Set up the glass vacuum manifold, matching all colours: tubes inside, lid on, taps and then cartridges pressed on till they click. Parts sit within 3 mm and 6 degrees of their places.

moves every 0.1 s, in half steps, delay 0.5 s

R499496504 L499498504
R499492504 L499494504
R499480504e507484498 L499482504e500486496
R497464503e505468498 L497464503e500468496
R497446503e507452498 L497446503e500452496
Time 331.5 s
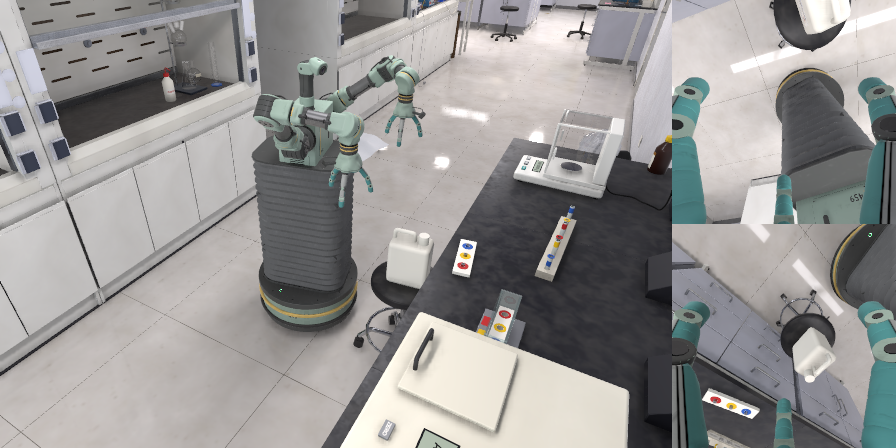C534 R515699592500600500527500596142t500418647i571541647m429541647e448636617 L574694702500600500473500404142t500582647i571459647m429459647e563642772

R497436503e506444500 L497436503e498446495
R499436502e508444501 L499436504e498446493
R499440502e507446498 L499442502e500448494
R499442502e507446498 L499442502e500448494
R499444502e505448498 L499446502e502448494
R497444503e505448498 L499444504e501448496
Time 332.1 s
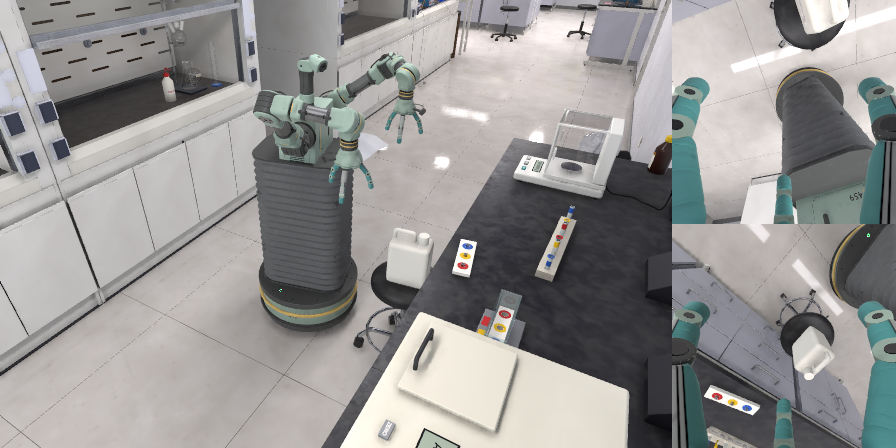C534 R515693592500600500527500596142t500418647i571541647m429541647e448629618 L574688703500600500473500404142t500582647i571459647m429459647e562635772

R497448503e506450496 L497448503e501450496
R497456503e505454493 L497458503e505456498
Re505470493 L497474503e505472498
hold
R499496504
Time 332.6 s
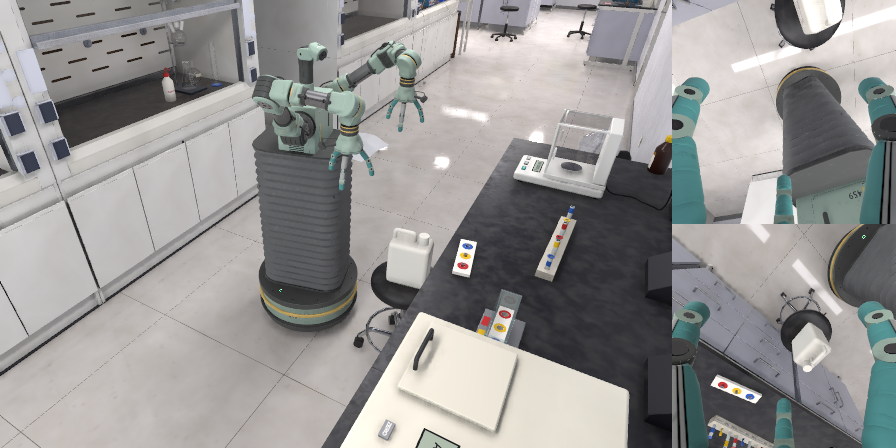C534 R515680592500600500527500596142t500418647i571541647m429541647e448617618 L574675702500600500473500404142t500582647i571459647m429459647e562624772

hold
hold
hold
L499498515500498500500t500497500i497502500m503502500
L502502529500496500500t500488500i490506500m510506500
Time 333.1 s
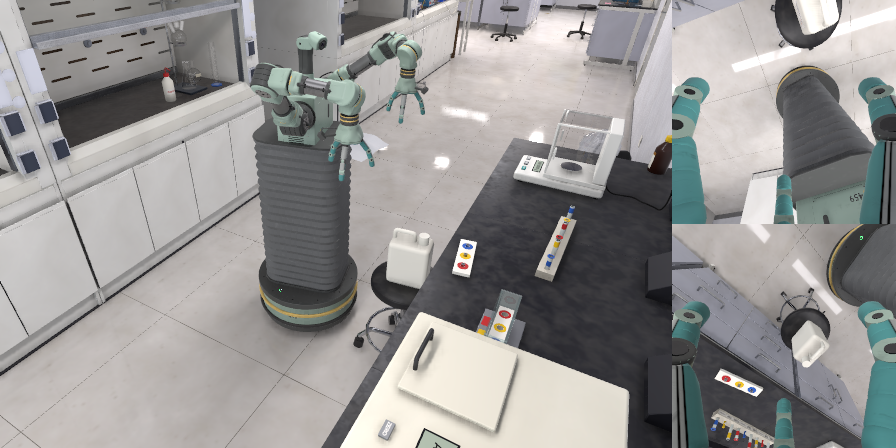C534 R514674592500600500527500596142t500418647i571541647m429541647e448611617 L574669702500600500473500404142t500582647i571459647m429459647e563618772

L509510555500492500500t500488500i490506500m510506500
L513518578498488499500t500490500i491505500m509505500
L518524603498484499500t500494500i490505500m510505500
L520528621500482500500t500495500i490506500m510505500
L521530630500480500500t500495500i491506500m509506500
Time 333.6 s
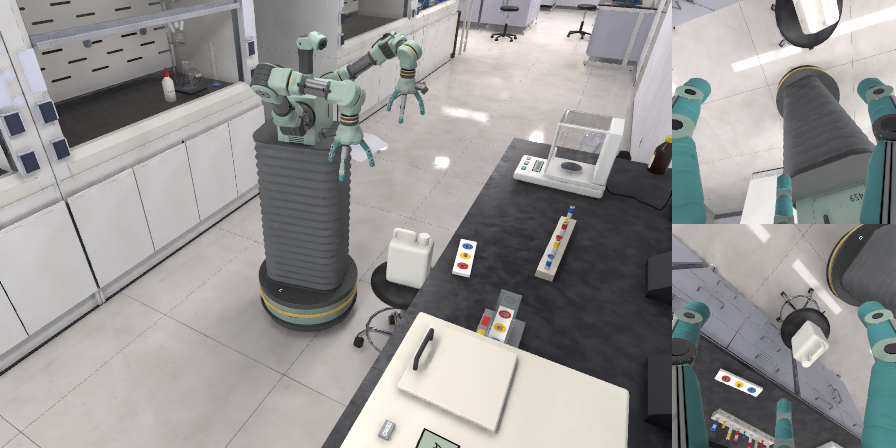C534 R514674592500600500527500596142t500418647i571541647m429541647e448611617 L574669704500600500474500403137t500577647i566462647m434462647e563618773

L520532632500480500500t500494500i491506500m509506500
L522532631500478500500t500493500i490506500m510506500
L522532631502478501500t500492500i490505500m510505500
L522532633502478501500t500491500i490505500m510506500
L522532633500480500500t500491500i490506500m510506500
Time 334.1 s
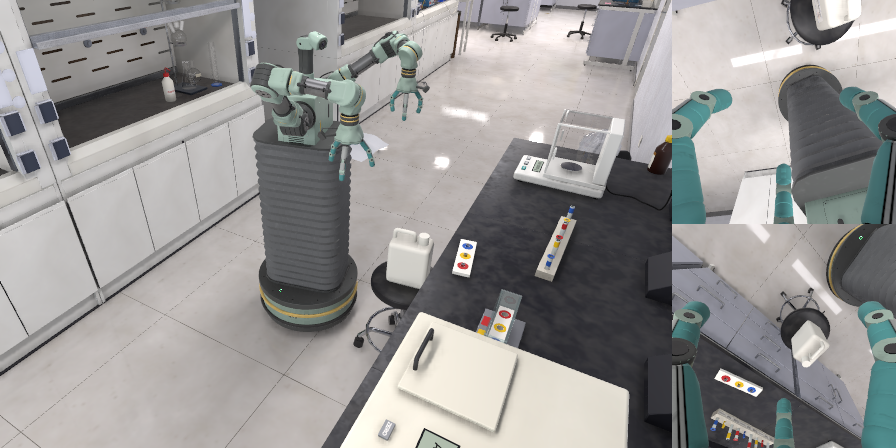C534 R515674592500600500527500596142t500418647i571541647m429541647e448611617 L578675724500600500485500401105t500564647i551471647m449470647e567621794

L522532633500480500500t500492500i489506500m511506500
L522532633500480500500t500489500i489506500m511506500
L522532633500478500500t500488500i489506500m511506500
L521532630500480500500t500488500i489506500m511506500
L519530623502480501500t500487500i495503500m505503500
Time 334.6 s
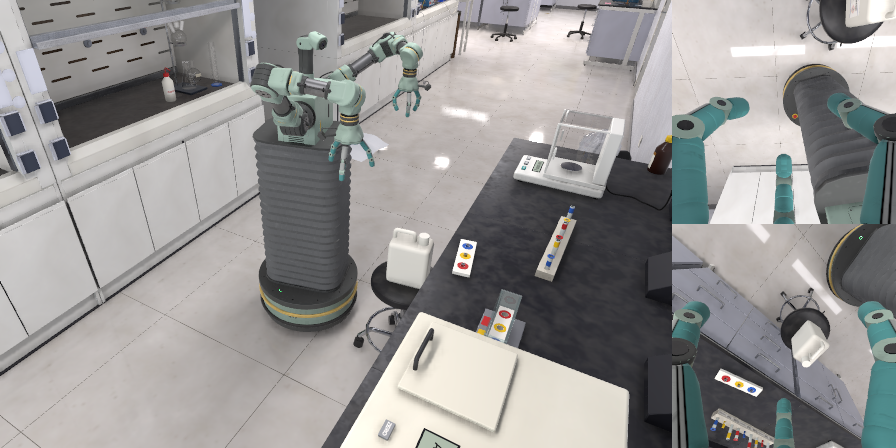C534 R515674592500600500527500596142t500418647i571541647m429541647e448611617 L584682752500600500501500400074t500551647i536479647m464479647e564628820

L517528612502482501500t500487499i496503499m504503499
L515522594503484499500t500496499i494504498m506504498
L512518575501488498500t500485493i478513488m522513488
L507512554501492498500t500496500i499501500m501501500
L503506536500494500500t500486495i487507492m513507492
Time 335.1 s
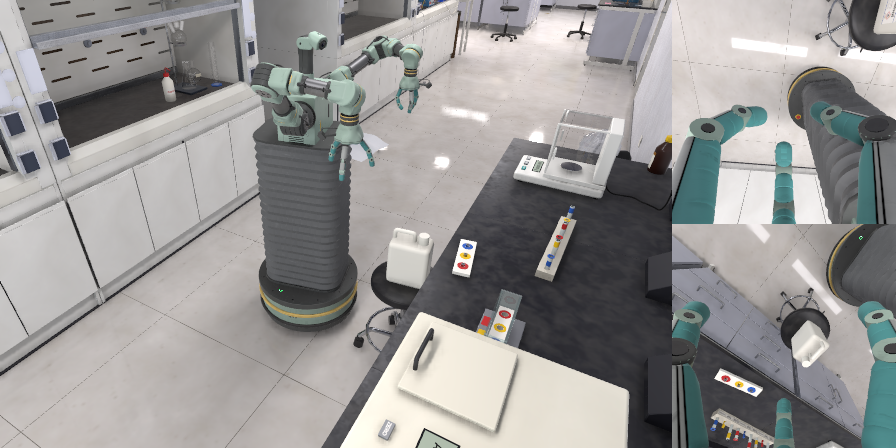C534 R515674592500600500527500596142t500418647i571541647m429541647e448611617 L589689779500600499516499401039t500533647i521487647m479488647e556636842

L501502520t500504503i511494505m489494505
Lt500504502
Lt500506503
Lm495497502
hold
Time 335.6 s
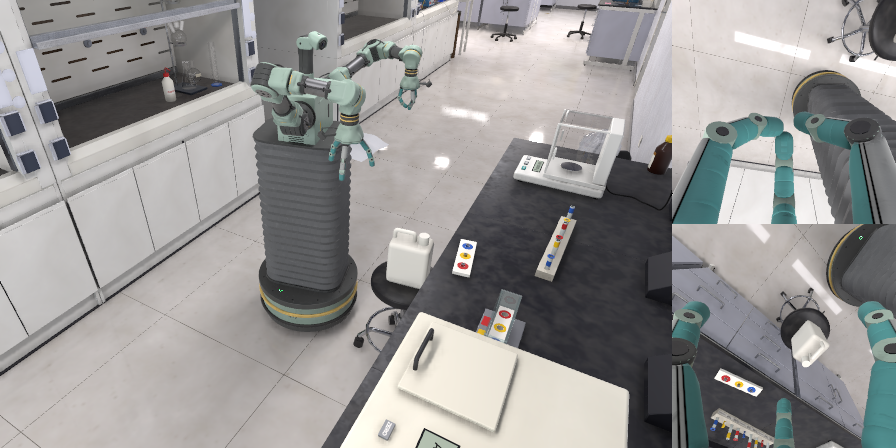C534 R515674593500600500527500596142t500418647i571541647m429541647e448611617 L592693794500600499524499403011t500518644i510495642m490495642e550642851

Lt500500501
hold
hold
L497496501
hold
hold
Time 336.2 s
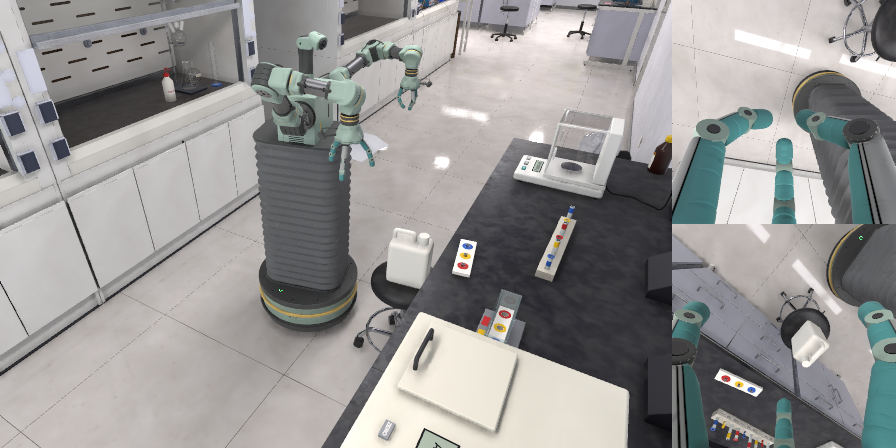C534 R515674592500600500527500596142t500418647i571541647m429541647e448611617 L592694795500600500525500403028t500522647i519489646m481489646e550642851

B500501499
B501504494
L497498503 B501507488
L499498504 B502512481
B503516475
B504520469
B504523463
B505527457
B506530451
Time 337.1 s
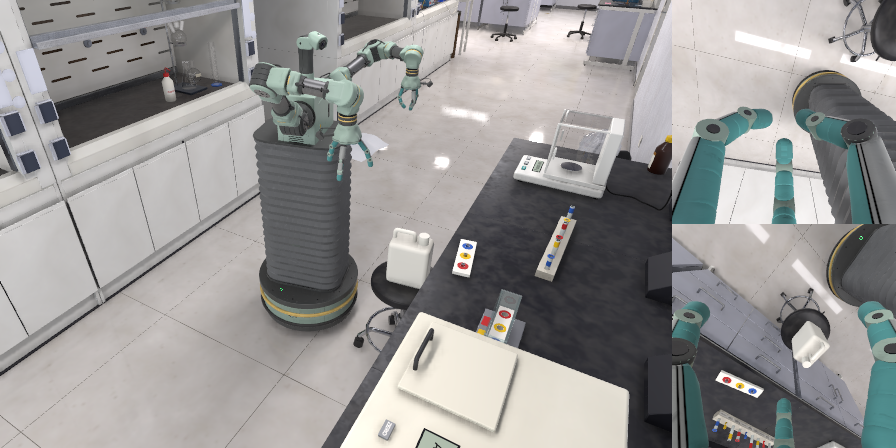C534 R512674593500600500530500596142t500418647i571541647m429541647e446611621 L594693793500600500522500403028t500522647i519489646m481489646e555642851

B507533446
B507536441
B508539437
B509542433
B510544429
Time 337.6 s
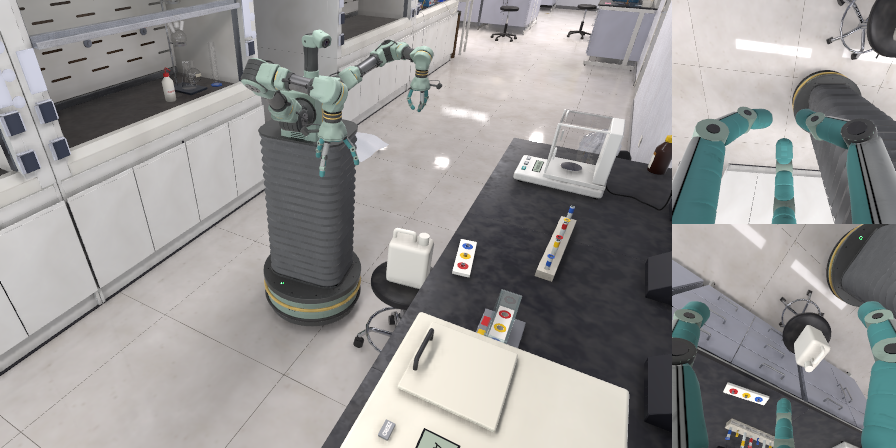C534 R497674599500600500542500591142t500418647i571541647m429541647e435611637 L606693787500600500509500400028t500522647i519489646m481489646e577642849

B510546426
B511548423
B511550420
B512551418
B512551417
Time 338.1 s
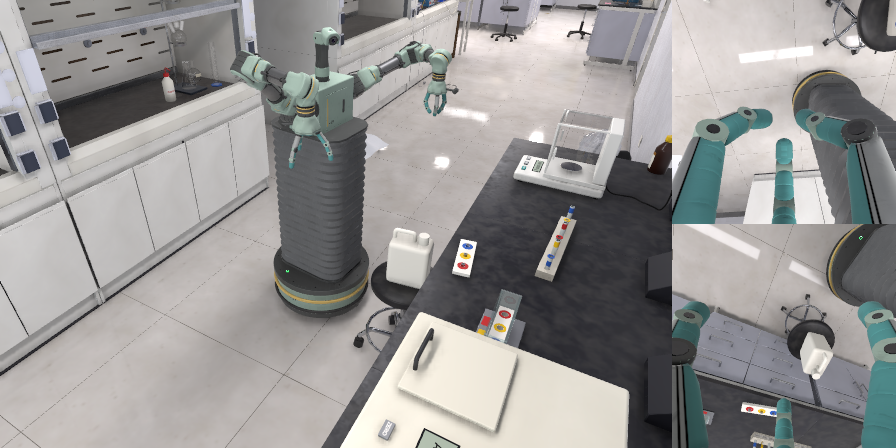C534 R475674614500600500562500578142t500418647i571541647m429541647e423611666 L625693771500600500485500401028t500522647i519489646m481489646e612642838

B512552415
B512552415
B512553415
B512552416
B512552416
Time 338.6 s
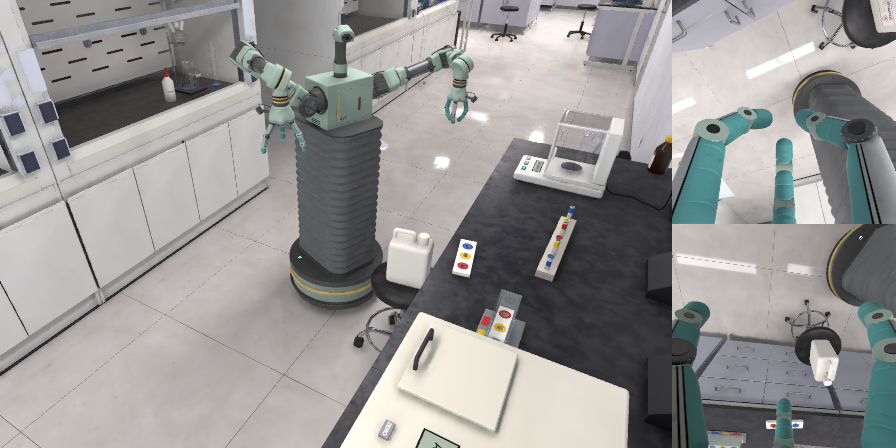C534 R453674641500600500583500556142t500418647i571541647m429541647e418611706 L642693746500600500457500410028t500522647i519489646m481489646e650642812

B512551418
B512550420
L499498502 B511548422
B510546425
B510544429
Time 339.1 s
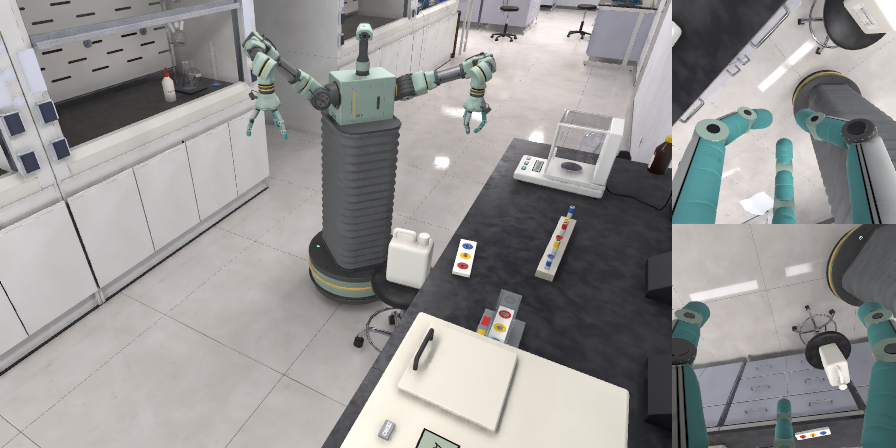C534 R438674674500600500596500527142t500418647i571541647m429541647e426611747 L652693714500600500430500428028t500522647i519489646m481489646e680642775

B509542433
B508539436
B508536441
B507534446
B506531451
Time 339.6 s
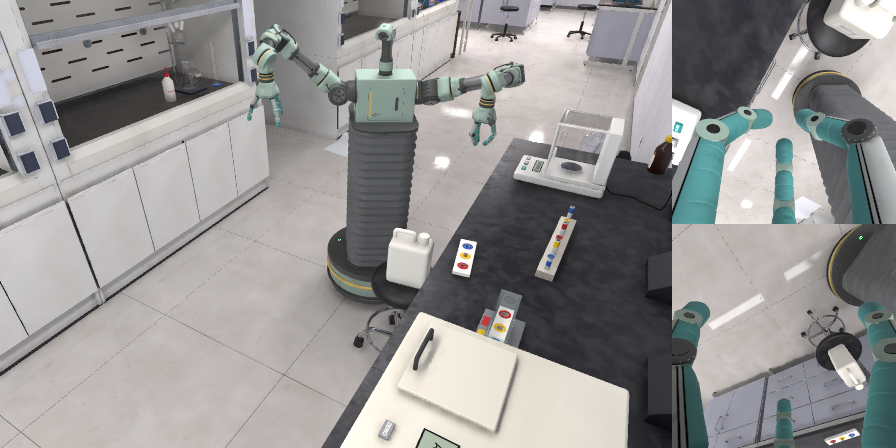C534 R436674708500600500600500498142t500418647i571541647m429541647e445611781 L651693684499600500412500452028t500522647i519489646m481489646e696642734

B505527456
B505523462
B504520468
B503516474
B502512481
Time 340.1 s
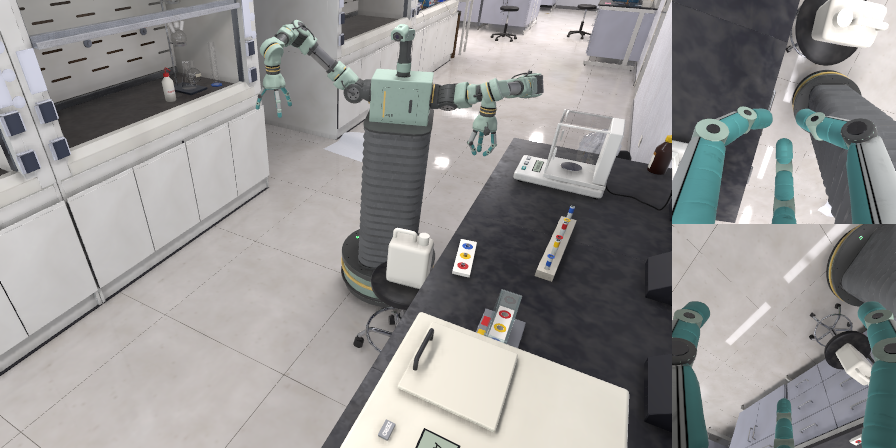C534 R440674733500600500597500475142t500418647i571541647m429541647e465611802 L645693661500600500404500473028t500522647i519489646m481489646e700642702

B501508487
B500504493
hold
hold
hold
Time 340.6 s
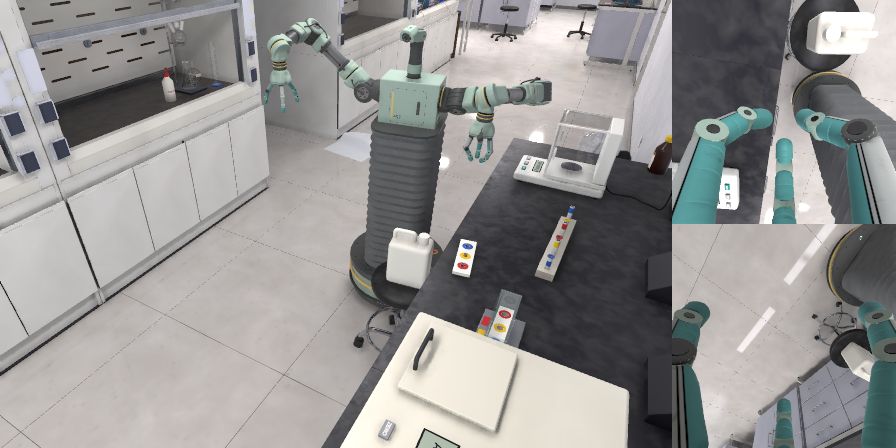C534 R445674746500600500593500463142t500418647i571541647m429541647e476611811 L639693649500600500401500485028t500522647i519489646m481489646e699642685

hold
hold
hold
hold
hold
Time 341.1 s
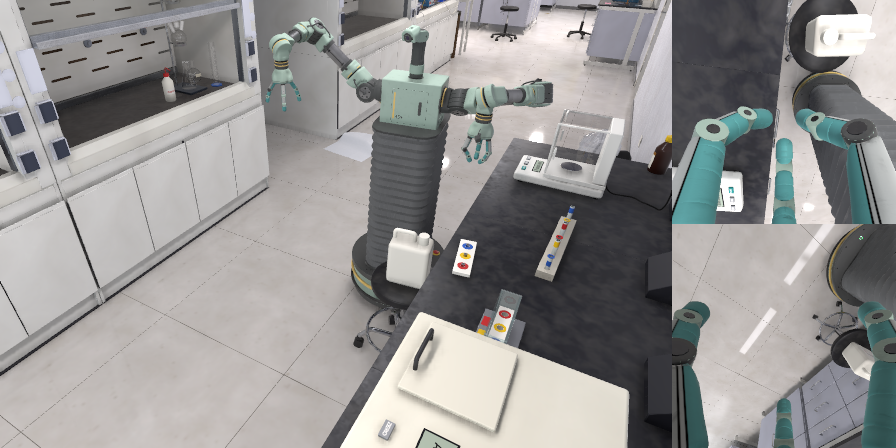C534 R445674749500600500592500462142t500418647i571541647m429541647e478611812 L637693648500600500401500487028t500522647i519489646m481489646e699642683

L504498501
L511500498500498500500
L526504495500496500500
L552512488500492500500
L578518481500488500500
L604524476500484500500
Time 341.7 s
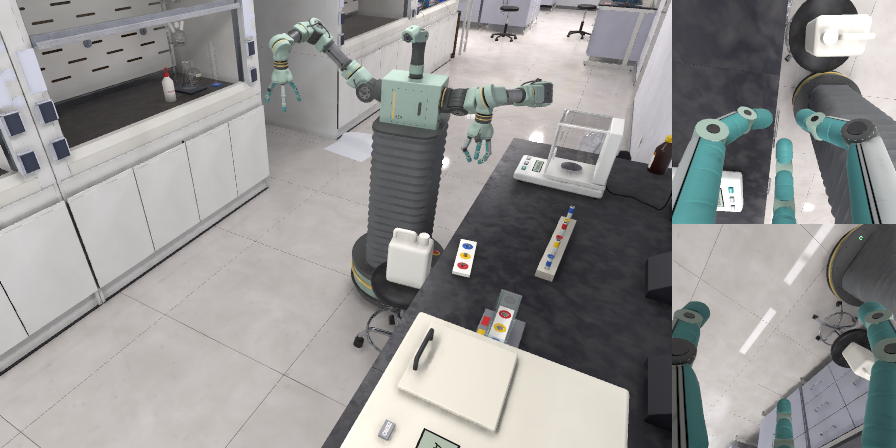C534 R445674749500600500592500462142t500418647i571541647m429541647e478611812 L638693648500600500401500487028t500522647i519489646m481489646e699642683

L620528471500480500500
L630532469500480500500
L631534467498478499500
L631532467498478499500
L631532467499478497500
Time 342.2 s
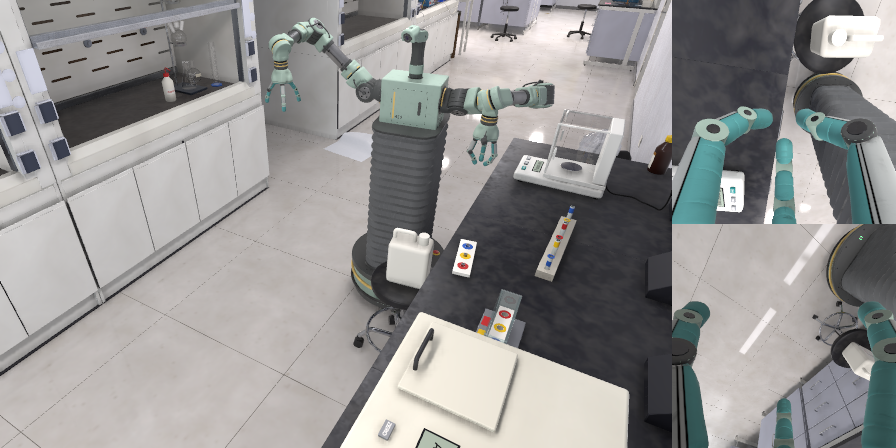C534 R445674749500600500592500462142t500418647i571541647m429541647e478611812 L646696645500600500402500482028t500522647i519489646m481489646e705646687

L631532467501480498500e523538519
L631532467501480498500e518538515
L631532467501480498500
L633532467499478497500
L631530467498478499500
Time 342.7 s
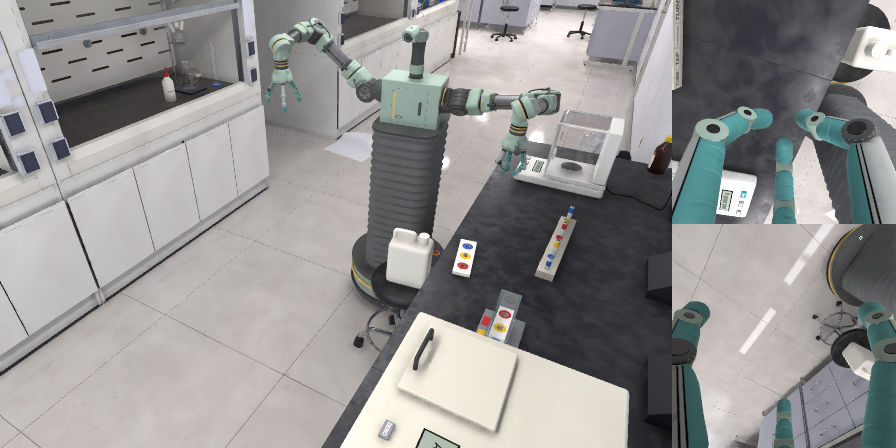C534 R446674749500600500592500462142t500418647i571541647m429541647e478611811 L673703638499600500406499467028t500522647i519489646m481489646e715656695

L630530469498478499500
L620530471498480499500
L611526472499482497500
L594522478499486497500
L576516482499488497500
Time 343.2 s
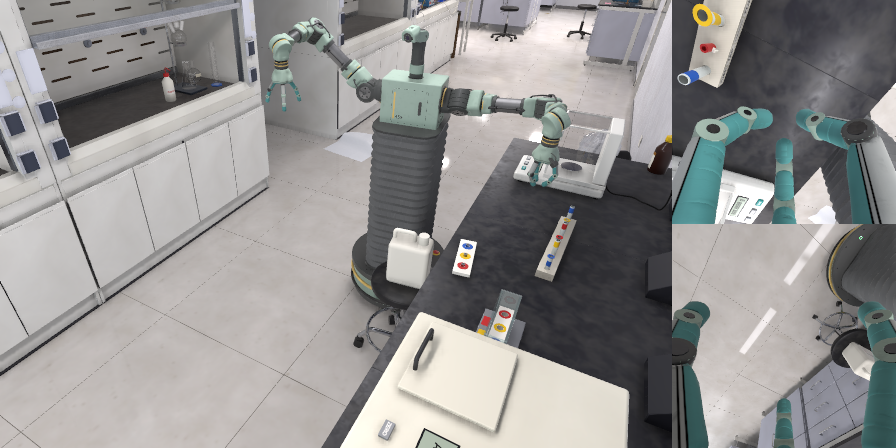C534 R446674749500600500592500462142t500418647i571541647m429541647e478611811 L701710630499600501412500453028t500522647i519489646m481489646e718662697

L554510489
L535504492498494499500
L519500496
hold
hold
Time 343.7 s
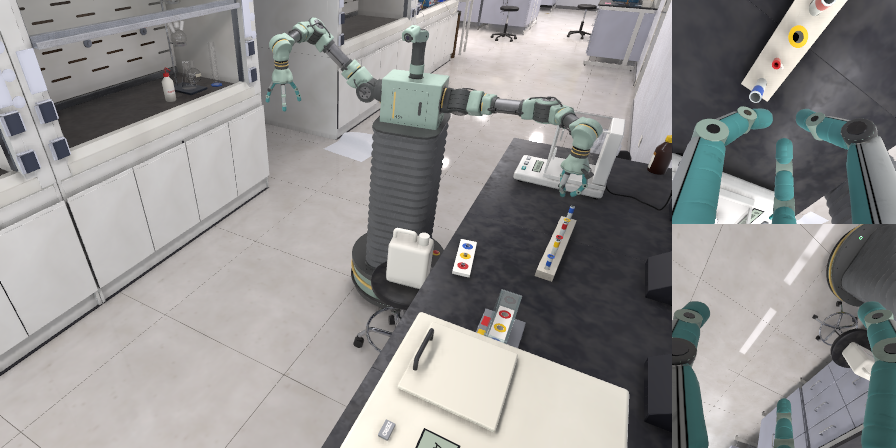C534 R446674749500600500592500462142t500418647i571541647m429541647e478611811 L725717623499600500419500442028t500522647i519489646m481489646e714662692

hold
hold
hold
hold
L498496506
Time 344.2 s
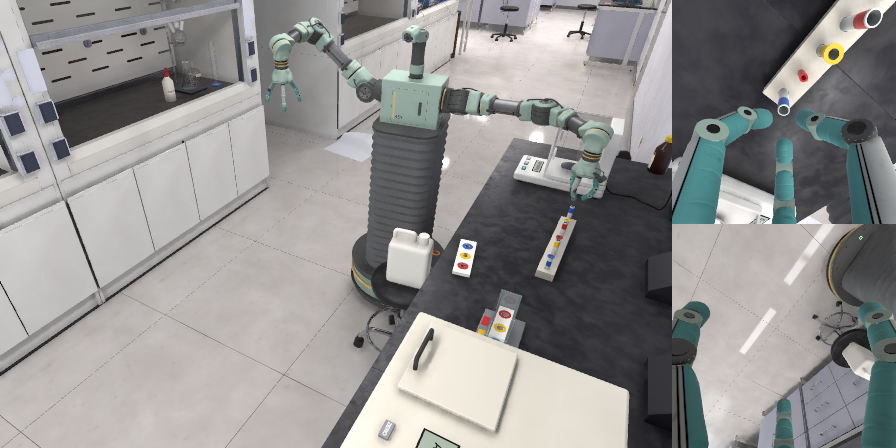C534 R446674749500600500592500462142t500418647i571541647m429541647e478611812 L731718621500600500421499439028t500522647i519489646m481489646e711662689

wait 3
L499510504
L498526506
L499548508
L499560508501500498500
L499556508
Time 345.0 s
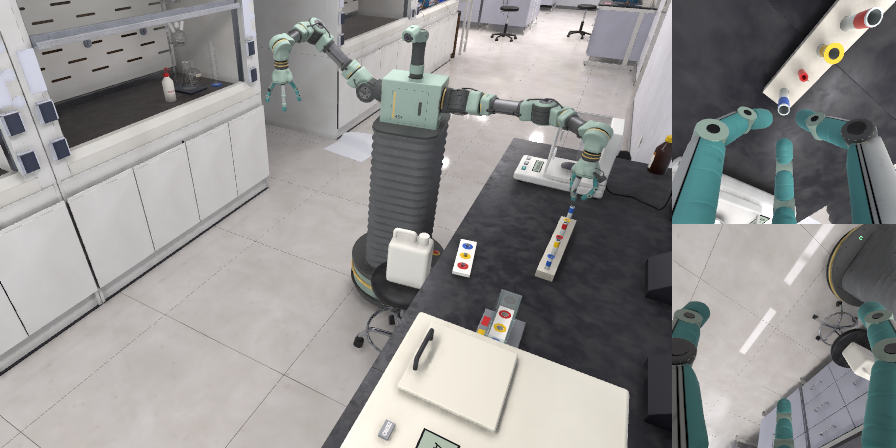C534 R446674749500600500592500462142t500418647i571541647m429541647e478611811 L731718622500600500421500439028t500522647i519489646m481489646e712662690

L498540506
L499520504
L499506504
hold
Lt500495500i497501500m503502500
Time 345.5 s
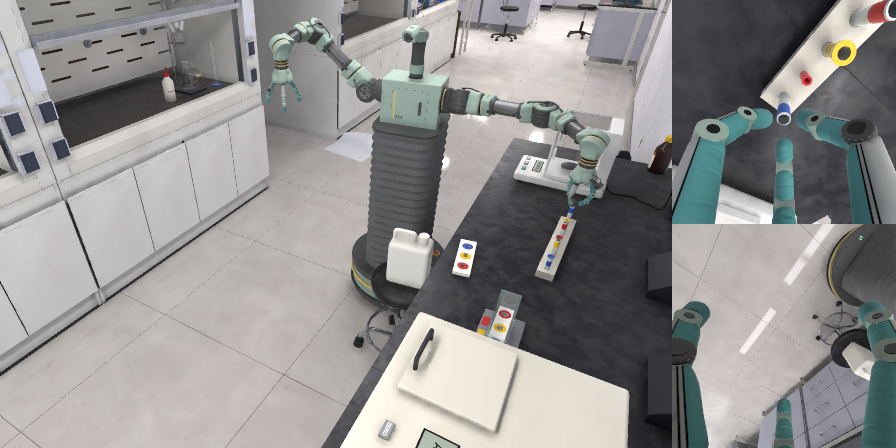C534 R446674749500600500592500462142t500418647i571541647m429541647e478611811 L731728622500600500421500439028t500522647i519489646m481489646e713666691

Li496502500m504502500
Lt500494500m504502500
Lt500494500i496502500m504502500
Lt500494500i496502500m504502500
Lt500494500i496502500m504502500
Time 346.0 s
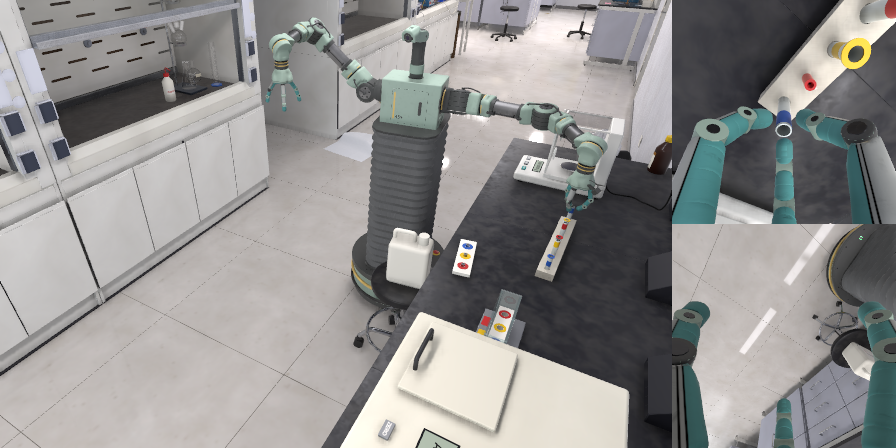C534 R446674749500600500592500462142t500418647i571541647m429541647e478611811 L731731623500600500421500439026t500521647i518490646m481490647e713667691

Lt500498500i500501500m502501500
Lt500494497i493504496m507504496
Lt500489493i486508491m514509491
Lt500485491i481511488m519511488
hold
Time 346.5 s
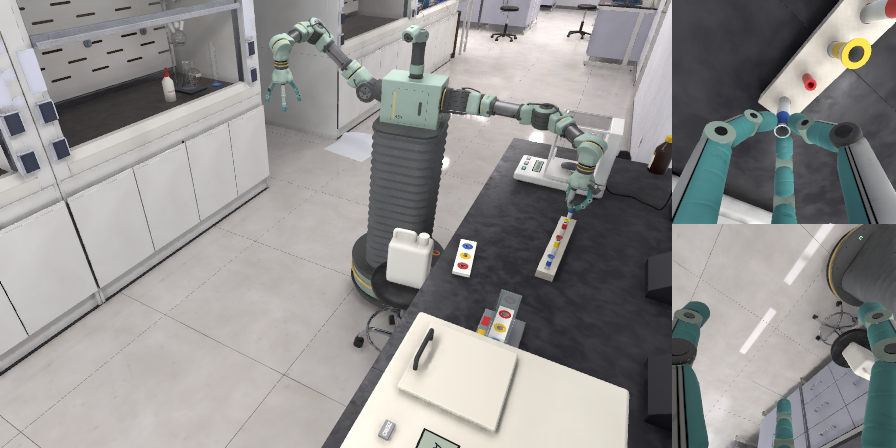C534 R446674749500600500592500462142t500418647i571541647m429541647e478611811 L731731623500600500421500439013t500512647i514492647m486492647e713667691

hold
L499484504
L499470502m517509489
L499442502
L497420503
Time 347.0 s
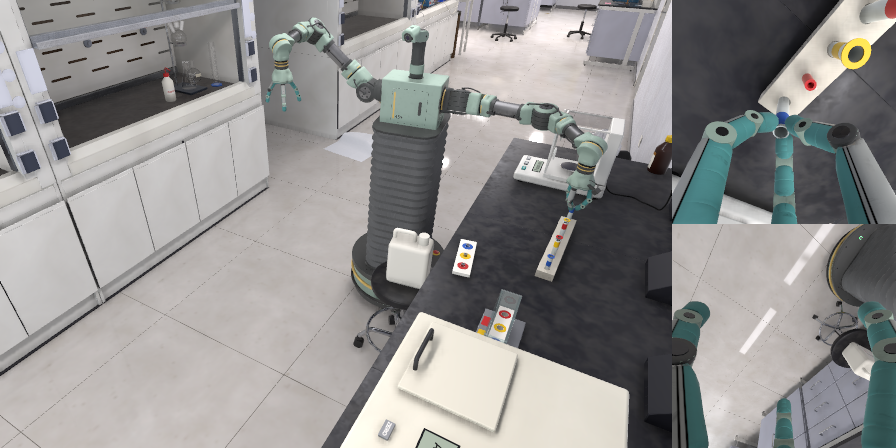C534 R446674749500600500592500462142t500418647i571541647m429541647e478611811 L731731623500600500421500439009t500510646i513492646m488494646e713667691

L488412504500498500500
L474418507
L445438509500494500500
L416458513500490500500
L389472515500486500500
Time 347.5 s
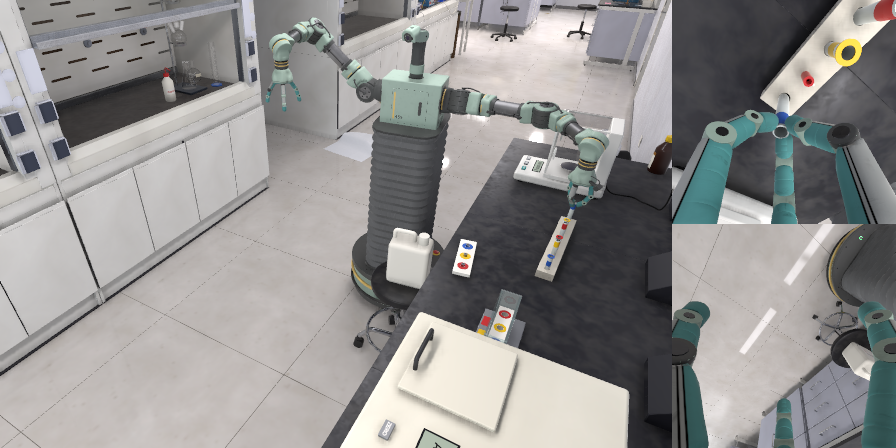C534 R446674749500600500592500462142t500418647i571541647m429541647e478611811 L731723623500600500421500439009t500510646i513493646m489494646e713664691

L374476516500486500500e505492508
L367478517500486500500e498488499
L364478518499484502500t500487493i481511488m517508490
L364478518499484502500
L365478517501484503500
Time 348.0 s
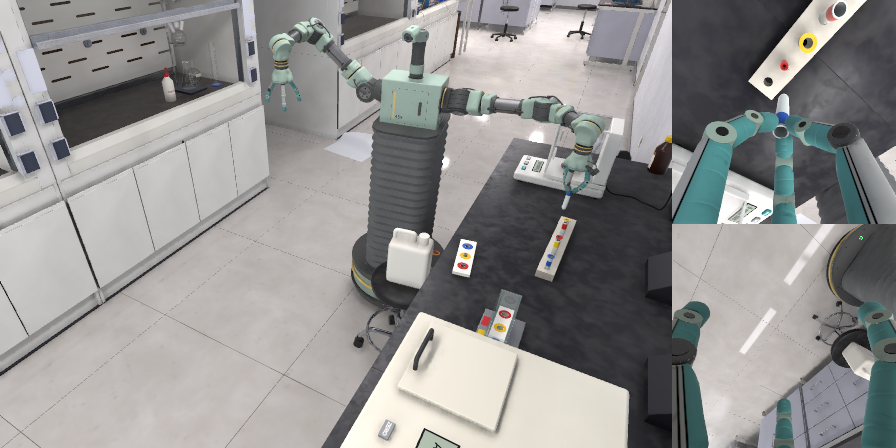C534 R446674749500600500592500462142t500418647i571541647m429541647e478611811 L718711624500600500424500435009t500510646i513493646m489494646e715661694

L365480517502486501500
L365480517502486501500
L365480517499484502500
L365478517499484502500
L364478518499484502500
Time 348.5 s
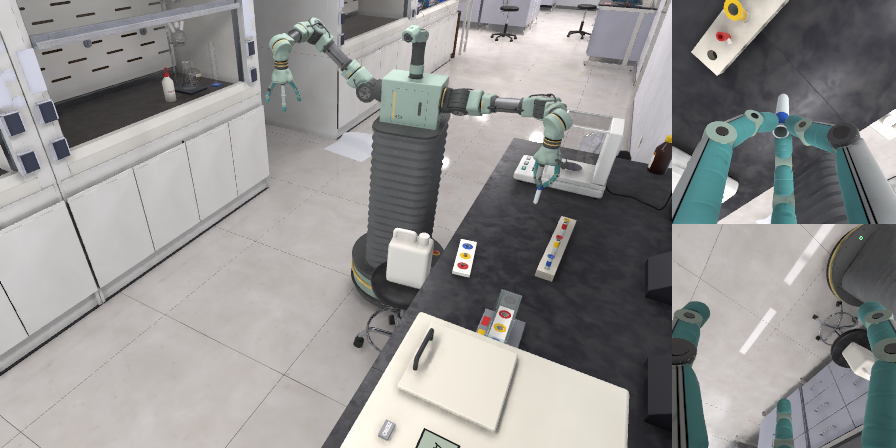C534 R446674749500600500592500462142t500418647i571541647m429541647e478611811 L690707627501600500432500427009t500510646i513493646m489493646e714659693

L364480518500484500500
L365480517500484500500e430470447
L365480517499484502500
L365478517499486502500
L367480517501486503500
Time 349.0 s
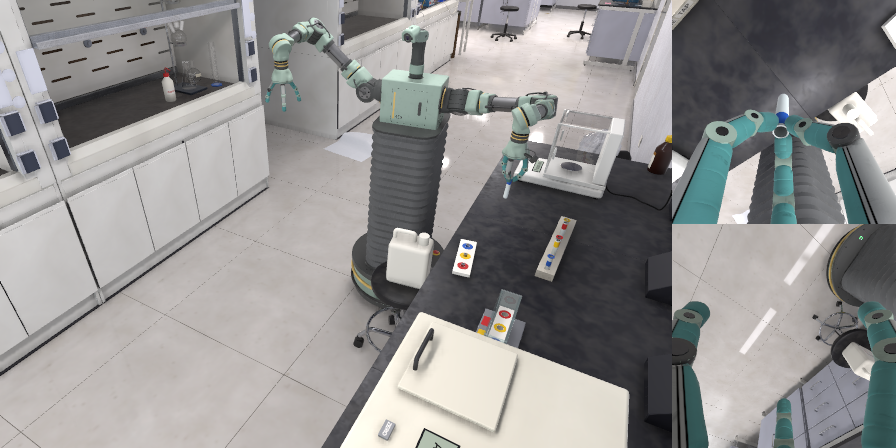C534 R446674749500600500592500462142t500418647i571541647m429541647e478611812 L661703630501600500440500420009t500510646i513493646m489493646e705654685

L368480515501486503500
L368480515502484501500
L374480516500484500500
L383482515500486500500
L402484514499488502500t501487493i480510488
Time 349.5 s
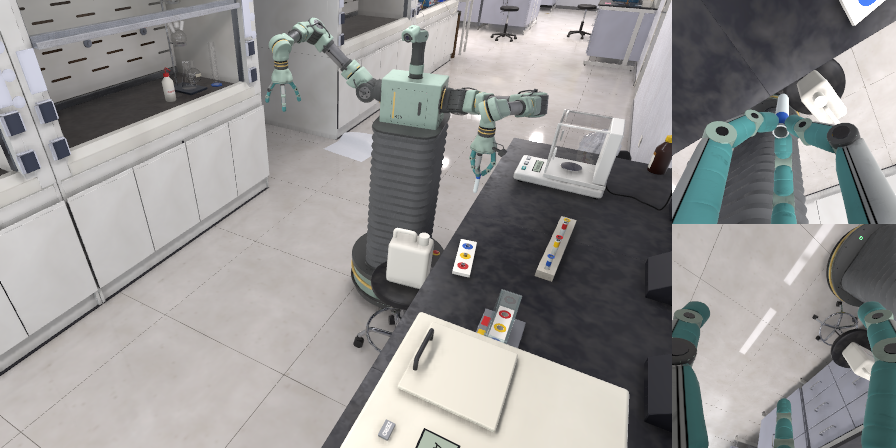C534 R445674749500600500592500462142t500418647i571541647m429541647e478611812 L633699634501600500449500414009t500510646i513493646m489493646e690649674

L423486511499492502500
L445490509499494502500
L466492506
L483496504
hold
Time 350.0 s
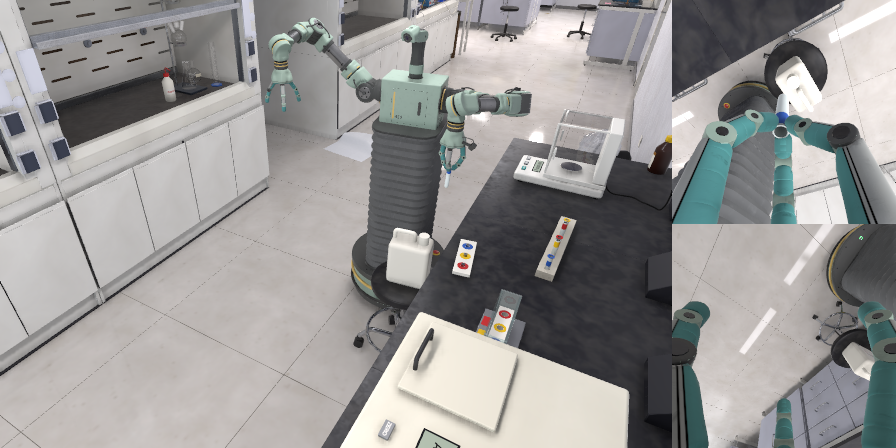C534 R445674749500600500592500462142t500418647i571541647m429541647e478611812 L606696637501600500459501409009t500510646i513493646m489493646e670645666

hold
hold
hold
hold
L504498500
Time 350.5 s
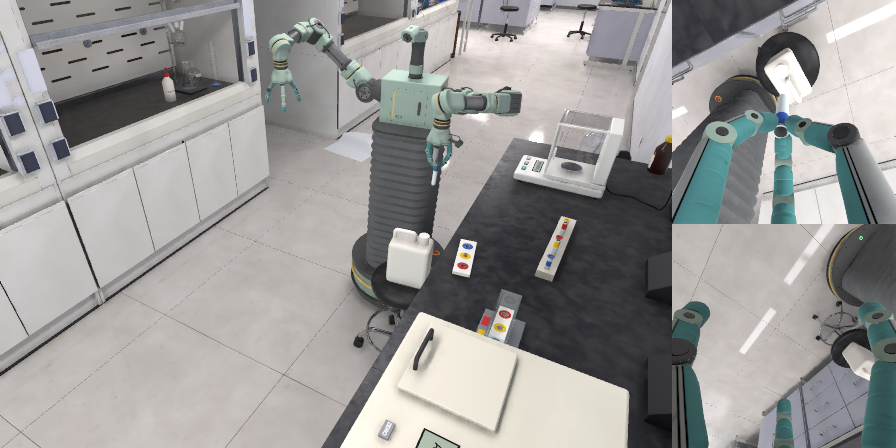C534 R445674749500600500592500462142t500418647i571541647m429541647e478611812 L598695638500600500461500408009t500510646i513492646m489493646e663644664

L507498498t501488493
Lt501488493
Lt501488493
Lt501488493
Lt501488493
Lt501488493
Lt501488493
Lt501488493i480510487 B501496501
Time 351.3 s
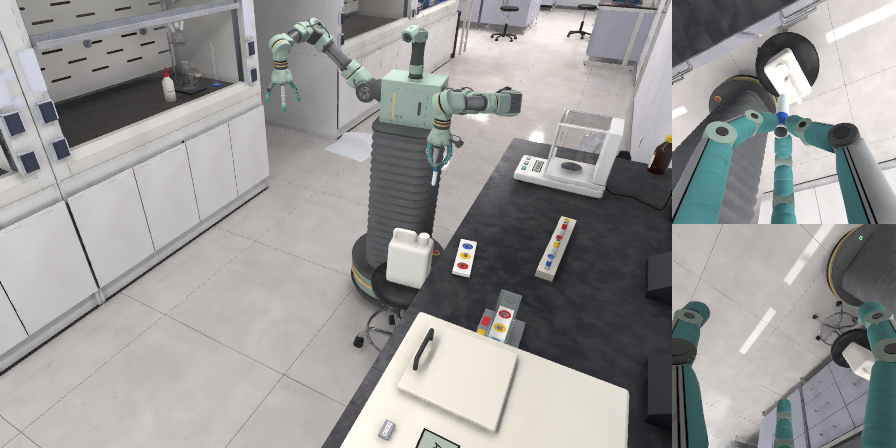C534 R445674749500600500592500462142t500418647i571541647m429541647e478611812 L599695637500600500461500408009t500510646i513493646m489493646e663644664

Lt501488493 B502489504
Lt501488493 B504479508
Lt501488494 B507470511
Lt502488494 B509461514
Lt502488494 B511454517
Lt502487493 B512448519
Lt502487493 B513443521
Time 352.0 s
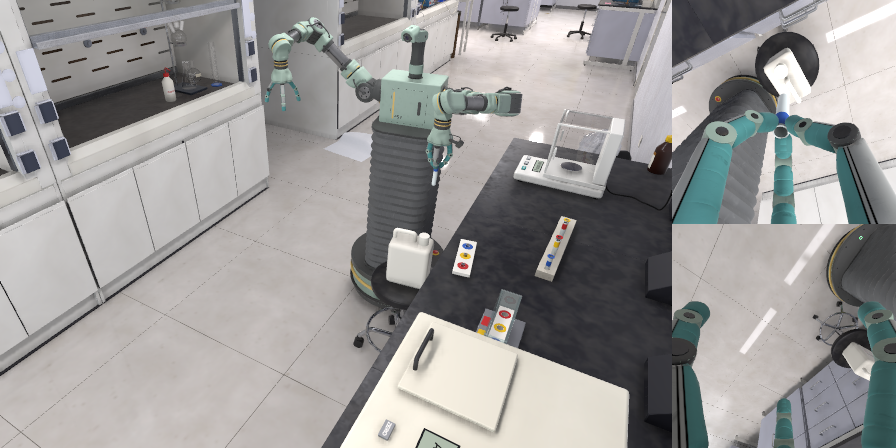C534 R444673748500600500593500462142t500418647i571541647m429541647e473611811 L598695638500600500462500408009t500510646i513493646m489493646e660644666

Lt502487493 B514440522
Lt502487493 B514438523
Lt502487493 B514438523
Lt502487493 B514439523
Lt502488494m516508491 B514441522
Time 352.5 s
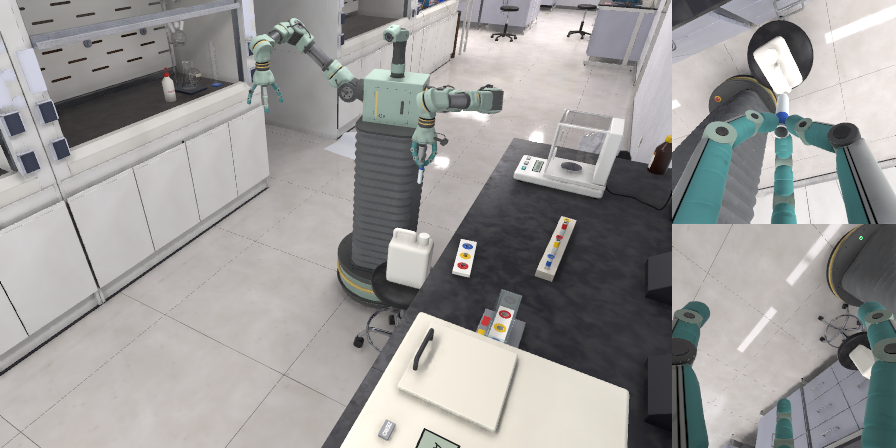C534 R420674742500600500595500468142t500418647i571541647m429541647e445611807 L581695642500600500467500405009t500510646i513493646m489493646e641644674

Lt502488494 B513444520
Lt502488493 B512450518
Lt502487493i480510487 B510457516
Lt502487493 B508464514
Lt502488493 B506473510
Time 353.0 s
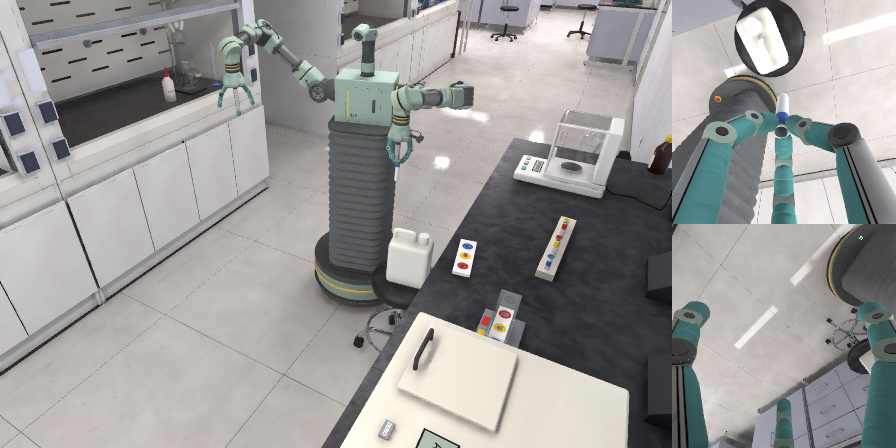C534 R390674733500600500597500476142t500418647i571541647m429541647e409611799 L559695646500600500476500403009t500510646i513493646m489493646e617644684

Lt502488493 B504482507
Lt502488493 B502491503
Lt502488494 B502497502
Lt502488494 B505498502
Lt502488494 B511494504
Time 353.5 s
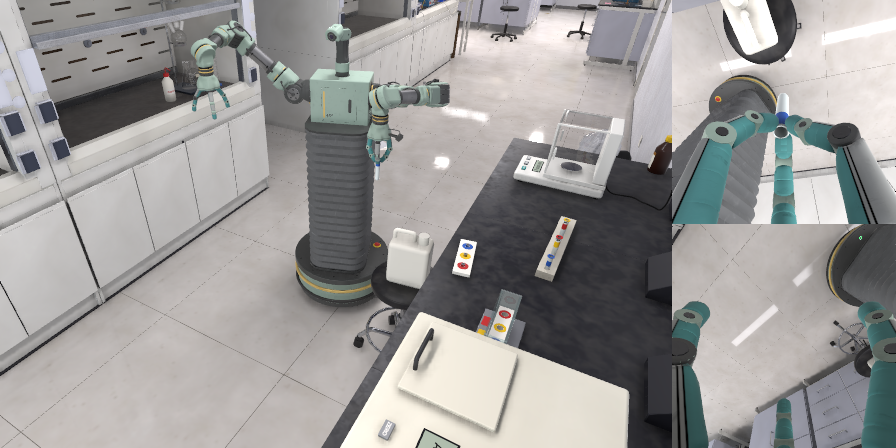C534 R369674723500600500598500482142t500418647i571541647m429541647e386611792 L543695648500600500482500402009t500510646i512492646m489493646e600644689

Lt502488493 B516491506
Lt502488493 B522488509
Lt502488493 B527485511
Lt502488494 B531483513
Lt502488494m516507491 B535481514
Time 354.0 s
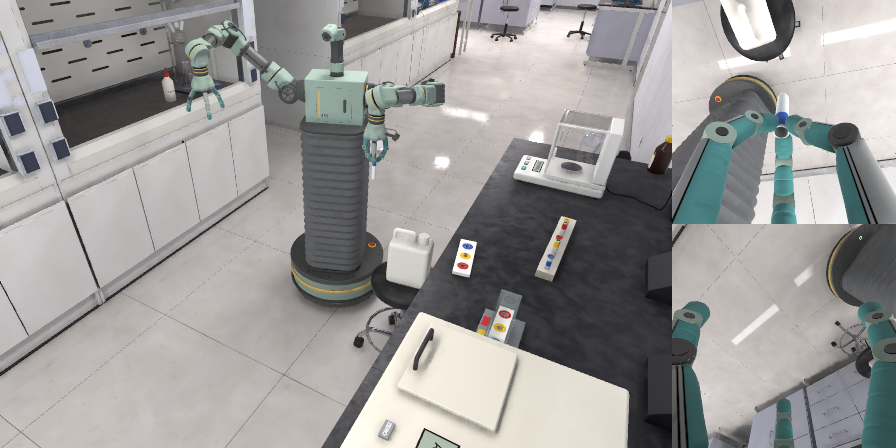C534 R367673721500600500599500484142t500418647i571541647m429541647e382611788 L542695648500600500483500401009t500510646i512492646m489493646e597644687

Lt502488494 B539479516
Lt502488493 B543477517
Lt502488493 B546475519
Lt502488493 B549473520
Lt502488494 B552472521
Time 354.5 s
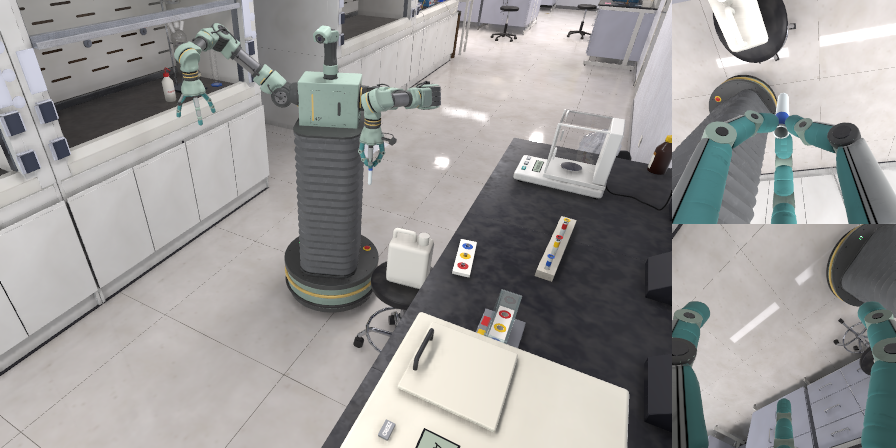C534 R358674702500600500599500488142t500418647i571541647m429541647e372611769 L536695636500600500487500401009t500510646i512492646m489493646e590644678

Lt502488494 B555471522
Lt502488494 B557470523
Lt502488494 B558469524
Lt502488493 B558469524
Lt502488493 B558469523
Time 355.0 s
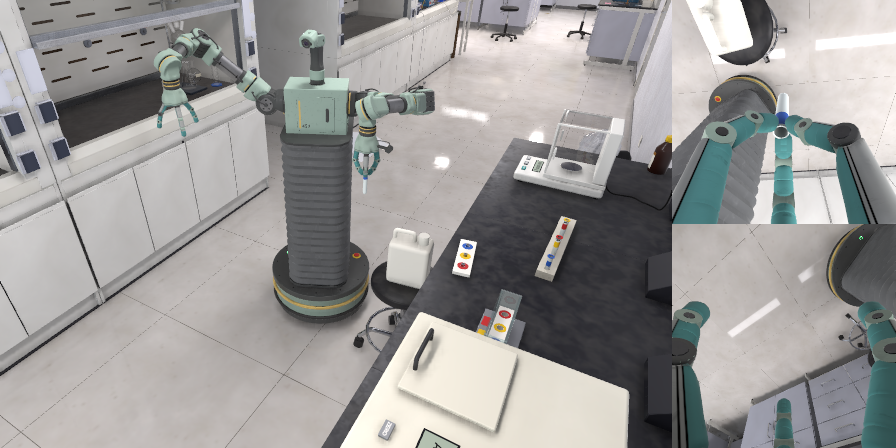C534 R348674670500600500600500495142t500418647i571541647m429541647e356611736 L530695616500600500494500400009t500510646i512492646m489493646e580644661

Lt502488493 B558469523
Lt502488494 B558469524
Lt502488494 B557469523
Lt502488494 B555470522
Lt502488494 B553472521
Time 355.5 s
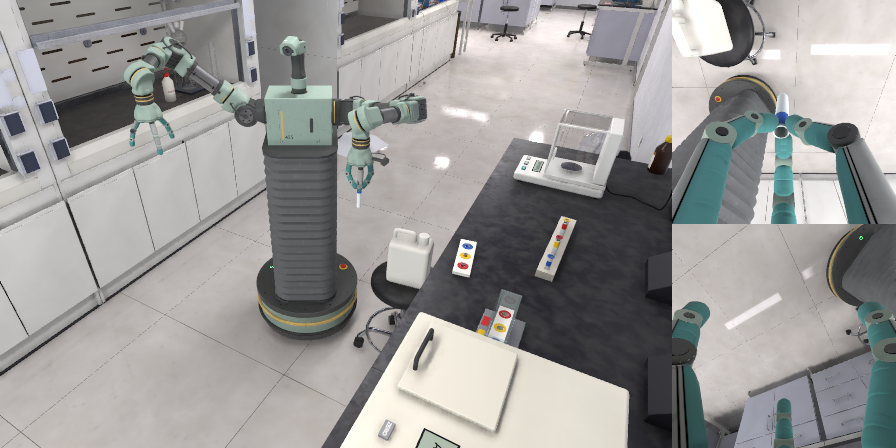C534 R338674627500600500600500503142t500418647i571541647m429541647e340611694 L523695590500600500503500400009t500510646i512492646m489493646e570644639

Lt502488494 B551473521
Lt502488494 B548474520
Lt502488493 B544476518
Lt502488493 B541478516
Lt502488493 B537480515
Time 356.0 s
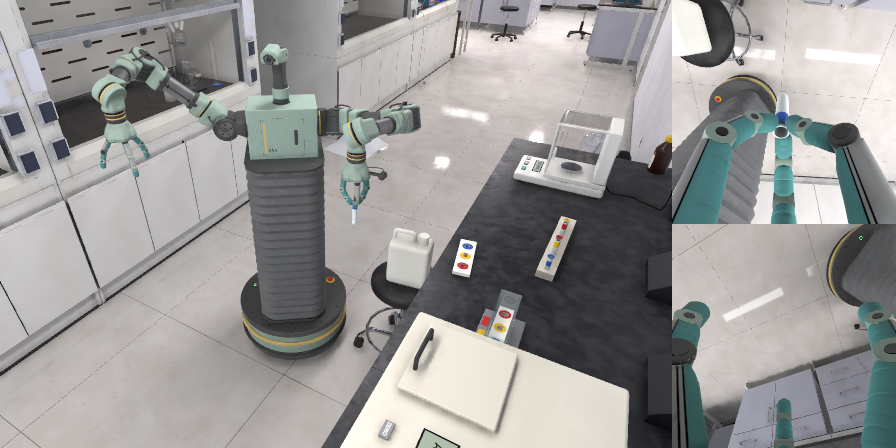C534 R331674585500600500599500512142t500418647i571541647m429541647e328611652 L519695564500600500512500401009t500510646i512492646m489493646e562644618

Lt502488494 B532482514
Lt502488494 B528485511
Lt502489494 B523487509
Lt502488494 B518490507
Lt502488494 B513493506
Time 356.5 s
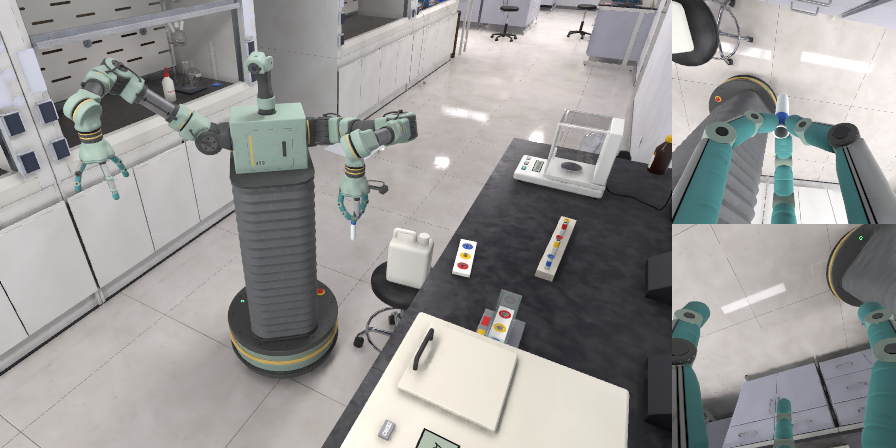C534 R329674551500600500598500519142t500418647i571541647m429541647e321611620 L518695543500600500518500402009t500510646i512492646m489493646e557644600

Lt502488494 B508496503
Lt502488493
Lt502488493
Lt502488493
Lt502489494
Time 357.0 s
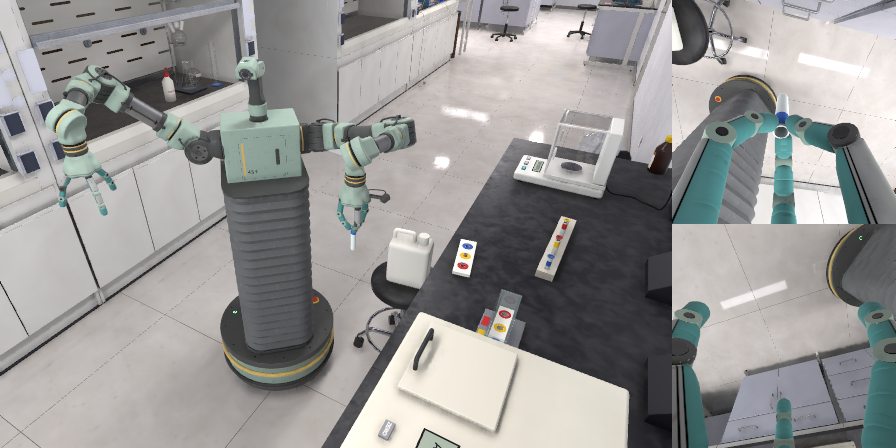C534 R328674533500600500597500522142t500418647i571541647m429541647e318611603 L518695532500600500522500402009t500510646i512492646m489493646e555644592

Lt502489494
Lt502489494
Lt502488494
Lt502488494
Lt502489494
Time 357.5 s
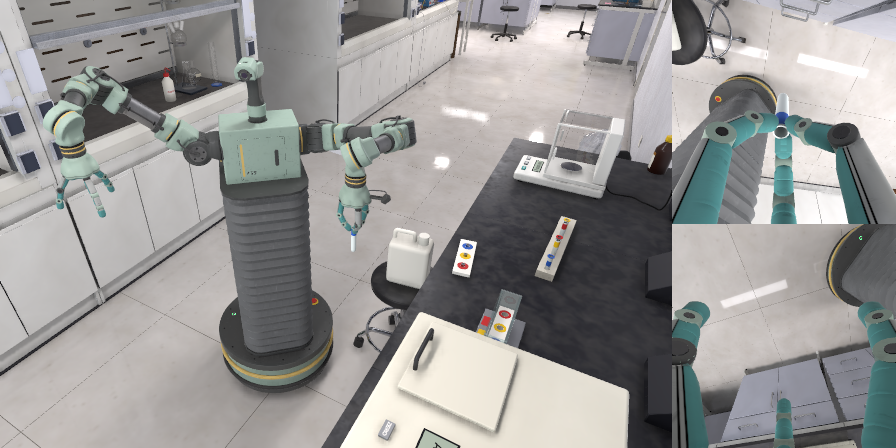C534 R328674532500600500597500523142t500418647i571541647m429541647e318611602 L518695532500600500522500403009t500510646i512492646m489493646e555644591

Lt502488494
Lt502488494
Lt502488494
Lt502488494
Lt502488493
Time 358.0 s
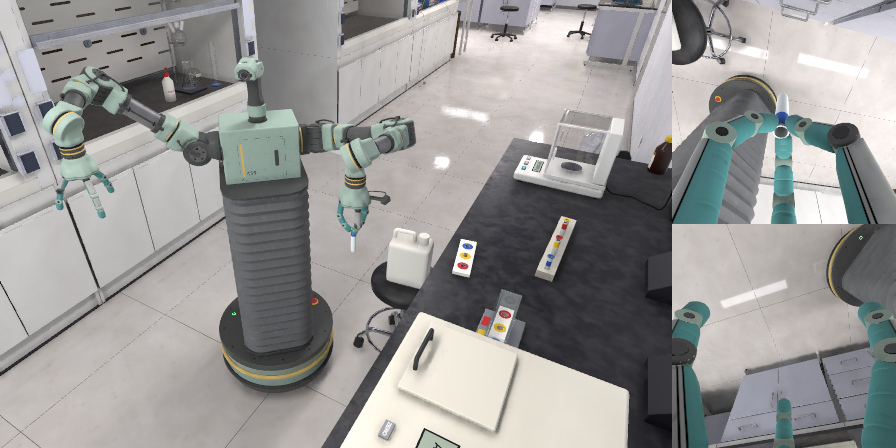C534 R328674531500600500597500523142t500418647i571541647m429541647e318611602 L518695531500600500522500403009t500510646i512492646m489493646e555644591

Lt502488493 B503501501
Lt502488493 B509502503
Lt502489494 B516503506
Lt502489494 B522504508
Lt502489494 B527505510
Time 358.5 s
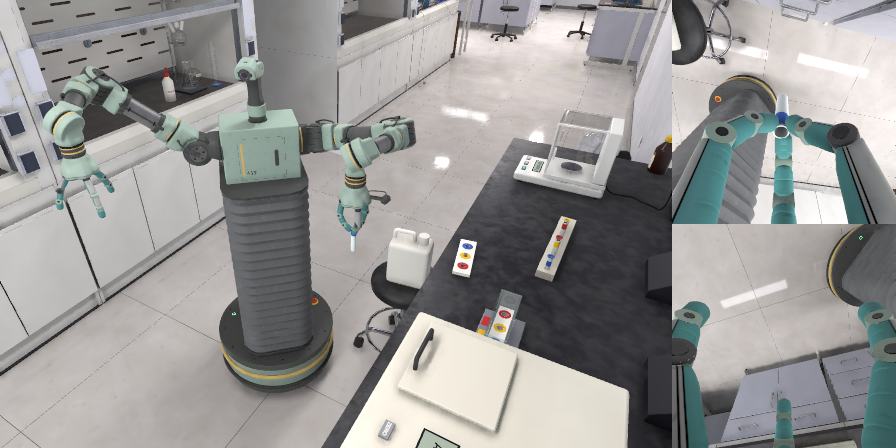C534 R328674531500600500597500523142t500418647i571541647m429541647e318611602 L518695531500600500522500403009t500510646i512492646m489493646e555644591

Lt502489494 B532507512
Lt502488494 B537508515
Lt502488494 B541509516
Lt502489494 B545510517
Lt502488494 B549511519
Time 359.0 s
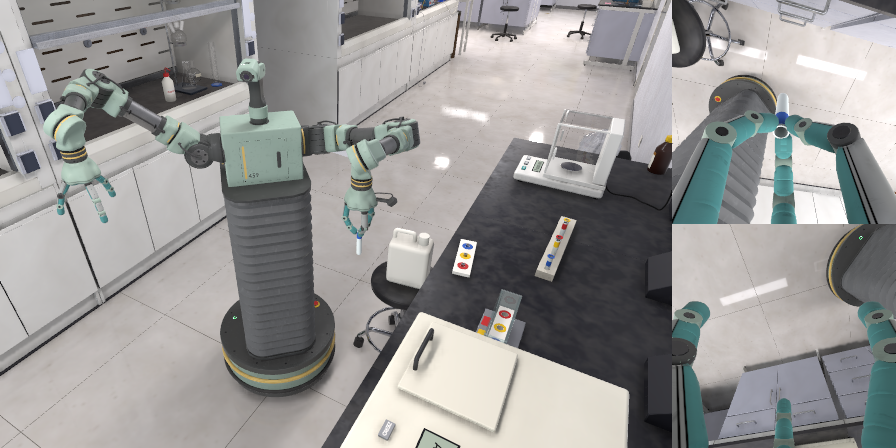C534 R335674520500600500597500525142t500418647i571541647m429541647e323611590 L524695525500600500525500403009t500510646i512492646m489493646e560644585

Lt502488494 B552511520
Lt502488494 B554511521
Lt502488494 B556512521
Lt502488493i480511487 B557512521
Lt502488493 B557512522
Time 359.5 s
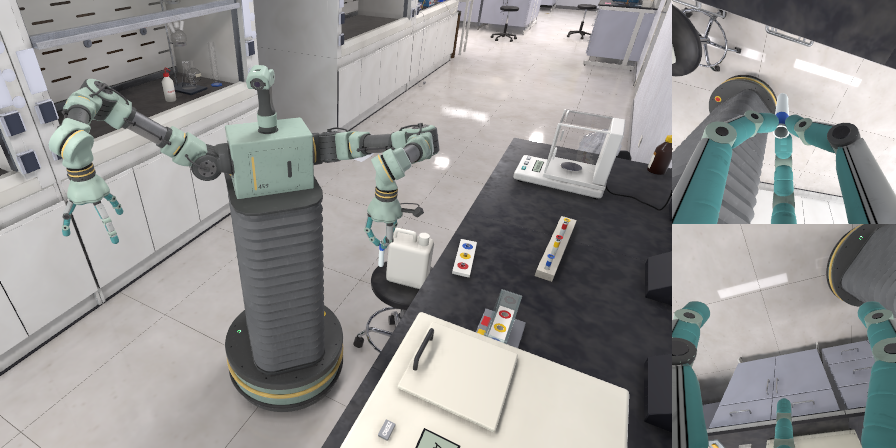C534 R353674494500600500595500531142t500418647i571541647m429541647e337611562 L542695510500600500531500405009t500510646i512492646m489493646e574644572

Lt502488493 B557512522
Lt502489494 B556512521
Lt502489494 B554512520
Lt502488494 B552512520
Lt502488494 B549511519
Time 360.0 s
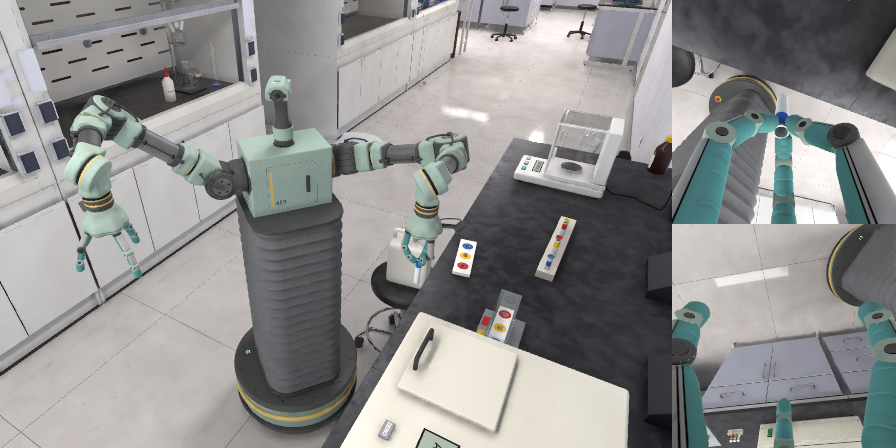C534 R380674460500600500592500539142t500418647i571541647m429541647e358611527 L567695491500600500538500408009t500510646i512493646m489493646e593644556

Lt502488494 B546510518
Lt502488494 B542509516
Lt502488493 B537508514
Lt502488493 B532506512
Lt502488493 B527505511
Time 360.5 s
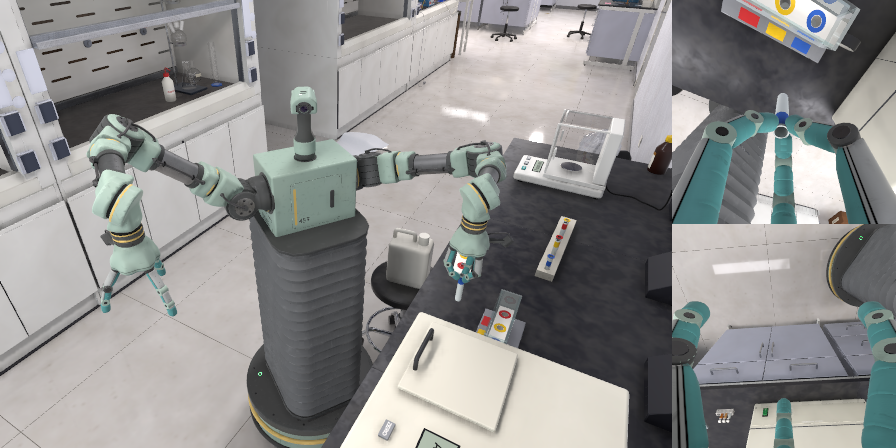C534 R408674429500600500589500546142t500418647i571541647m429541647e380611496 L592695475500600500545500411009t500510646i513493646m489493646e613644542

Lt502488494 B522504509
Lt502488494 B516503506
Lt502488494 B510502503
Lt502488494
Lt502488494
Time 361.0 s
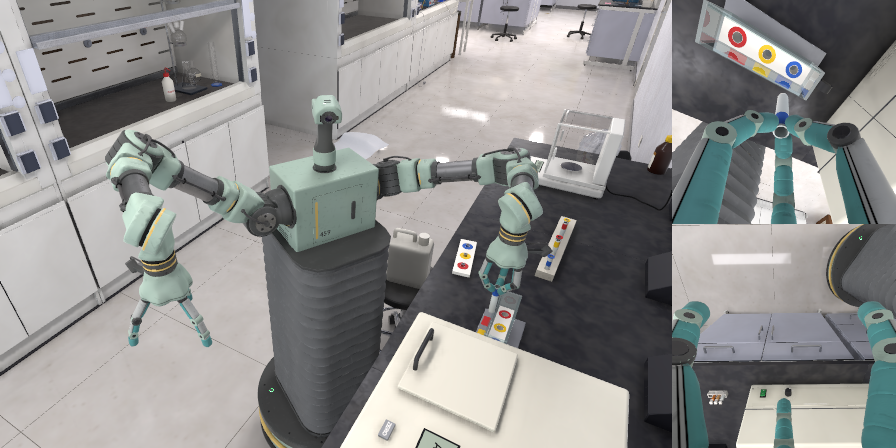C534 R427674411500600500586500550142t500418647i571541647m429541647e396611475 L609695465500600500550500413009t500510646i513493646m489493646e626644534

Lt502488494
Lt502488493
Lt502488493
Lt502488494
Lt502488494
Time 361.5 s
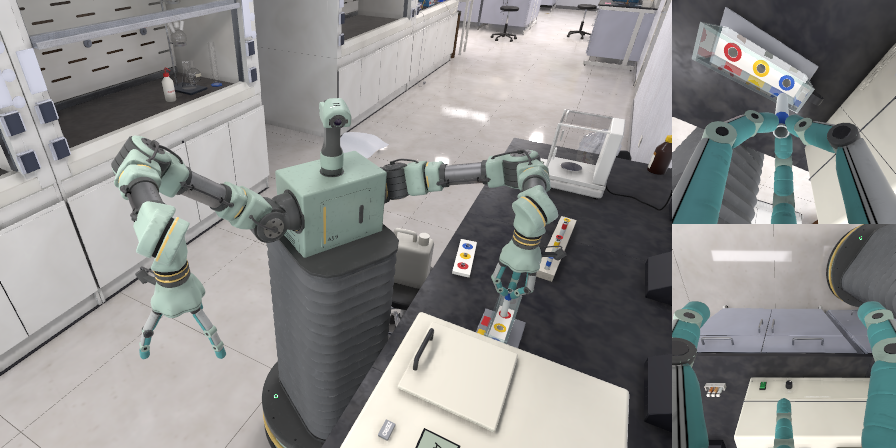C534 R432674406500600500586500551142t500418647i571541647m429541647e400611471 L613695463500600500551500414009t500510646i513493646m489493646e630644532

Lt502488494
Lt502488494
Lt502488494
Lt502488493
Lt502488493
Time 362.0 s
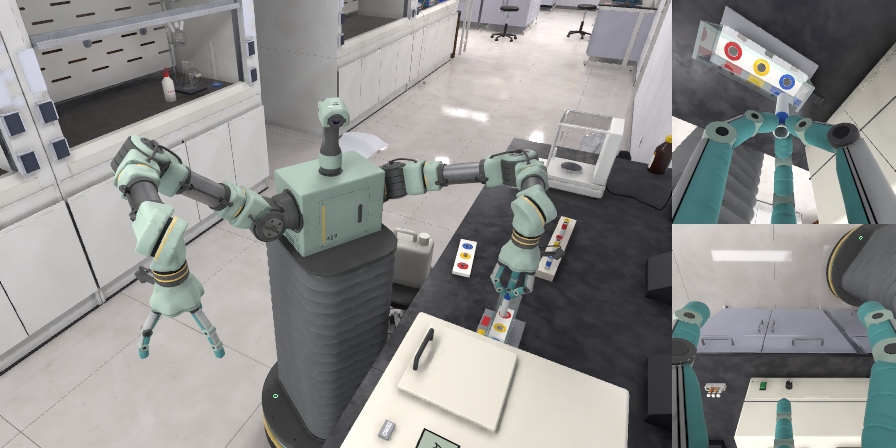C534 R432674406500600500586500551142t500418647i571541647m429541647e401611470 L613695463500600500551500414009t500510646i513493646m489493646e630644531

Lt502488493
L501500503t502488494i479510487
L498510499t502488494
L495526496t502488494
L495554492t502488494
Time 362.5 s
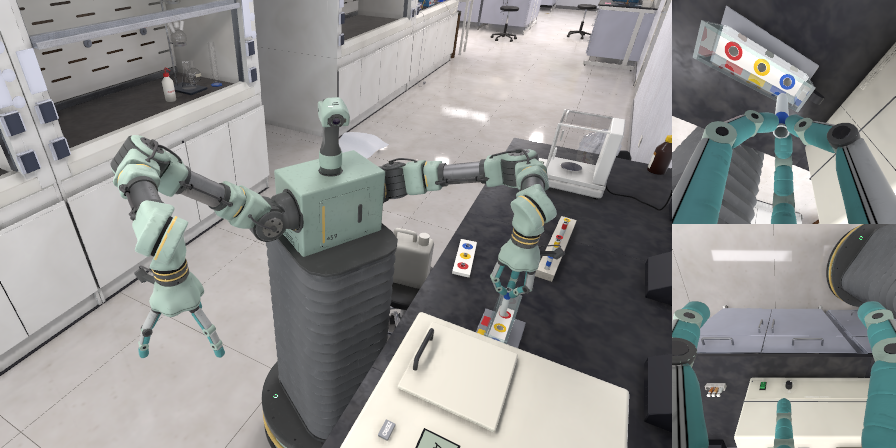C534 R432674406500600500586500551142t500418647i571541647m429541647e401611470 L613695463500600500551500414009t500510646i513493646m489493646e630644531

L495578490t502488494
L497590492t502488493
L497588497t502488493
L499574502t502488493
L500558504t502489494
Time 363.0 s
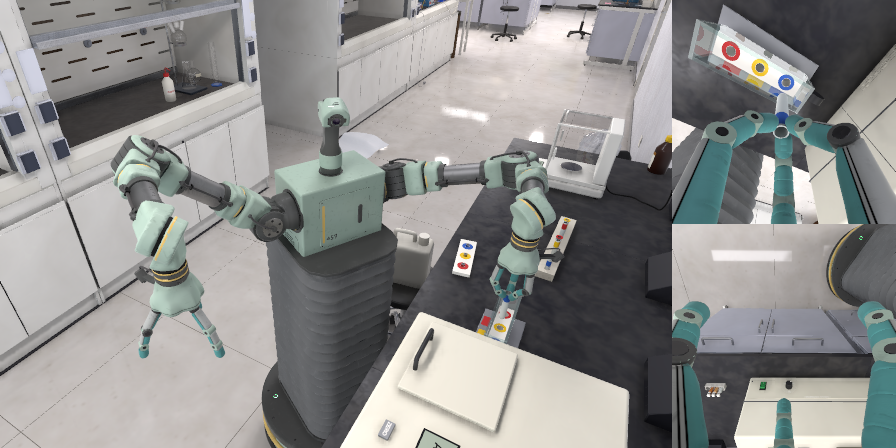C534 R432674406500600500586500551142t500418647i571541647m429541647e401611470 L612699462500600500551500414009t500510646i512492646m489493646e630647530

L500550504t502489494
L500548504t502489494
L500542504t502488494i480511487
L501532503t502488494
L501518503t502488494
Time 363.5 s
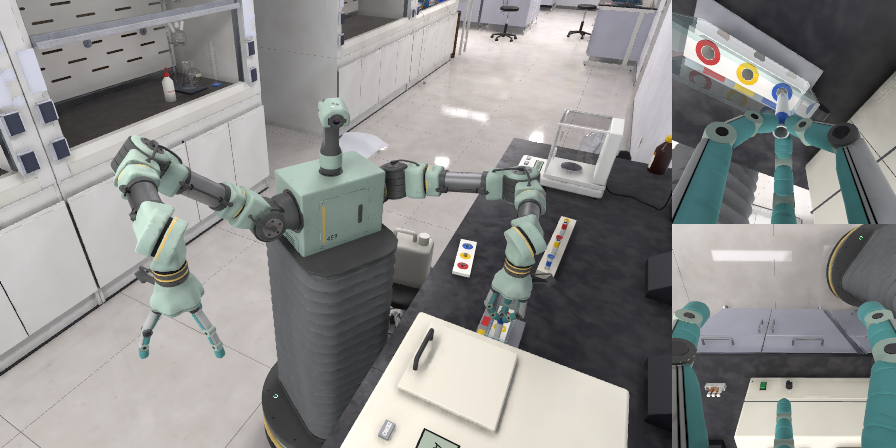C534 R432674406500600500586500551142t500418647i571541647m429541647e401611470 L612716461500600500551500414009t500510646i512492646m489493646e632657529

Lt502488494
Lt502488494
Lt502488493
Lt502488493
Lt502488493
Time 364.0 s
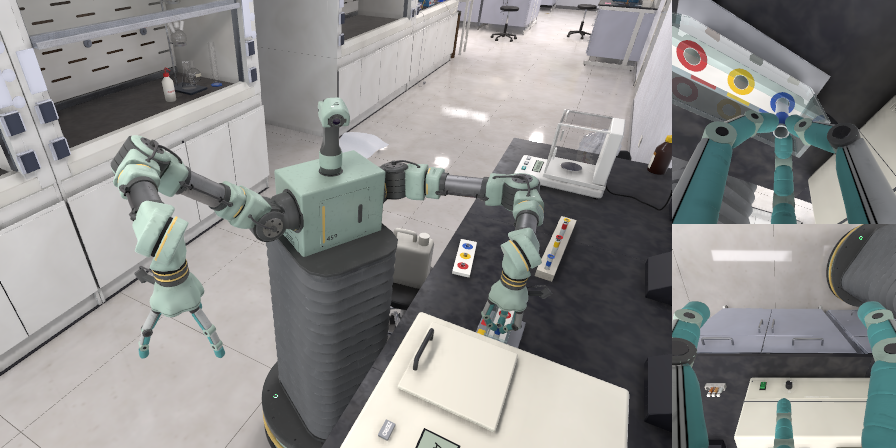C534 R432674406500600500586500551142t500418647i571541647m429541647e401611470 L612725461500600500551500414009t500510646i512493646m489493646e633662528

L501496503t501494497i489506494m508504496
L501490503t500500501i499500500m501500500
L500484504t500501500i501499500m499499500
L499476504t500502500i502499500m498499500
L500466504t500500499i499500499m500500499
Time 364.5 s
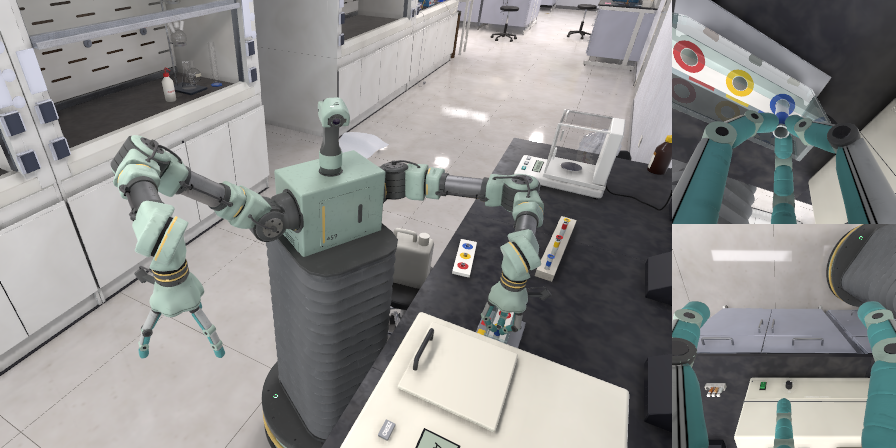C534 R432674406500600500586500551142t500418647i571541647m429541647e401611470 L612725461500600500551500414009t500510646i512493646m489493646e633662529

L502452505t500501499i500500499m499500499
L511450517500498500500t500509500i506497500m494497500
L525462535498496499500i508496500m493496500
L543480561501494498500i505497501m496498501
L561494588501492498500i500500501
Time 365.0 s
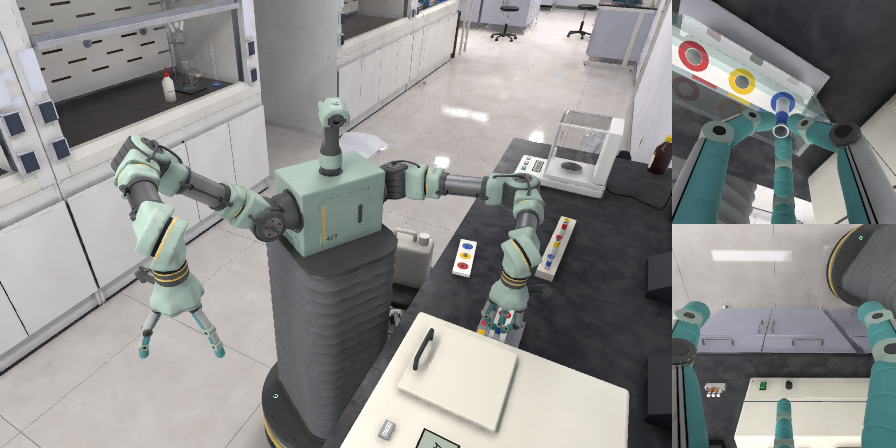C534 R432674406500600500586500551142t500418647i571541647m429541647e401611470 L612722461500600500551500414014t500512647i515491646m487492646e633660529

L576500604501488498500t500501500
L582502615499488497500
L583502618501486496500
L581502617501488496500
L582502615501488496500
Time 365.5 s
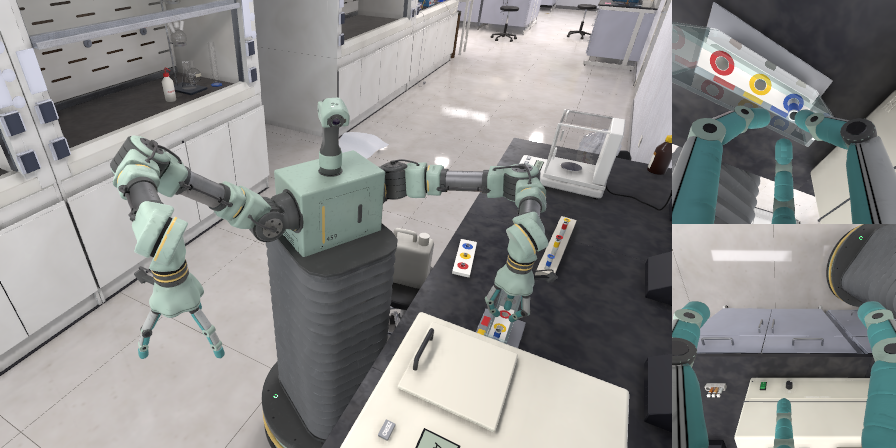C534 R432674406500600500586500551142t500418647i571541647m429541647e401611470 L618716469501600500553500415029t500521647i521488647m481489646e635657538

L582502615501488496500
L583502618501486496500
L583502618501486496500
L583502618500486496500
L581502617499488497500
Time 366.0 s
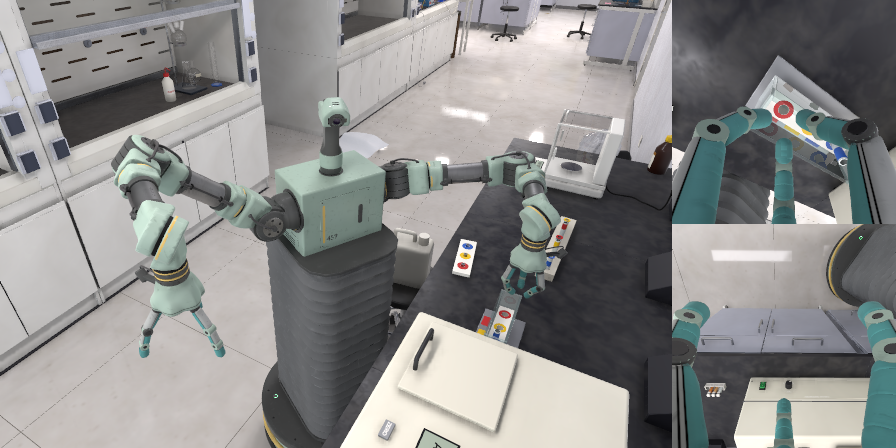C534 R432674407500600500586500551142t500418647i571541647m429541647e401611470 L636716493503600500561498421028t500522647i519489647m481489647e640659563

L581502617500488496500
L581502617501488496500
L582502615501486496500
L582502615501486496500
L582502615501488496500
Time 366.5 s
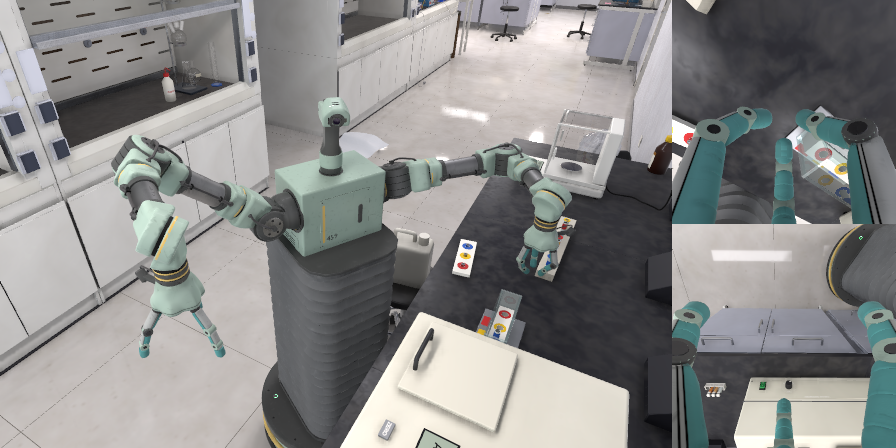C534 R432674407500600500586500551142t500418647i571541647m429541647e401611470 L654717517505600500568497427028t500522647i519489647m481489647e638664586

L581502617500488496500
L581500617500488496500
L581500617500486496500
L581500617501486496500
L582502615501488496500
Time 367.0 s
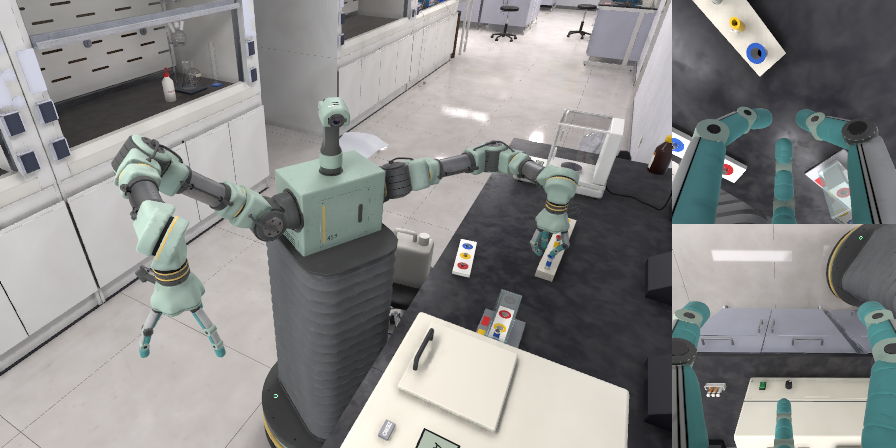C534 R432674407500600500586500551142t500418647i571541647m429541647e401611470 L672718541507600501575495434028t500522647i519489647m481489647e633669601

L581502617500488496500
L581502617500488496500
L578500614500488494500
L575500606500488494500
L565506592501490496500
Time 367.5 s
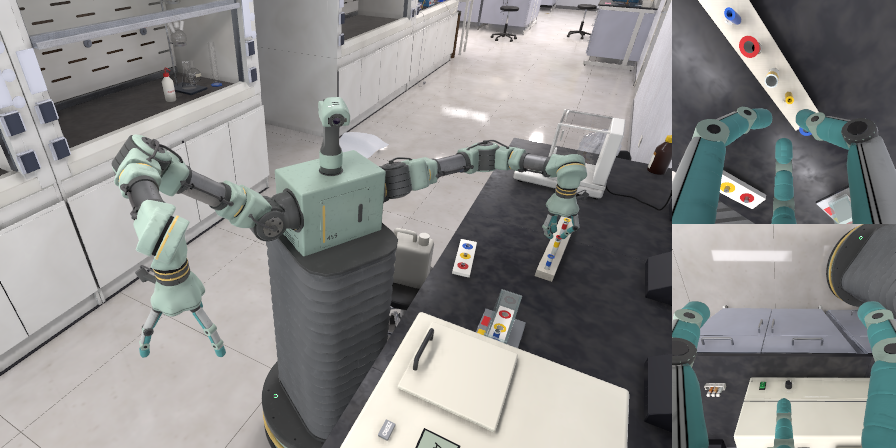C534 R432674407500600500586500551142t500418647i571541647m429541647e401611470 L690719566509600501581494441028t500522647i519489647m481489647e630672608

L551516573501492496500
L534522550501494496500
L519524529
L508518514
hold
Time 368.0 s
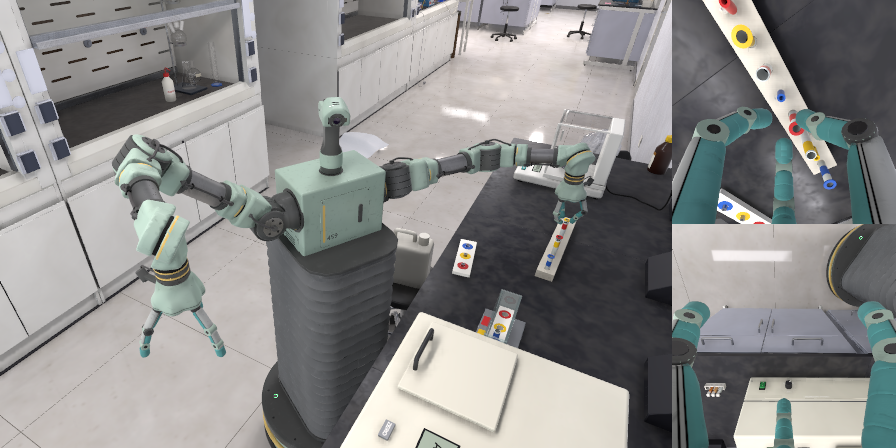C534 R432674407500600500586500551142t500418647i571541647m429541647e401611470 L707720589511599501585491448028t500522647i519489647m481489647e633670603

hold
hold
L496496499
hold
hold
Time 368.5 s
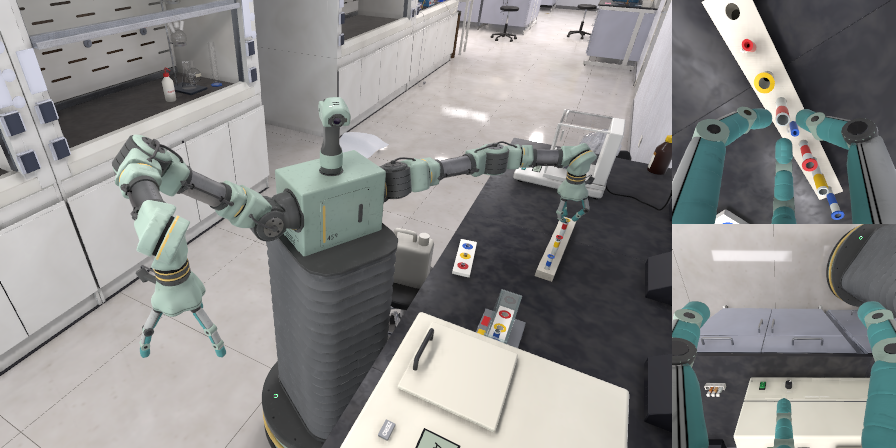C534 R432674407500600500586500551142t500418647i571541647m429541647e401611470 L712725595513599502586490450028t500522647i519489647m481489647e635670598

L497506501
L497516501
L496526500499498502500
L496528500
L492522499
L490510498
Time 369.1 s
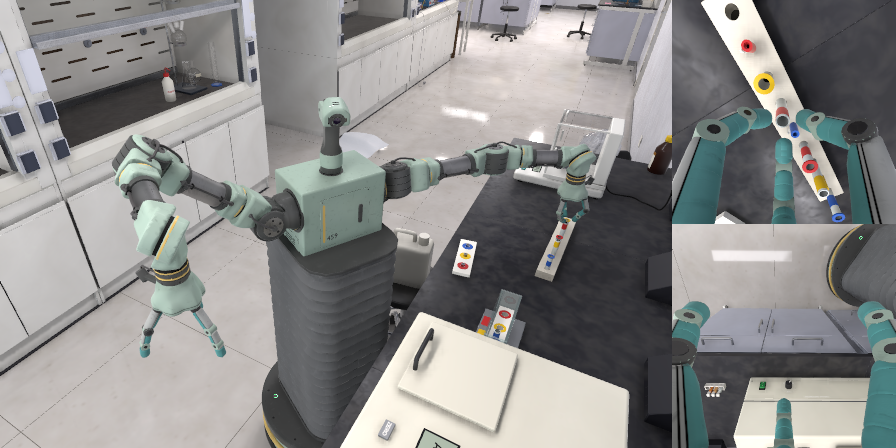C534 R432674407500600500586500551142t500418647i571541647m429541647e401611470 L712725595513599502586490450028t500522647i519489647m481489647e635670598

L489502500
hold
hold
L496496499t500496500i496502500m504502500
Lt500495500i495503500
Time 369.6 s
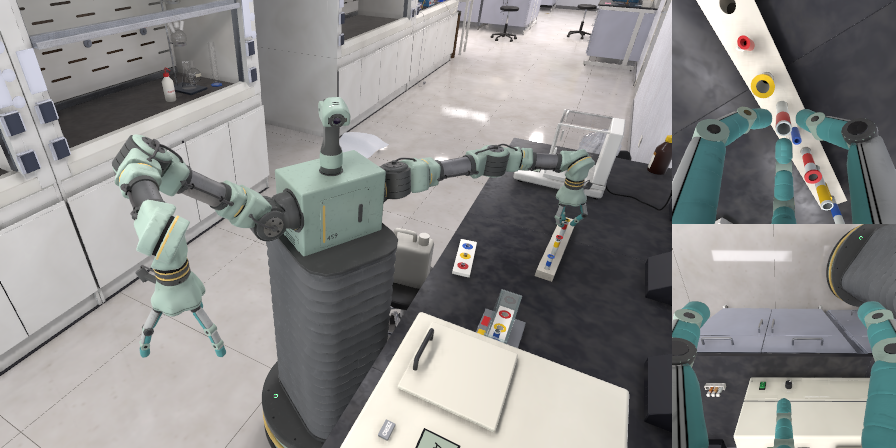C534 R432674407500600500586500551142t500418647i571541647m429541647e401611470 L712731595512599502587491451028t500522647i519489647m481489647e634671599

Lt500495500i495503500m504503500
Lt500495500i495503500m504503500
Lt500495500i495503500m504503500
Lt500501500i499501499m505502500
Lm505502500
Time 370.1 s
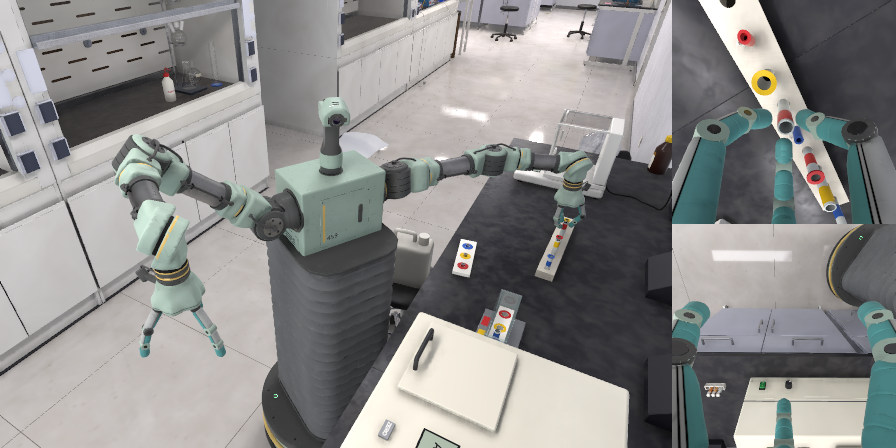C534 R432674407500600500586500551142t500418647i571541647m429541647e401611470 L711731595512599502587491451024t500520647i517490647m483490647e634672600

Lt500501499m505503500
Lm505503500
Lt500495498i495503497m504502497
Lt500490496i488506494m509505494
Lt500486494i483510490m513508490
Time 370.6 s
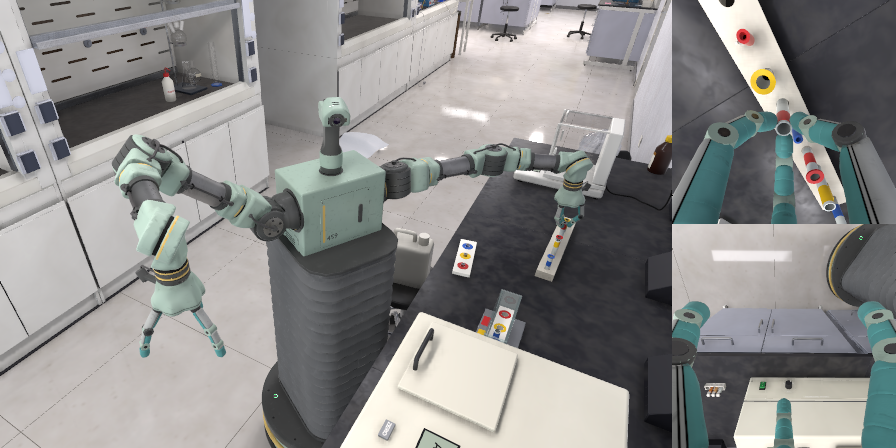C534 R432674407500600500586500551142t500418647i571541647m429541647e401611470 L711731595512599502587491451014t500517647i513492647m489494647e634672600

Lt500486493i483511490m514508490
hold
hold
Li484512490m513508491
Lt500486493i484513489
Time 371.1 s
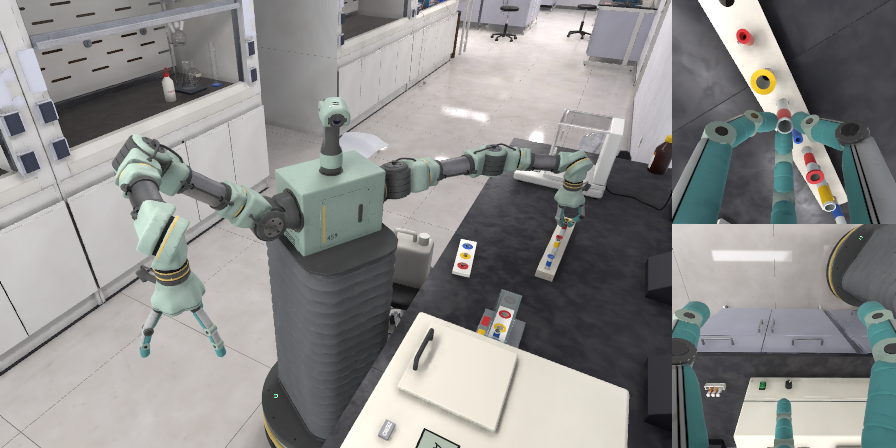C534 R432674407500600500586500551142t500418647i571541647m429541647e401611470 L711731595512599502587491451009t500515646i512492646m493496646e634672600

L494496500m514508490
L494494498
hold
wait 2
Lt500491496i490509494m508505495
Lt500498499i498502499m501501499
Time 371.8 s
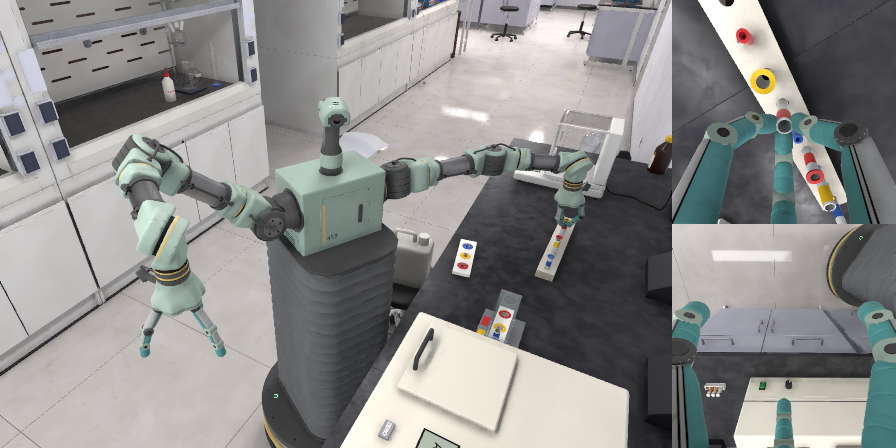C534 R432674407500600500586500551142t500418647i571541647m429541647e401611470 L711731595512599502587491451008t500515646i511492646m494496645e634672601

Lt500501500i501499500m499499500
Lt500502500i502499500m498499500
Lt500503500i502499500m498499500
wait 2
Lt500499500m494497501
Lt500499500i501500500
L499498502m495497501
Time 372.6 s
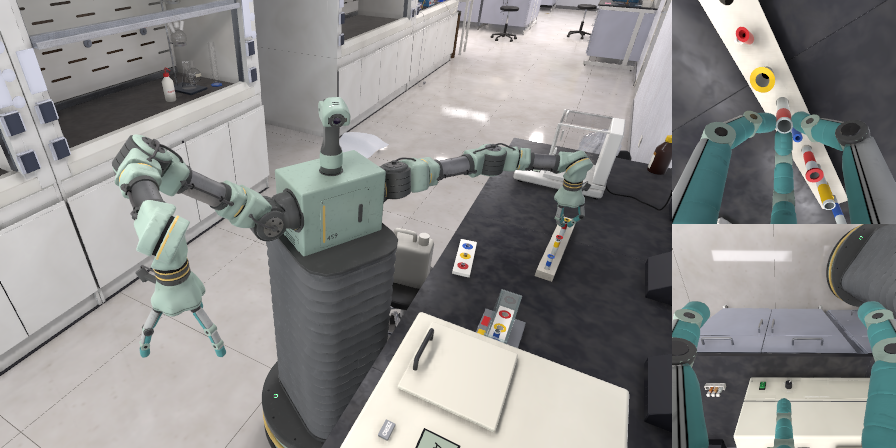C534 R432674407500600500586500551142t500418647i571541647m429541647e401611470 L711731594512599502587491451013t500517646i513491646m492495645e634672601

L503498503499500502500i501500500m497498500
L503498503m498499500
L503496503
hold
hold
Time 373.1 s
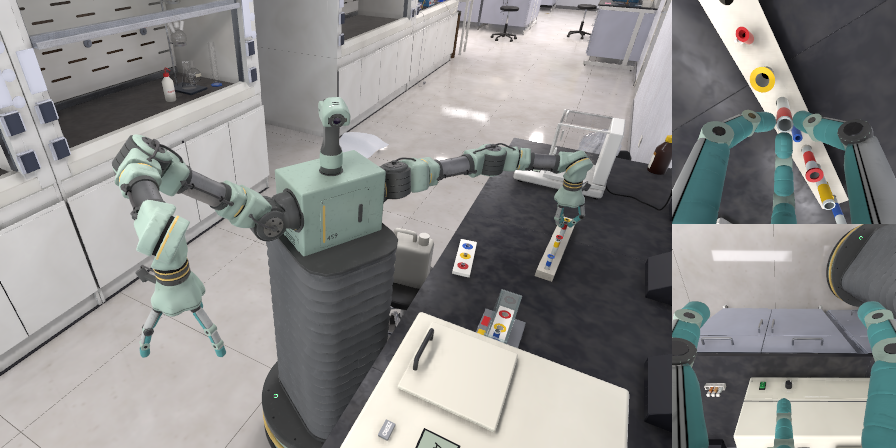C534 R432674407500600500586500551142t500418647i571541647m429541647e401611470 L711731594512599502587491451018t500518646i515490646m487492646e634672601

hold
Lt500495500i497503500m504502500
hold
Lt500495500i496503500m504502500
Lt500495500i496502500m504502500
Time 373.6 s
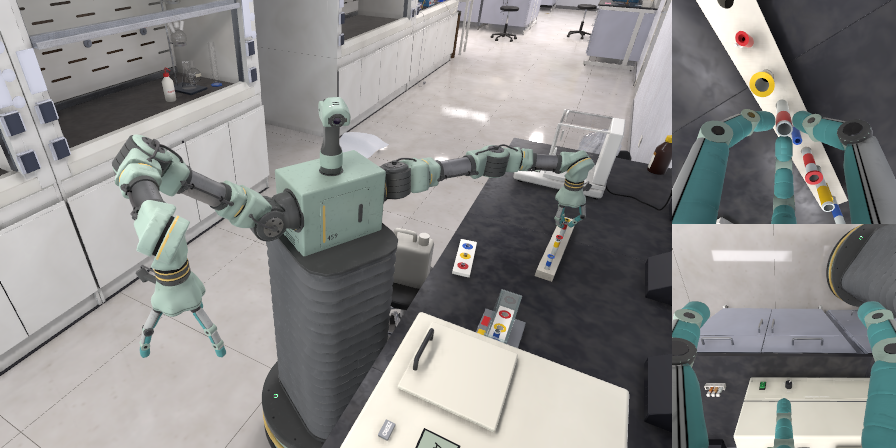C534 R432674407500600500586500551142t500418647i571541647m429541647e401611470 L712731595511599502587491451020t500518646i515490646m484491646e635671597

Lt500498499i497502499m503502499
Lt500493496i490506494m510506494
Lt500488493i483510489m517510489
Lt500486492i482510488m518510488
hold
hold
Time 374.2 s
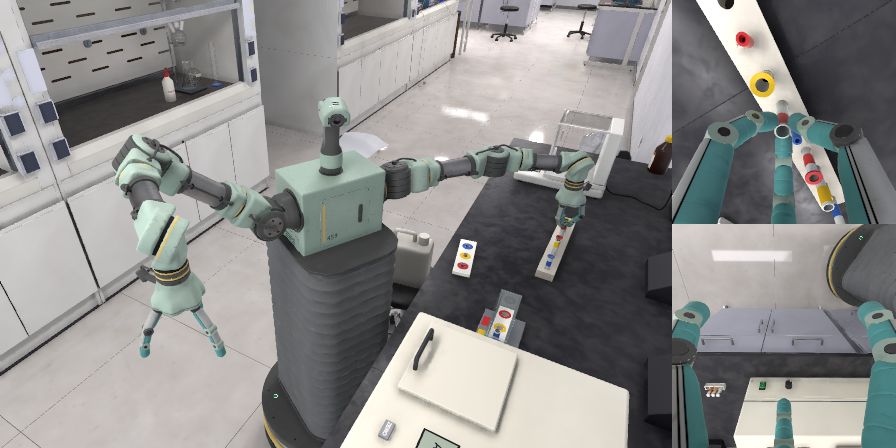C534 R432674407500600500586500551142t500418647i571541647m429541647e401611470 L712731595511599502587491451012t500513647i513493647m488492647e635671597

L497484501
L497466501
L498434499
L496404499
L493382495
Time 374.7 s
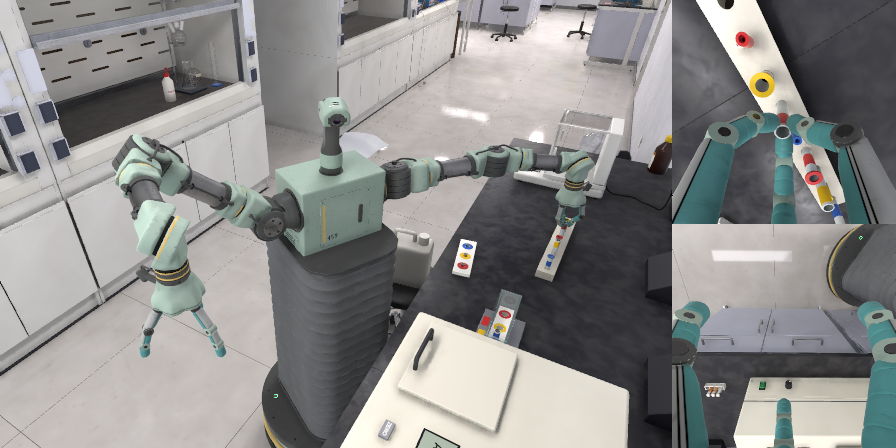C534 R432674407500600500586500551142t500418647i571541647m429541647e401611470 L712731595511599502587491451009t500512646i512493646m489494646e635671597

L487374491499500502500
L473392470499496502500
L456418449499492502500
L435450424499488502500
L421474405499486504500
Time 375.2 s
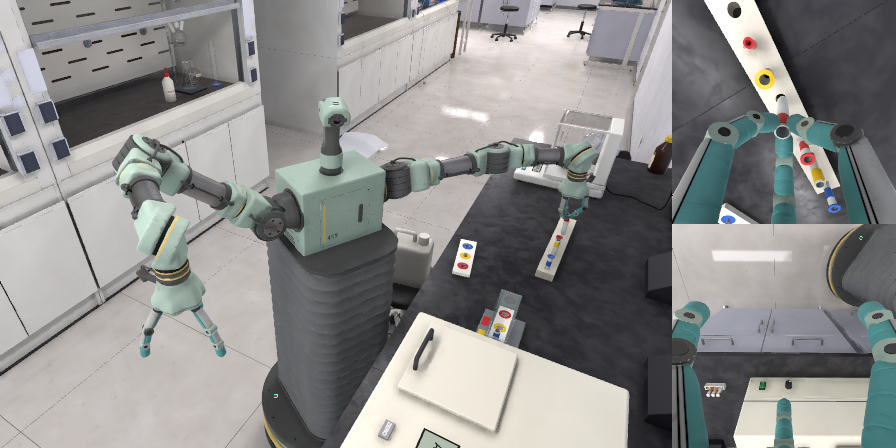C534 R432674407500600500586500551142t500418647i571541647m429541647e401611470 L712717595511599502587491451009t500512646i512493646m489494646e635667596

L411488393499486504500
L408492388499484504500
L406494387499484504500
L406494387498484506500
L406494387496484505500
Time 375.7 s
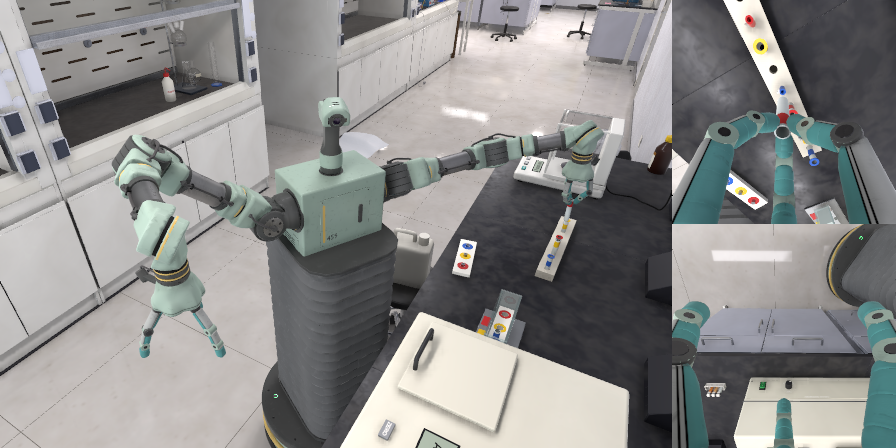C534 R432674407500600500586500551142t500418647i571541647m429541647e401611470 L703702583510600501589492456009t500512646i512493646m489494646e633666601

L408496388496484505500
L408496388496484505500
L408496388498484506500e513476462
L408494388498486506500i482510488m518508489
L410492388498486506500
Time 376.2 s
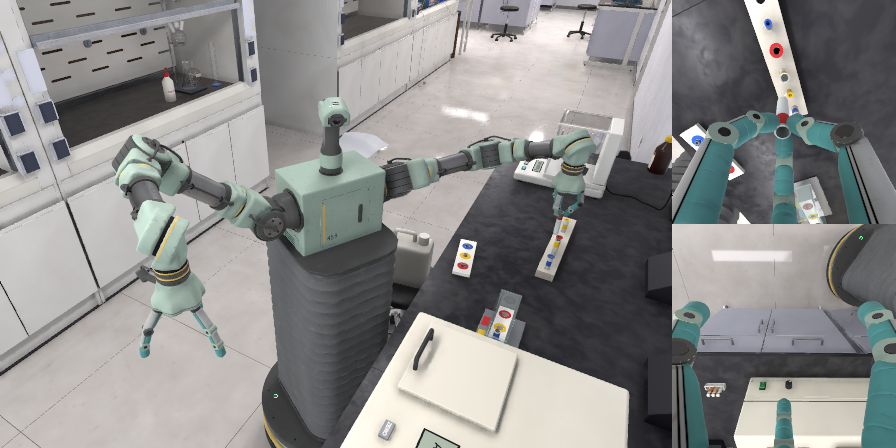C534 R432674407500600500586500551142t500418647i571541647m429541647e401611470 L684700559508600502594493467009t500512646i512493646m489494646e632668604

L409494390499484504500
L409494390497484503500
L410494388497484503500
L410494388496484505500
L410494388498484506500
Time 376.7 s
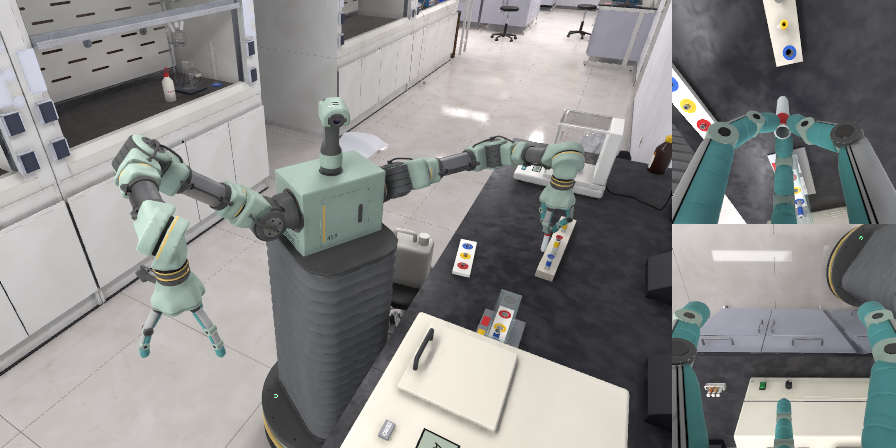C534 R432674407500600500586500551142t500418647i571541647m429541647e401611470 L665700535505600501597495477009t500512646i512493646m489493646e635664596

L409494390498484506500
L414494394499484504500
L420494403499486504500
L432496416499488504500
L444496433499490502500
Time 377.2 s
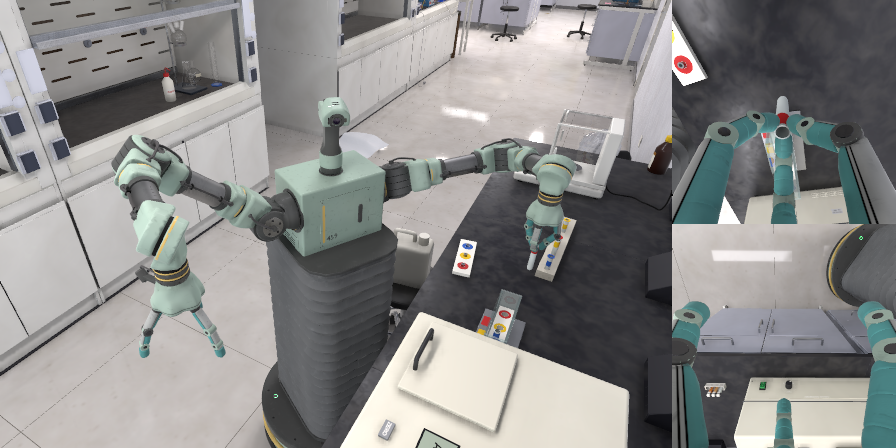C534 R432674407500600500586500551142t500418647i571541647m429541647e401611470 L646699512503600500599497489009t500512646i512493646m489493646e639659579

L460496453497492501500
L473496470
hold
L493498495
hold
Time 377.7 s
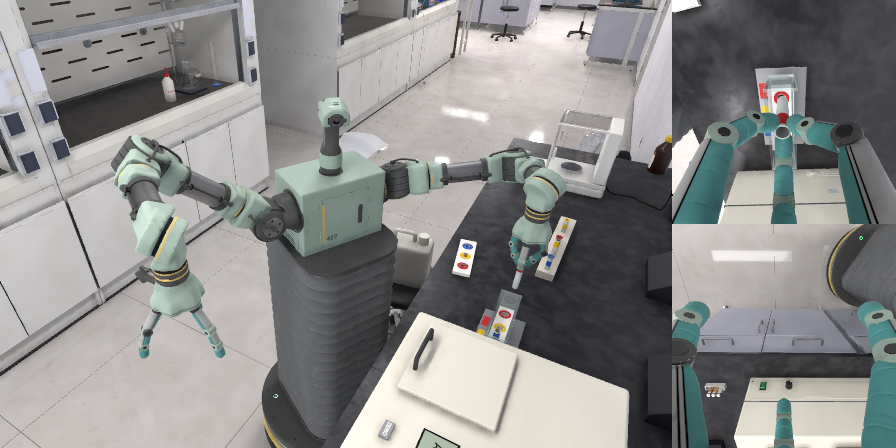C534 R432674406500600500586500551142t500418647i571541647m429541647e401611470 L630698492500600501600500499009t500512646i512493646m489493646e640658559

L499498502
hold
hold
hold
hold
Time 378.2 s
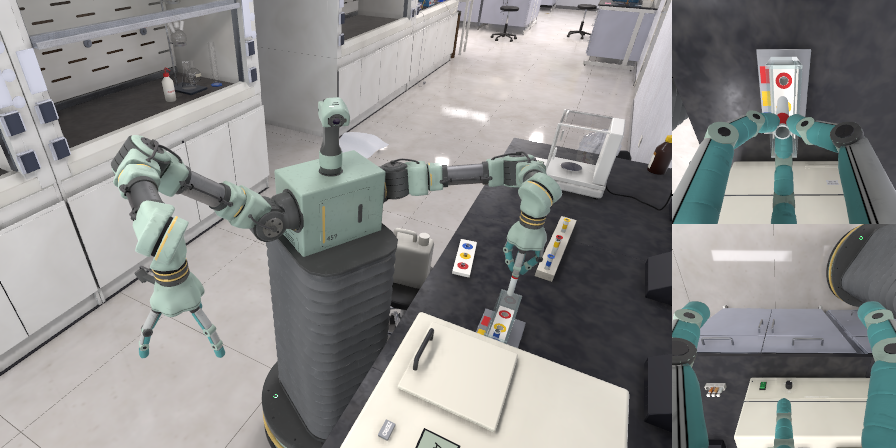C534 R432674407500600500586500551142t500418647i571541647m429541647e401611470 L626698487500600500600500501009t500512646i512493646m489493646e639658554

L502498505
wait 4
L501508503503500499500
L501520503505498498500
L500546504
L500566504503500497500
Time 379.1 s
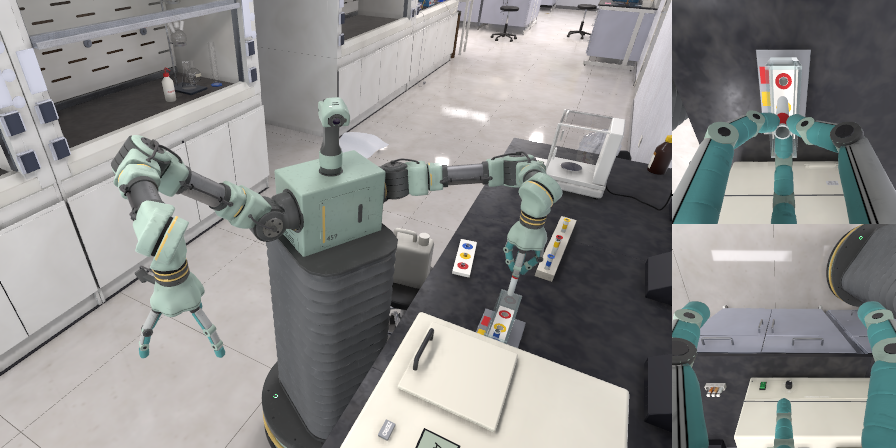C534 R432674406500600500586500551142t500418647i571541647m429541647e401611470 L626698488500600499600500501009t500512646i512493646m489493646e639658555

L500578504503500497500
L501576503
L501566503
L499554502
L497546501
L497544501
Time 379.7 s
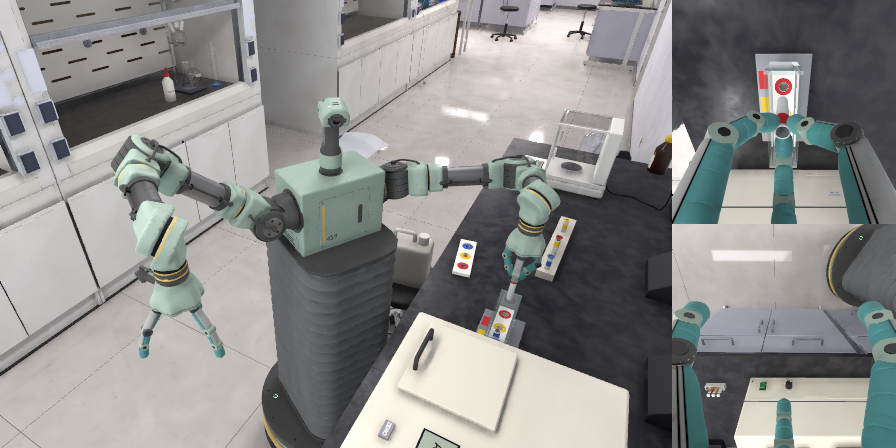C534 R432674406500600500586500551142t500418647i571541647m429541647e401611470 L627707488502600502600498501009t500512646i512493646m489493646e640663554

L497538501
L497528501
L497514501
hold
L499500502
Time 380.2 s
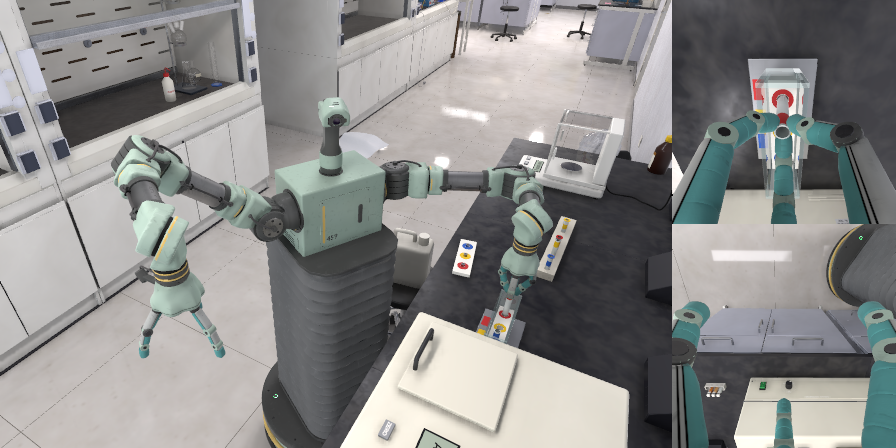C534 R432674406500600500586500551142t500418647i571541647m429541647e401611470 L627720488502600503600498501009t500512646i512493646m489493646e640670554

hold
hold
L499494502t500494497i490505494m509504495
L499488502t500499500i499500500m501500500
L499480502t500502500i501499500m499499500
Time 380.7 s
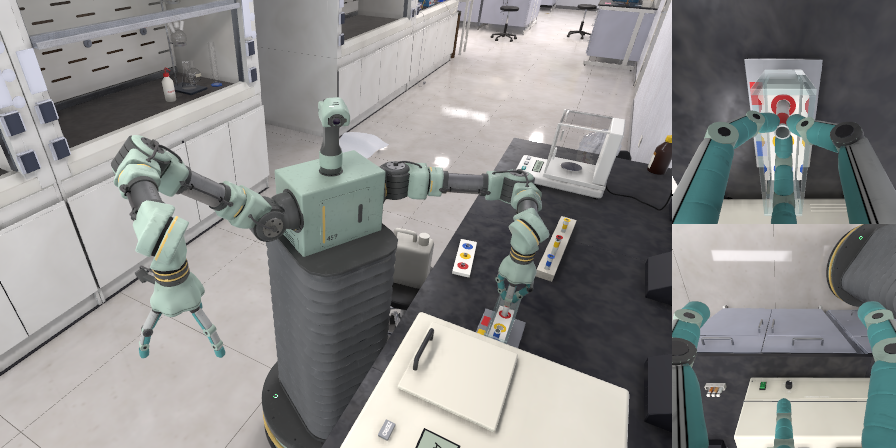C534 R432674406500600500586500551142t500418647i571541647m429541647e401611470 L627725488502600503600498501009t500512646i512493646m489493646e640672555

L499472502t500501500
L500460504t500501499i501500499m499500499
L503450508t500502500i502499500m498499500
L517456524t500507500i506497500m494497500
L533470543i505497500
L553488568499500502500t500505500i503498500
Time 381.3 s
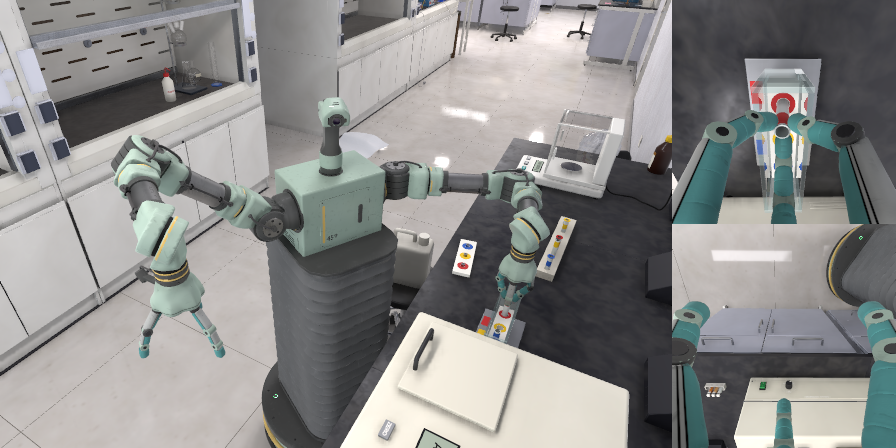C534 R432674406500600500586500551142t500418647i571541647m429541647e401611470 L627722488502600503600498501014t500514646i514492647m487492646e640670554

L571498589
L583502603
L587504608
L588504611498500499500
L588504611
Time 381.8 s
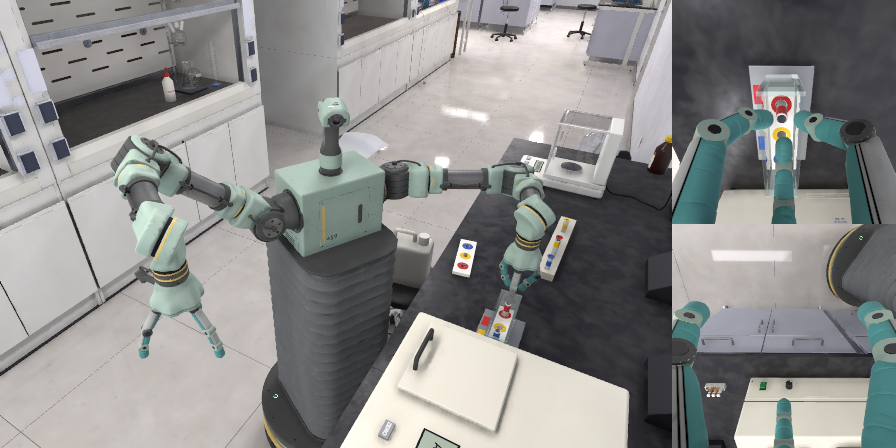C534 R432674406500600500586500551142t500418647i571541647m429541647e401611470 L631715493502600503600498501026t500521646i519489646m482489646e641667561

L588504611
L589504609500500500500
L588504611499500502500
L586504610
L586504610
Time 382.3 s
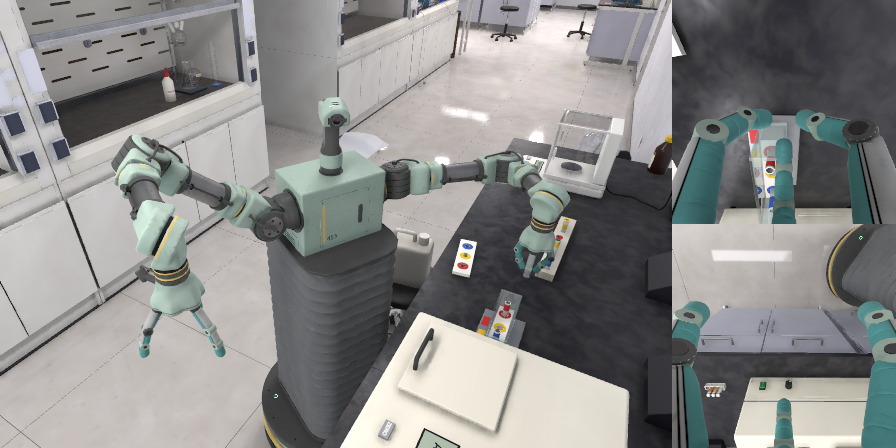C534 R432674407500600500586500551142t500418647i571541647m429541647e401611470 L650716515501600502600499501027t500521646i519489646m481489646e639668583

L587504608
L589504609
L587504608498500499500
L582502604
L575504600
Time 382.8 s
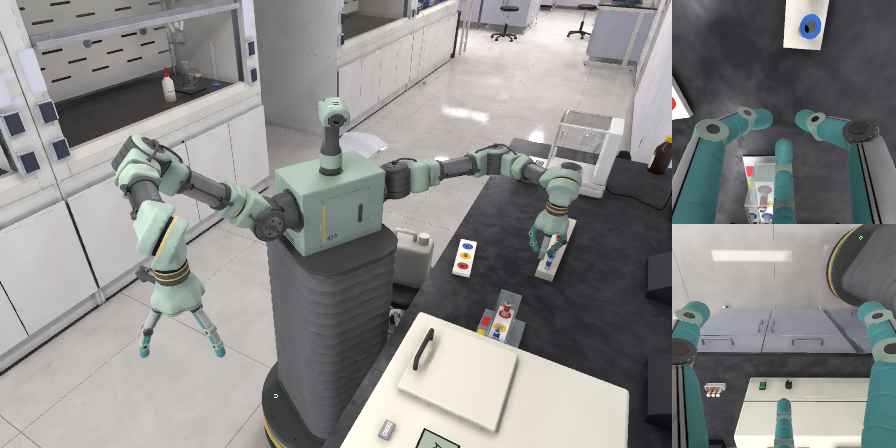C534 R432674407500600500586500551142t500418647i571541647m429541647e401611470 L669718538500600501600500501027t500521646i519489646m481489646e635670598

L563512582
L546522563
L529526537
L512524518
hold
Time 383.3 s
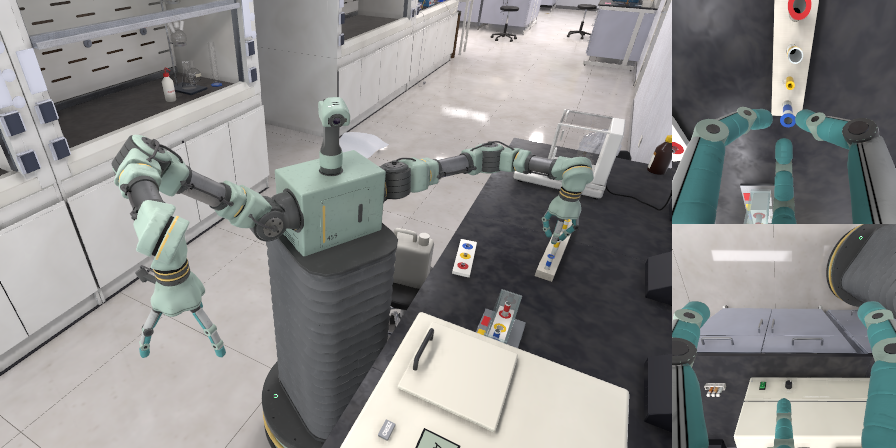C534 R432674407500600500586500551142t500418647i571541647m429541647e401611470 L687719560500600500600500501027t500521646i519489646m481489646e633671603

L497506503
hold
L497498501
hold
hold
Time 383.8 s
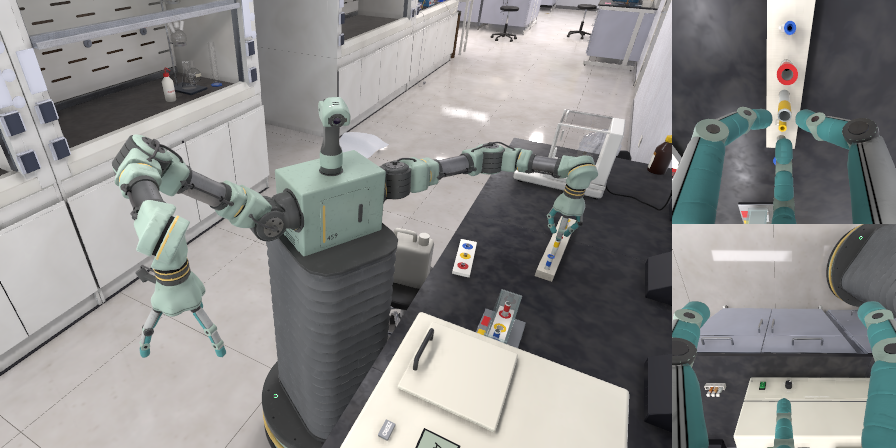C534 R432674407500600500586500551142t500418647i571541647m429541647e401611470 L694724568500600500600500501027t500521646i519489646m481489646e633671602

hold
hold
L497502501
L497510501
L498522499
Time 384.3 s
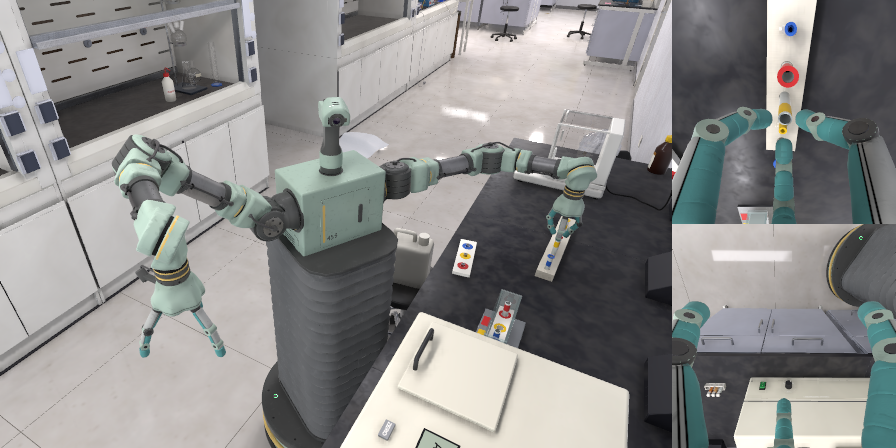C534 R432674407500600500586500551142t500418647i571541647m429541647e401611470 L694725568500600500600500501027t500521646i519489646m481489646e633671602

L498528499
L498524499
L498516499
L498508499
hold
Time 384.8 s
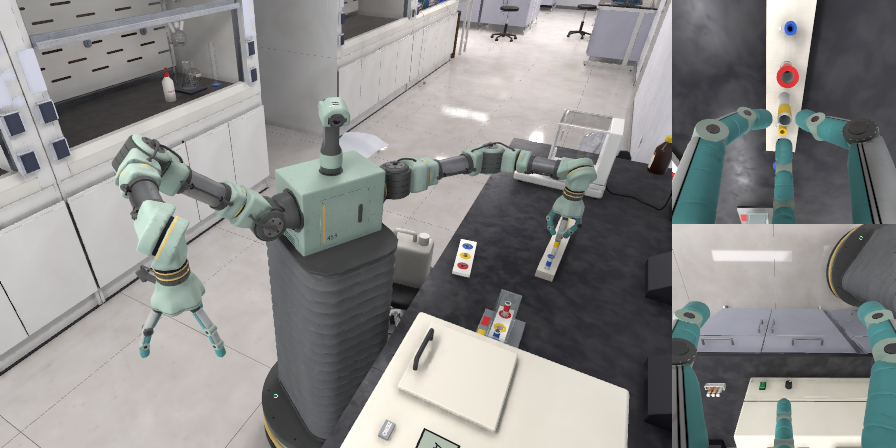C534 R432674407500600500586500551142t500418647i571541647m429541647e401611470 L694727568500600500600500501027t500521646i519489646m481489646e633672603

hold
Lt500497500i497502500m503502500
hold
Lt500496500i496502500m504502500
Lt500496500i496502500m504502500
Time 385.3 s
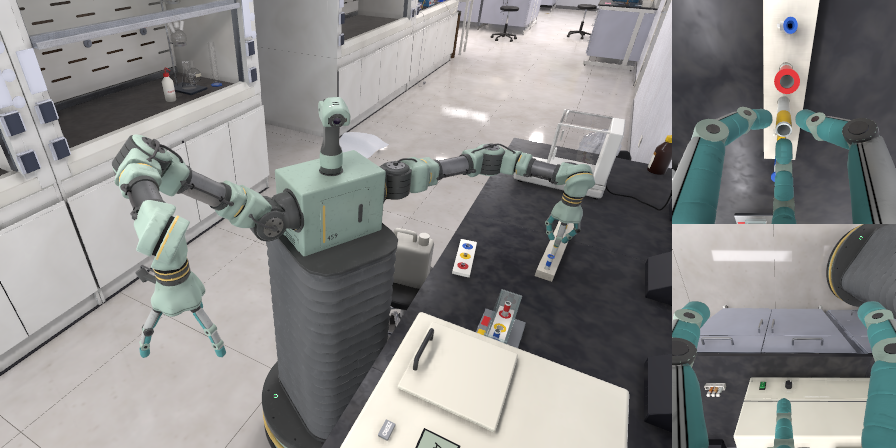C534 R432674407500600500586500551142t500418647i571541647m429541647e401611470 L694731567500600500600500501027t500521646i519489646m481489646e633672602

Li496502500m504502500
Lt500496500i496502500m504502500
Li496502500m504502500
Lt500501500i500501500m500501500
Lt500496498i493504496m507504496
Lt500490494i486508491m514508491
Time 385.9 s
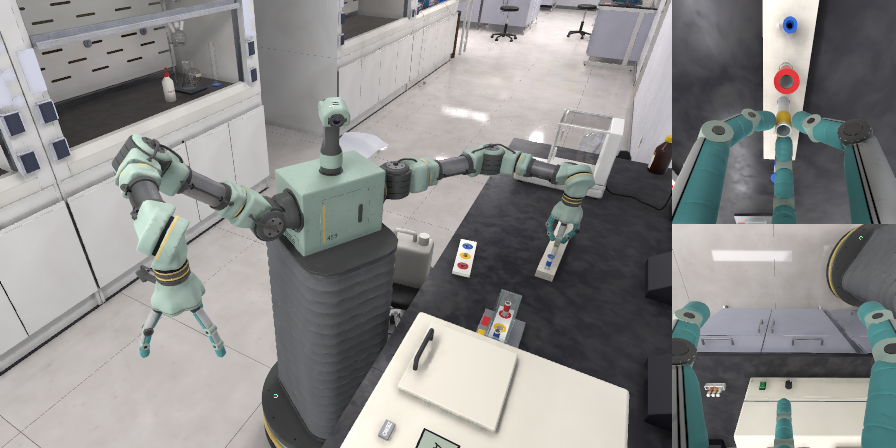C534 R432674407500600500586500551142t500418647i571541647m429541647e401611470 L694731567500600500600500501017t500516646i514492646m486492646e633672602

Lt500485492i482510488m518510488
Lm517509489
Lt500487494m516509490
hold
hold
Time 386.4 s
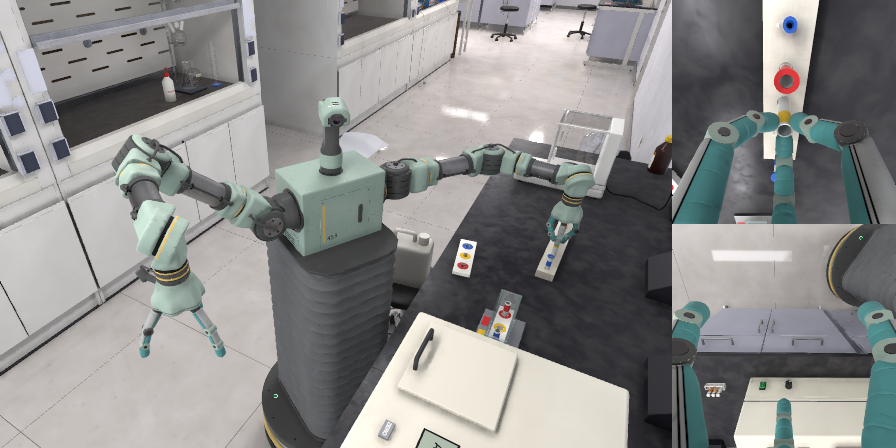C534 R432674407500600500586500551142t500418647i571541647m429541647e401611470 L694731567500600500600500501011t500514646i511494646m489494646e633672602

hold
hold
L496496500
hold
hold
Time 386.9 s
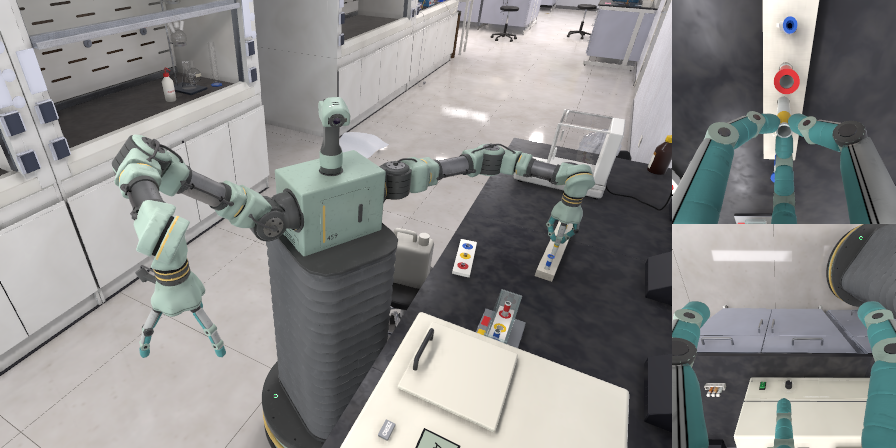C534 R432674407500600500586500551142t500418647i571541647m429541647e401611470 L694731567500600500600500501010t500513645i511493645m489494645e633672602

hold
L496484499
L498468499
L498438499
L498410499
L494388498i484511489m516508490
L490378494
L477390476
L460412453
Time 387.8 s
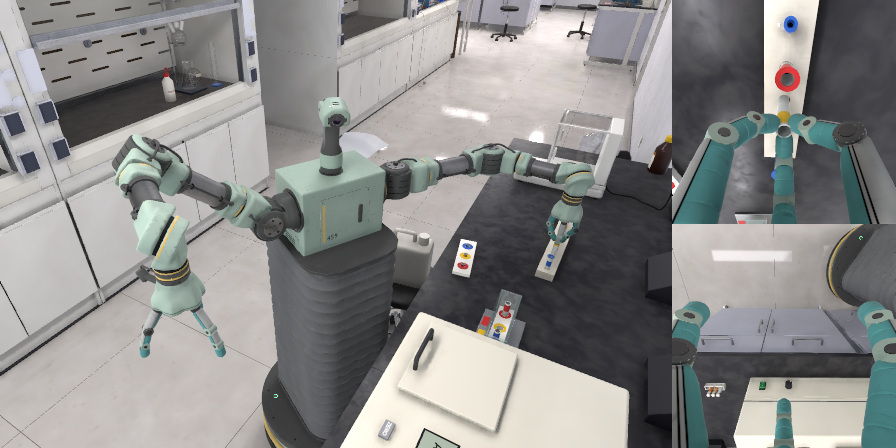C534 R432674407500600500586500551142t500418647i571541647m429541647e401611470 L694728567500600500600500501010t500513645i511493645m489494645e633672602

L440444428
L426470409
L415486399
L412492395499500502500
L410494395
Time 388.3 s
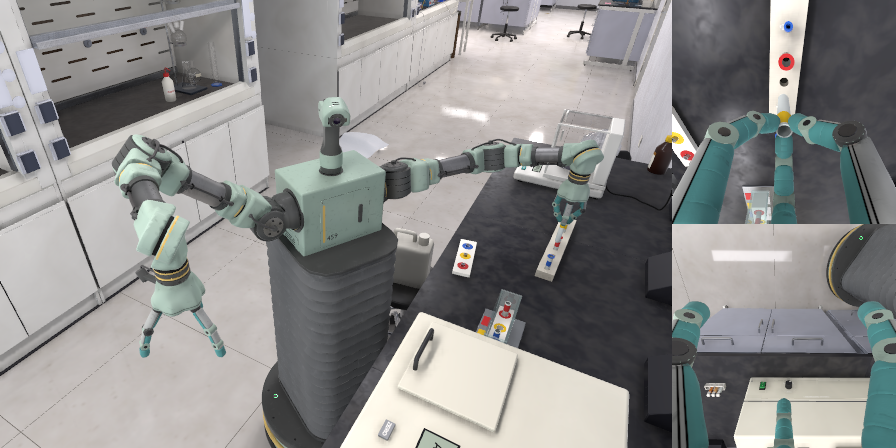C534 R432674407500600500586500551142t500418647i571541647m429541647e401611470 L692706565500600500600500501010t500513646i511494646m489494645e634668599

L412494393
L412494393
L412494393
L412494393e516486437
L412494393e516480425
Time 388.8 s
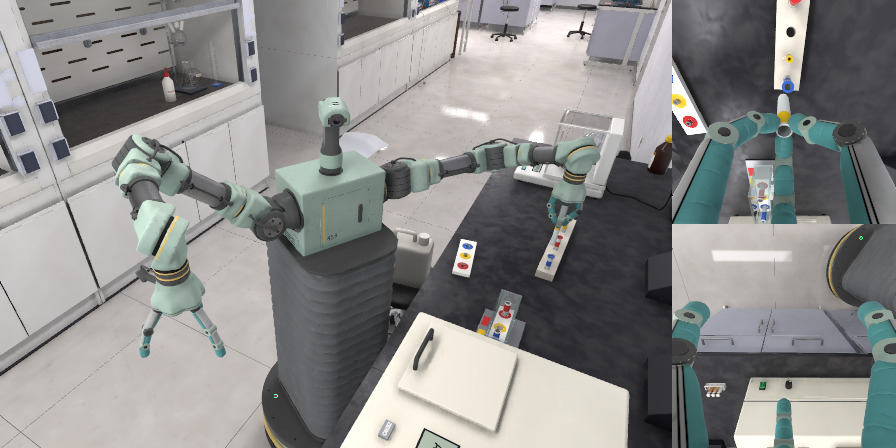C534 R432674407500600500586500551142t500418647i571541647m429541647e401611470 L676701545501600500600499501010t500513646i511494646m489494645e635667596

L412492395e515484416
L412494395e514492409
L412494395e510490401
L412494393e506490395
L412494393e501490391
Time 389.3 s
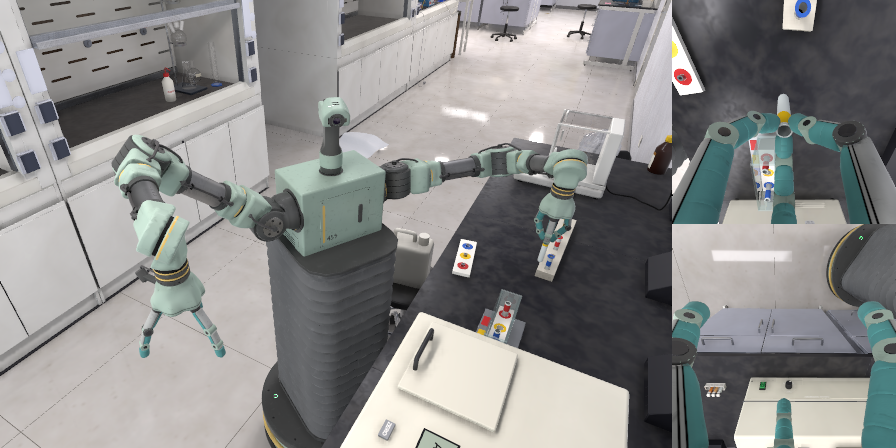C534 R432674407500600500586500551142t500418647i571541647m429541647e401611470 L658700522500600500600500501010t500513646i511494646m489494645e639665584

L414494396
L417494399
L423494406
L432494420
L445494436
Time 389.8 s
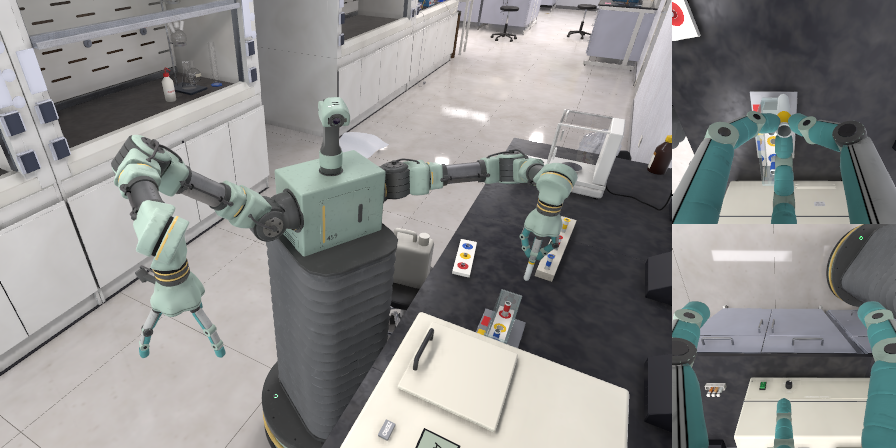C534 R432674406500600500586500551142t500418647i571541647m429541647e401611470 L640699500500600500600500501010t500513646i511494646m489494645e640663564

L462496455e486490447
L475498471
L486498486t500487492m515508491
hold
hold
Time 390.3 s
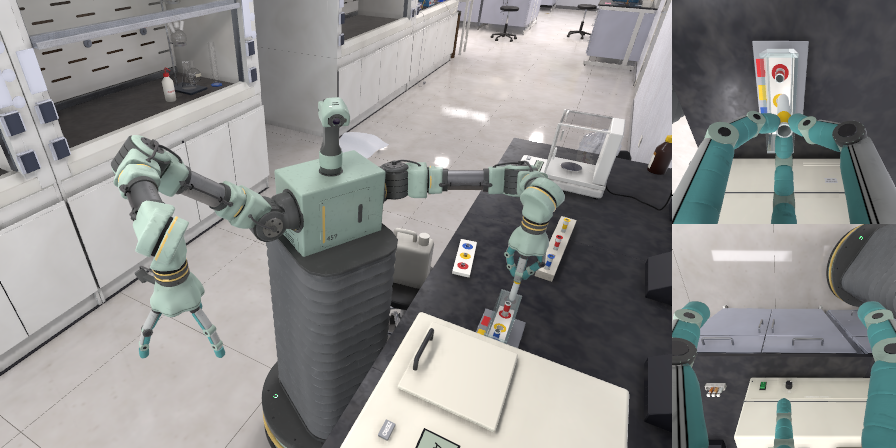C534 R432674406500600500586500551142t500418647i571541647m429541647e401611470 L623698480500600500600500501010t500513646i511494646m489494645e638662543

hold
hold
hold
L502498505
hold
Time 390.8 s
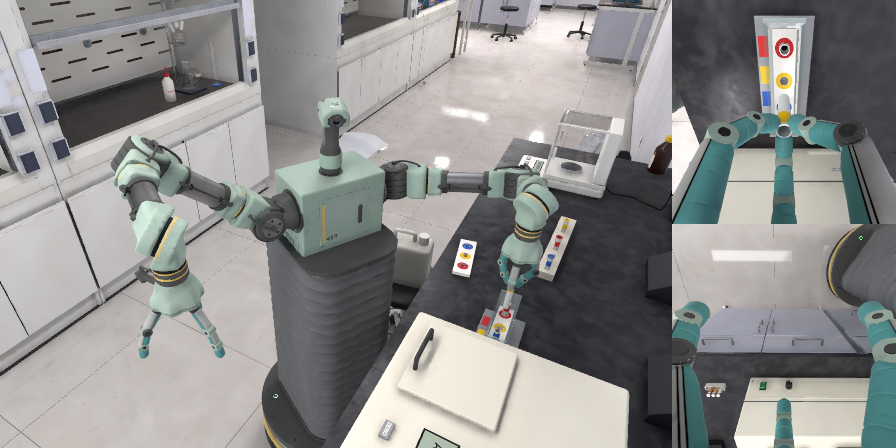C534 R432674406500600500586500551142t500418647i571541647m429541647e401611470 L619698474500600500600500501010t500513645i511494646m489494645e636661539

hold
hold
hold
L501510503
L499524504
L499550504
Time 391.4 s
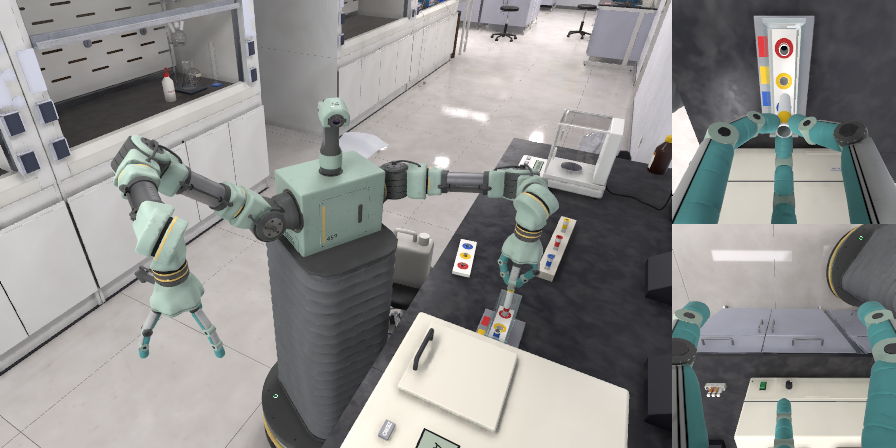C534 R432674406500600500586500551142t500418647i571541647m429541647e401611470 L619698475500600500600500501010t500513645i511494646m489494645e636661539

L499570504
L499578504
L499574504
L499562504
L499550504
L499546502
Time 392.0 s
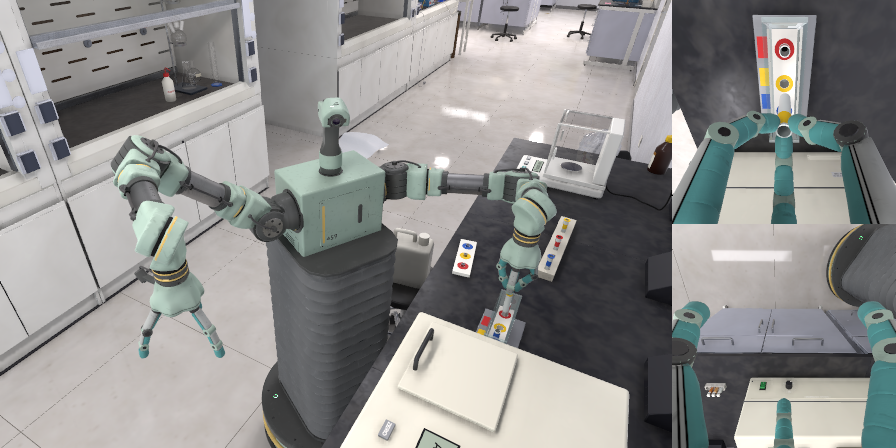C534 R432674406500600500586500551142t500418647i571541647m429541647e401611470 L619706475500600500600500501010t500513645i511494646m489494645e637666540

L501544503
L501538503
L501528503
L501516503
hold
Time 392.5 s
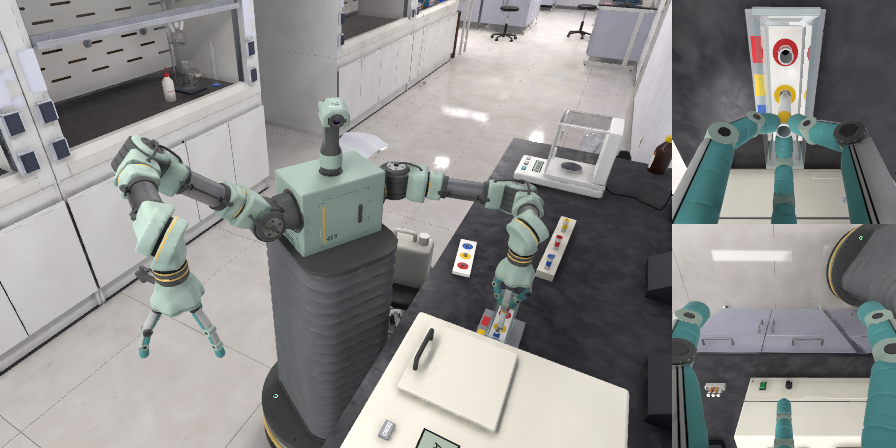C534 R432674406500600500586500551142t500418647i571541647m429541647e401611470 L619719475500600500600500501010t500513645i511494646m489494645e638674541

hold
L499498502
hold
hold
L499494502t500494497i491506495m508504496
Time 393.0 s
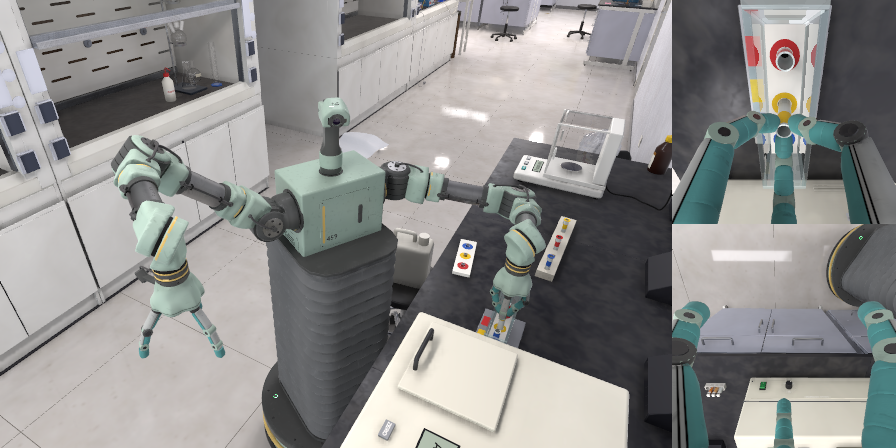C534 R432674406500600500586500551142t500418647i571541647m429541647e401611470 L619725475500600500600500501010t500513645i511494646m489494645e638678542

L499488502t500499500i499500500m501500500
L499480502t500501500i501499500m499499500
L499474502
L501456503t500501499i501500499m499500499
L500440504t500502500i502499500m498499500
L501436513500498500500t500513500i512493500m488493500
L501446526500494500500t500522501i519489500m481489501
L502470550500486500500t500527501i523487500m477487501
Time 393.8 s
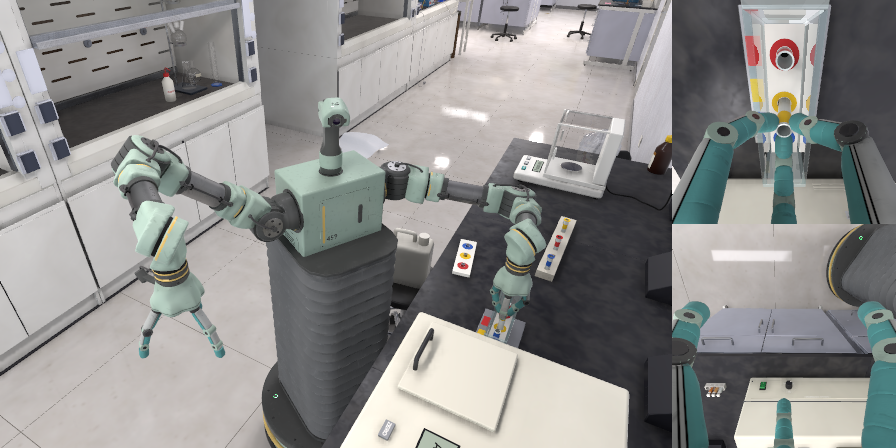C534 R432674406500600500586500551142t500418647i571541647m429541647e401611470 L619723475500600500600500501013t500515645i513492646m488493646e638677541

L502494574500478500500t500523501i521488501m478488501
L504512600500470500500
L506522618499464502500
L506526629499460502500
L507528633502460501500
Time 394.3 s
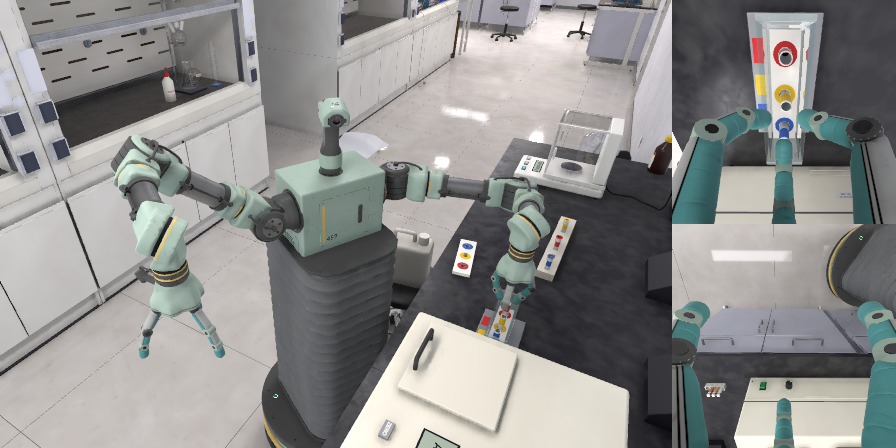C534 R432674406500600500586500551142t500418647i571541647m429541647e401611470 L619713477500600500600500503046t500532646i526485646m474485646e638670544

L504528634502458501500
L503528636502458501500
L503528636500458500500
L503528636500458500500
L504526634500458500500
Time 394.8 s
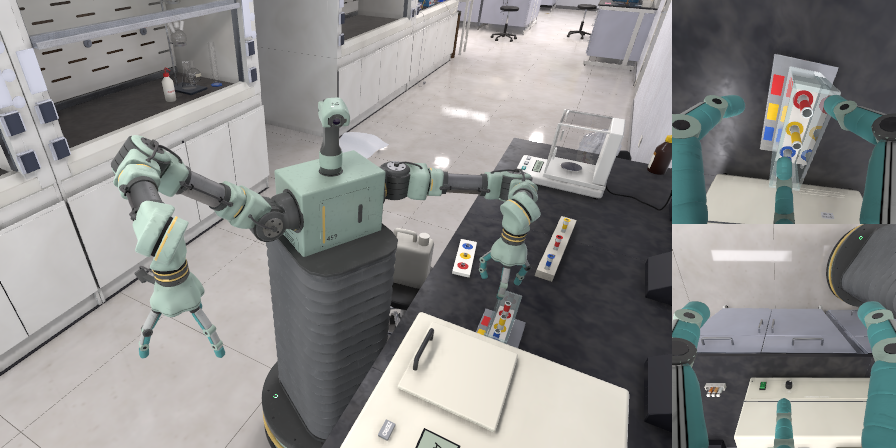C534 R432674407500600500586500551142t500418647i571541647m429541647e401611470 L620716499500600499596500526085t500551647i543475647m456475647e641675567

L504526634502458501500
L504526634502458501500
L504528634502460501500
L504528634500460500500e400446626
L504528634500458500500e393452615
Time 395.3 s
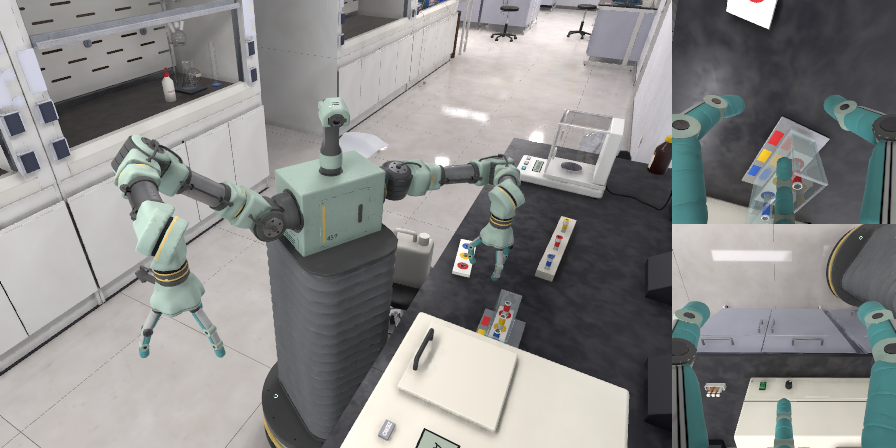C534 R432674407500600500586500551142t500418647i571541647m429541647e401611470 L622723527500600499584500554085t500551647i543475647m456475647e635674599

L505526633500458500500e390460603
L503526626500460500500e394468586
L503524615500466500500e402478570
L503522598500470500500
L503526576500476500500
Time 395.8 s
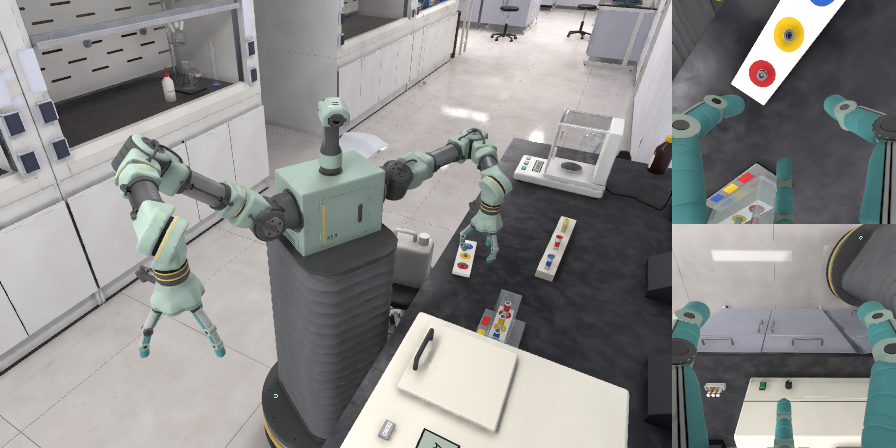C534 R432674407500600500586500551142t500418647i571541647m429541647e401611470 L623729555500600500564500577085t500551647i543475647m456475647e616662627

L502532556502482501500
L500532534
L500526517
L499516508
hold
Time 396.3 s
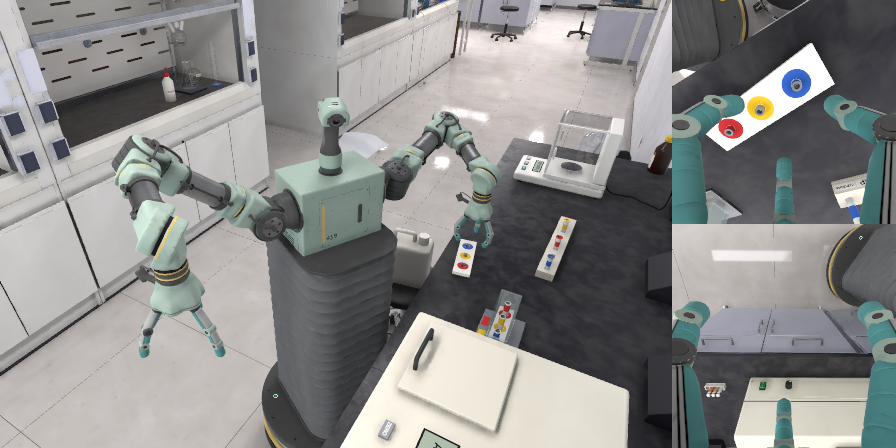C534 R432674407500600500586500551142t500418647i571541647m429541647e401611470 L624735579500600499541501591085t500551647i543475647m456475647e596657642

hold
hold
hold
hold
L498498499
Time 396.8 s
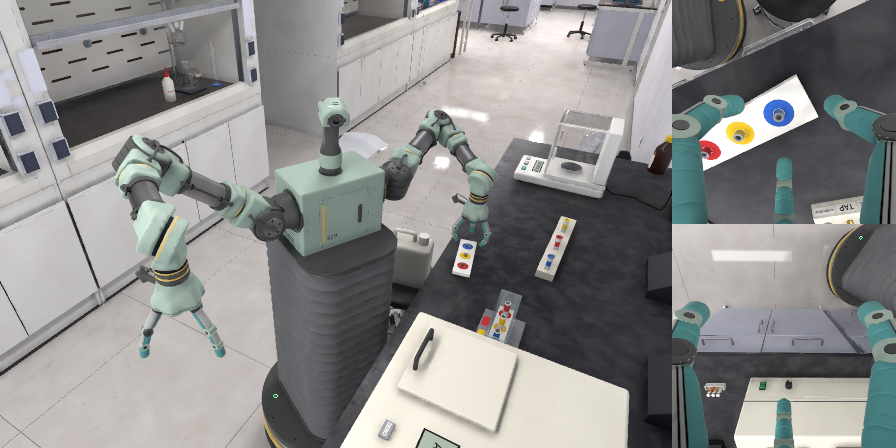C534 R432674406500600500586500551142t500418647i571541647m429541647e401611470 L625740585499600500536500593085t500551647i543475647m456475647e594658643

hold
L498498499
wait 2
L497508501
L497520501498500499500
L498536499
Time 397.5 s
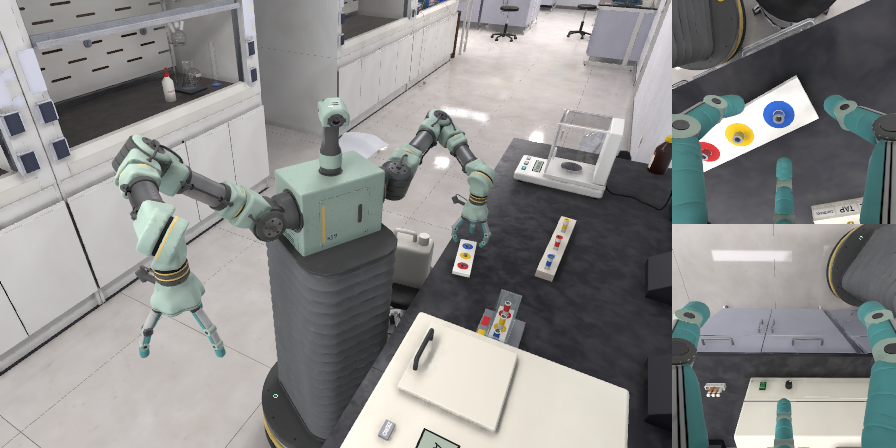C534 R432674407500600500586500551142t500418647i571541647m429541647e401611470 L625741585499600500536500593085t500551647i543475647m456475647e595658643

L498546499
L497542501
L497532501
L497516501501498498500
hold
hold
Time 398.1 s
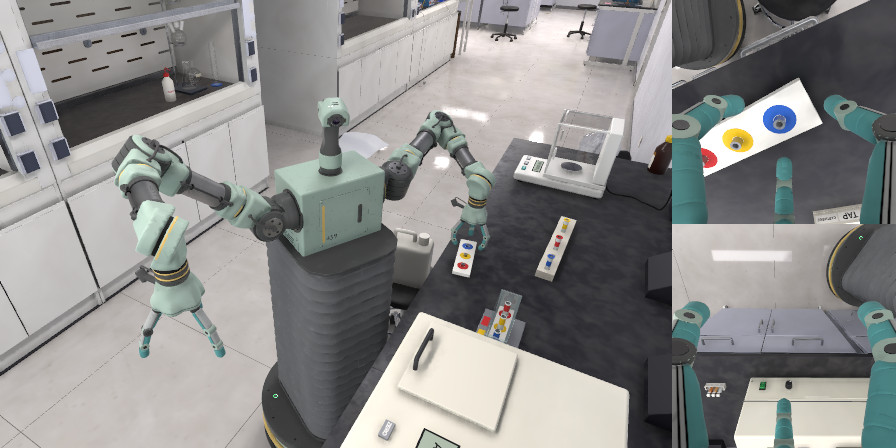C534 R432674407500600500586500551142t500418647i571541647m429541647e401611470 L625746584500600500536500593085t500551647i543475647m456475647e596660643

L499498502t500496500i497502500m504502500
Lt500495500i496502500
Lt500495500i496502500m504502500
Lt500495500i496503500m505502500
Lt500495500i496503500m505502500
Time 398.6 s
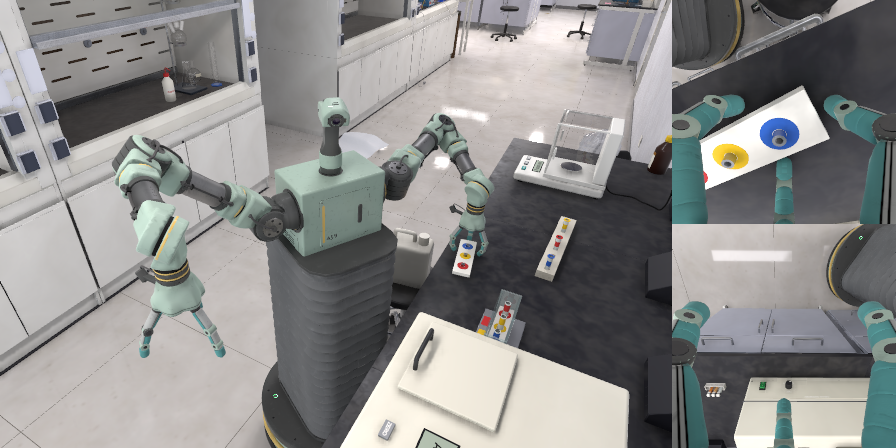C534 R432674407500600500586500551142t500418647i571541647m429541647e401611470 L624750584500600500535500594085t500551647i543475647m456475647e597661642

Lt500495500i495503500m505503500
Lt500495500i495502500m505503500
Lt500499500i495503500m505503500
Lt500496499i495503499m505503499
Lt500490498i488507497m512507497
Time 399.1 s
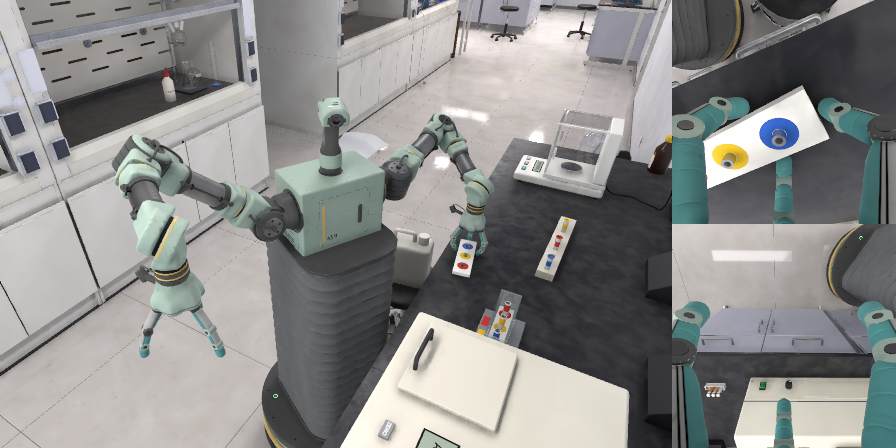C534 R432674407500600500586500551142t500418647i571541647m429541647e401611470 L624750585500600500535500594071t500543647i538478647m462478647e597661642

Lt500484496i480511493m519511493
Lt500483496i479512493m520512493
Li480511493
Lt500485496
hold
Lm520510494
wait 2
L499484502
L500468500
L498440499e481484510
L496418499500504500500e477478510
L496414488500512500500
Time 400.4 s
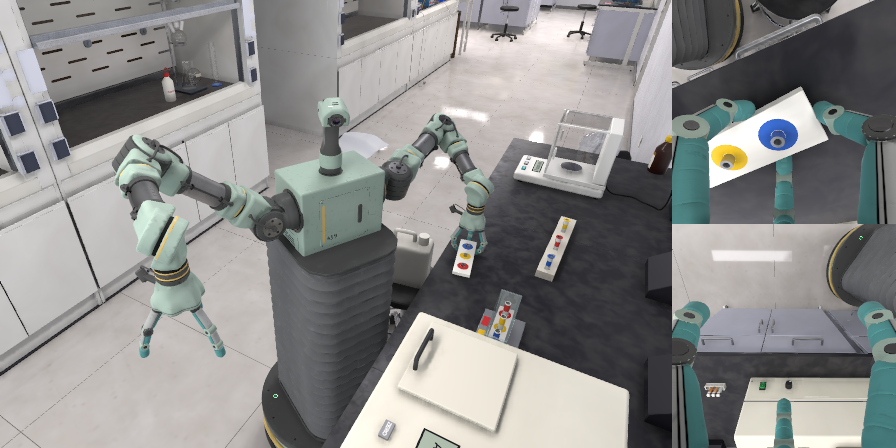C534 R432674407500600500586500551142t500418647i571541647m429541647e401611470 L624750585500600500535500594062t500539646i534481646m466481646e597661642

L494424472499524502500
L493446450499538502500
L494464433497550501500
L492476422498560499500
L489478417498564499500
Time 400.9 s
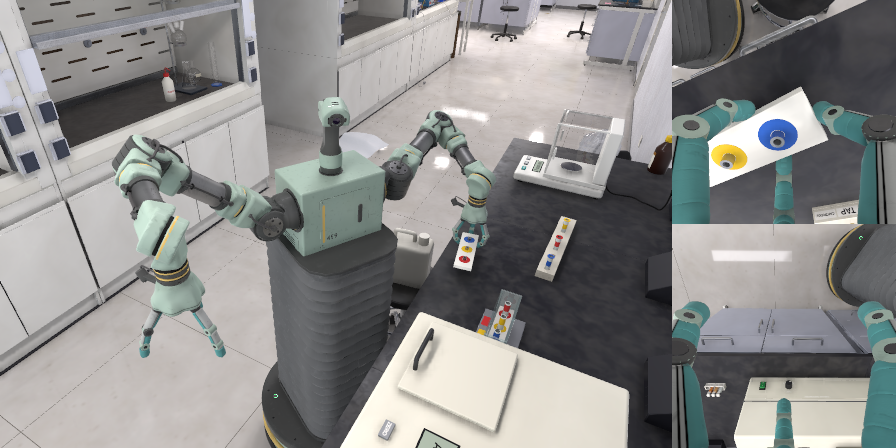C534 R432674407500600500586500551142t500418647i571541647m429541647e401611470 L624739584501600500537499593062t500539646i534481646m466480646e594658643

L489478417500566500500
L488478414500568500500
L490480415500568500500
L490480415497566501500
L490480415499566502500
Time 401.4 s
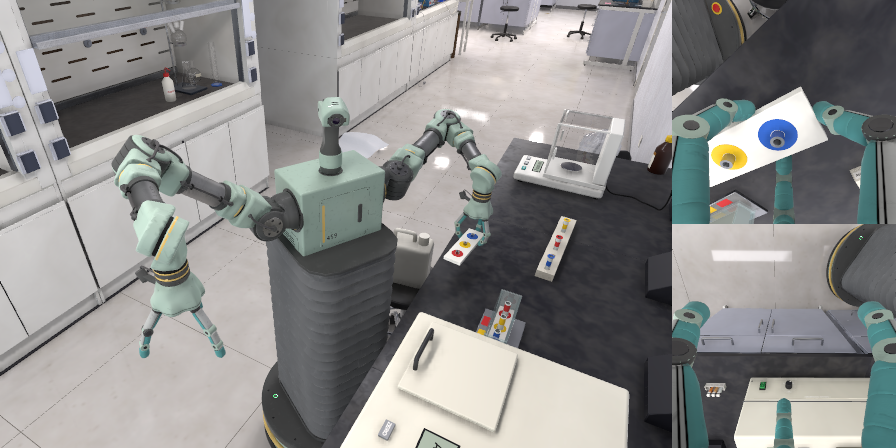C534 R432674406500600500586500551142t500418647i571541647m429541647e401611469 L623731570500600500567500574062t500539646i534481646m466480646e605656636

L490478415499566502500
L490478415500566500500
L488478414498566499500
L488478414498566499500
L488478414500566500500
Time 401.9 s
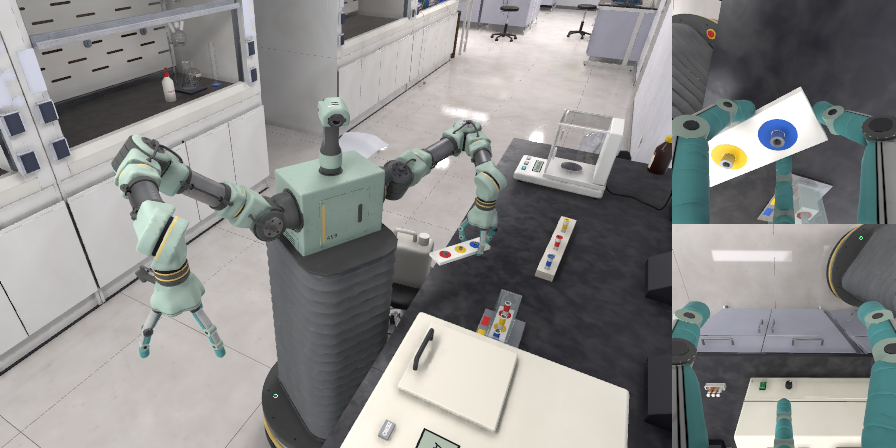C534 R432674407500600500586500551142t500418647i571541647m429541647e401611470 L621727552500600500594500533062t500538646i534481646m466480646e620661622

L490478415500566500500e546550387
L490478415500566500500e538534386
L490478415500568500500e531518392
L490478415500568500500
L490478415500568500500
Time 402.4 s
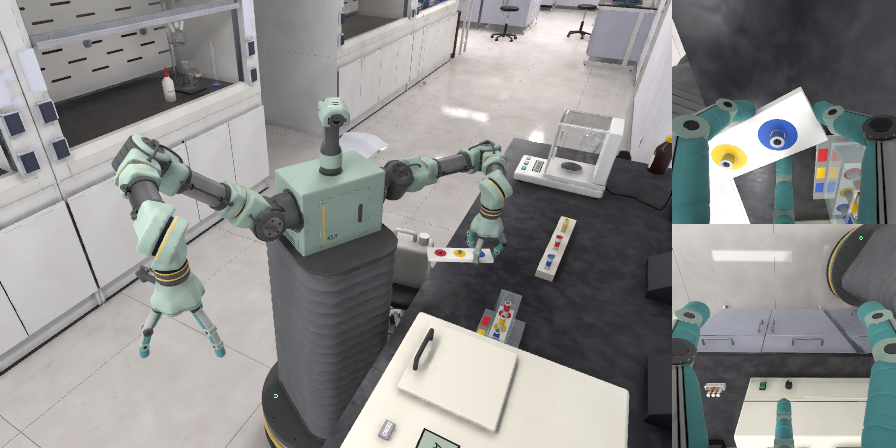C534 R432674407500600500586500551142t500418647i571541647m429541647e401611470 L619723533501600500599499485062t500538646i534481646m466480646e633674601

L490478415500566500500
L490478415500566500500i479510493m521510493
L490478415500566500500
L490478415500566500500
L490478415500568500500
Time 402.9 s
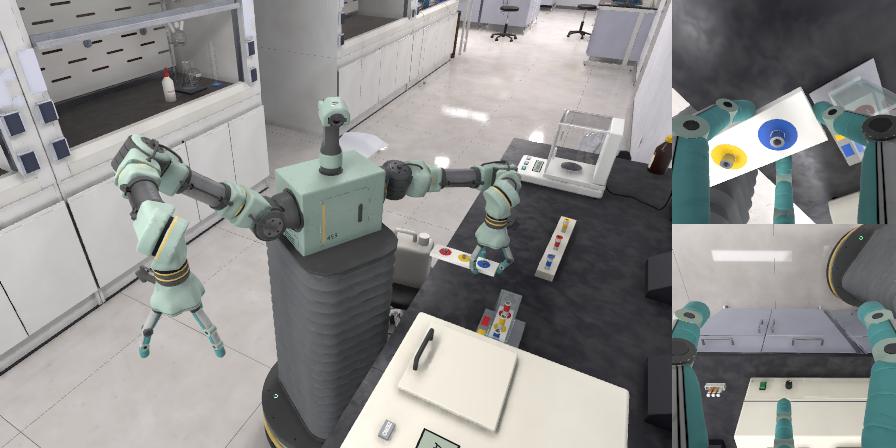C534 R432674406500600500586500551142t500418647i571541647m429541647e401611470 L617719515501600500580499440062t500538646i534481646m466480646e640678579

L489478417500568500500
L489478417500568500500
L490478415500566500500
L490478415500566500500
L492478415500566500500
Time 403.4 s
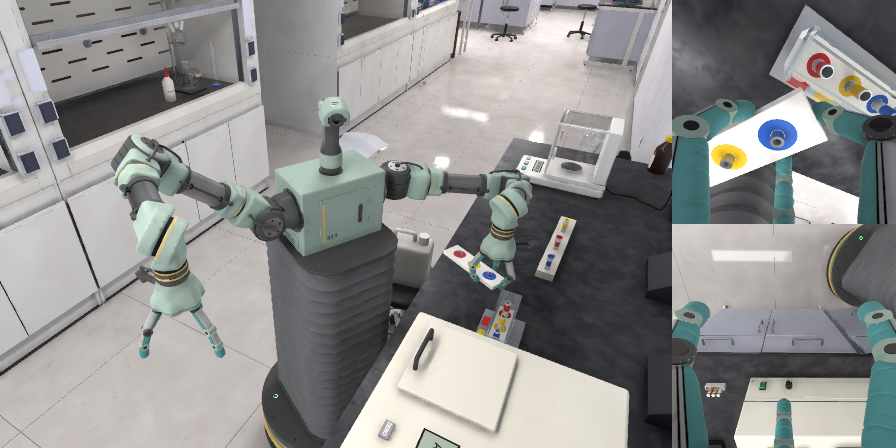C534 R432674406500600500586500551142t500418647i571541647m429541647e401611470 L615715496501600500543500410062t500538646i534481646m466480646e641675559

L491480417500566500500
L491480424500562500500
L492482431500556500500
L494484444498546499500
L496486455498536499500
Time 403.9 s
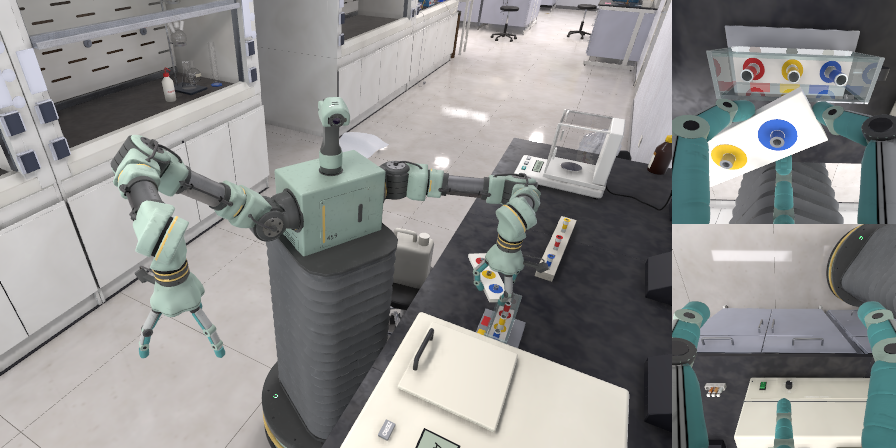C534 R432674406500600500586500551142t500418647i571541647m429541647e401611470 L613711478500600500495500400062t500538646i534481646m466480646e638669541

L496488471498526499500
L498492482500516500500
L499494491500510500500
hold
hold
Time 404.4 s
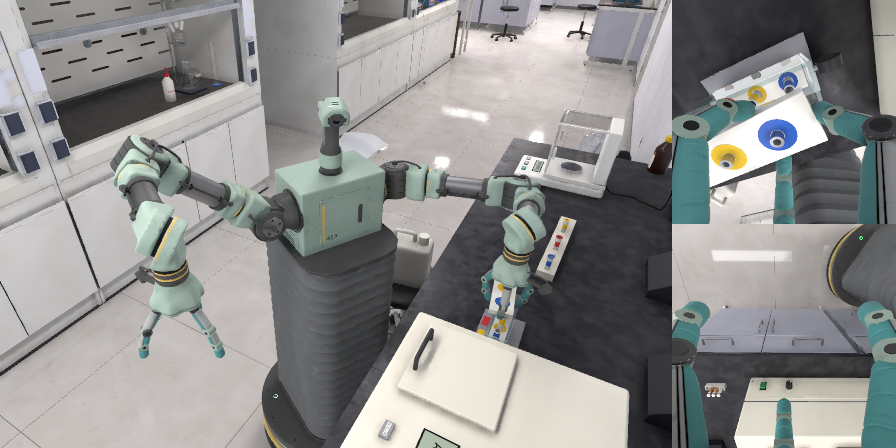C534 R432674406500600500586500551142t500418647i571541647m429541647e401611470 L611708463500600500457500410062t500538646i534481646m466480646e633663529

L501496503501500498500
hold
hold
L499508504
L499522504503498499500
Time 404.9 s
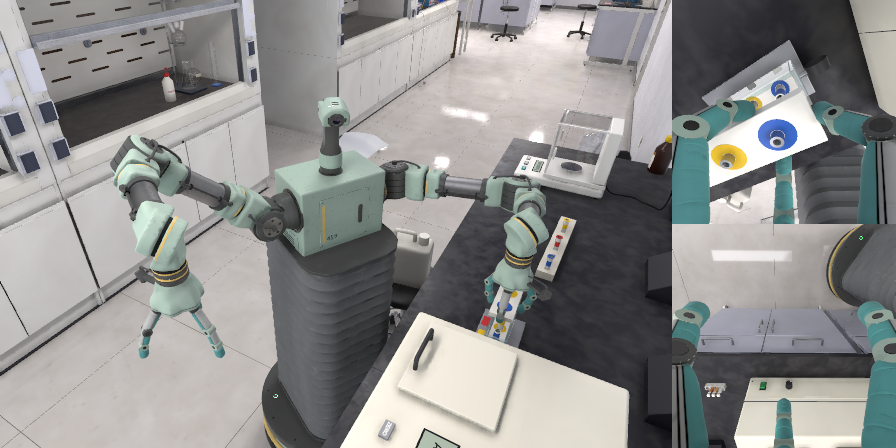C534 R432674406500600500586500551142t500418647i571541647m429541647e401611470 L611707460500600500450500413062t500538646i534480646m466480646e632662527

L500544504e500536494
L501558503503498499500
L501564503
L501554503
L500540504
L500528504
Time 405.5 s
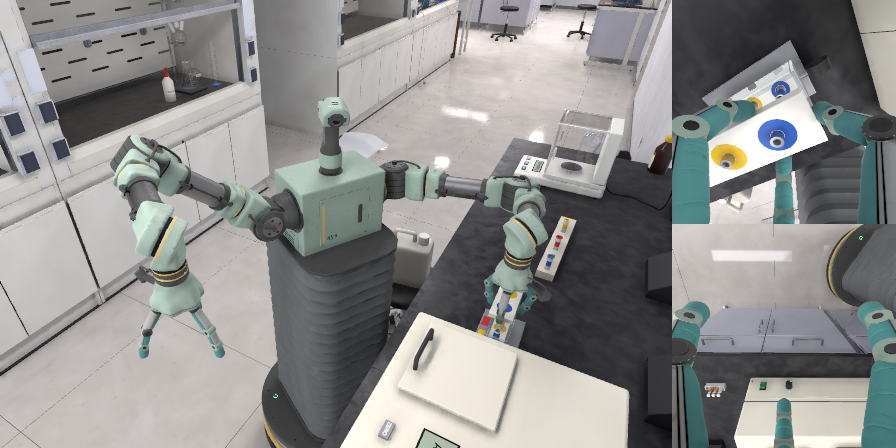C534 R432674406500600500586500551142t500418647i571541647m429541647e401611470 L611710460501600500451501413062t500538646i534480646m466480646e632664526

L500520504
L501514503i479509493m521509493
L501508503
hold
hold
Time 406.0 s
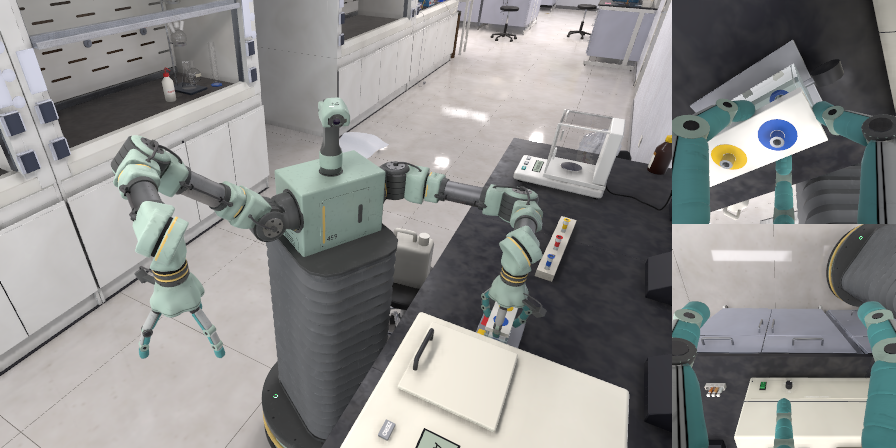C534 R432674406500600500586500551142t500418647i571541647m429541647e401611470 L611721460501600501451501413062t500538646i534480646m466480646e632672526

hold
L501498503t500490498i484507496m516507496
Lt500497499i494503499m506503499
Lt500501500i501500500m499500500
Lt500502500i502499500m498499500
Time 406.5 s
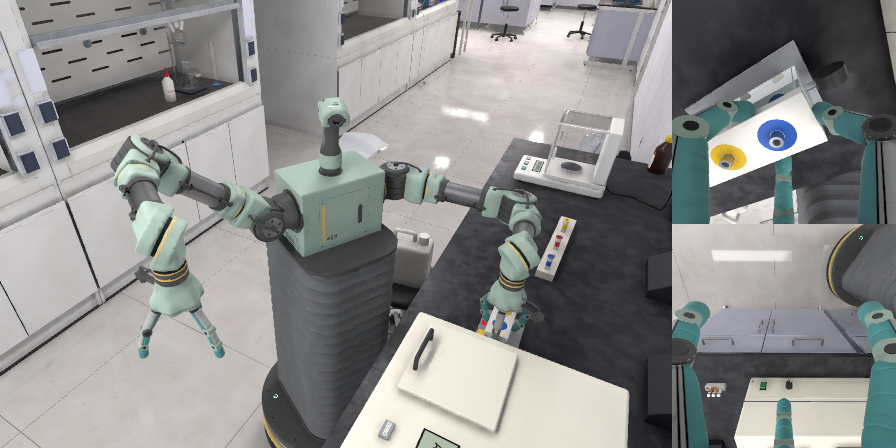C534 R432674406500600500586500551142t500418647i571541647m429541647e401611470 L611724460501600501451501413062t500538646i534480646m466480646e632673526

Lt500503500i502498500m498499500
Lt500504500i503498500m497498500
Lt500505500i503498500m496498500
Lm497499500
hold
Lt500501501
L499496504
L499484504
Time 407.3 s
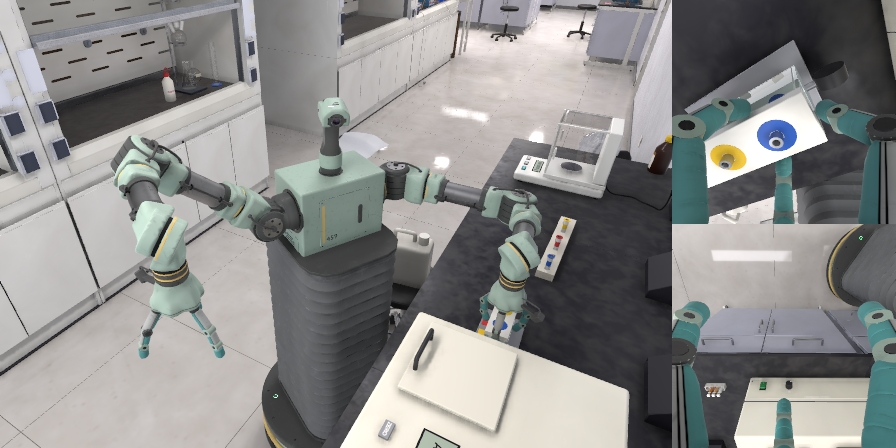C534 R432674406500600500586500551142t500418647i571541647m429541647e401611470 L611724460501600501451502413072t500544646i539478647m462477646e632673526

L499468502t500496500i496502500m504502500
L501440503t500488500i490506500m510506500
L502420505t500488500i490506500m510506500
L508418514500498500500t500487500i490506500m510506500
L514434525500494500500t500487500i489506500m510506500
L534464545500486500500t500487500i489506500m510506500
L551490569500478500500t500494500i490506500m510505500
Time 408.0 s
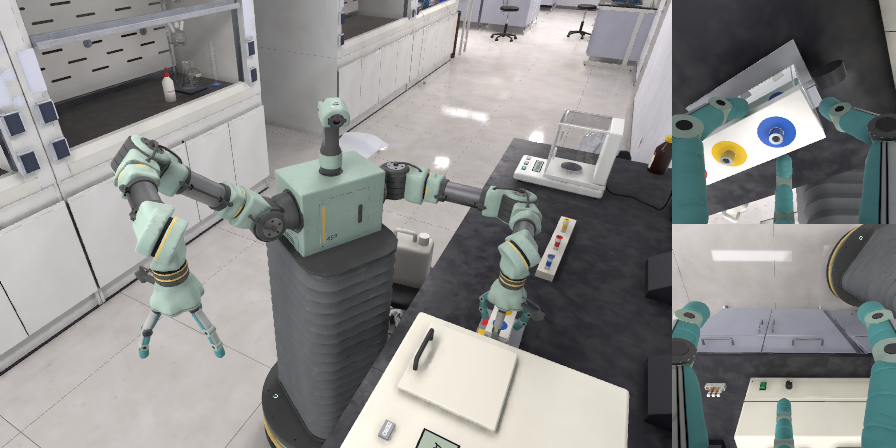C534 R432674406500600500586500551142t500418647i571541647m429541647e401611470 L611721460501600501451502413071t500543647i538478647m462478647e632670526

L568510591500472500500t500496500i495503500m505502500
L579518606500468500500t500498499i499501499m501500499e533526605
L585520614500464500500t500493497i494503497m505503497
L586522617500464500500t500499500i499501500m502501500
L586522617500464500500m501501501
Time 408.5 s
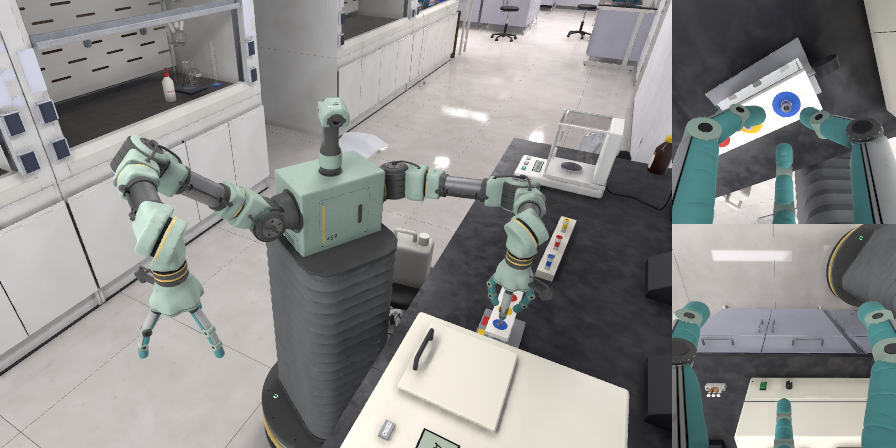C534 R432674406500600500586500551142t500418647i571541647m429541647e401611470 L614708465501600501455502411032t500522647i521487647m478487647e634663532

L587522615500464500500
L587522615500464500500
L587520615500464500500
L586520617498464499500
L586520617498462499500
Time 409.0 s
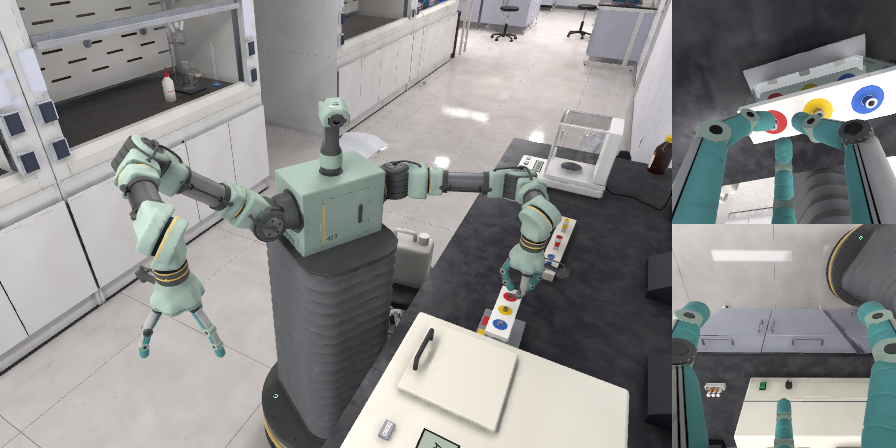C534 R432674407500600500586500551142t500418647i571541647m429541647e401611470 L631712487501600501478501402021t500518646i516491646m484490646e640668557

L584522616500464500500
L584522616500464500500
L585522614500464500500
L585520614501464498500
L585520614501464498500
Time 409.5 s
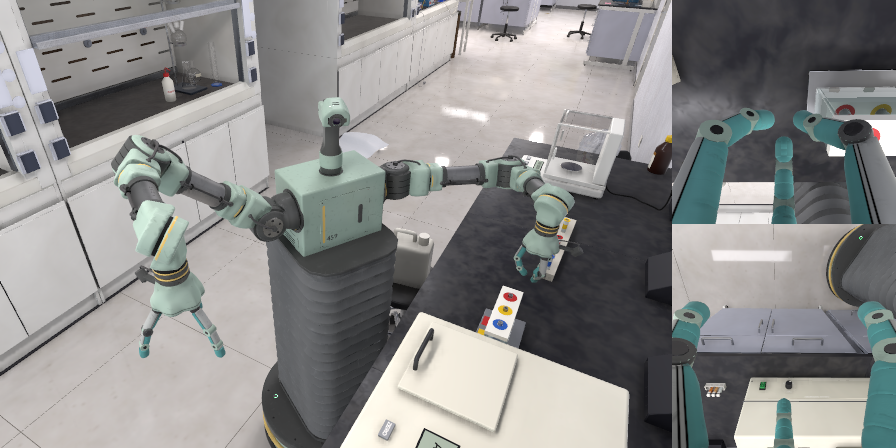C534 R432674407500600500586500551142t500418647i571541647m429541647e401611470 L650717510500600501505501400023t500519647i517490647m483490647e640670581

L583520613501464498500
L577518605500466500500
L568516595500470500500
L558512578501476498500
L545510562501480498500
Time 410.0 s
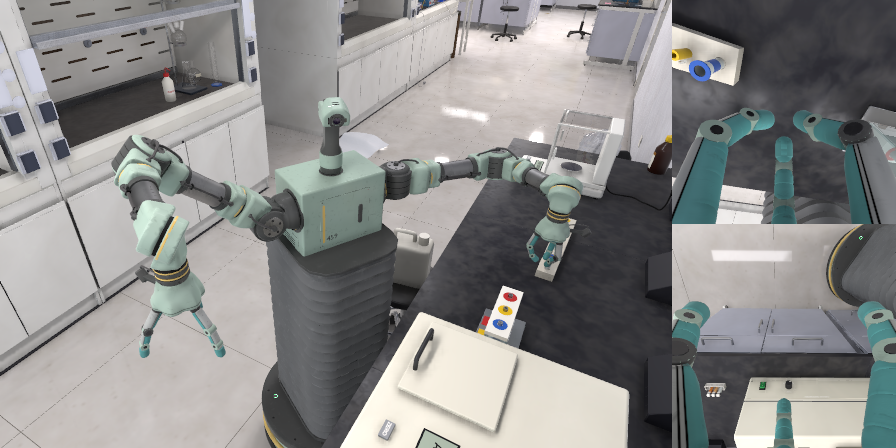C534 R432674407500600500586500551142t500418647i571541647m429541647e401611470 L669722534500600500531500405023t500519647i517490647m483490647e635672597

L530506544501486498500
L519502529
L509500516500496500500
hold
hold
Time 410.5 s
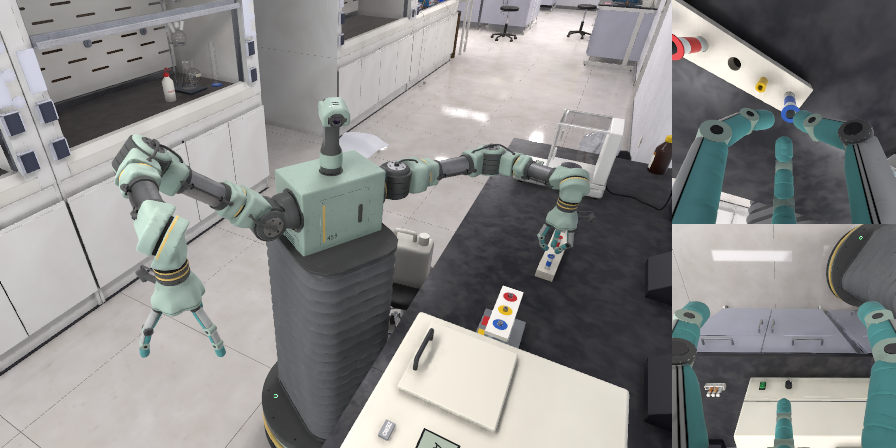C534 R432674407500600500586500551142t500418647i571541647m429541647e401611470 L684727554500600500551500414023t500519647i517490647m483490647e633672602

hold
hold
hold
hold
L496496500
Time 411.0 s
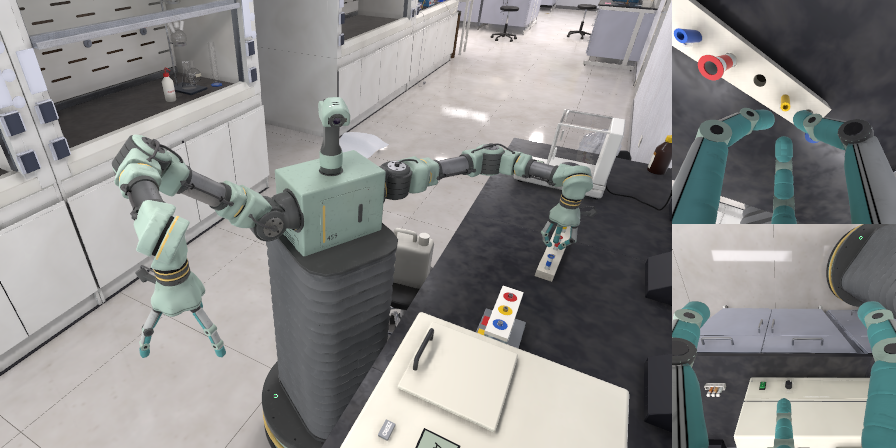C534 R432674407500600500586500551142t500418647i571541647m429541647e401611470 L688728559500600500556500417023t500519647i517490647m483490647e633672602

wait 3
L498504499
L498514499
L498530499
L500542500
L500548500498500499500
L500546500
L497536501
L497524501
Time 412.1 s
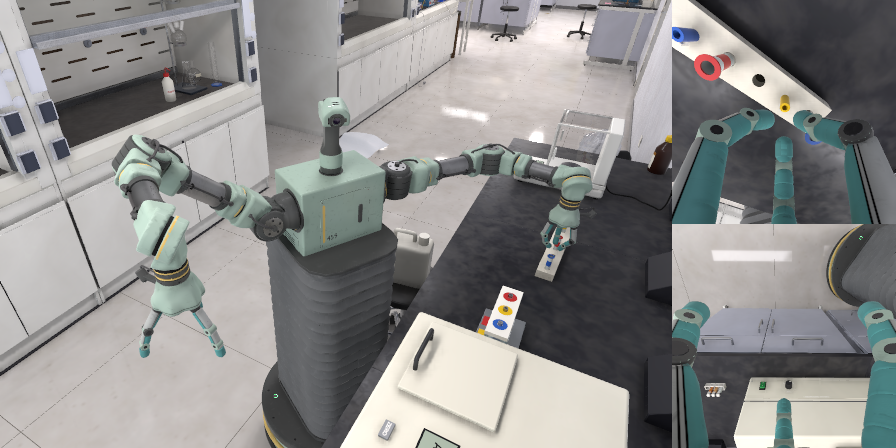C534 R432674407500600500586500551142t500418647i571541647m429541647e401611470 L688730559500600500556500417023t500519647i517490647m483490647e633673602

L497512501
hold
hold
Lt500496500i496502500m503502500
Lt500495500m504502500
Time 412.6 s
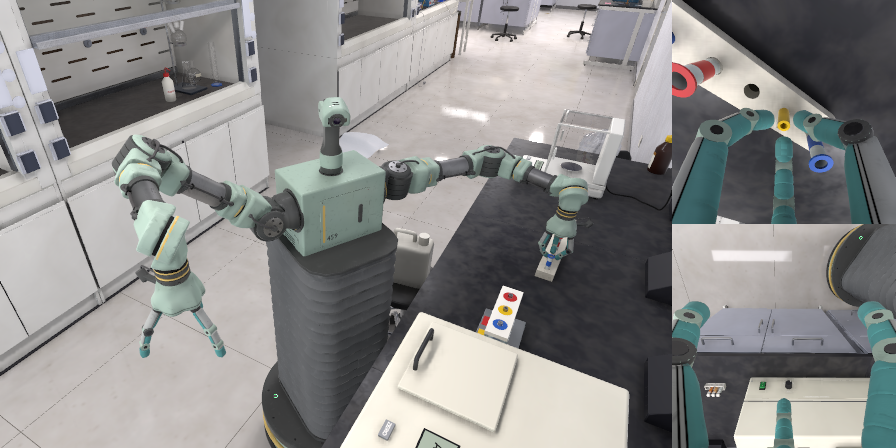C534 R432674407500600500586500551142t500418647i571541647m429541647e401611470 L688739558500600500556500417023t500519647i517490647m483490647e633674602

Lt500495500i495502500m504502500
Lt500495500i495503500m504503500
Lt500495500i496503500m504503500
Lt500495500i495503500m505503500
Lt500498499i497502499m502501499
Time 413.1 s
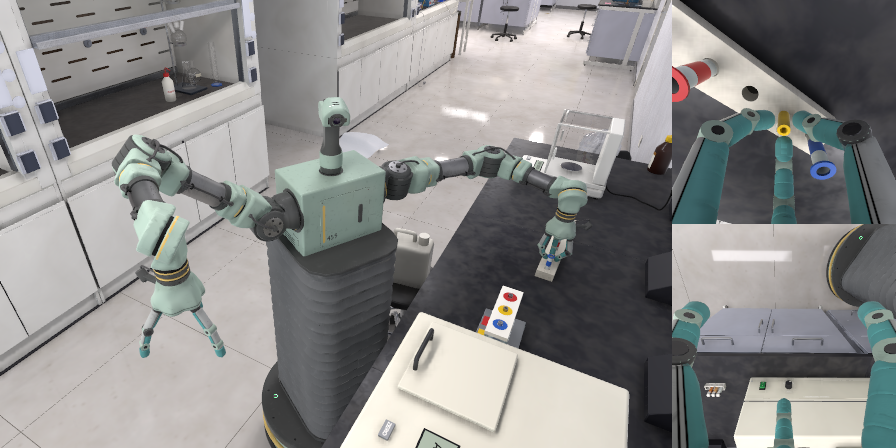C534 R432674407500600500586500551142t500418647i571541647m429541647e401611470 L688740558500600500556500417017t500516647i515492647m485491647e633674602

Lt500494496i492505495m507504495
Lt500491495i488507492m511506493
Lt500489494i487508491m512507492
Lt500491496i490507494m510506495
Lt500493496i493506495m508505496
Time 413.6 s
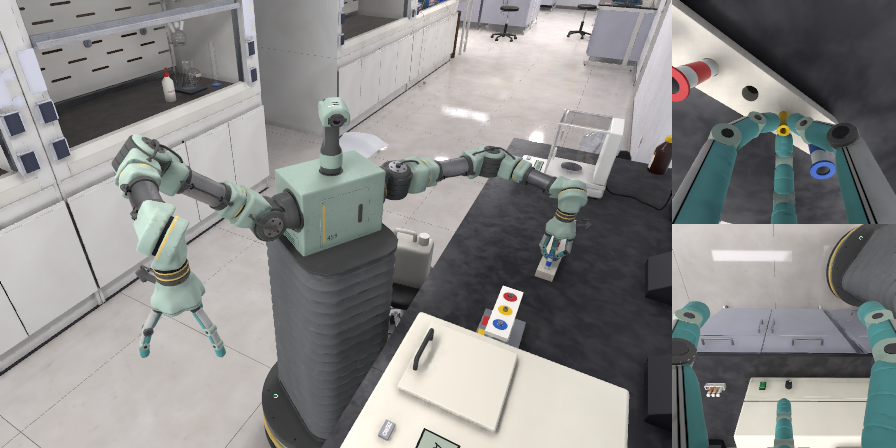C534 R432674407500600500586500551142t500418647i571541647m429541647e401611470 L688740558500600500556500417009t500512648i511493648m489493648e633674602

hold
hold
L497484501
L497470501
L497440501
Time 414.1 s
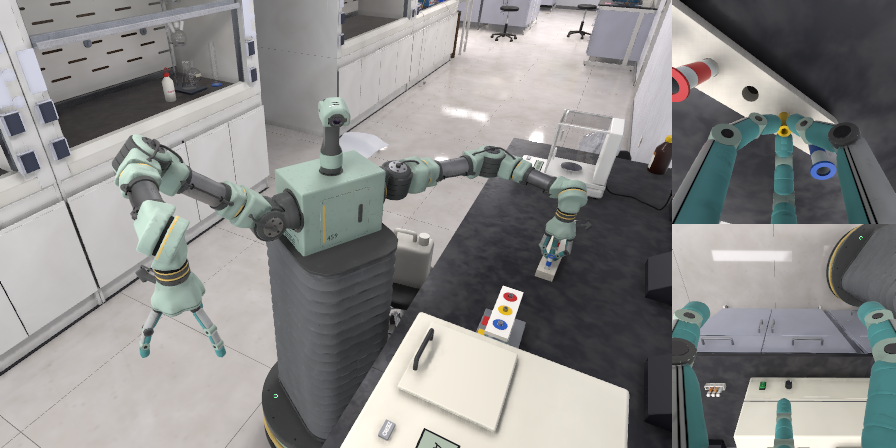C534 R432674407500600500586500551142t500418647i571541647m429541647e401611470 L688740558500600500556500417008t500512647i510494646m489494646e633674602

L497414501
L493392495
L484386485
L468402462t500491496i491506495m508506495
L448424439i490507494m510507494
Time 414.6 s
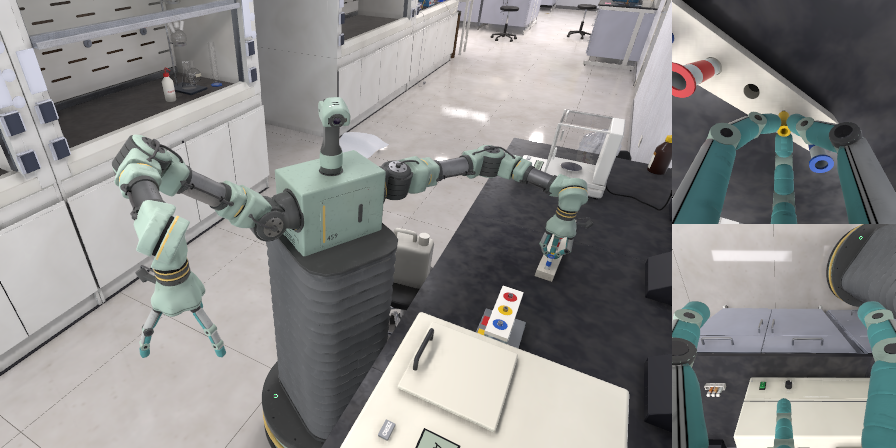C534 R432674407500600500586500551142t500418647i571541647m429541647e401611470 L688736558500600500556500417008t500512646i510494646m490494646e633673603

L433452418500498500500t500490495i488508493m511507493
L421470405t500493497i492506496m507505496
L415480399500496500500
L413484398
L414484396t500492496e517494444
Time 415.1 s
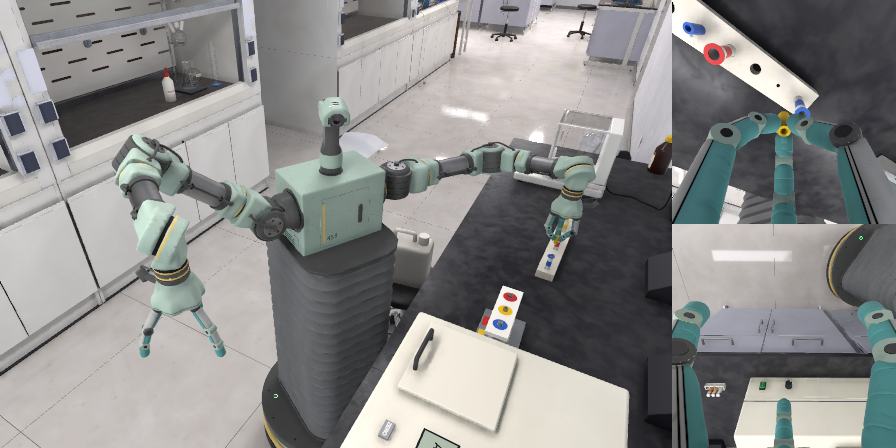C534 R432674407500600500586500551142t500418647i571541647m429541647e401611470 L684716553500600499556499417008t500512646i510494646m490494646e634671601

L413484398500498500500e520494437
L414484396e519490428
L414484396499498502500e519494422
L414484396499496502500
L413484398
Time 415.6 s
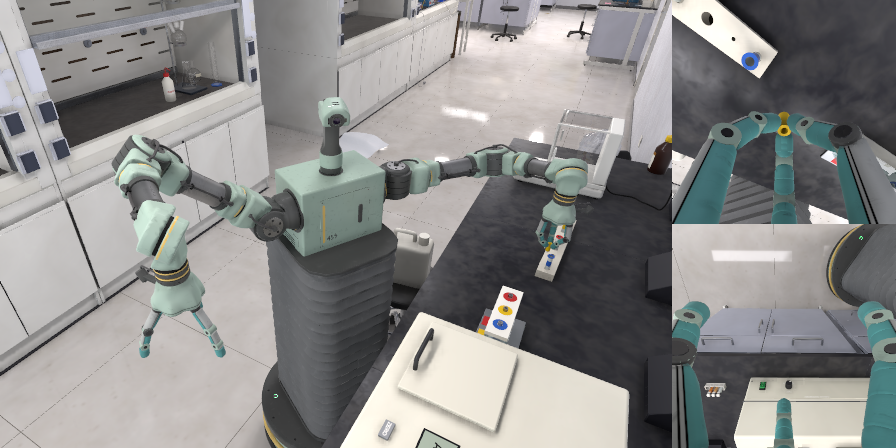C534 R432674407500600500586500551142t500418647i571541647m429541647e401611470 L667711532501600500557499418008t500512647i511494647m490494646e636671593

L413486398
L413484398500498500500
L415484397
L415484397500498500500
L418484402e491490389
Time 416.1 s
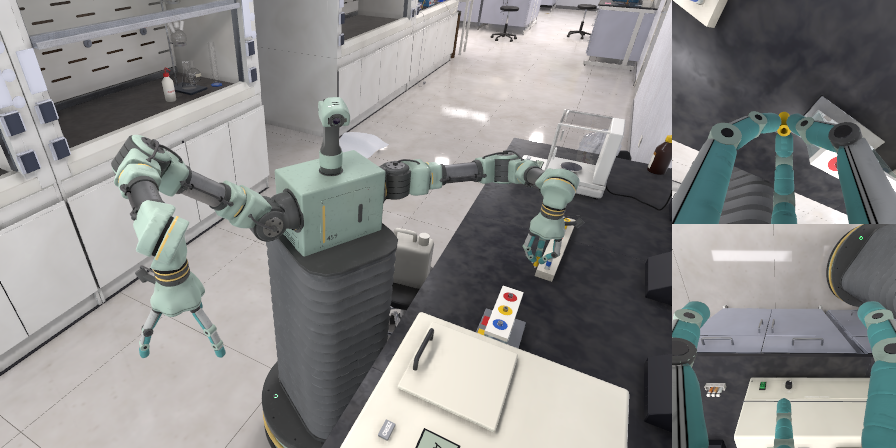C534 R432674406500600500586500551142t500418647i571541647m429541647e401611470 L649708510501600500559500419008t500512647i511494647m490494646e640669577

L424486408497498501500e486488396
L435488424
L446490439499498502500
L461492457500498500500
L474494473
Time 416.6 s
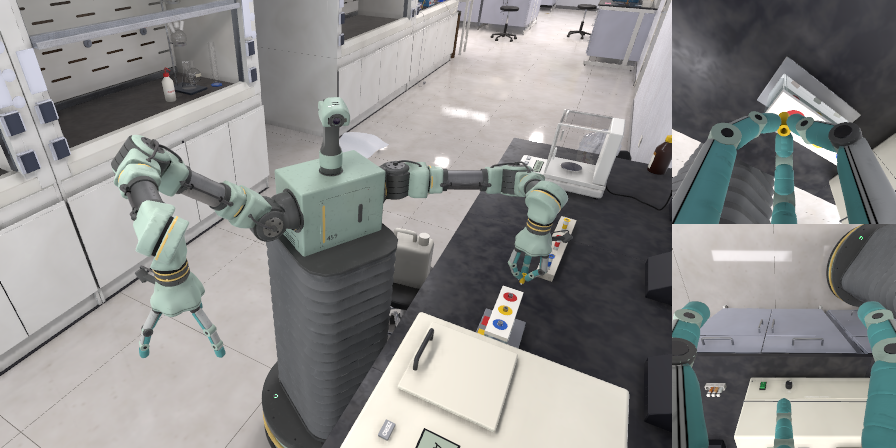C534 R432674406500600500586500551142t500418647i571541647m429541647e401611470 L631705488501600500560500420008t500512647i511494647m490494646e640668554

L488496487
hold
hold
hold
Lm506505497
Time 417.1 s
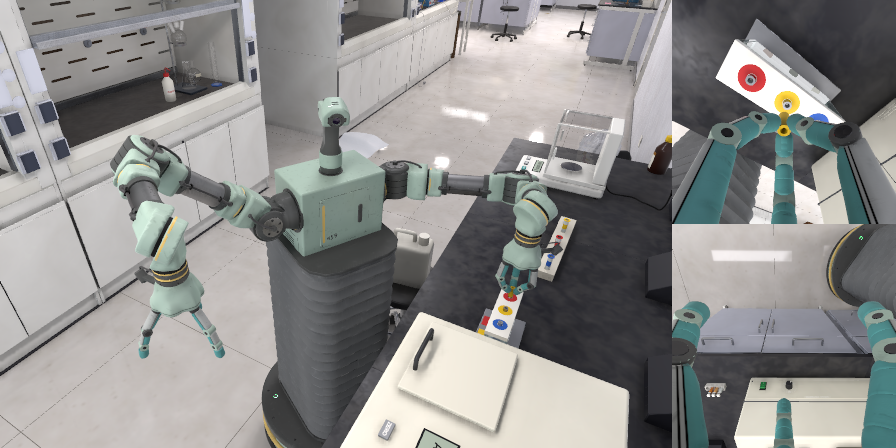C534 R432674406500600500586500551142t500418647i571541647m429541647e401611470 L620704475500600500561500421008t500512647i511494647m490494646e637666540

hold
hold
L502498505
hold
hold
hold
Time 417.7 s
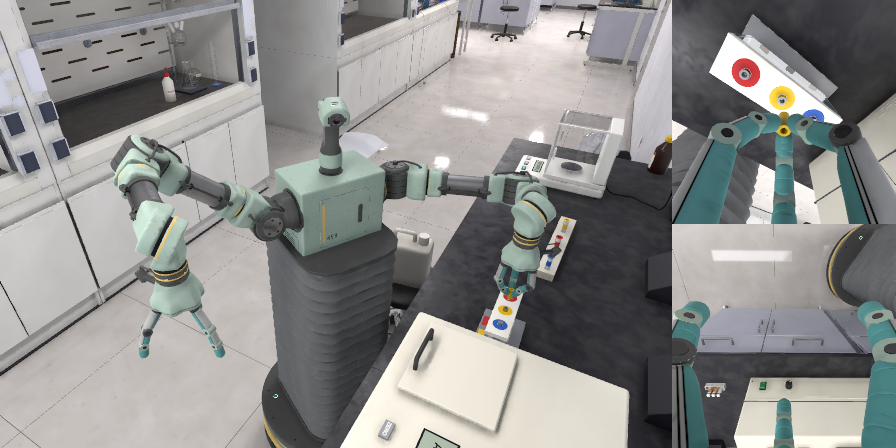C534 R432674406500600500586500551142t500418647i571541647m429541647e401611470 L619704474501600500561500421008t500512647i510494647m489494646e637666539

hold
L499510504
L500522504
L500536506
L500540506
L500536504
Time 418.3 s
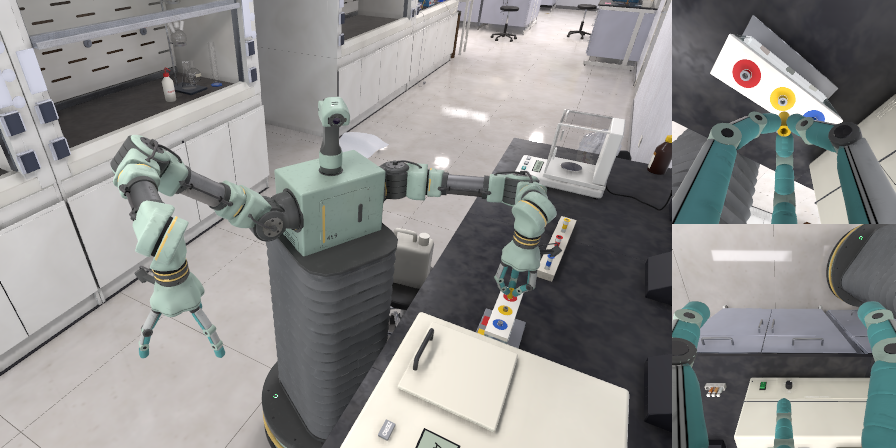C534 R432674406500600500586500551142t500418647i571541647m429541647e401611470 L619704475500600500561500421008t500512647i510494647m489494647e637666539

L500526504
L501518503
L501514503
L501510503500502500500i492507494m508505495
Lt500491496i490508494m509506495
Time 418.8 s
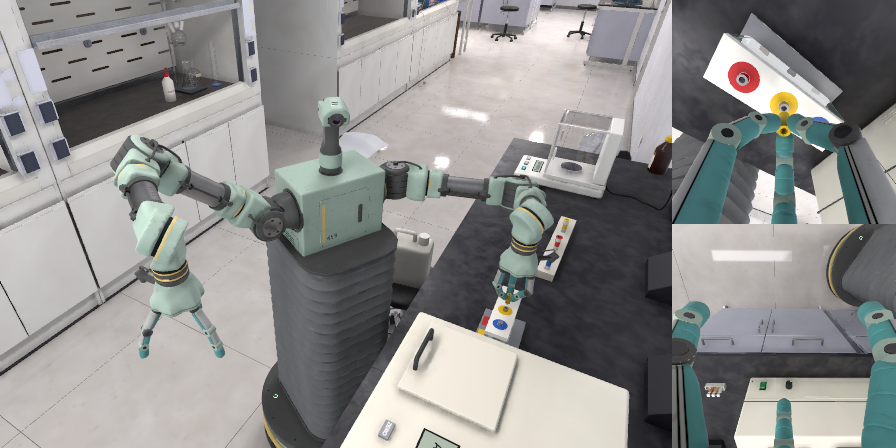C534 R432674406500600500586500551142t500418647i571541647m429541647e401611470 L619711475500600500561500421008t500512647i510494647m489494647e638670540

Lt500490495i489508493m510506494
hold
L500506504
Li489508493
L499510504t500484491i482512488m516510490
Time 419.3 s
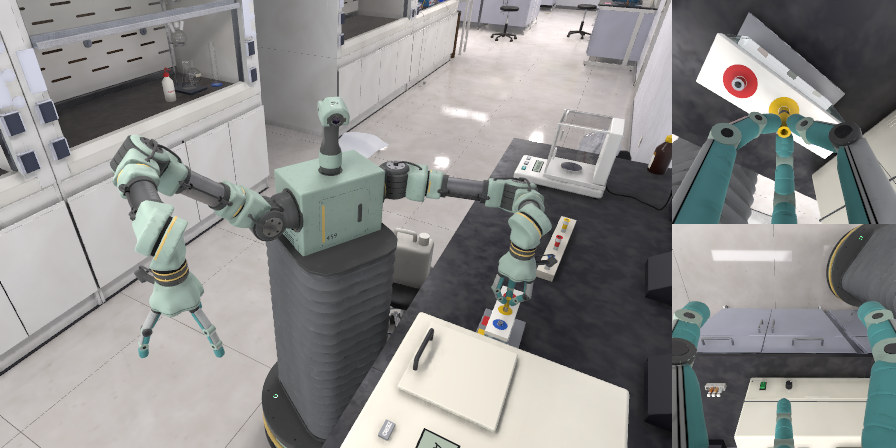C534 R432674407500600500586500551142t500418647i571541647m429541647e401611470 L619713475501600500561499420007t500512646i510494646m490495646e638672541

L501518503t500478487i476516482m522514484
L501524503i476516481m523514483
L503530503
L503530503i475516481m522515484
Li474514481m523514483
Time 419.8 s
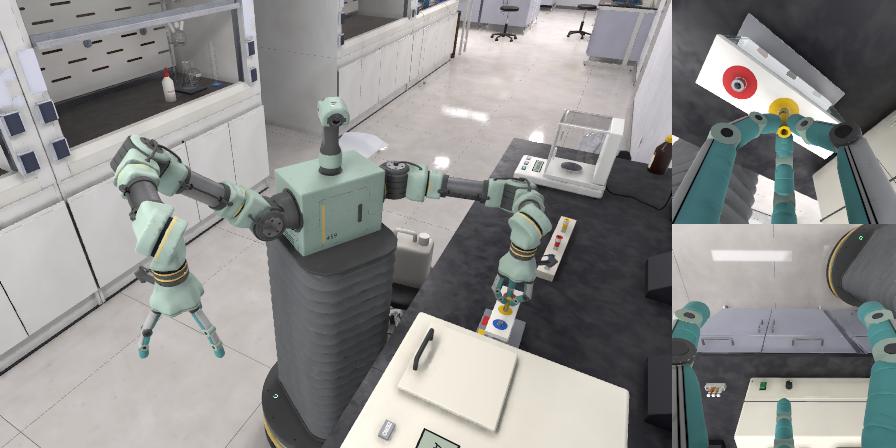C534 R432674406500600500586500551142t500418647i571541647m429541647e401611470 L620713475501600500560499420007t500511646i510495646m490495645e638672541

hold
hold
L503512503
L501504503
L501500503
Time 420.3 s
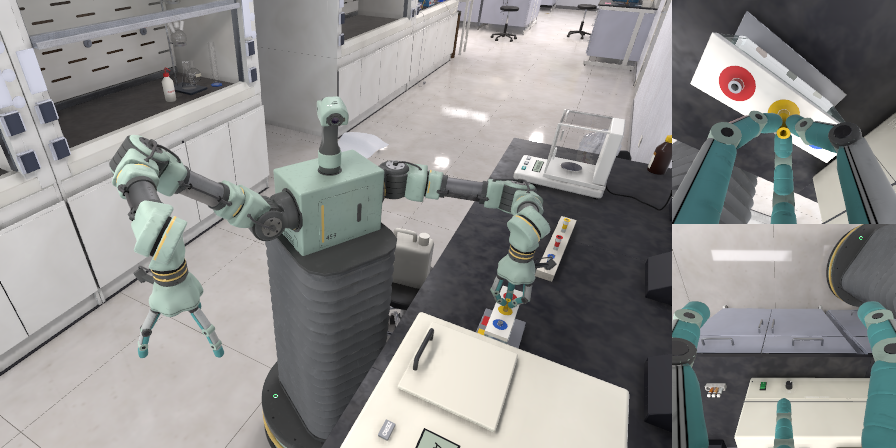C534 R431674407500600500586500551142t500418647i571541647m429541647e401611470 L619715475501600499560499420006t500511646i510495646m491494645e638674541

L499496502t500484492i480511487m518511488
L499494502t500495497i493504496m507504496
Lt500501500i501500500m500499500
Lt500502500i501500500m498499500
Lt500503500i502499500m497499500
Lt500504499i502498499m497499499
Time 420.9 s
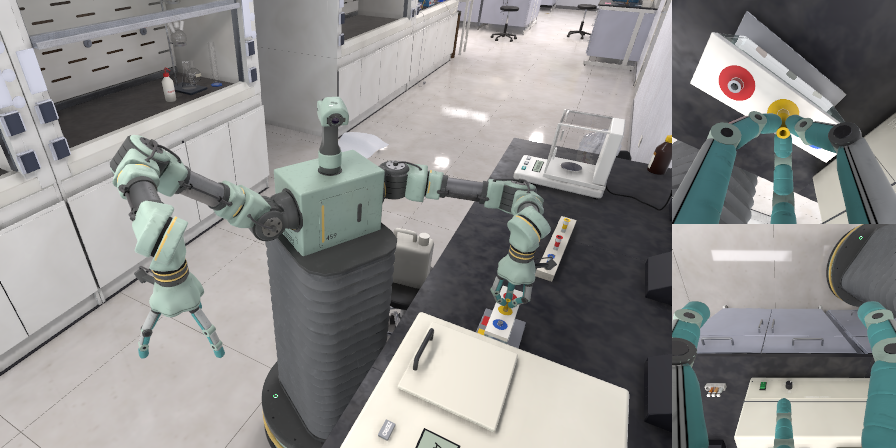C534 R432674406500600500586500551142t500418647i571541647m429541647e401611470 L619715475501600500560500420006t500510646i510494646m491494645e638673541

L501498503t500506500i504497500m495498501
hold
L501496503
L499486502
L500474504m499500500
L503464510
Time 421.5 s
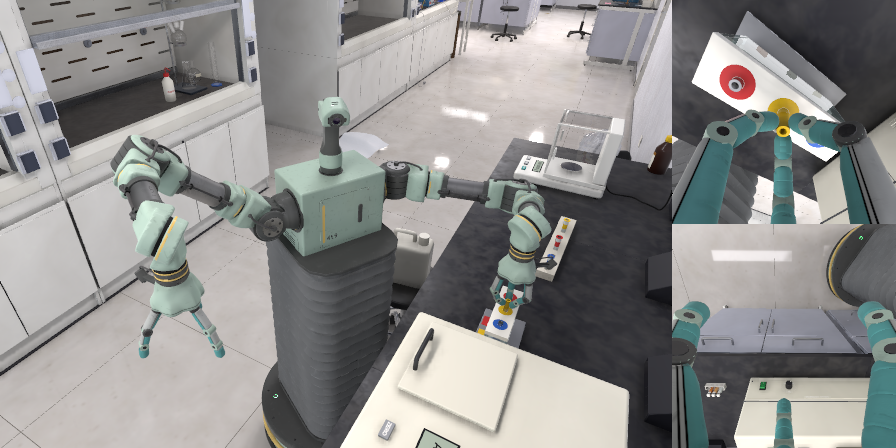C534 R432674406500600500586500551142t500418647i571541647m429541647e401611470 L619714475501600500560500420015t500515646i514493646m488492645e638673541

L512462520
L527474541
L545490562500498500500
L563504586
L575510600
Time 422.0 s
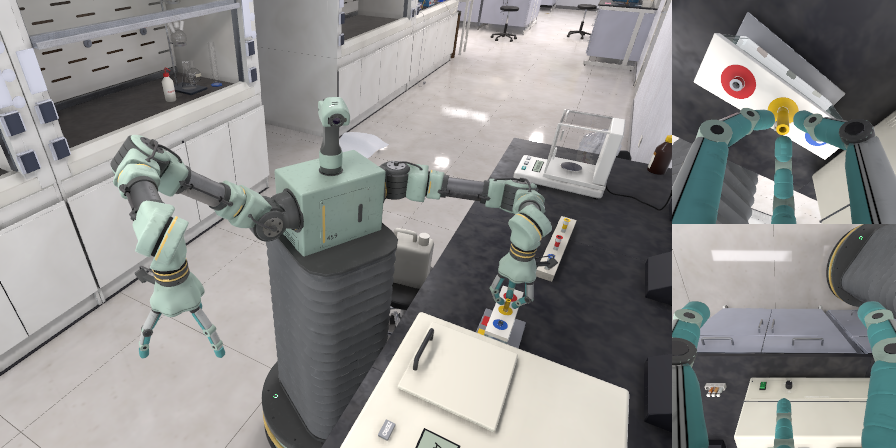C534 R432674406500600500586500551142t500418647i571541647m429541647e401611470 L620712475501600500560500420022t500519646i517491647m484490646e638670541

L580512608
L582512611500498500500
L582514611
L582514611
L582514611501498498500
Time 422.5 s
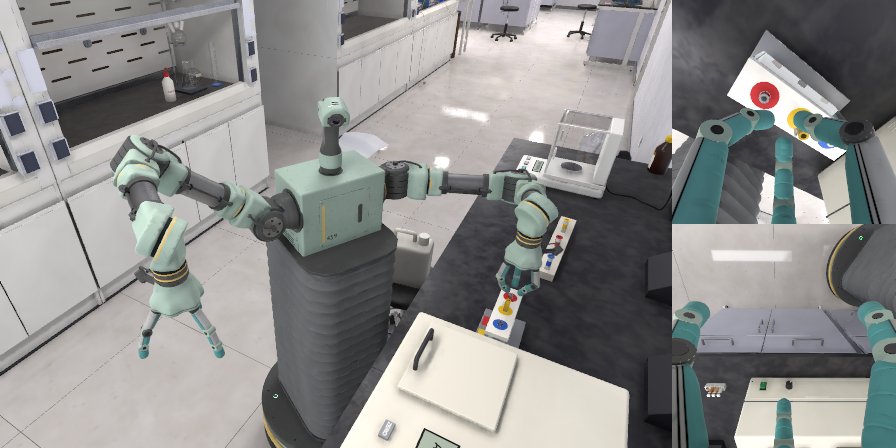C534 R432674406500600500586500551142t500418647i571541647m429541647e401611470 L628709486501600500561500421022t500519646i517491647m484490646e640669555

L582512611
L582512611
L582514611500498500500
L582514611
L580514610501498498500
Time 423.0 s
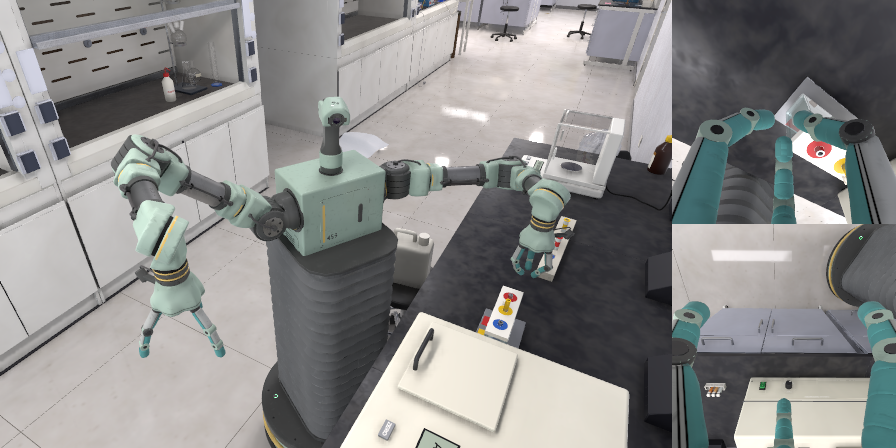C534 R432674407500600500586500551142t500418647i571541647m429541647e401611470 L645712508500600500562500421022t500519646i517491647m484490646e640670579

L580512610501498498500
L580512610
L580512610
L582512611501498498500
L580512610
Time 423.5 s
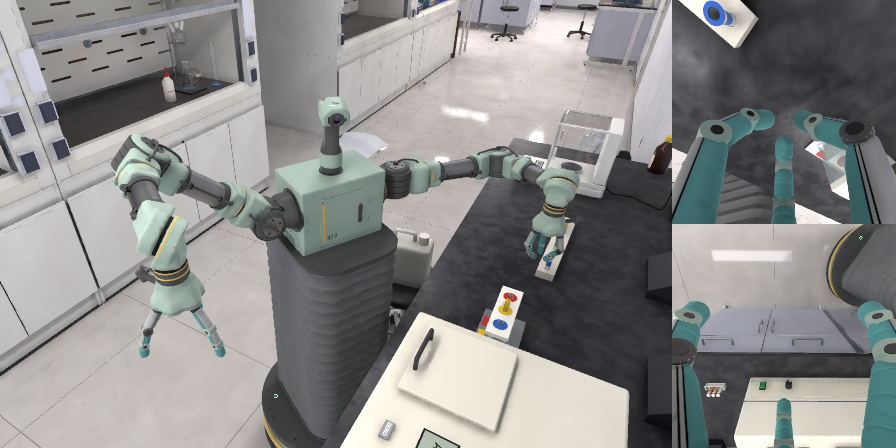C534 R432674407500600500586500551142t500418647i571541647m429541647e401611470 L663715531500600500563499422022t500519646i517491647m484490646e635670596

L580512610501498498500
L580514610
L580512610501498498500
L577512605
L570512598
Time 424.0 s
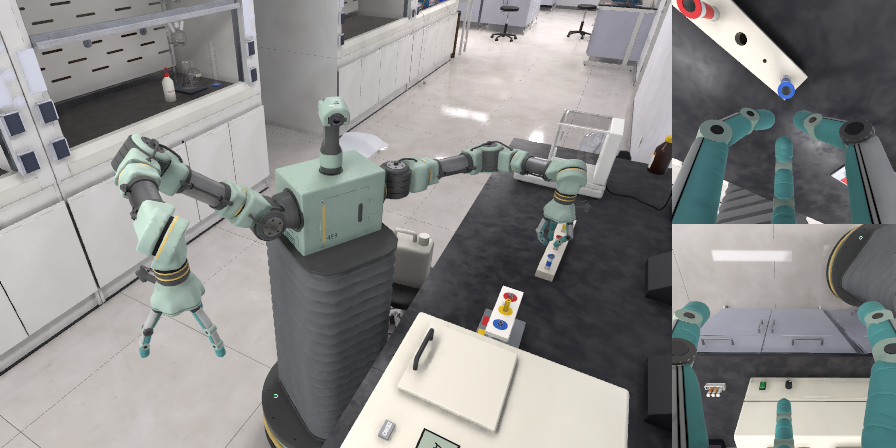C534 R432674407500600500586500551142t500418647i571541647m429541647e401611470 L681719554501600500564499423022t500519646i517491647m484490646e632671604

L557520580
L542528559
L523530535501498498500
L510524519
hold
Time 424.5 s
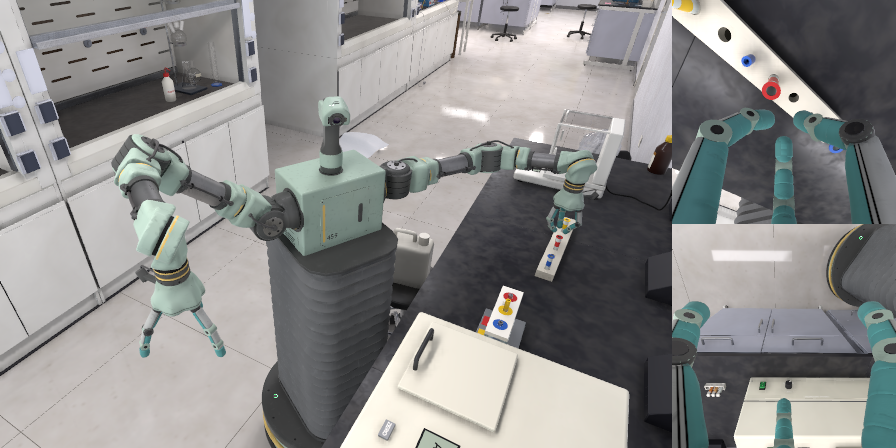C534 R432674407500600500586500551142t500418647i571541647m429541647e401611470 L699722576501600500565499424022t500519646i517491647m484490646e633671601

L499504504
hold
hold
hold
hold
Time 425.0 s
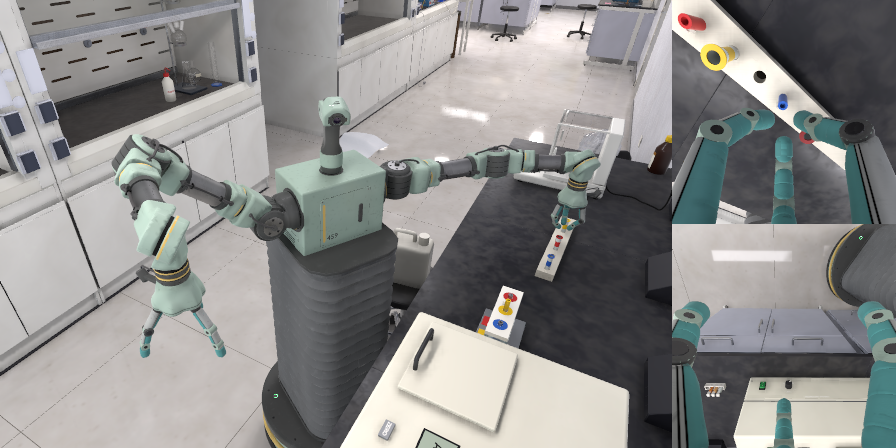C534 R432674407500600500586500551142t500418647i571541647m429541647e401611470 L706728586501600500565499424022t500519646i517491647m484490646e636672596

hold
L494496500
hold
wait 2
L498496499
hold
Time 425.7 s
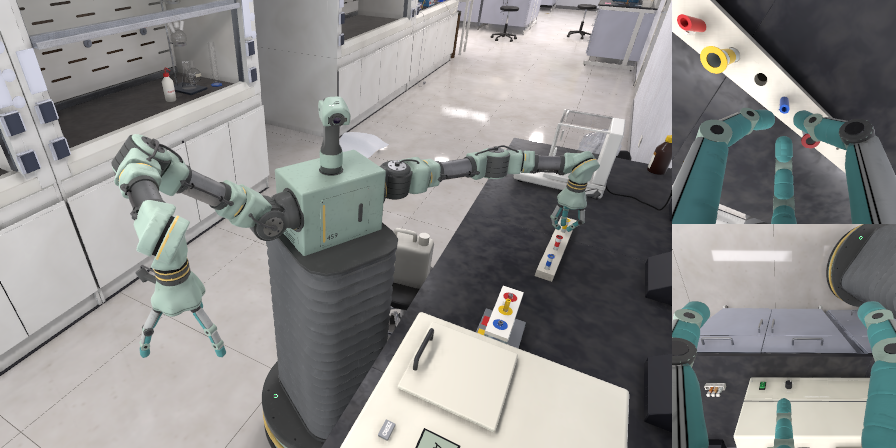C534 R432674407500600500586500551142t500418647i571541647m429541647e401611470 L706728586502600500565499424022t500519646i517491647m484490646e635672596

hold
L497510501
L497524501
L497544501
L498554499500502500500
L498552499
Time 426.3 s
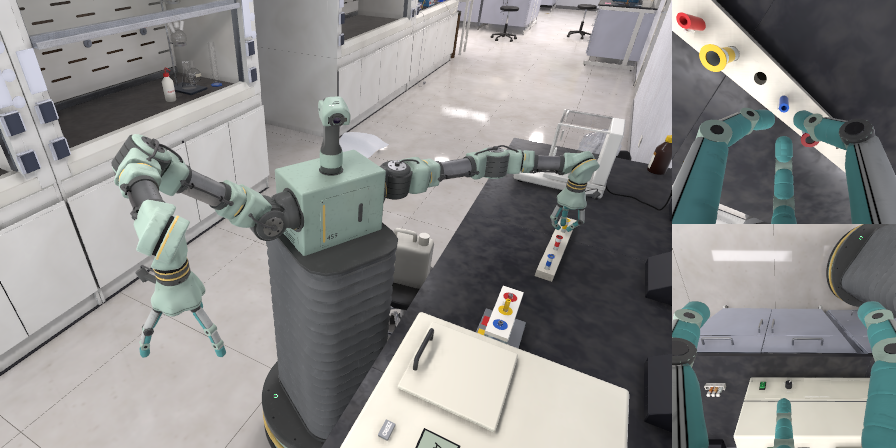C534 R432674407500600500586500551142t500418647i571541647m429541647e401611470 L706728586502600500565499424022t500519646i517491647m484490646e635672597

L500538500
L499520502
L497506501
hold
Lt500497500i496502500m503502500
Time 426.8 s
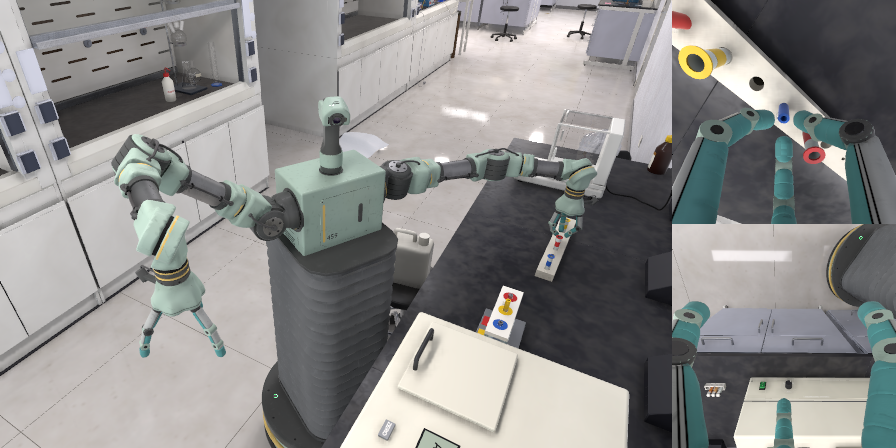C534 R432674407500600500586500551142t500418647i571541647m429541647e401611470 L706737586501600500565499424022t500519646i517491647m484490646e635675596

Lt500496500
Lt500496500i495502500m504502500
Lt500496500i495502500m504502500
Lt500496500i495503500m504502500
Lt500496500i495503500m504502500
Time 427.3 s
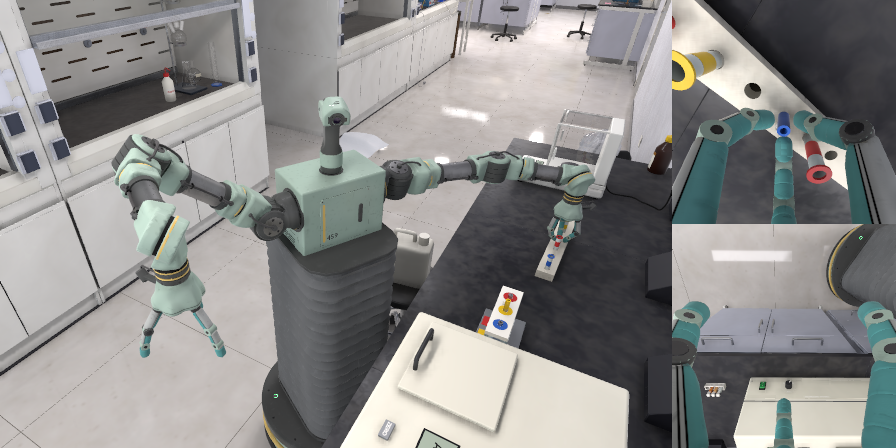C534 R432674407500600500586500551142t500418647i571541647m429541647e401611470 L706740586502600500565499424021t500519646i516491647m484491646e636676596

Lt500499500i498501499m501501500
Lt500496498i494504496m506503497
Lt500493496i489507493m510506494
Lt500491495i488508492m512507492
hold
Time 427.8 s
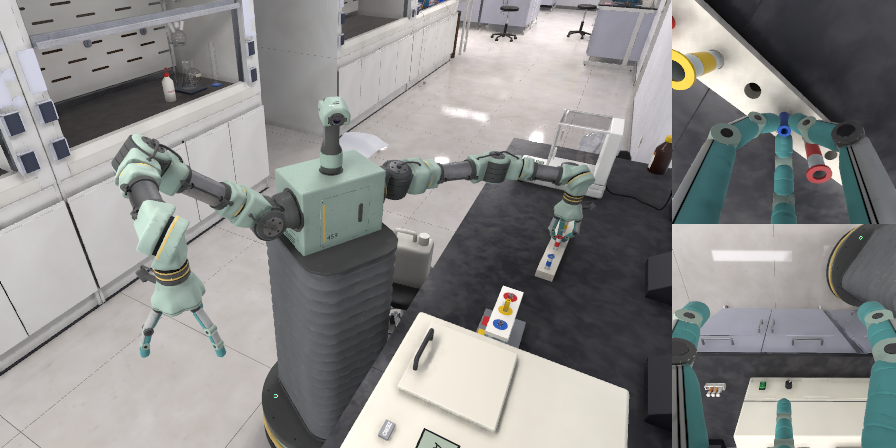C534 R432674407500600500586500551142t500418647i571541647m429541647e401611470 L706740586502600500565499424010t500513647i511494648m489493647e636676596

Lt500491495i489507493m510506494
hold
hold
L497484501
L497468501
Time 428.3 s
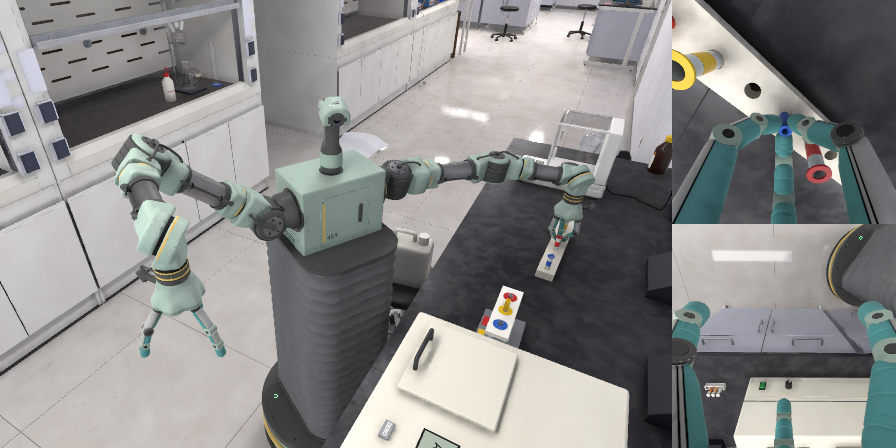C534 R432674407500600500586500551142t500418647i571541647m429541647e401611470 L706740586502600500565499424007t500513646i509495646m490494646e636676596

L496438499
L496410499
L491388495
L484382485
L466400461i490508493
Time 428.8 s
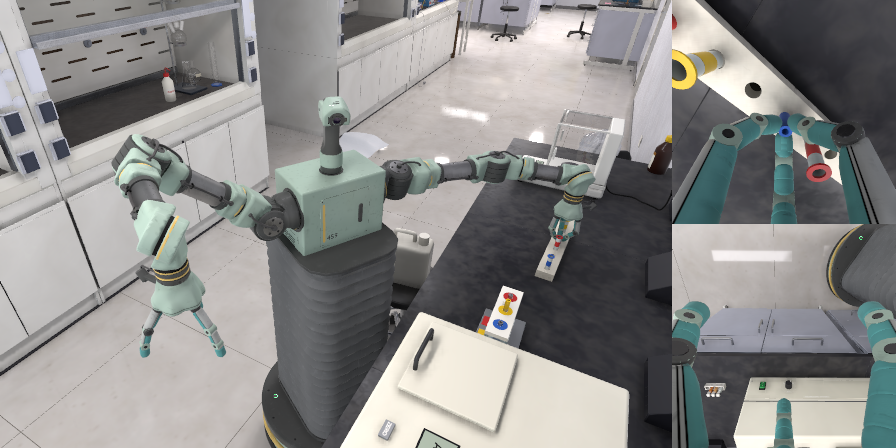C534 R432674407500600500586500551142t500418647i571541647m429541647e401611470 L706738586502600500565499424007t500513646i509494646m490494646e636675596

L448426435500498500500
L431452413
L421470399502498501500
L415480392
L414484390499498502500
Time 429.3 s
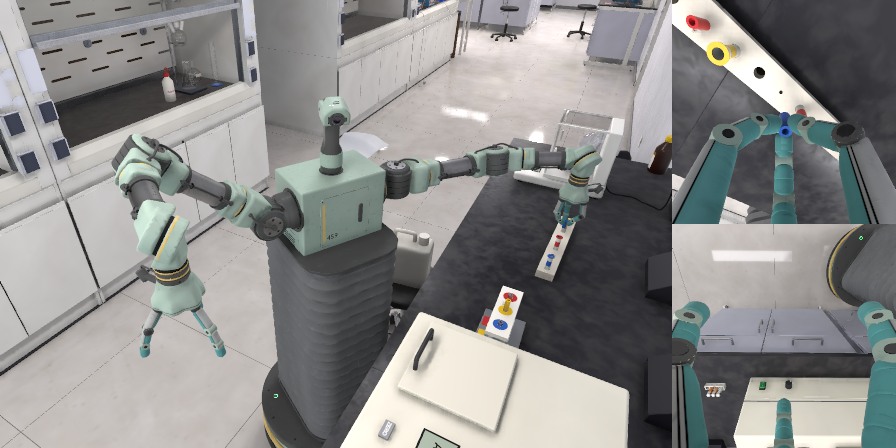C534 R432674407500600500586500551142t500418647i571541647m429541647e401611470 L704718583502600500565499424007t500513646i509494646m490494646e635670597

L412484389t500490495i491507494m509507494
L414484390
L413484392499498502500
L413484392
L414484390499498502500
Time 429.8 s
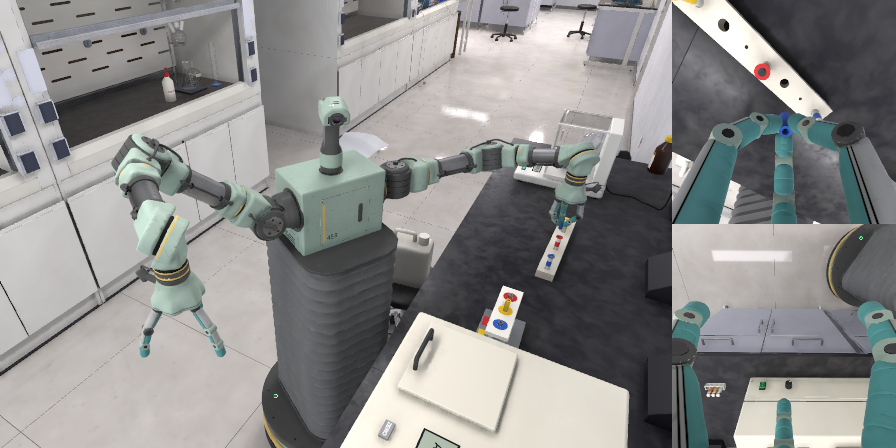C534 R432674407500600500586500551142t500418647i571541647m429541647e401611470 L689711563502600501566499425007t500513646i509495646m490494646e633670603

Re503500497 L414484390499498502500e520492441
L414484390
L416482390
L416484390499498502500
L416484390
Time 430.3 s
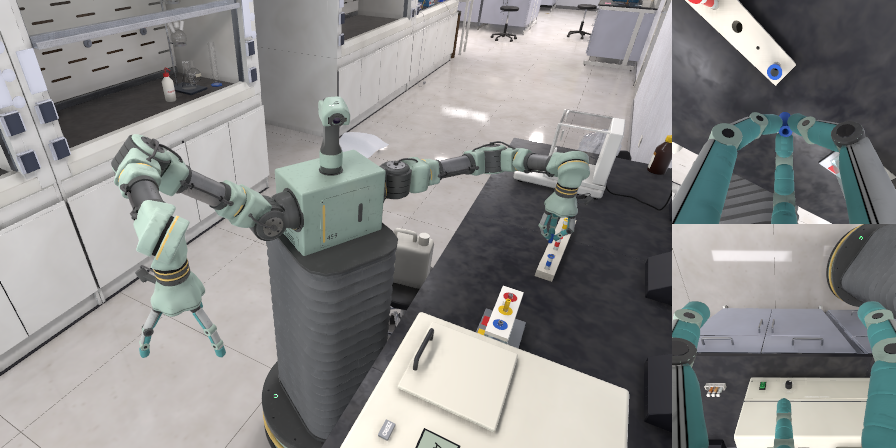C534 R432674407500600500586500551142t500418647i571541647m429541647e401611470 L671708539502600501567499425007t500513646i509495646m490495646e635670597

L413484392499498502500
L415484392
L415484392498498499500e506484395
L416484390e501484387
L416484390499498502500e494478386
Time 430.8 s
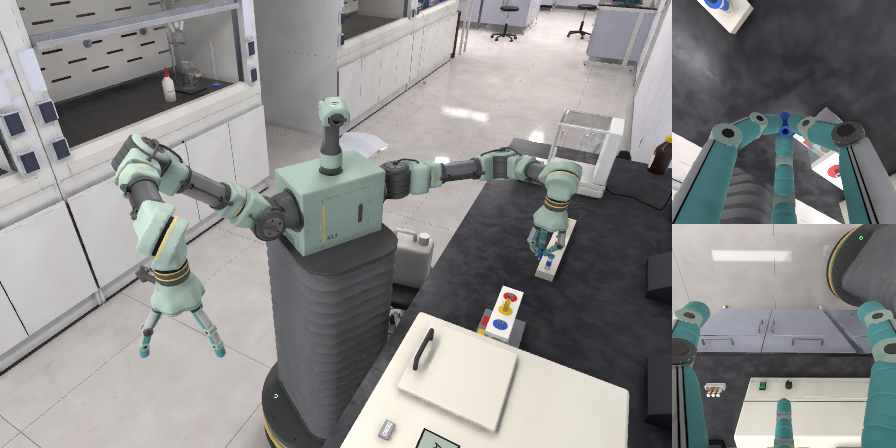C534 R432674407500600500586500551142t500418647i571541647m429541647e401611470 L653706516501600501568500426007t500513646i509495646m490495646e639668581

L416484390499498502500e489480384
L415484392
L417484393
L419484398500498500500
L427488405i492508495m509507495
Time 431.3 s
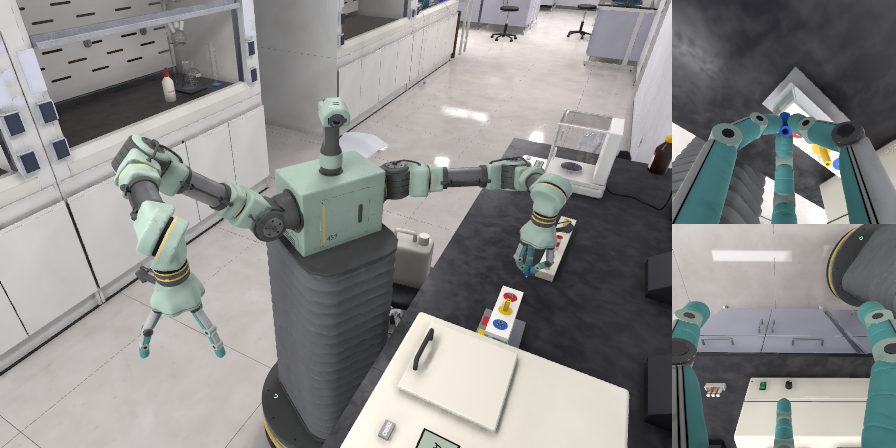C534 R432674406500600500586500551142t500418647i571541647m429541647e401611470 L635703492501600500568500427007t500513646i509495646m490495646e640665559

L440498423
L455512444497498501500
L474522468
L488522487
L497516497
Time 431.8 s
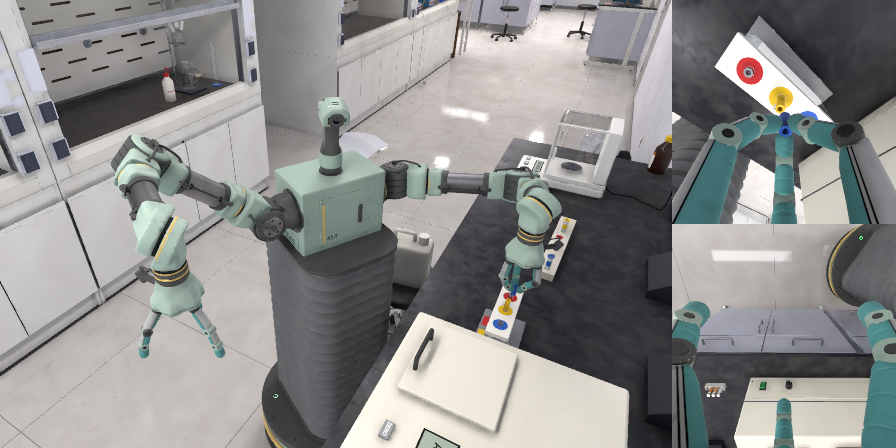C534 R432674406500600500586500551142t500418647i571541647m429541647e401611470 L618700470500600501569501428007t500513646i509495646m490495646e635662534

hold
hold
hold
hold
hold
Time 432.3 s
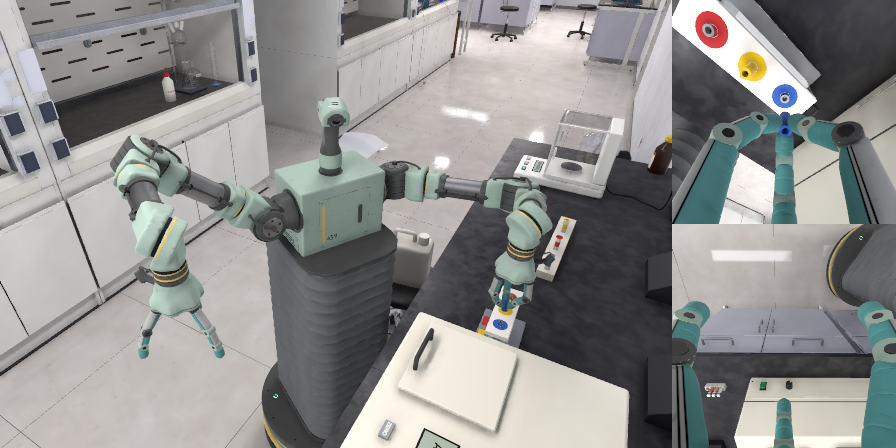C534 R432674406500600500586500551142t500418647i571541647m429541647e401611470 L611704462500600500570500429007t500513646i510495646m490495646e632664526

hold
L504498506
hold
L504498506
hold
L500498504
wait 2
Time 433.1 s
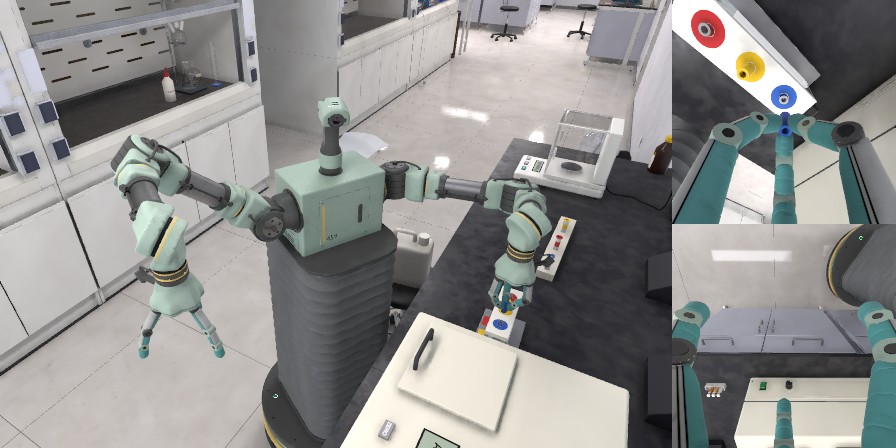C534 R432674406500600500586500551142t500418647i571541647m429541647e401611470 L612704462500600500570500429007t500513646i510495646m490495646e632665526

L500510504
L500522504
L500536504
L500540504
L500536504
L500528504
L501518503
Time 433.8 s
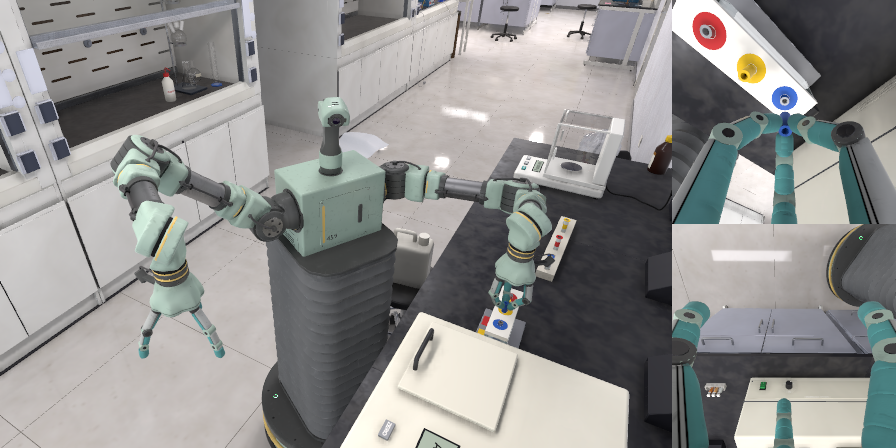C534 R432674406500600500586500551142t500418647i571541647m429541647e401611470 L612705462500600500570500429007t500513646i510495646m490495646e632666527

L501514503
hold
Li490507494m508507495
L501508503
hold
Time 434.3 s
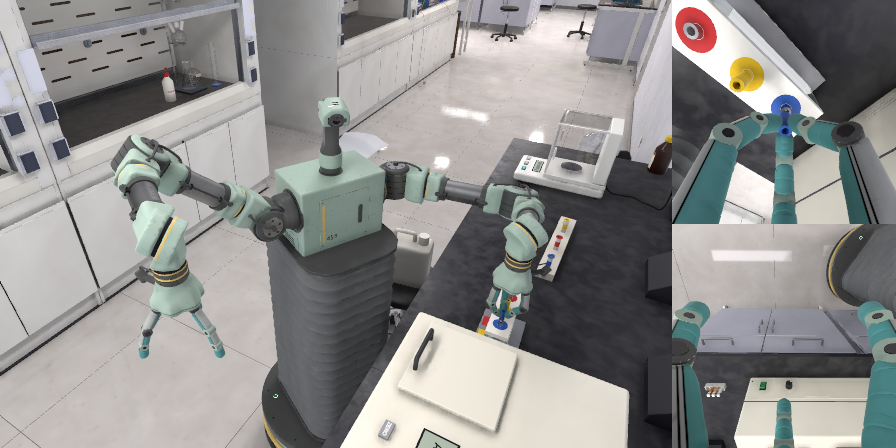C534 R432674406500600500586500551142t500418647i571541647m429541647e401611470 L612712462500600500570500429007t500513646i510495646m490495646e633670528

hold
hold
L500516504t500484491i484511489m515511489
L503524503t500479487i478515483m522514483
L503530503i478515483
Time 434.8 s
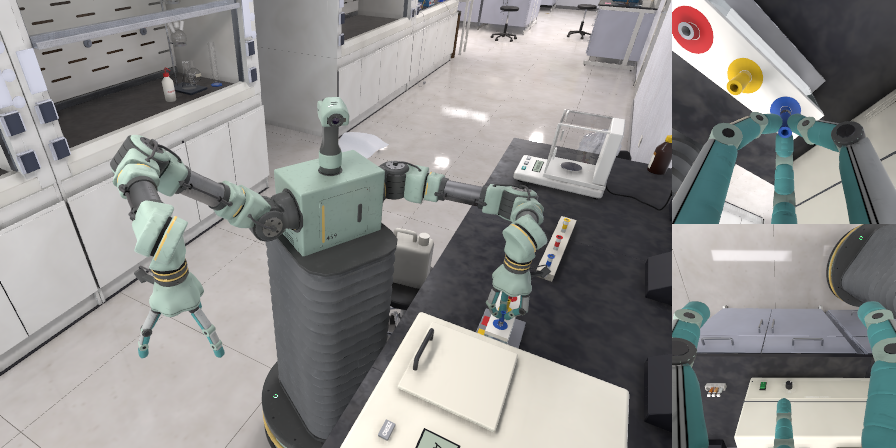C534 R432674406500600500586500551142t500418647i571541647m429541647e401611470 L612713462500600500570500429007t500513646i509495646m490495646e633671528

L505534504t500481489i476514481m524513482
hold
hold
hold
L509532504t500479487i474517478m528516478
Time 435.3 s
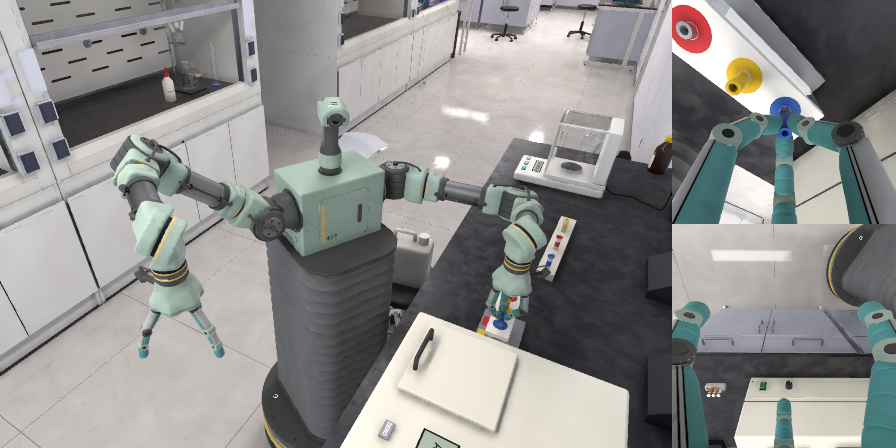C534 R432674407500600500586500551142t500418647i571541647m429541647e401611470 L612714462500600499570499429006t500511645i509495645m490495645e633672528

L511536504t500477485i471519475m531518475
L513538505t500476485i471519474m531518474
L511534504i471520474
L511536504
hold
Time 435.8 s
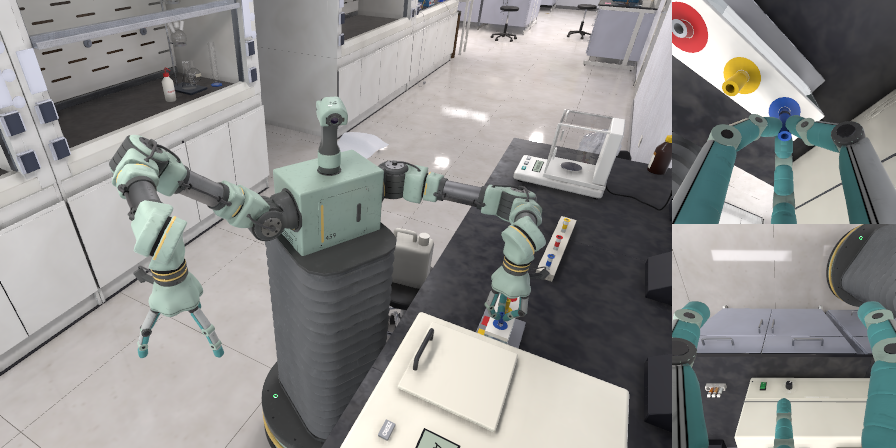C534 R431674407500600500586500551142t500418647i571541647m429541647e401611470 L612714462500600499570499428006t500511644i507493644m490494645e633672528

hold
L509534504
hold
hold
L505520504e497516492
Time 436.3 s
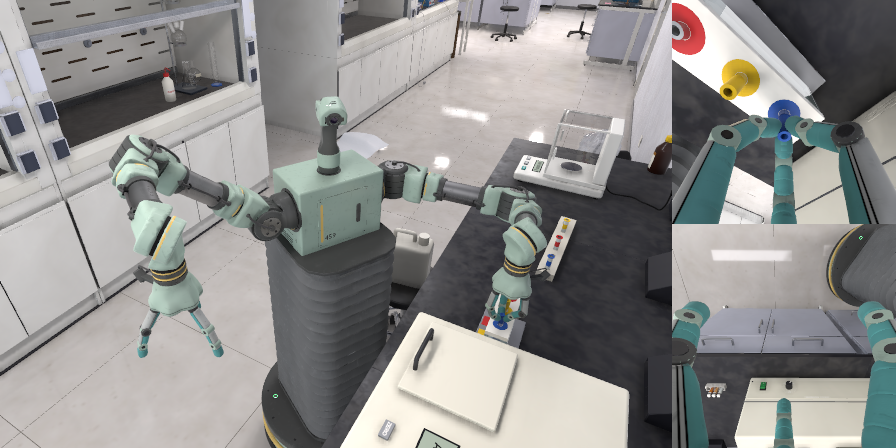C534 R431674407500600500586500551142t500418647i571541647m429541647e401611470 L612715462499600499570499428006t500510644i507493644m489493645e633673528

L503510503
L501502503m533519472
L499494504t500482490i477516483m526515481
L497494503t500494497i492506495m510506495
Lt500501500i500500499m499500500
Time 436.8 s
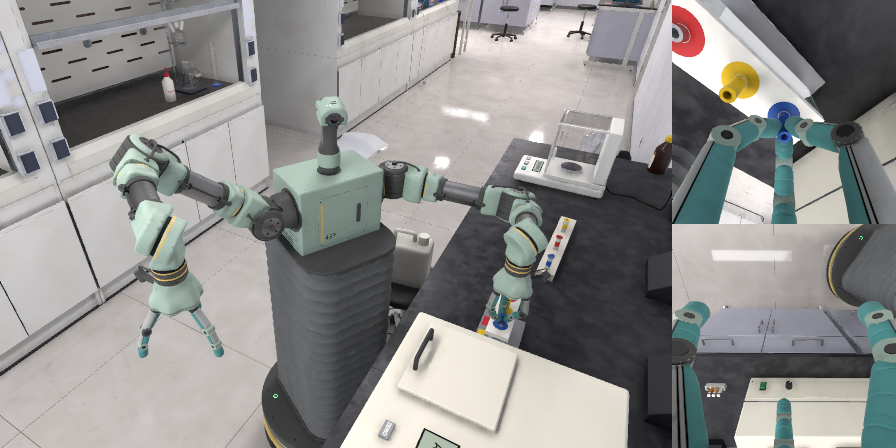C534 R431674407500600500586500551142t500418647i571541647m429541647e401611469 L613715462499600499570500429006t500510644i506493644m488494646e633673528

Lt500502499i501499499m498499500
Lt500503499i502499499m497498499
Lm497498500
hold
Lt500499500
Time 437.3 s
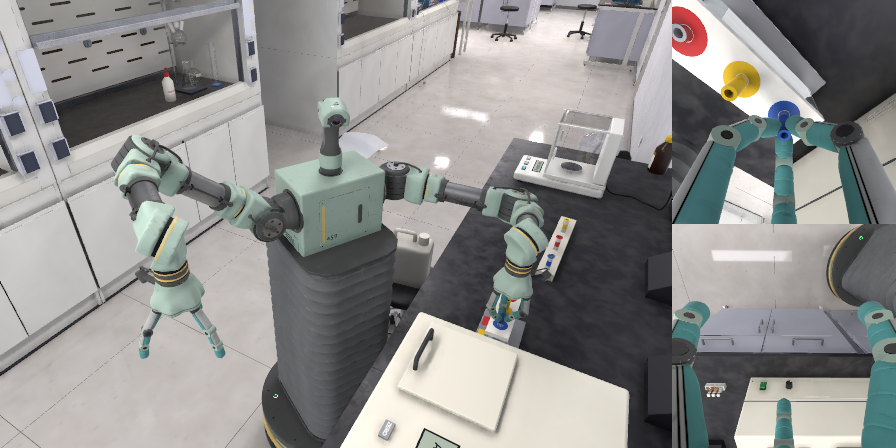C534 R432674406500600500586500551142t500418647i571541647m429541647e401611470 L612715462500600500570500429008t500511645i508492645m488493646e633673527

L501494503t500502501i504499501
L501484503t500504502i505499502m499499500
L500468504
L500442504i504500501
L503422508t500502501
L514426520500496500500
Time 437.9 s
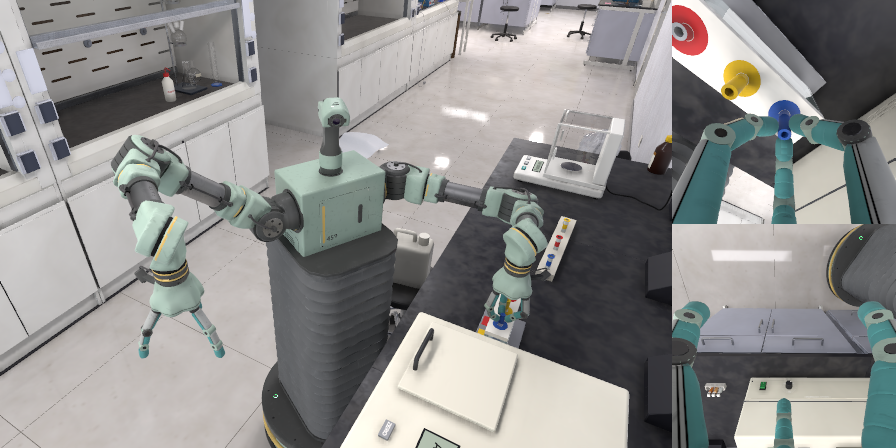C534 R432674406500600500586500551142t500418647i571541647m429541647e401611470 L612715462500600500570500429014t500514644i510491644m484491646e633673527

L529446537500492500500
L549484562500488500500
L566512583500484500500
L580532599500482500500
L585540608500480500500
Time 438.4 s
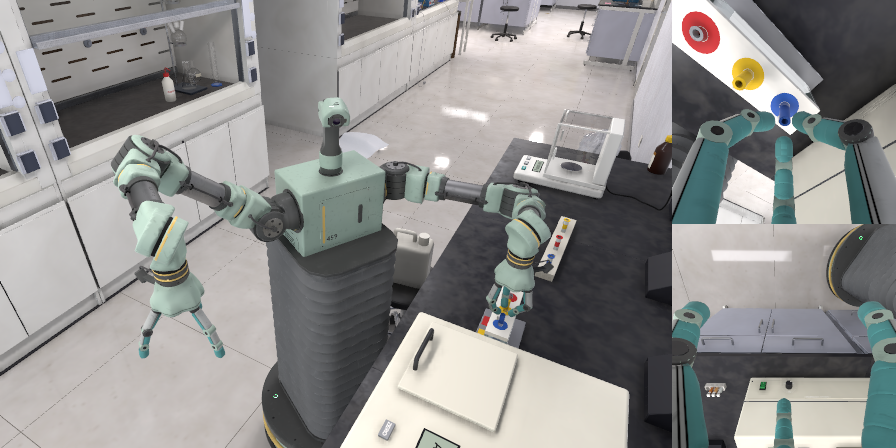C534 R432674406500600500586500551142t500418647i571541647m429541647e401611470 L613705462500600500570500429021t500518646i516490646m484490646e633665528

L587542608500478500500
L586542610500478500500
L587542608500478500500
L587542608500480500500
L582540604500480500500
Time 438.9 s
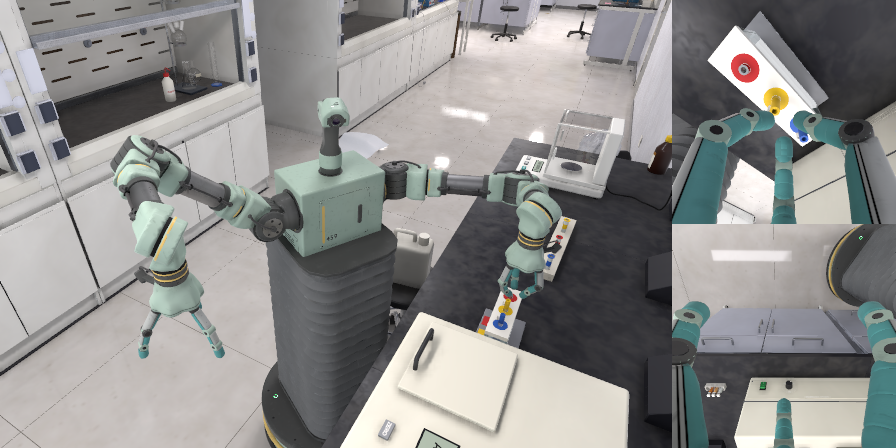C534 R432674406500600500586500551142t500418647i571541647m429541647e401611470 L625704477500600500577500436022t500519646i516490646m484490646e639666546

L576538598501482498500
L565532583501484498500
L553524568501486498500
L537516549
L525510531500494500500
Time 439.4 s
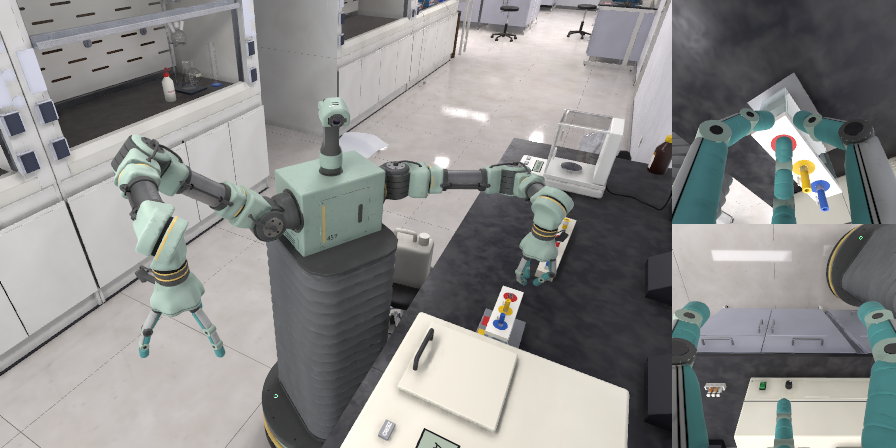C534 R432674407500600500586500551142t500418647i571541647m429541647e401611470 L643714499500600500586500449022t500519646i516490646m484490646e641671570

L512504518
hold
hold
hold
L497498501
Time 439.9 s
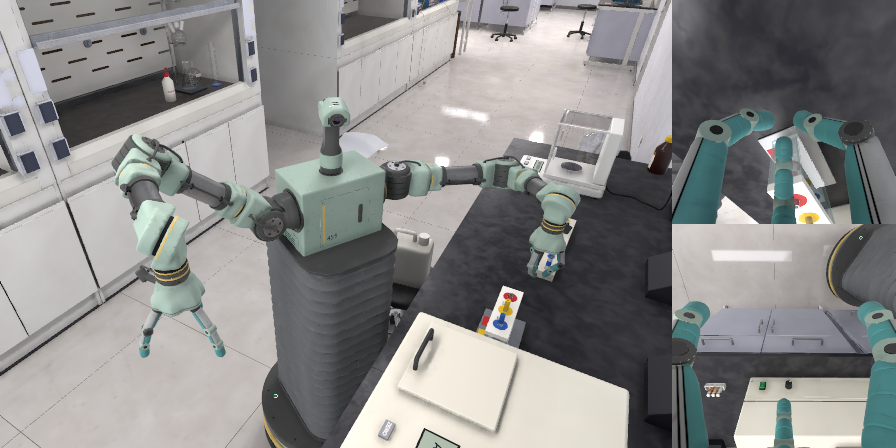C534 R432674407500600500586500551142t500418647i571541647m429541647e401611470 L656720514500600500591500458022t500519646i516490646m484490646e639673582

hold
hold
hold
L496498499
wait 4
B498500499
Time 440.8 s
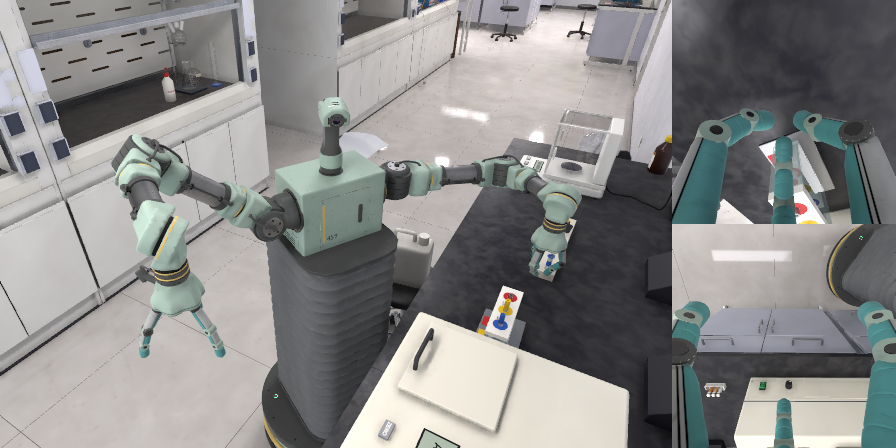C534 R432674407500600500586500551142t500418647i571541647m429541647e401611470 L657721515500600500591500459022t500519646i516490646m484490646e639673583

B493499497
B484497494
B475496490
B467495487
B460494484
B453493481
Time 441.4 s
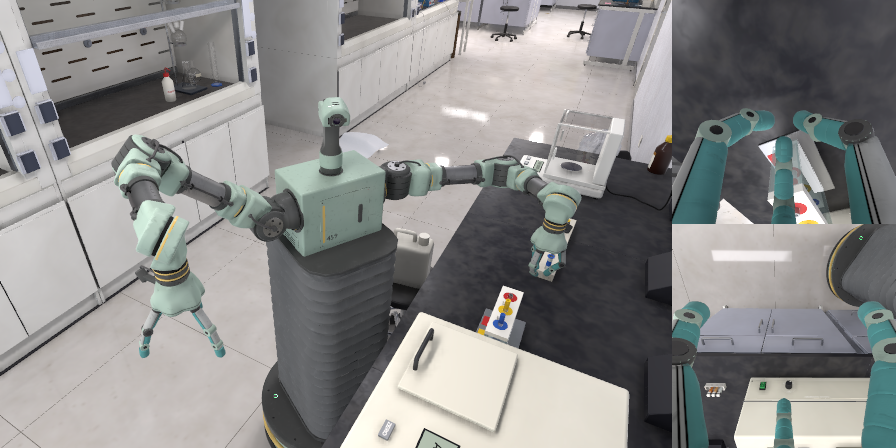C534 R432674407500600500586500551142t500418647i571541647m429541647e400611471 L657721515500600500591500459022t500519646i516490646m484490646e639673583

B447492479
B443492477
B438491475
B434491473
B432490472
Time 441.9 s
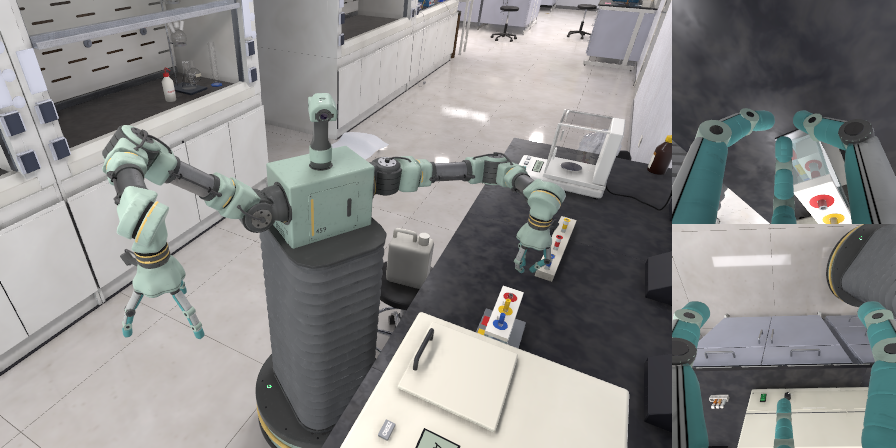C534 R414674424500600500588500547142t500418647i571541647m429541647e384611492 L644721521500600500589500454022t500519646i516490646m484490646e628673591

B431490472
B430490472
B431491472
B433491473
B436491474
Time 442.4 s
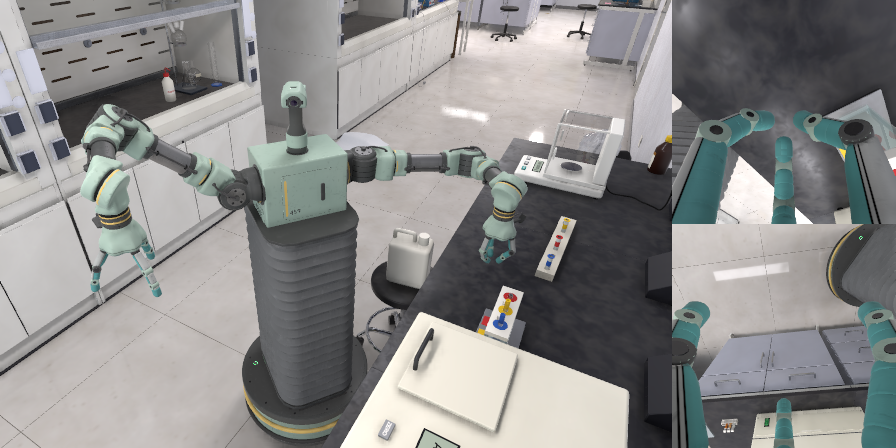C534 R383674458500600500592500539142t500418647i571541647m429541647e358611530 L621721534500600500584500446022t500519646i516490646m484490646e611673605

B439491475
B444492477
B450493480
B457494483
L503500499 B463494485
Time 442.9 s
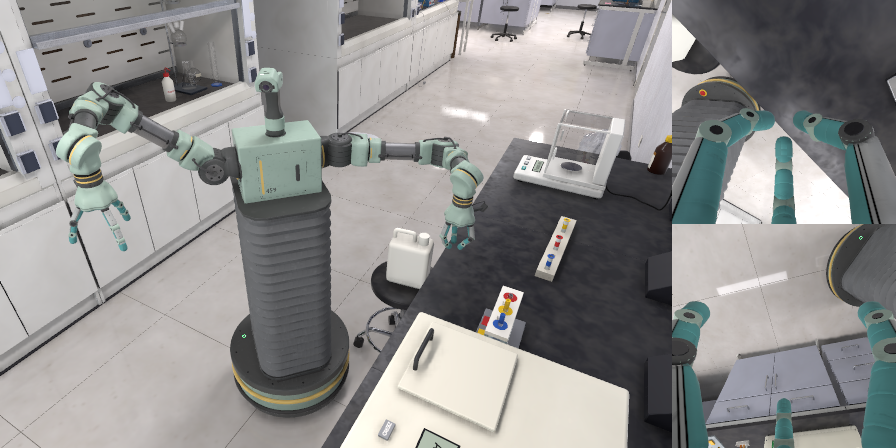C534 R351674501500600500596500529142t500418647i571541647m429541647e335611574 L596721551500600500578500438022t500519646i516490646m484490646e594673622

B471495488
B479497491
B487498495
hold
B496502498
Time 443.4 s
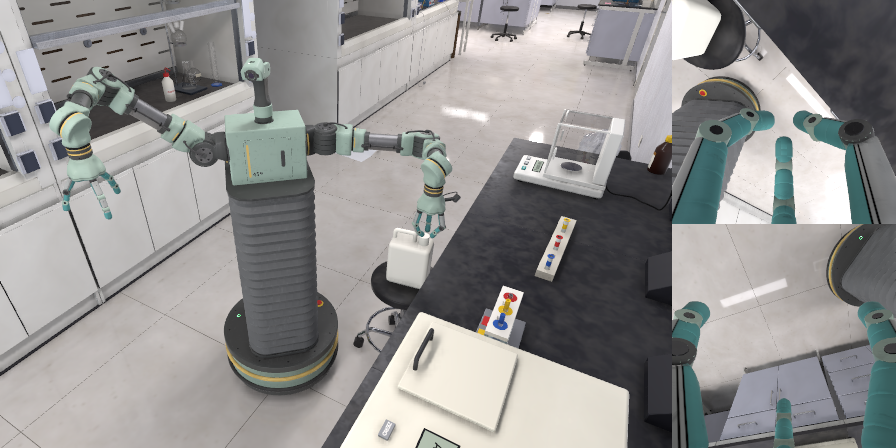C534 R331674535500600500598500521142t500418647i571541647m429541647e321611606 L579720566500600500573500432022t500519646i516490646m484490646e583673635

B492505496
B485509493
B478512490
B471515487
B466518485
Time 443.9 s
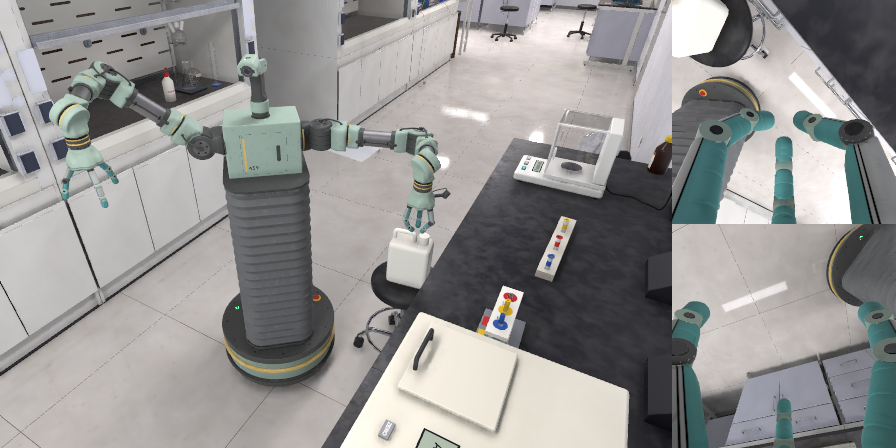C534 R326674545500600500598500519142t500418647i571541647m429541647e319611615 L574720570500600500572500430022t500519646i516490646m484490646e581673639

B461521483
B457524480
B453526478
B449528477
B445531475
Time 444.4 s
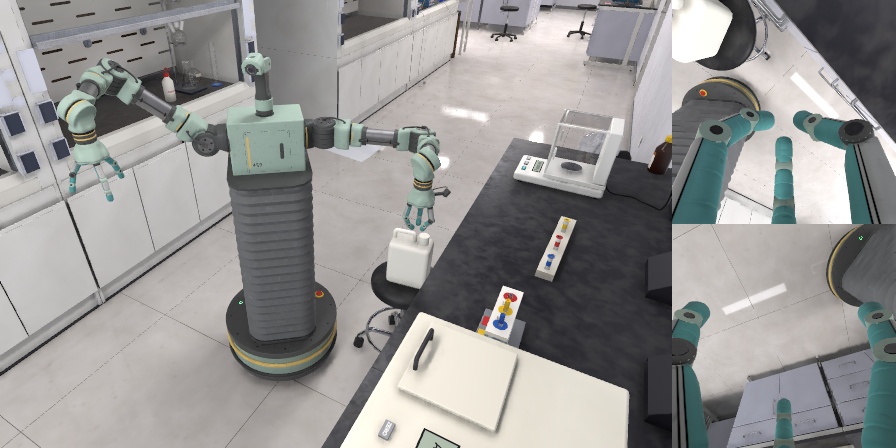C534 R326674561500600500599500515142t500418647i571541647m429541647e321611635 L575720577500600500569500428022t500519646i516490646m484490646e585673648

B442533473
B440534472
B439534472
B438535472
B437535471
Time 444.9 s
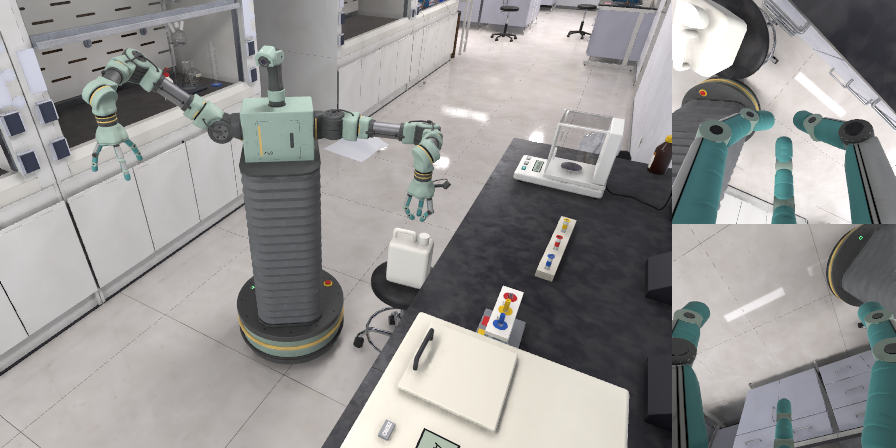C534 R328674596500600500600500507142t500418647i571541647m429541647e330611672 L578721593500600500563500422022t500519646i516490646m484490646e594673663

B437536471
B438535471
B439534472
B441533473
B443532474
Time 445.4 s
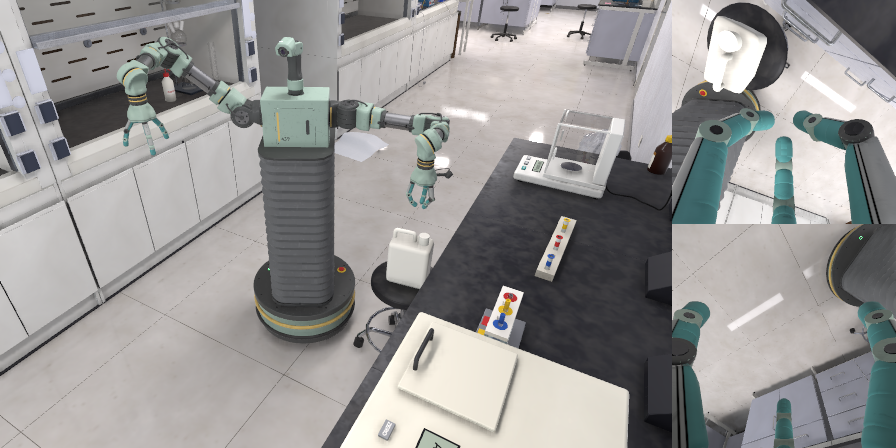C534 R336674644500600500600500497142t500418647i571541647m429541647e346611719 L584721614500600500554500416022t500519646i516490646m484490646e607673682

B446530476
B450527477
B455525479
B459523481
B464520484
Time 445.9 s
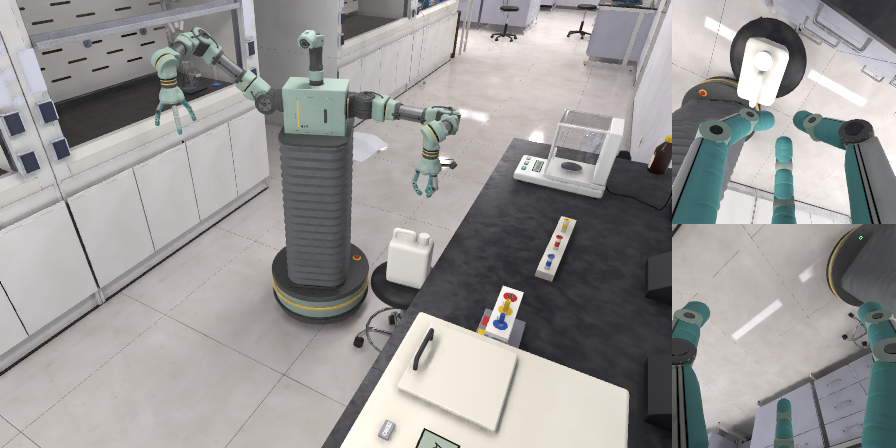C534 R349674691500600500599500486142t500418647i571541647m429541647e366611763 L592721634500600500545500411022t500519646i516490646m484490646e622673699

B469517486
B475514488
B481510491
B487507494
B493504497
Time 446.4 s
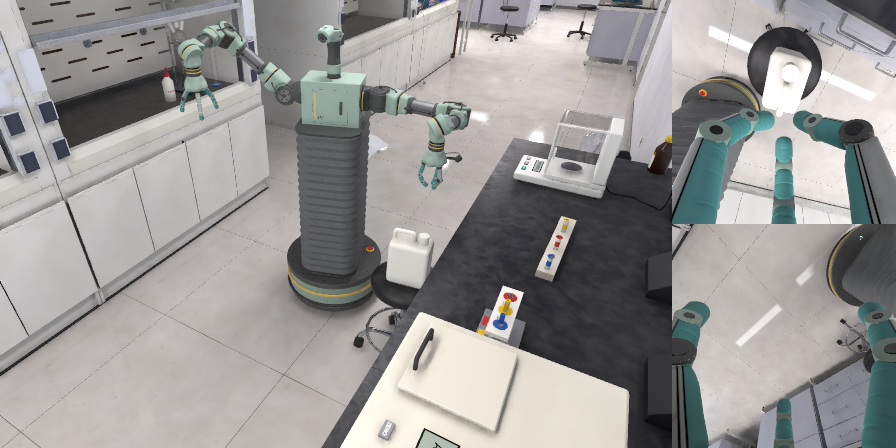C534 R362674725500600500598500478142t500418647i571541647m429541647e384611794 L600721649500600500538500407022t500519646i516490646m484490646e634673710

B497503498
B498509496
B495519492
B492529488
B490538485
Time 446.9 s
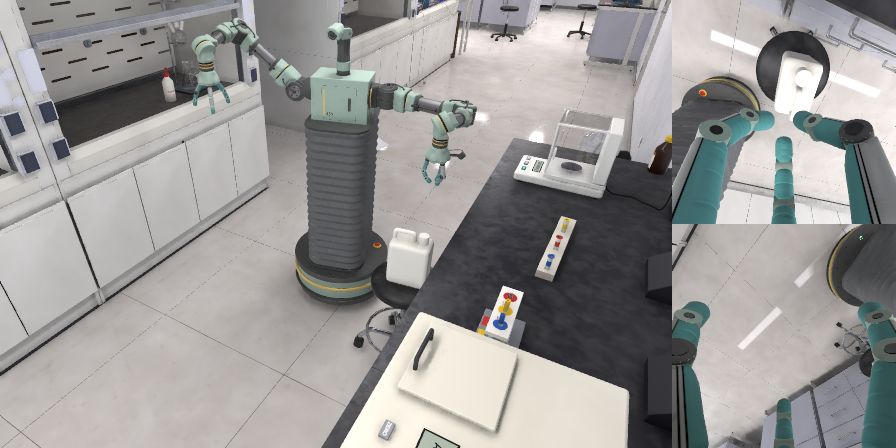C534 R369674739500600500597500475142t500418647i571541647m429541647e392611805 L603721655500600500535500406022t500519646i516490646m484490646e639673714

B488547481
B486554478
B485558475
B485562474
B485564473
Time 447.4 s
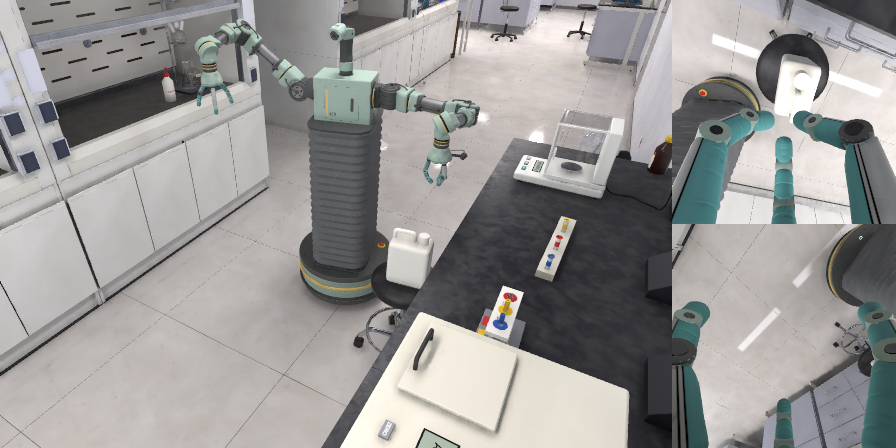C534 R375675743501600500596499472142t500418647i571541647m429541647e405611811 L608720653500600500532500405022t500519646i516490646m484490646e649673711

B485565473
B484564473
B484562475
B486557477
B487551479
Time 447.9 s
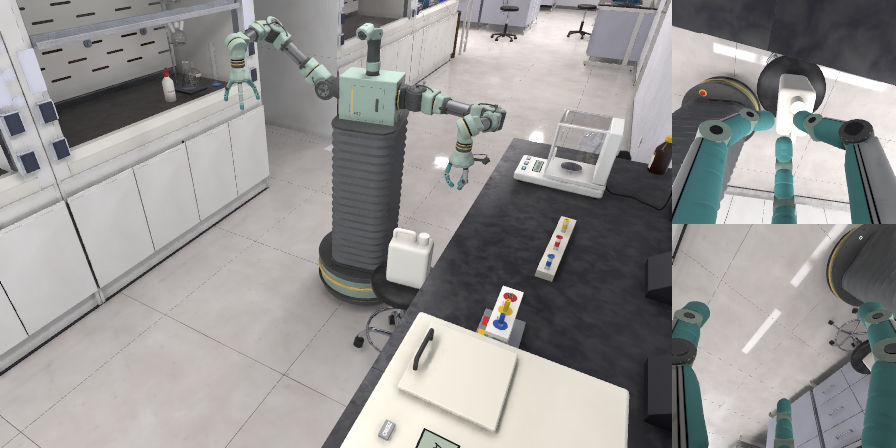C534 R405674755500600500593500464142t500418647i571541647m429541647e440611819 L628720644500600500523500403022t500519646i516490646m484490646e673673697

B489544481
B491536484
B493527488
B495518493
hold
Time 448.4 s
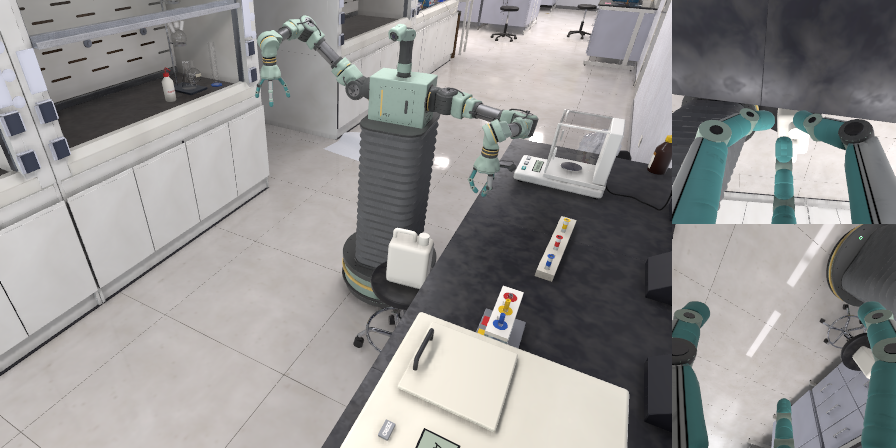C534 R437673764500600500589500455142t500418647i571541647m429541647e476611824 L649721632500600500514500401022t500519646i516490646m484490646e697673681

hold
hold
hold
hold
hold
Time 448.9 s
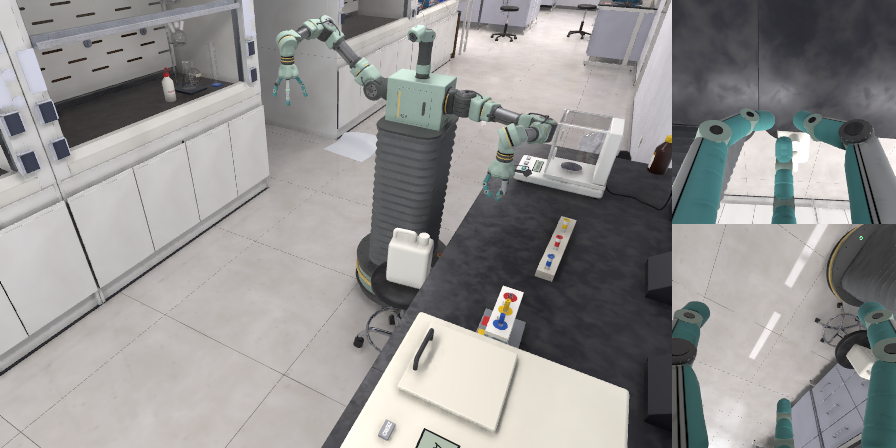C534 R452674767500600500587500451142t500418647i571541647m429541647e490611826 L657721626500600500509500400022t500519646i516490646m484490646e706673674

hold
hold
hold
hold
L513498501500498500500
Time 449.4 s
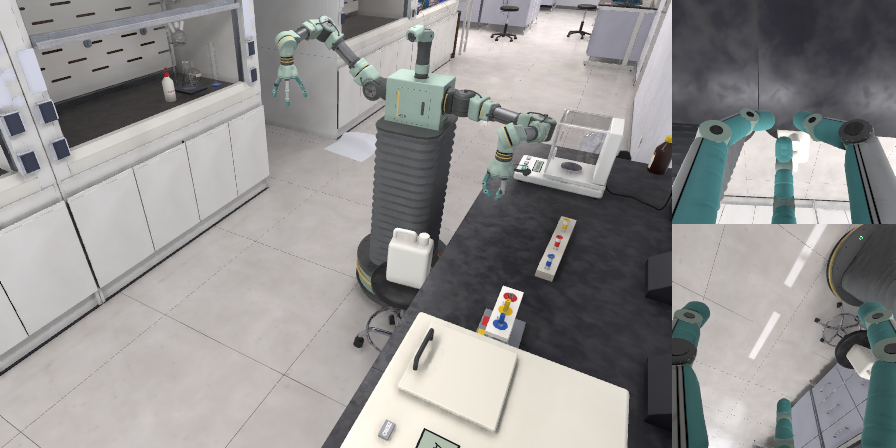C534 R450674767500600500587500451142t500418647i571541647m429541647e490611826 L656721626500600500509500400022t500519646i516490646m484490646e706673675

L531500497500496500500
L563504492500490500500
L590508488500486500500
L616510483500482500500
L631512478500480500500
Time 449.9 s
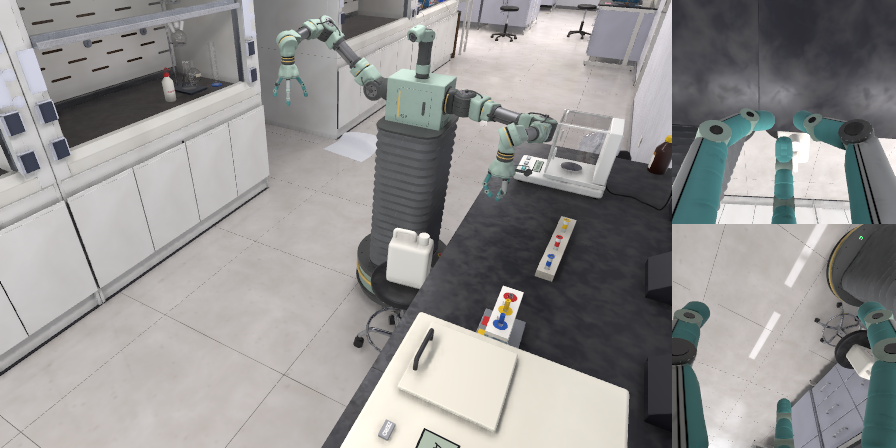C534 R451674767500600500587500451142t500418647i571541647m429541647e490611826 L656721626500600500509500400022t500519646i516490646m484490646e706673675

L640512477500478500500
L643514478498478499500
L643512478498478499500
L643512478498478499500
L636510480499478497500
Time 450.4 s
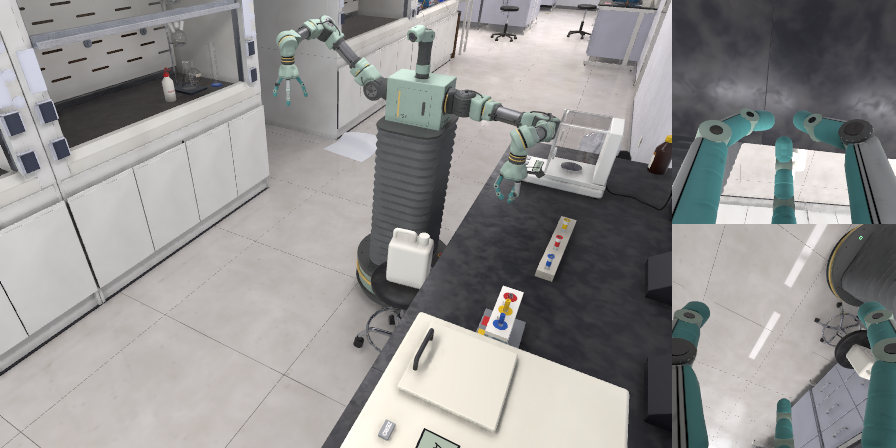C534 R451674767500600500587500451142t500418647i571541647m429541647e490611826 L672722623500600500518500402022t500519646i516490646m484490646e713673681

L628510481499480497500
L609508484499484497500
L589506487500486500500
L563504492500490500500
L540502496
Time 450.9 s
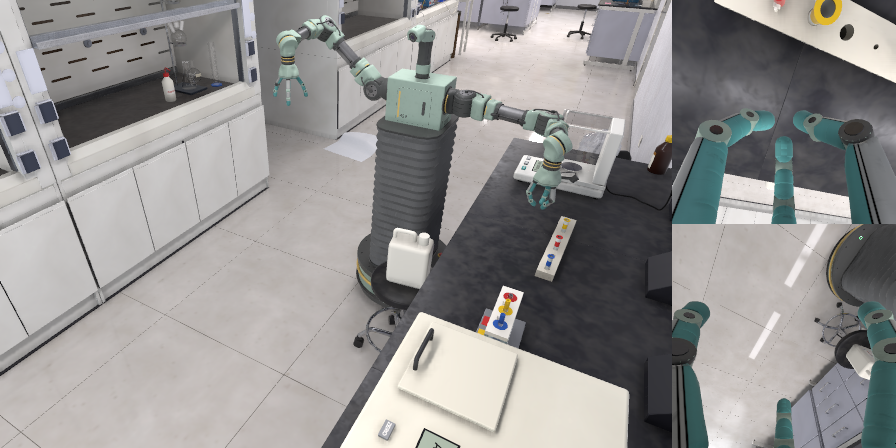C534 R451674767500600500587500451142t500418647i571541647m429541647e490611826 L702726617499600500534500406022t500519646i516490646m484490646e717673686

L520500499
hold
hold
hold
L501510503
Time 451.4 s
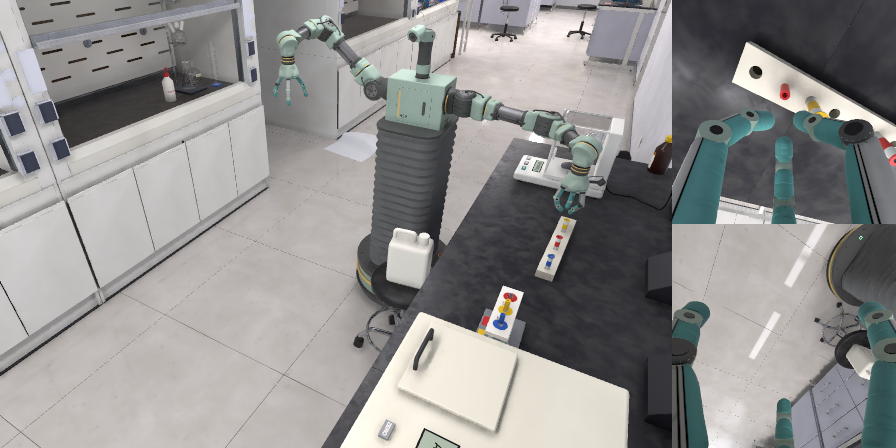C534 R451674767500600500587500451142t500418647i571541647m429541647e490611826 L722728614499600500544501410022t500519646i516490646m484490646e715673683

L501526503498498499500
L501544503
L501556503
L501550503
L501538503500498500500
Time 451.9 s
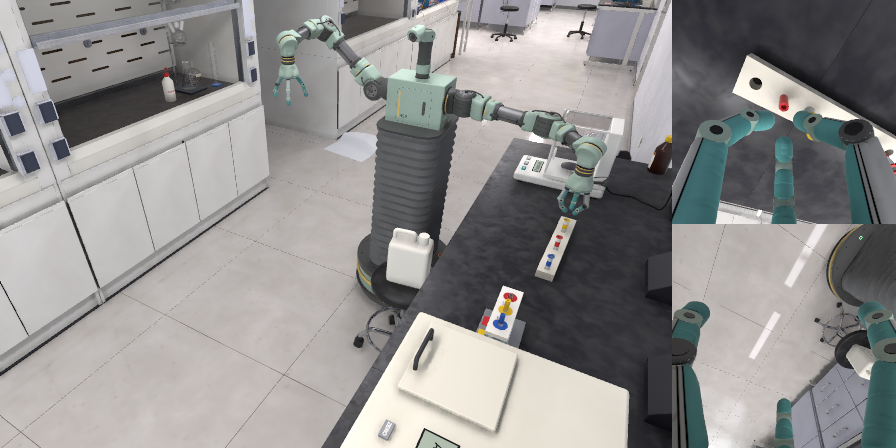C534 R451674767500600500587500451142t500418647i571541647m429541647e490611826 L724729613500600500544500410022t500519646i516490646m484490646e715673683

L499520502
hold
hold
Lt500496500i498502500m503502500
Li497502500
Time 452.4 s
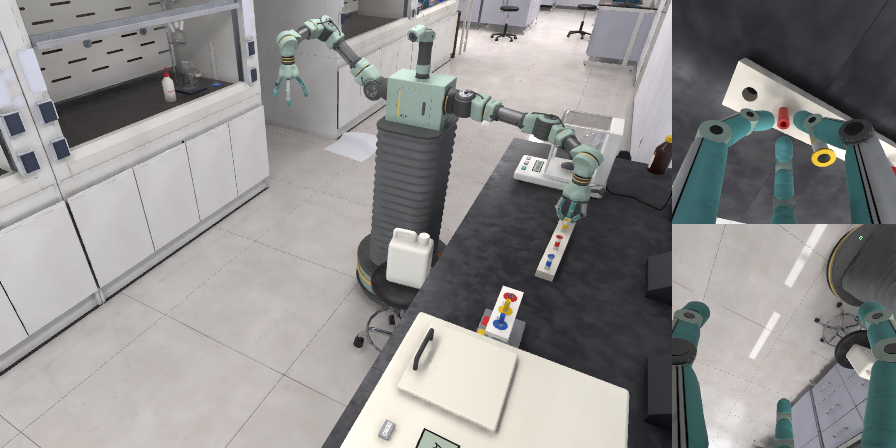C534 R451674767500600500587500451142t500418647i571541647m429541647e490611826 L725739613500600500545500411022t500519646i516490646m484490646e715676683

Lt500495500m503502500
Lt500496500i497502500m503502500
Lt500496500i497502500m503502500
Lt500496500i497502500m504502500
Li499501500m504502500
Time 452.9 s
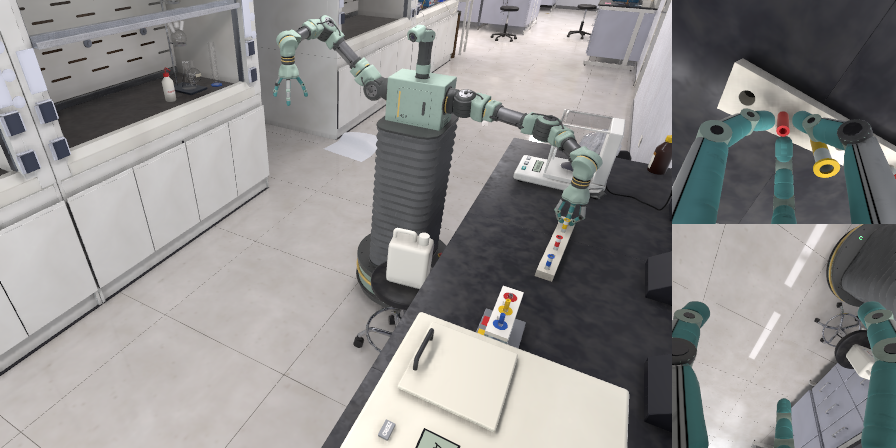C534 R451674767500600500587500451142t500418647i571541647m429541647e490611826 L724740613500600500546500411017t500516646i515491646m485492646e715677683

Lt500498498i497502498m503502498
Lt500494496i492505495m507504495
Lt500491495i487507493m511507493
Li488506494
Li489506494
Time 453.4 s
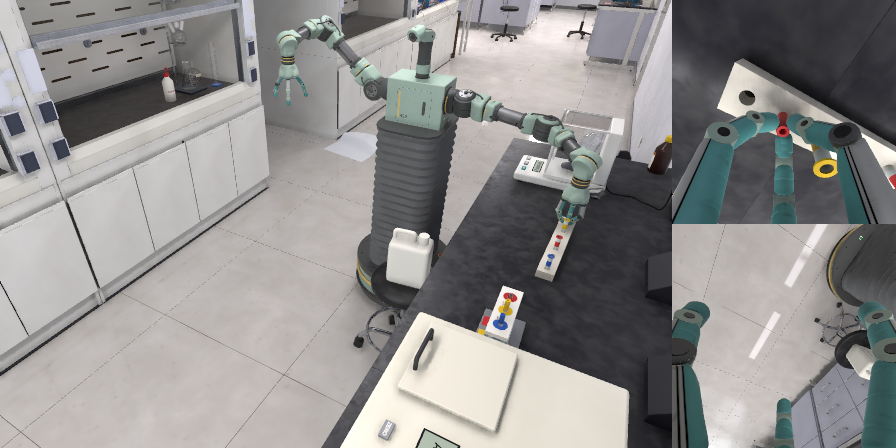C534 R451674767500600500587500451142t500418647i571541647m429541647e490611826 L724740613500600500546500411010t500511647i512493647m489493647e715677683

hold
Lm512506493
hold
hold
L501484503
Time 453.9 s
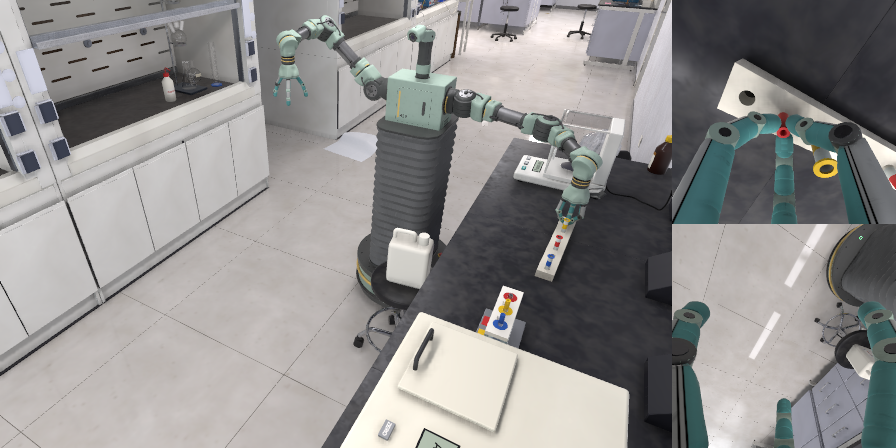C534 R451674767500600500587500451142t500418647i571541647m429541647e490611826 L725740613500600500546500411008t500511646i510494645m489494646e715677683

L499468504
L499440504
L493418502500502500500
L479410498500508500500
L457414494500516500500
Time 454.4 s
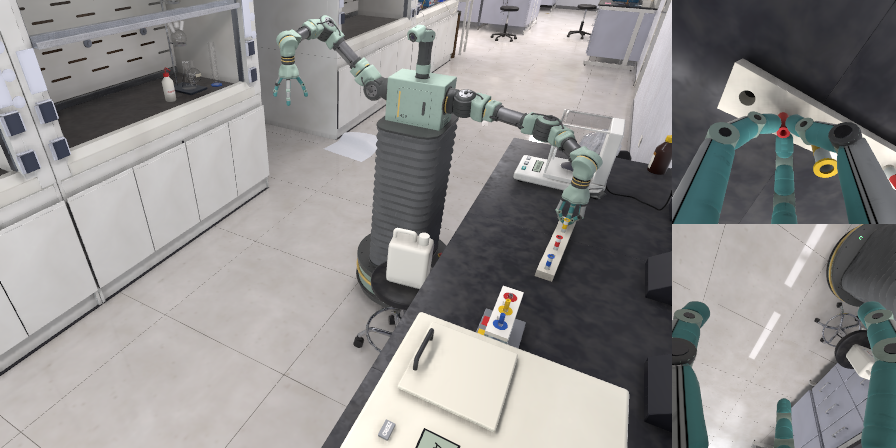C534 R451674767500600500587500451142t500418647i571541647m429541647e490611826 L725740613500600500546500411008t500511646i510494645m489494646e715676683

L430420488501526498500
L408422484501534498500
L396420481500540500500
L394420481500540500500
L399424483500538500500
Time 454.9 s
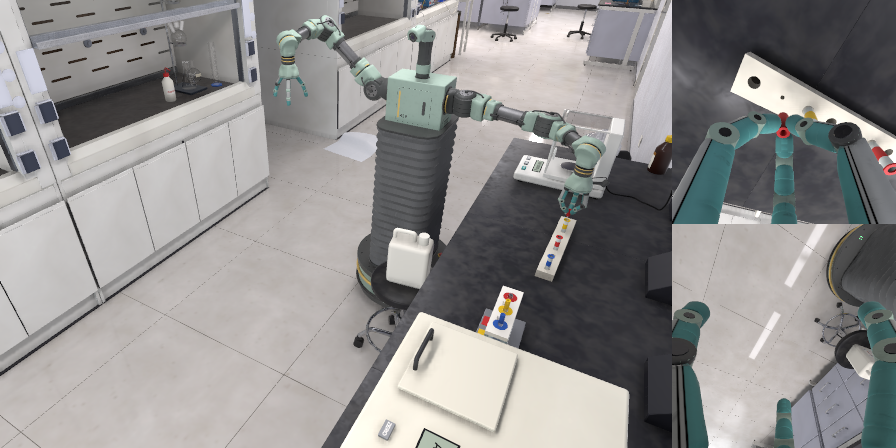C534 R451674767500600500587500451142t500418647i571541647m429541647e490611826 L722725613500600500542500409008t500511646i511494645m489494646e715673683

L411434485500532500500e460458465
L427444489500528500500e465458474
L443454491500522500500e469464480
L459468495500516500500e476472484
L474478496e482484486
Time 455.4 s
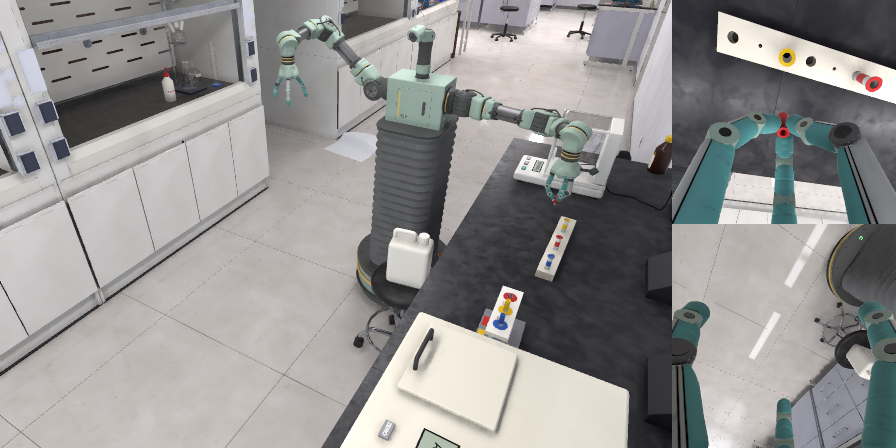C534 R451674767500600500587500451142t500418647i571541647m429541647e490611826 L701709609500600500517500401008t500511646i511494645m489494646e708668677

hold
L496494500500502500500
hold
hold
Li491505495
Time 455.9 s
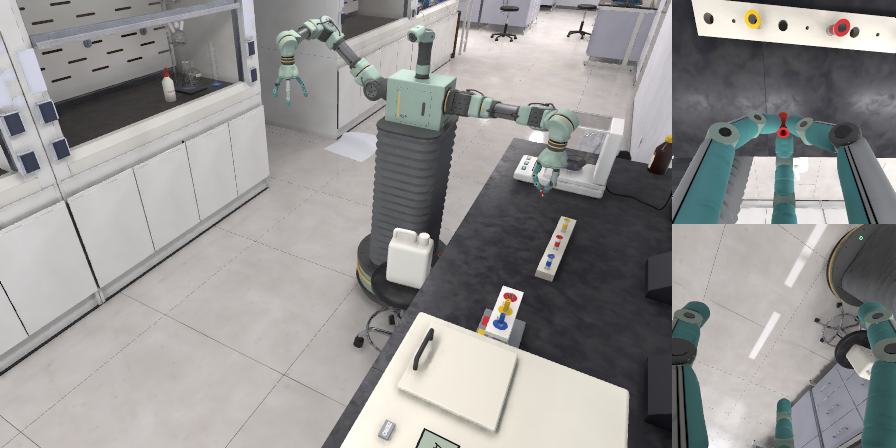C534 R451674767500600500587500451142t500418647i571541647m429541647e490611826 L689701606501600500501500400008t500511646i511494645m489494646e703661673

hold
B501497501
B503490503
B505479505
L492492505 B508467508
B511457511
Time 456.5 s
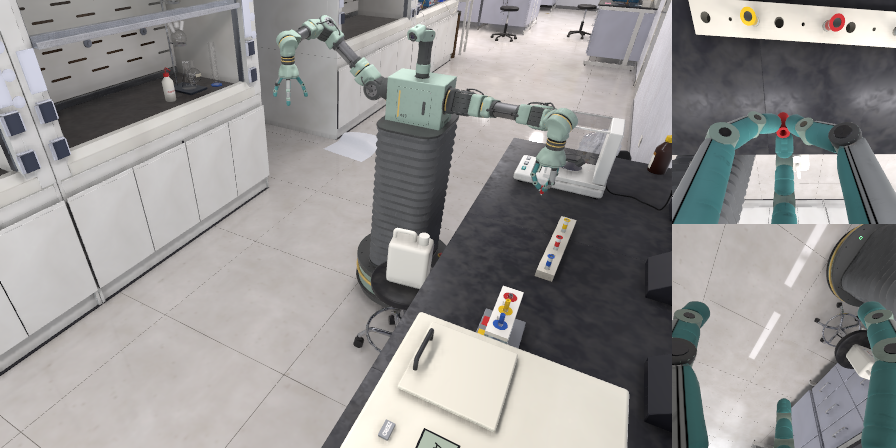C534 R451674767500600500587500451142t500418647i571541647m429541647e490611826 L689700606501600500500500400008t500511646i511494646m489494646e703661672

B513449513
B515443514
B516439515
B516437516
B516437516
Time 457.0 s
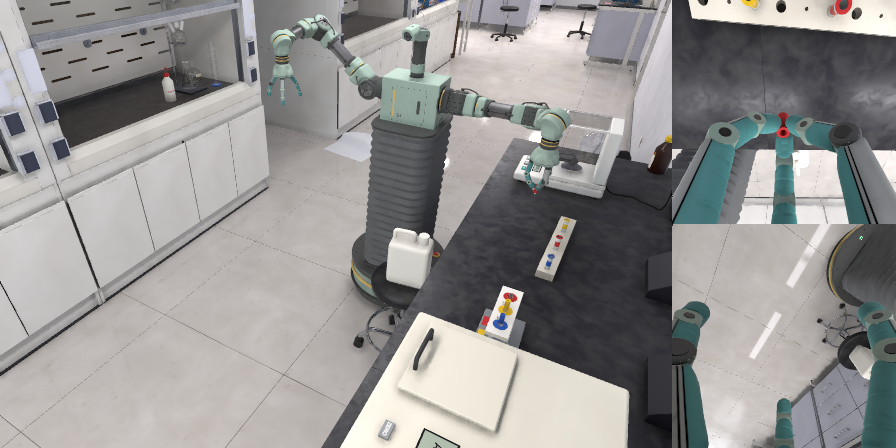C534 R439673767500600500588500453142t500418647i571541647m429541647e475611826 L680701612500600500503500400008t500511646i511494646m489494646e692661678

B516439516
B515444515
B513450513
B511458510
B508467508
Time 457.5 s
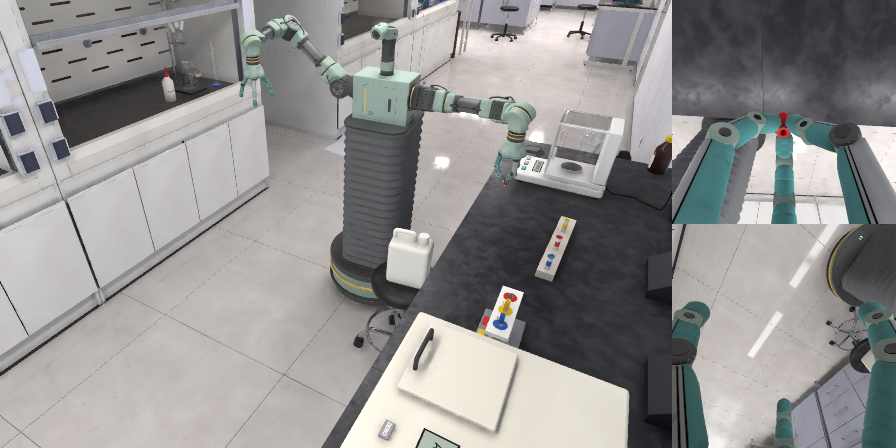C534 R406674766500600500591500458142t500418647i571541647m429541647e440611827 L656700625501600500508500400008t500511646i511494646m489494646e665661692

B505478506
B503489503
B503497501
B506498501
B511496503
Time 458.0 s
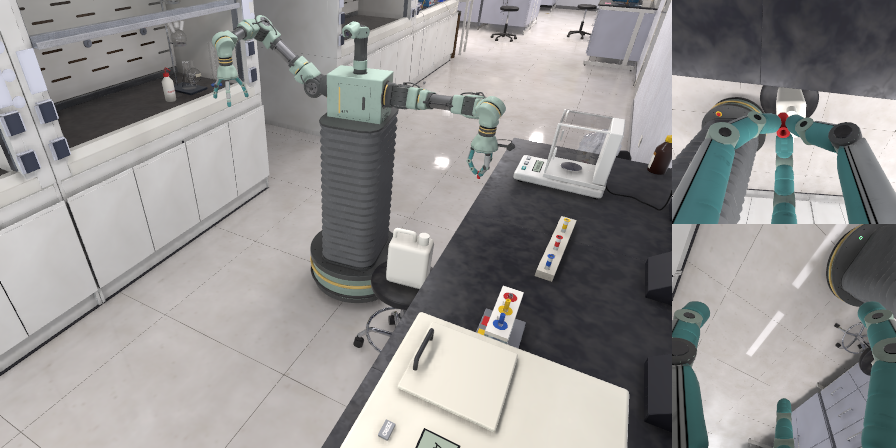C534 R380674763501600500593499462142t500418647i571541647m429541647e413611827 L636700634501600500513500401008t500511646i511494646m489494646e643661701

B517493505
B523490506
B529487508
B534485509
B538483510
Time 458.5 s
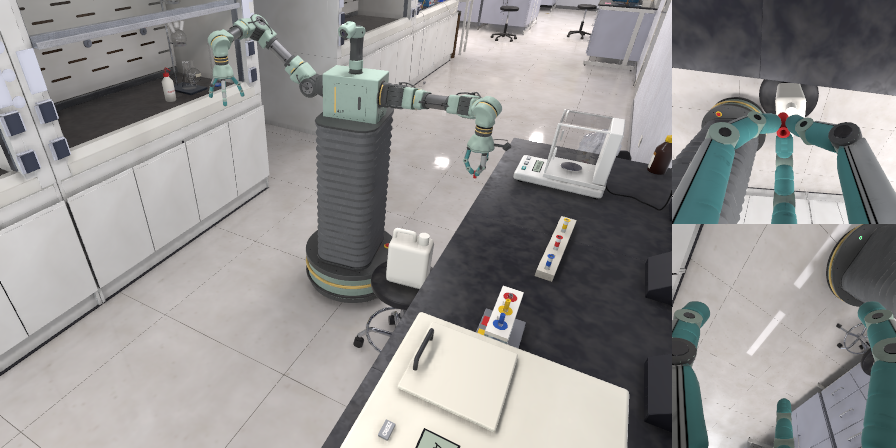C534 R378673761500600500593500463142t500418647i571541647m429541647e408611824 L636700634500600500514500401008t500511646i511494646m489494646e639661701

B542482511
B545481512
B549479513
B552478514
B555477515
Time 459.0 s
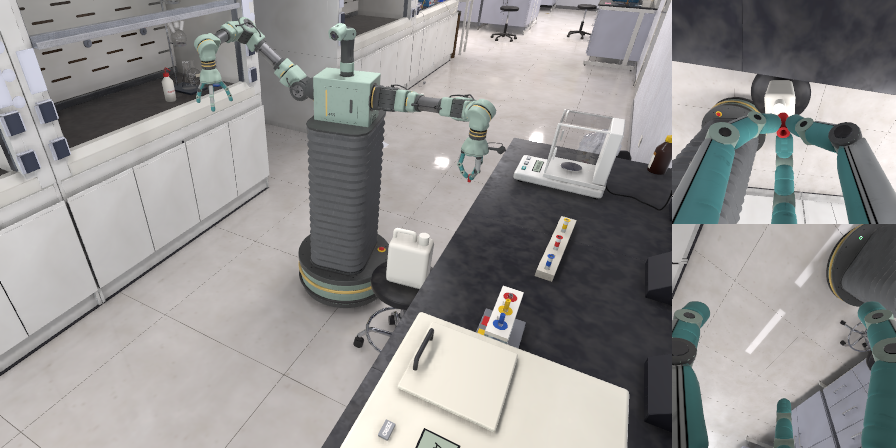C534 R365674743500600500594500466142t500418647i571541647m429541647e394611807 L627700624501600500517500401008t500511646i511494646m489494646e629661691

B557476515
B559475516
B560474516
B560474516
B560475516
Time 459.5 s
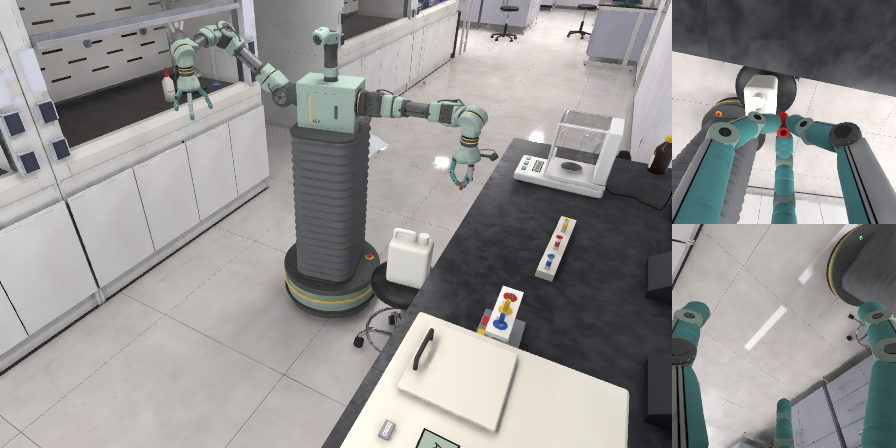C534 R348674714500600500596500471142t500418647i571541647m429541647e374611779 L615700608501600500522500402008t500511646i511494646m489494646e614661675

B560475516
B559475516
B557476515
B554477514
B552478514
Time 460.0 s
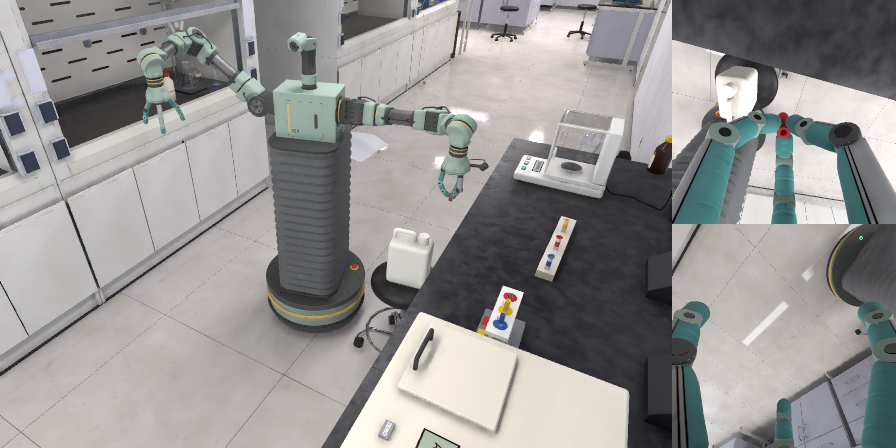C534 R328674678500600500597500477142t500418647i571541647m429541647e350611745 L601700588501600500528500404008t500511646i511494646m489494646e597661656

B549479513
B545481512
B541482511
B537484510
B532486509
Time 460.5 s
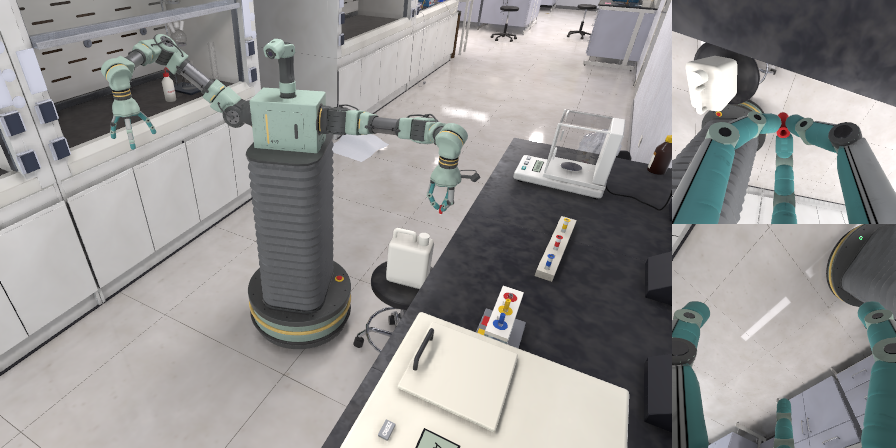C534 R312674642500600500598500482142t500418647i571541647m429541647e331611711 L590700569501600500533500406008t500511646i511494646m489494646e582661636

B526489507
B521491506
B516493504
B511495503
B506497501
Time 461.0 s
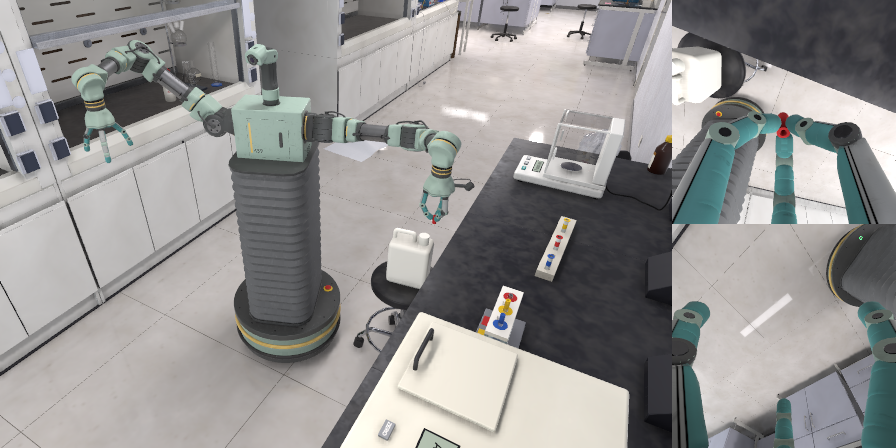C534 R302674617500600500599500486142t500418647i571541647m429541647e318611687 L582700554501600500537500407008t500511646i511494646m489494646e572661622

Lt499492496m513507492 B504500501
B508504502
B517508505
B526512507
B534515509
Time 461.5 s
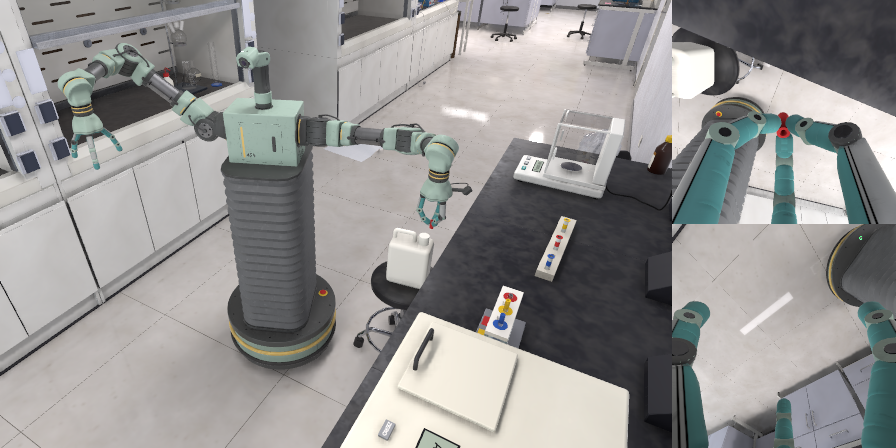C534 R299674608500600500599500488142t500418647i571541647m429541647e313611678 L580700549501600500538500408008t500511646i511494646m489494646e568661616

B540517510
B545519511
B550522513
B553524514
B555524514
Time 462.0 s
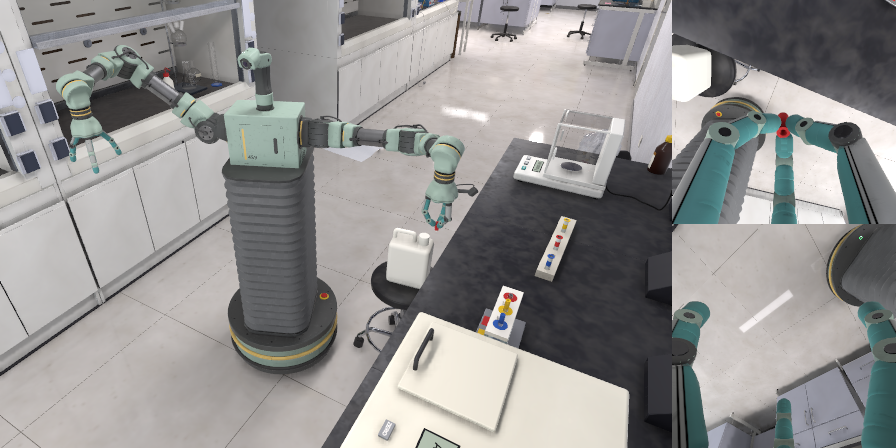C534 R304674595500600500599500490142t500418647i571541647m429541647e317611663 L586700542501600500540499408008t500511646i511494646m489494646e572661607

B556525514
B556525515
B554524515
B551522514
B547521512
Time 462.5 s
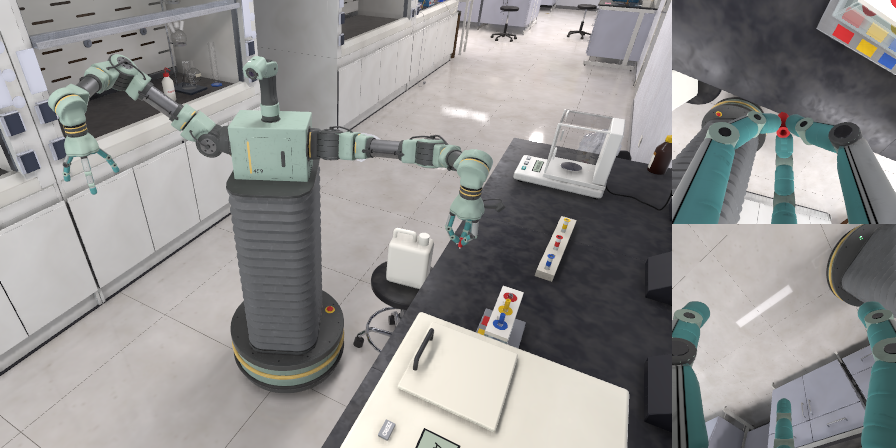C534 R317674559500600500600500494142t500418647i571541647m429541647e326611629 L601700520501600500544500410008t500511646i511494646m489494646e584661586

B542519511
B536516509
B530512508
B522509506
B513506503
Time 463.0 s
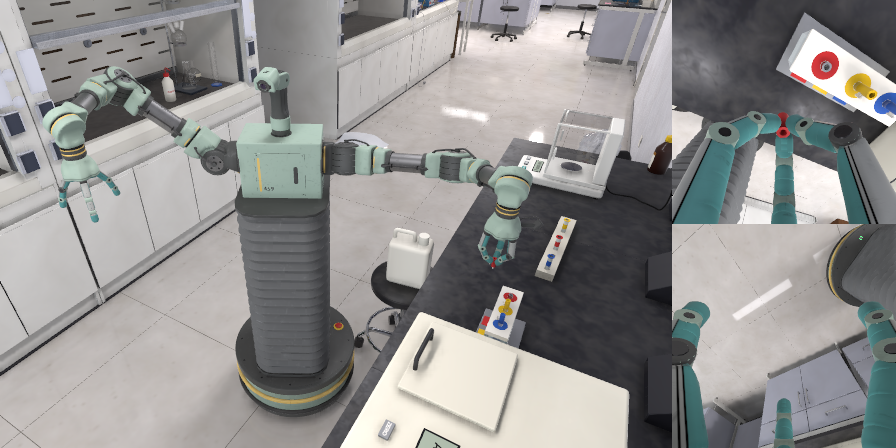C534 R333674523500600500600500500142t500418647i571541647m429541647e338611594 L619701499501600500549500413008t500511646i511494646m489494646e599661564

hold
hold
hold
hold
hold
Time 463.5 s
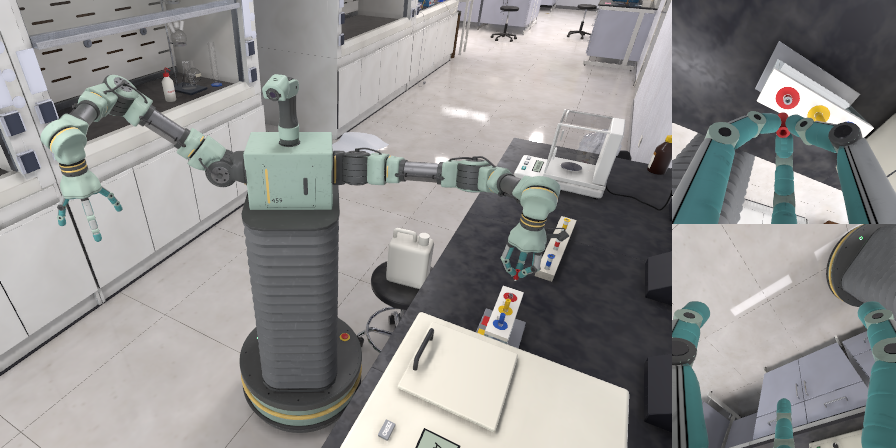C534 R342674505500600501600500502142t500418647i571541647m429541647e345611577 L628701488501600501551500414008t500511646i511494646m489494646e606661554

hold
hold
hold
hold
hold
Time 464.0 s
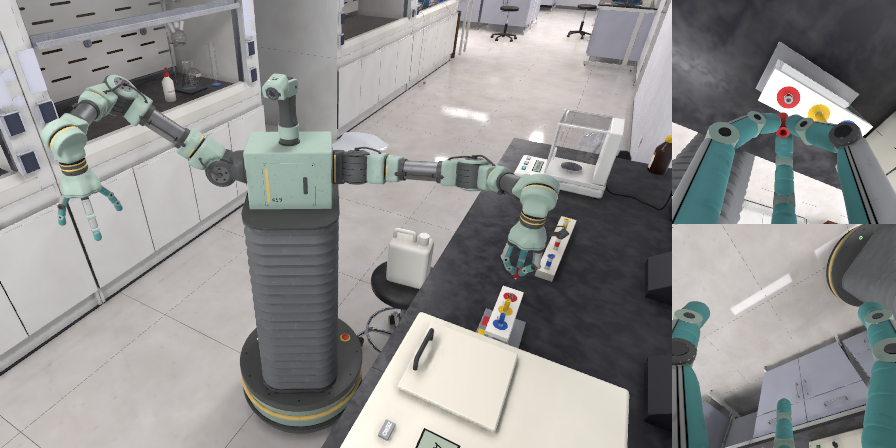C534 R341674506500600500600500502142t500418647i571541647m429541647e345611576 L628700489501600500551500414008t500511646i511494646m489494646e606661553

hold
hold
L496506499
L494514498
L493518497499502502500
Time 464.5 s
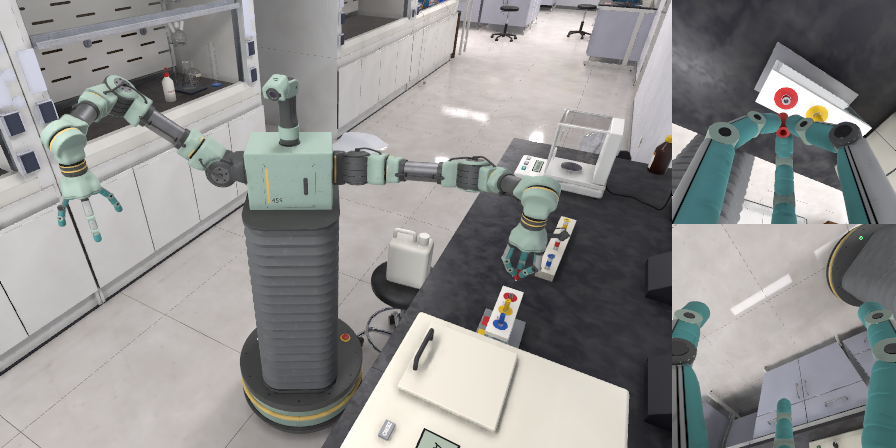C534 R341674506500600500600500502142t500418647i571541647m429541647e345611576 L628700489501600500551500414008t500511646i511494646m489494646e606661553

L493518497
hold
hold
hold
hold
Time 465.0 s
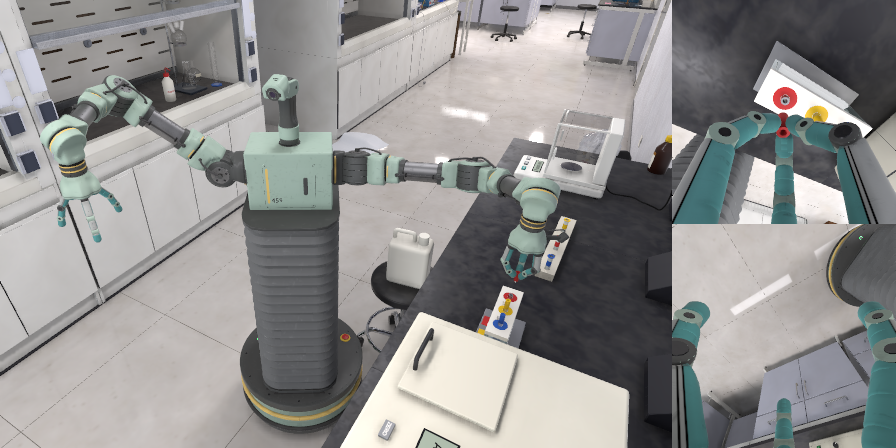C534 R341674506500600500600500502142t500418647i571541647m429541647e345611576 L627702488500600500551500414008t500511646i511494646m489494646e606662553

L499510504
L499522502
L499534502
L499540502
L499534502
L501526503
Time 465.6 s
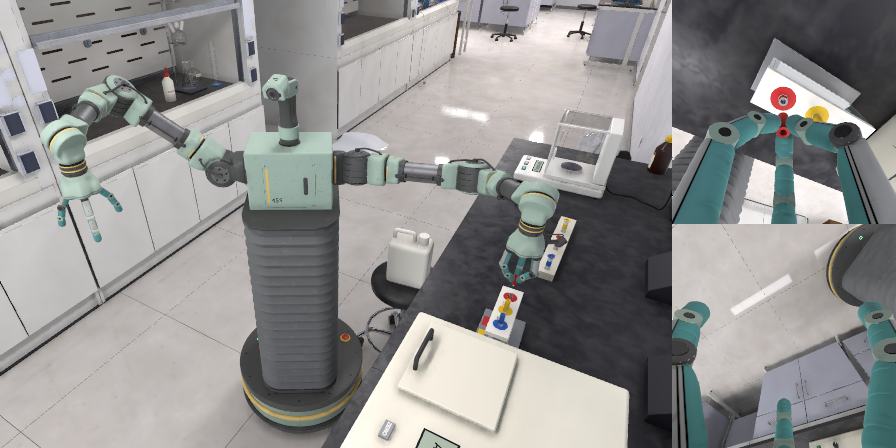C534 R341674506500600500600500502142t500418647i571541647m429541647e345611576 L627704488500600500551500414008t500511646i511494646m489494646e606663553

L501518503
L501514503
L501510503
hold
hold
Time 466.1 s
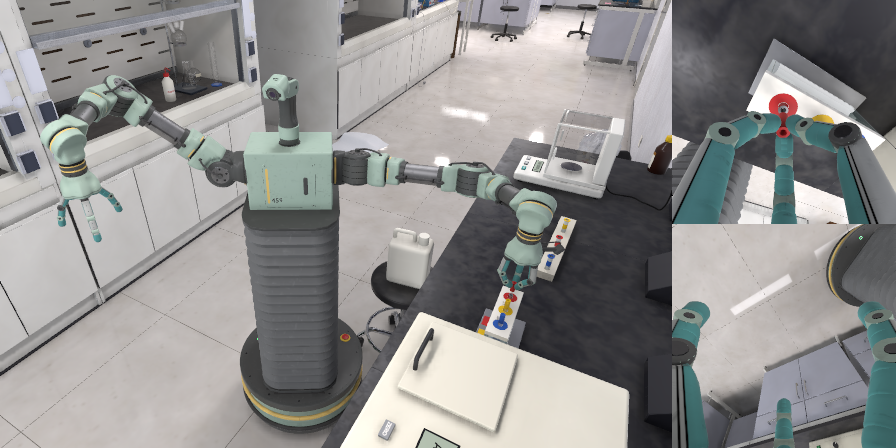C534 R341674506500600500600500502142t500418647i571541647m429541647e345611576 L627711488500600500551500414008t500511646i511494646m489494646e607667554

L503506503
hold
hold
L505512504t499485492i482509489m519512487
L505520504t499477485i472515479m529517476
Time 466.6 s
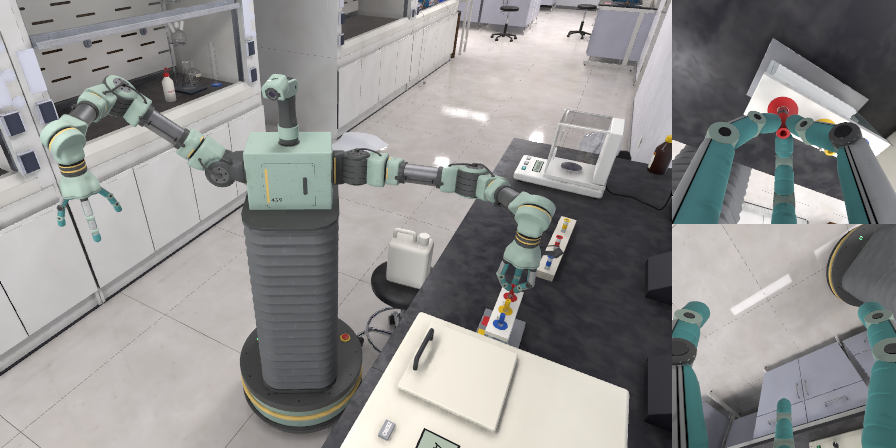C534 R341674506500600500600500502142t500418647i571541647m429541647e345611576 L627713488500600500551500414007t500511646i511494645m490494645e607667554

L507528505t499475483i470516475m531519472
L510534506t499476484i470515477m532519472
L513536505t500476484i470516475m531518474
L515538506i471516476
L513534505
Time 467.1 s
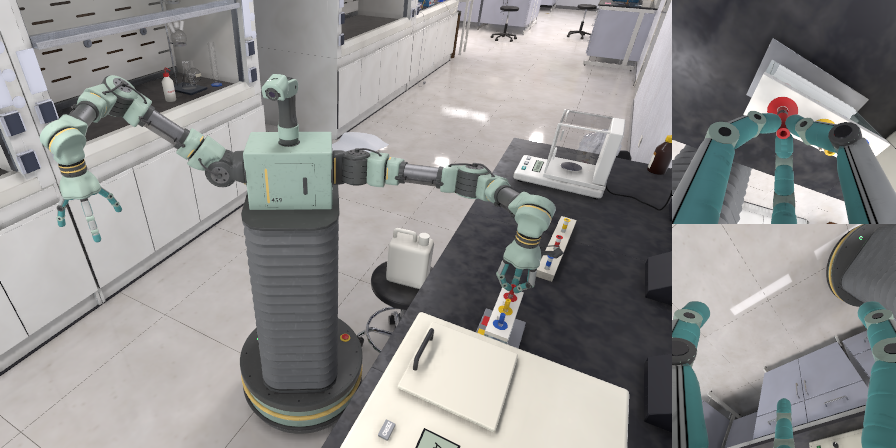C534 R341674506500600500600500502142t500418647i571541647m429541647e345611576 L627713488500600500550500414006t500510645i510495645m489494645e607667554

hold
hold
hold
hold
hold
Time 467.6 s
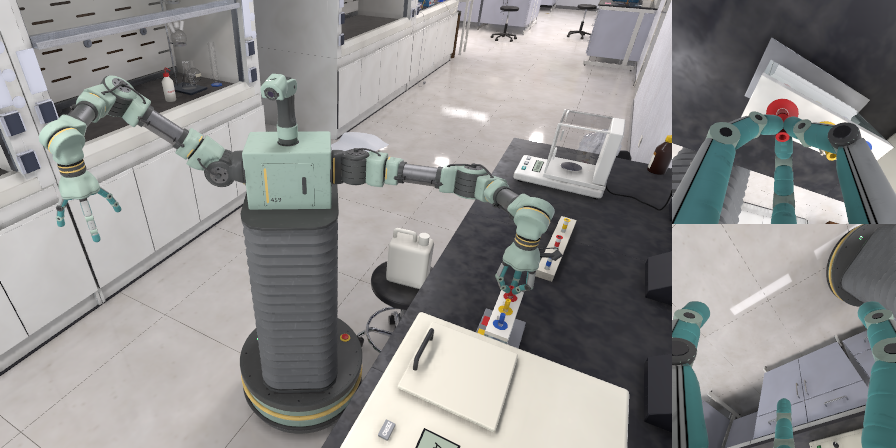C534 R340674506500600500600500502142t500418647i571541647m429541647e345611576 L627715488499600499550499414005t500508644i509495644m489493645e607668554

L509520504
L507510503
L506500502
L504494501t500483489i477513483m526515481
L501492503t500494497i492505496m510506495
Lt500501500i501500500m499500500
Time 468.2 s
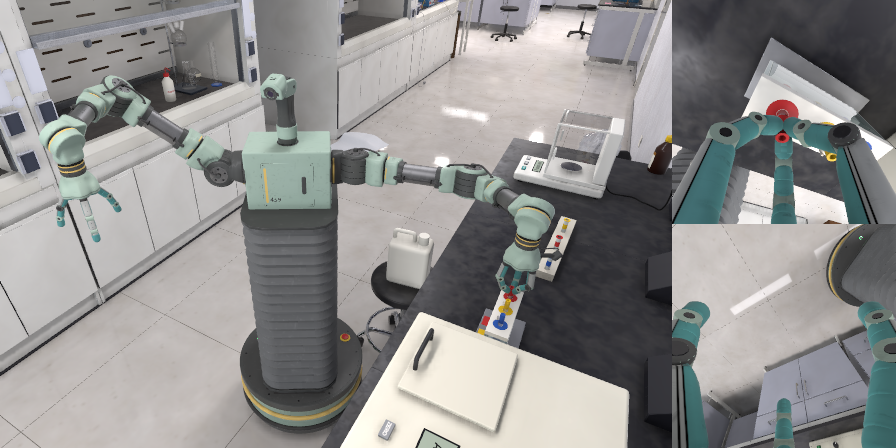C534 R340674506500600500600500502142t500418647i571541647m429541647e345611576 L627715488499600499550499414005t500508644i509495643m488493646e607669554

Lt500502500i501499500m498499500
Lt500502499i502499499m497498500
Lt500502499
Li501499499
Lm499499500
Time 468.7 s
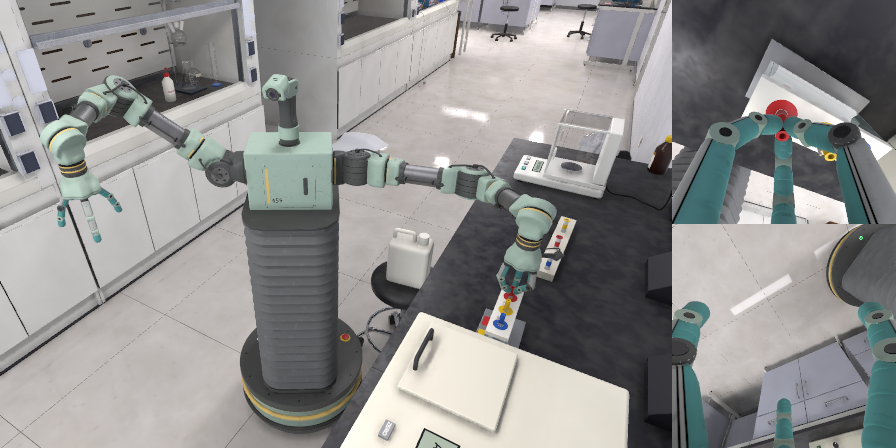C534 R341674505500600500600500502142t500418647i571541647m429541647e345611576 L627714487500600500551500414008t500509645i510495645m488493646e607668554

L499496502
L499486502
L499474502t500505501i504498501m497498500
L499454504t500509502i507496502m495497500
L502442505t500509502i507496502
L513452516t500507502i505497502
L528472528t500504501i503498501
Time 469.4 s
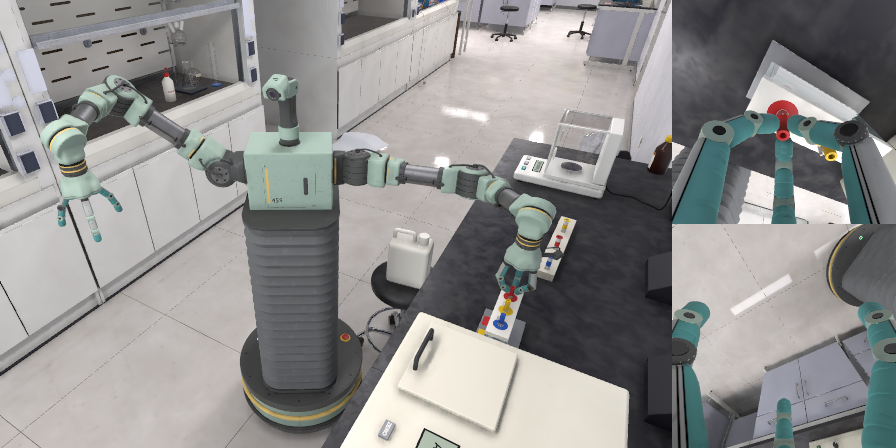C534 R341674506500600500600500502142t500418647i571541647m429541647e345611576 L628714488500600500551500414014t500512644i512493644m484491646e607667554

L545502545500498500500i502499501
L558520556
L559530557
L552528550
L537520538501498498500
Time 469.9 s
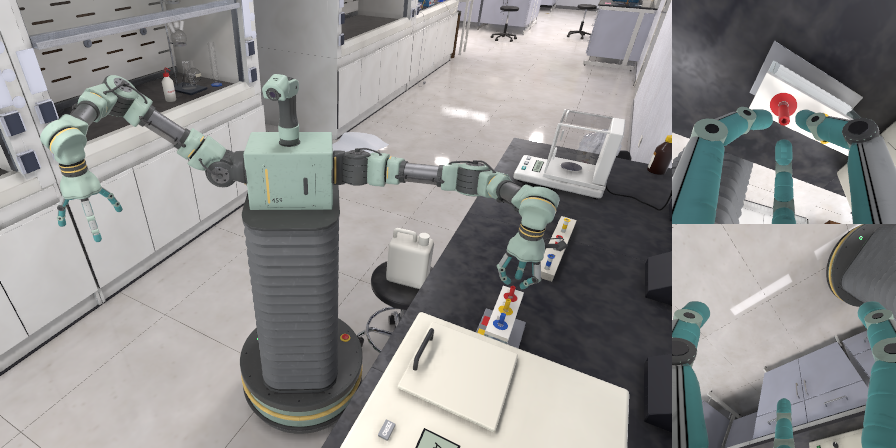C534 R341674506500600500600500502142t500418647i571541647m429541647e345611576 L629706489500600500551500414030t500523646i520489646m480488646e607664554

L522512526
L511504515
hold
hold
R499498504
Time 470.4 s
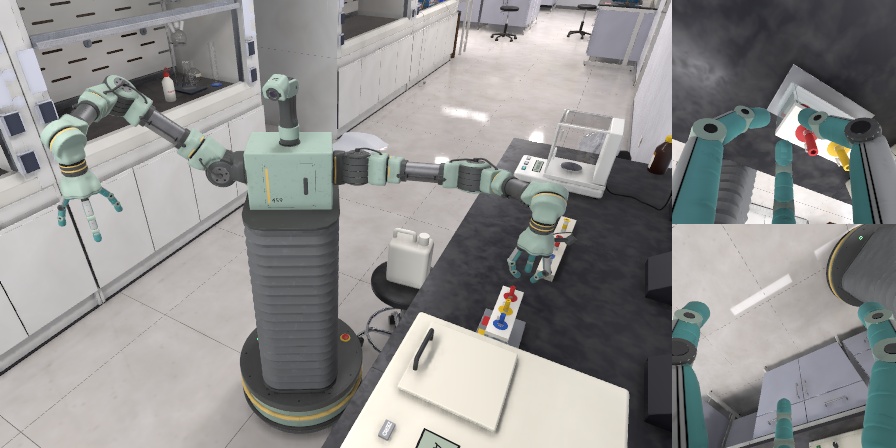C534 R342674506500600500600500502142t500418647i571541647m429541647e345611576 L640710499500600500551500414032t500524647i521488647m479488646e609666561

hold
hold
B498499499
B491496498
B481491496
B471487493
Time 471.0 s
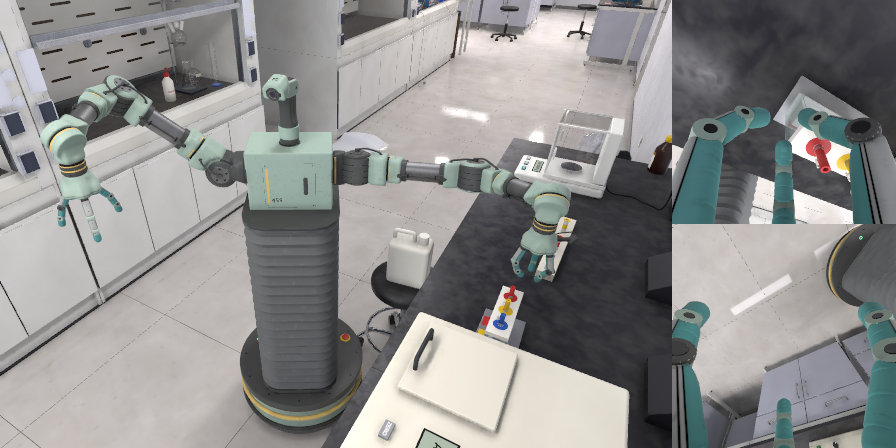C534 R341674506500600500600500502142t500418647i571541647m429541647e345611576 L643712501500600500552500415032t500524647i521488647m479488646e610666562

B463483490
B455479489
B448476487
B443474486
B441473485
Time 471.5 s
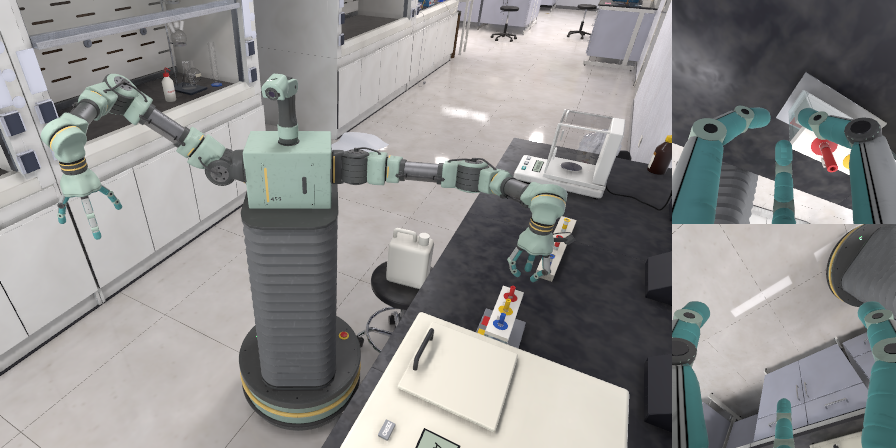C534 R338674513500600501600500501142t500418647i571541647m429541647e341611586 L638713505500600501551501414032t500524647i521488647m479488646e606667568

B440472485
B439473485
B441474485
B444475486
B449476487
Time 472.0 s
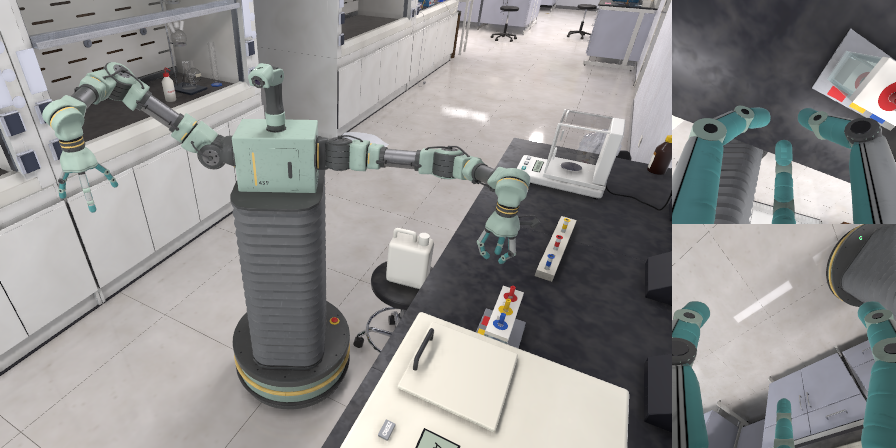C534 R320674549500600500600500496142t500418647i571541647m429541647e328611620 L620712526500600500547500412032t500524647i521488647m479488646e591666589

B456479489
B464483491
B473488493
B482492495
B492496498
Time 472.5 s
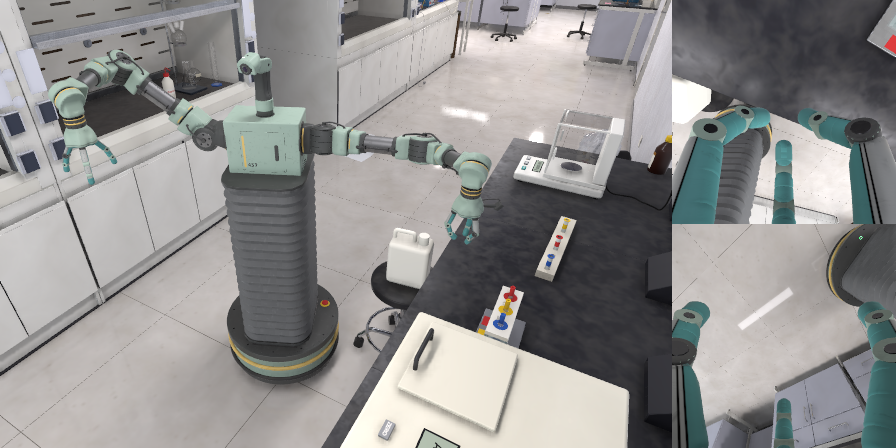C534 R303674589500600500600500491142t500418647i571541647m429541647e315611658 L601711549501600500542500409032t500524647i521488647m479488646e576666613

B496500499
B494504499
B487507497
B480510495
L502494516497500501500 B474513493
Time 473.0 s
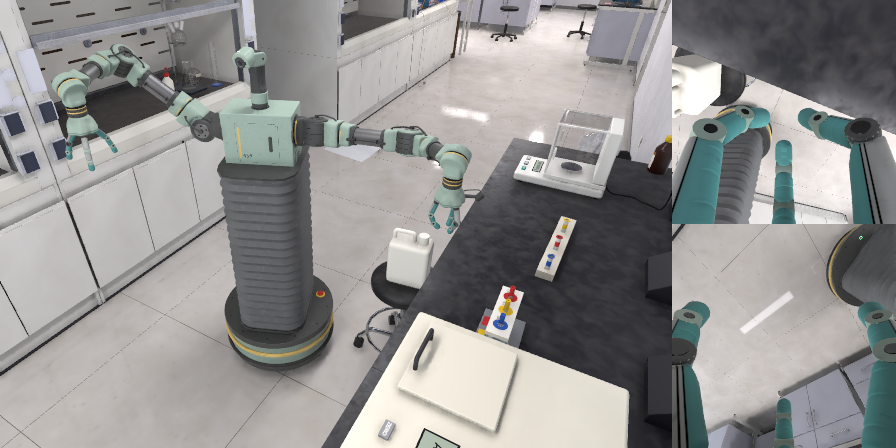C534 R296674606500600500599500488142t500418647i571541647m429541647e310611674 L594711559501600500540500408032t500524647i521488647m479488646e570666623

L502494511 B469516492
B463519491
B459521489
B455524488
B451526487
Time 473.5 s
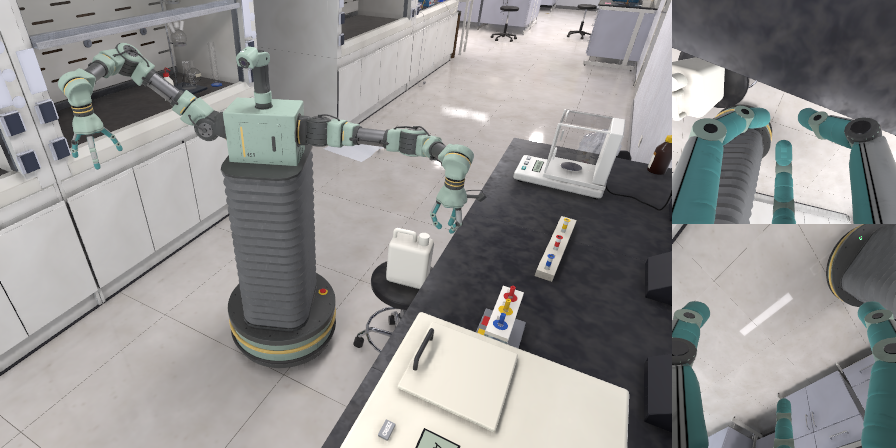C534 R300674614500600500599500487142t500418647i571541647m429541647e315611685 L597712564501600500538500408032t500524647i521488647m479488646e575667630

B447528486
B443529485
B440531485
B438532484
B437533484
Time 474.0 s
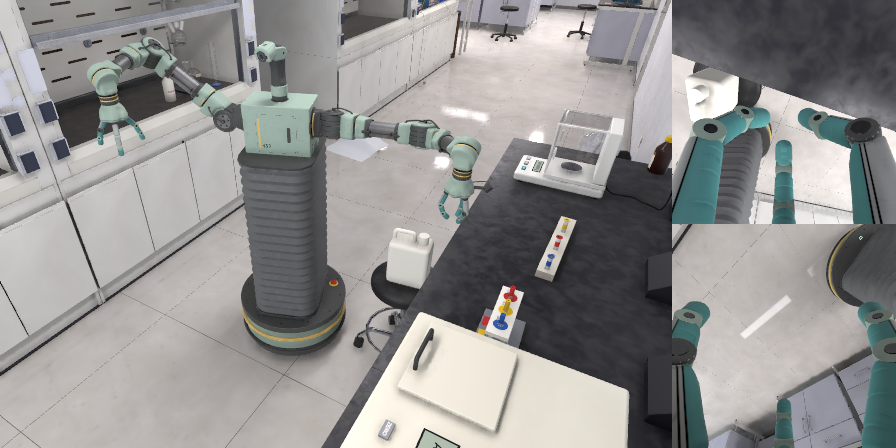C534 R313674641500600500598500483142t500418647i571541647m429541647e331611710 L607712578500600500534500406032t500524647i521488647m479488646e587667644

B437533483
B436534483
B436534483
B436533484
B438532484
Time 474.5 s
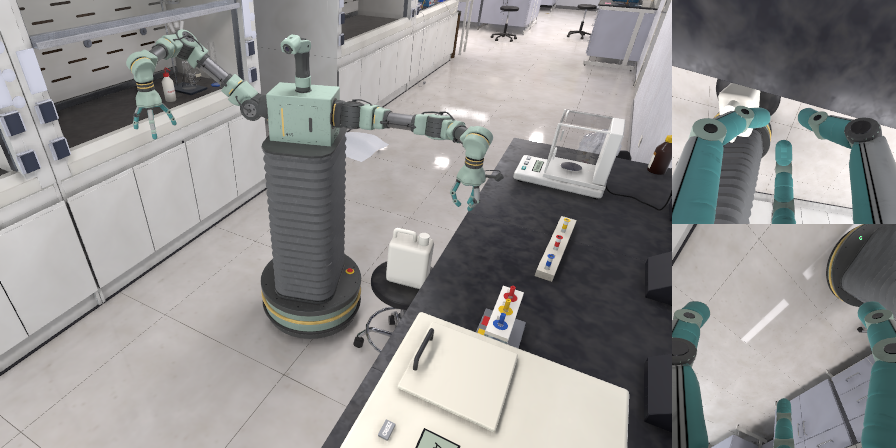C534 R332674679500600500597500477142t500418647i571541647m429541647e354611746 L622711598500600500529500404032t500524647i521488647m479488646e606666666

B439532484
B442531485
B445529486
B448527486
B452525487
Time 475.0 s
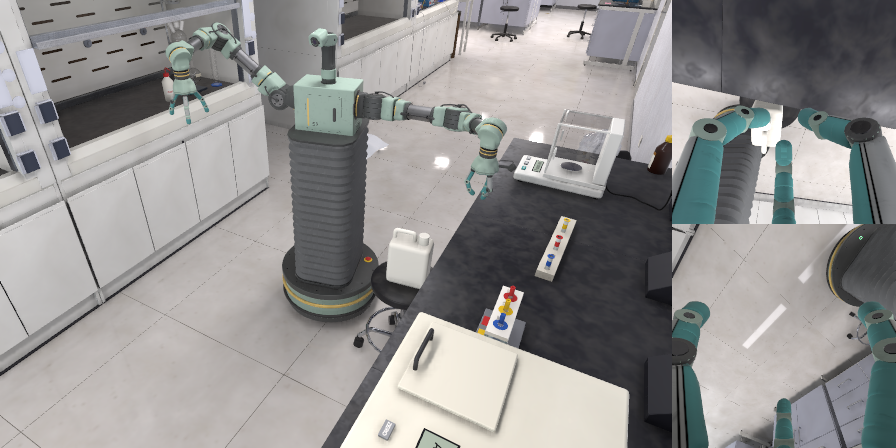C534 R355674717500600500596500471142t500418647i571541647m429541647e381611783 L640712619500600500523500403032t500524647i521488647m479488646e628666686

B457522489
B461520490
B466517491
B471514492
B477512494
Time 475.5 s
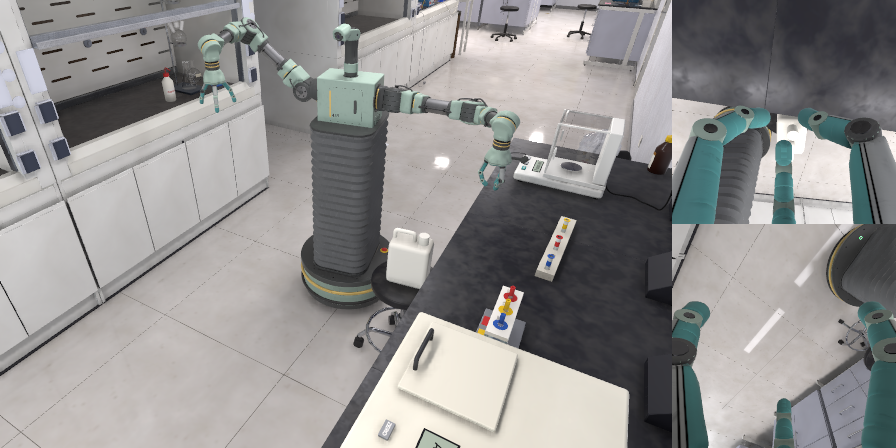C534 R377674748500600500594500466142t500418647i571541647m429541647e406611812 L656712634500600500517500402032t500524647i521488647m479488646e647666703

B483509496
B489506497
hold
B499504499
B499512497
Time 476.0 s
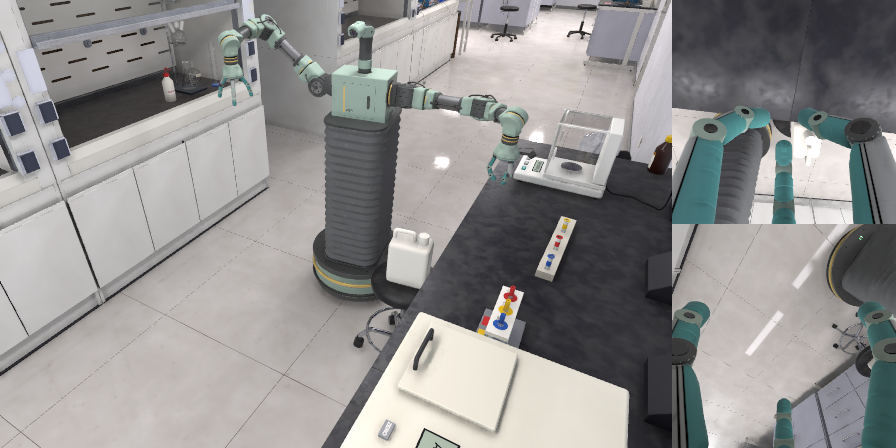C534 R390674767500600500593500463142t500418647i571541647m429541647e421611829 L665712644500600500514500401032t500524647i521488647m479488646e659666712

L501498503 B497524494
B496534492
B495543491
B494551489
B494557487
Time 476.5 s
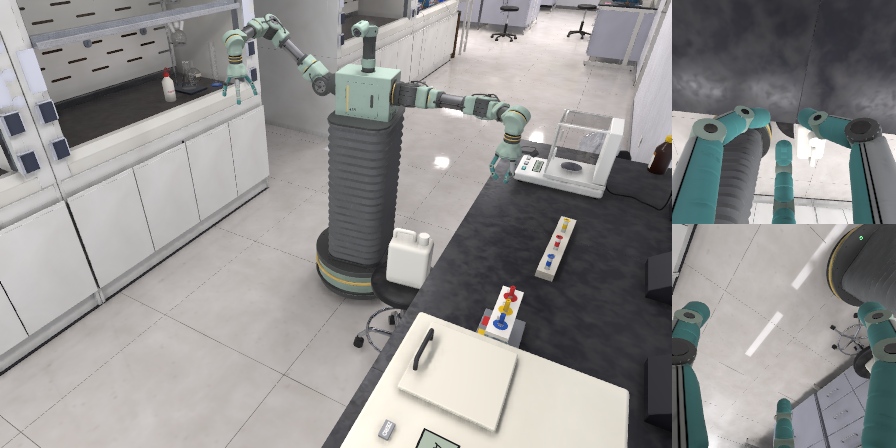C534 R393675769501600500592499462142t500418647i571541647m429541647e426611832 L667711644501600500513500401032t500524647i521488647m479488646e662666713

B494560486
B494562485
B493561485
B493559486
B494556487
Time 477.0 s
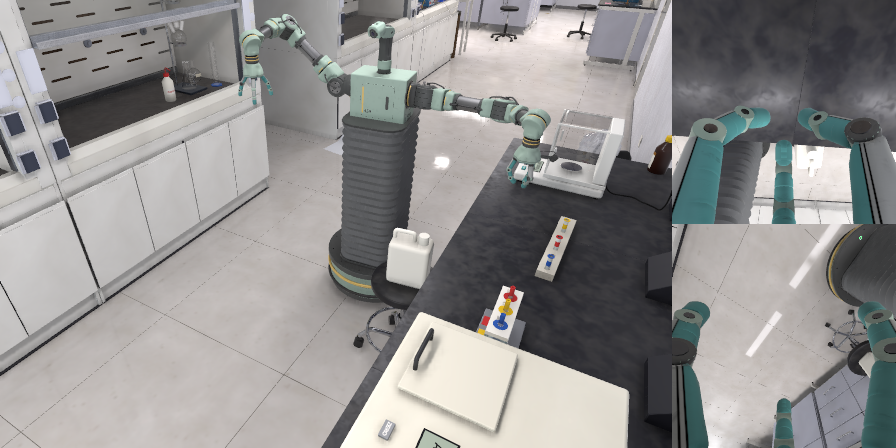C534 R417673768500600500591500458142t500418647i571541647m429541647e451611830 L686712633500600500510500400032t500524647i521488647m479488646e683667702

B495551488
B495543490
B496533493
B498523495
B499513497
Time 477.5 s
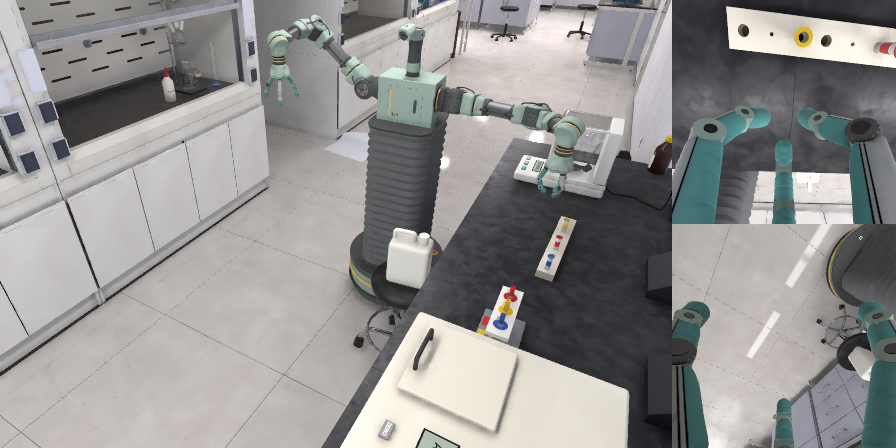C534 R447673766500600500589500454142t500418647i571541647m429541647e484611826 L708712616500600500504500400032t500524647i521488647m479488646e708667685

hold
hold
hold
hold
hold
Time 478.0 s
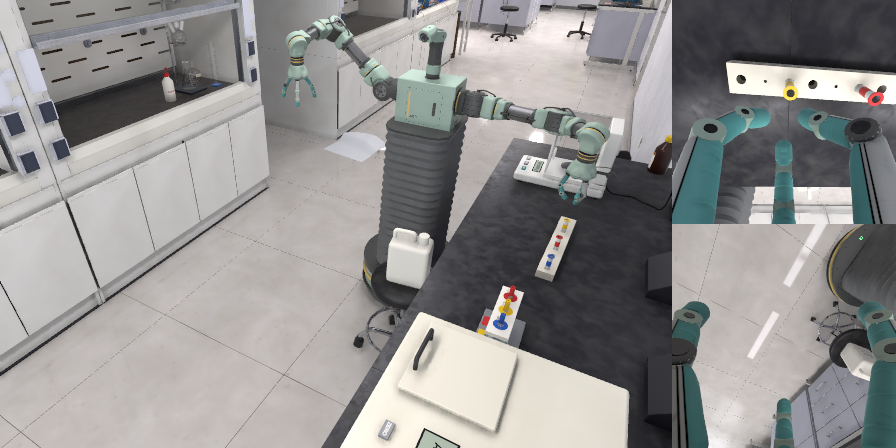C534 R462674763500600500587500451142t500418647i571541647m429541647e500611822 L719712606500600500502500400032t500524647i521488647m479488646e721666676

hold
hold
hold
hold
L499504502
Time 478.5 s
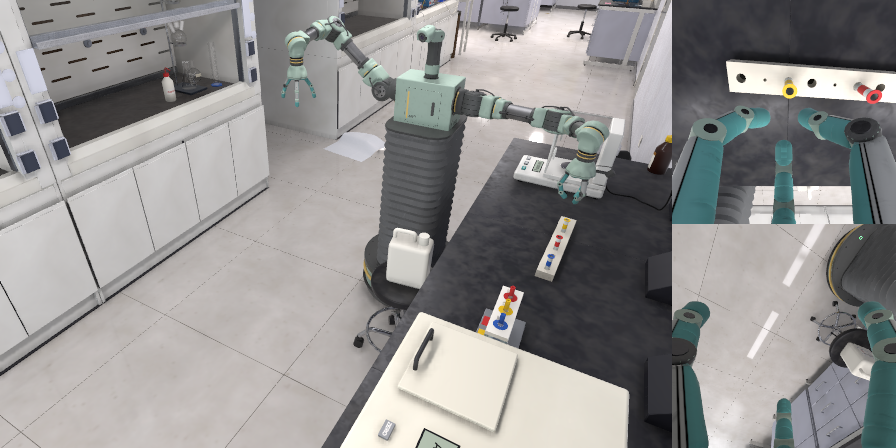C534 R461674764500600500587500451142t500418647i571541647m429541647e500611822 L718712607500600500502500400032t500524647i521488647m479488646e721667676

L500518500
L500538496
L498554493500502500500
L499560491
L498554493
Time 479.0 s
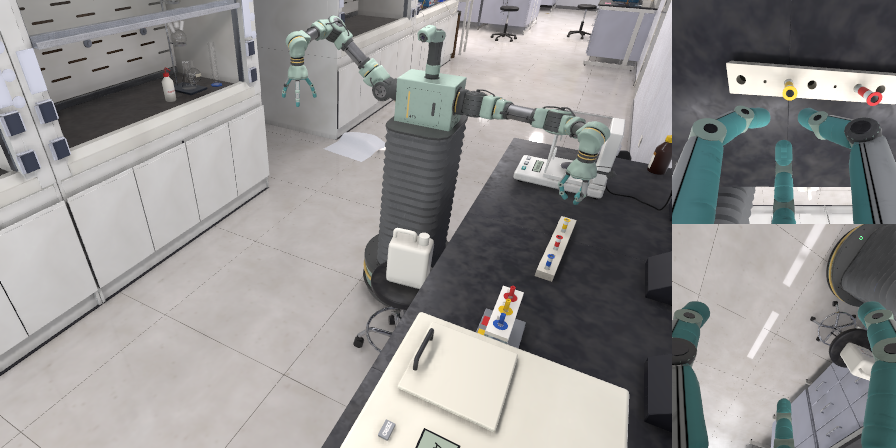C534 R461674763500600500587500451142t500418647i571541647m429541647e500611822 L718712607500600500502500400032t500524647i521488647m479488646e721667676

L500540496
L499526497
hold
hold
hold
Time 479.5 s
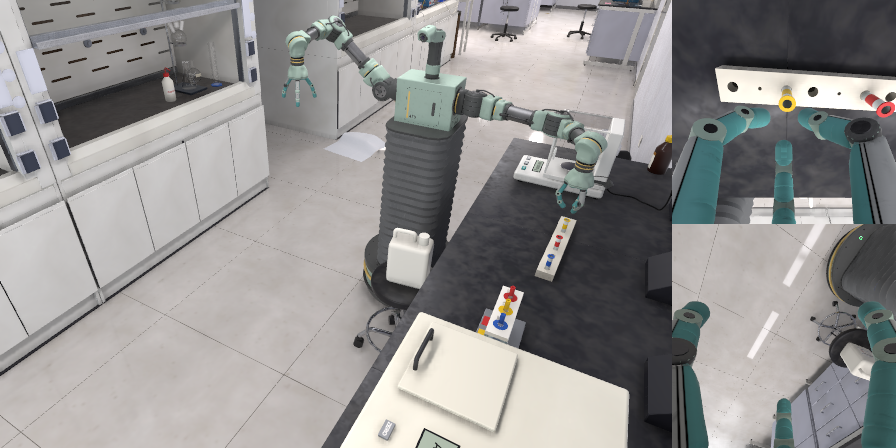C534 R461674763500600500587500451142t500418647i571541647m429541647e500611822 L718723605500600500501500400032t500524647i521488647m479488646e720670675

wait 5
L500502504
L501510503
L501522503
L499528502
L499526502
L499516502
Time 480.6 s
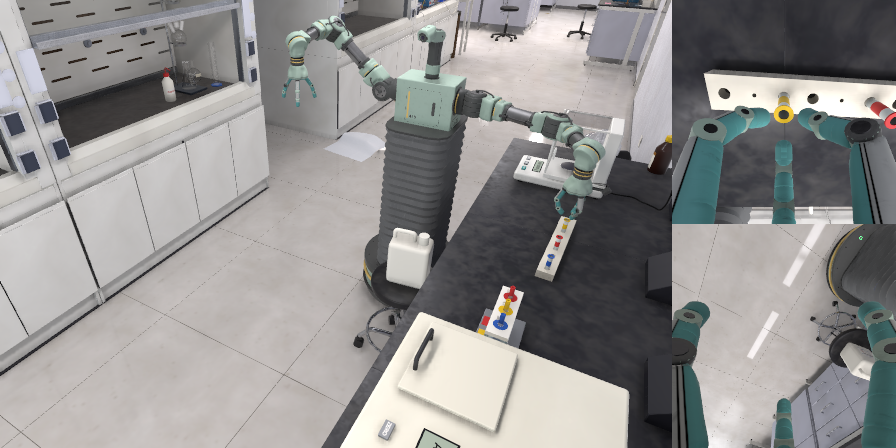C534 R461674763500600500587500451142t500418647i571541647m429541647e500611822 L718726604500600500501500400032t500524647i521488647m479488646e720671675

L501508503
hold
hold
Lt500496500i496502500m503502500
Lt500495500m508505500
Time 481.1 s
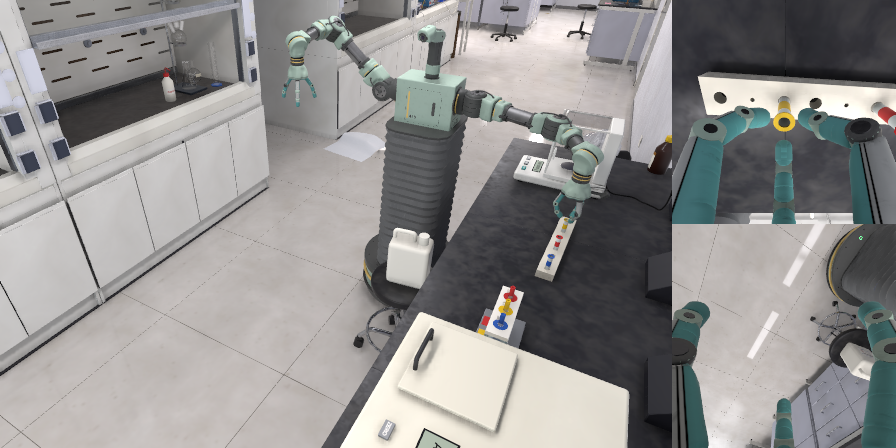C534 R461674763500600500587500451142t500418647i571541647m429541647e500611822 L718731604500600500501500400032t500524647i521488647m479488646e720673675

Lt500495500i496502500m505503500
Lt500495500i496503500m504502500
Lt500495500i496503500m503502500
Lt500499499i498501499m502501499
Lt500496497i493504496m507504496
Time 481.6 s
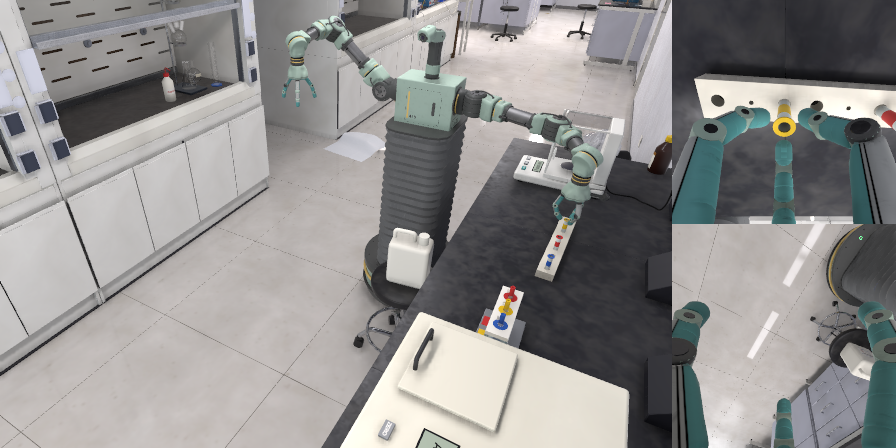C534 R461674763500600500587500451142t500418647i571541647m429541647e500611822 L719732604500600500501500400028t500522647i519489647m481489646e720673675

Lt500492496i489506494m511506494
Lt500491496i488507494m511506494
Lt500495498i492504496m506503497
Lt500498500i496502499m502501500
Lt500499500i496502498m504501499
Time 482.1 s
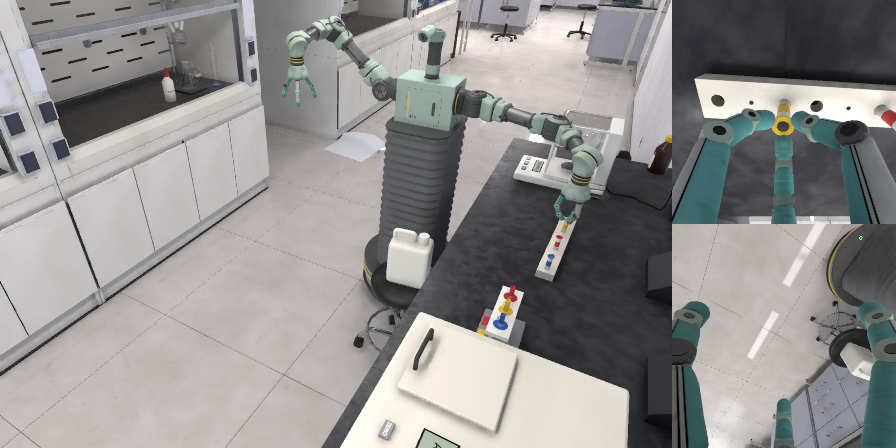C534 R461674763500600500587500451142t500418647i571541647m429541647e500611822 L719732604500600500501500400019t500517647i516491647m486492646e720673675

Lt500498499i495503498m505502498
Lt500497499i494503497m506503497
Lt500496498i493504496m507504496
L501496503t500495498i492504496m508504496
L501486503
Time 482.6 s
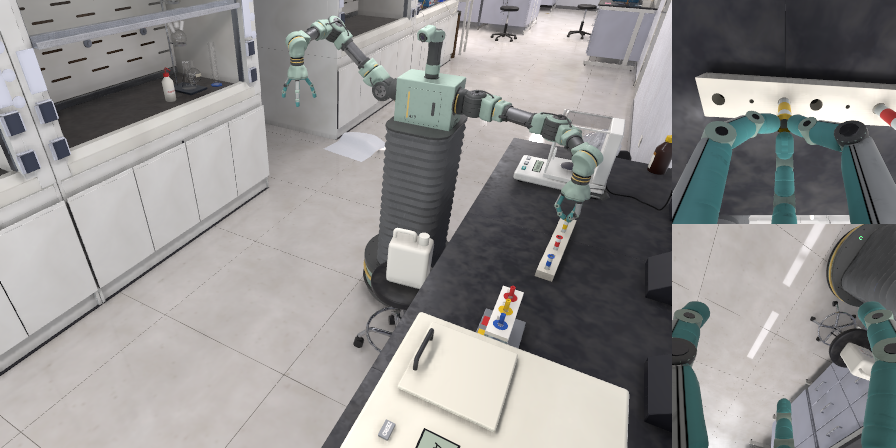C534 R461674764500600500587500451142t500418647i571541647m429541647e500611822 L718731604500600500501500400009t500513644i511493645m489495644e720673675

L501462503
L501430503
L494410504
L484408507
L463424513
L435446520
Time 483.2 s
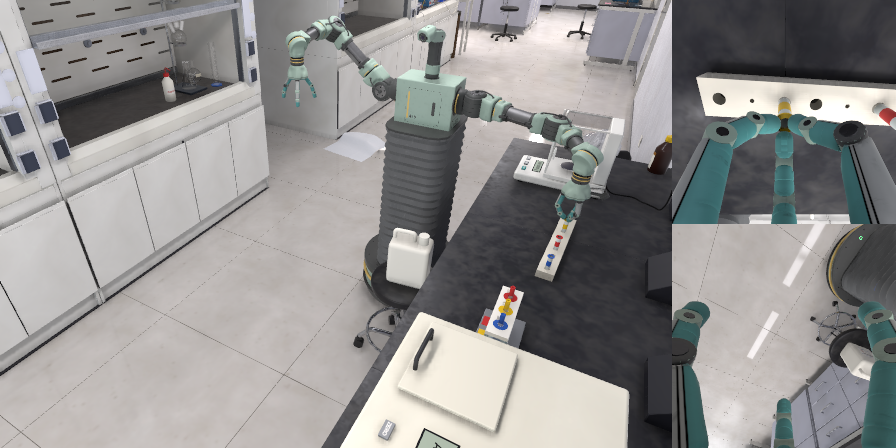C534 R461674763500600500587500451142t500418647i571541647m429541647e500611822 L719730604500600500501500400009t500513645i511494645m490495644e720673675

L406464528
L386474533
L374476537
L370476538
L372478538
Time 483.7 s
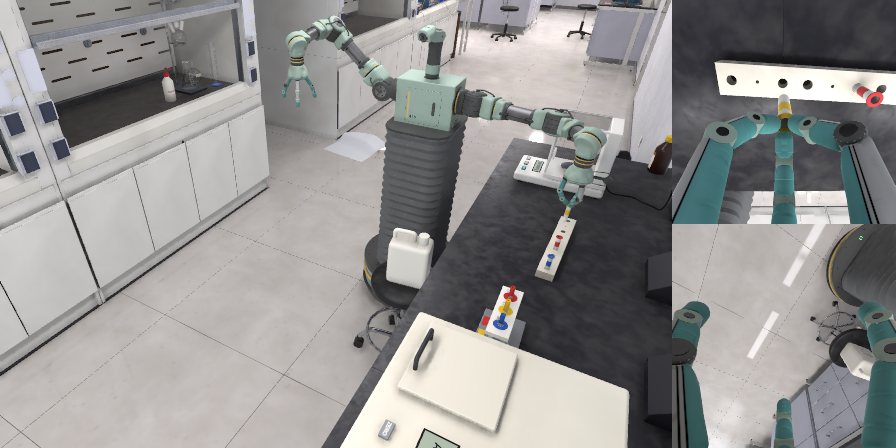C534 R461674764500600500587500451142t500418647i571541647m429541647e500611822 L713714606500600500501500400009t500513645i511494645m490495645e720667675

L377478536
L391482533
L408484529
L431488523
L453490516
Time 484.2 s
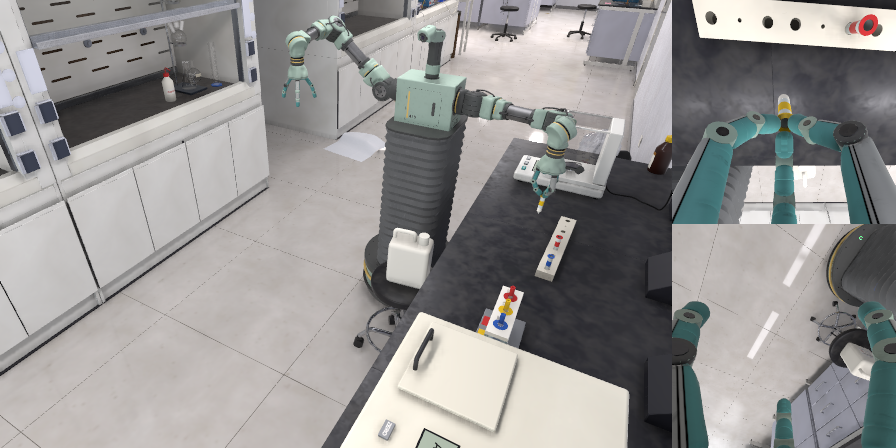C534 R461674763500600500587500451142t500418647i571541647m429541647e500611822 L688709613501600500501500400009t500513645i511494645m490495645e719667674

L472492511
hold
L497496503499500502500
hold
hold
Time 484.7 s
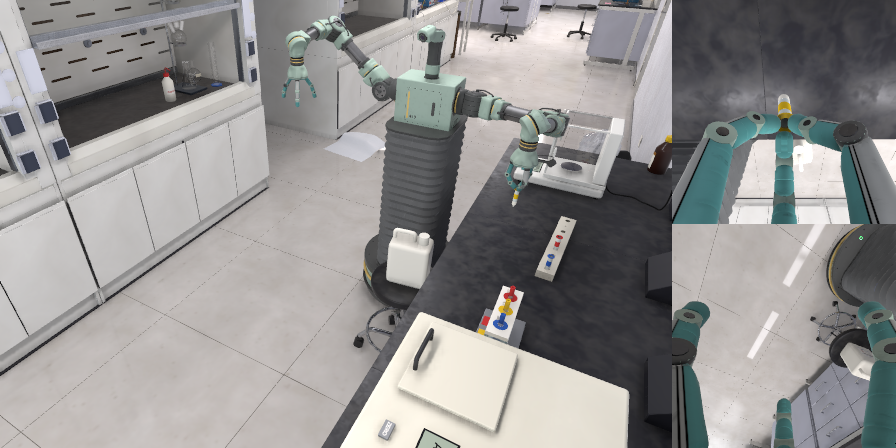C534 R461674763500600500587500451142t500418647i571541647m429541647e500611822 L669706618501600500501500400009t500513645i511494645m490495645e714666670

hold
hold
hold
L502498501
hold
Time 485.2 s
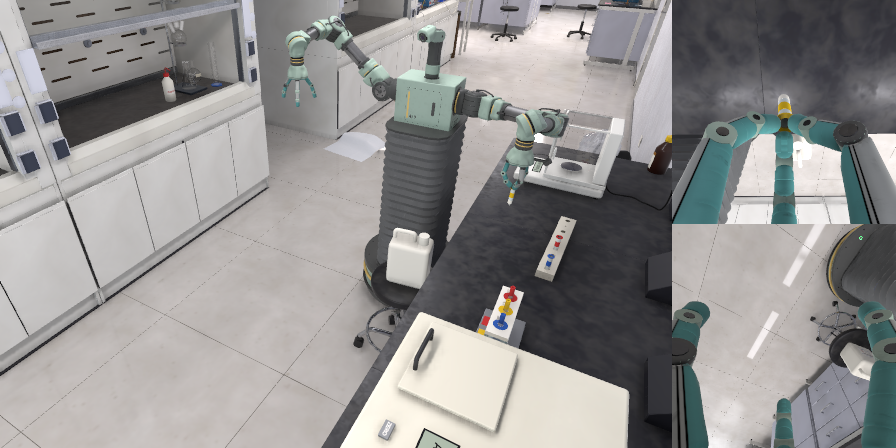C534 R461674764500600500587500451142t500418647i571541647m429541647e500611822 L668706619500600500501500400009t500513645i511494645m490495645e713666669

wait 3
B501495502
B502485506
B503474510
B503464514
B505455517
B506448521
B507442523
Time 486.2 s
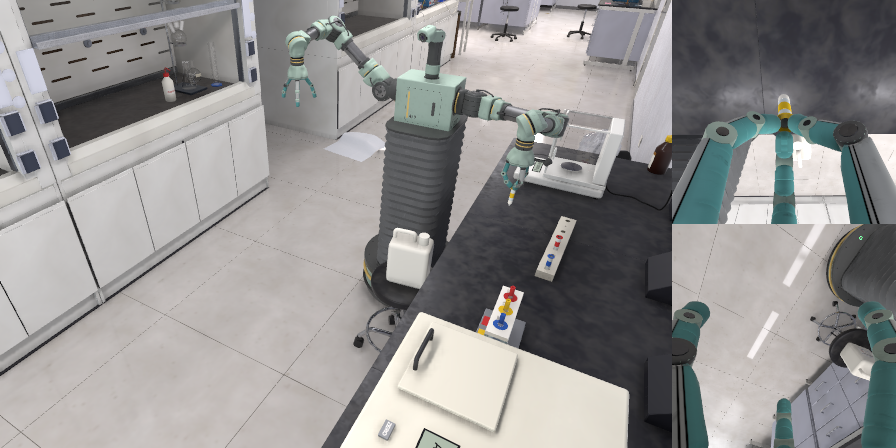C534 R461673763500600500588500452142t500418647i571541647m429541647e497611822 L668706619500600500501500400009t500513645i511494645m490495645e711666671

B507438524
B508436525
B508436526
B508437525
B507440524
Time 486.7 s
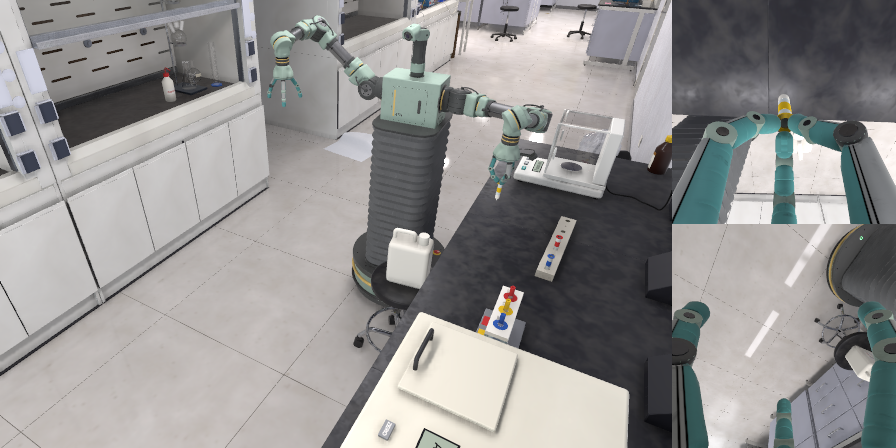C534 R439674762500600500590500457142t500418647i571541647m429541647e471611824 L655706632500600499507499400009t500513645i511494645m490495645e695666687

B506444522
L504500501 B505451519
B505459516
B504469513
B502479509
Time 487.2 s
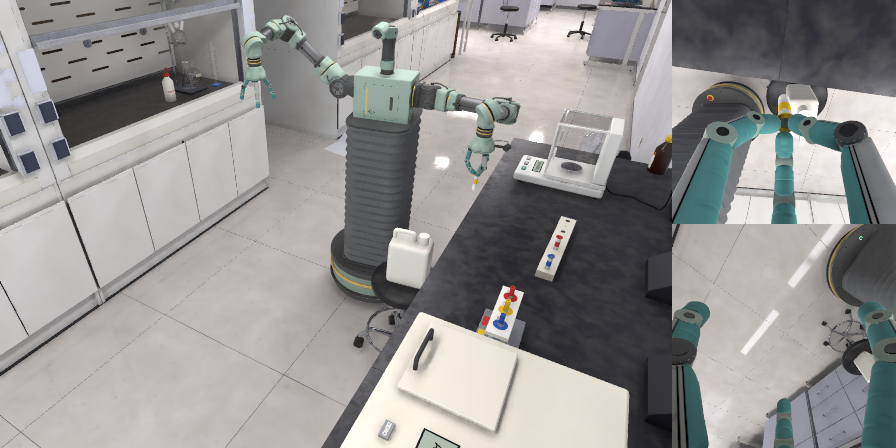C534 R409674758500600500594500466142t500418647i571541647m429541647e435611822 L636706648500600500517500401009t500513645i511494645m490495645e671666707

B501489504
B502496501
B505497502
B510494505
B516490507
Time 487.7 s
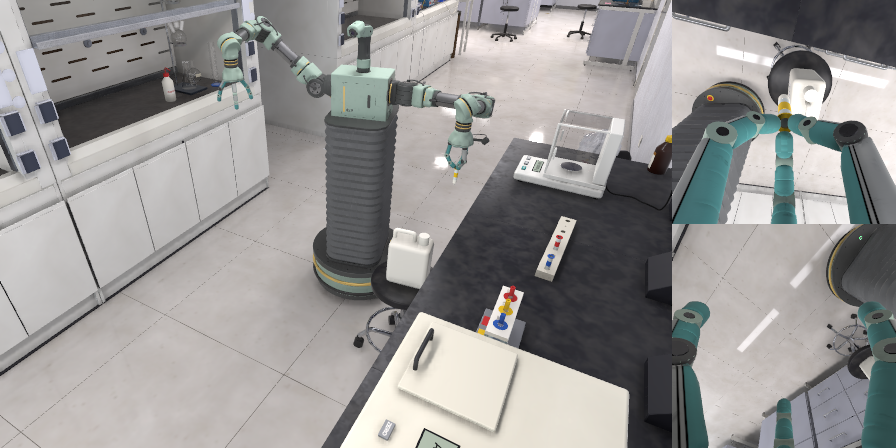C534 R389674754501600500596499472142t500418647i571541647m429541647e414611820 L622706659500600500523499403009t500513645i511494645m490495645e656667719

B521487509
B526484512
B531481514
B535478516
B539476518
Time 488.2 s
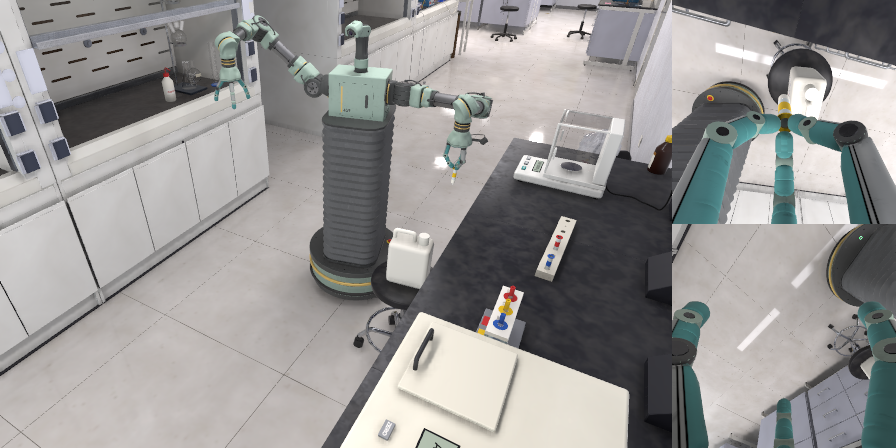C534 R388673750500600500596500473142t500418647i571541647m429541647e409611814 L622706658500600499524500403009t500513645i511494645m490495645e652666717

B543474520
B547471521
B550469522
B553468524
B555467525
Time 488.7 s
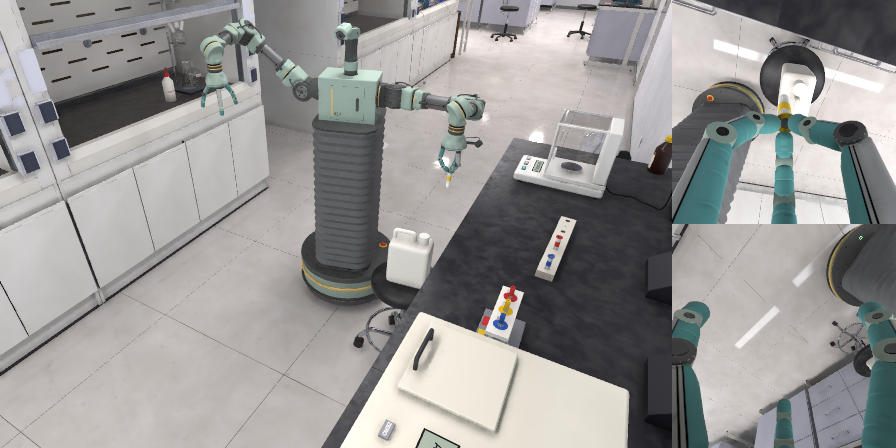C534 R375674729500600500598500478142t500418647i571541647m429541647e394611794 L614706649500600500529500404009t500513645i511494645m490495645e642666710

B557465526
B559464527
B561463527
B562463527
B562463528
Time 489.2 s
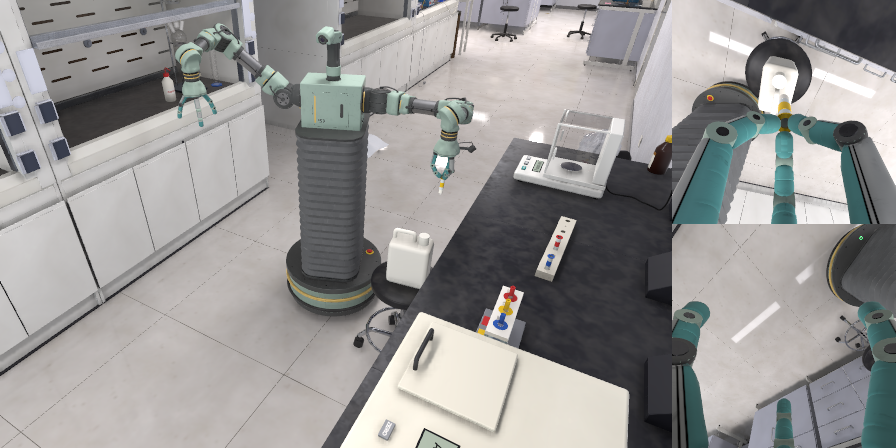C534 R359674694500600500599500487142t500418647i571541647m429541647e372611759 L604706635500600500537500407009t500513645i511494645m490495645e626666697

B561463528
B560464527
B559464527
B558465526
B556466525
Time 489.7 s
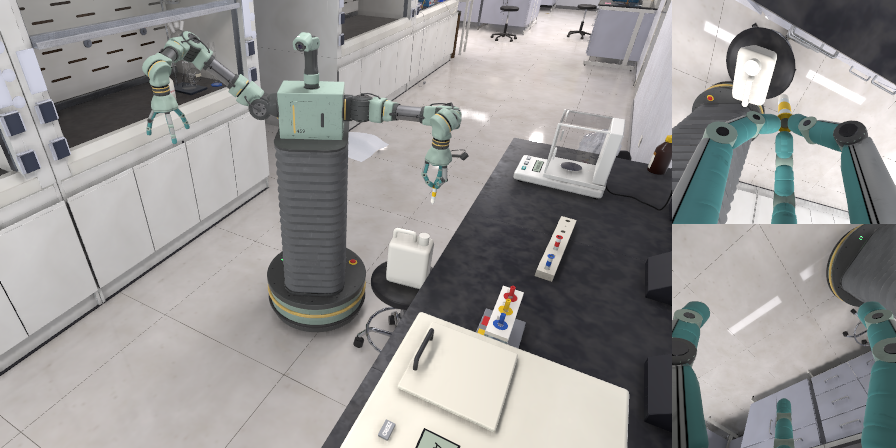C534 R343674650500600500600500497142t500418647i571541647m429541647e349611715 L593706616500600500547500411009t500513645i511494645m490495645e609666680

B554468524
B551469523
B548471522
B544473520
B540476518
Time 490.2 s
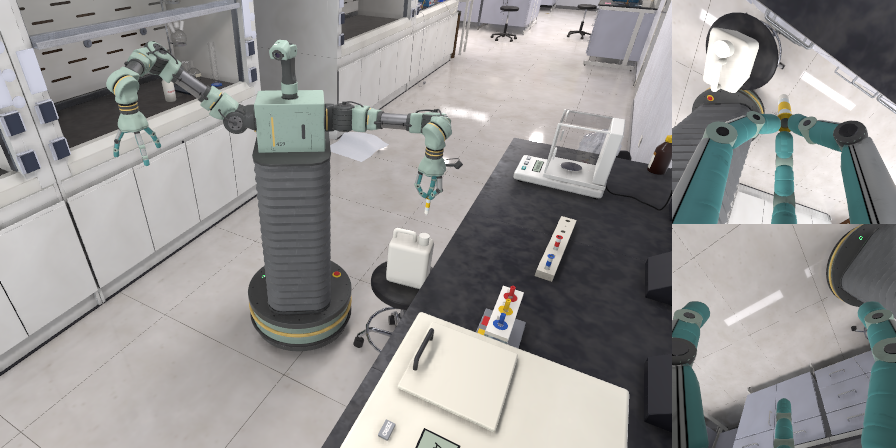C534 R333674605500600500600500507142t500418647i571541647m429541647e332611672 L585706597500600500555500417009t500513645i511494645m490495645e594666662

B535478516
B531481514
B526483512
B522486510
B517489508
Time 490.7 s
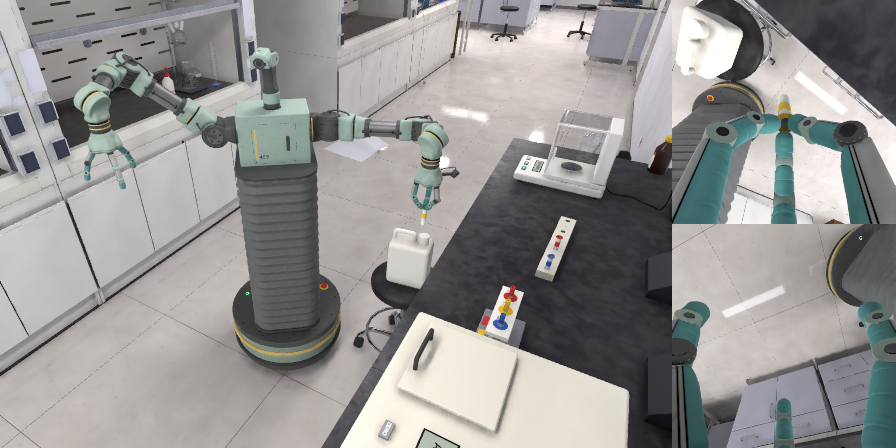C534 R327674567500600500599500515142t500418647i571541647m429541647e322611636 L579706580500600500562500422009t500513645i511494645m490495645e584666647

B512493505
B506496503
B503499501
B505501502
B510502504
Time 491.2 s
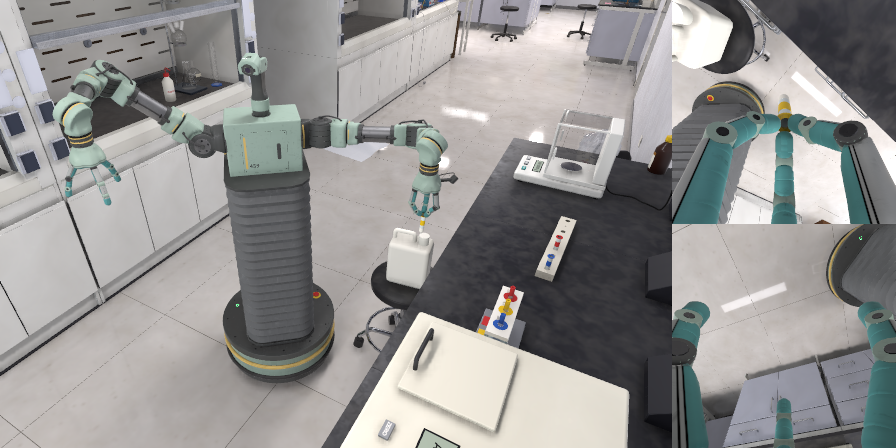C534 R326674546500600500598500520142t500418647i571541647m429541647e317611616 L577706570500600500566500425009t500513645i511494645m490495645e578666638

B517503507
B523504509
B529505511
B534506513
B539507515
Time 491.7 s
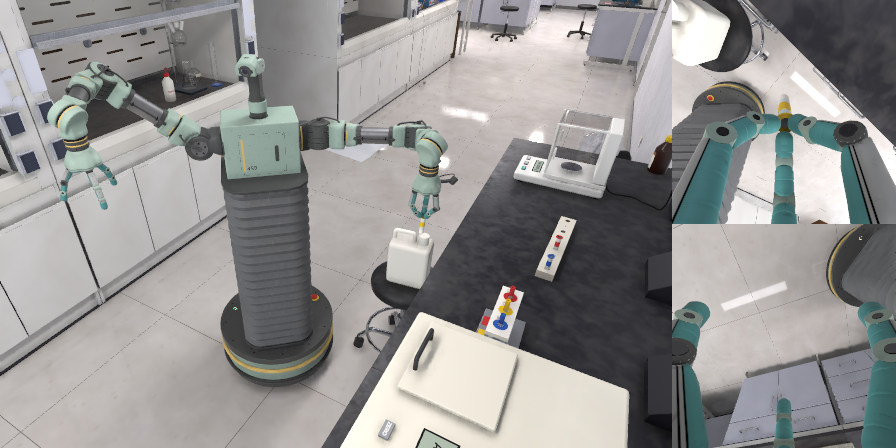C534 R326673542500600500598500521142t500418647i571541647m429541647e318611610 L577706569500600499567499425009t500513645i511494645m490495645e579666636

B543507517
B547508518
B551509519
B554510520
B556510522
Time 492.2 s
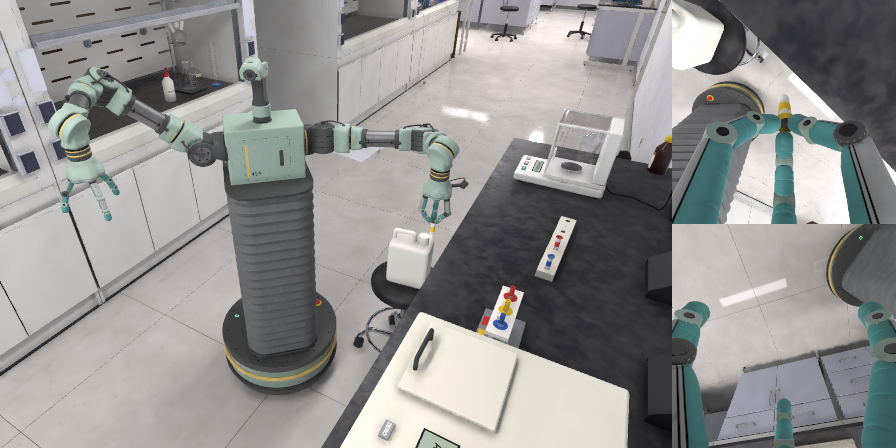C534 R337674523500600500597500525142t500418647i571541647m429541647e326611589 L586706560500600500569500428009t500513645i511494645m490495645e586667627

B557510523
B558510523
B559511523
B559511522
B558510522
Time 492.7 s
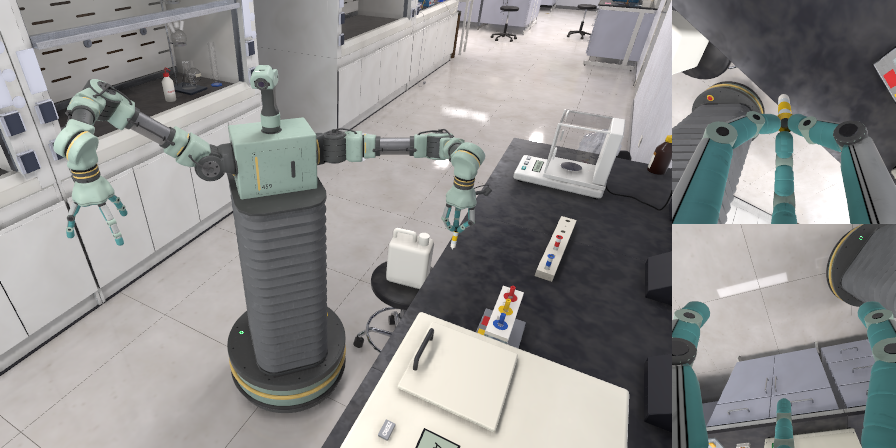C534 R357674491500600500595500532142t500418647i571541647m429541647e342611556 L604706546500600500574500433009t500513645i511494645m490495645e598666612

B557510522
B555510522
B552509520
B548508518
B545508517
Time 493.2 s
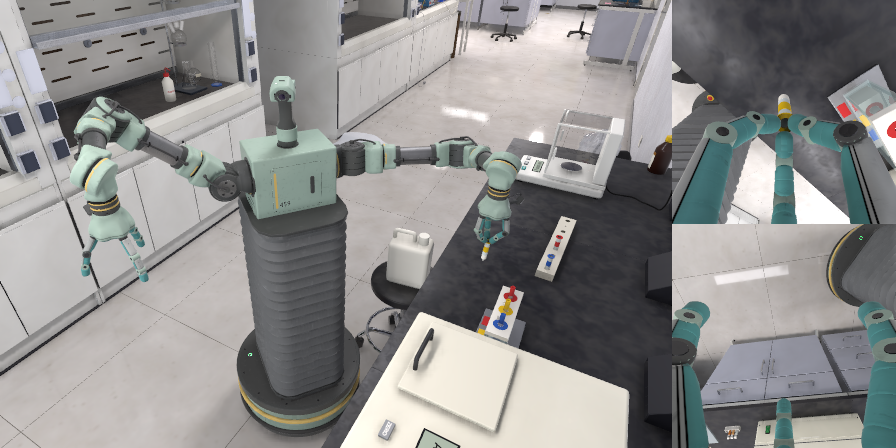C534 R385674455500600500592500540142t500418647i571541647m429541647e364611519 L625706532500600500580500440009t500513645i511494645m490495645e614666597

B541507516
B536506514
B530505512
B525505510
B519504508
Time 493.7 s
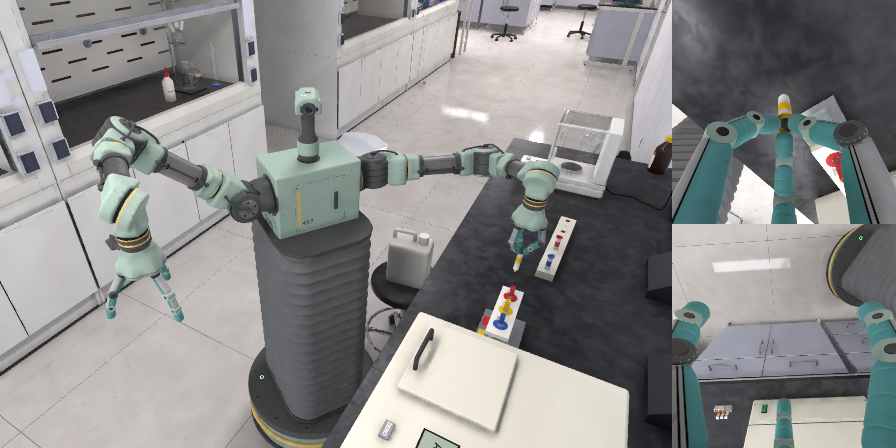C534 R411674426500600500588500547142t500418647i571541647m429541647e385611488 L645706520500600500584500446009t500513645i511494645m490495645e629666585

B513502505
B507501503
hold
hold
hold
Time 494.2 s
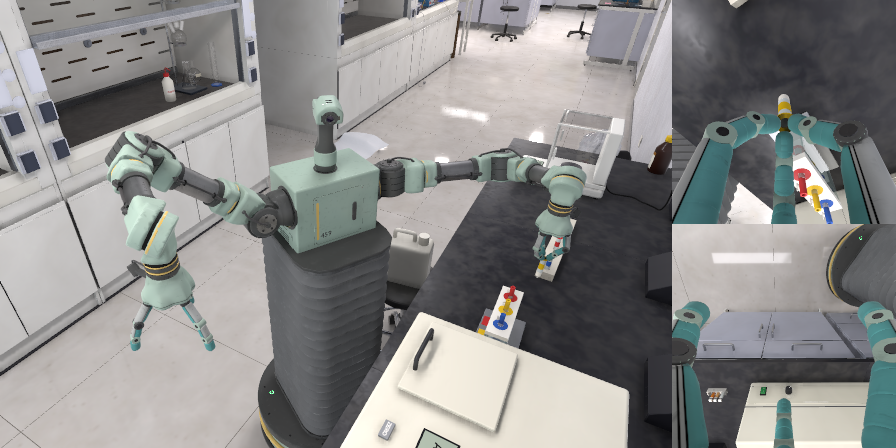C534 R429674409500600500586500551142t500418647i571541647m429541647e398611472 L658706514500600500587500450009t500513645i511494645m490495645e637666579

hold
hold
L493492491
L479484483
L456468464
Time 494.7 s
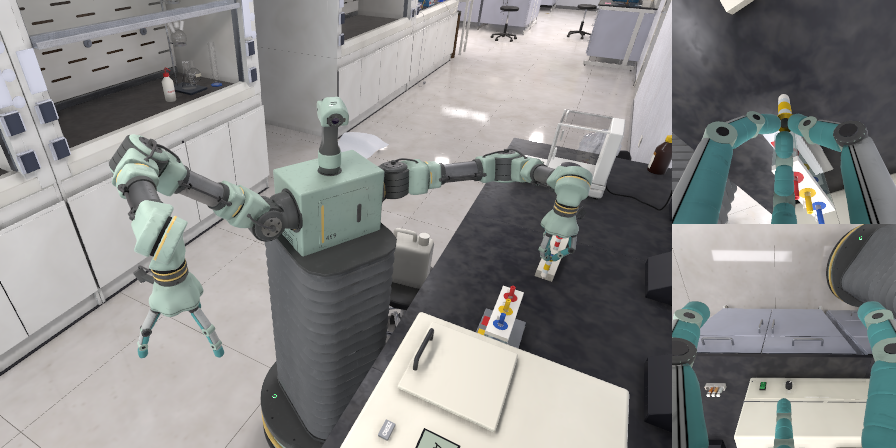C534 R431674407500600500586500552142t500418647i571541647m429541647e400611470 L660706514500600500587500451009t500513645i511494645m490495645e638666578

L438456444
L422444425
L413440415e499458418
L408436411e494446410
L407434413e488442408
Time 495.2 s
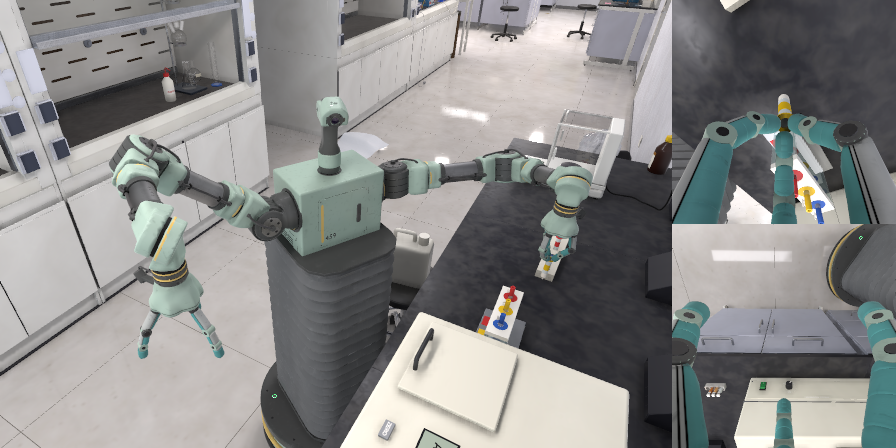C534 R432674406500600500586500552142t500418647i571541647m429541647e400611470 L658705512500600500587500451009t500513645i511494645m490495645e639666576

L406434415e484446404
L408438415
L417448421499500502500
L427462429
L443494448e483486440
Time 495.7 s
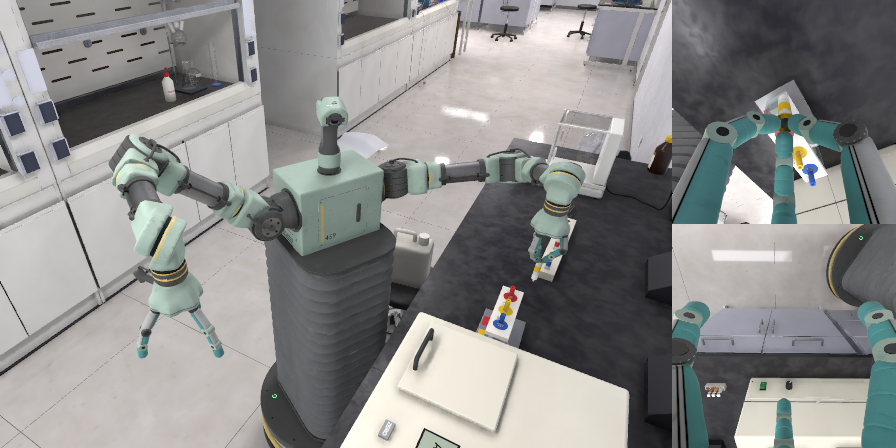C534 R431674406500600500586500552142t500418647i571541647m429541647e400611470 L641694495500600500587500451009t500513645i511494645m490495645e638657560

L461522463
L479534483
L491532495
L497518501
hold
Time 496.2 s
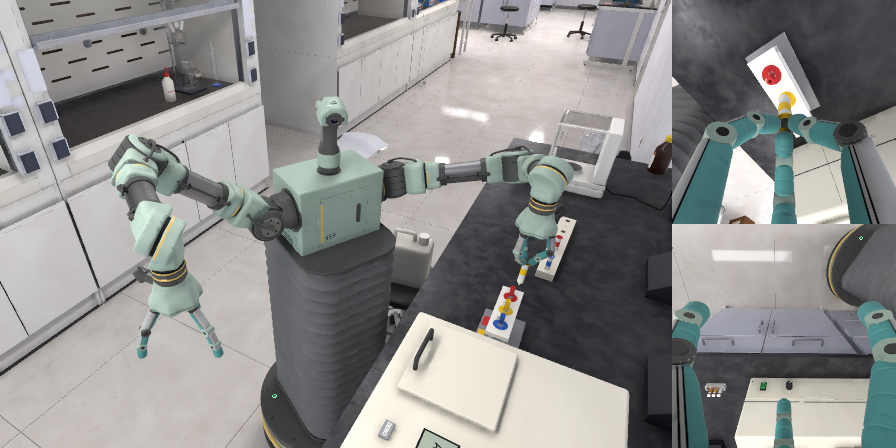C534 R431674406500600500586500552142t500418647i571541647m429541647e400611470 L623683478500600500587500451009t500513645i511494645m490495645e634649542

hold
hold
L497502503499500497500
L496508505498500495500
L495514507498500493500
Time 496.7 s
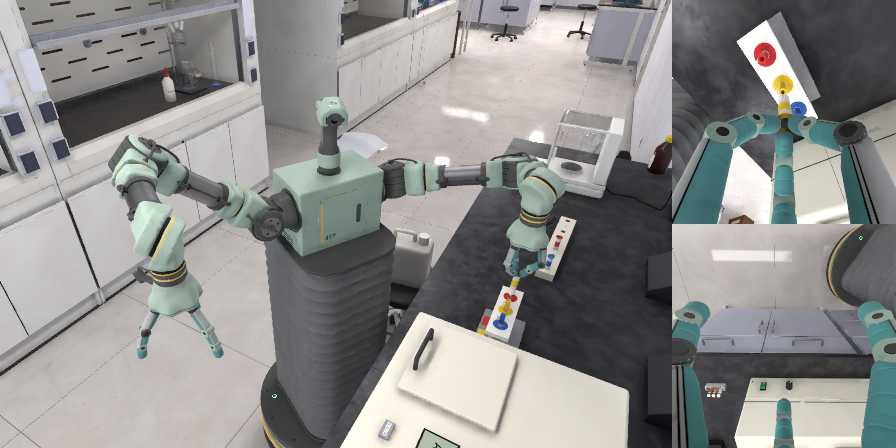C534 R431674406500600500586500552142t500418647i571541647m429541647e400611470 L620689474500600500587500451009t500513645i511494645m490495645e634652540

L495518507
L496518505500500496500
L499518504
L501518503
L501520503
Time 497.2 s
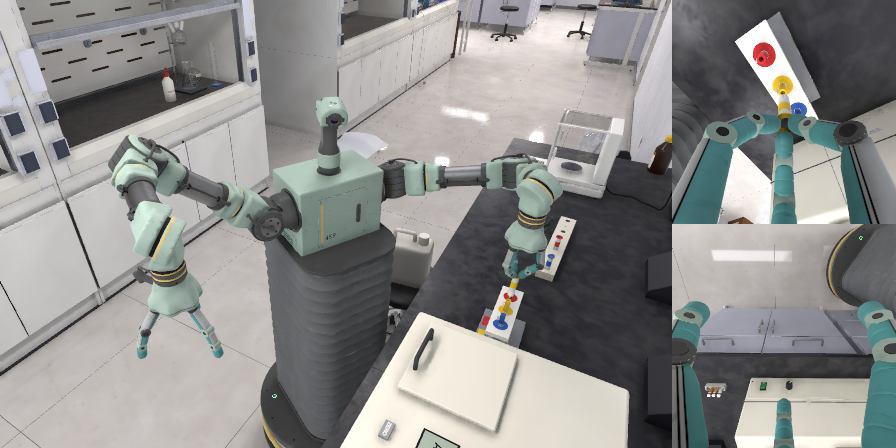C534 R431674406500600500586500552142t500418647i571541647m429541647e400611470 L619690475502600499587498451009t500513645i511494645m490495645e634653540

L504526501
L506532502
L506536502
L506534502
L505534504
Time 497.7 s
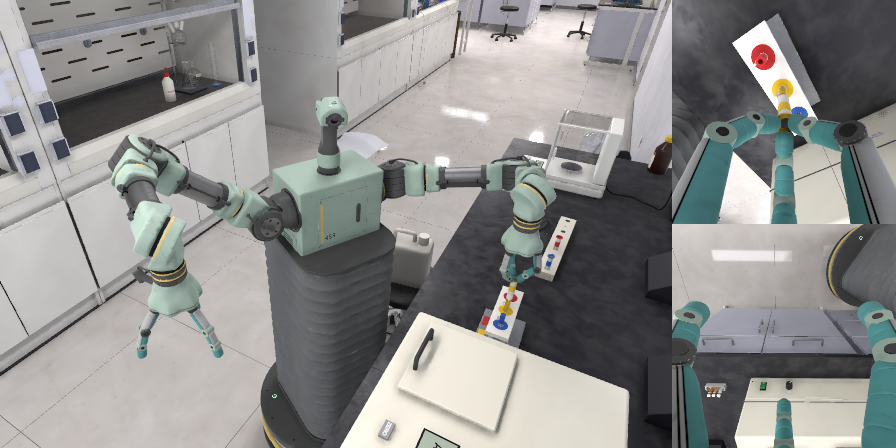C534 R431674406500600500586500552142t500418647i571541647m429541647e400611470 L619693475504600499587496451009t500513645i511494644m490495644e635655541

hold
hold
L503522503
L500510504
L499502504
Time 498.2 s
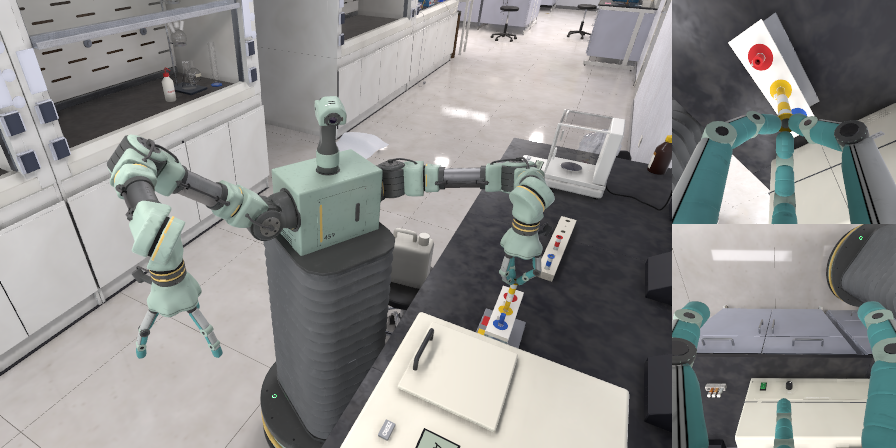C534 R431674406500600500586500552142t500418647i571541647m429541647e400611469 L619695474505600497587494451009t500514645i511494644m490495644e635656541

L498494506
Lt500498498i497502498m503501498
L496494505t500505501i505497501m495496501
Lt500510501i510494502m490493502
Lt500510502i510494503m489493503
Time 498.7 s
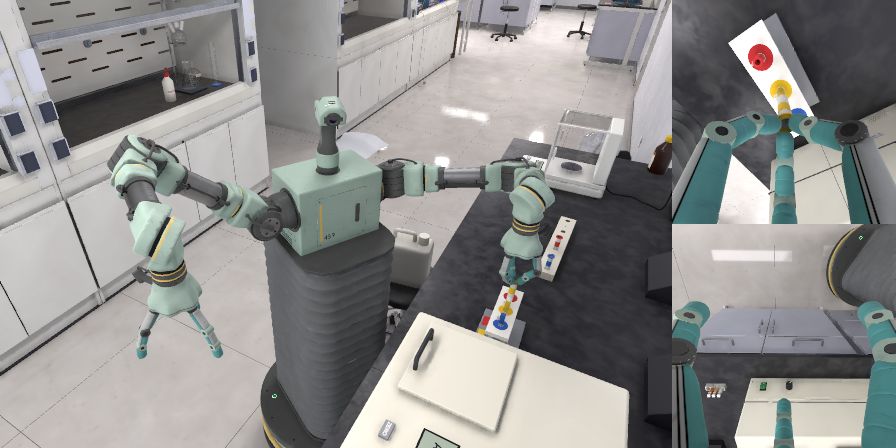C534 R431674406500600500586500552142t500418647i571541647m429541647e400611469 L619695474504600498587495451009t500514645i511494644m490495644e635656540

hold
L501498503
hold
L501496503
L501484503
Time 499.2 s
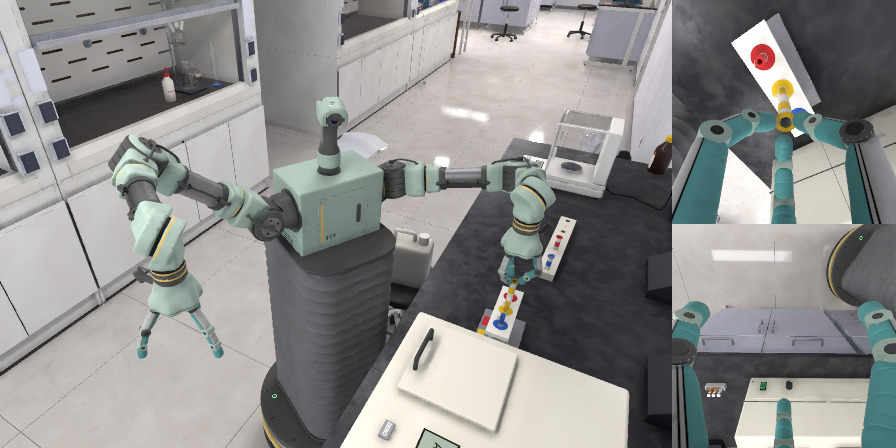C534 R431674406500600500586500552142t500418647i571541647m429541647e400611470 L619694475504600499587496451027t500522646i518489646m482489646e635655540

L499470504
L500450504
L506440511
L521454529
L537480549
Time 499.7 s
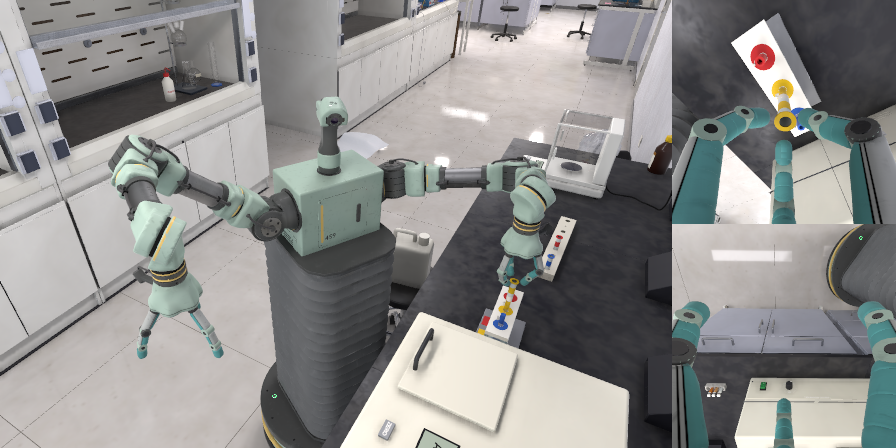C534 R431674406500600500586500552142t500418647i571541647m429541647e400611470 L619694475504600499587496451033t500524647i521488647m479488647e634655540

L557510575
L571528594499500502500
L579540606
L584544610
L584544610502500501500
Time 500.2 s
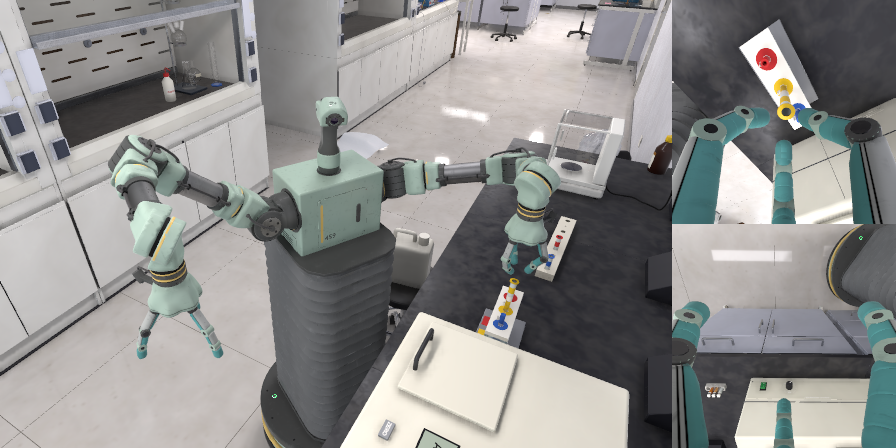C534 R431674406500600500586500552142t500418647i571541647m429541647e400611470 L621685478504600499587496451033t500524647i521488647m479488647e634649544

L584544610
L582544609502500501500
L582544609
L584544610
L584544610
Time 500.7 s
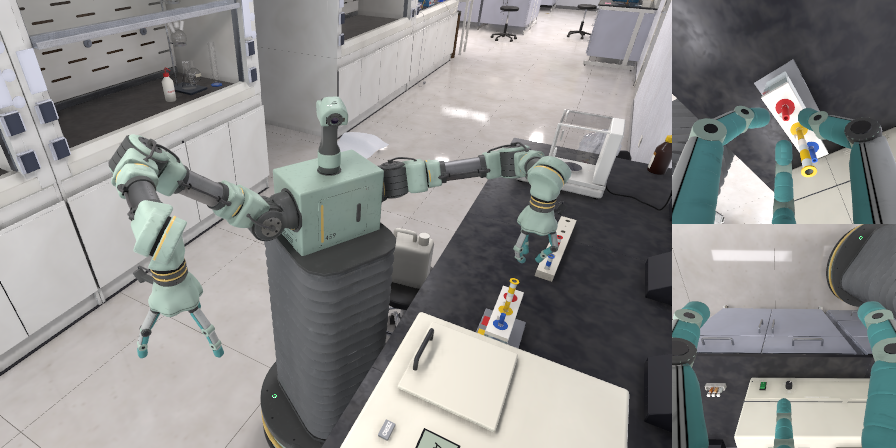C534 R431674406500600500586500552142t500418647i571541647m429541647e400611470 L638693499503600499587497451033t500524647i521488647m479488647e638655566

L584544610500500500500
L582544609
L582544609502500501500
L582542609502500501500
L582542609
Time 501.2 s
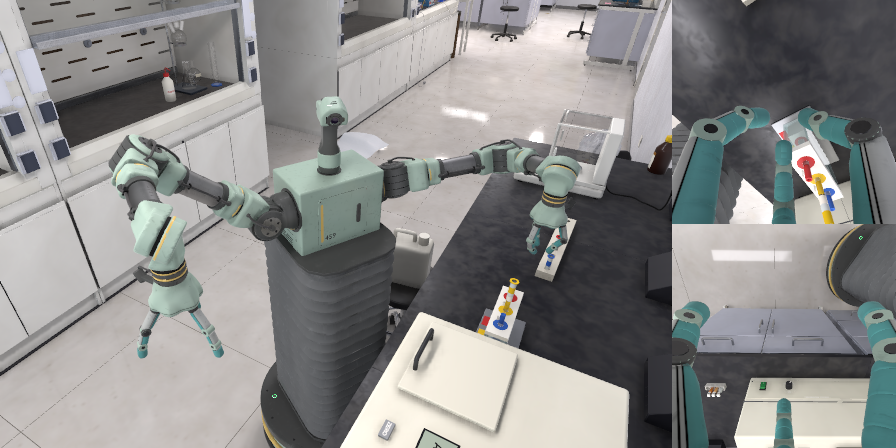C534 R431674406500600500586500552142t500418647i571541647m429541647e400611470 L656702521502600499587498451033t500524647i521488647m479488647e636662587

L582542609
L582544609500500500500
L582544609
L579542606
L574538602
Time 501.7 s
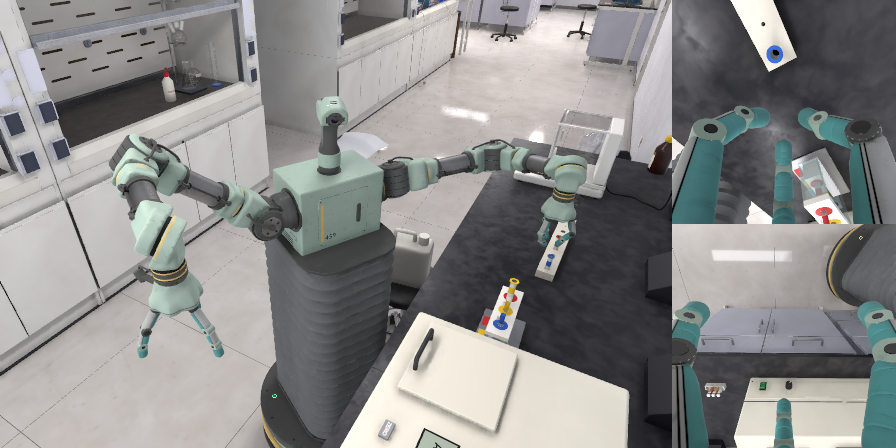C534 R431674406500600500586500552142t500418647i571541647m429541647e400611469 L674712544501600500587499451033t500524647i521488647m479488647e633668599

L565532587
L552526571503500499500
L536518550
L523510535
L512504520
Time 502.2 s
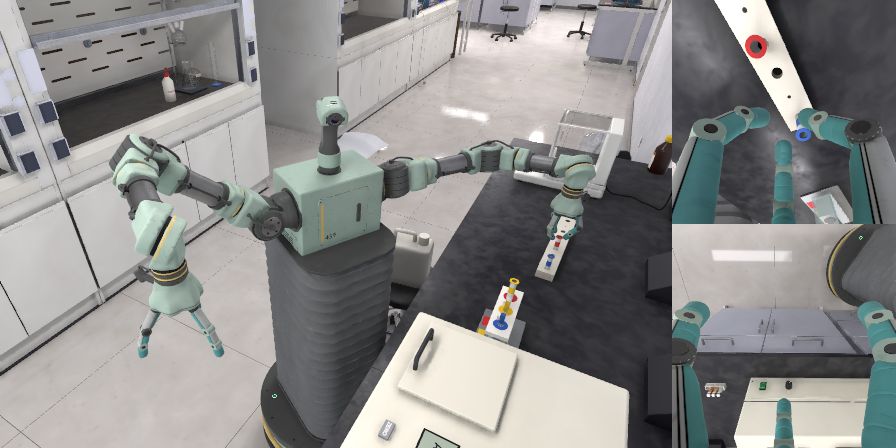C534 R432674406500600500586500552142t500418647i571541647m429541647e400611469 L692722566500600499587500451033t500524647i521488647m479488647e632670602

L503500508500500500500
hold
L497496501
hold
hold
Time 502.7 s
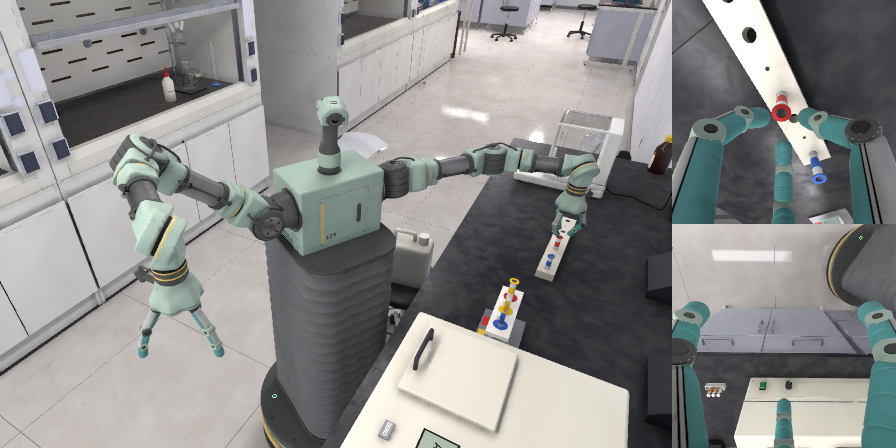C534 R432674406500600500586500552142t500418647i571541647m429541647e400611469 L701726576500600500587500451033t500524647i521488647m479488647e633670598

L496510500
L496522500
L496530500
L496526500
L496516500
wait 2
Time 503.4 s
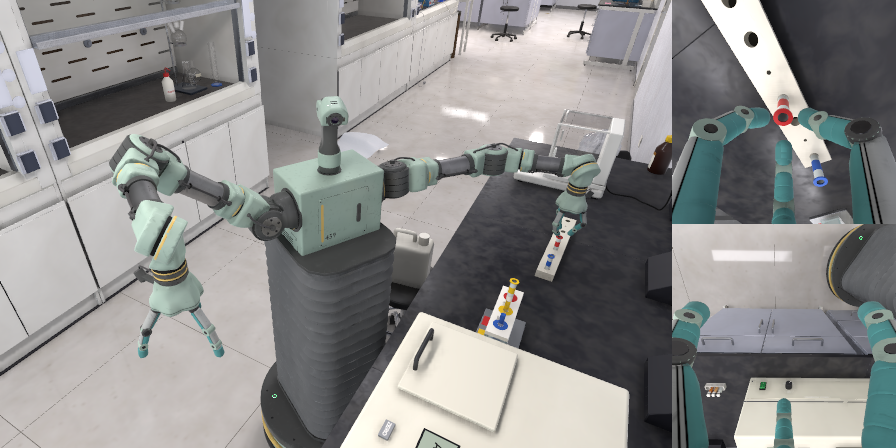C534 R432674406500600500586500552142t500418647i571541647m429541647e400611469 L701728577500600500587500451033t500524647i521488647m479488647e634671598

Lt500496500i496502500m504502500
Lt500495500i495503500m505503500
Lt500495500
Lt500495500i495503500m505503500
Lt500495500i496503500m505503500
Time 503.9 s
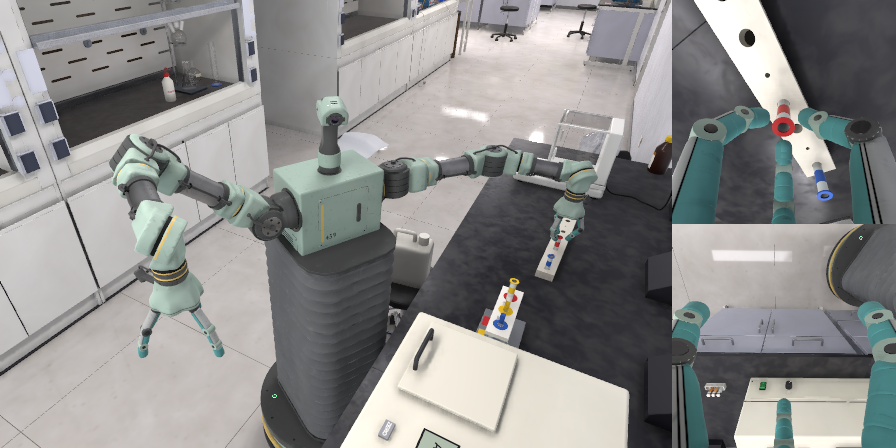C534 R432674406500600500586500552142t500418647i571541647m429541647e400611469 L700732577500600500587500451033t500524647i521488647m479488647e633671598

Lt500497499i496503498m504503498
Lt500495497i491505495m508505495
L497498501t500491495i487507492m512507492
Li489506494m512506494
Lt500497499i496501499m505502498
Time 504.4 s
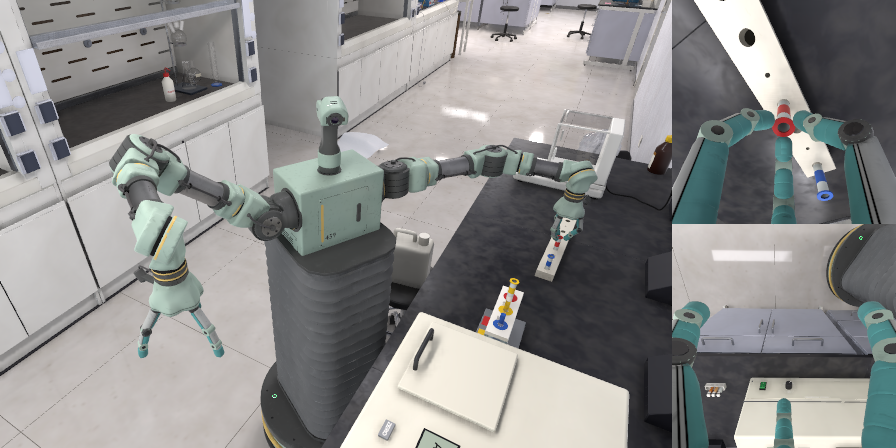C534 R432674406500600500586500552142t500418647i571541647m429541647e400611469 L700732577500600500587500451020t500518647i515491647m484491647e633671598

Li497501499m504502499
Lt500499500i496501498m505502498
Lt500498499i495502497m506503497
Lt500497499i493503497m507504497
Lt500496498i492503496m508504496
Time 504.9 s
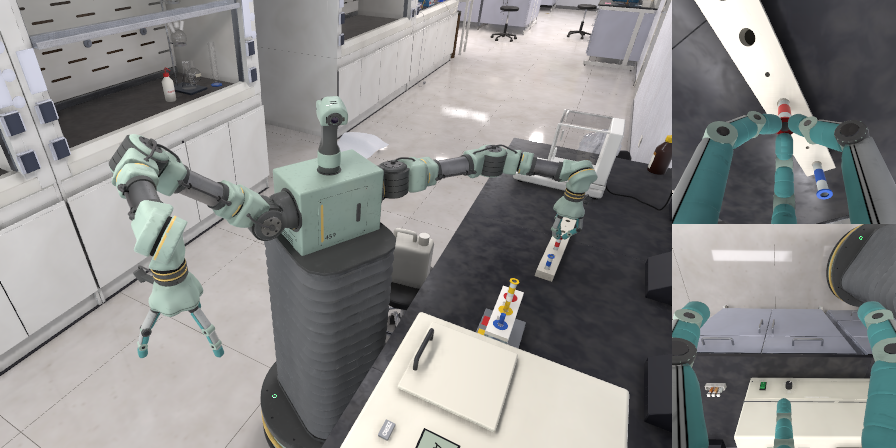C534 R431674406500600500586500552142t500418647i571541647m429541647e400611469 L700732577500600500587500451008t500512644i510495644m489494644e633671598

L499496502
L499484502
L499460502
L498428499
L493410497
L485406488
L471418470
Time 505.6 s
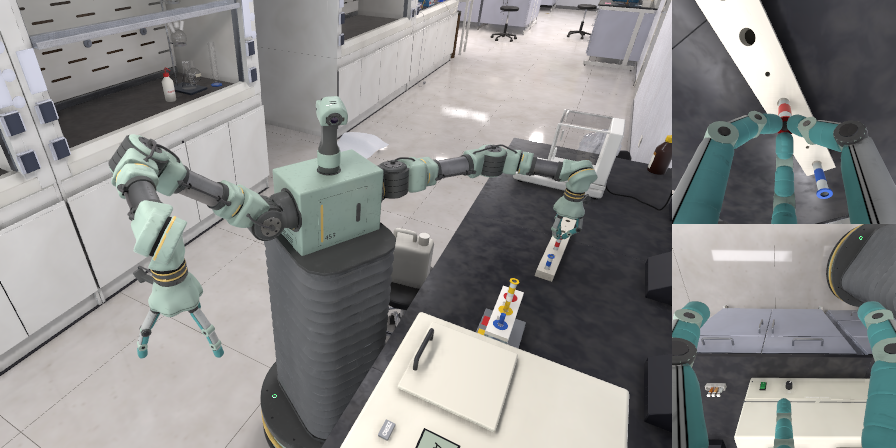C534 R431674406500600500586500552142t500418647i571541647m429541647e400611469 L700732577500600500587500451008t500512644i510495644m489494645e633671598

L453438445
L435452424
L423460410
L416462401
L414462400
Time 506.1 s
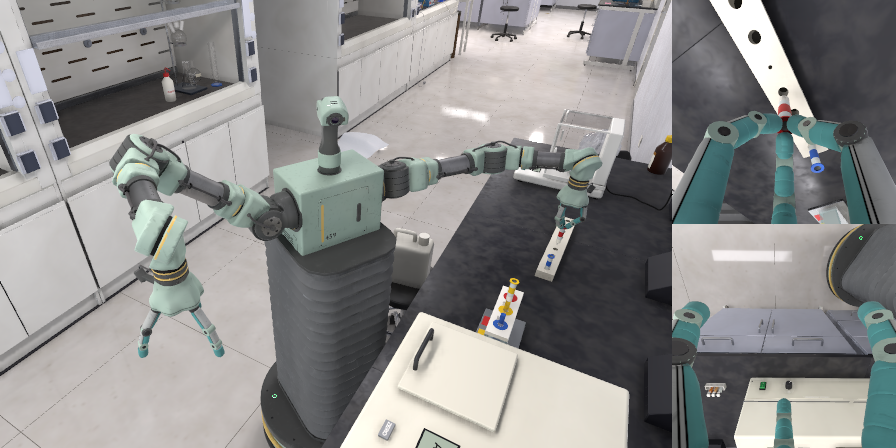C534 R431674407500600500586500552142t500418647i571541647m429541647e400611469 L699717576500600500587500451008t500512644i510495644m489494645e633668598

L413462398
L413462398
L413464398e512480464
L415462399e515476456
L415462399e516474448
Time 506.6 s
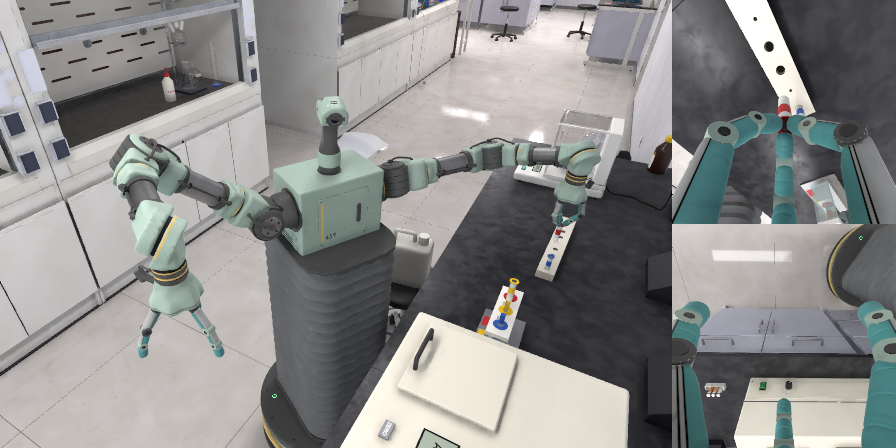C534 R432674406500600500586500552142t500418647i571541647m429541647e400611469 L686708559501600500587500451008t500512644i510495644m489494645e632668600

L415462399e516474442
L415464399e515472433
L414462400
L414462400
L415462399
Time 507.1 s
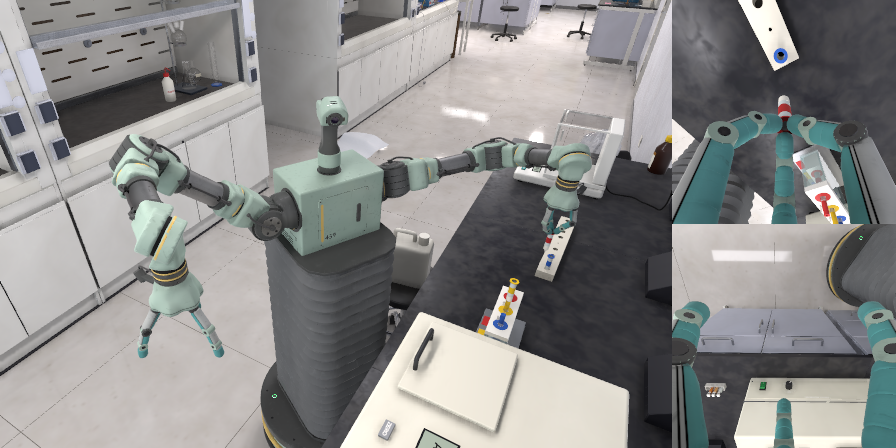C534 R431674406500600500586500552142t500418647i571541647m429541647e400611469 L668700537500600501587500451008t500512644i510495644m489494645e635664593

L415462399
L417464399
L419466404e498468405
L425468411e493468412
L436478426
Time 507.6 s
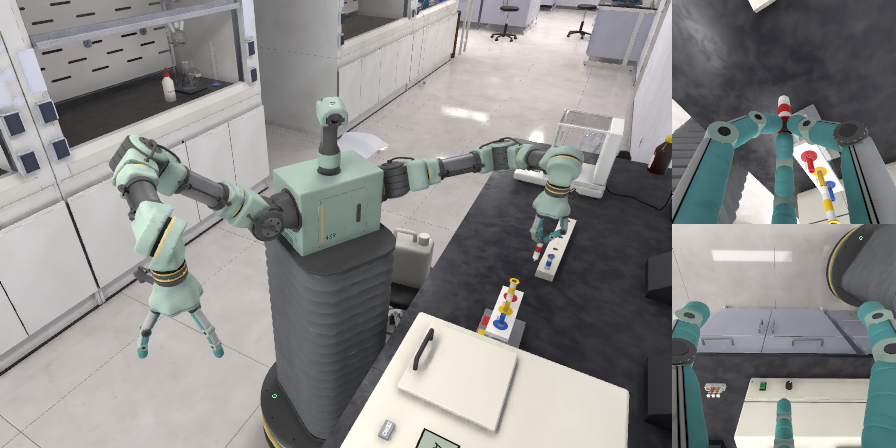C534 R431674406500600500586500552142t500418647i571541647m429541647e400611470 L650693515500600501587500451008t500512644i510495644m489494645e638658578

L449494442
L466508461
L482518480
L492516493
L497510501
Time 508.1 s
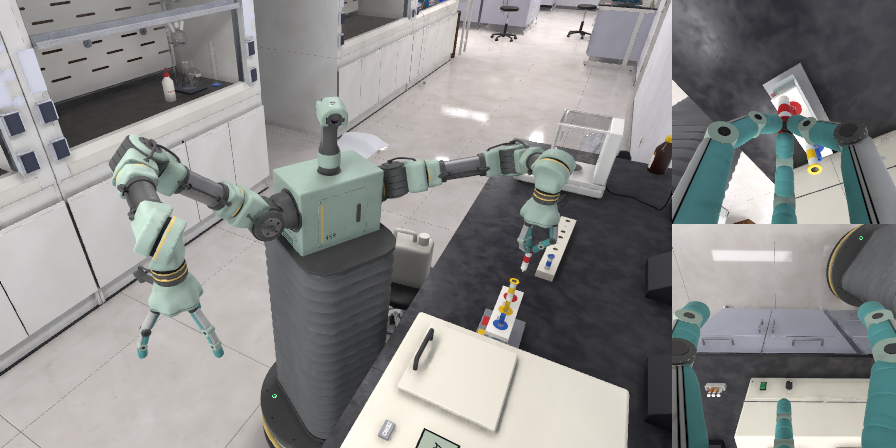C534 R431674406500600500586500552142t500418647i571541647m429541647e400611470 L633686495500600501587500451008t500512644i510495644m489494645e637651559

hold
hold
L499498502
hold
L499498502498500499500
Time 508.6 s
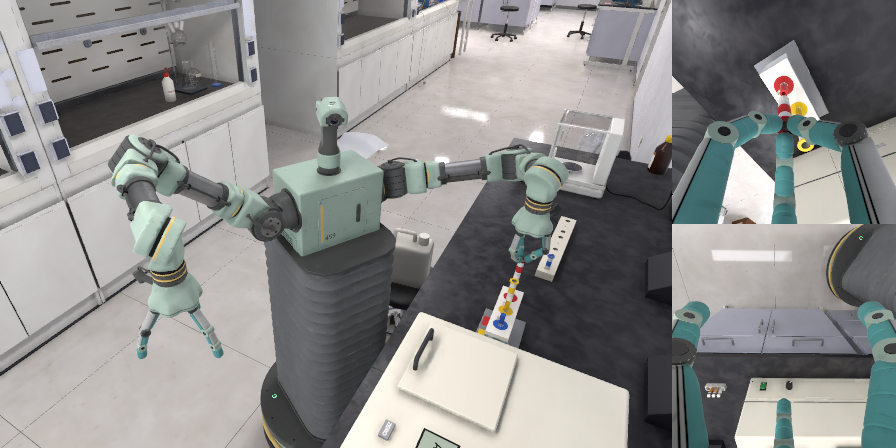C534 R431674406500600500586500552142t500418647i571541647m429541647e400611470 L627688488500600501587500451008t500512644i510495644m489494645e637653553

L499504504496500499500
L495512507494500498500
L495518507494500498500
L498522506
L500522504
L503522503
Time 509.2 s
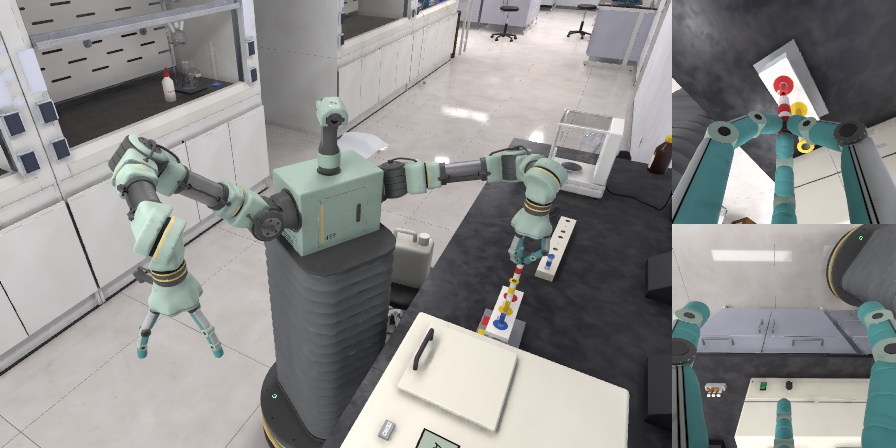C534 R431674406500600500586500552142t500418647i571541647m429541647e400611470 L627689488500600500587500451008t500512644i510495644m489494645e637653554

L503524503
L505528504
L507534505
L509538505
L507538503
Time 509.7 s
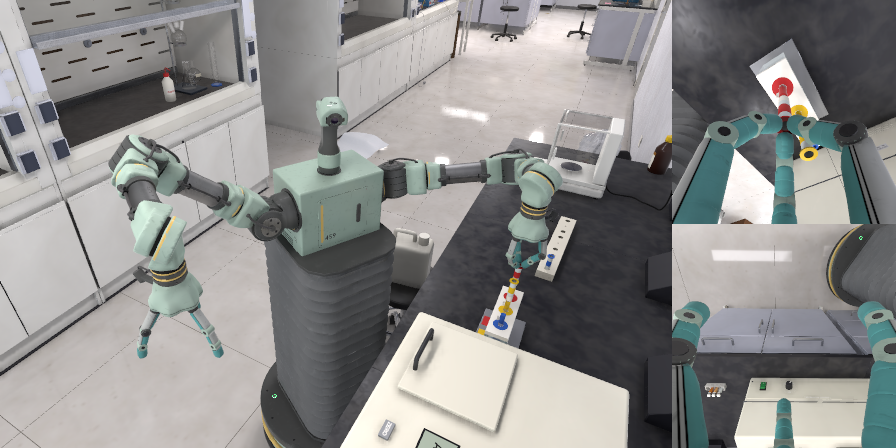C534 R431674406500600500586500552142t500418647i571541647m429541647e400611470 L627693488501600497587497451008t500512644i510495644m489494645e638657555

hold
L505528504
hold
hold
L503518503
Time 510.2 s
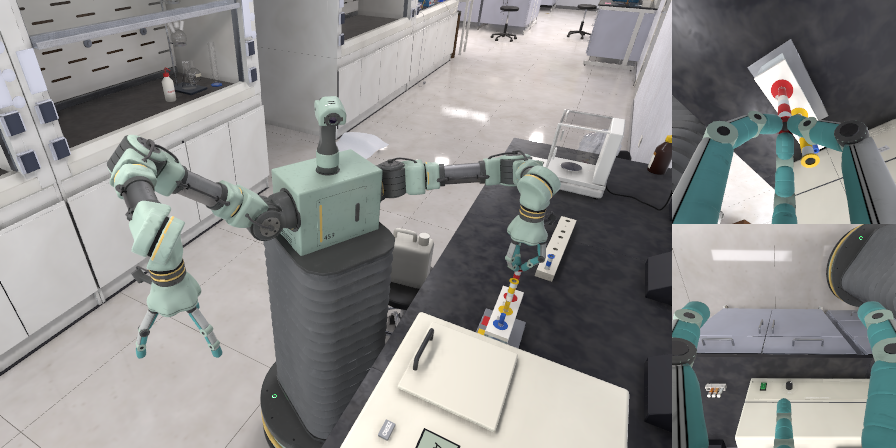C534 R431674406500600500586500552142t500418647i571541647m429541647e400611469 L627695488502600496587496451008t500512644i510495643m489495644e638659556

L500508504
L499500504
L499494504
L497494503t500499500i497501499m504501498
L497494503t500507501i505496501m496497500
Lt500512503i510493503m491494502
Lt500513503i511493503m489493503
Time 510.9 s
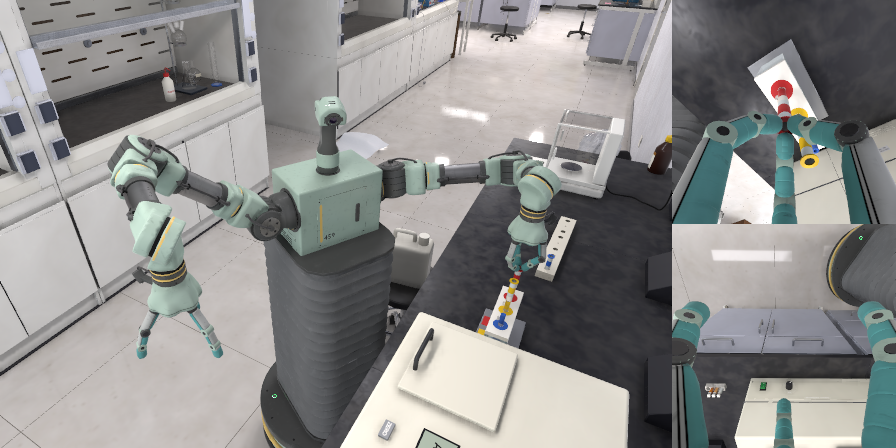C534 R431674406500600500586500552142t500418647i571541647m429541647e400611469 L627695488501600497587497451008t500512644i510495644m489494644e638658556

Lt500507502m493495502
Lt500502500
Li501499500m499500500
L501496503
L499486504
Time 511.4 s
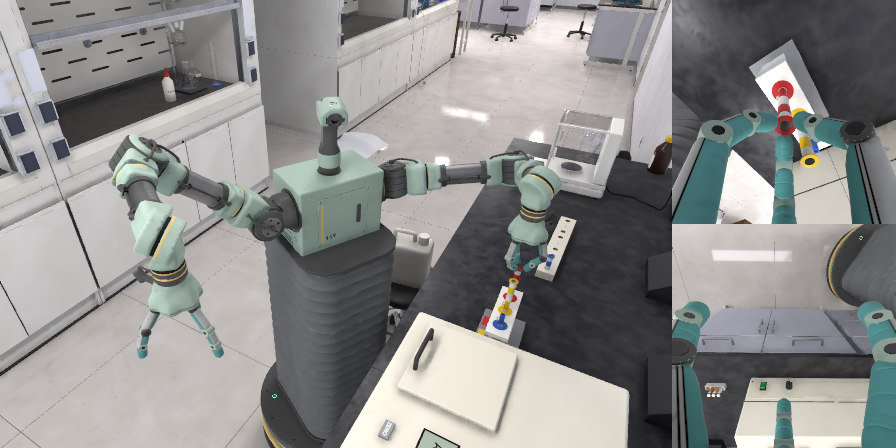C534 R431674406500600500586500552142t500418647i571541647m429541647e400611470 L627694488501600497587498451027t500523646i518490646m482490646e638658556

L499472504
L500452504
L503442508
L514454518
L526480533
L546514554
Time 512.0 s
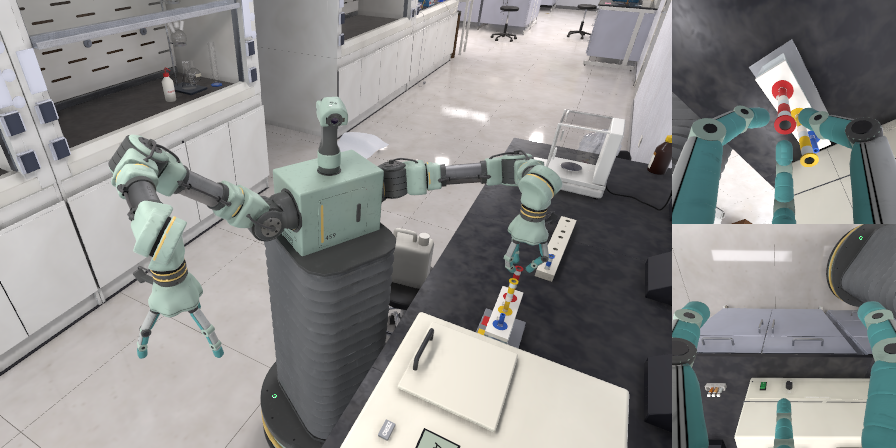C534 R431674406500600500586500552142t500418647i571541647m429541647e400611470 L627693488501600497587498451033t500525646i521488647m478488647e638656556

L563538571
L573554584
L579560590
L580562593502500501500
L580562593
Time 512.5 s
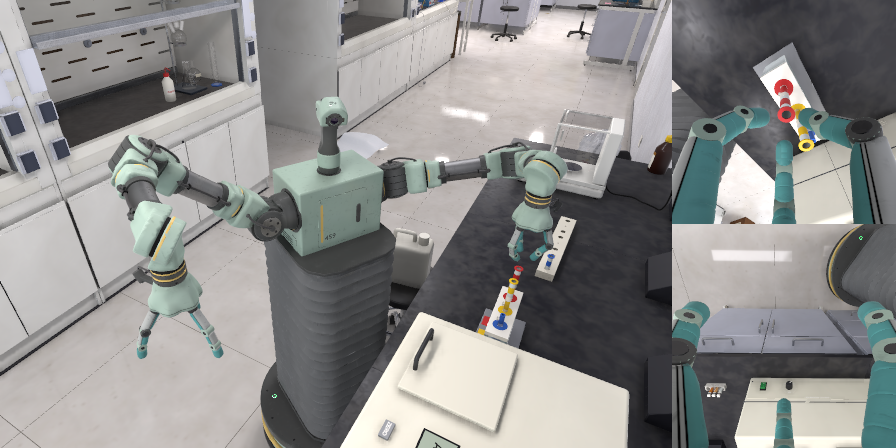C534 R431674406500600500586500552142t500418647i571541647m429541647e400611470 L629686491501600497587498451033t500525646i521488647m478488647e637652560

L578562592
L578562592
L578564592
L580562593503500499500
L580562593
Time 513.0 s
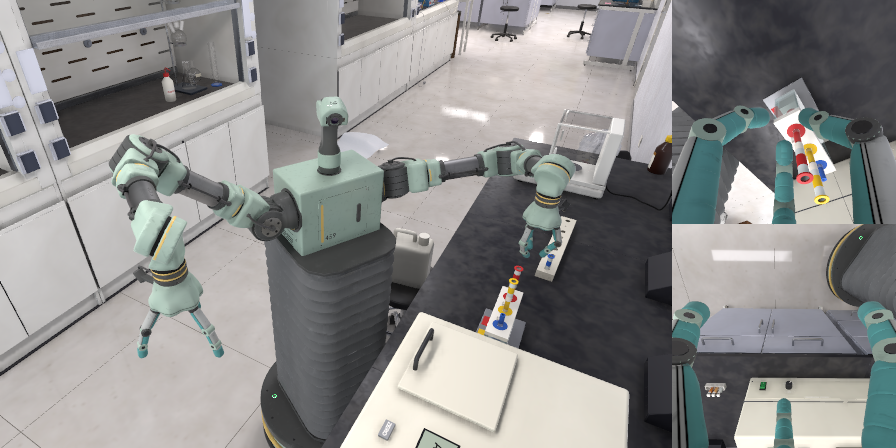C534 R431674406500600500586500552142t500418647i571541647m429541647e400611470 L645697509501600498587498451033t500525646i521488647m478488647e638661578

L579562590
L576560587
L569556582
L560546572500500500500
L548538559
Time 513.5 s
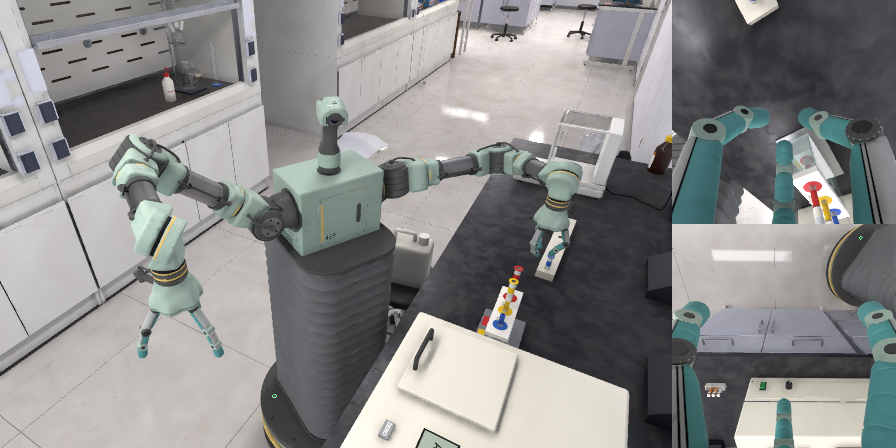C534 R431674406500600500586500552142t500418647i571541647m429541647e400611470 L663711528500600499587499450033t500525646i521488647m478488647e635667593

L534526541
L522516528
L511506515
hold
hold
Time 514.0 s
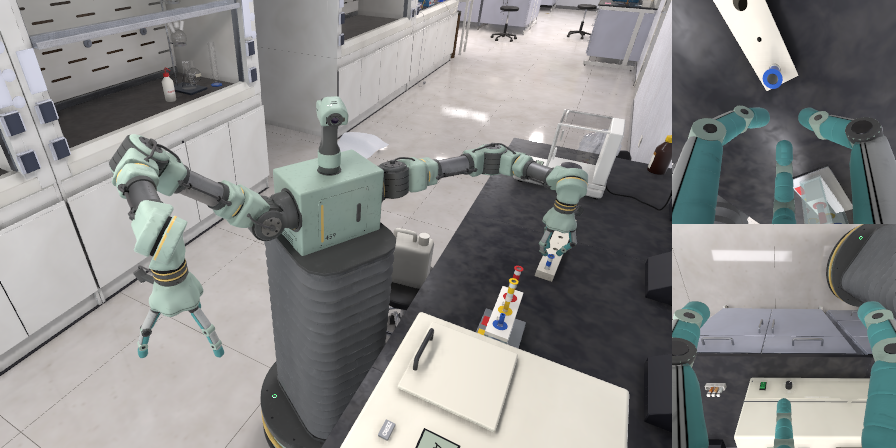C534 R431674406500600500586500552142t500418647i571541647m429541647e400611469 L678724544500600499587500451033t500525646i521488647m478488647e633670599

hold
hold
hold
hold
L496496500
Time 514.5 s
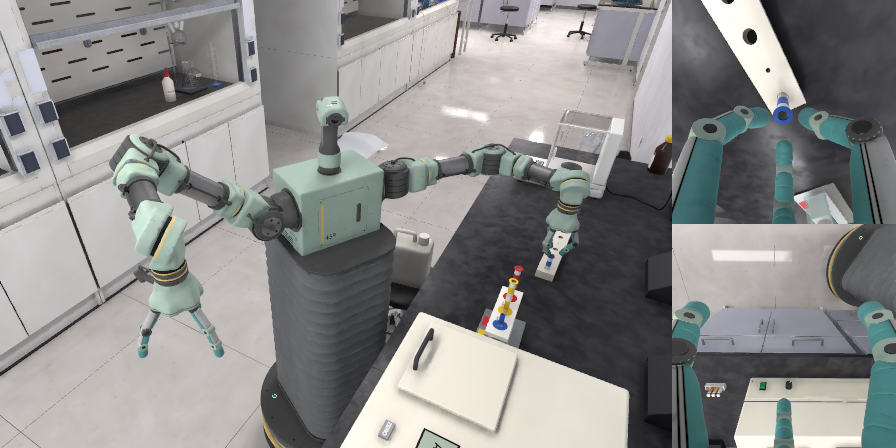C534 R431674406500600500586500552142t500418647i571541647m429541647e400611469 L682727549500600499587500451033t500525646i521488647m478488647e633671600

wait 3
L497510501
L497524501502500501500
L499530502
L499528502
L499518502
hold
L497500501
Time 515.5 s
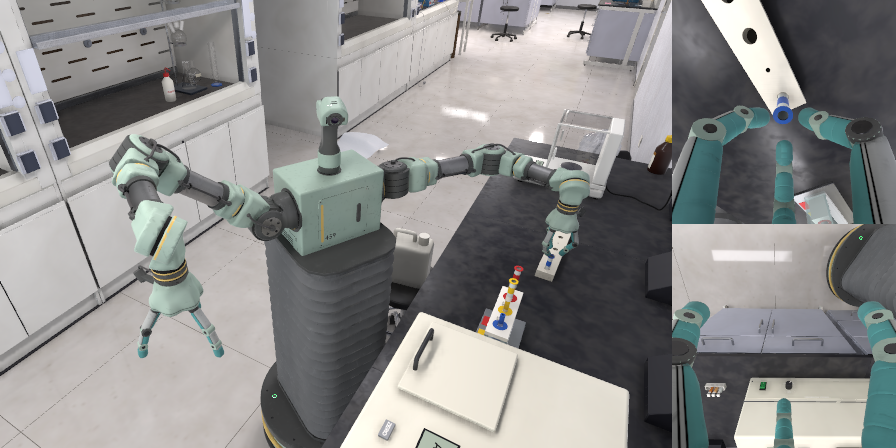C534 R431674406500600500586500552142t500418647i571541647m429541647e400611469 L682728549500600499587500451033t500525646i521488647m478488647e633671600

Lt500496500i496502500m504502500
Lt500490500i496503500m505502500
Lt500495500i496503500m505502500
Lt500495500i495503500m505503500
Lt500497500i495502500m505503500
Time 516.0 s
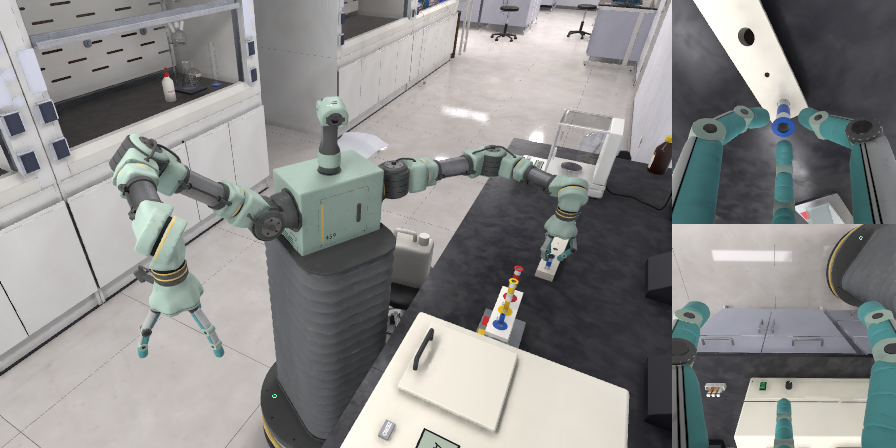C534 R431674406500600500586500552142t500418647i571541647m429541647e400611469 L682733549500600500587500451033t500525646i521488647m478488647e633672599

Lt500498499i497501498m503502498
Lt500495497i493504496m507504496
Lt500491495i489506493m511506493
Li489506494m512506494
Lm511506494
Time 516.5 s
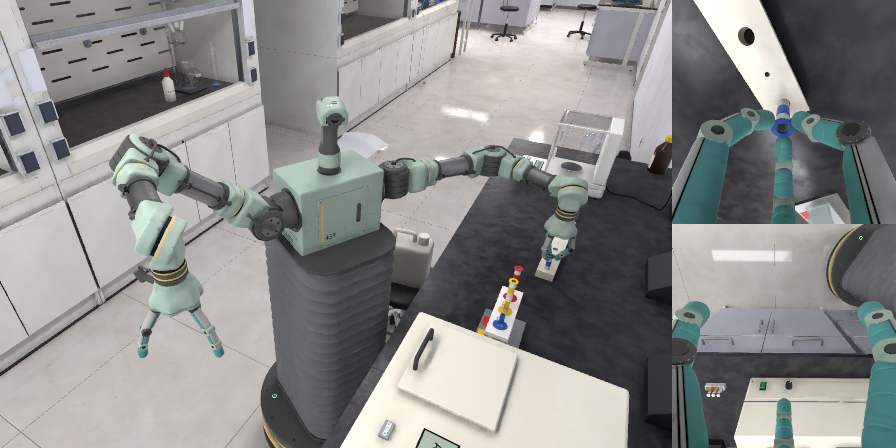C534 R431674406500600500586500552142t500418647i571541647m429541647e400611469 L682732549500600500587500451019t500517647i516491647m484491647e633672599

Lt500496498i495502498m506504497
Lt500500501m503502499
Lt500499500i496501499m504502498
Lt500497499i495503498m505503497
Lm506503497
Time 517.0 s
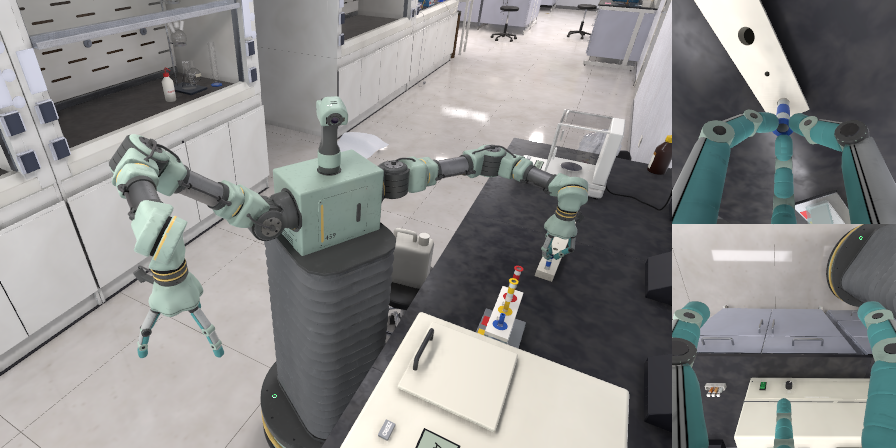C534 R431674406500600500586500552142t500418647i571541647m429541647e400611469 L682732549500600500587500450008t500511643i511494644m489494644e633672599

L499498502t500495498i494504497m508504496
L499486502
L499460502
L499424502
L494396498
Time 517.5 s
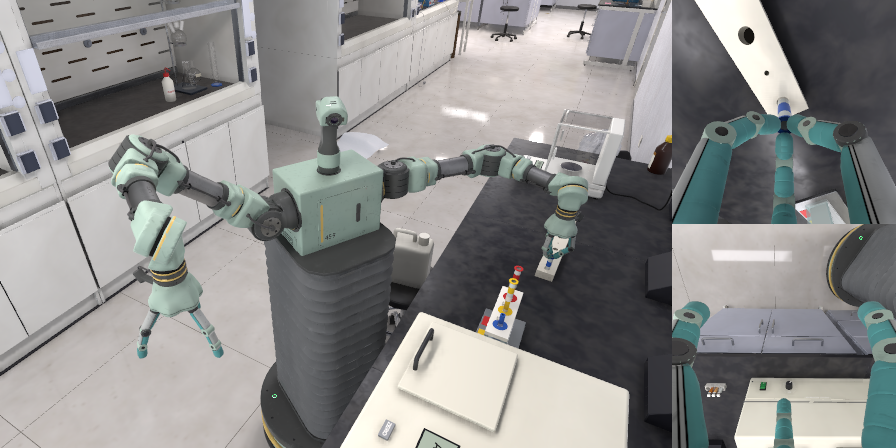C534 R431674406500600500586500552142t500418647i571541647m429541647e400611469 L682732549500600500587500451009t500512644i511494644m489494644e633672599

L488382491
L474386473
L456402447
L438418422
L428430410
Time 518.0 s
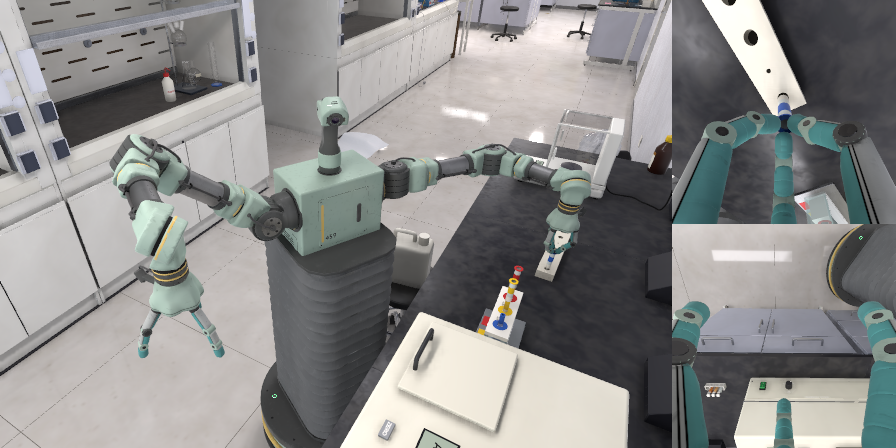C534 R432674406500600500586500552142t500418647i571541647m429541647e400611469 L682722549500600500587500451009t500513645i511494644m490494644e633670599

L422434403
L420436403e512460440
L418438402e509448437
L420438403e506444434
L420438403e505448427
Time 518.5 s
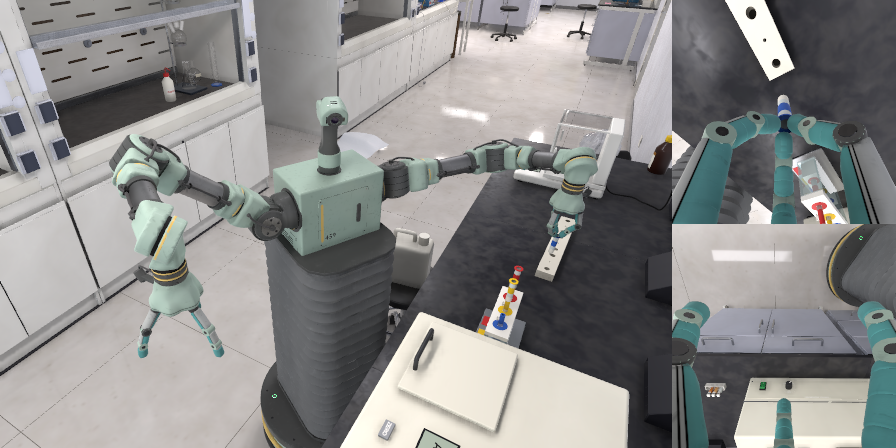C534 R432674406500600500586500552142t500418647i571541647m429541647e400611469 L673702537500600500587500450009t500513645i511494644m490494644e635665593

L420438403e501444419
L420438403e497444413
L420438403
L422438403
L422438403
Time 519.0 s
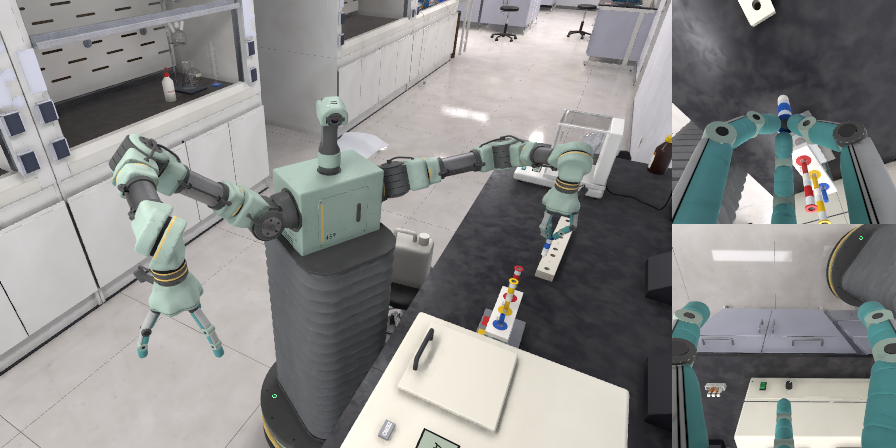C534 R431674406500600500586500552142t500418647i571541647m429541647e400611470 L656689517500600500587500451009t500513645i511494644m490494644e637656579

L422438403e474444400
L420440403
L420446403
L417456399
L419478400
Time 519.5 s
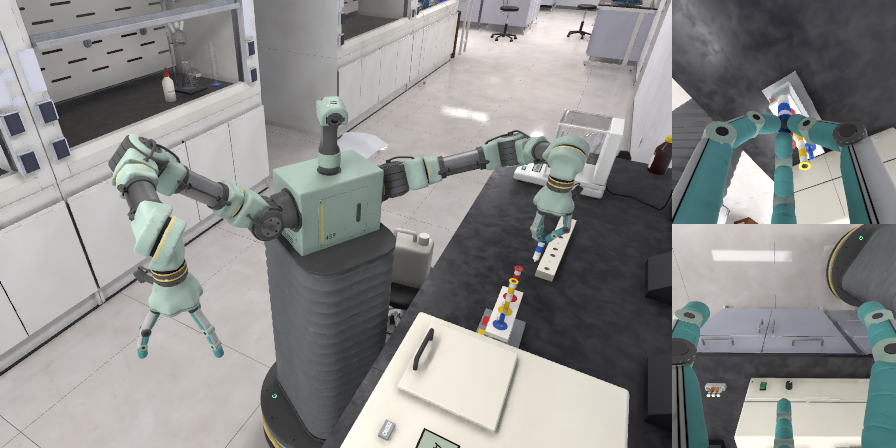C534 R431674406500600500586500552142t500418647i571541647m429541647e400611470 L640677496500600500587500451009t500513645i511494644m490494644e635644561

L423510406
L436548422
L452580441
L471592465
L483588483
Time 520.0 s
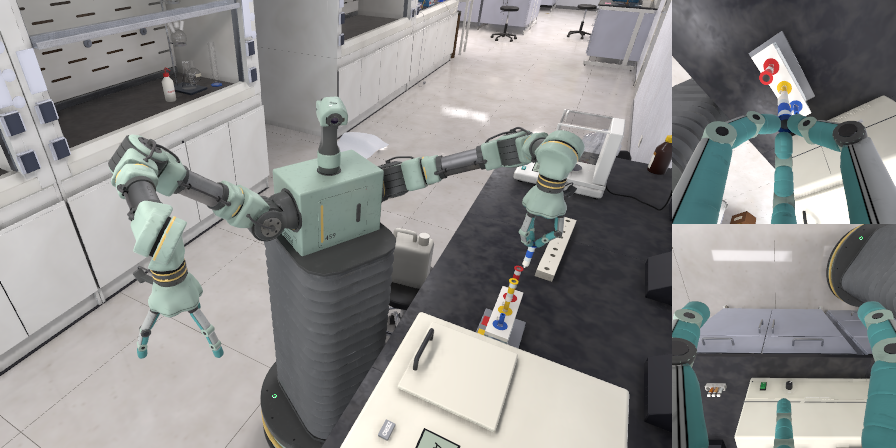C534 R431674406500600500586500552142t500418647i571541647m429541647e400611470 L622667474500600500587500450009t500513645i511494644m490494644e627634539

L493570495
L497550501
L499530502
hold
hold
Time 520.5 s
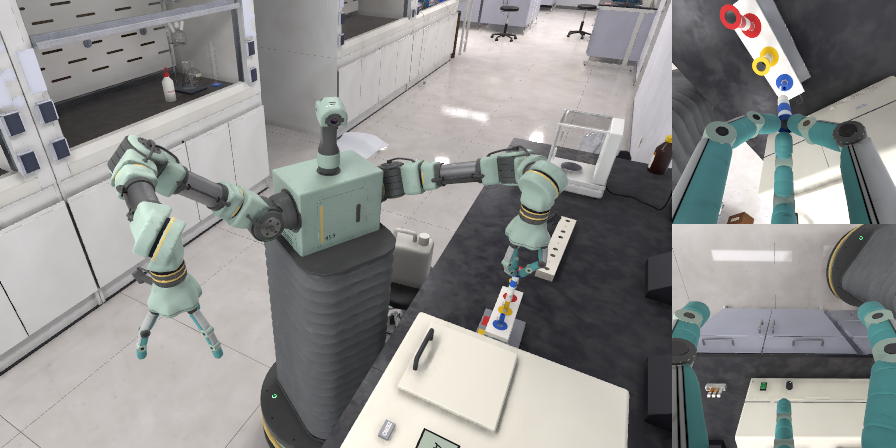C534 R431674406500600500586500552142t500418647i571541647m429541647e400611470 L612682462500600501587500451009t500513645i511494644m490494644e627644527

hold
hold
hold
hold
L502498505
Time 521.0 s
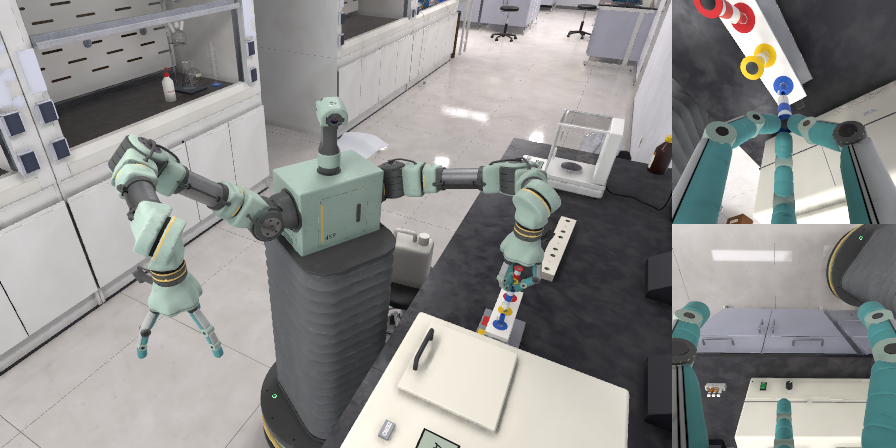C534 R431674406500600500586500552142t500418647i571541647m429541647e400611470 L612689461500600500587500451009t500513645i511494644m490494644e628649527

L504498506
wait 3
L496502505497498497500
L493508506496498494500
L492514505494500493500
L492516505496500494500
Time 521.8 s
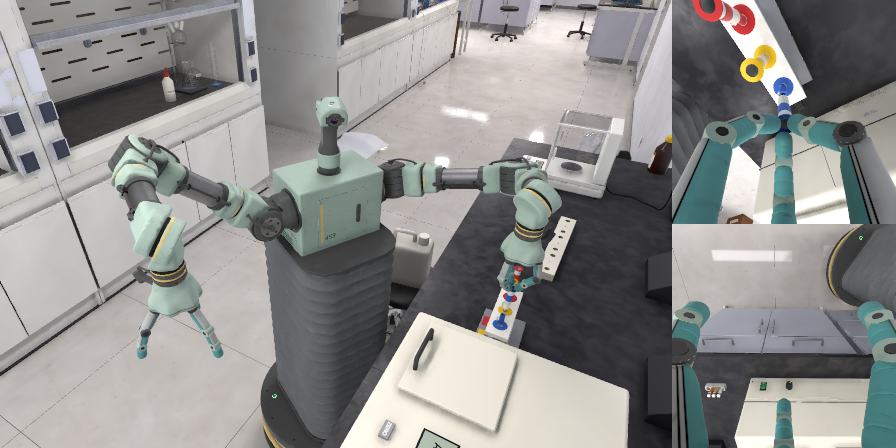C534 R431674406500600500586500552142t500418647i571541647m429541647e400611470 L613689462500600500587500450009t500513645i511494644m490494644e628649527

L494516504
L499518504499500497500
L501518503
L503520503
L503526503
L505534504
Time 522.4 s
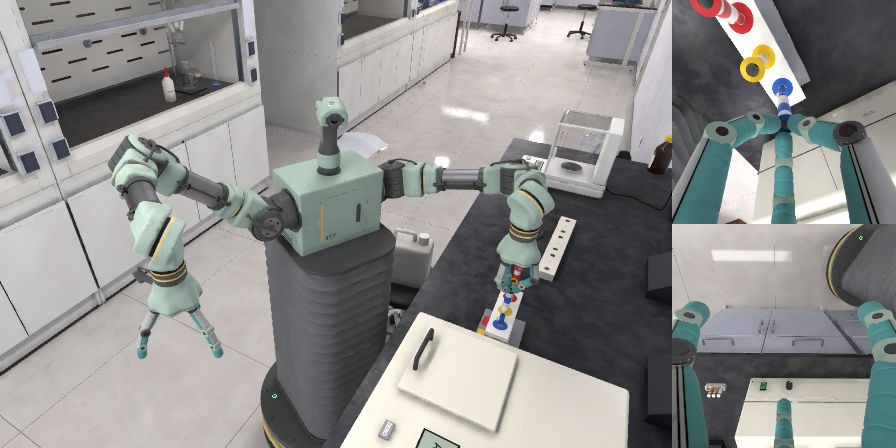C534 R431674406500600500586500552142t500418647i571541647m429541647e400611470 L611691462504600498587496451009t500513645i511494644m490494644e629652528

L507538505
L507538503
L505536504
hold
L505534504
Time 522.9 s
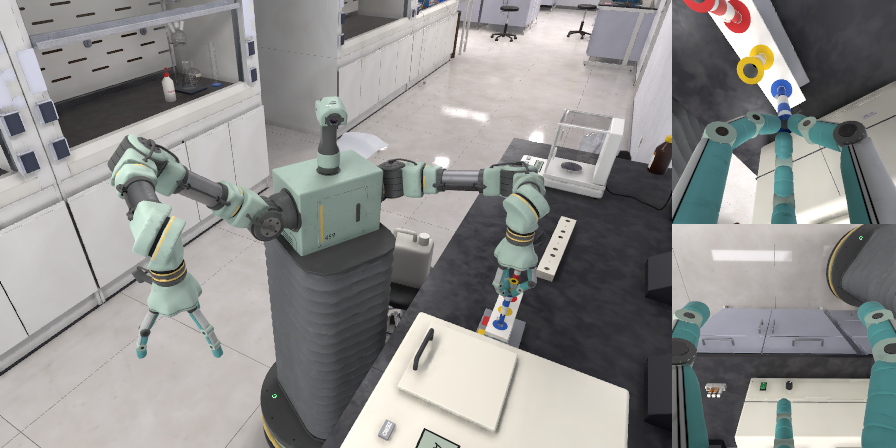C534 R431674406500600500586500552142t500418647i571541647m429541647e400611470 L611694462505600496587494451009t500513645i511494644m490494644e630654529

hold
hold
hold
L502522505
L500512506
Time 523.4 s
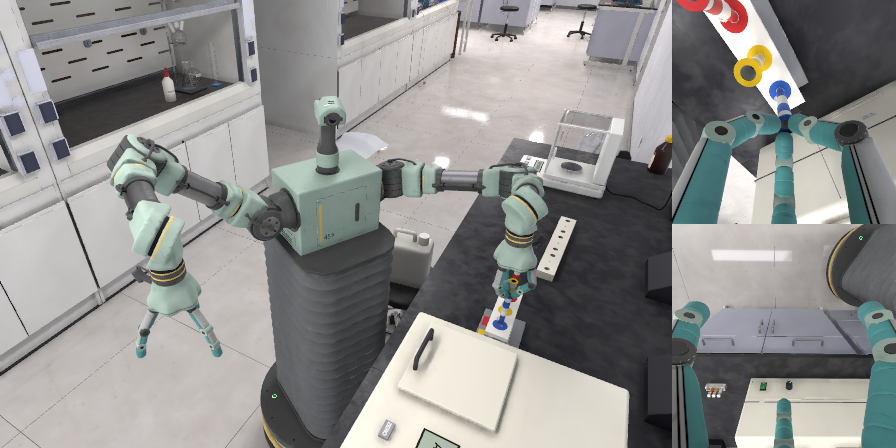C534 R431674407500600500586500552142t500418647i571541647m429541647e400611469 L611695462505600495587493451009t500513645i511494643m490494644e630655529

L498502506
L498496506
L498494506t500498499i497501499m503501499
Lt500506500i505497501m495497501
Lt500511502i510494503m490494503
Lt500511502i510494503m489494503
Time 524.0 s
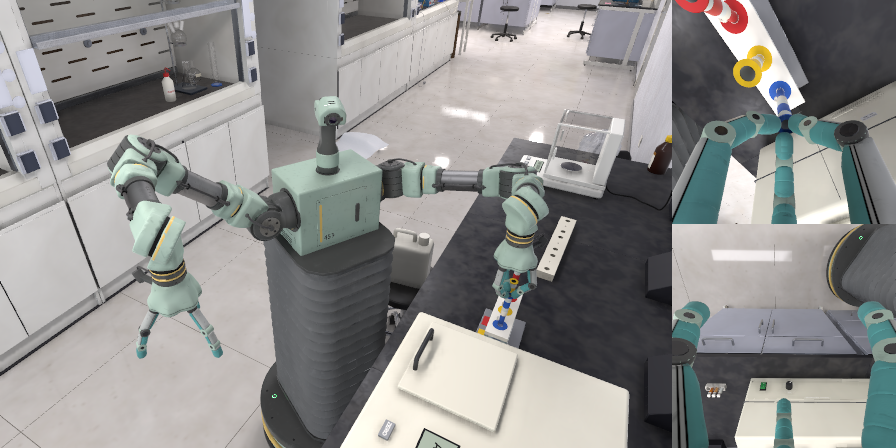C534 R431674406500600500586500552142t500418647i571541647m429541647e400611469 L612695462505600496587494451009t500513645i511494643m490494644e630654529

hold
hold
hold
L501496503
L499486502
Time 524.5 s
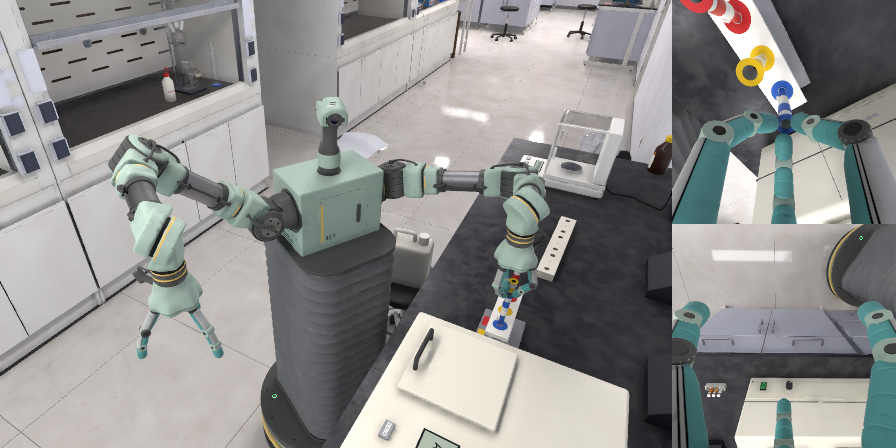C534 R431674406500600500586500552142t500418647i571541647m429541647e400611470 L611694462504600497587495451024t500521646i517490646m484490646e630653529

L499470504t500504500i504498500m497498500e494488493
L497444507t500508500i508496500m493496500e491470496
L492424514e487456499
L481418531501500503500
L470424551502500505500
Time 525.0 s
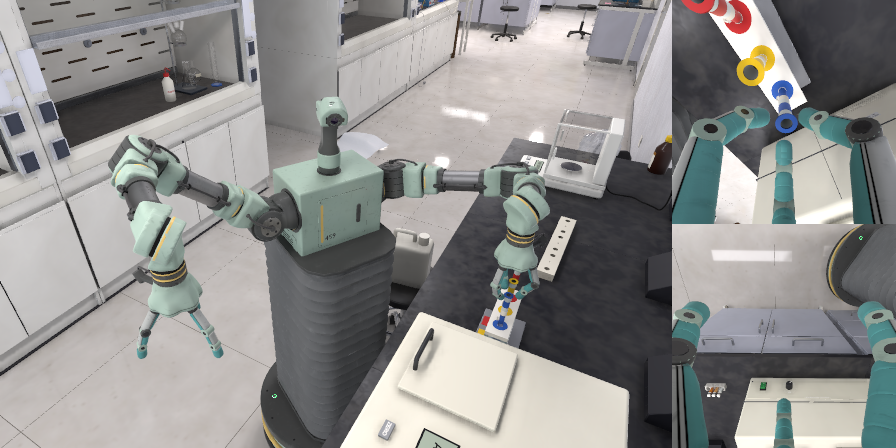C534 R431674406500600500586500552142t500418647i571541647m429541647e400611470 L611694462504600497587495451033t500525647i521488647m479488647e630653529

L464438559504500506500
L467450558504500506500
L476466546
L483478532503500503500
L491488518
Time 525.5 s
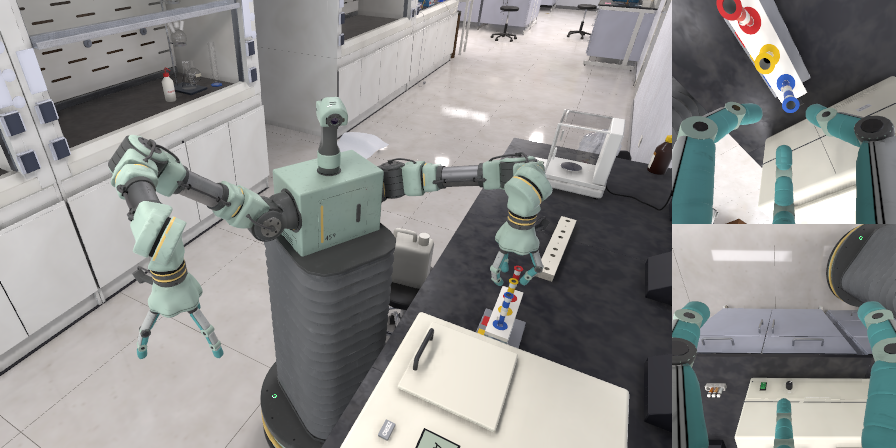C534 R431674406500600500586500552142t500418647i571541647m429541647e400611470 L609680466503600498587496451049t500533647i529484647m472484647e628645530

hold
hold
hold
hold
hold
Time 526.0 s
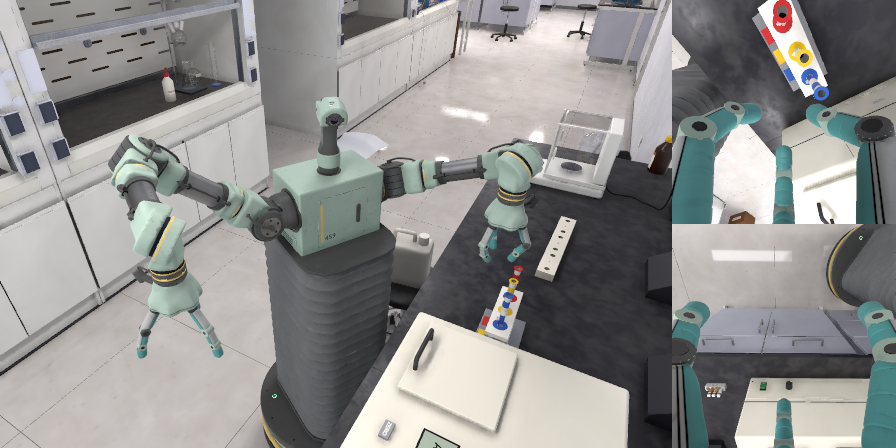C534 R431674406500600500586500552142t500418647i571541647m429541647e400611470 L603673475500600500587500451049t500533647i529484647m472484647e628640535

hold
hold
hold
hold
hold
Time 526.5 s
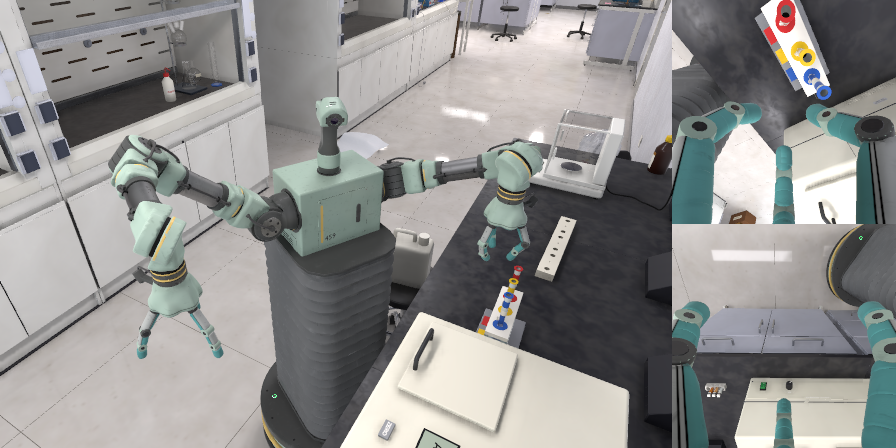C534 R431674406500600500586500552142t500418647i571541647m429541647e400611470 L603673475500600500587500451049t500533647i529484647m472484647e628640535

hold
hold
hold
hold
hold
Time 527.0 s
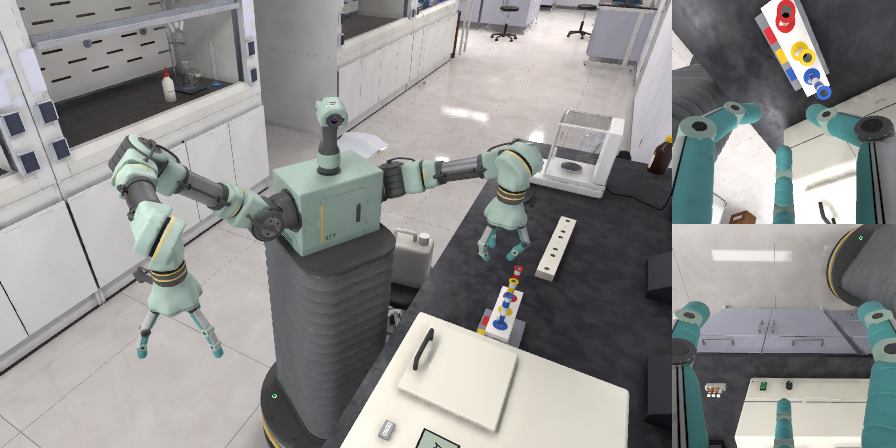C534 R431674406500600500586500552142t500418647i571541647m429541647e400611470 L603673475500600500587500451049t500533647i529484647m472484647e628640535

done
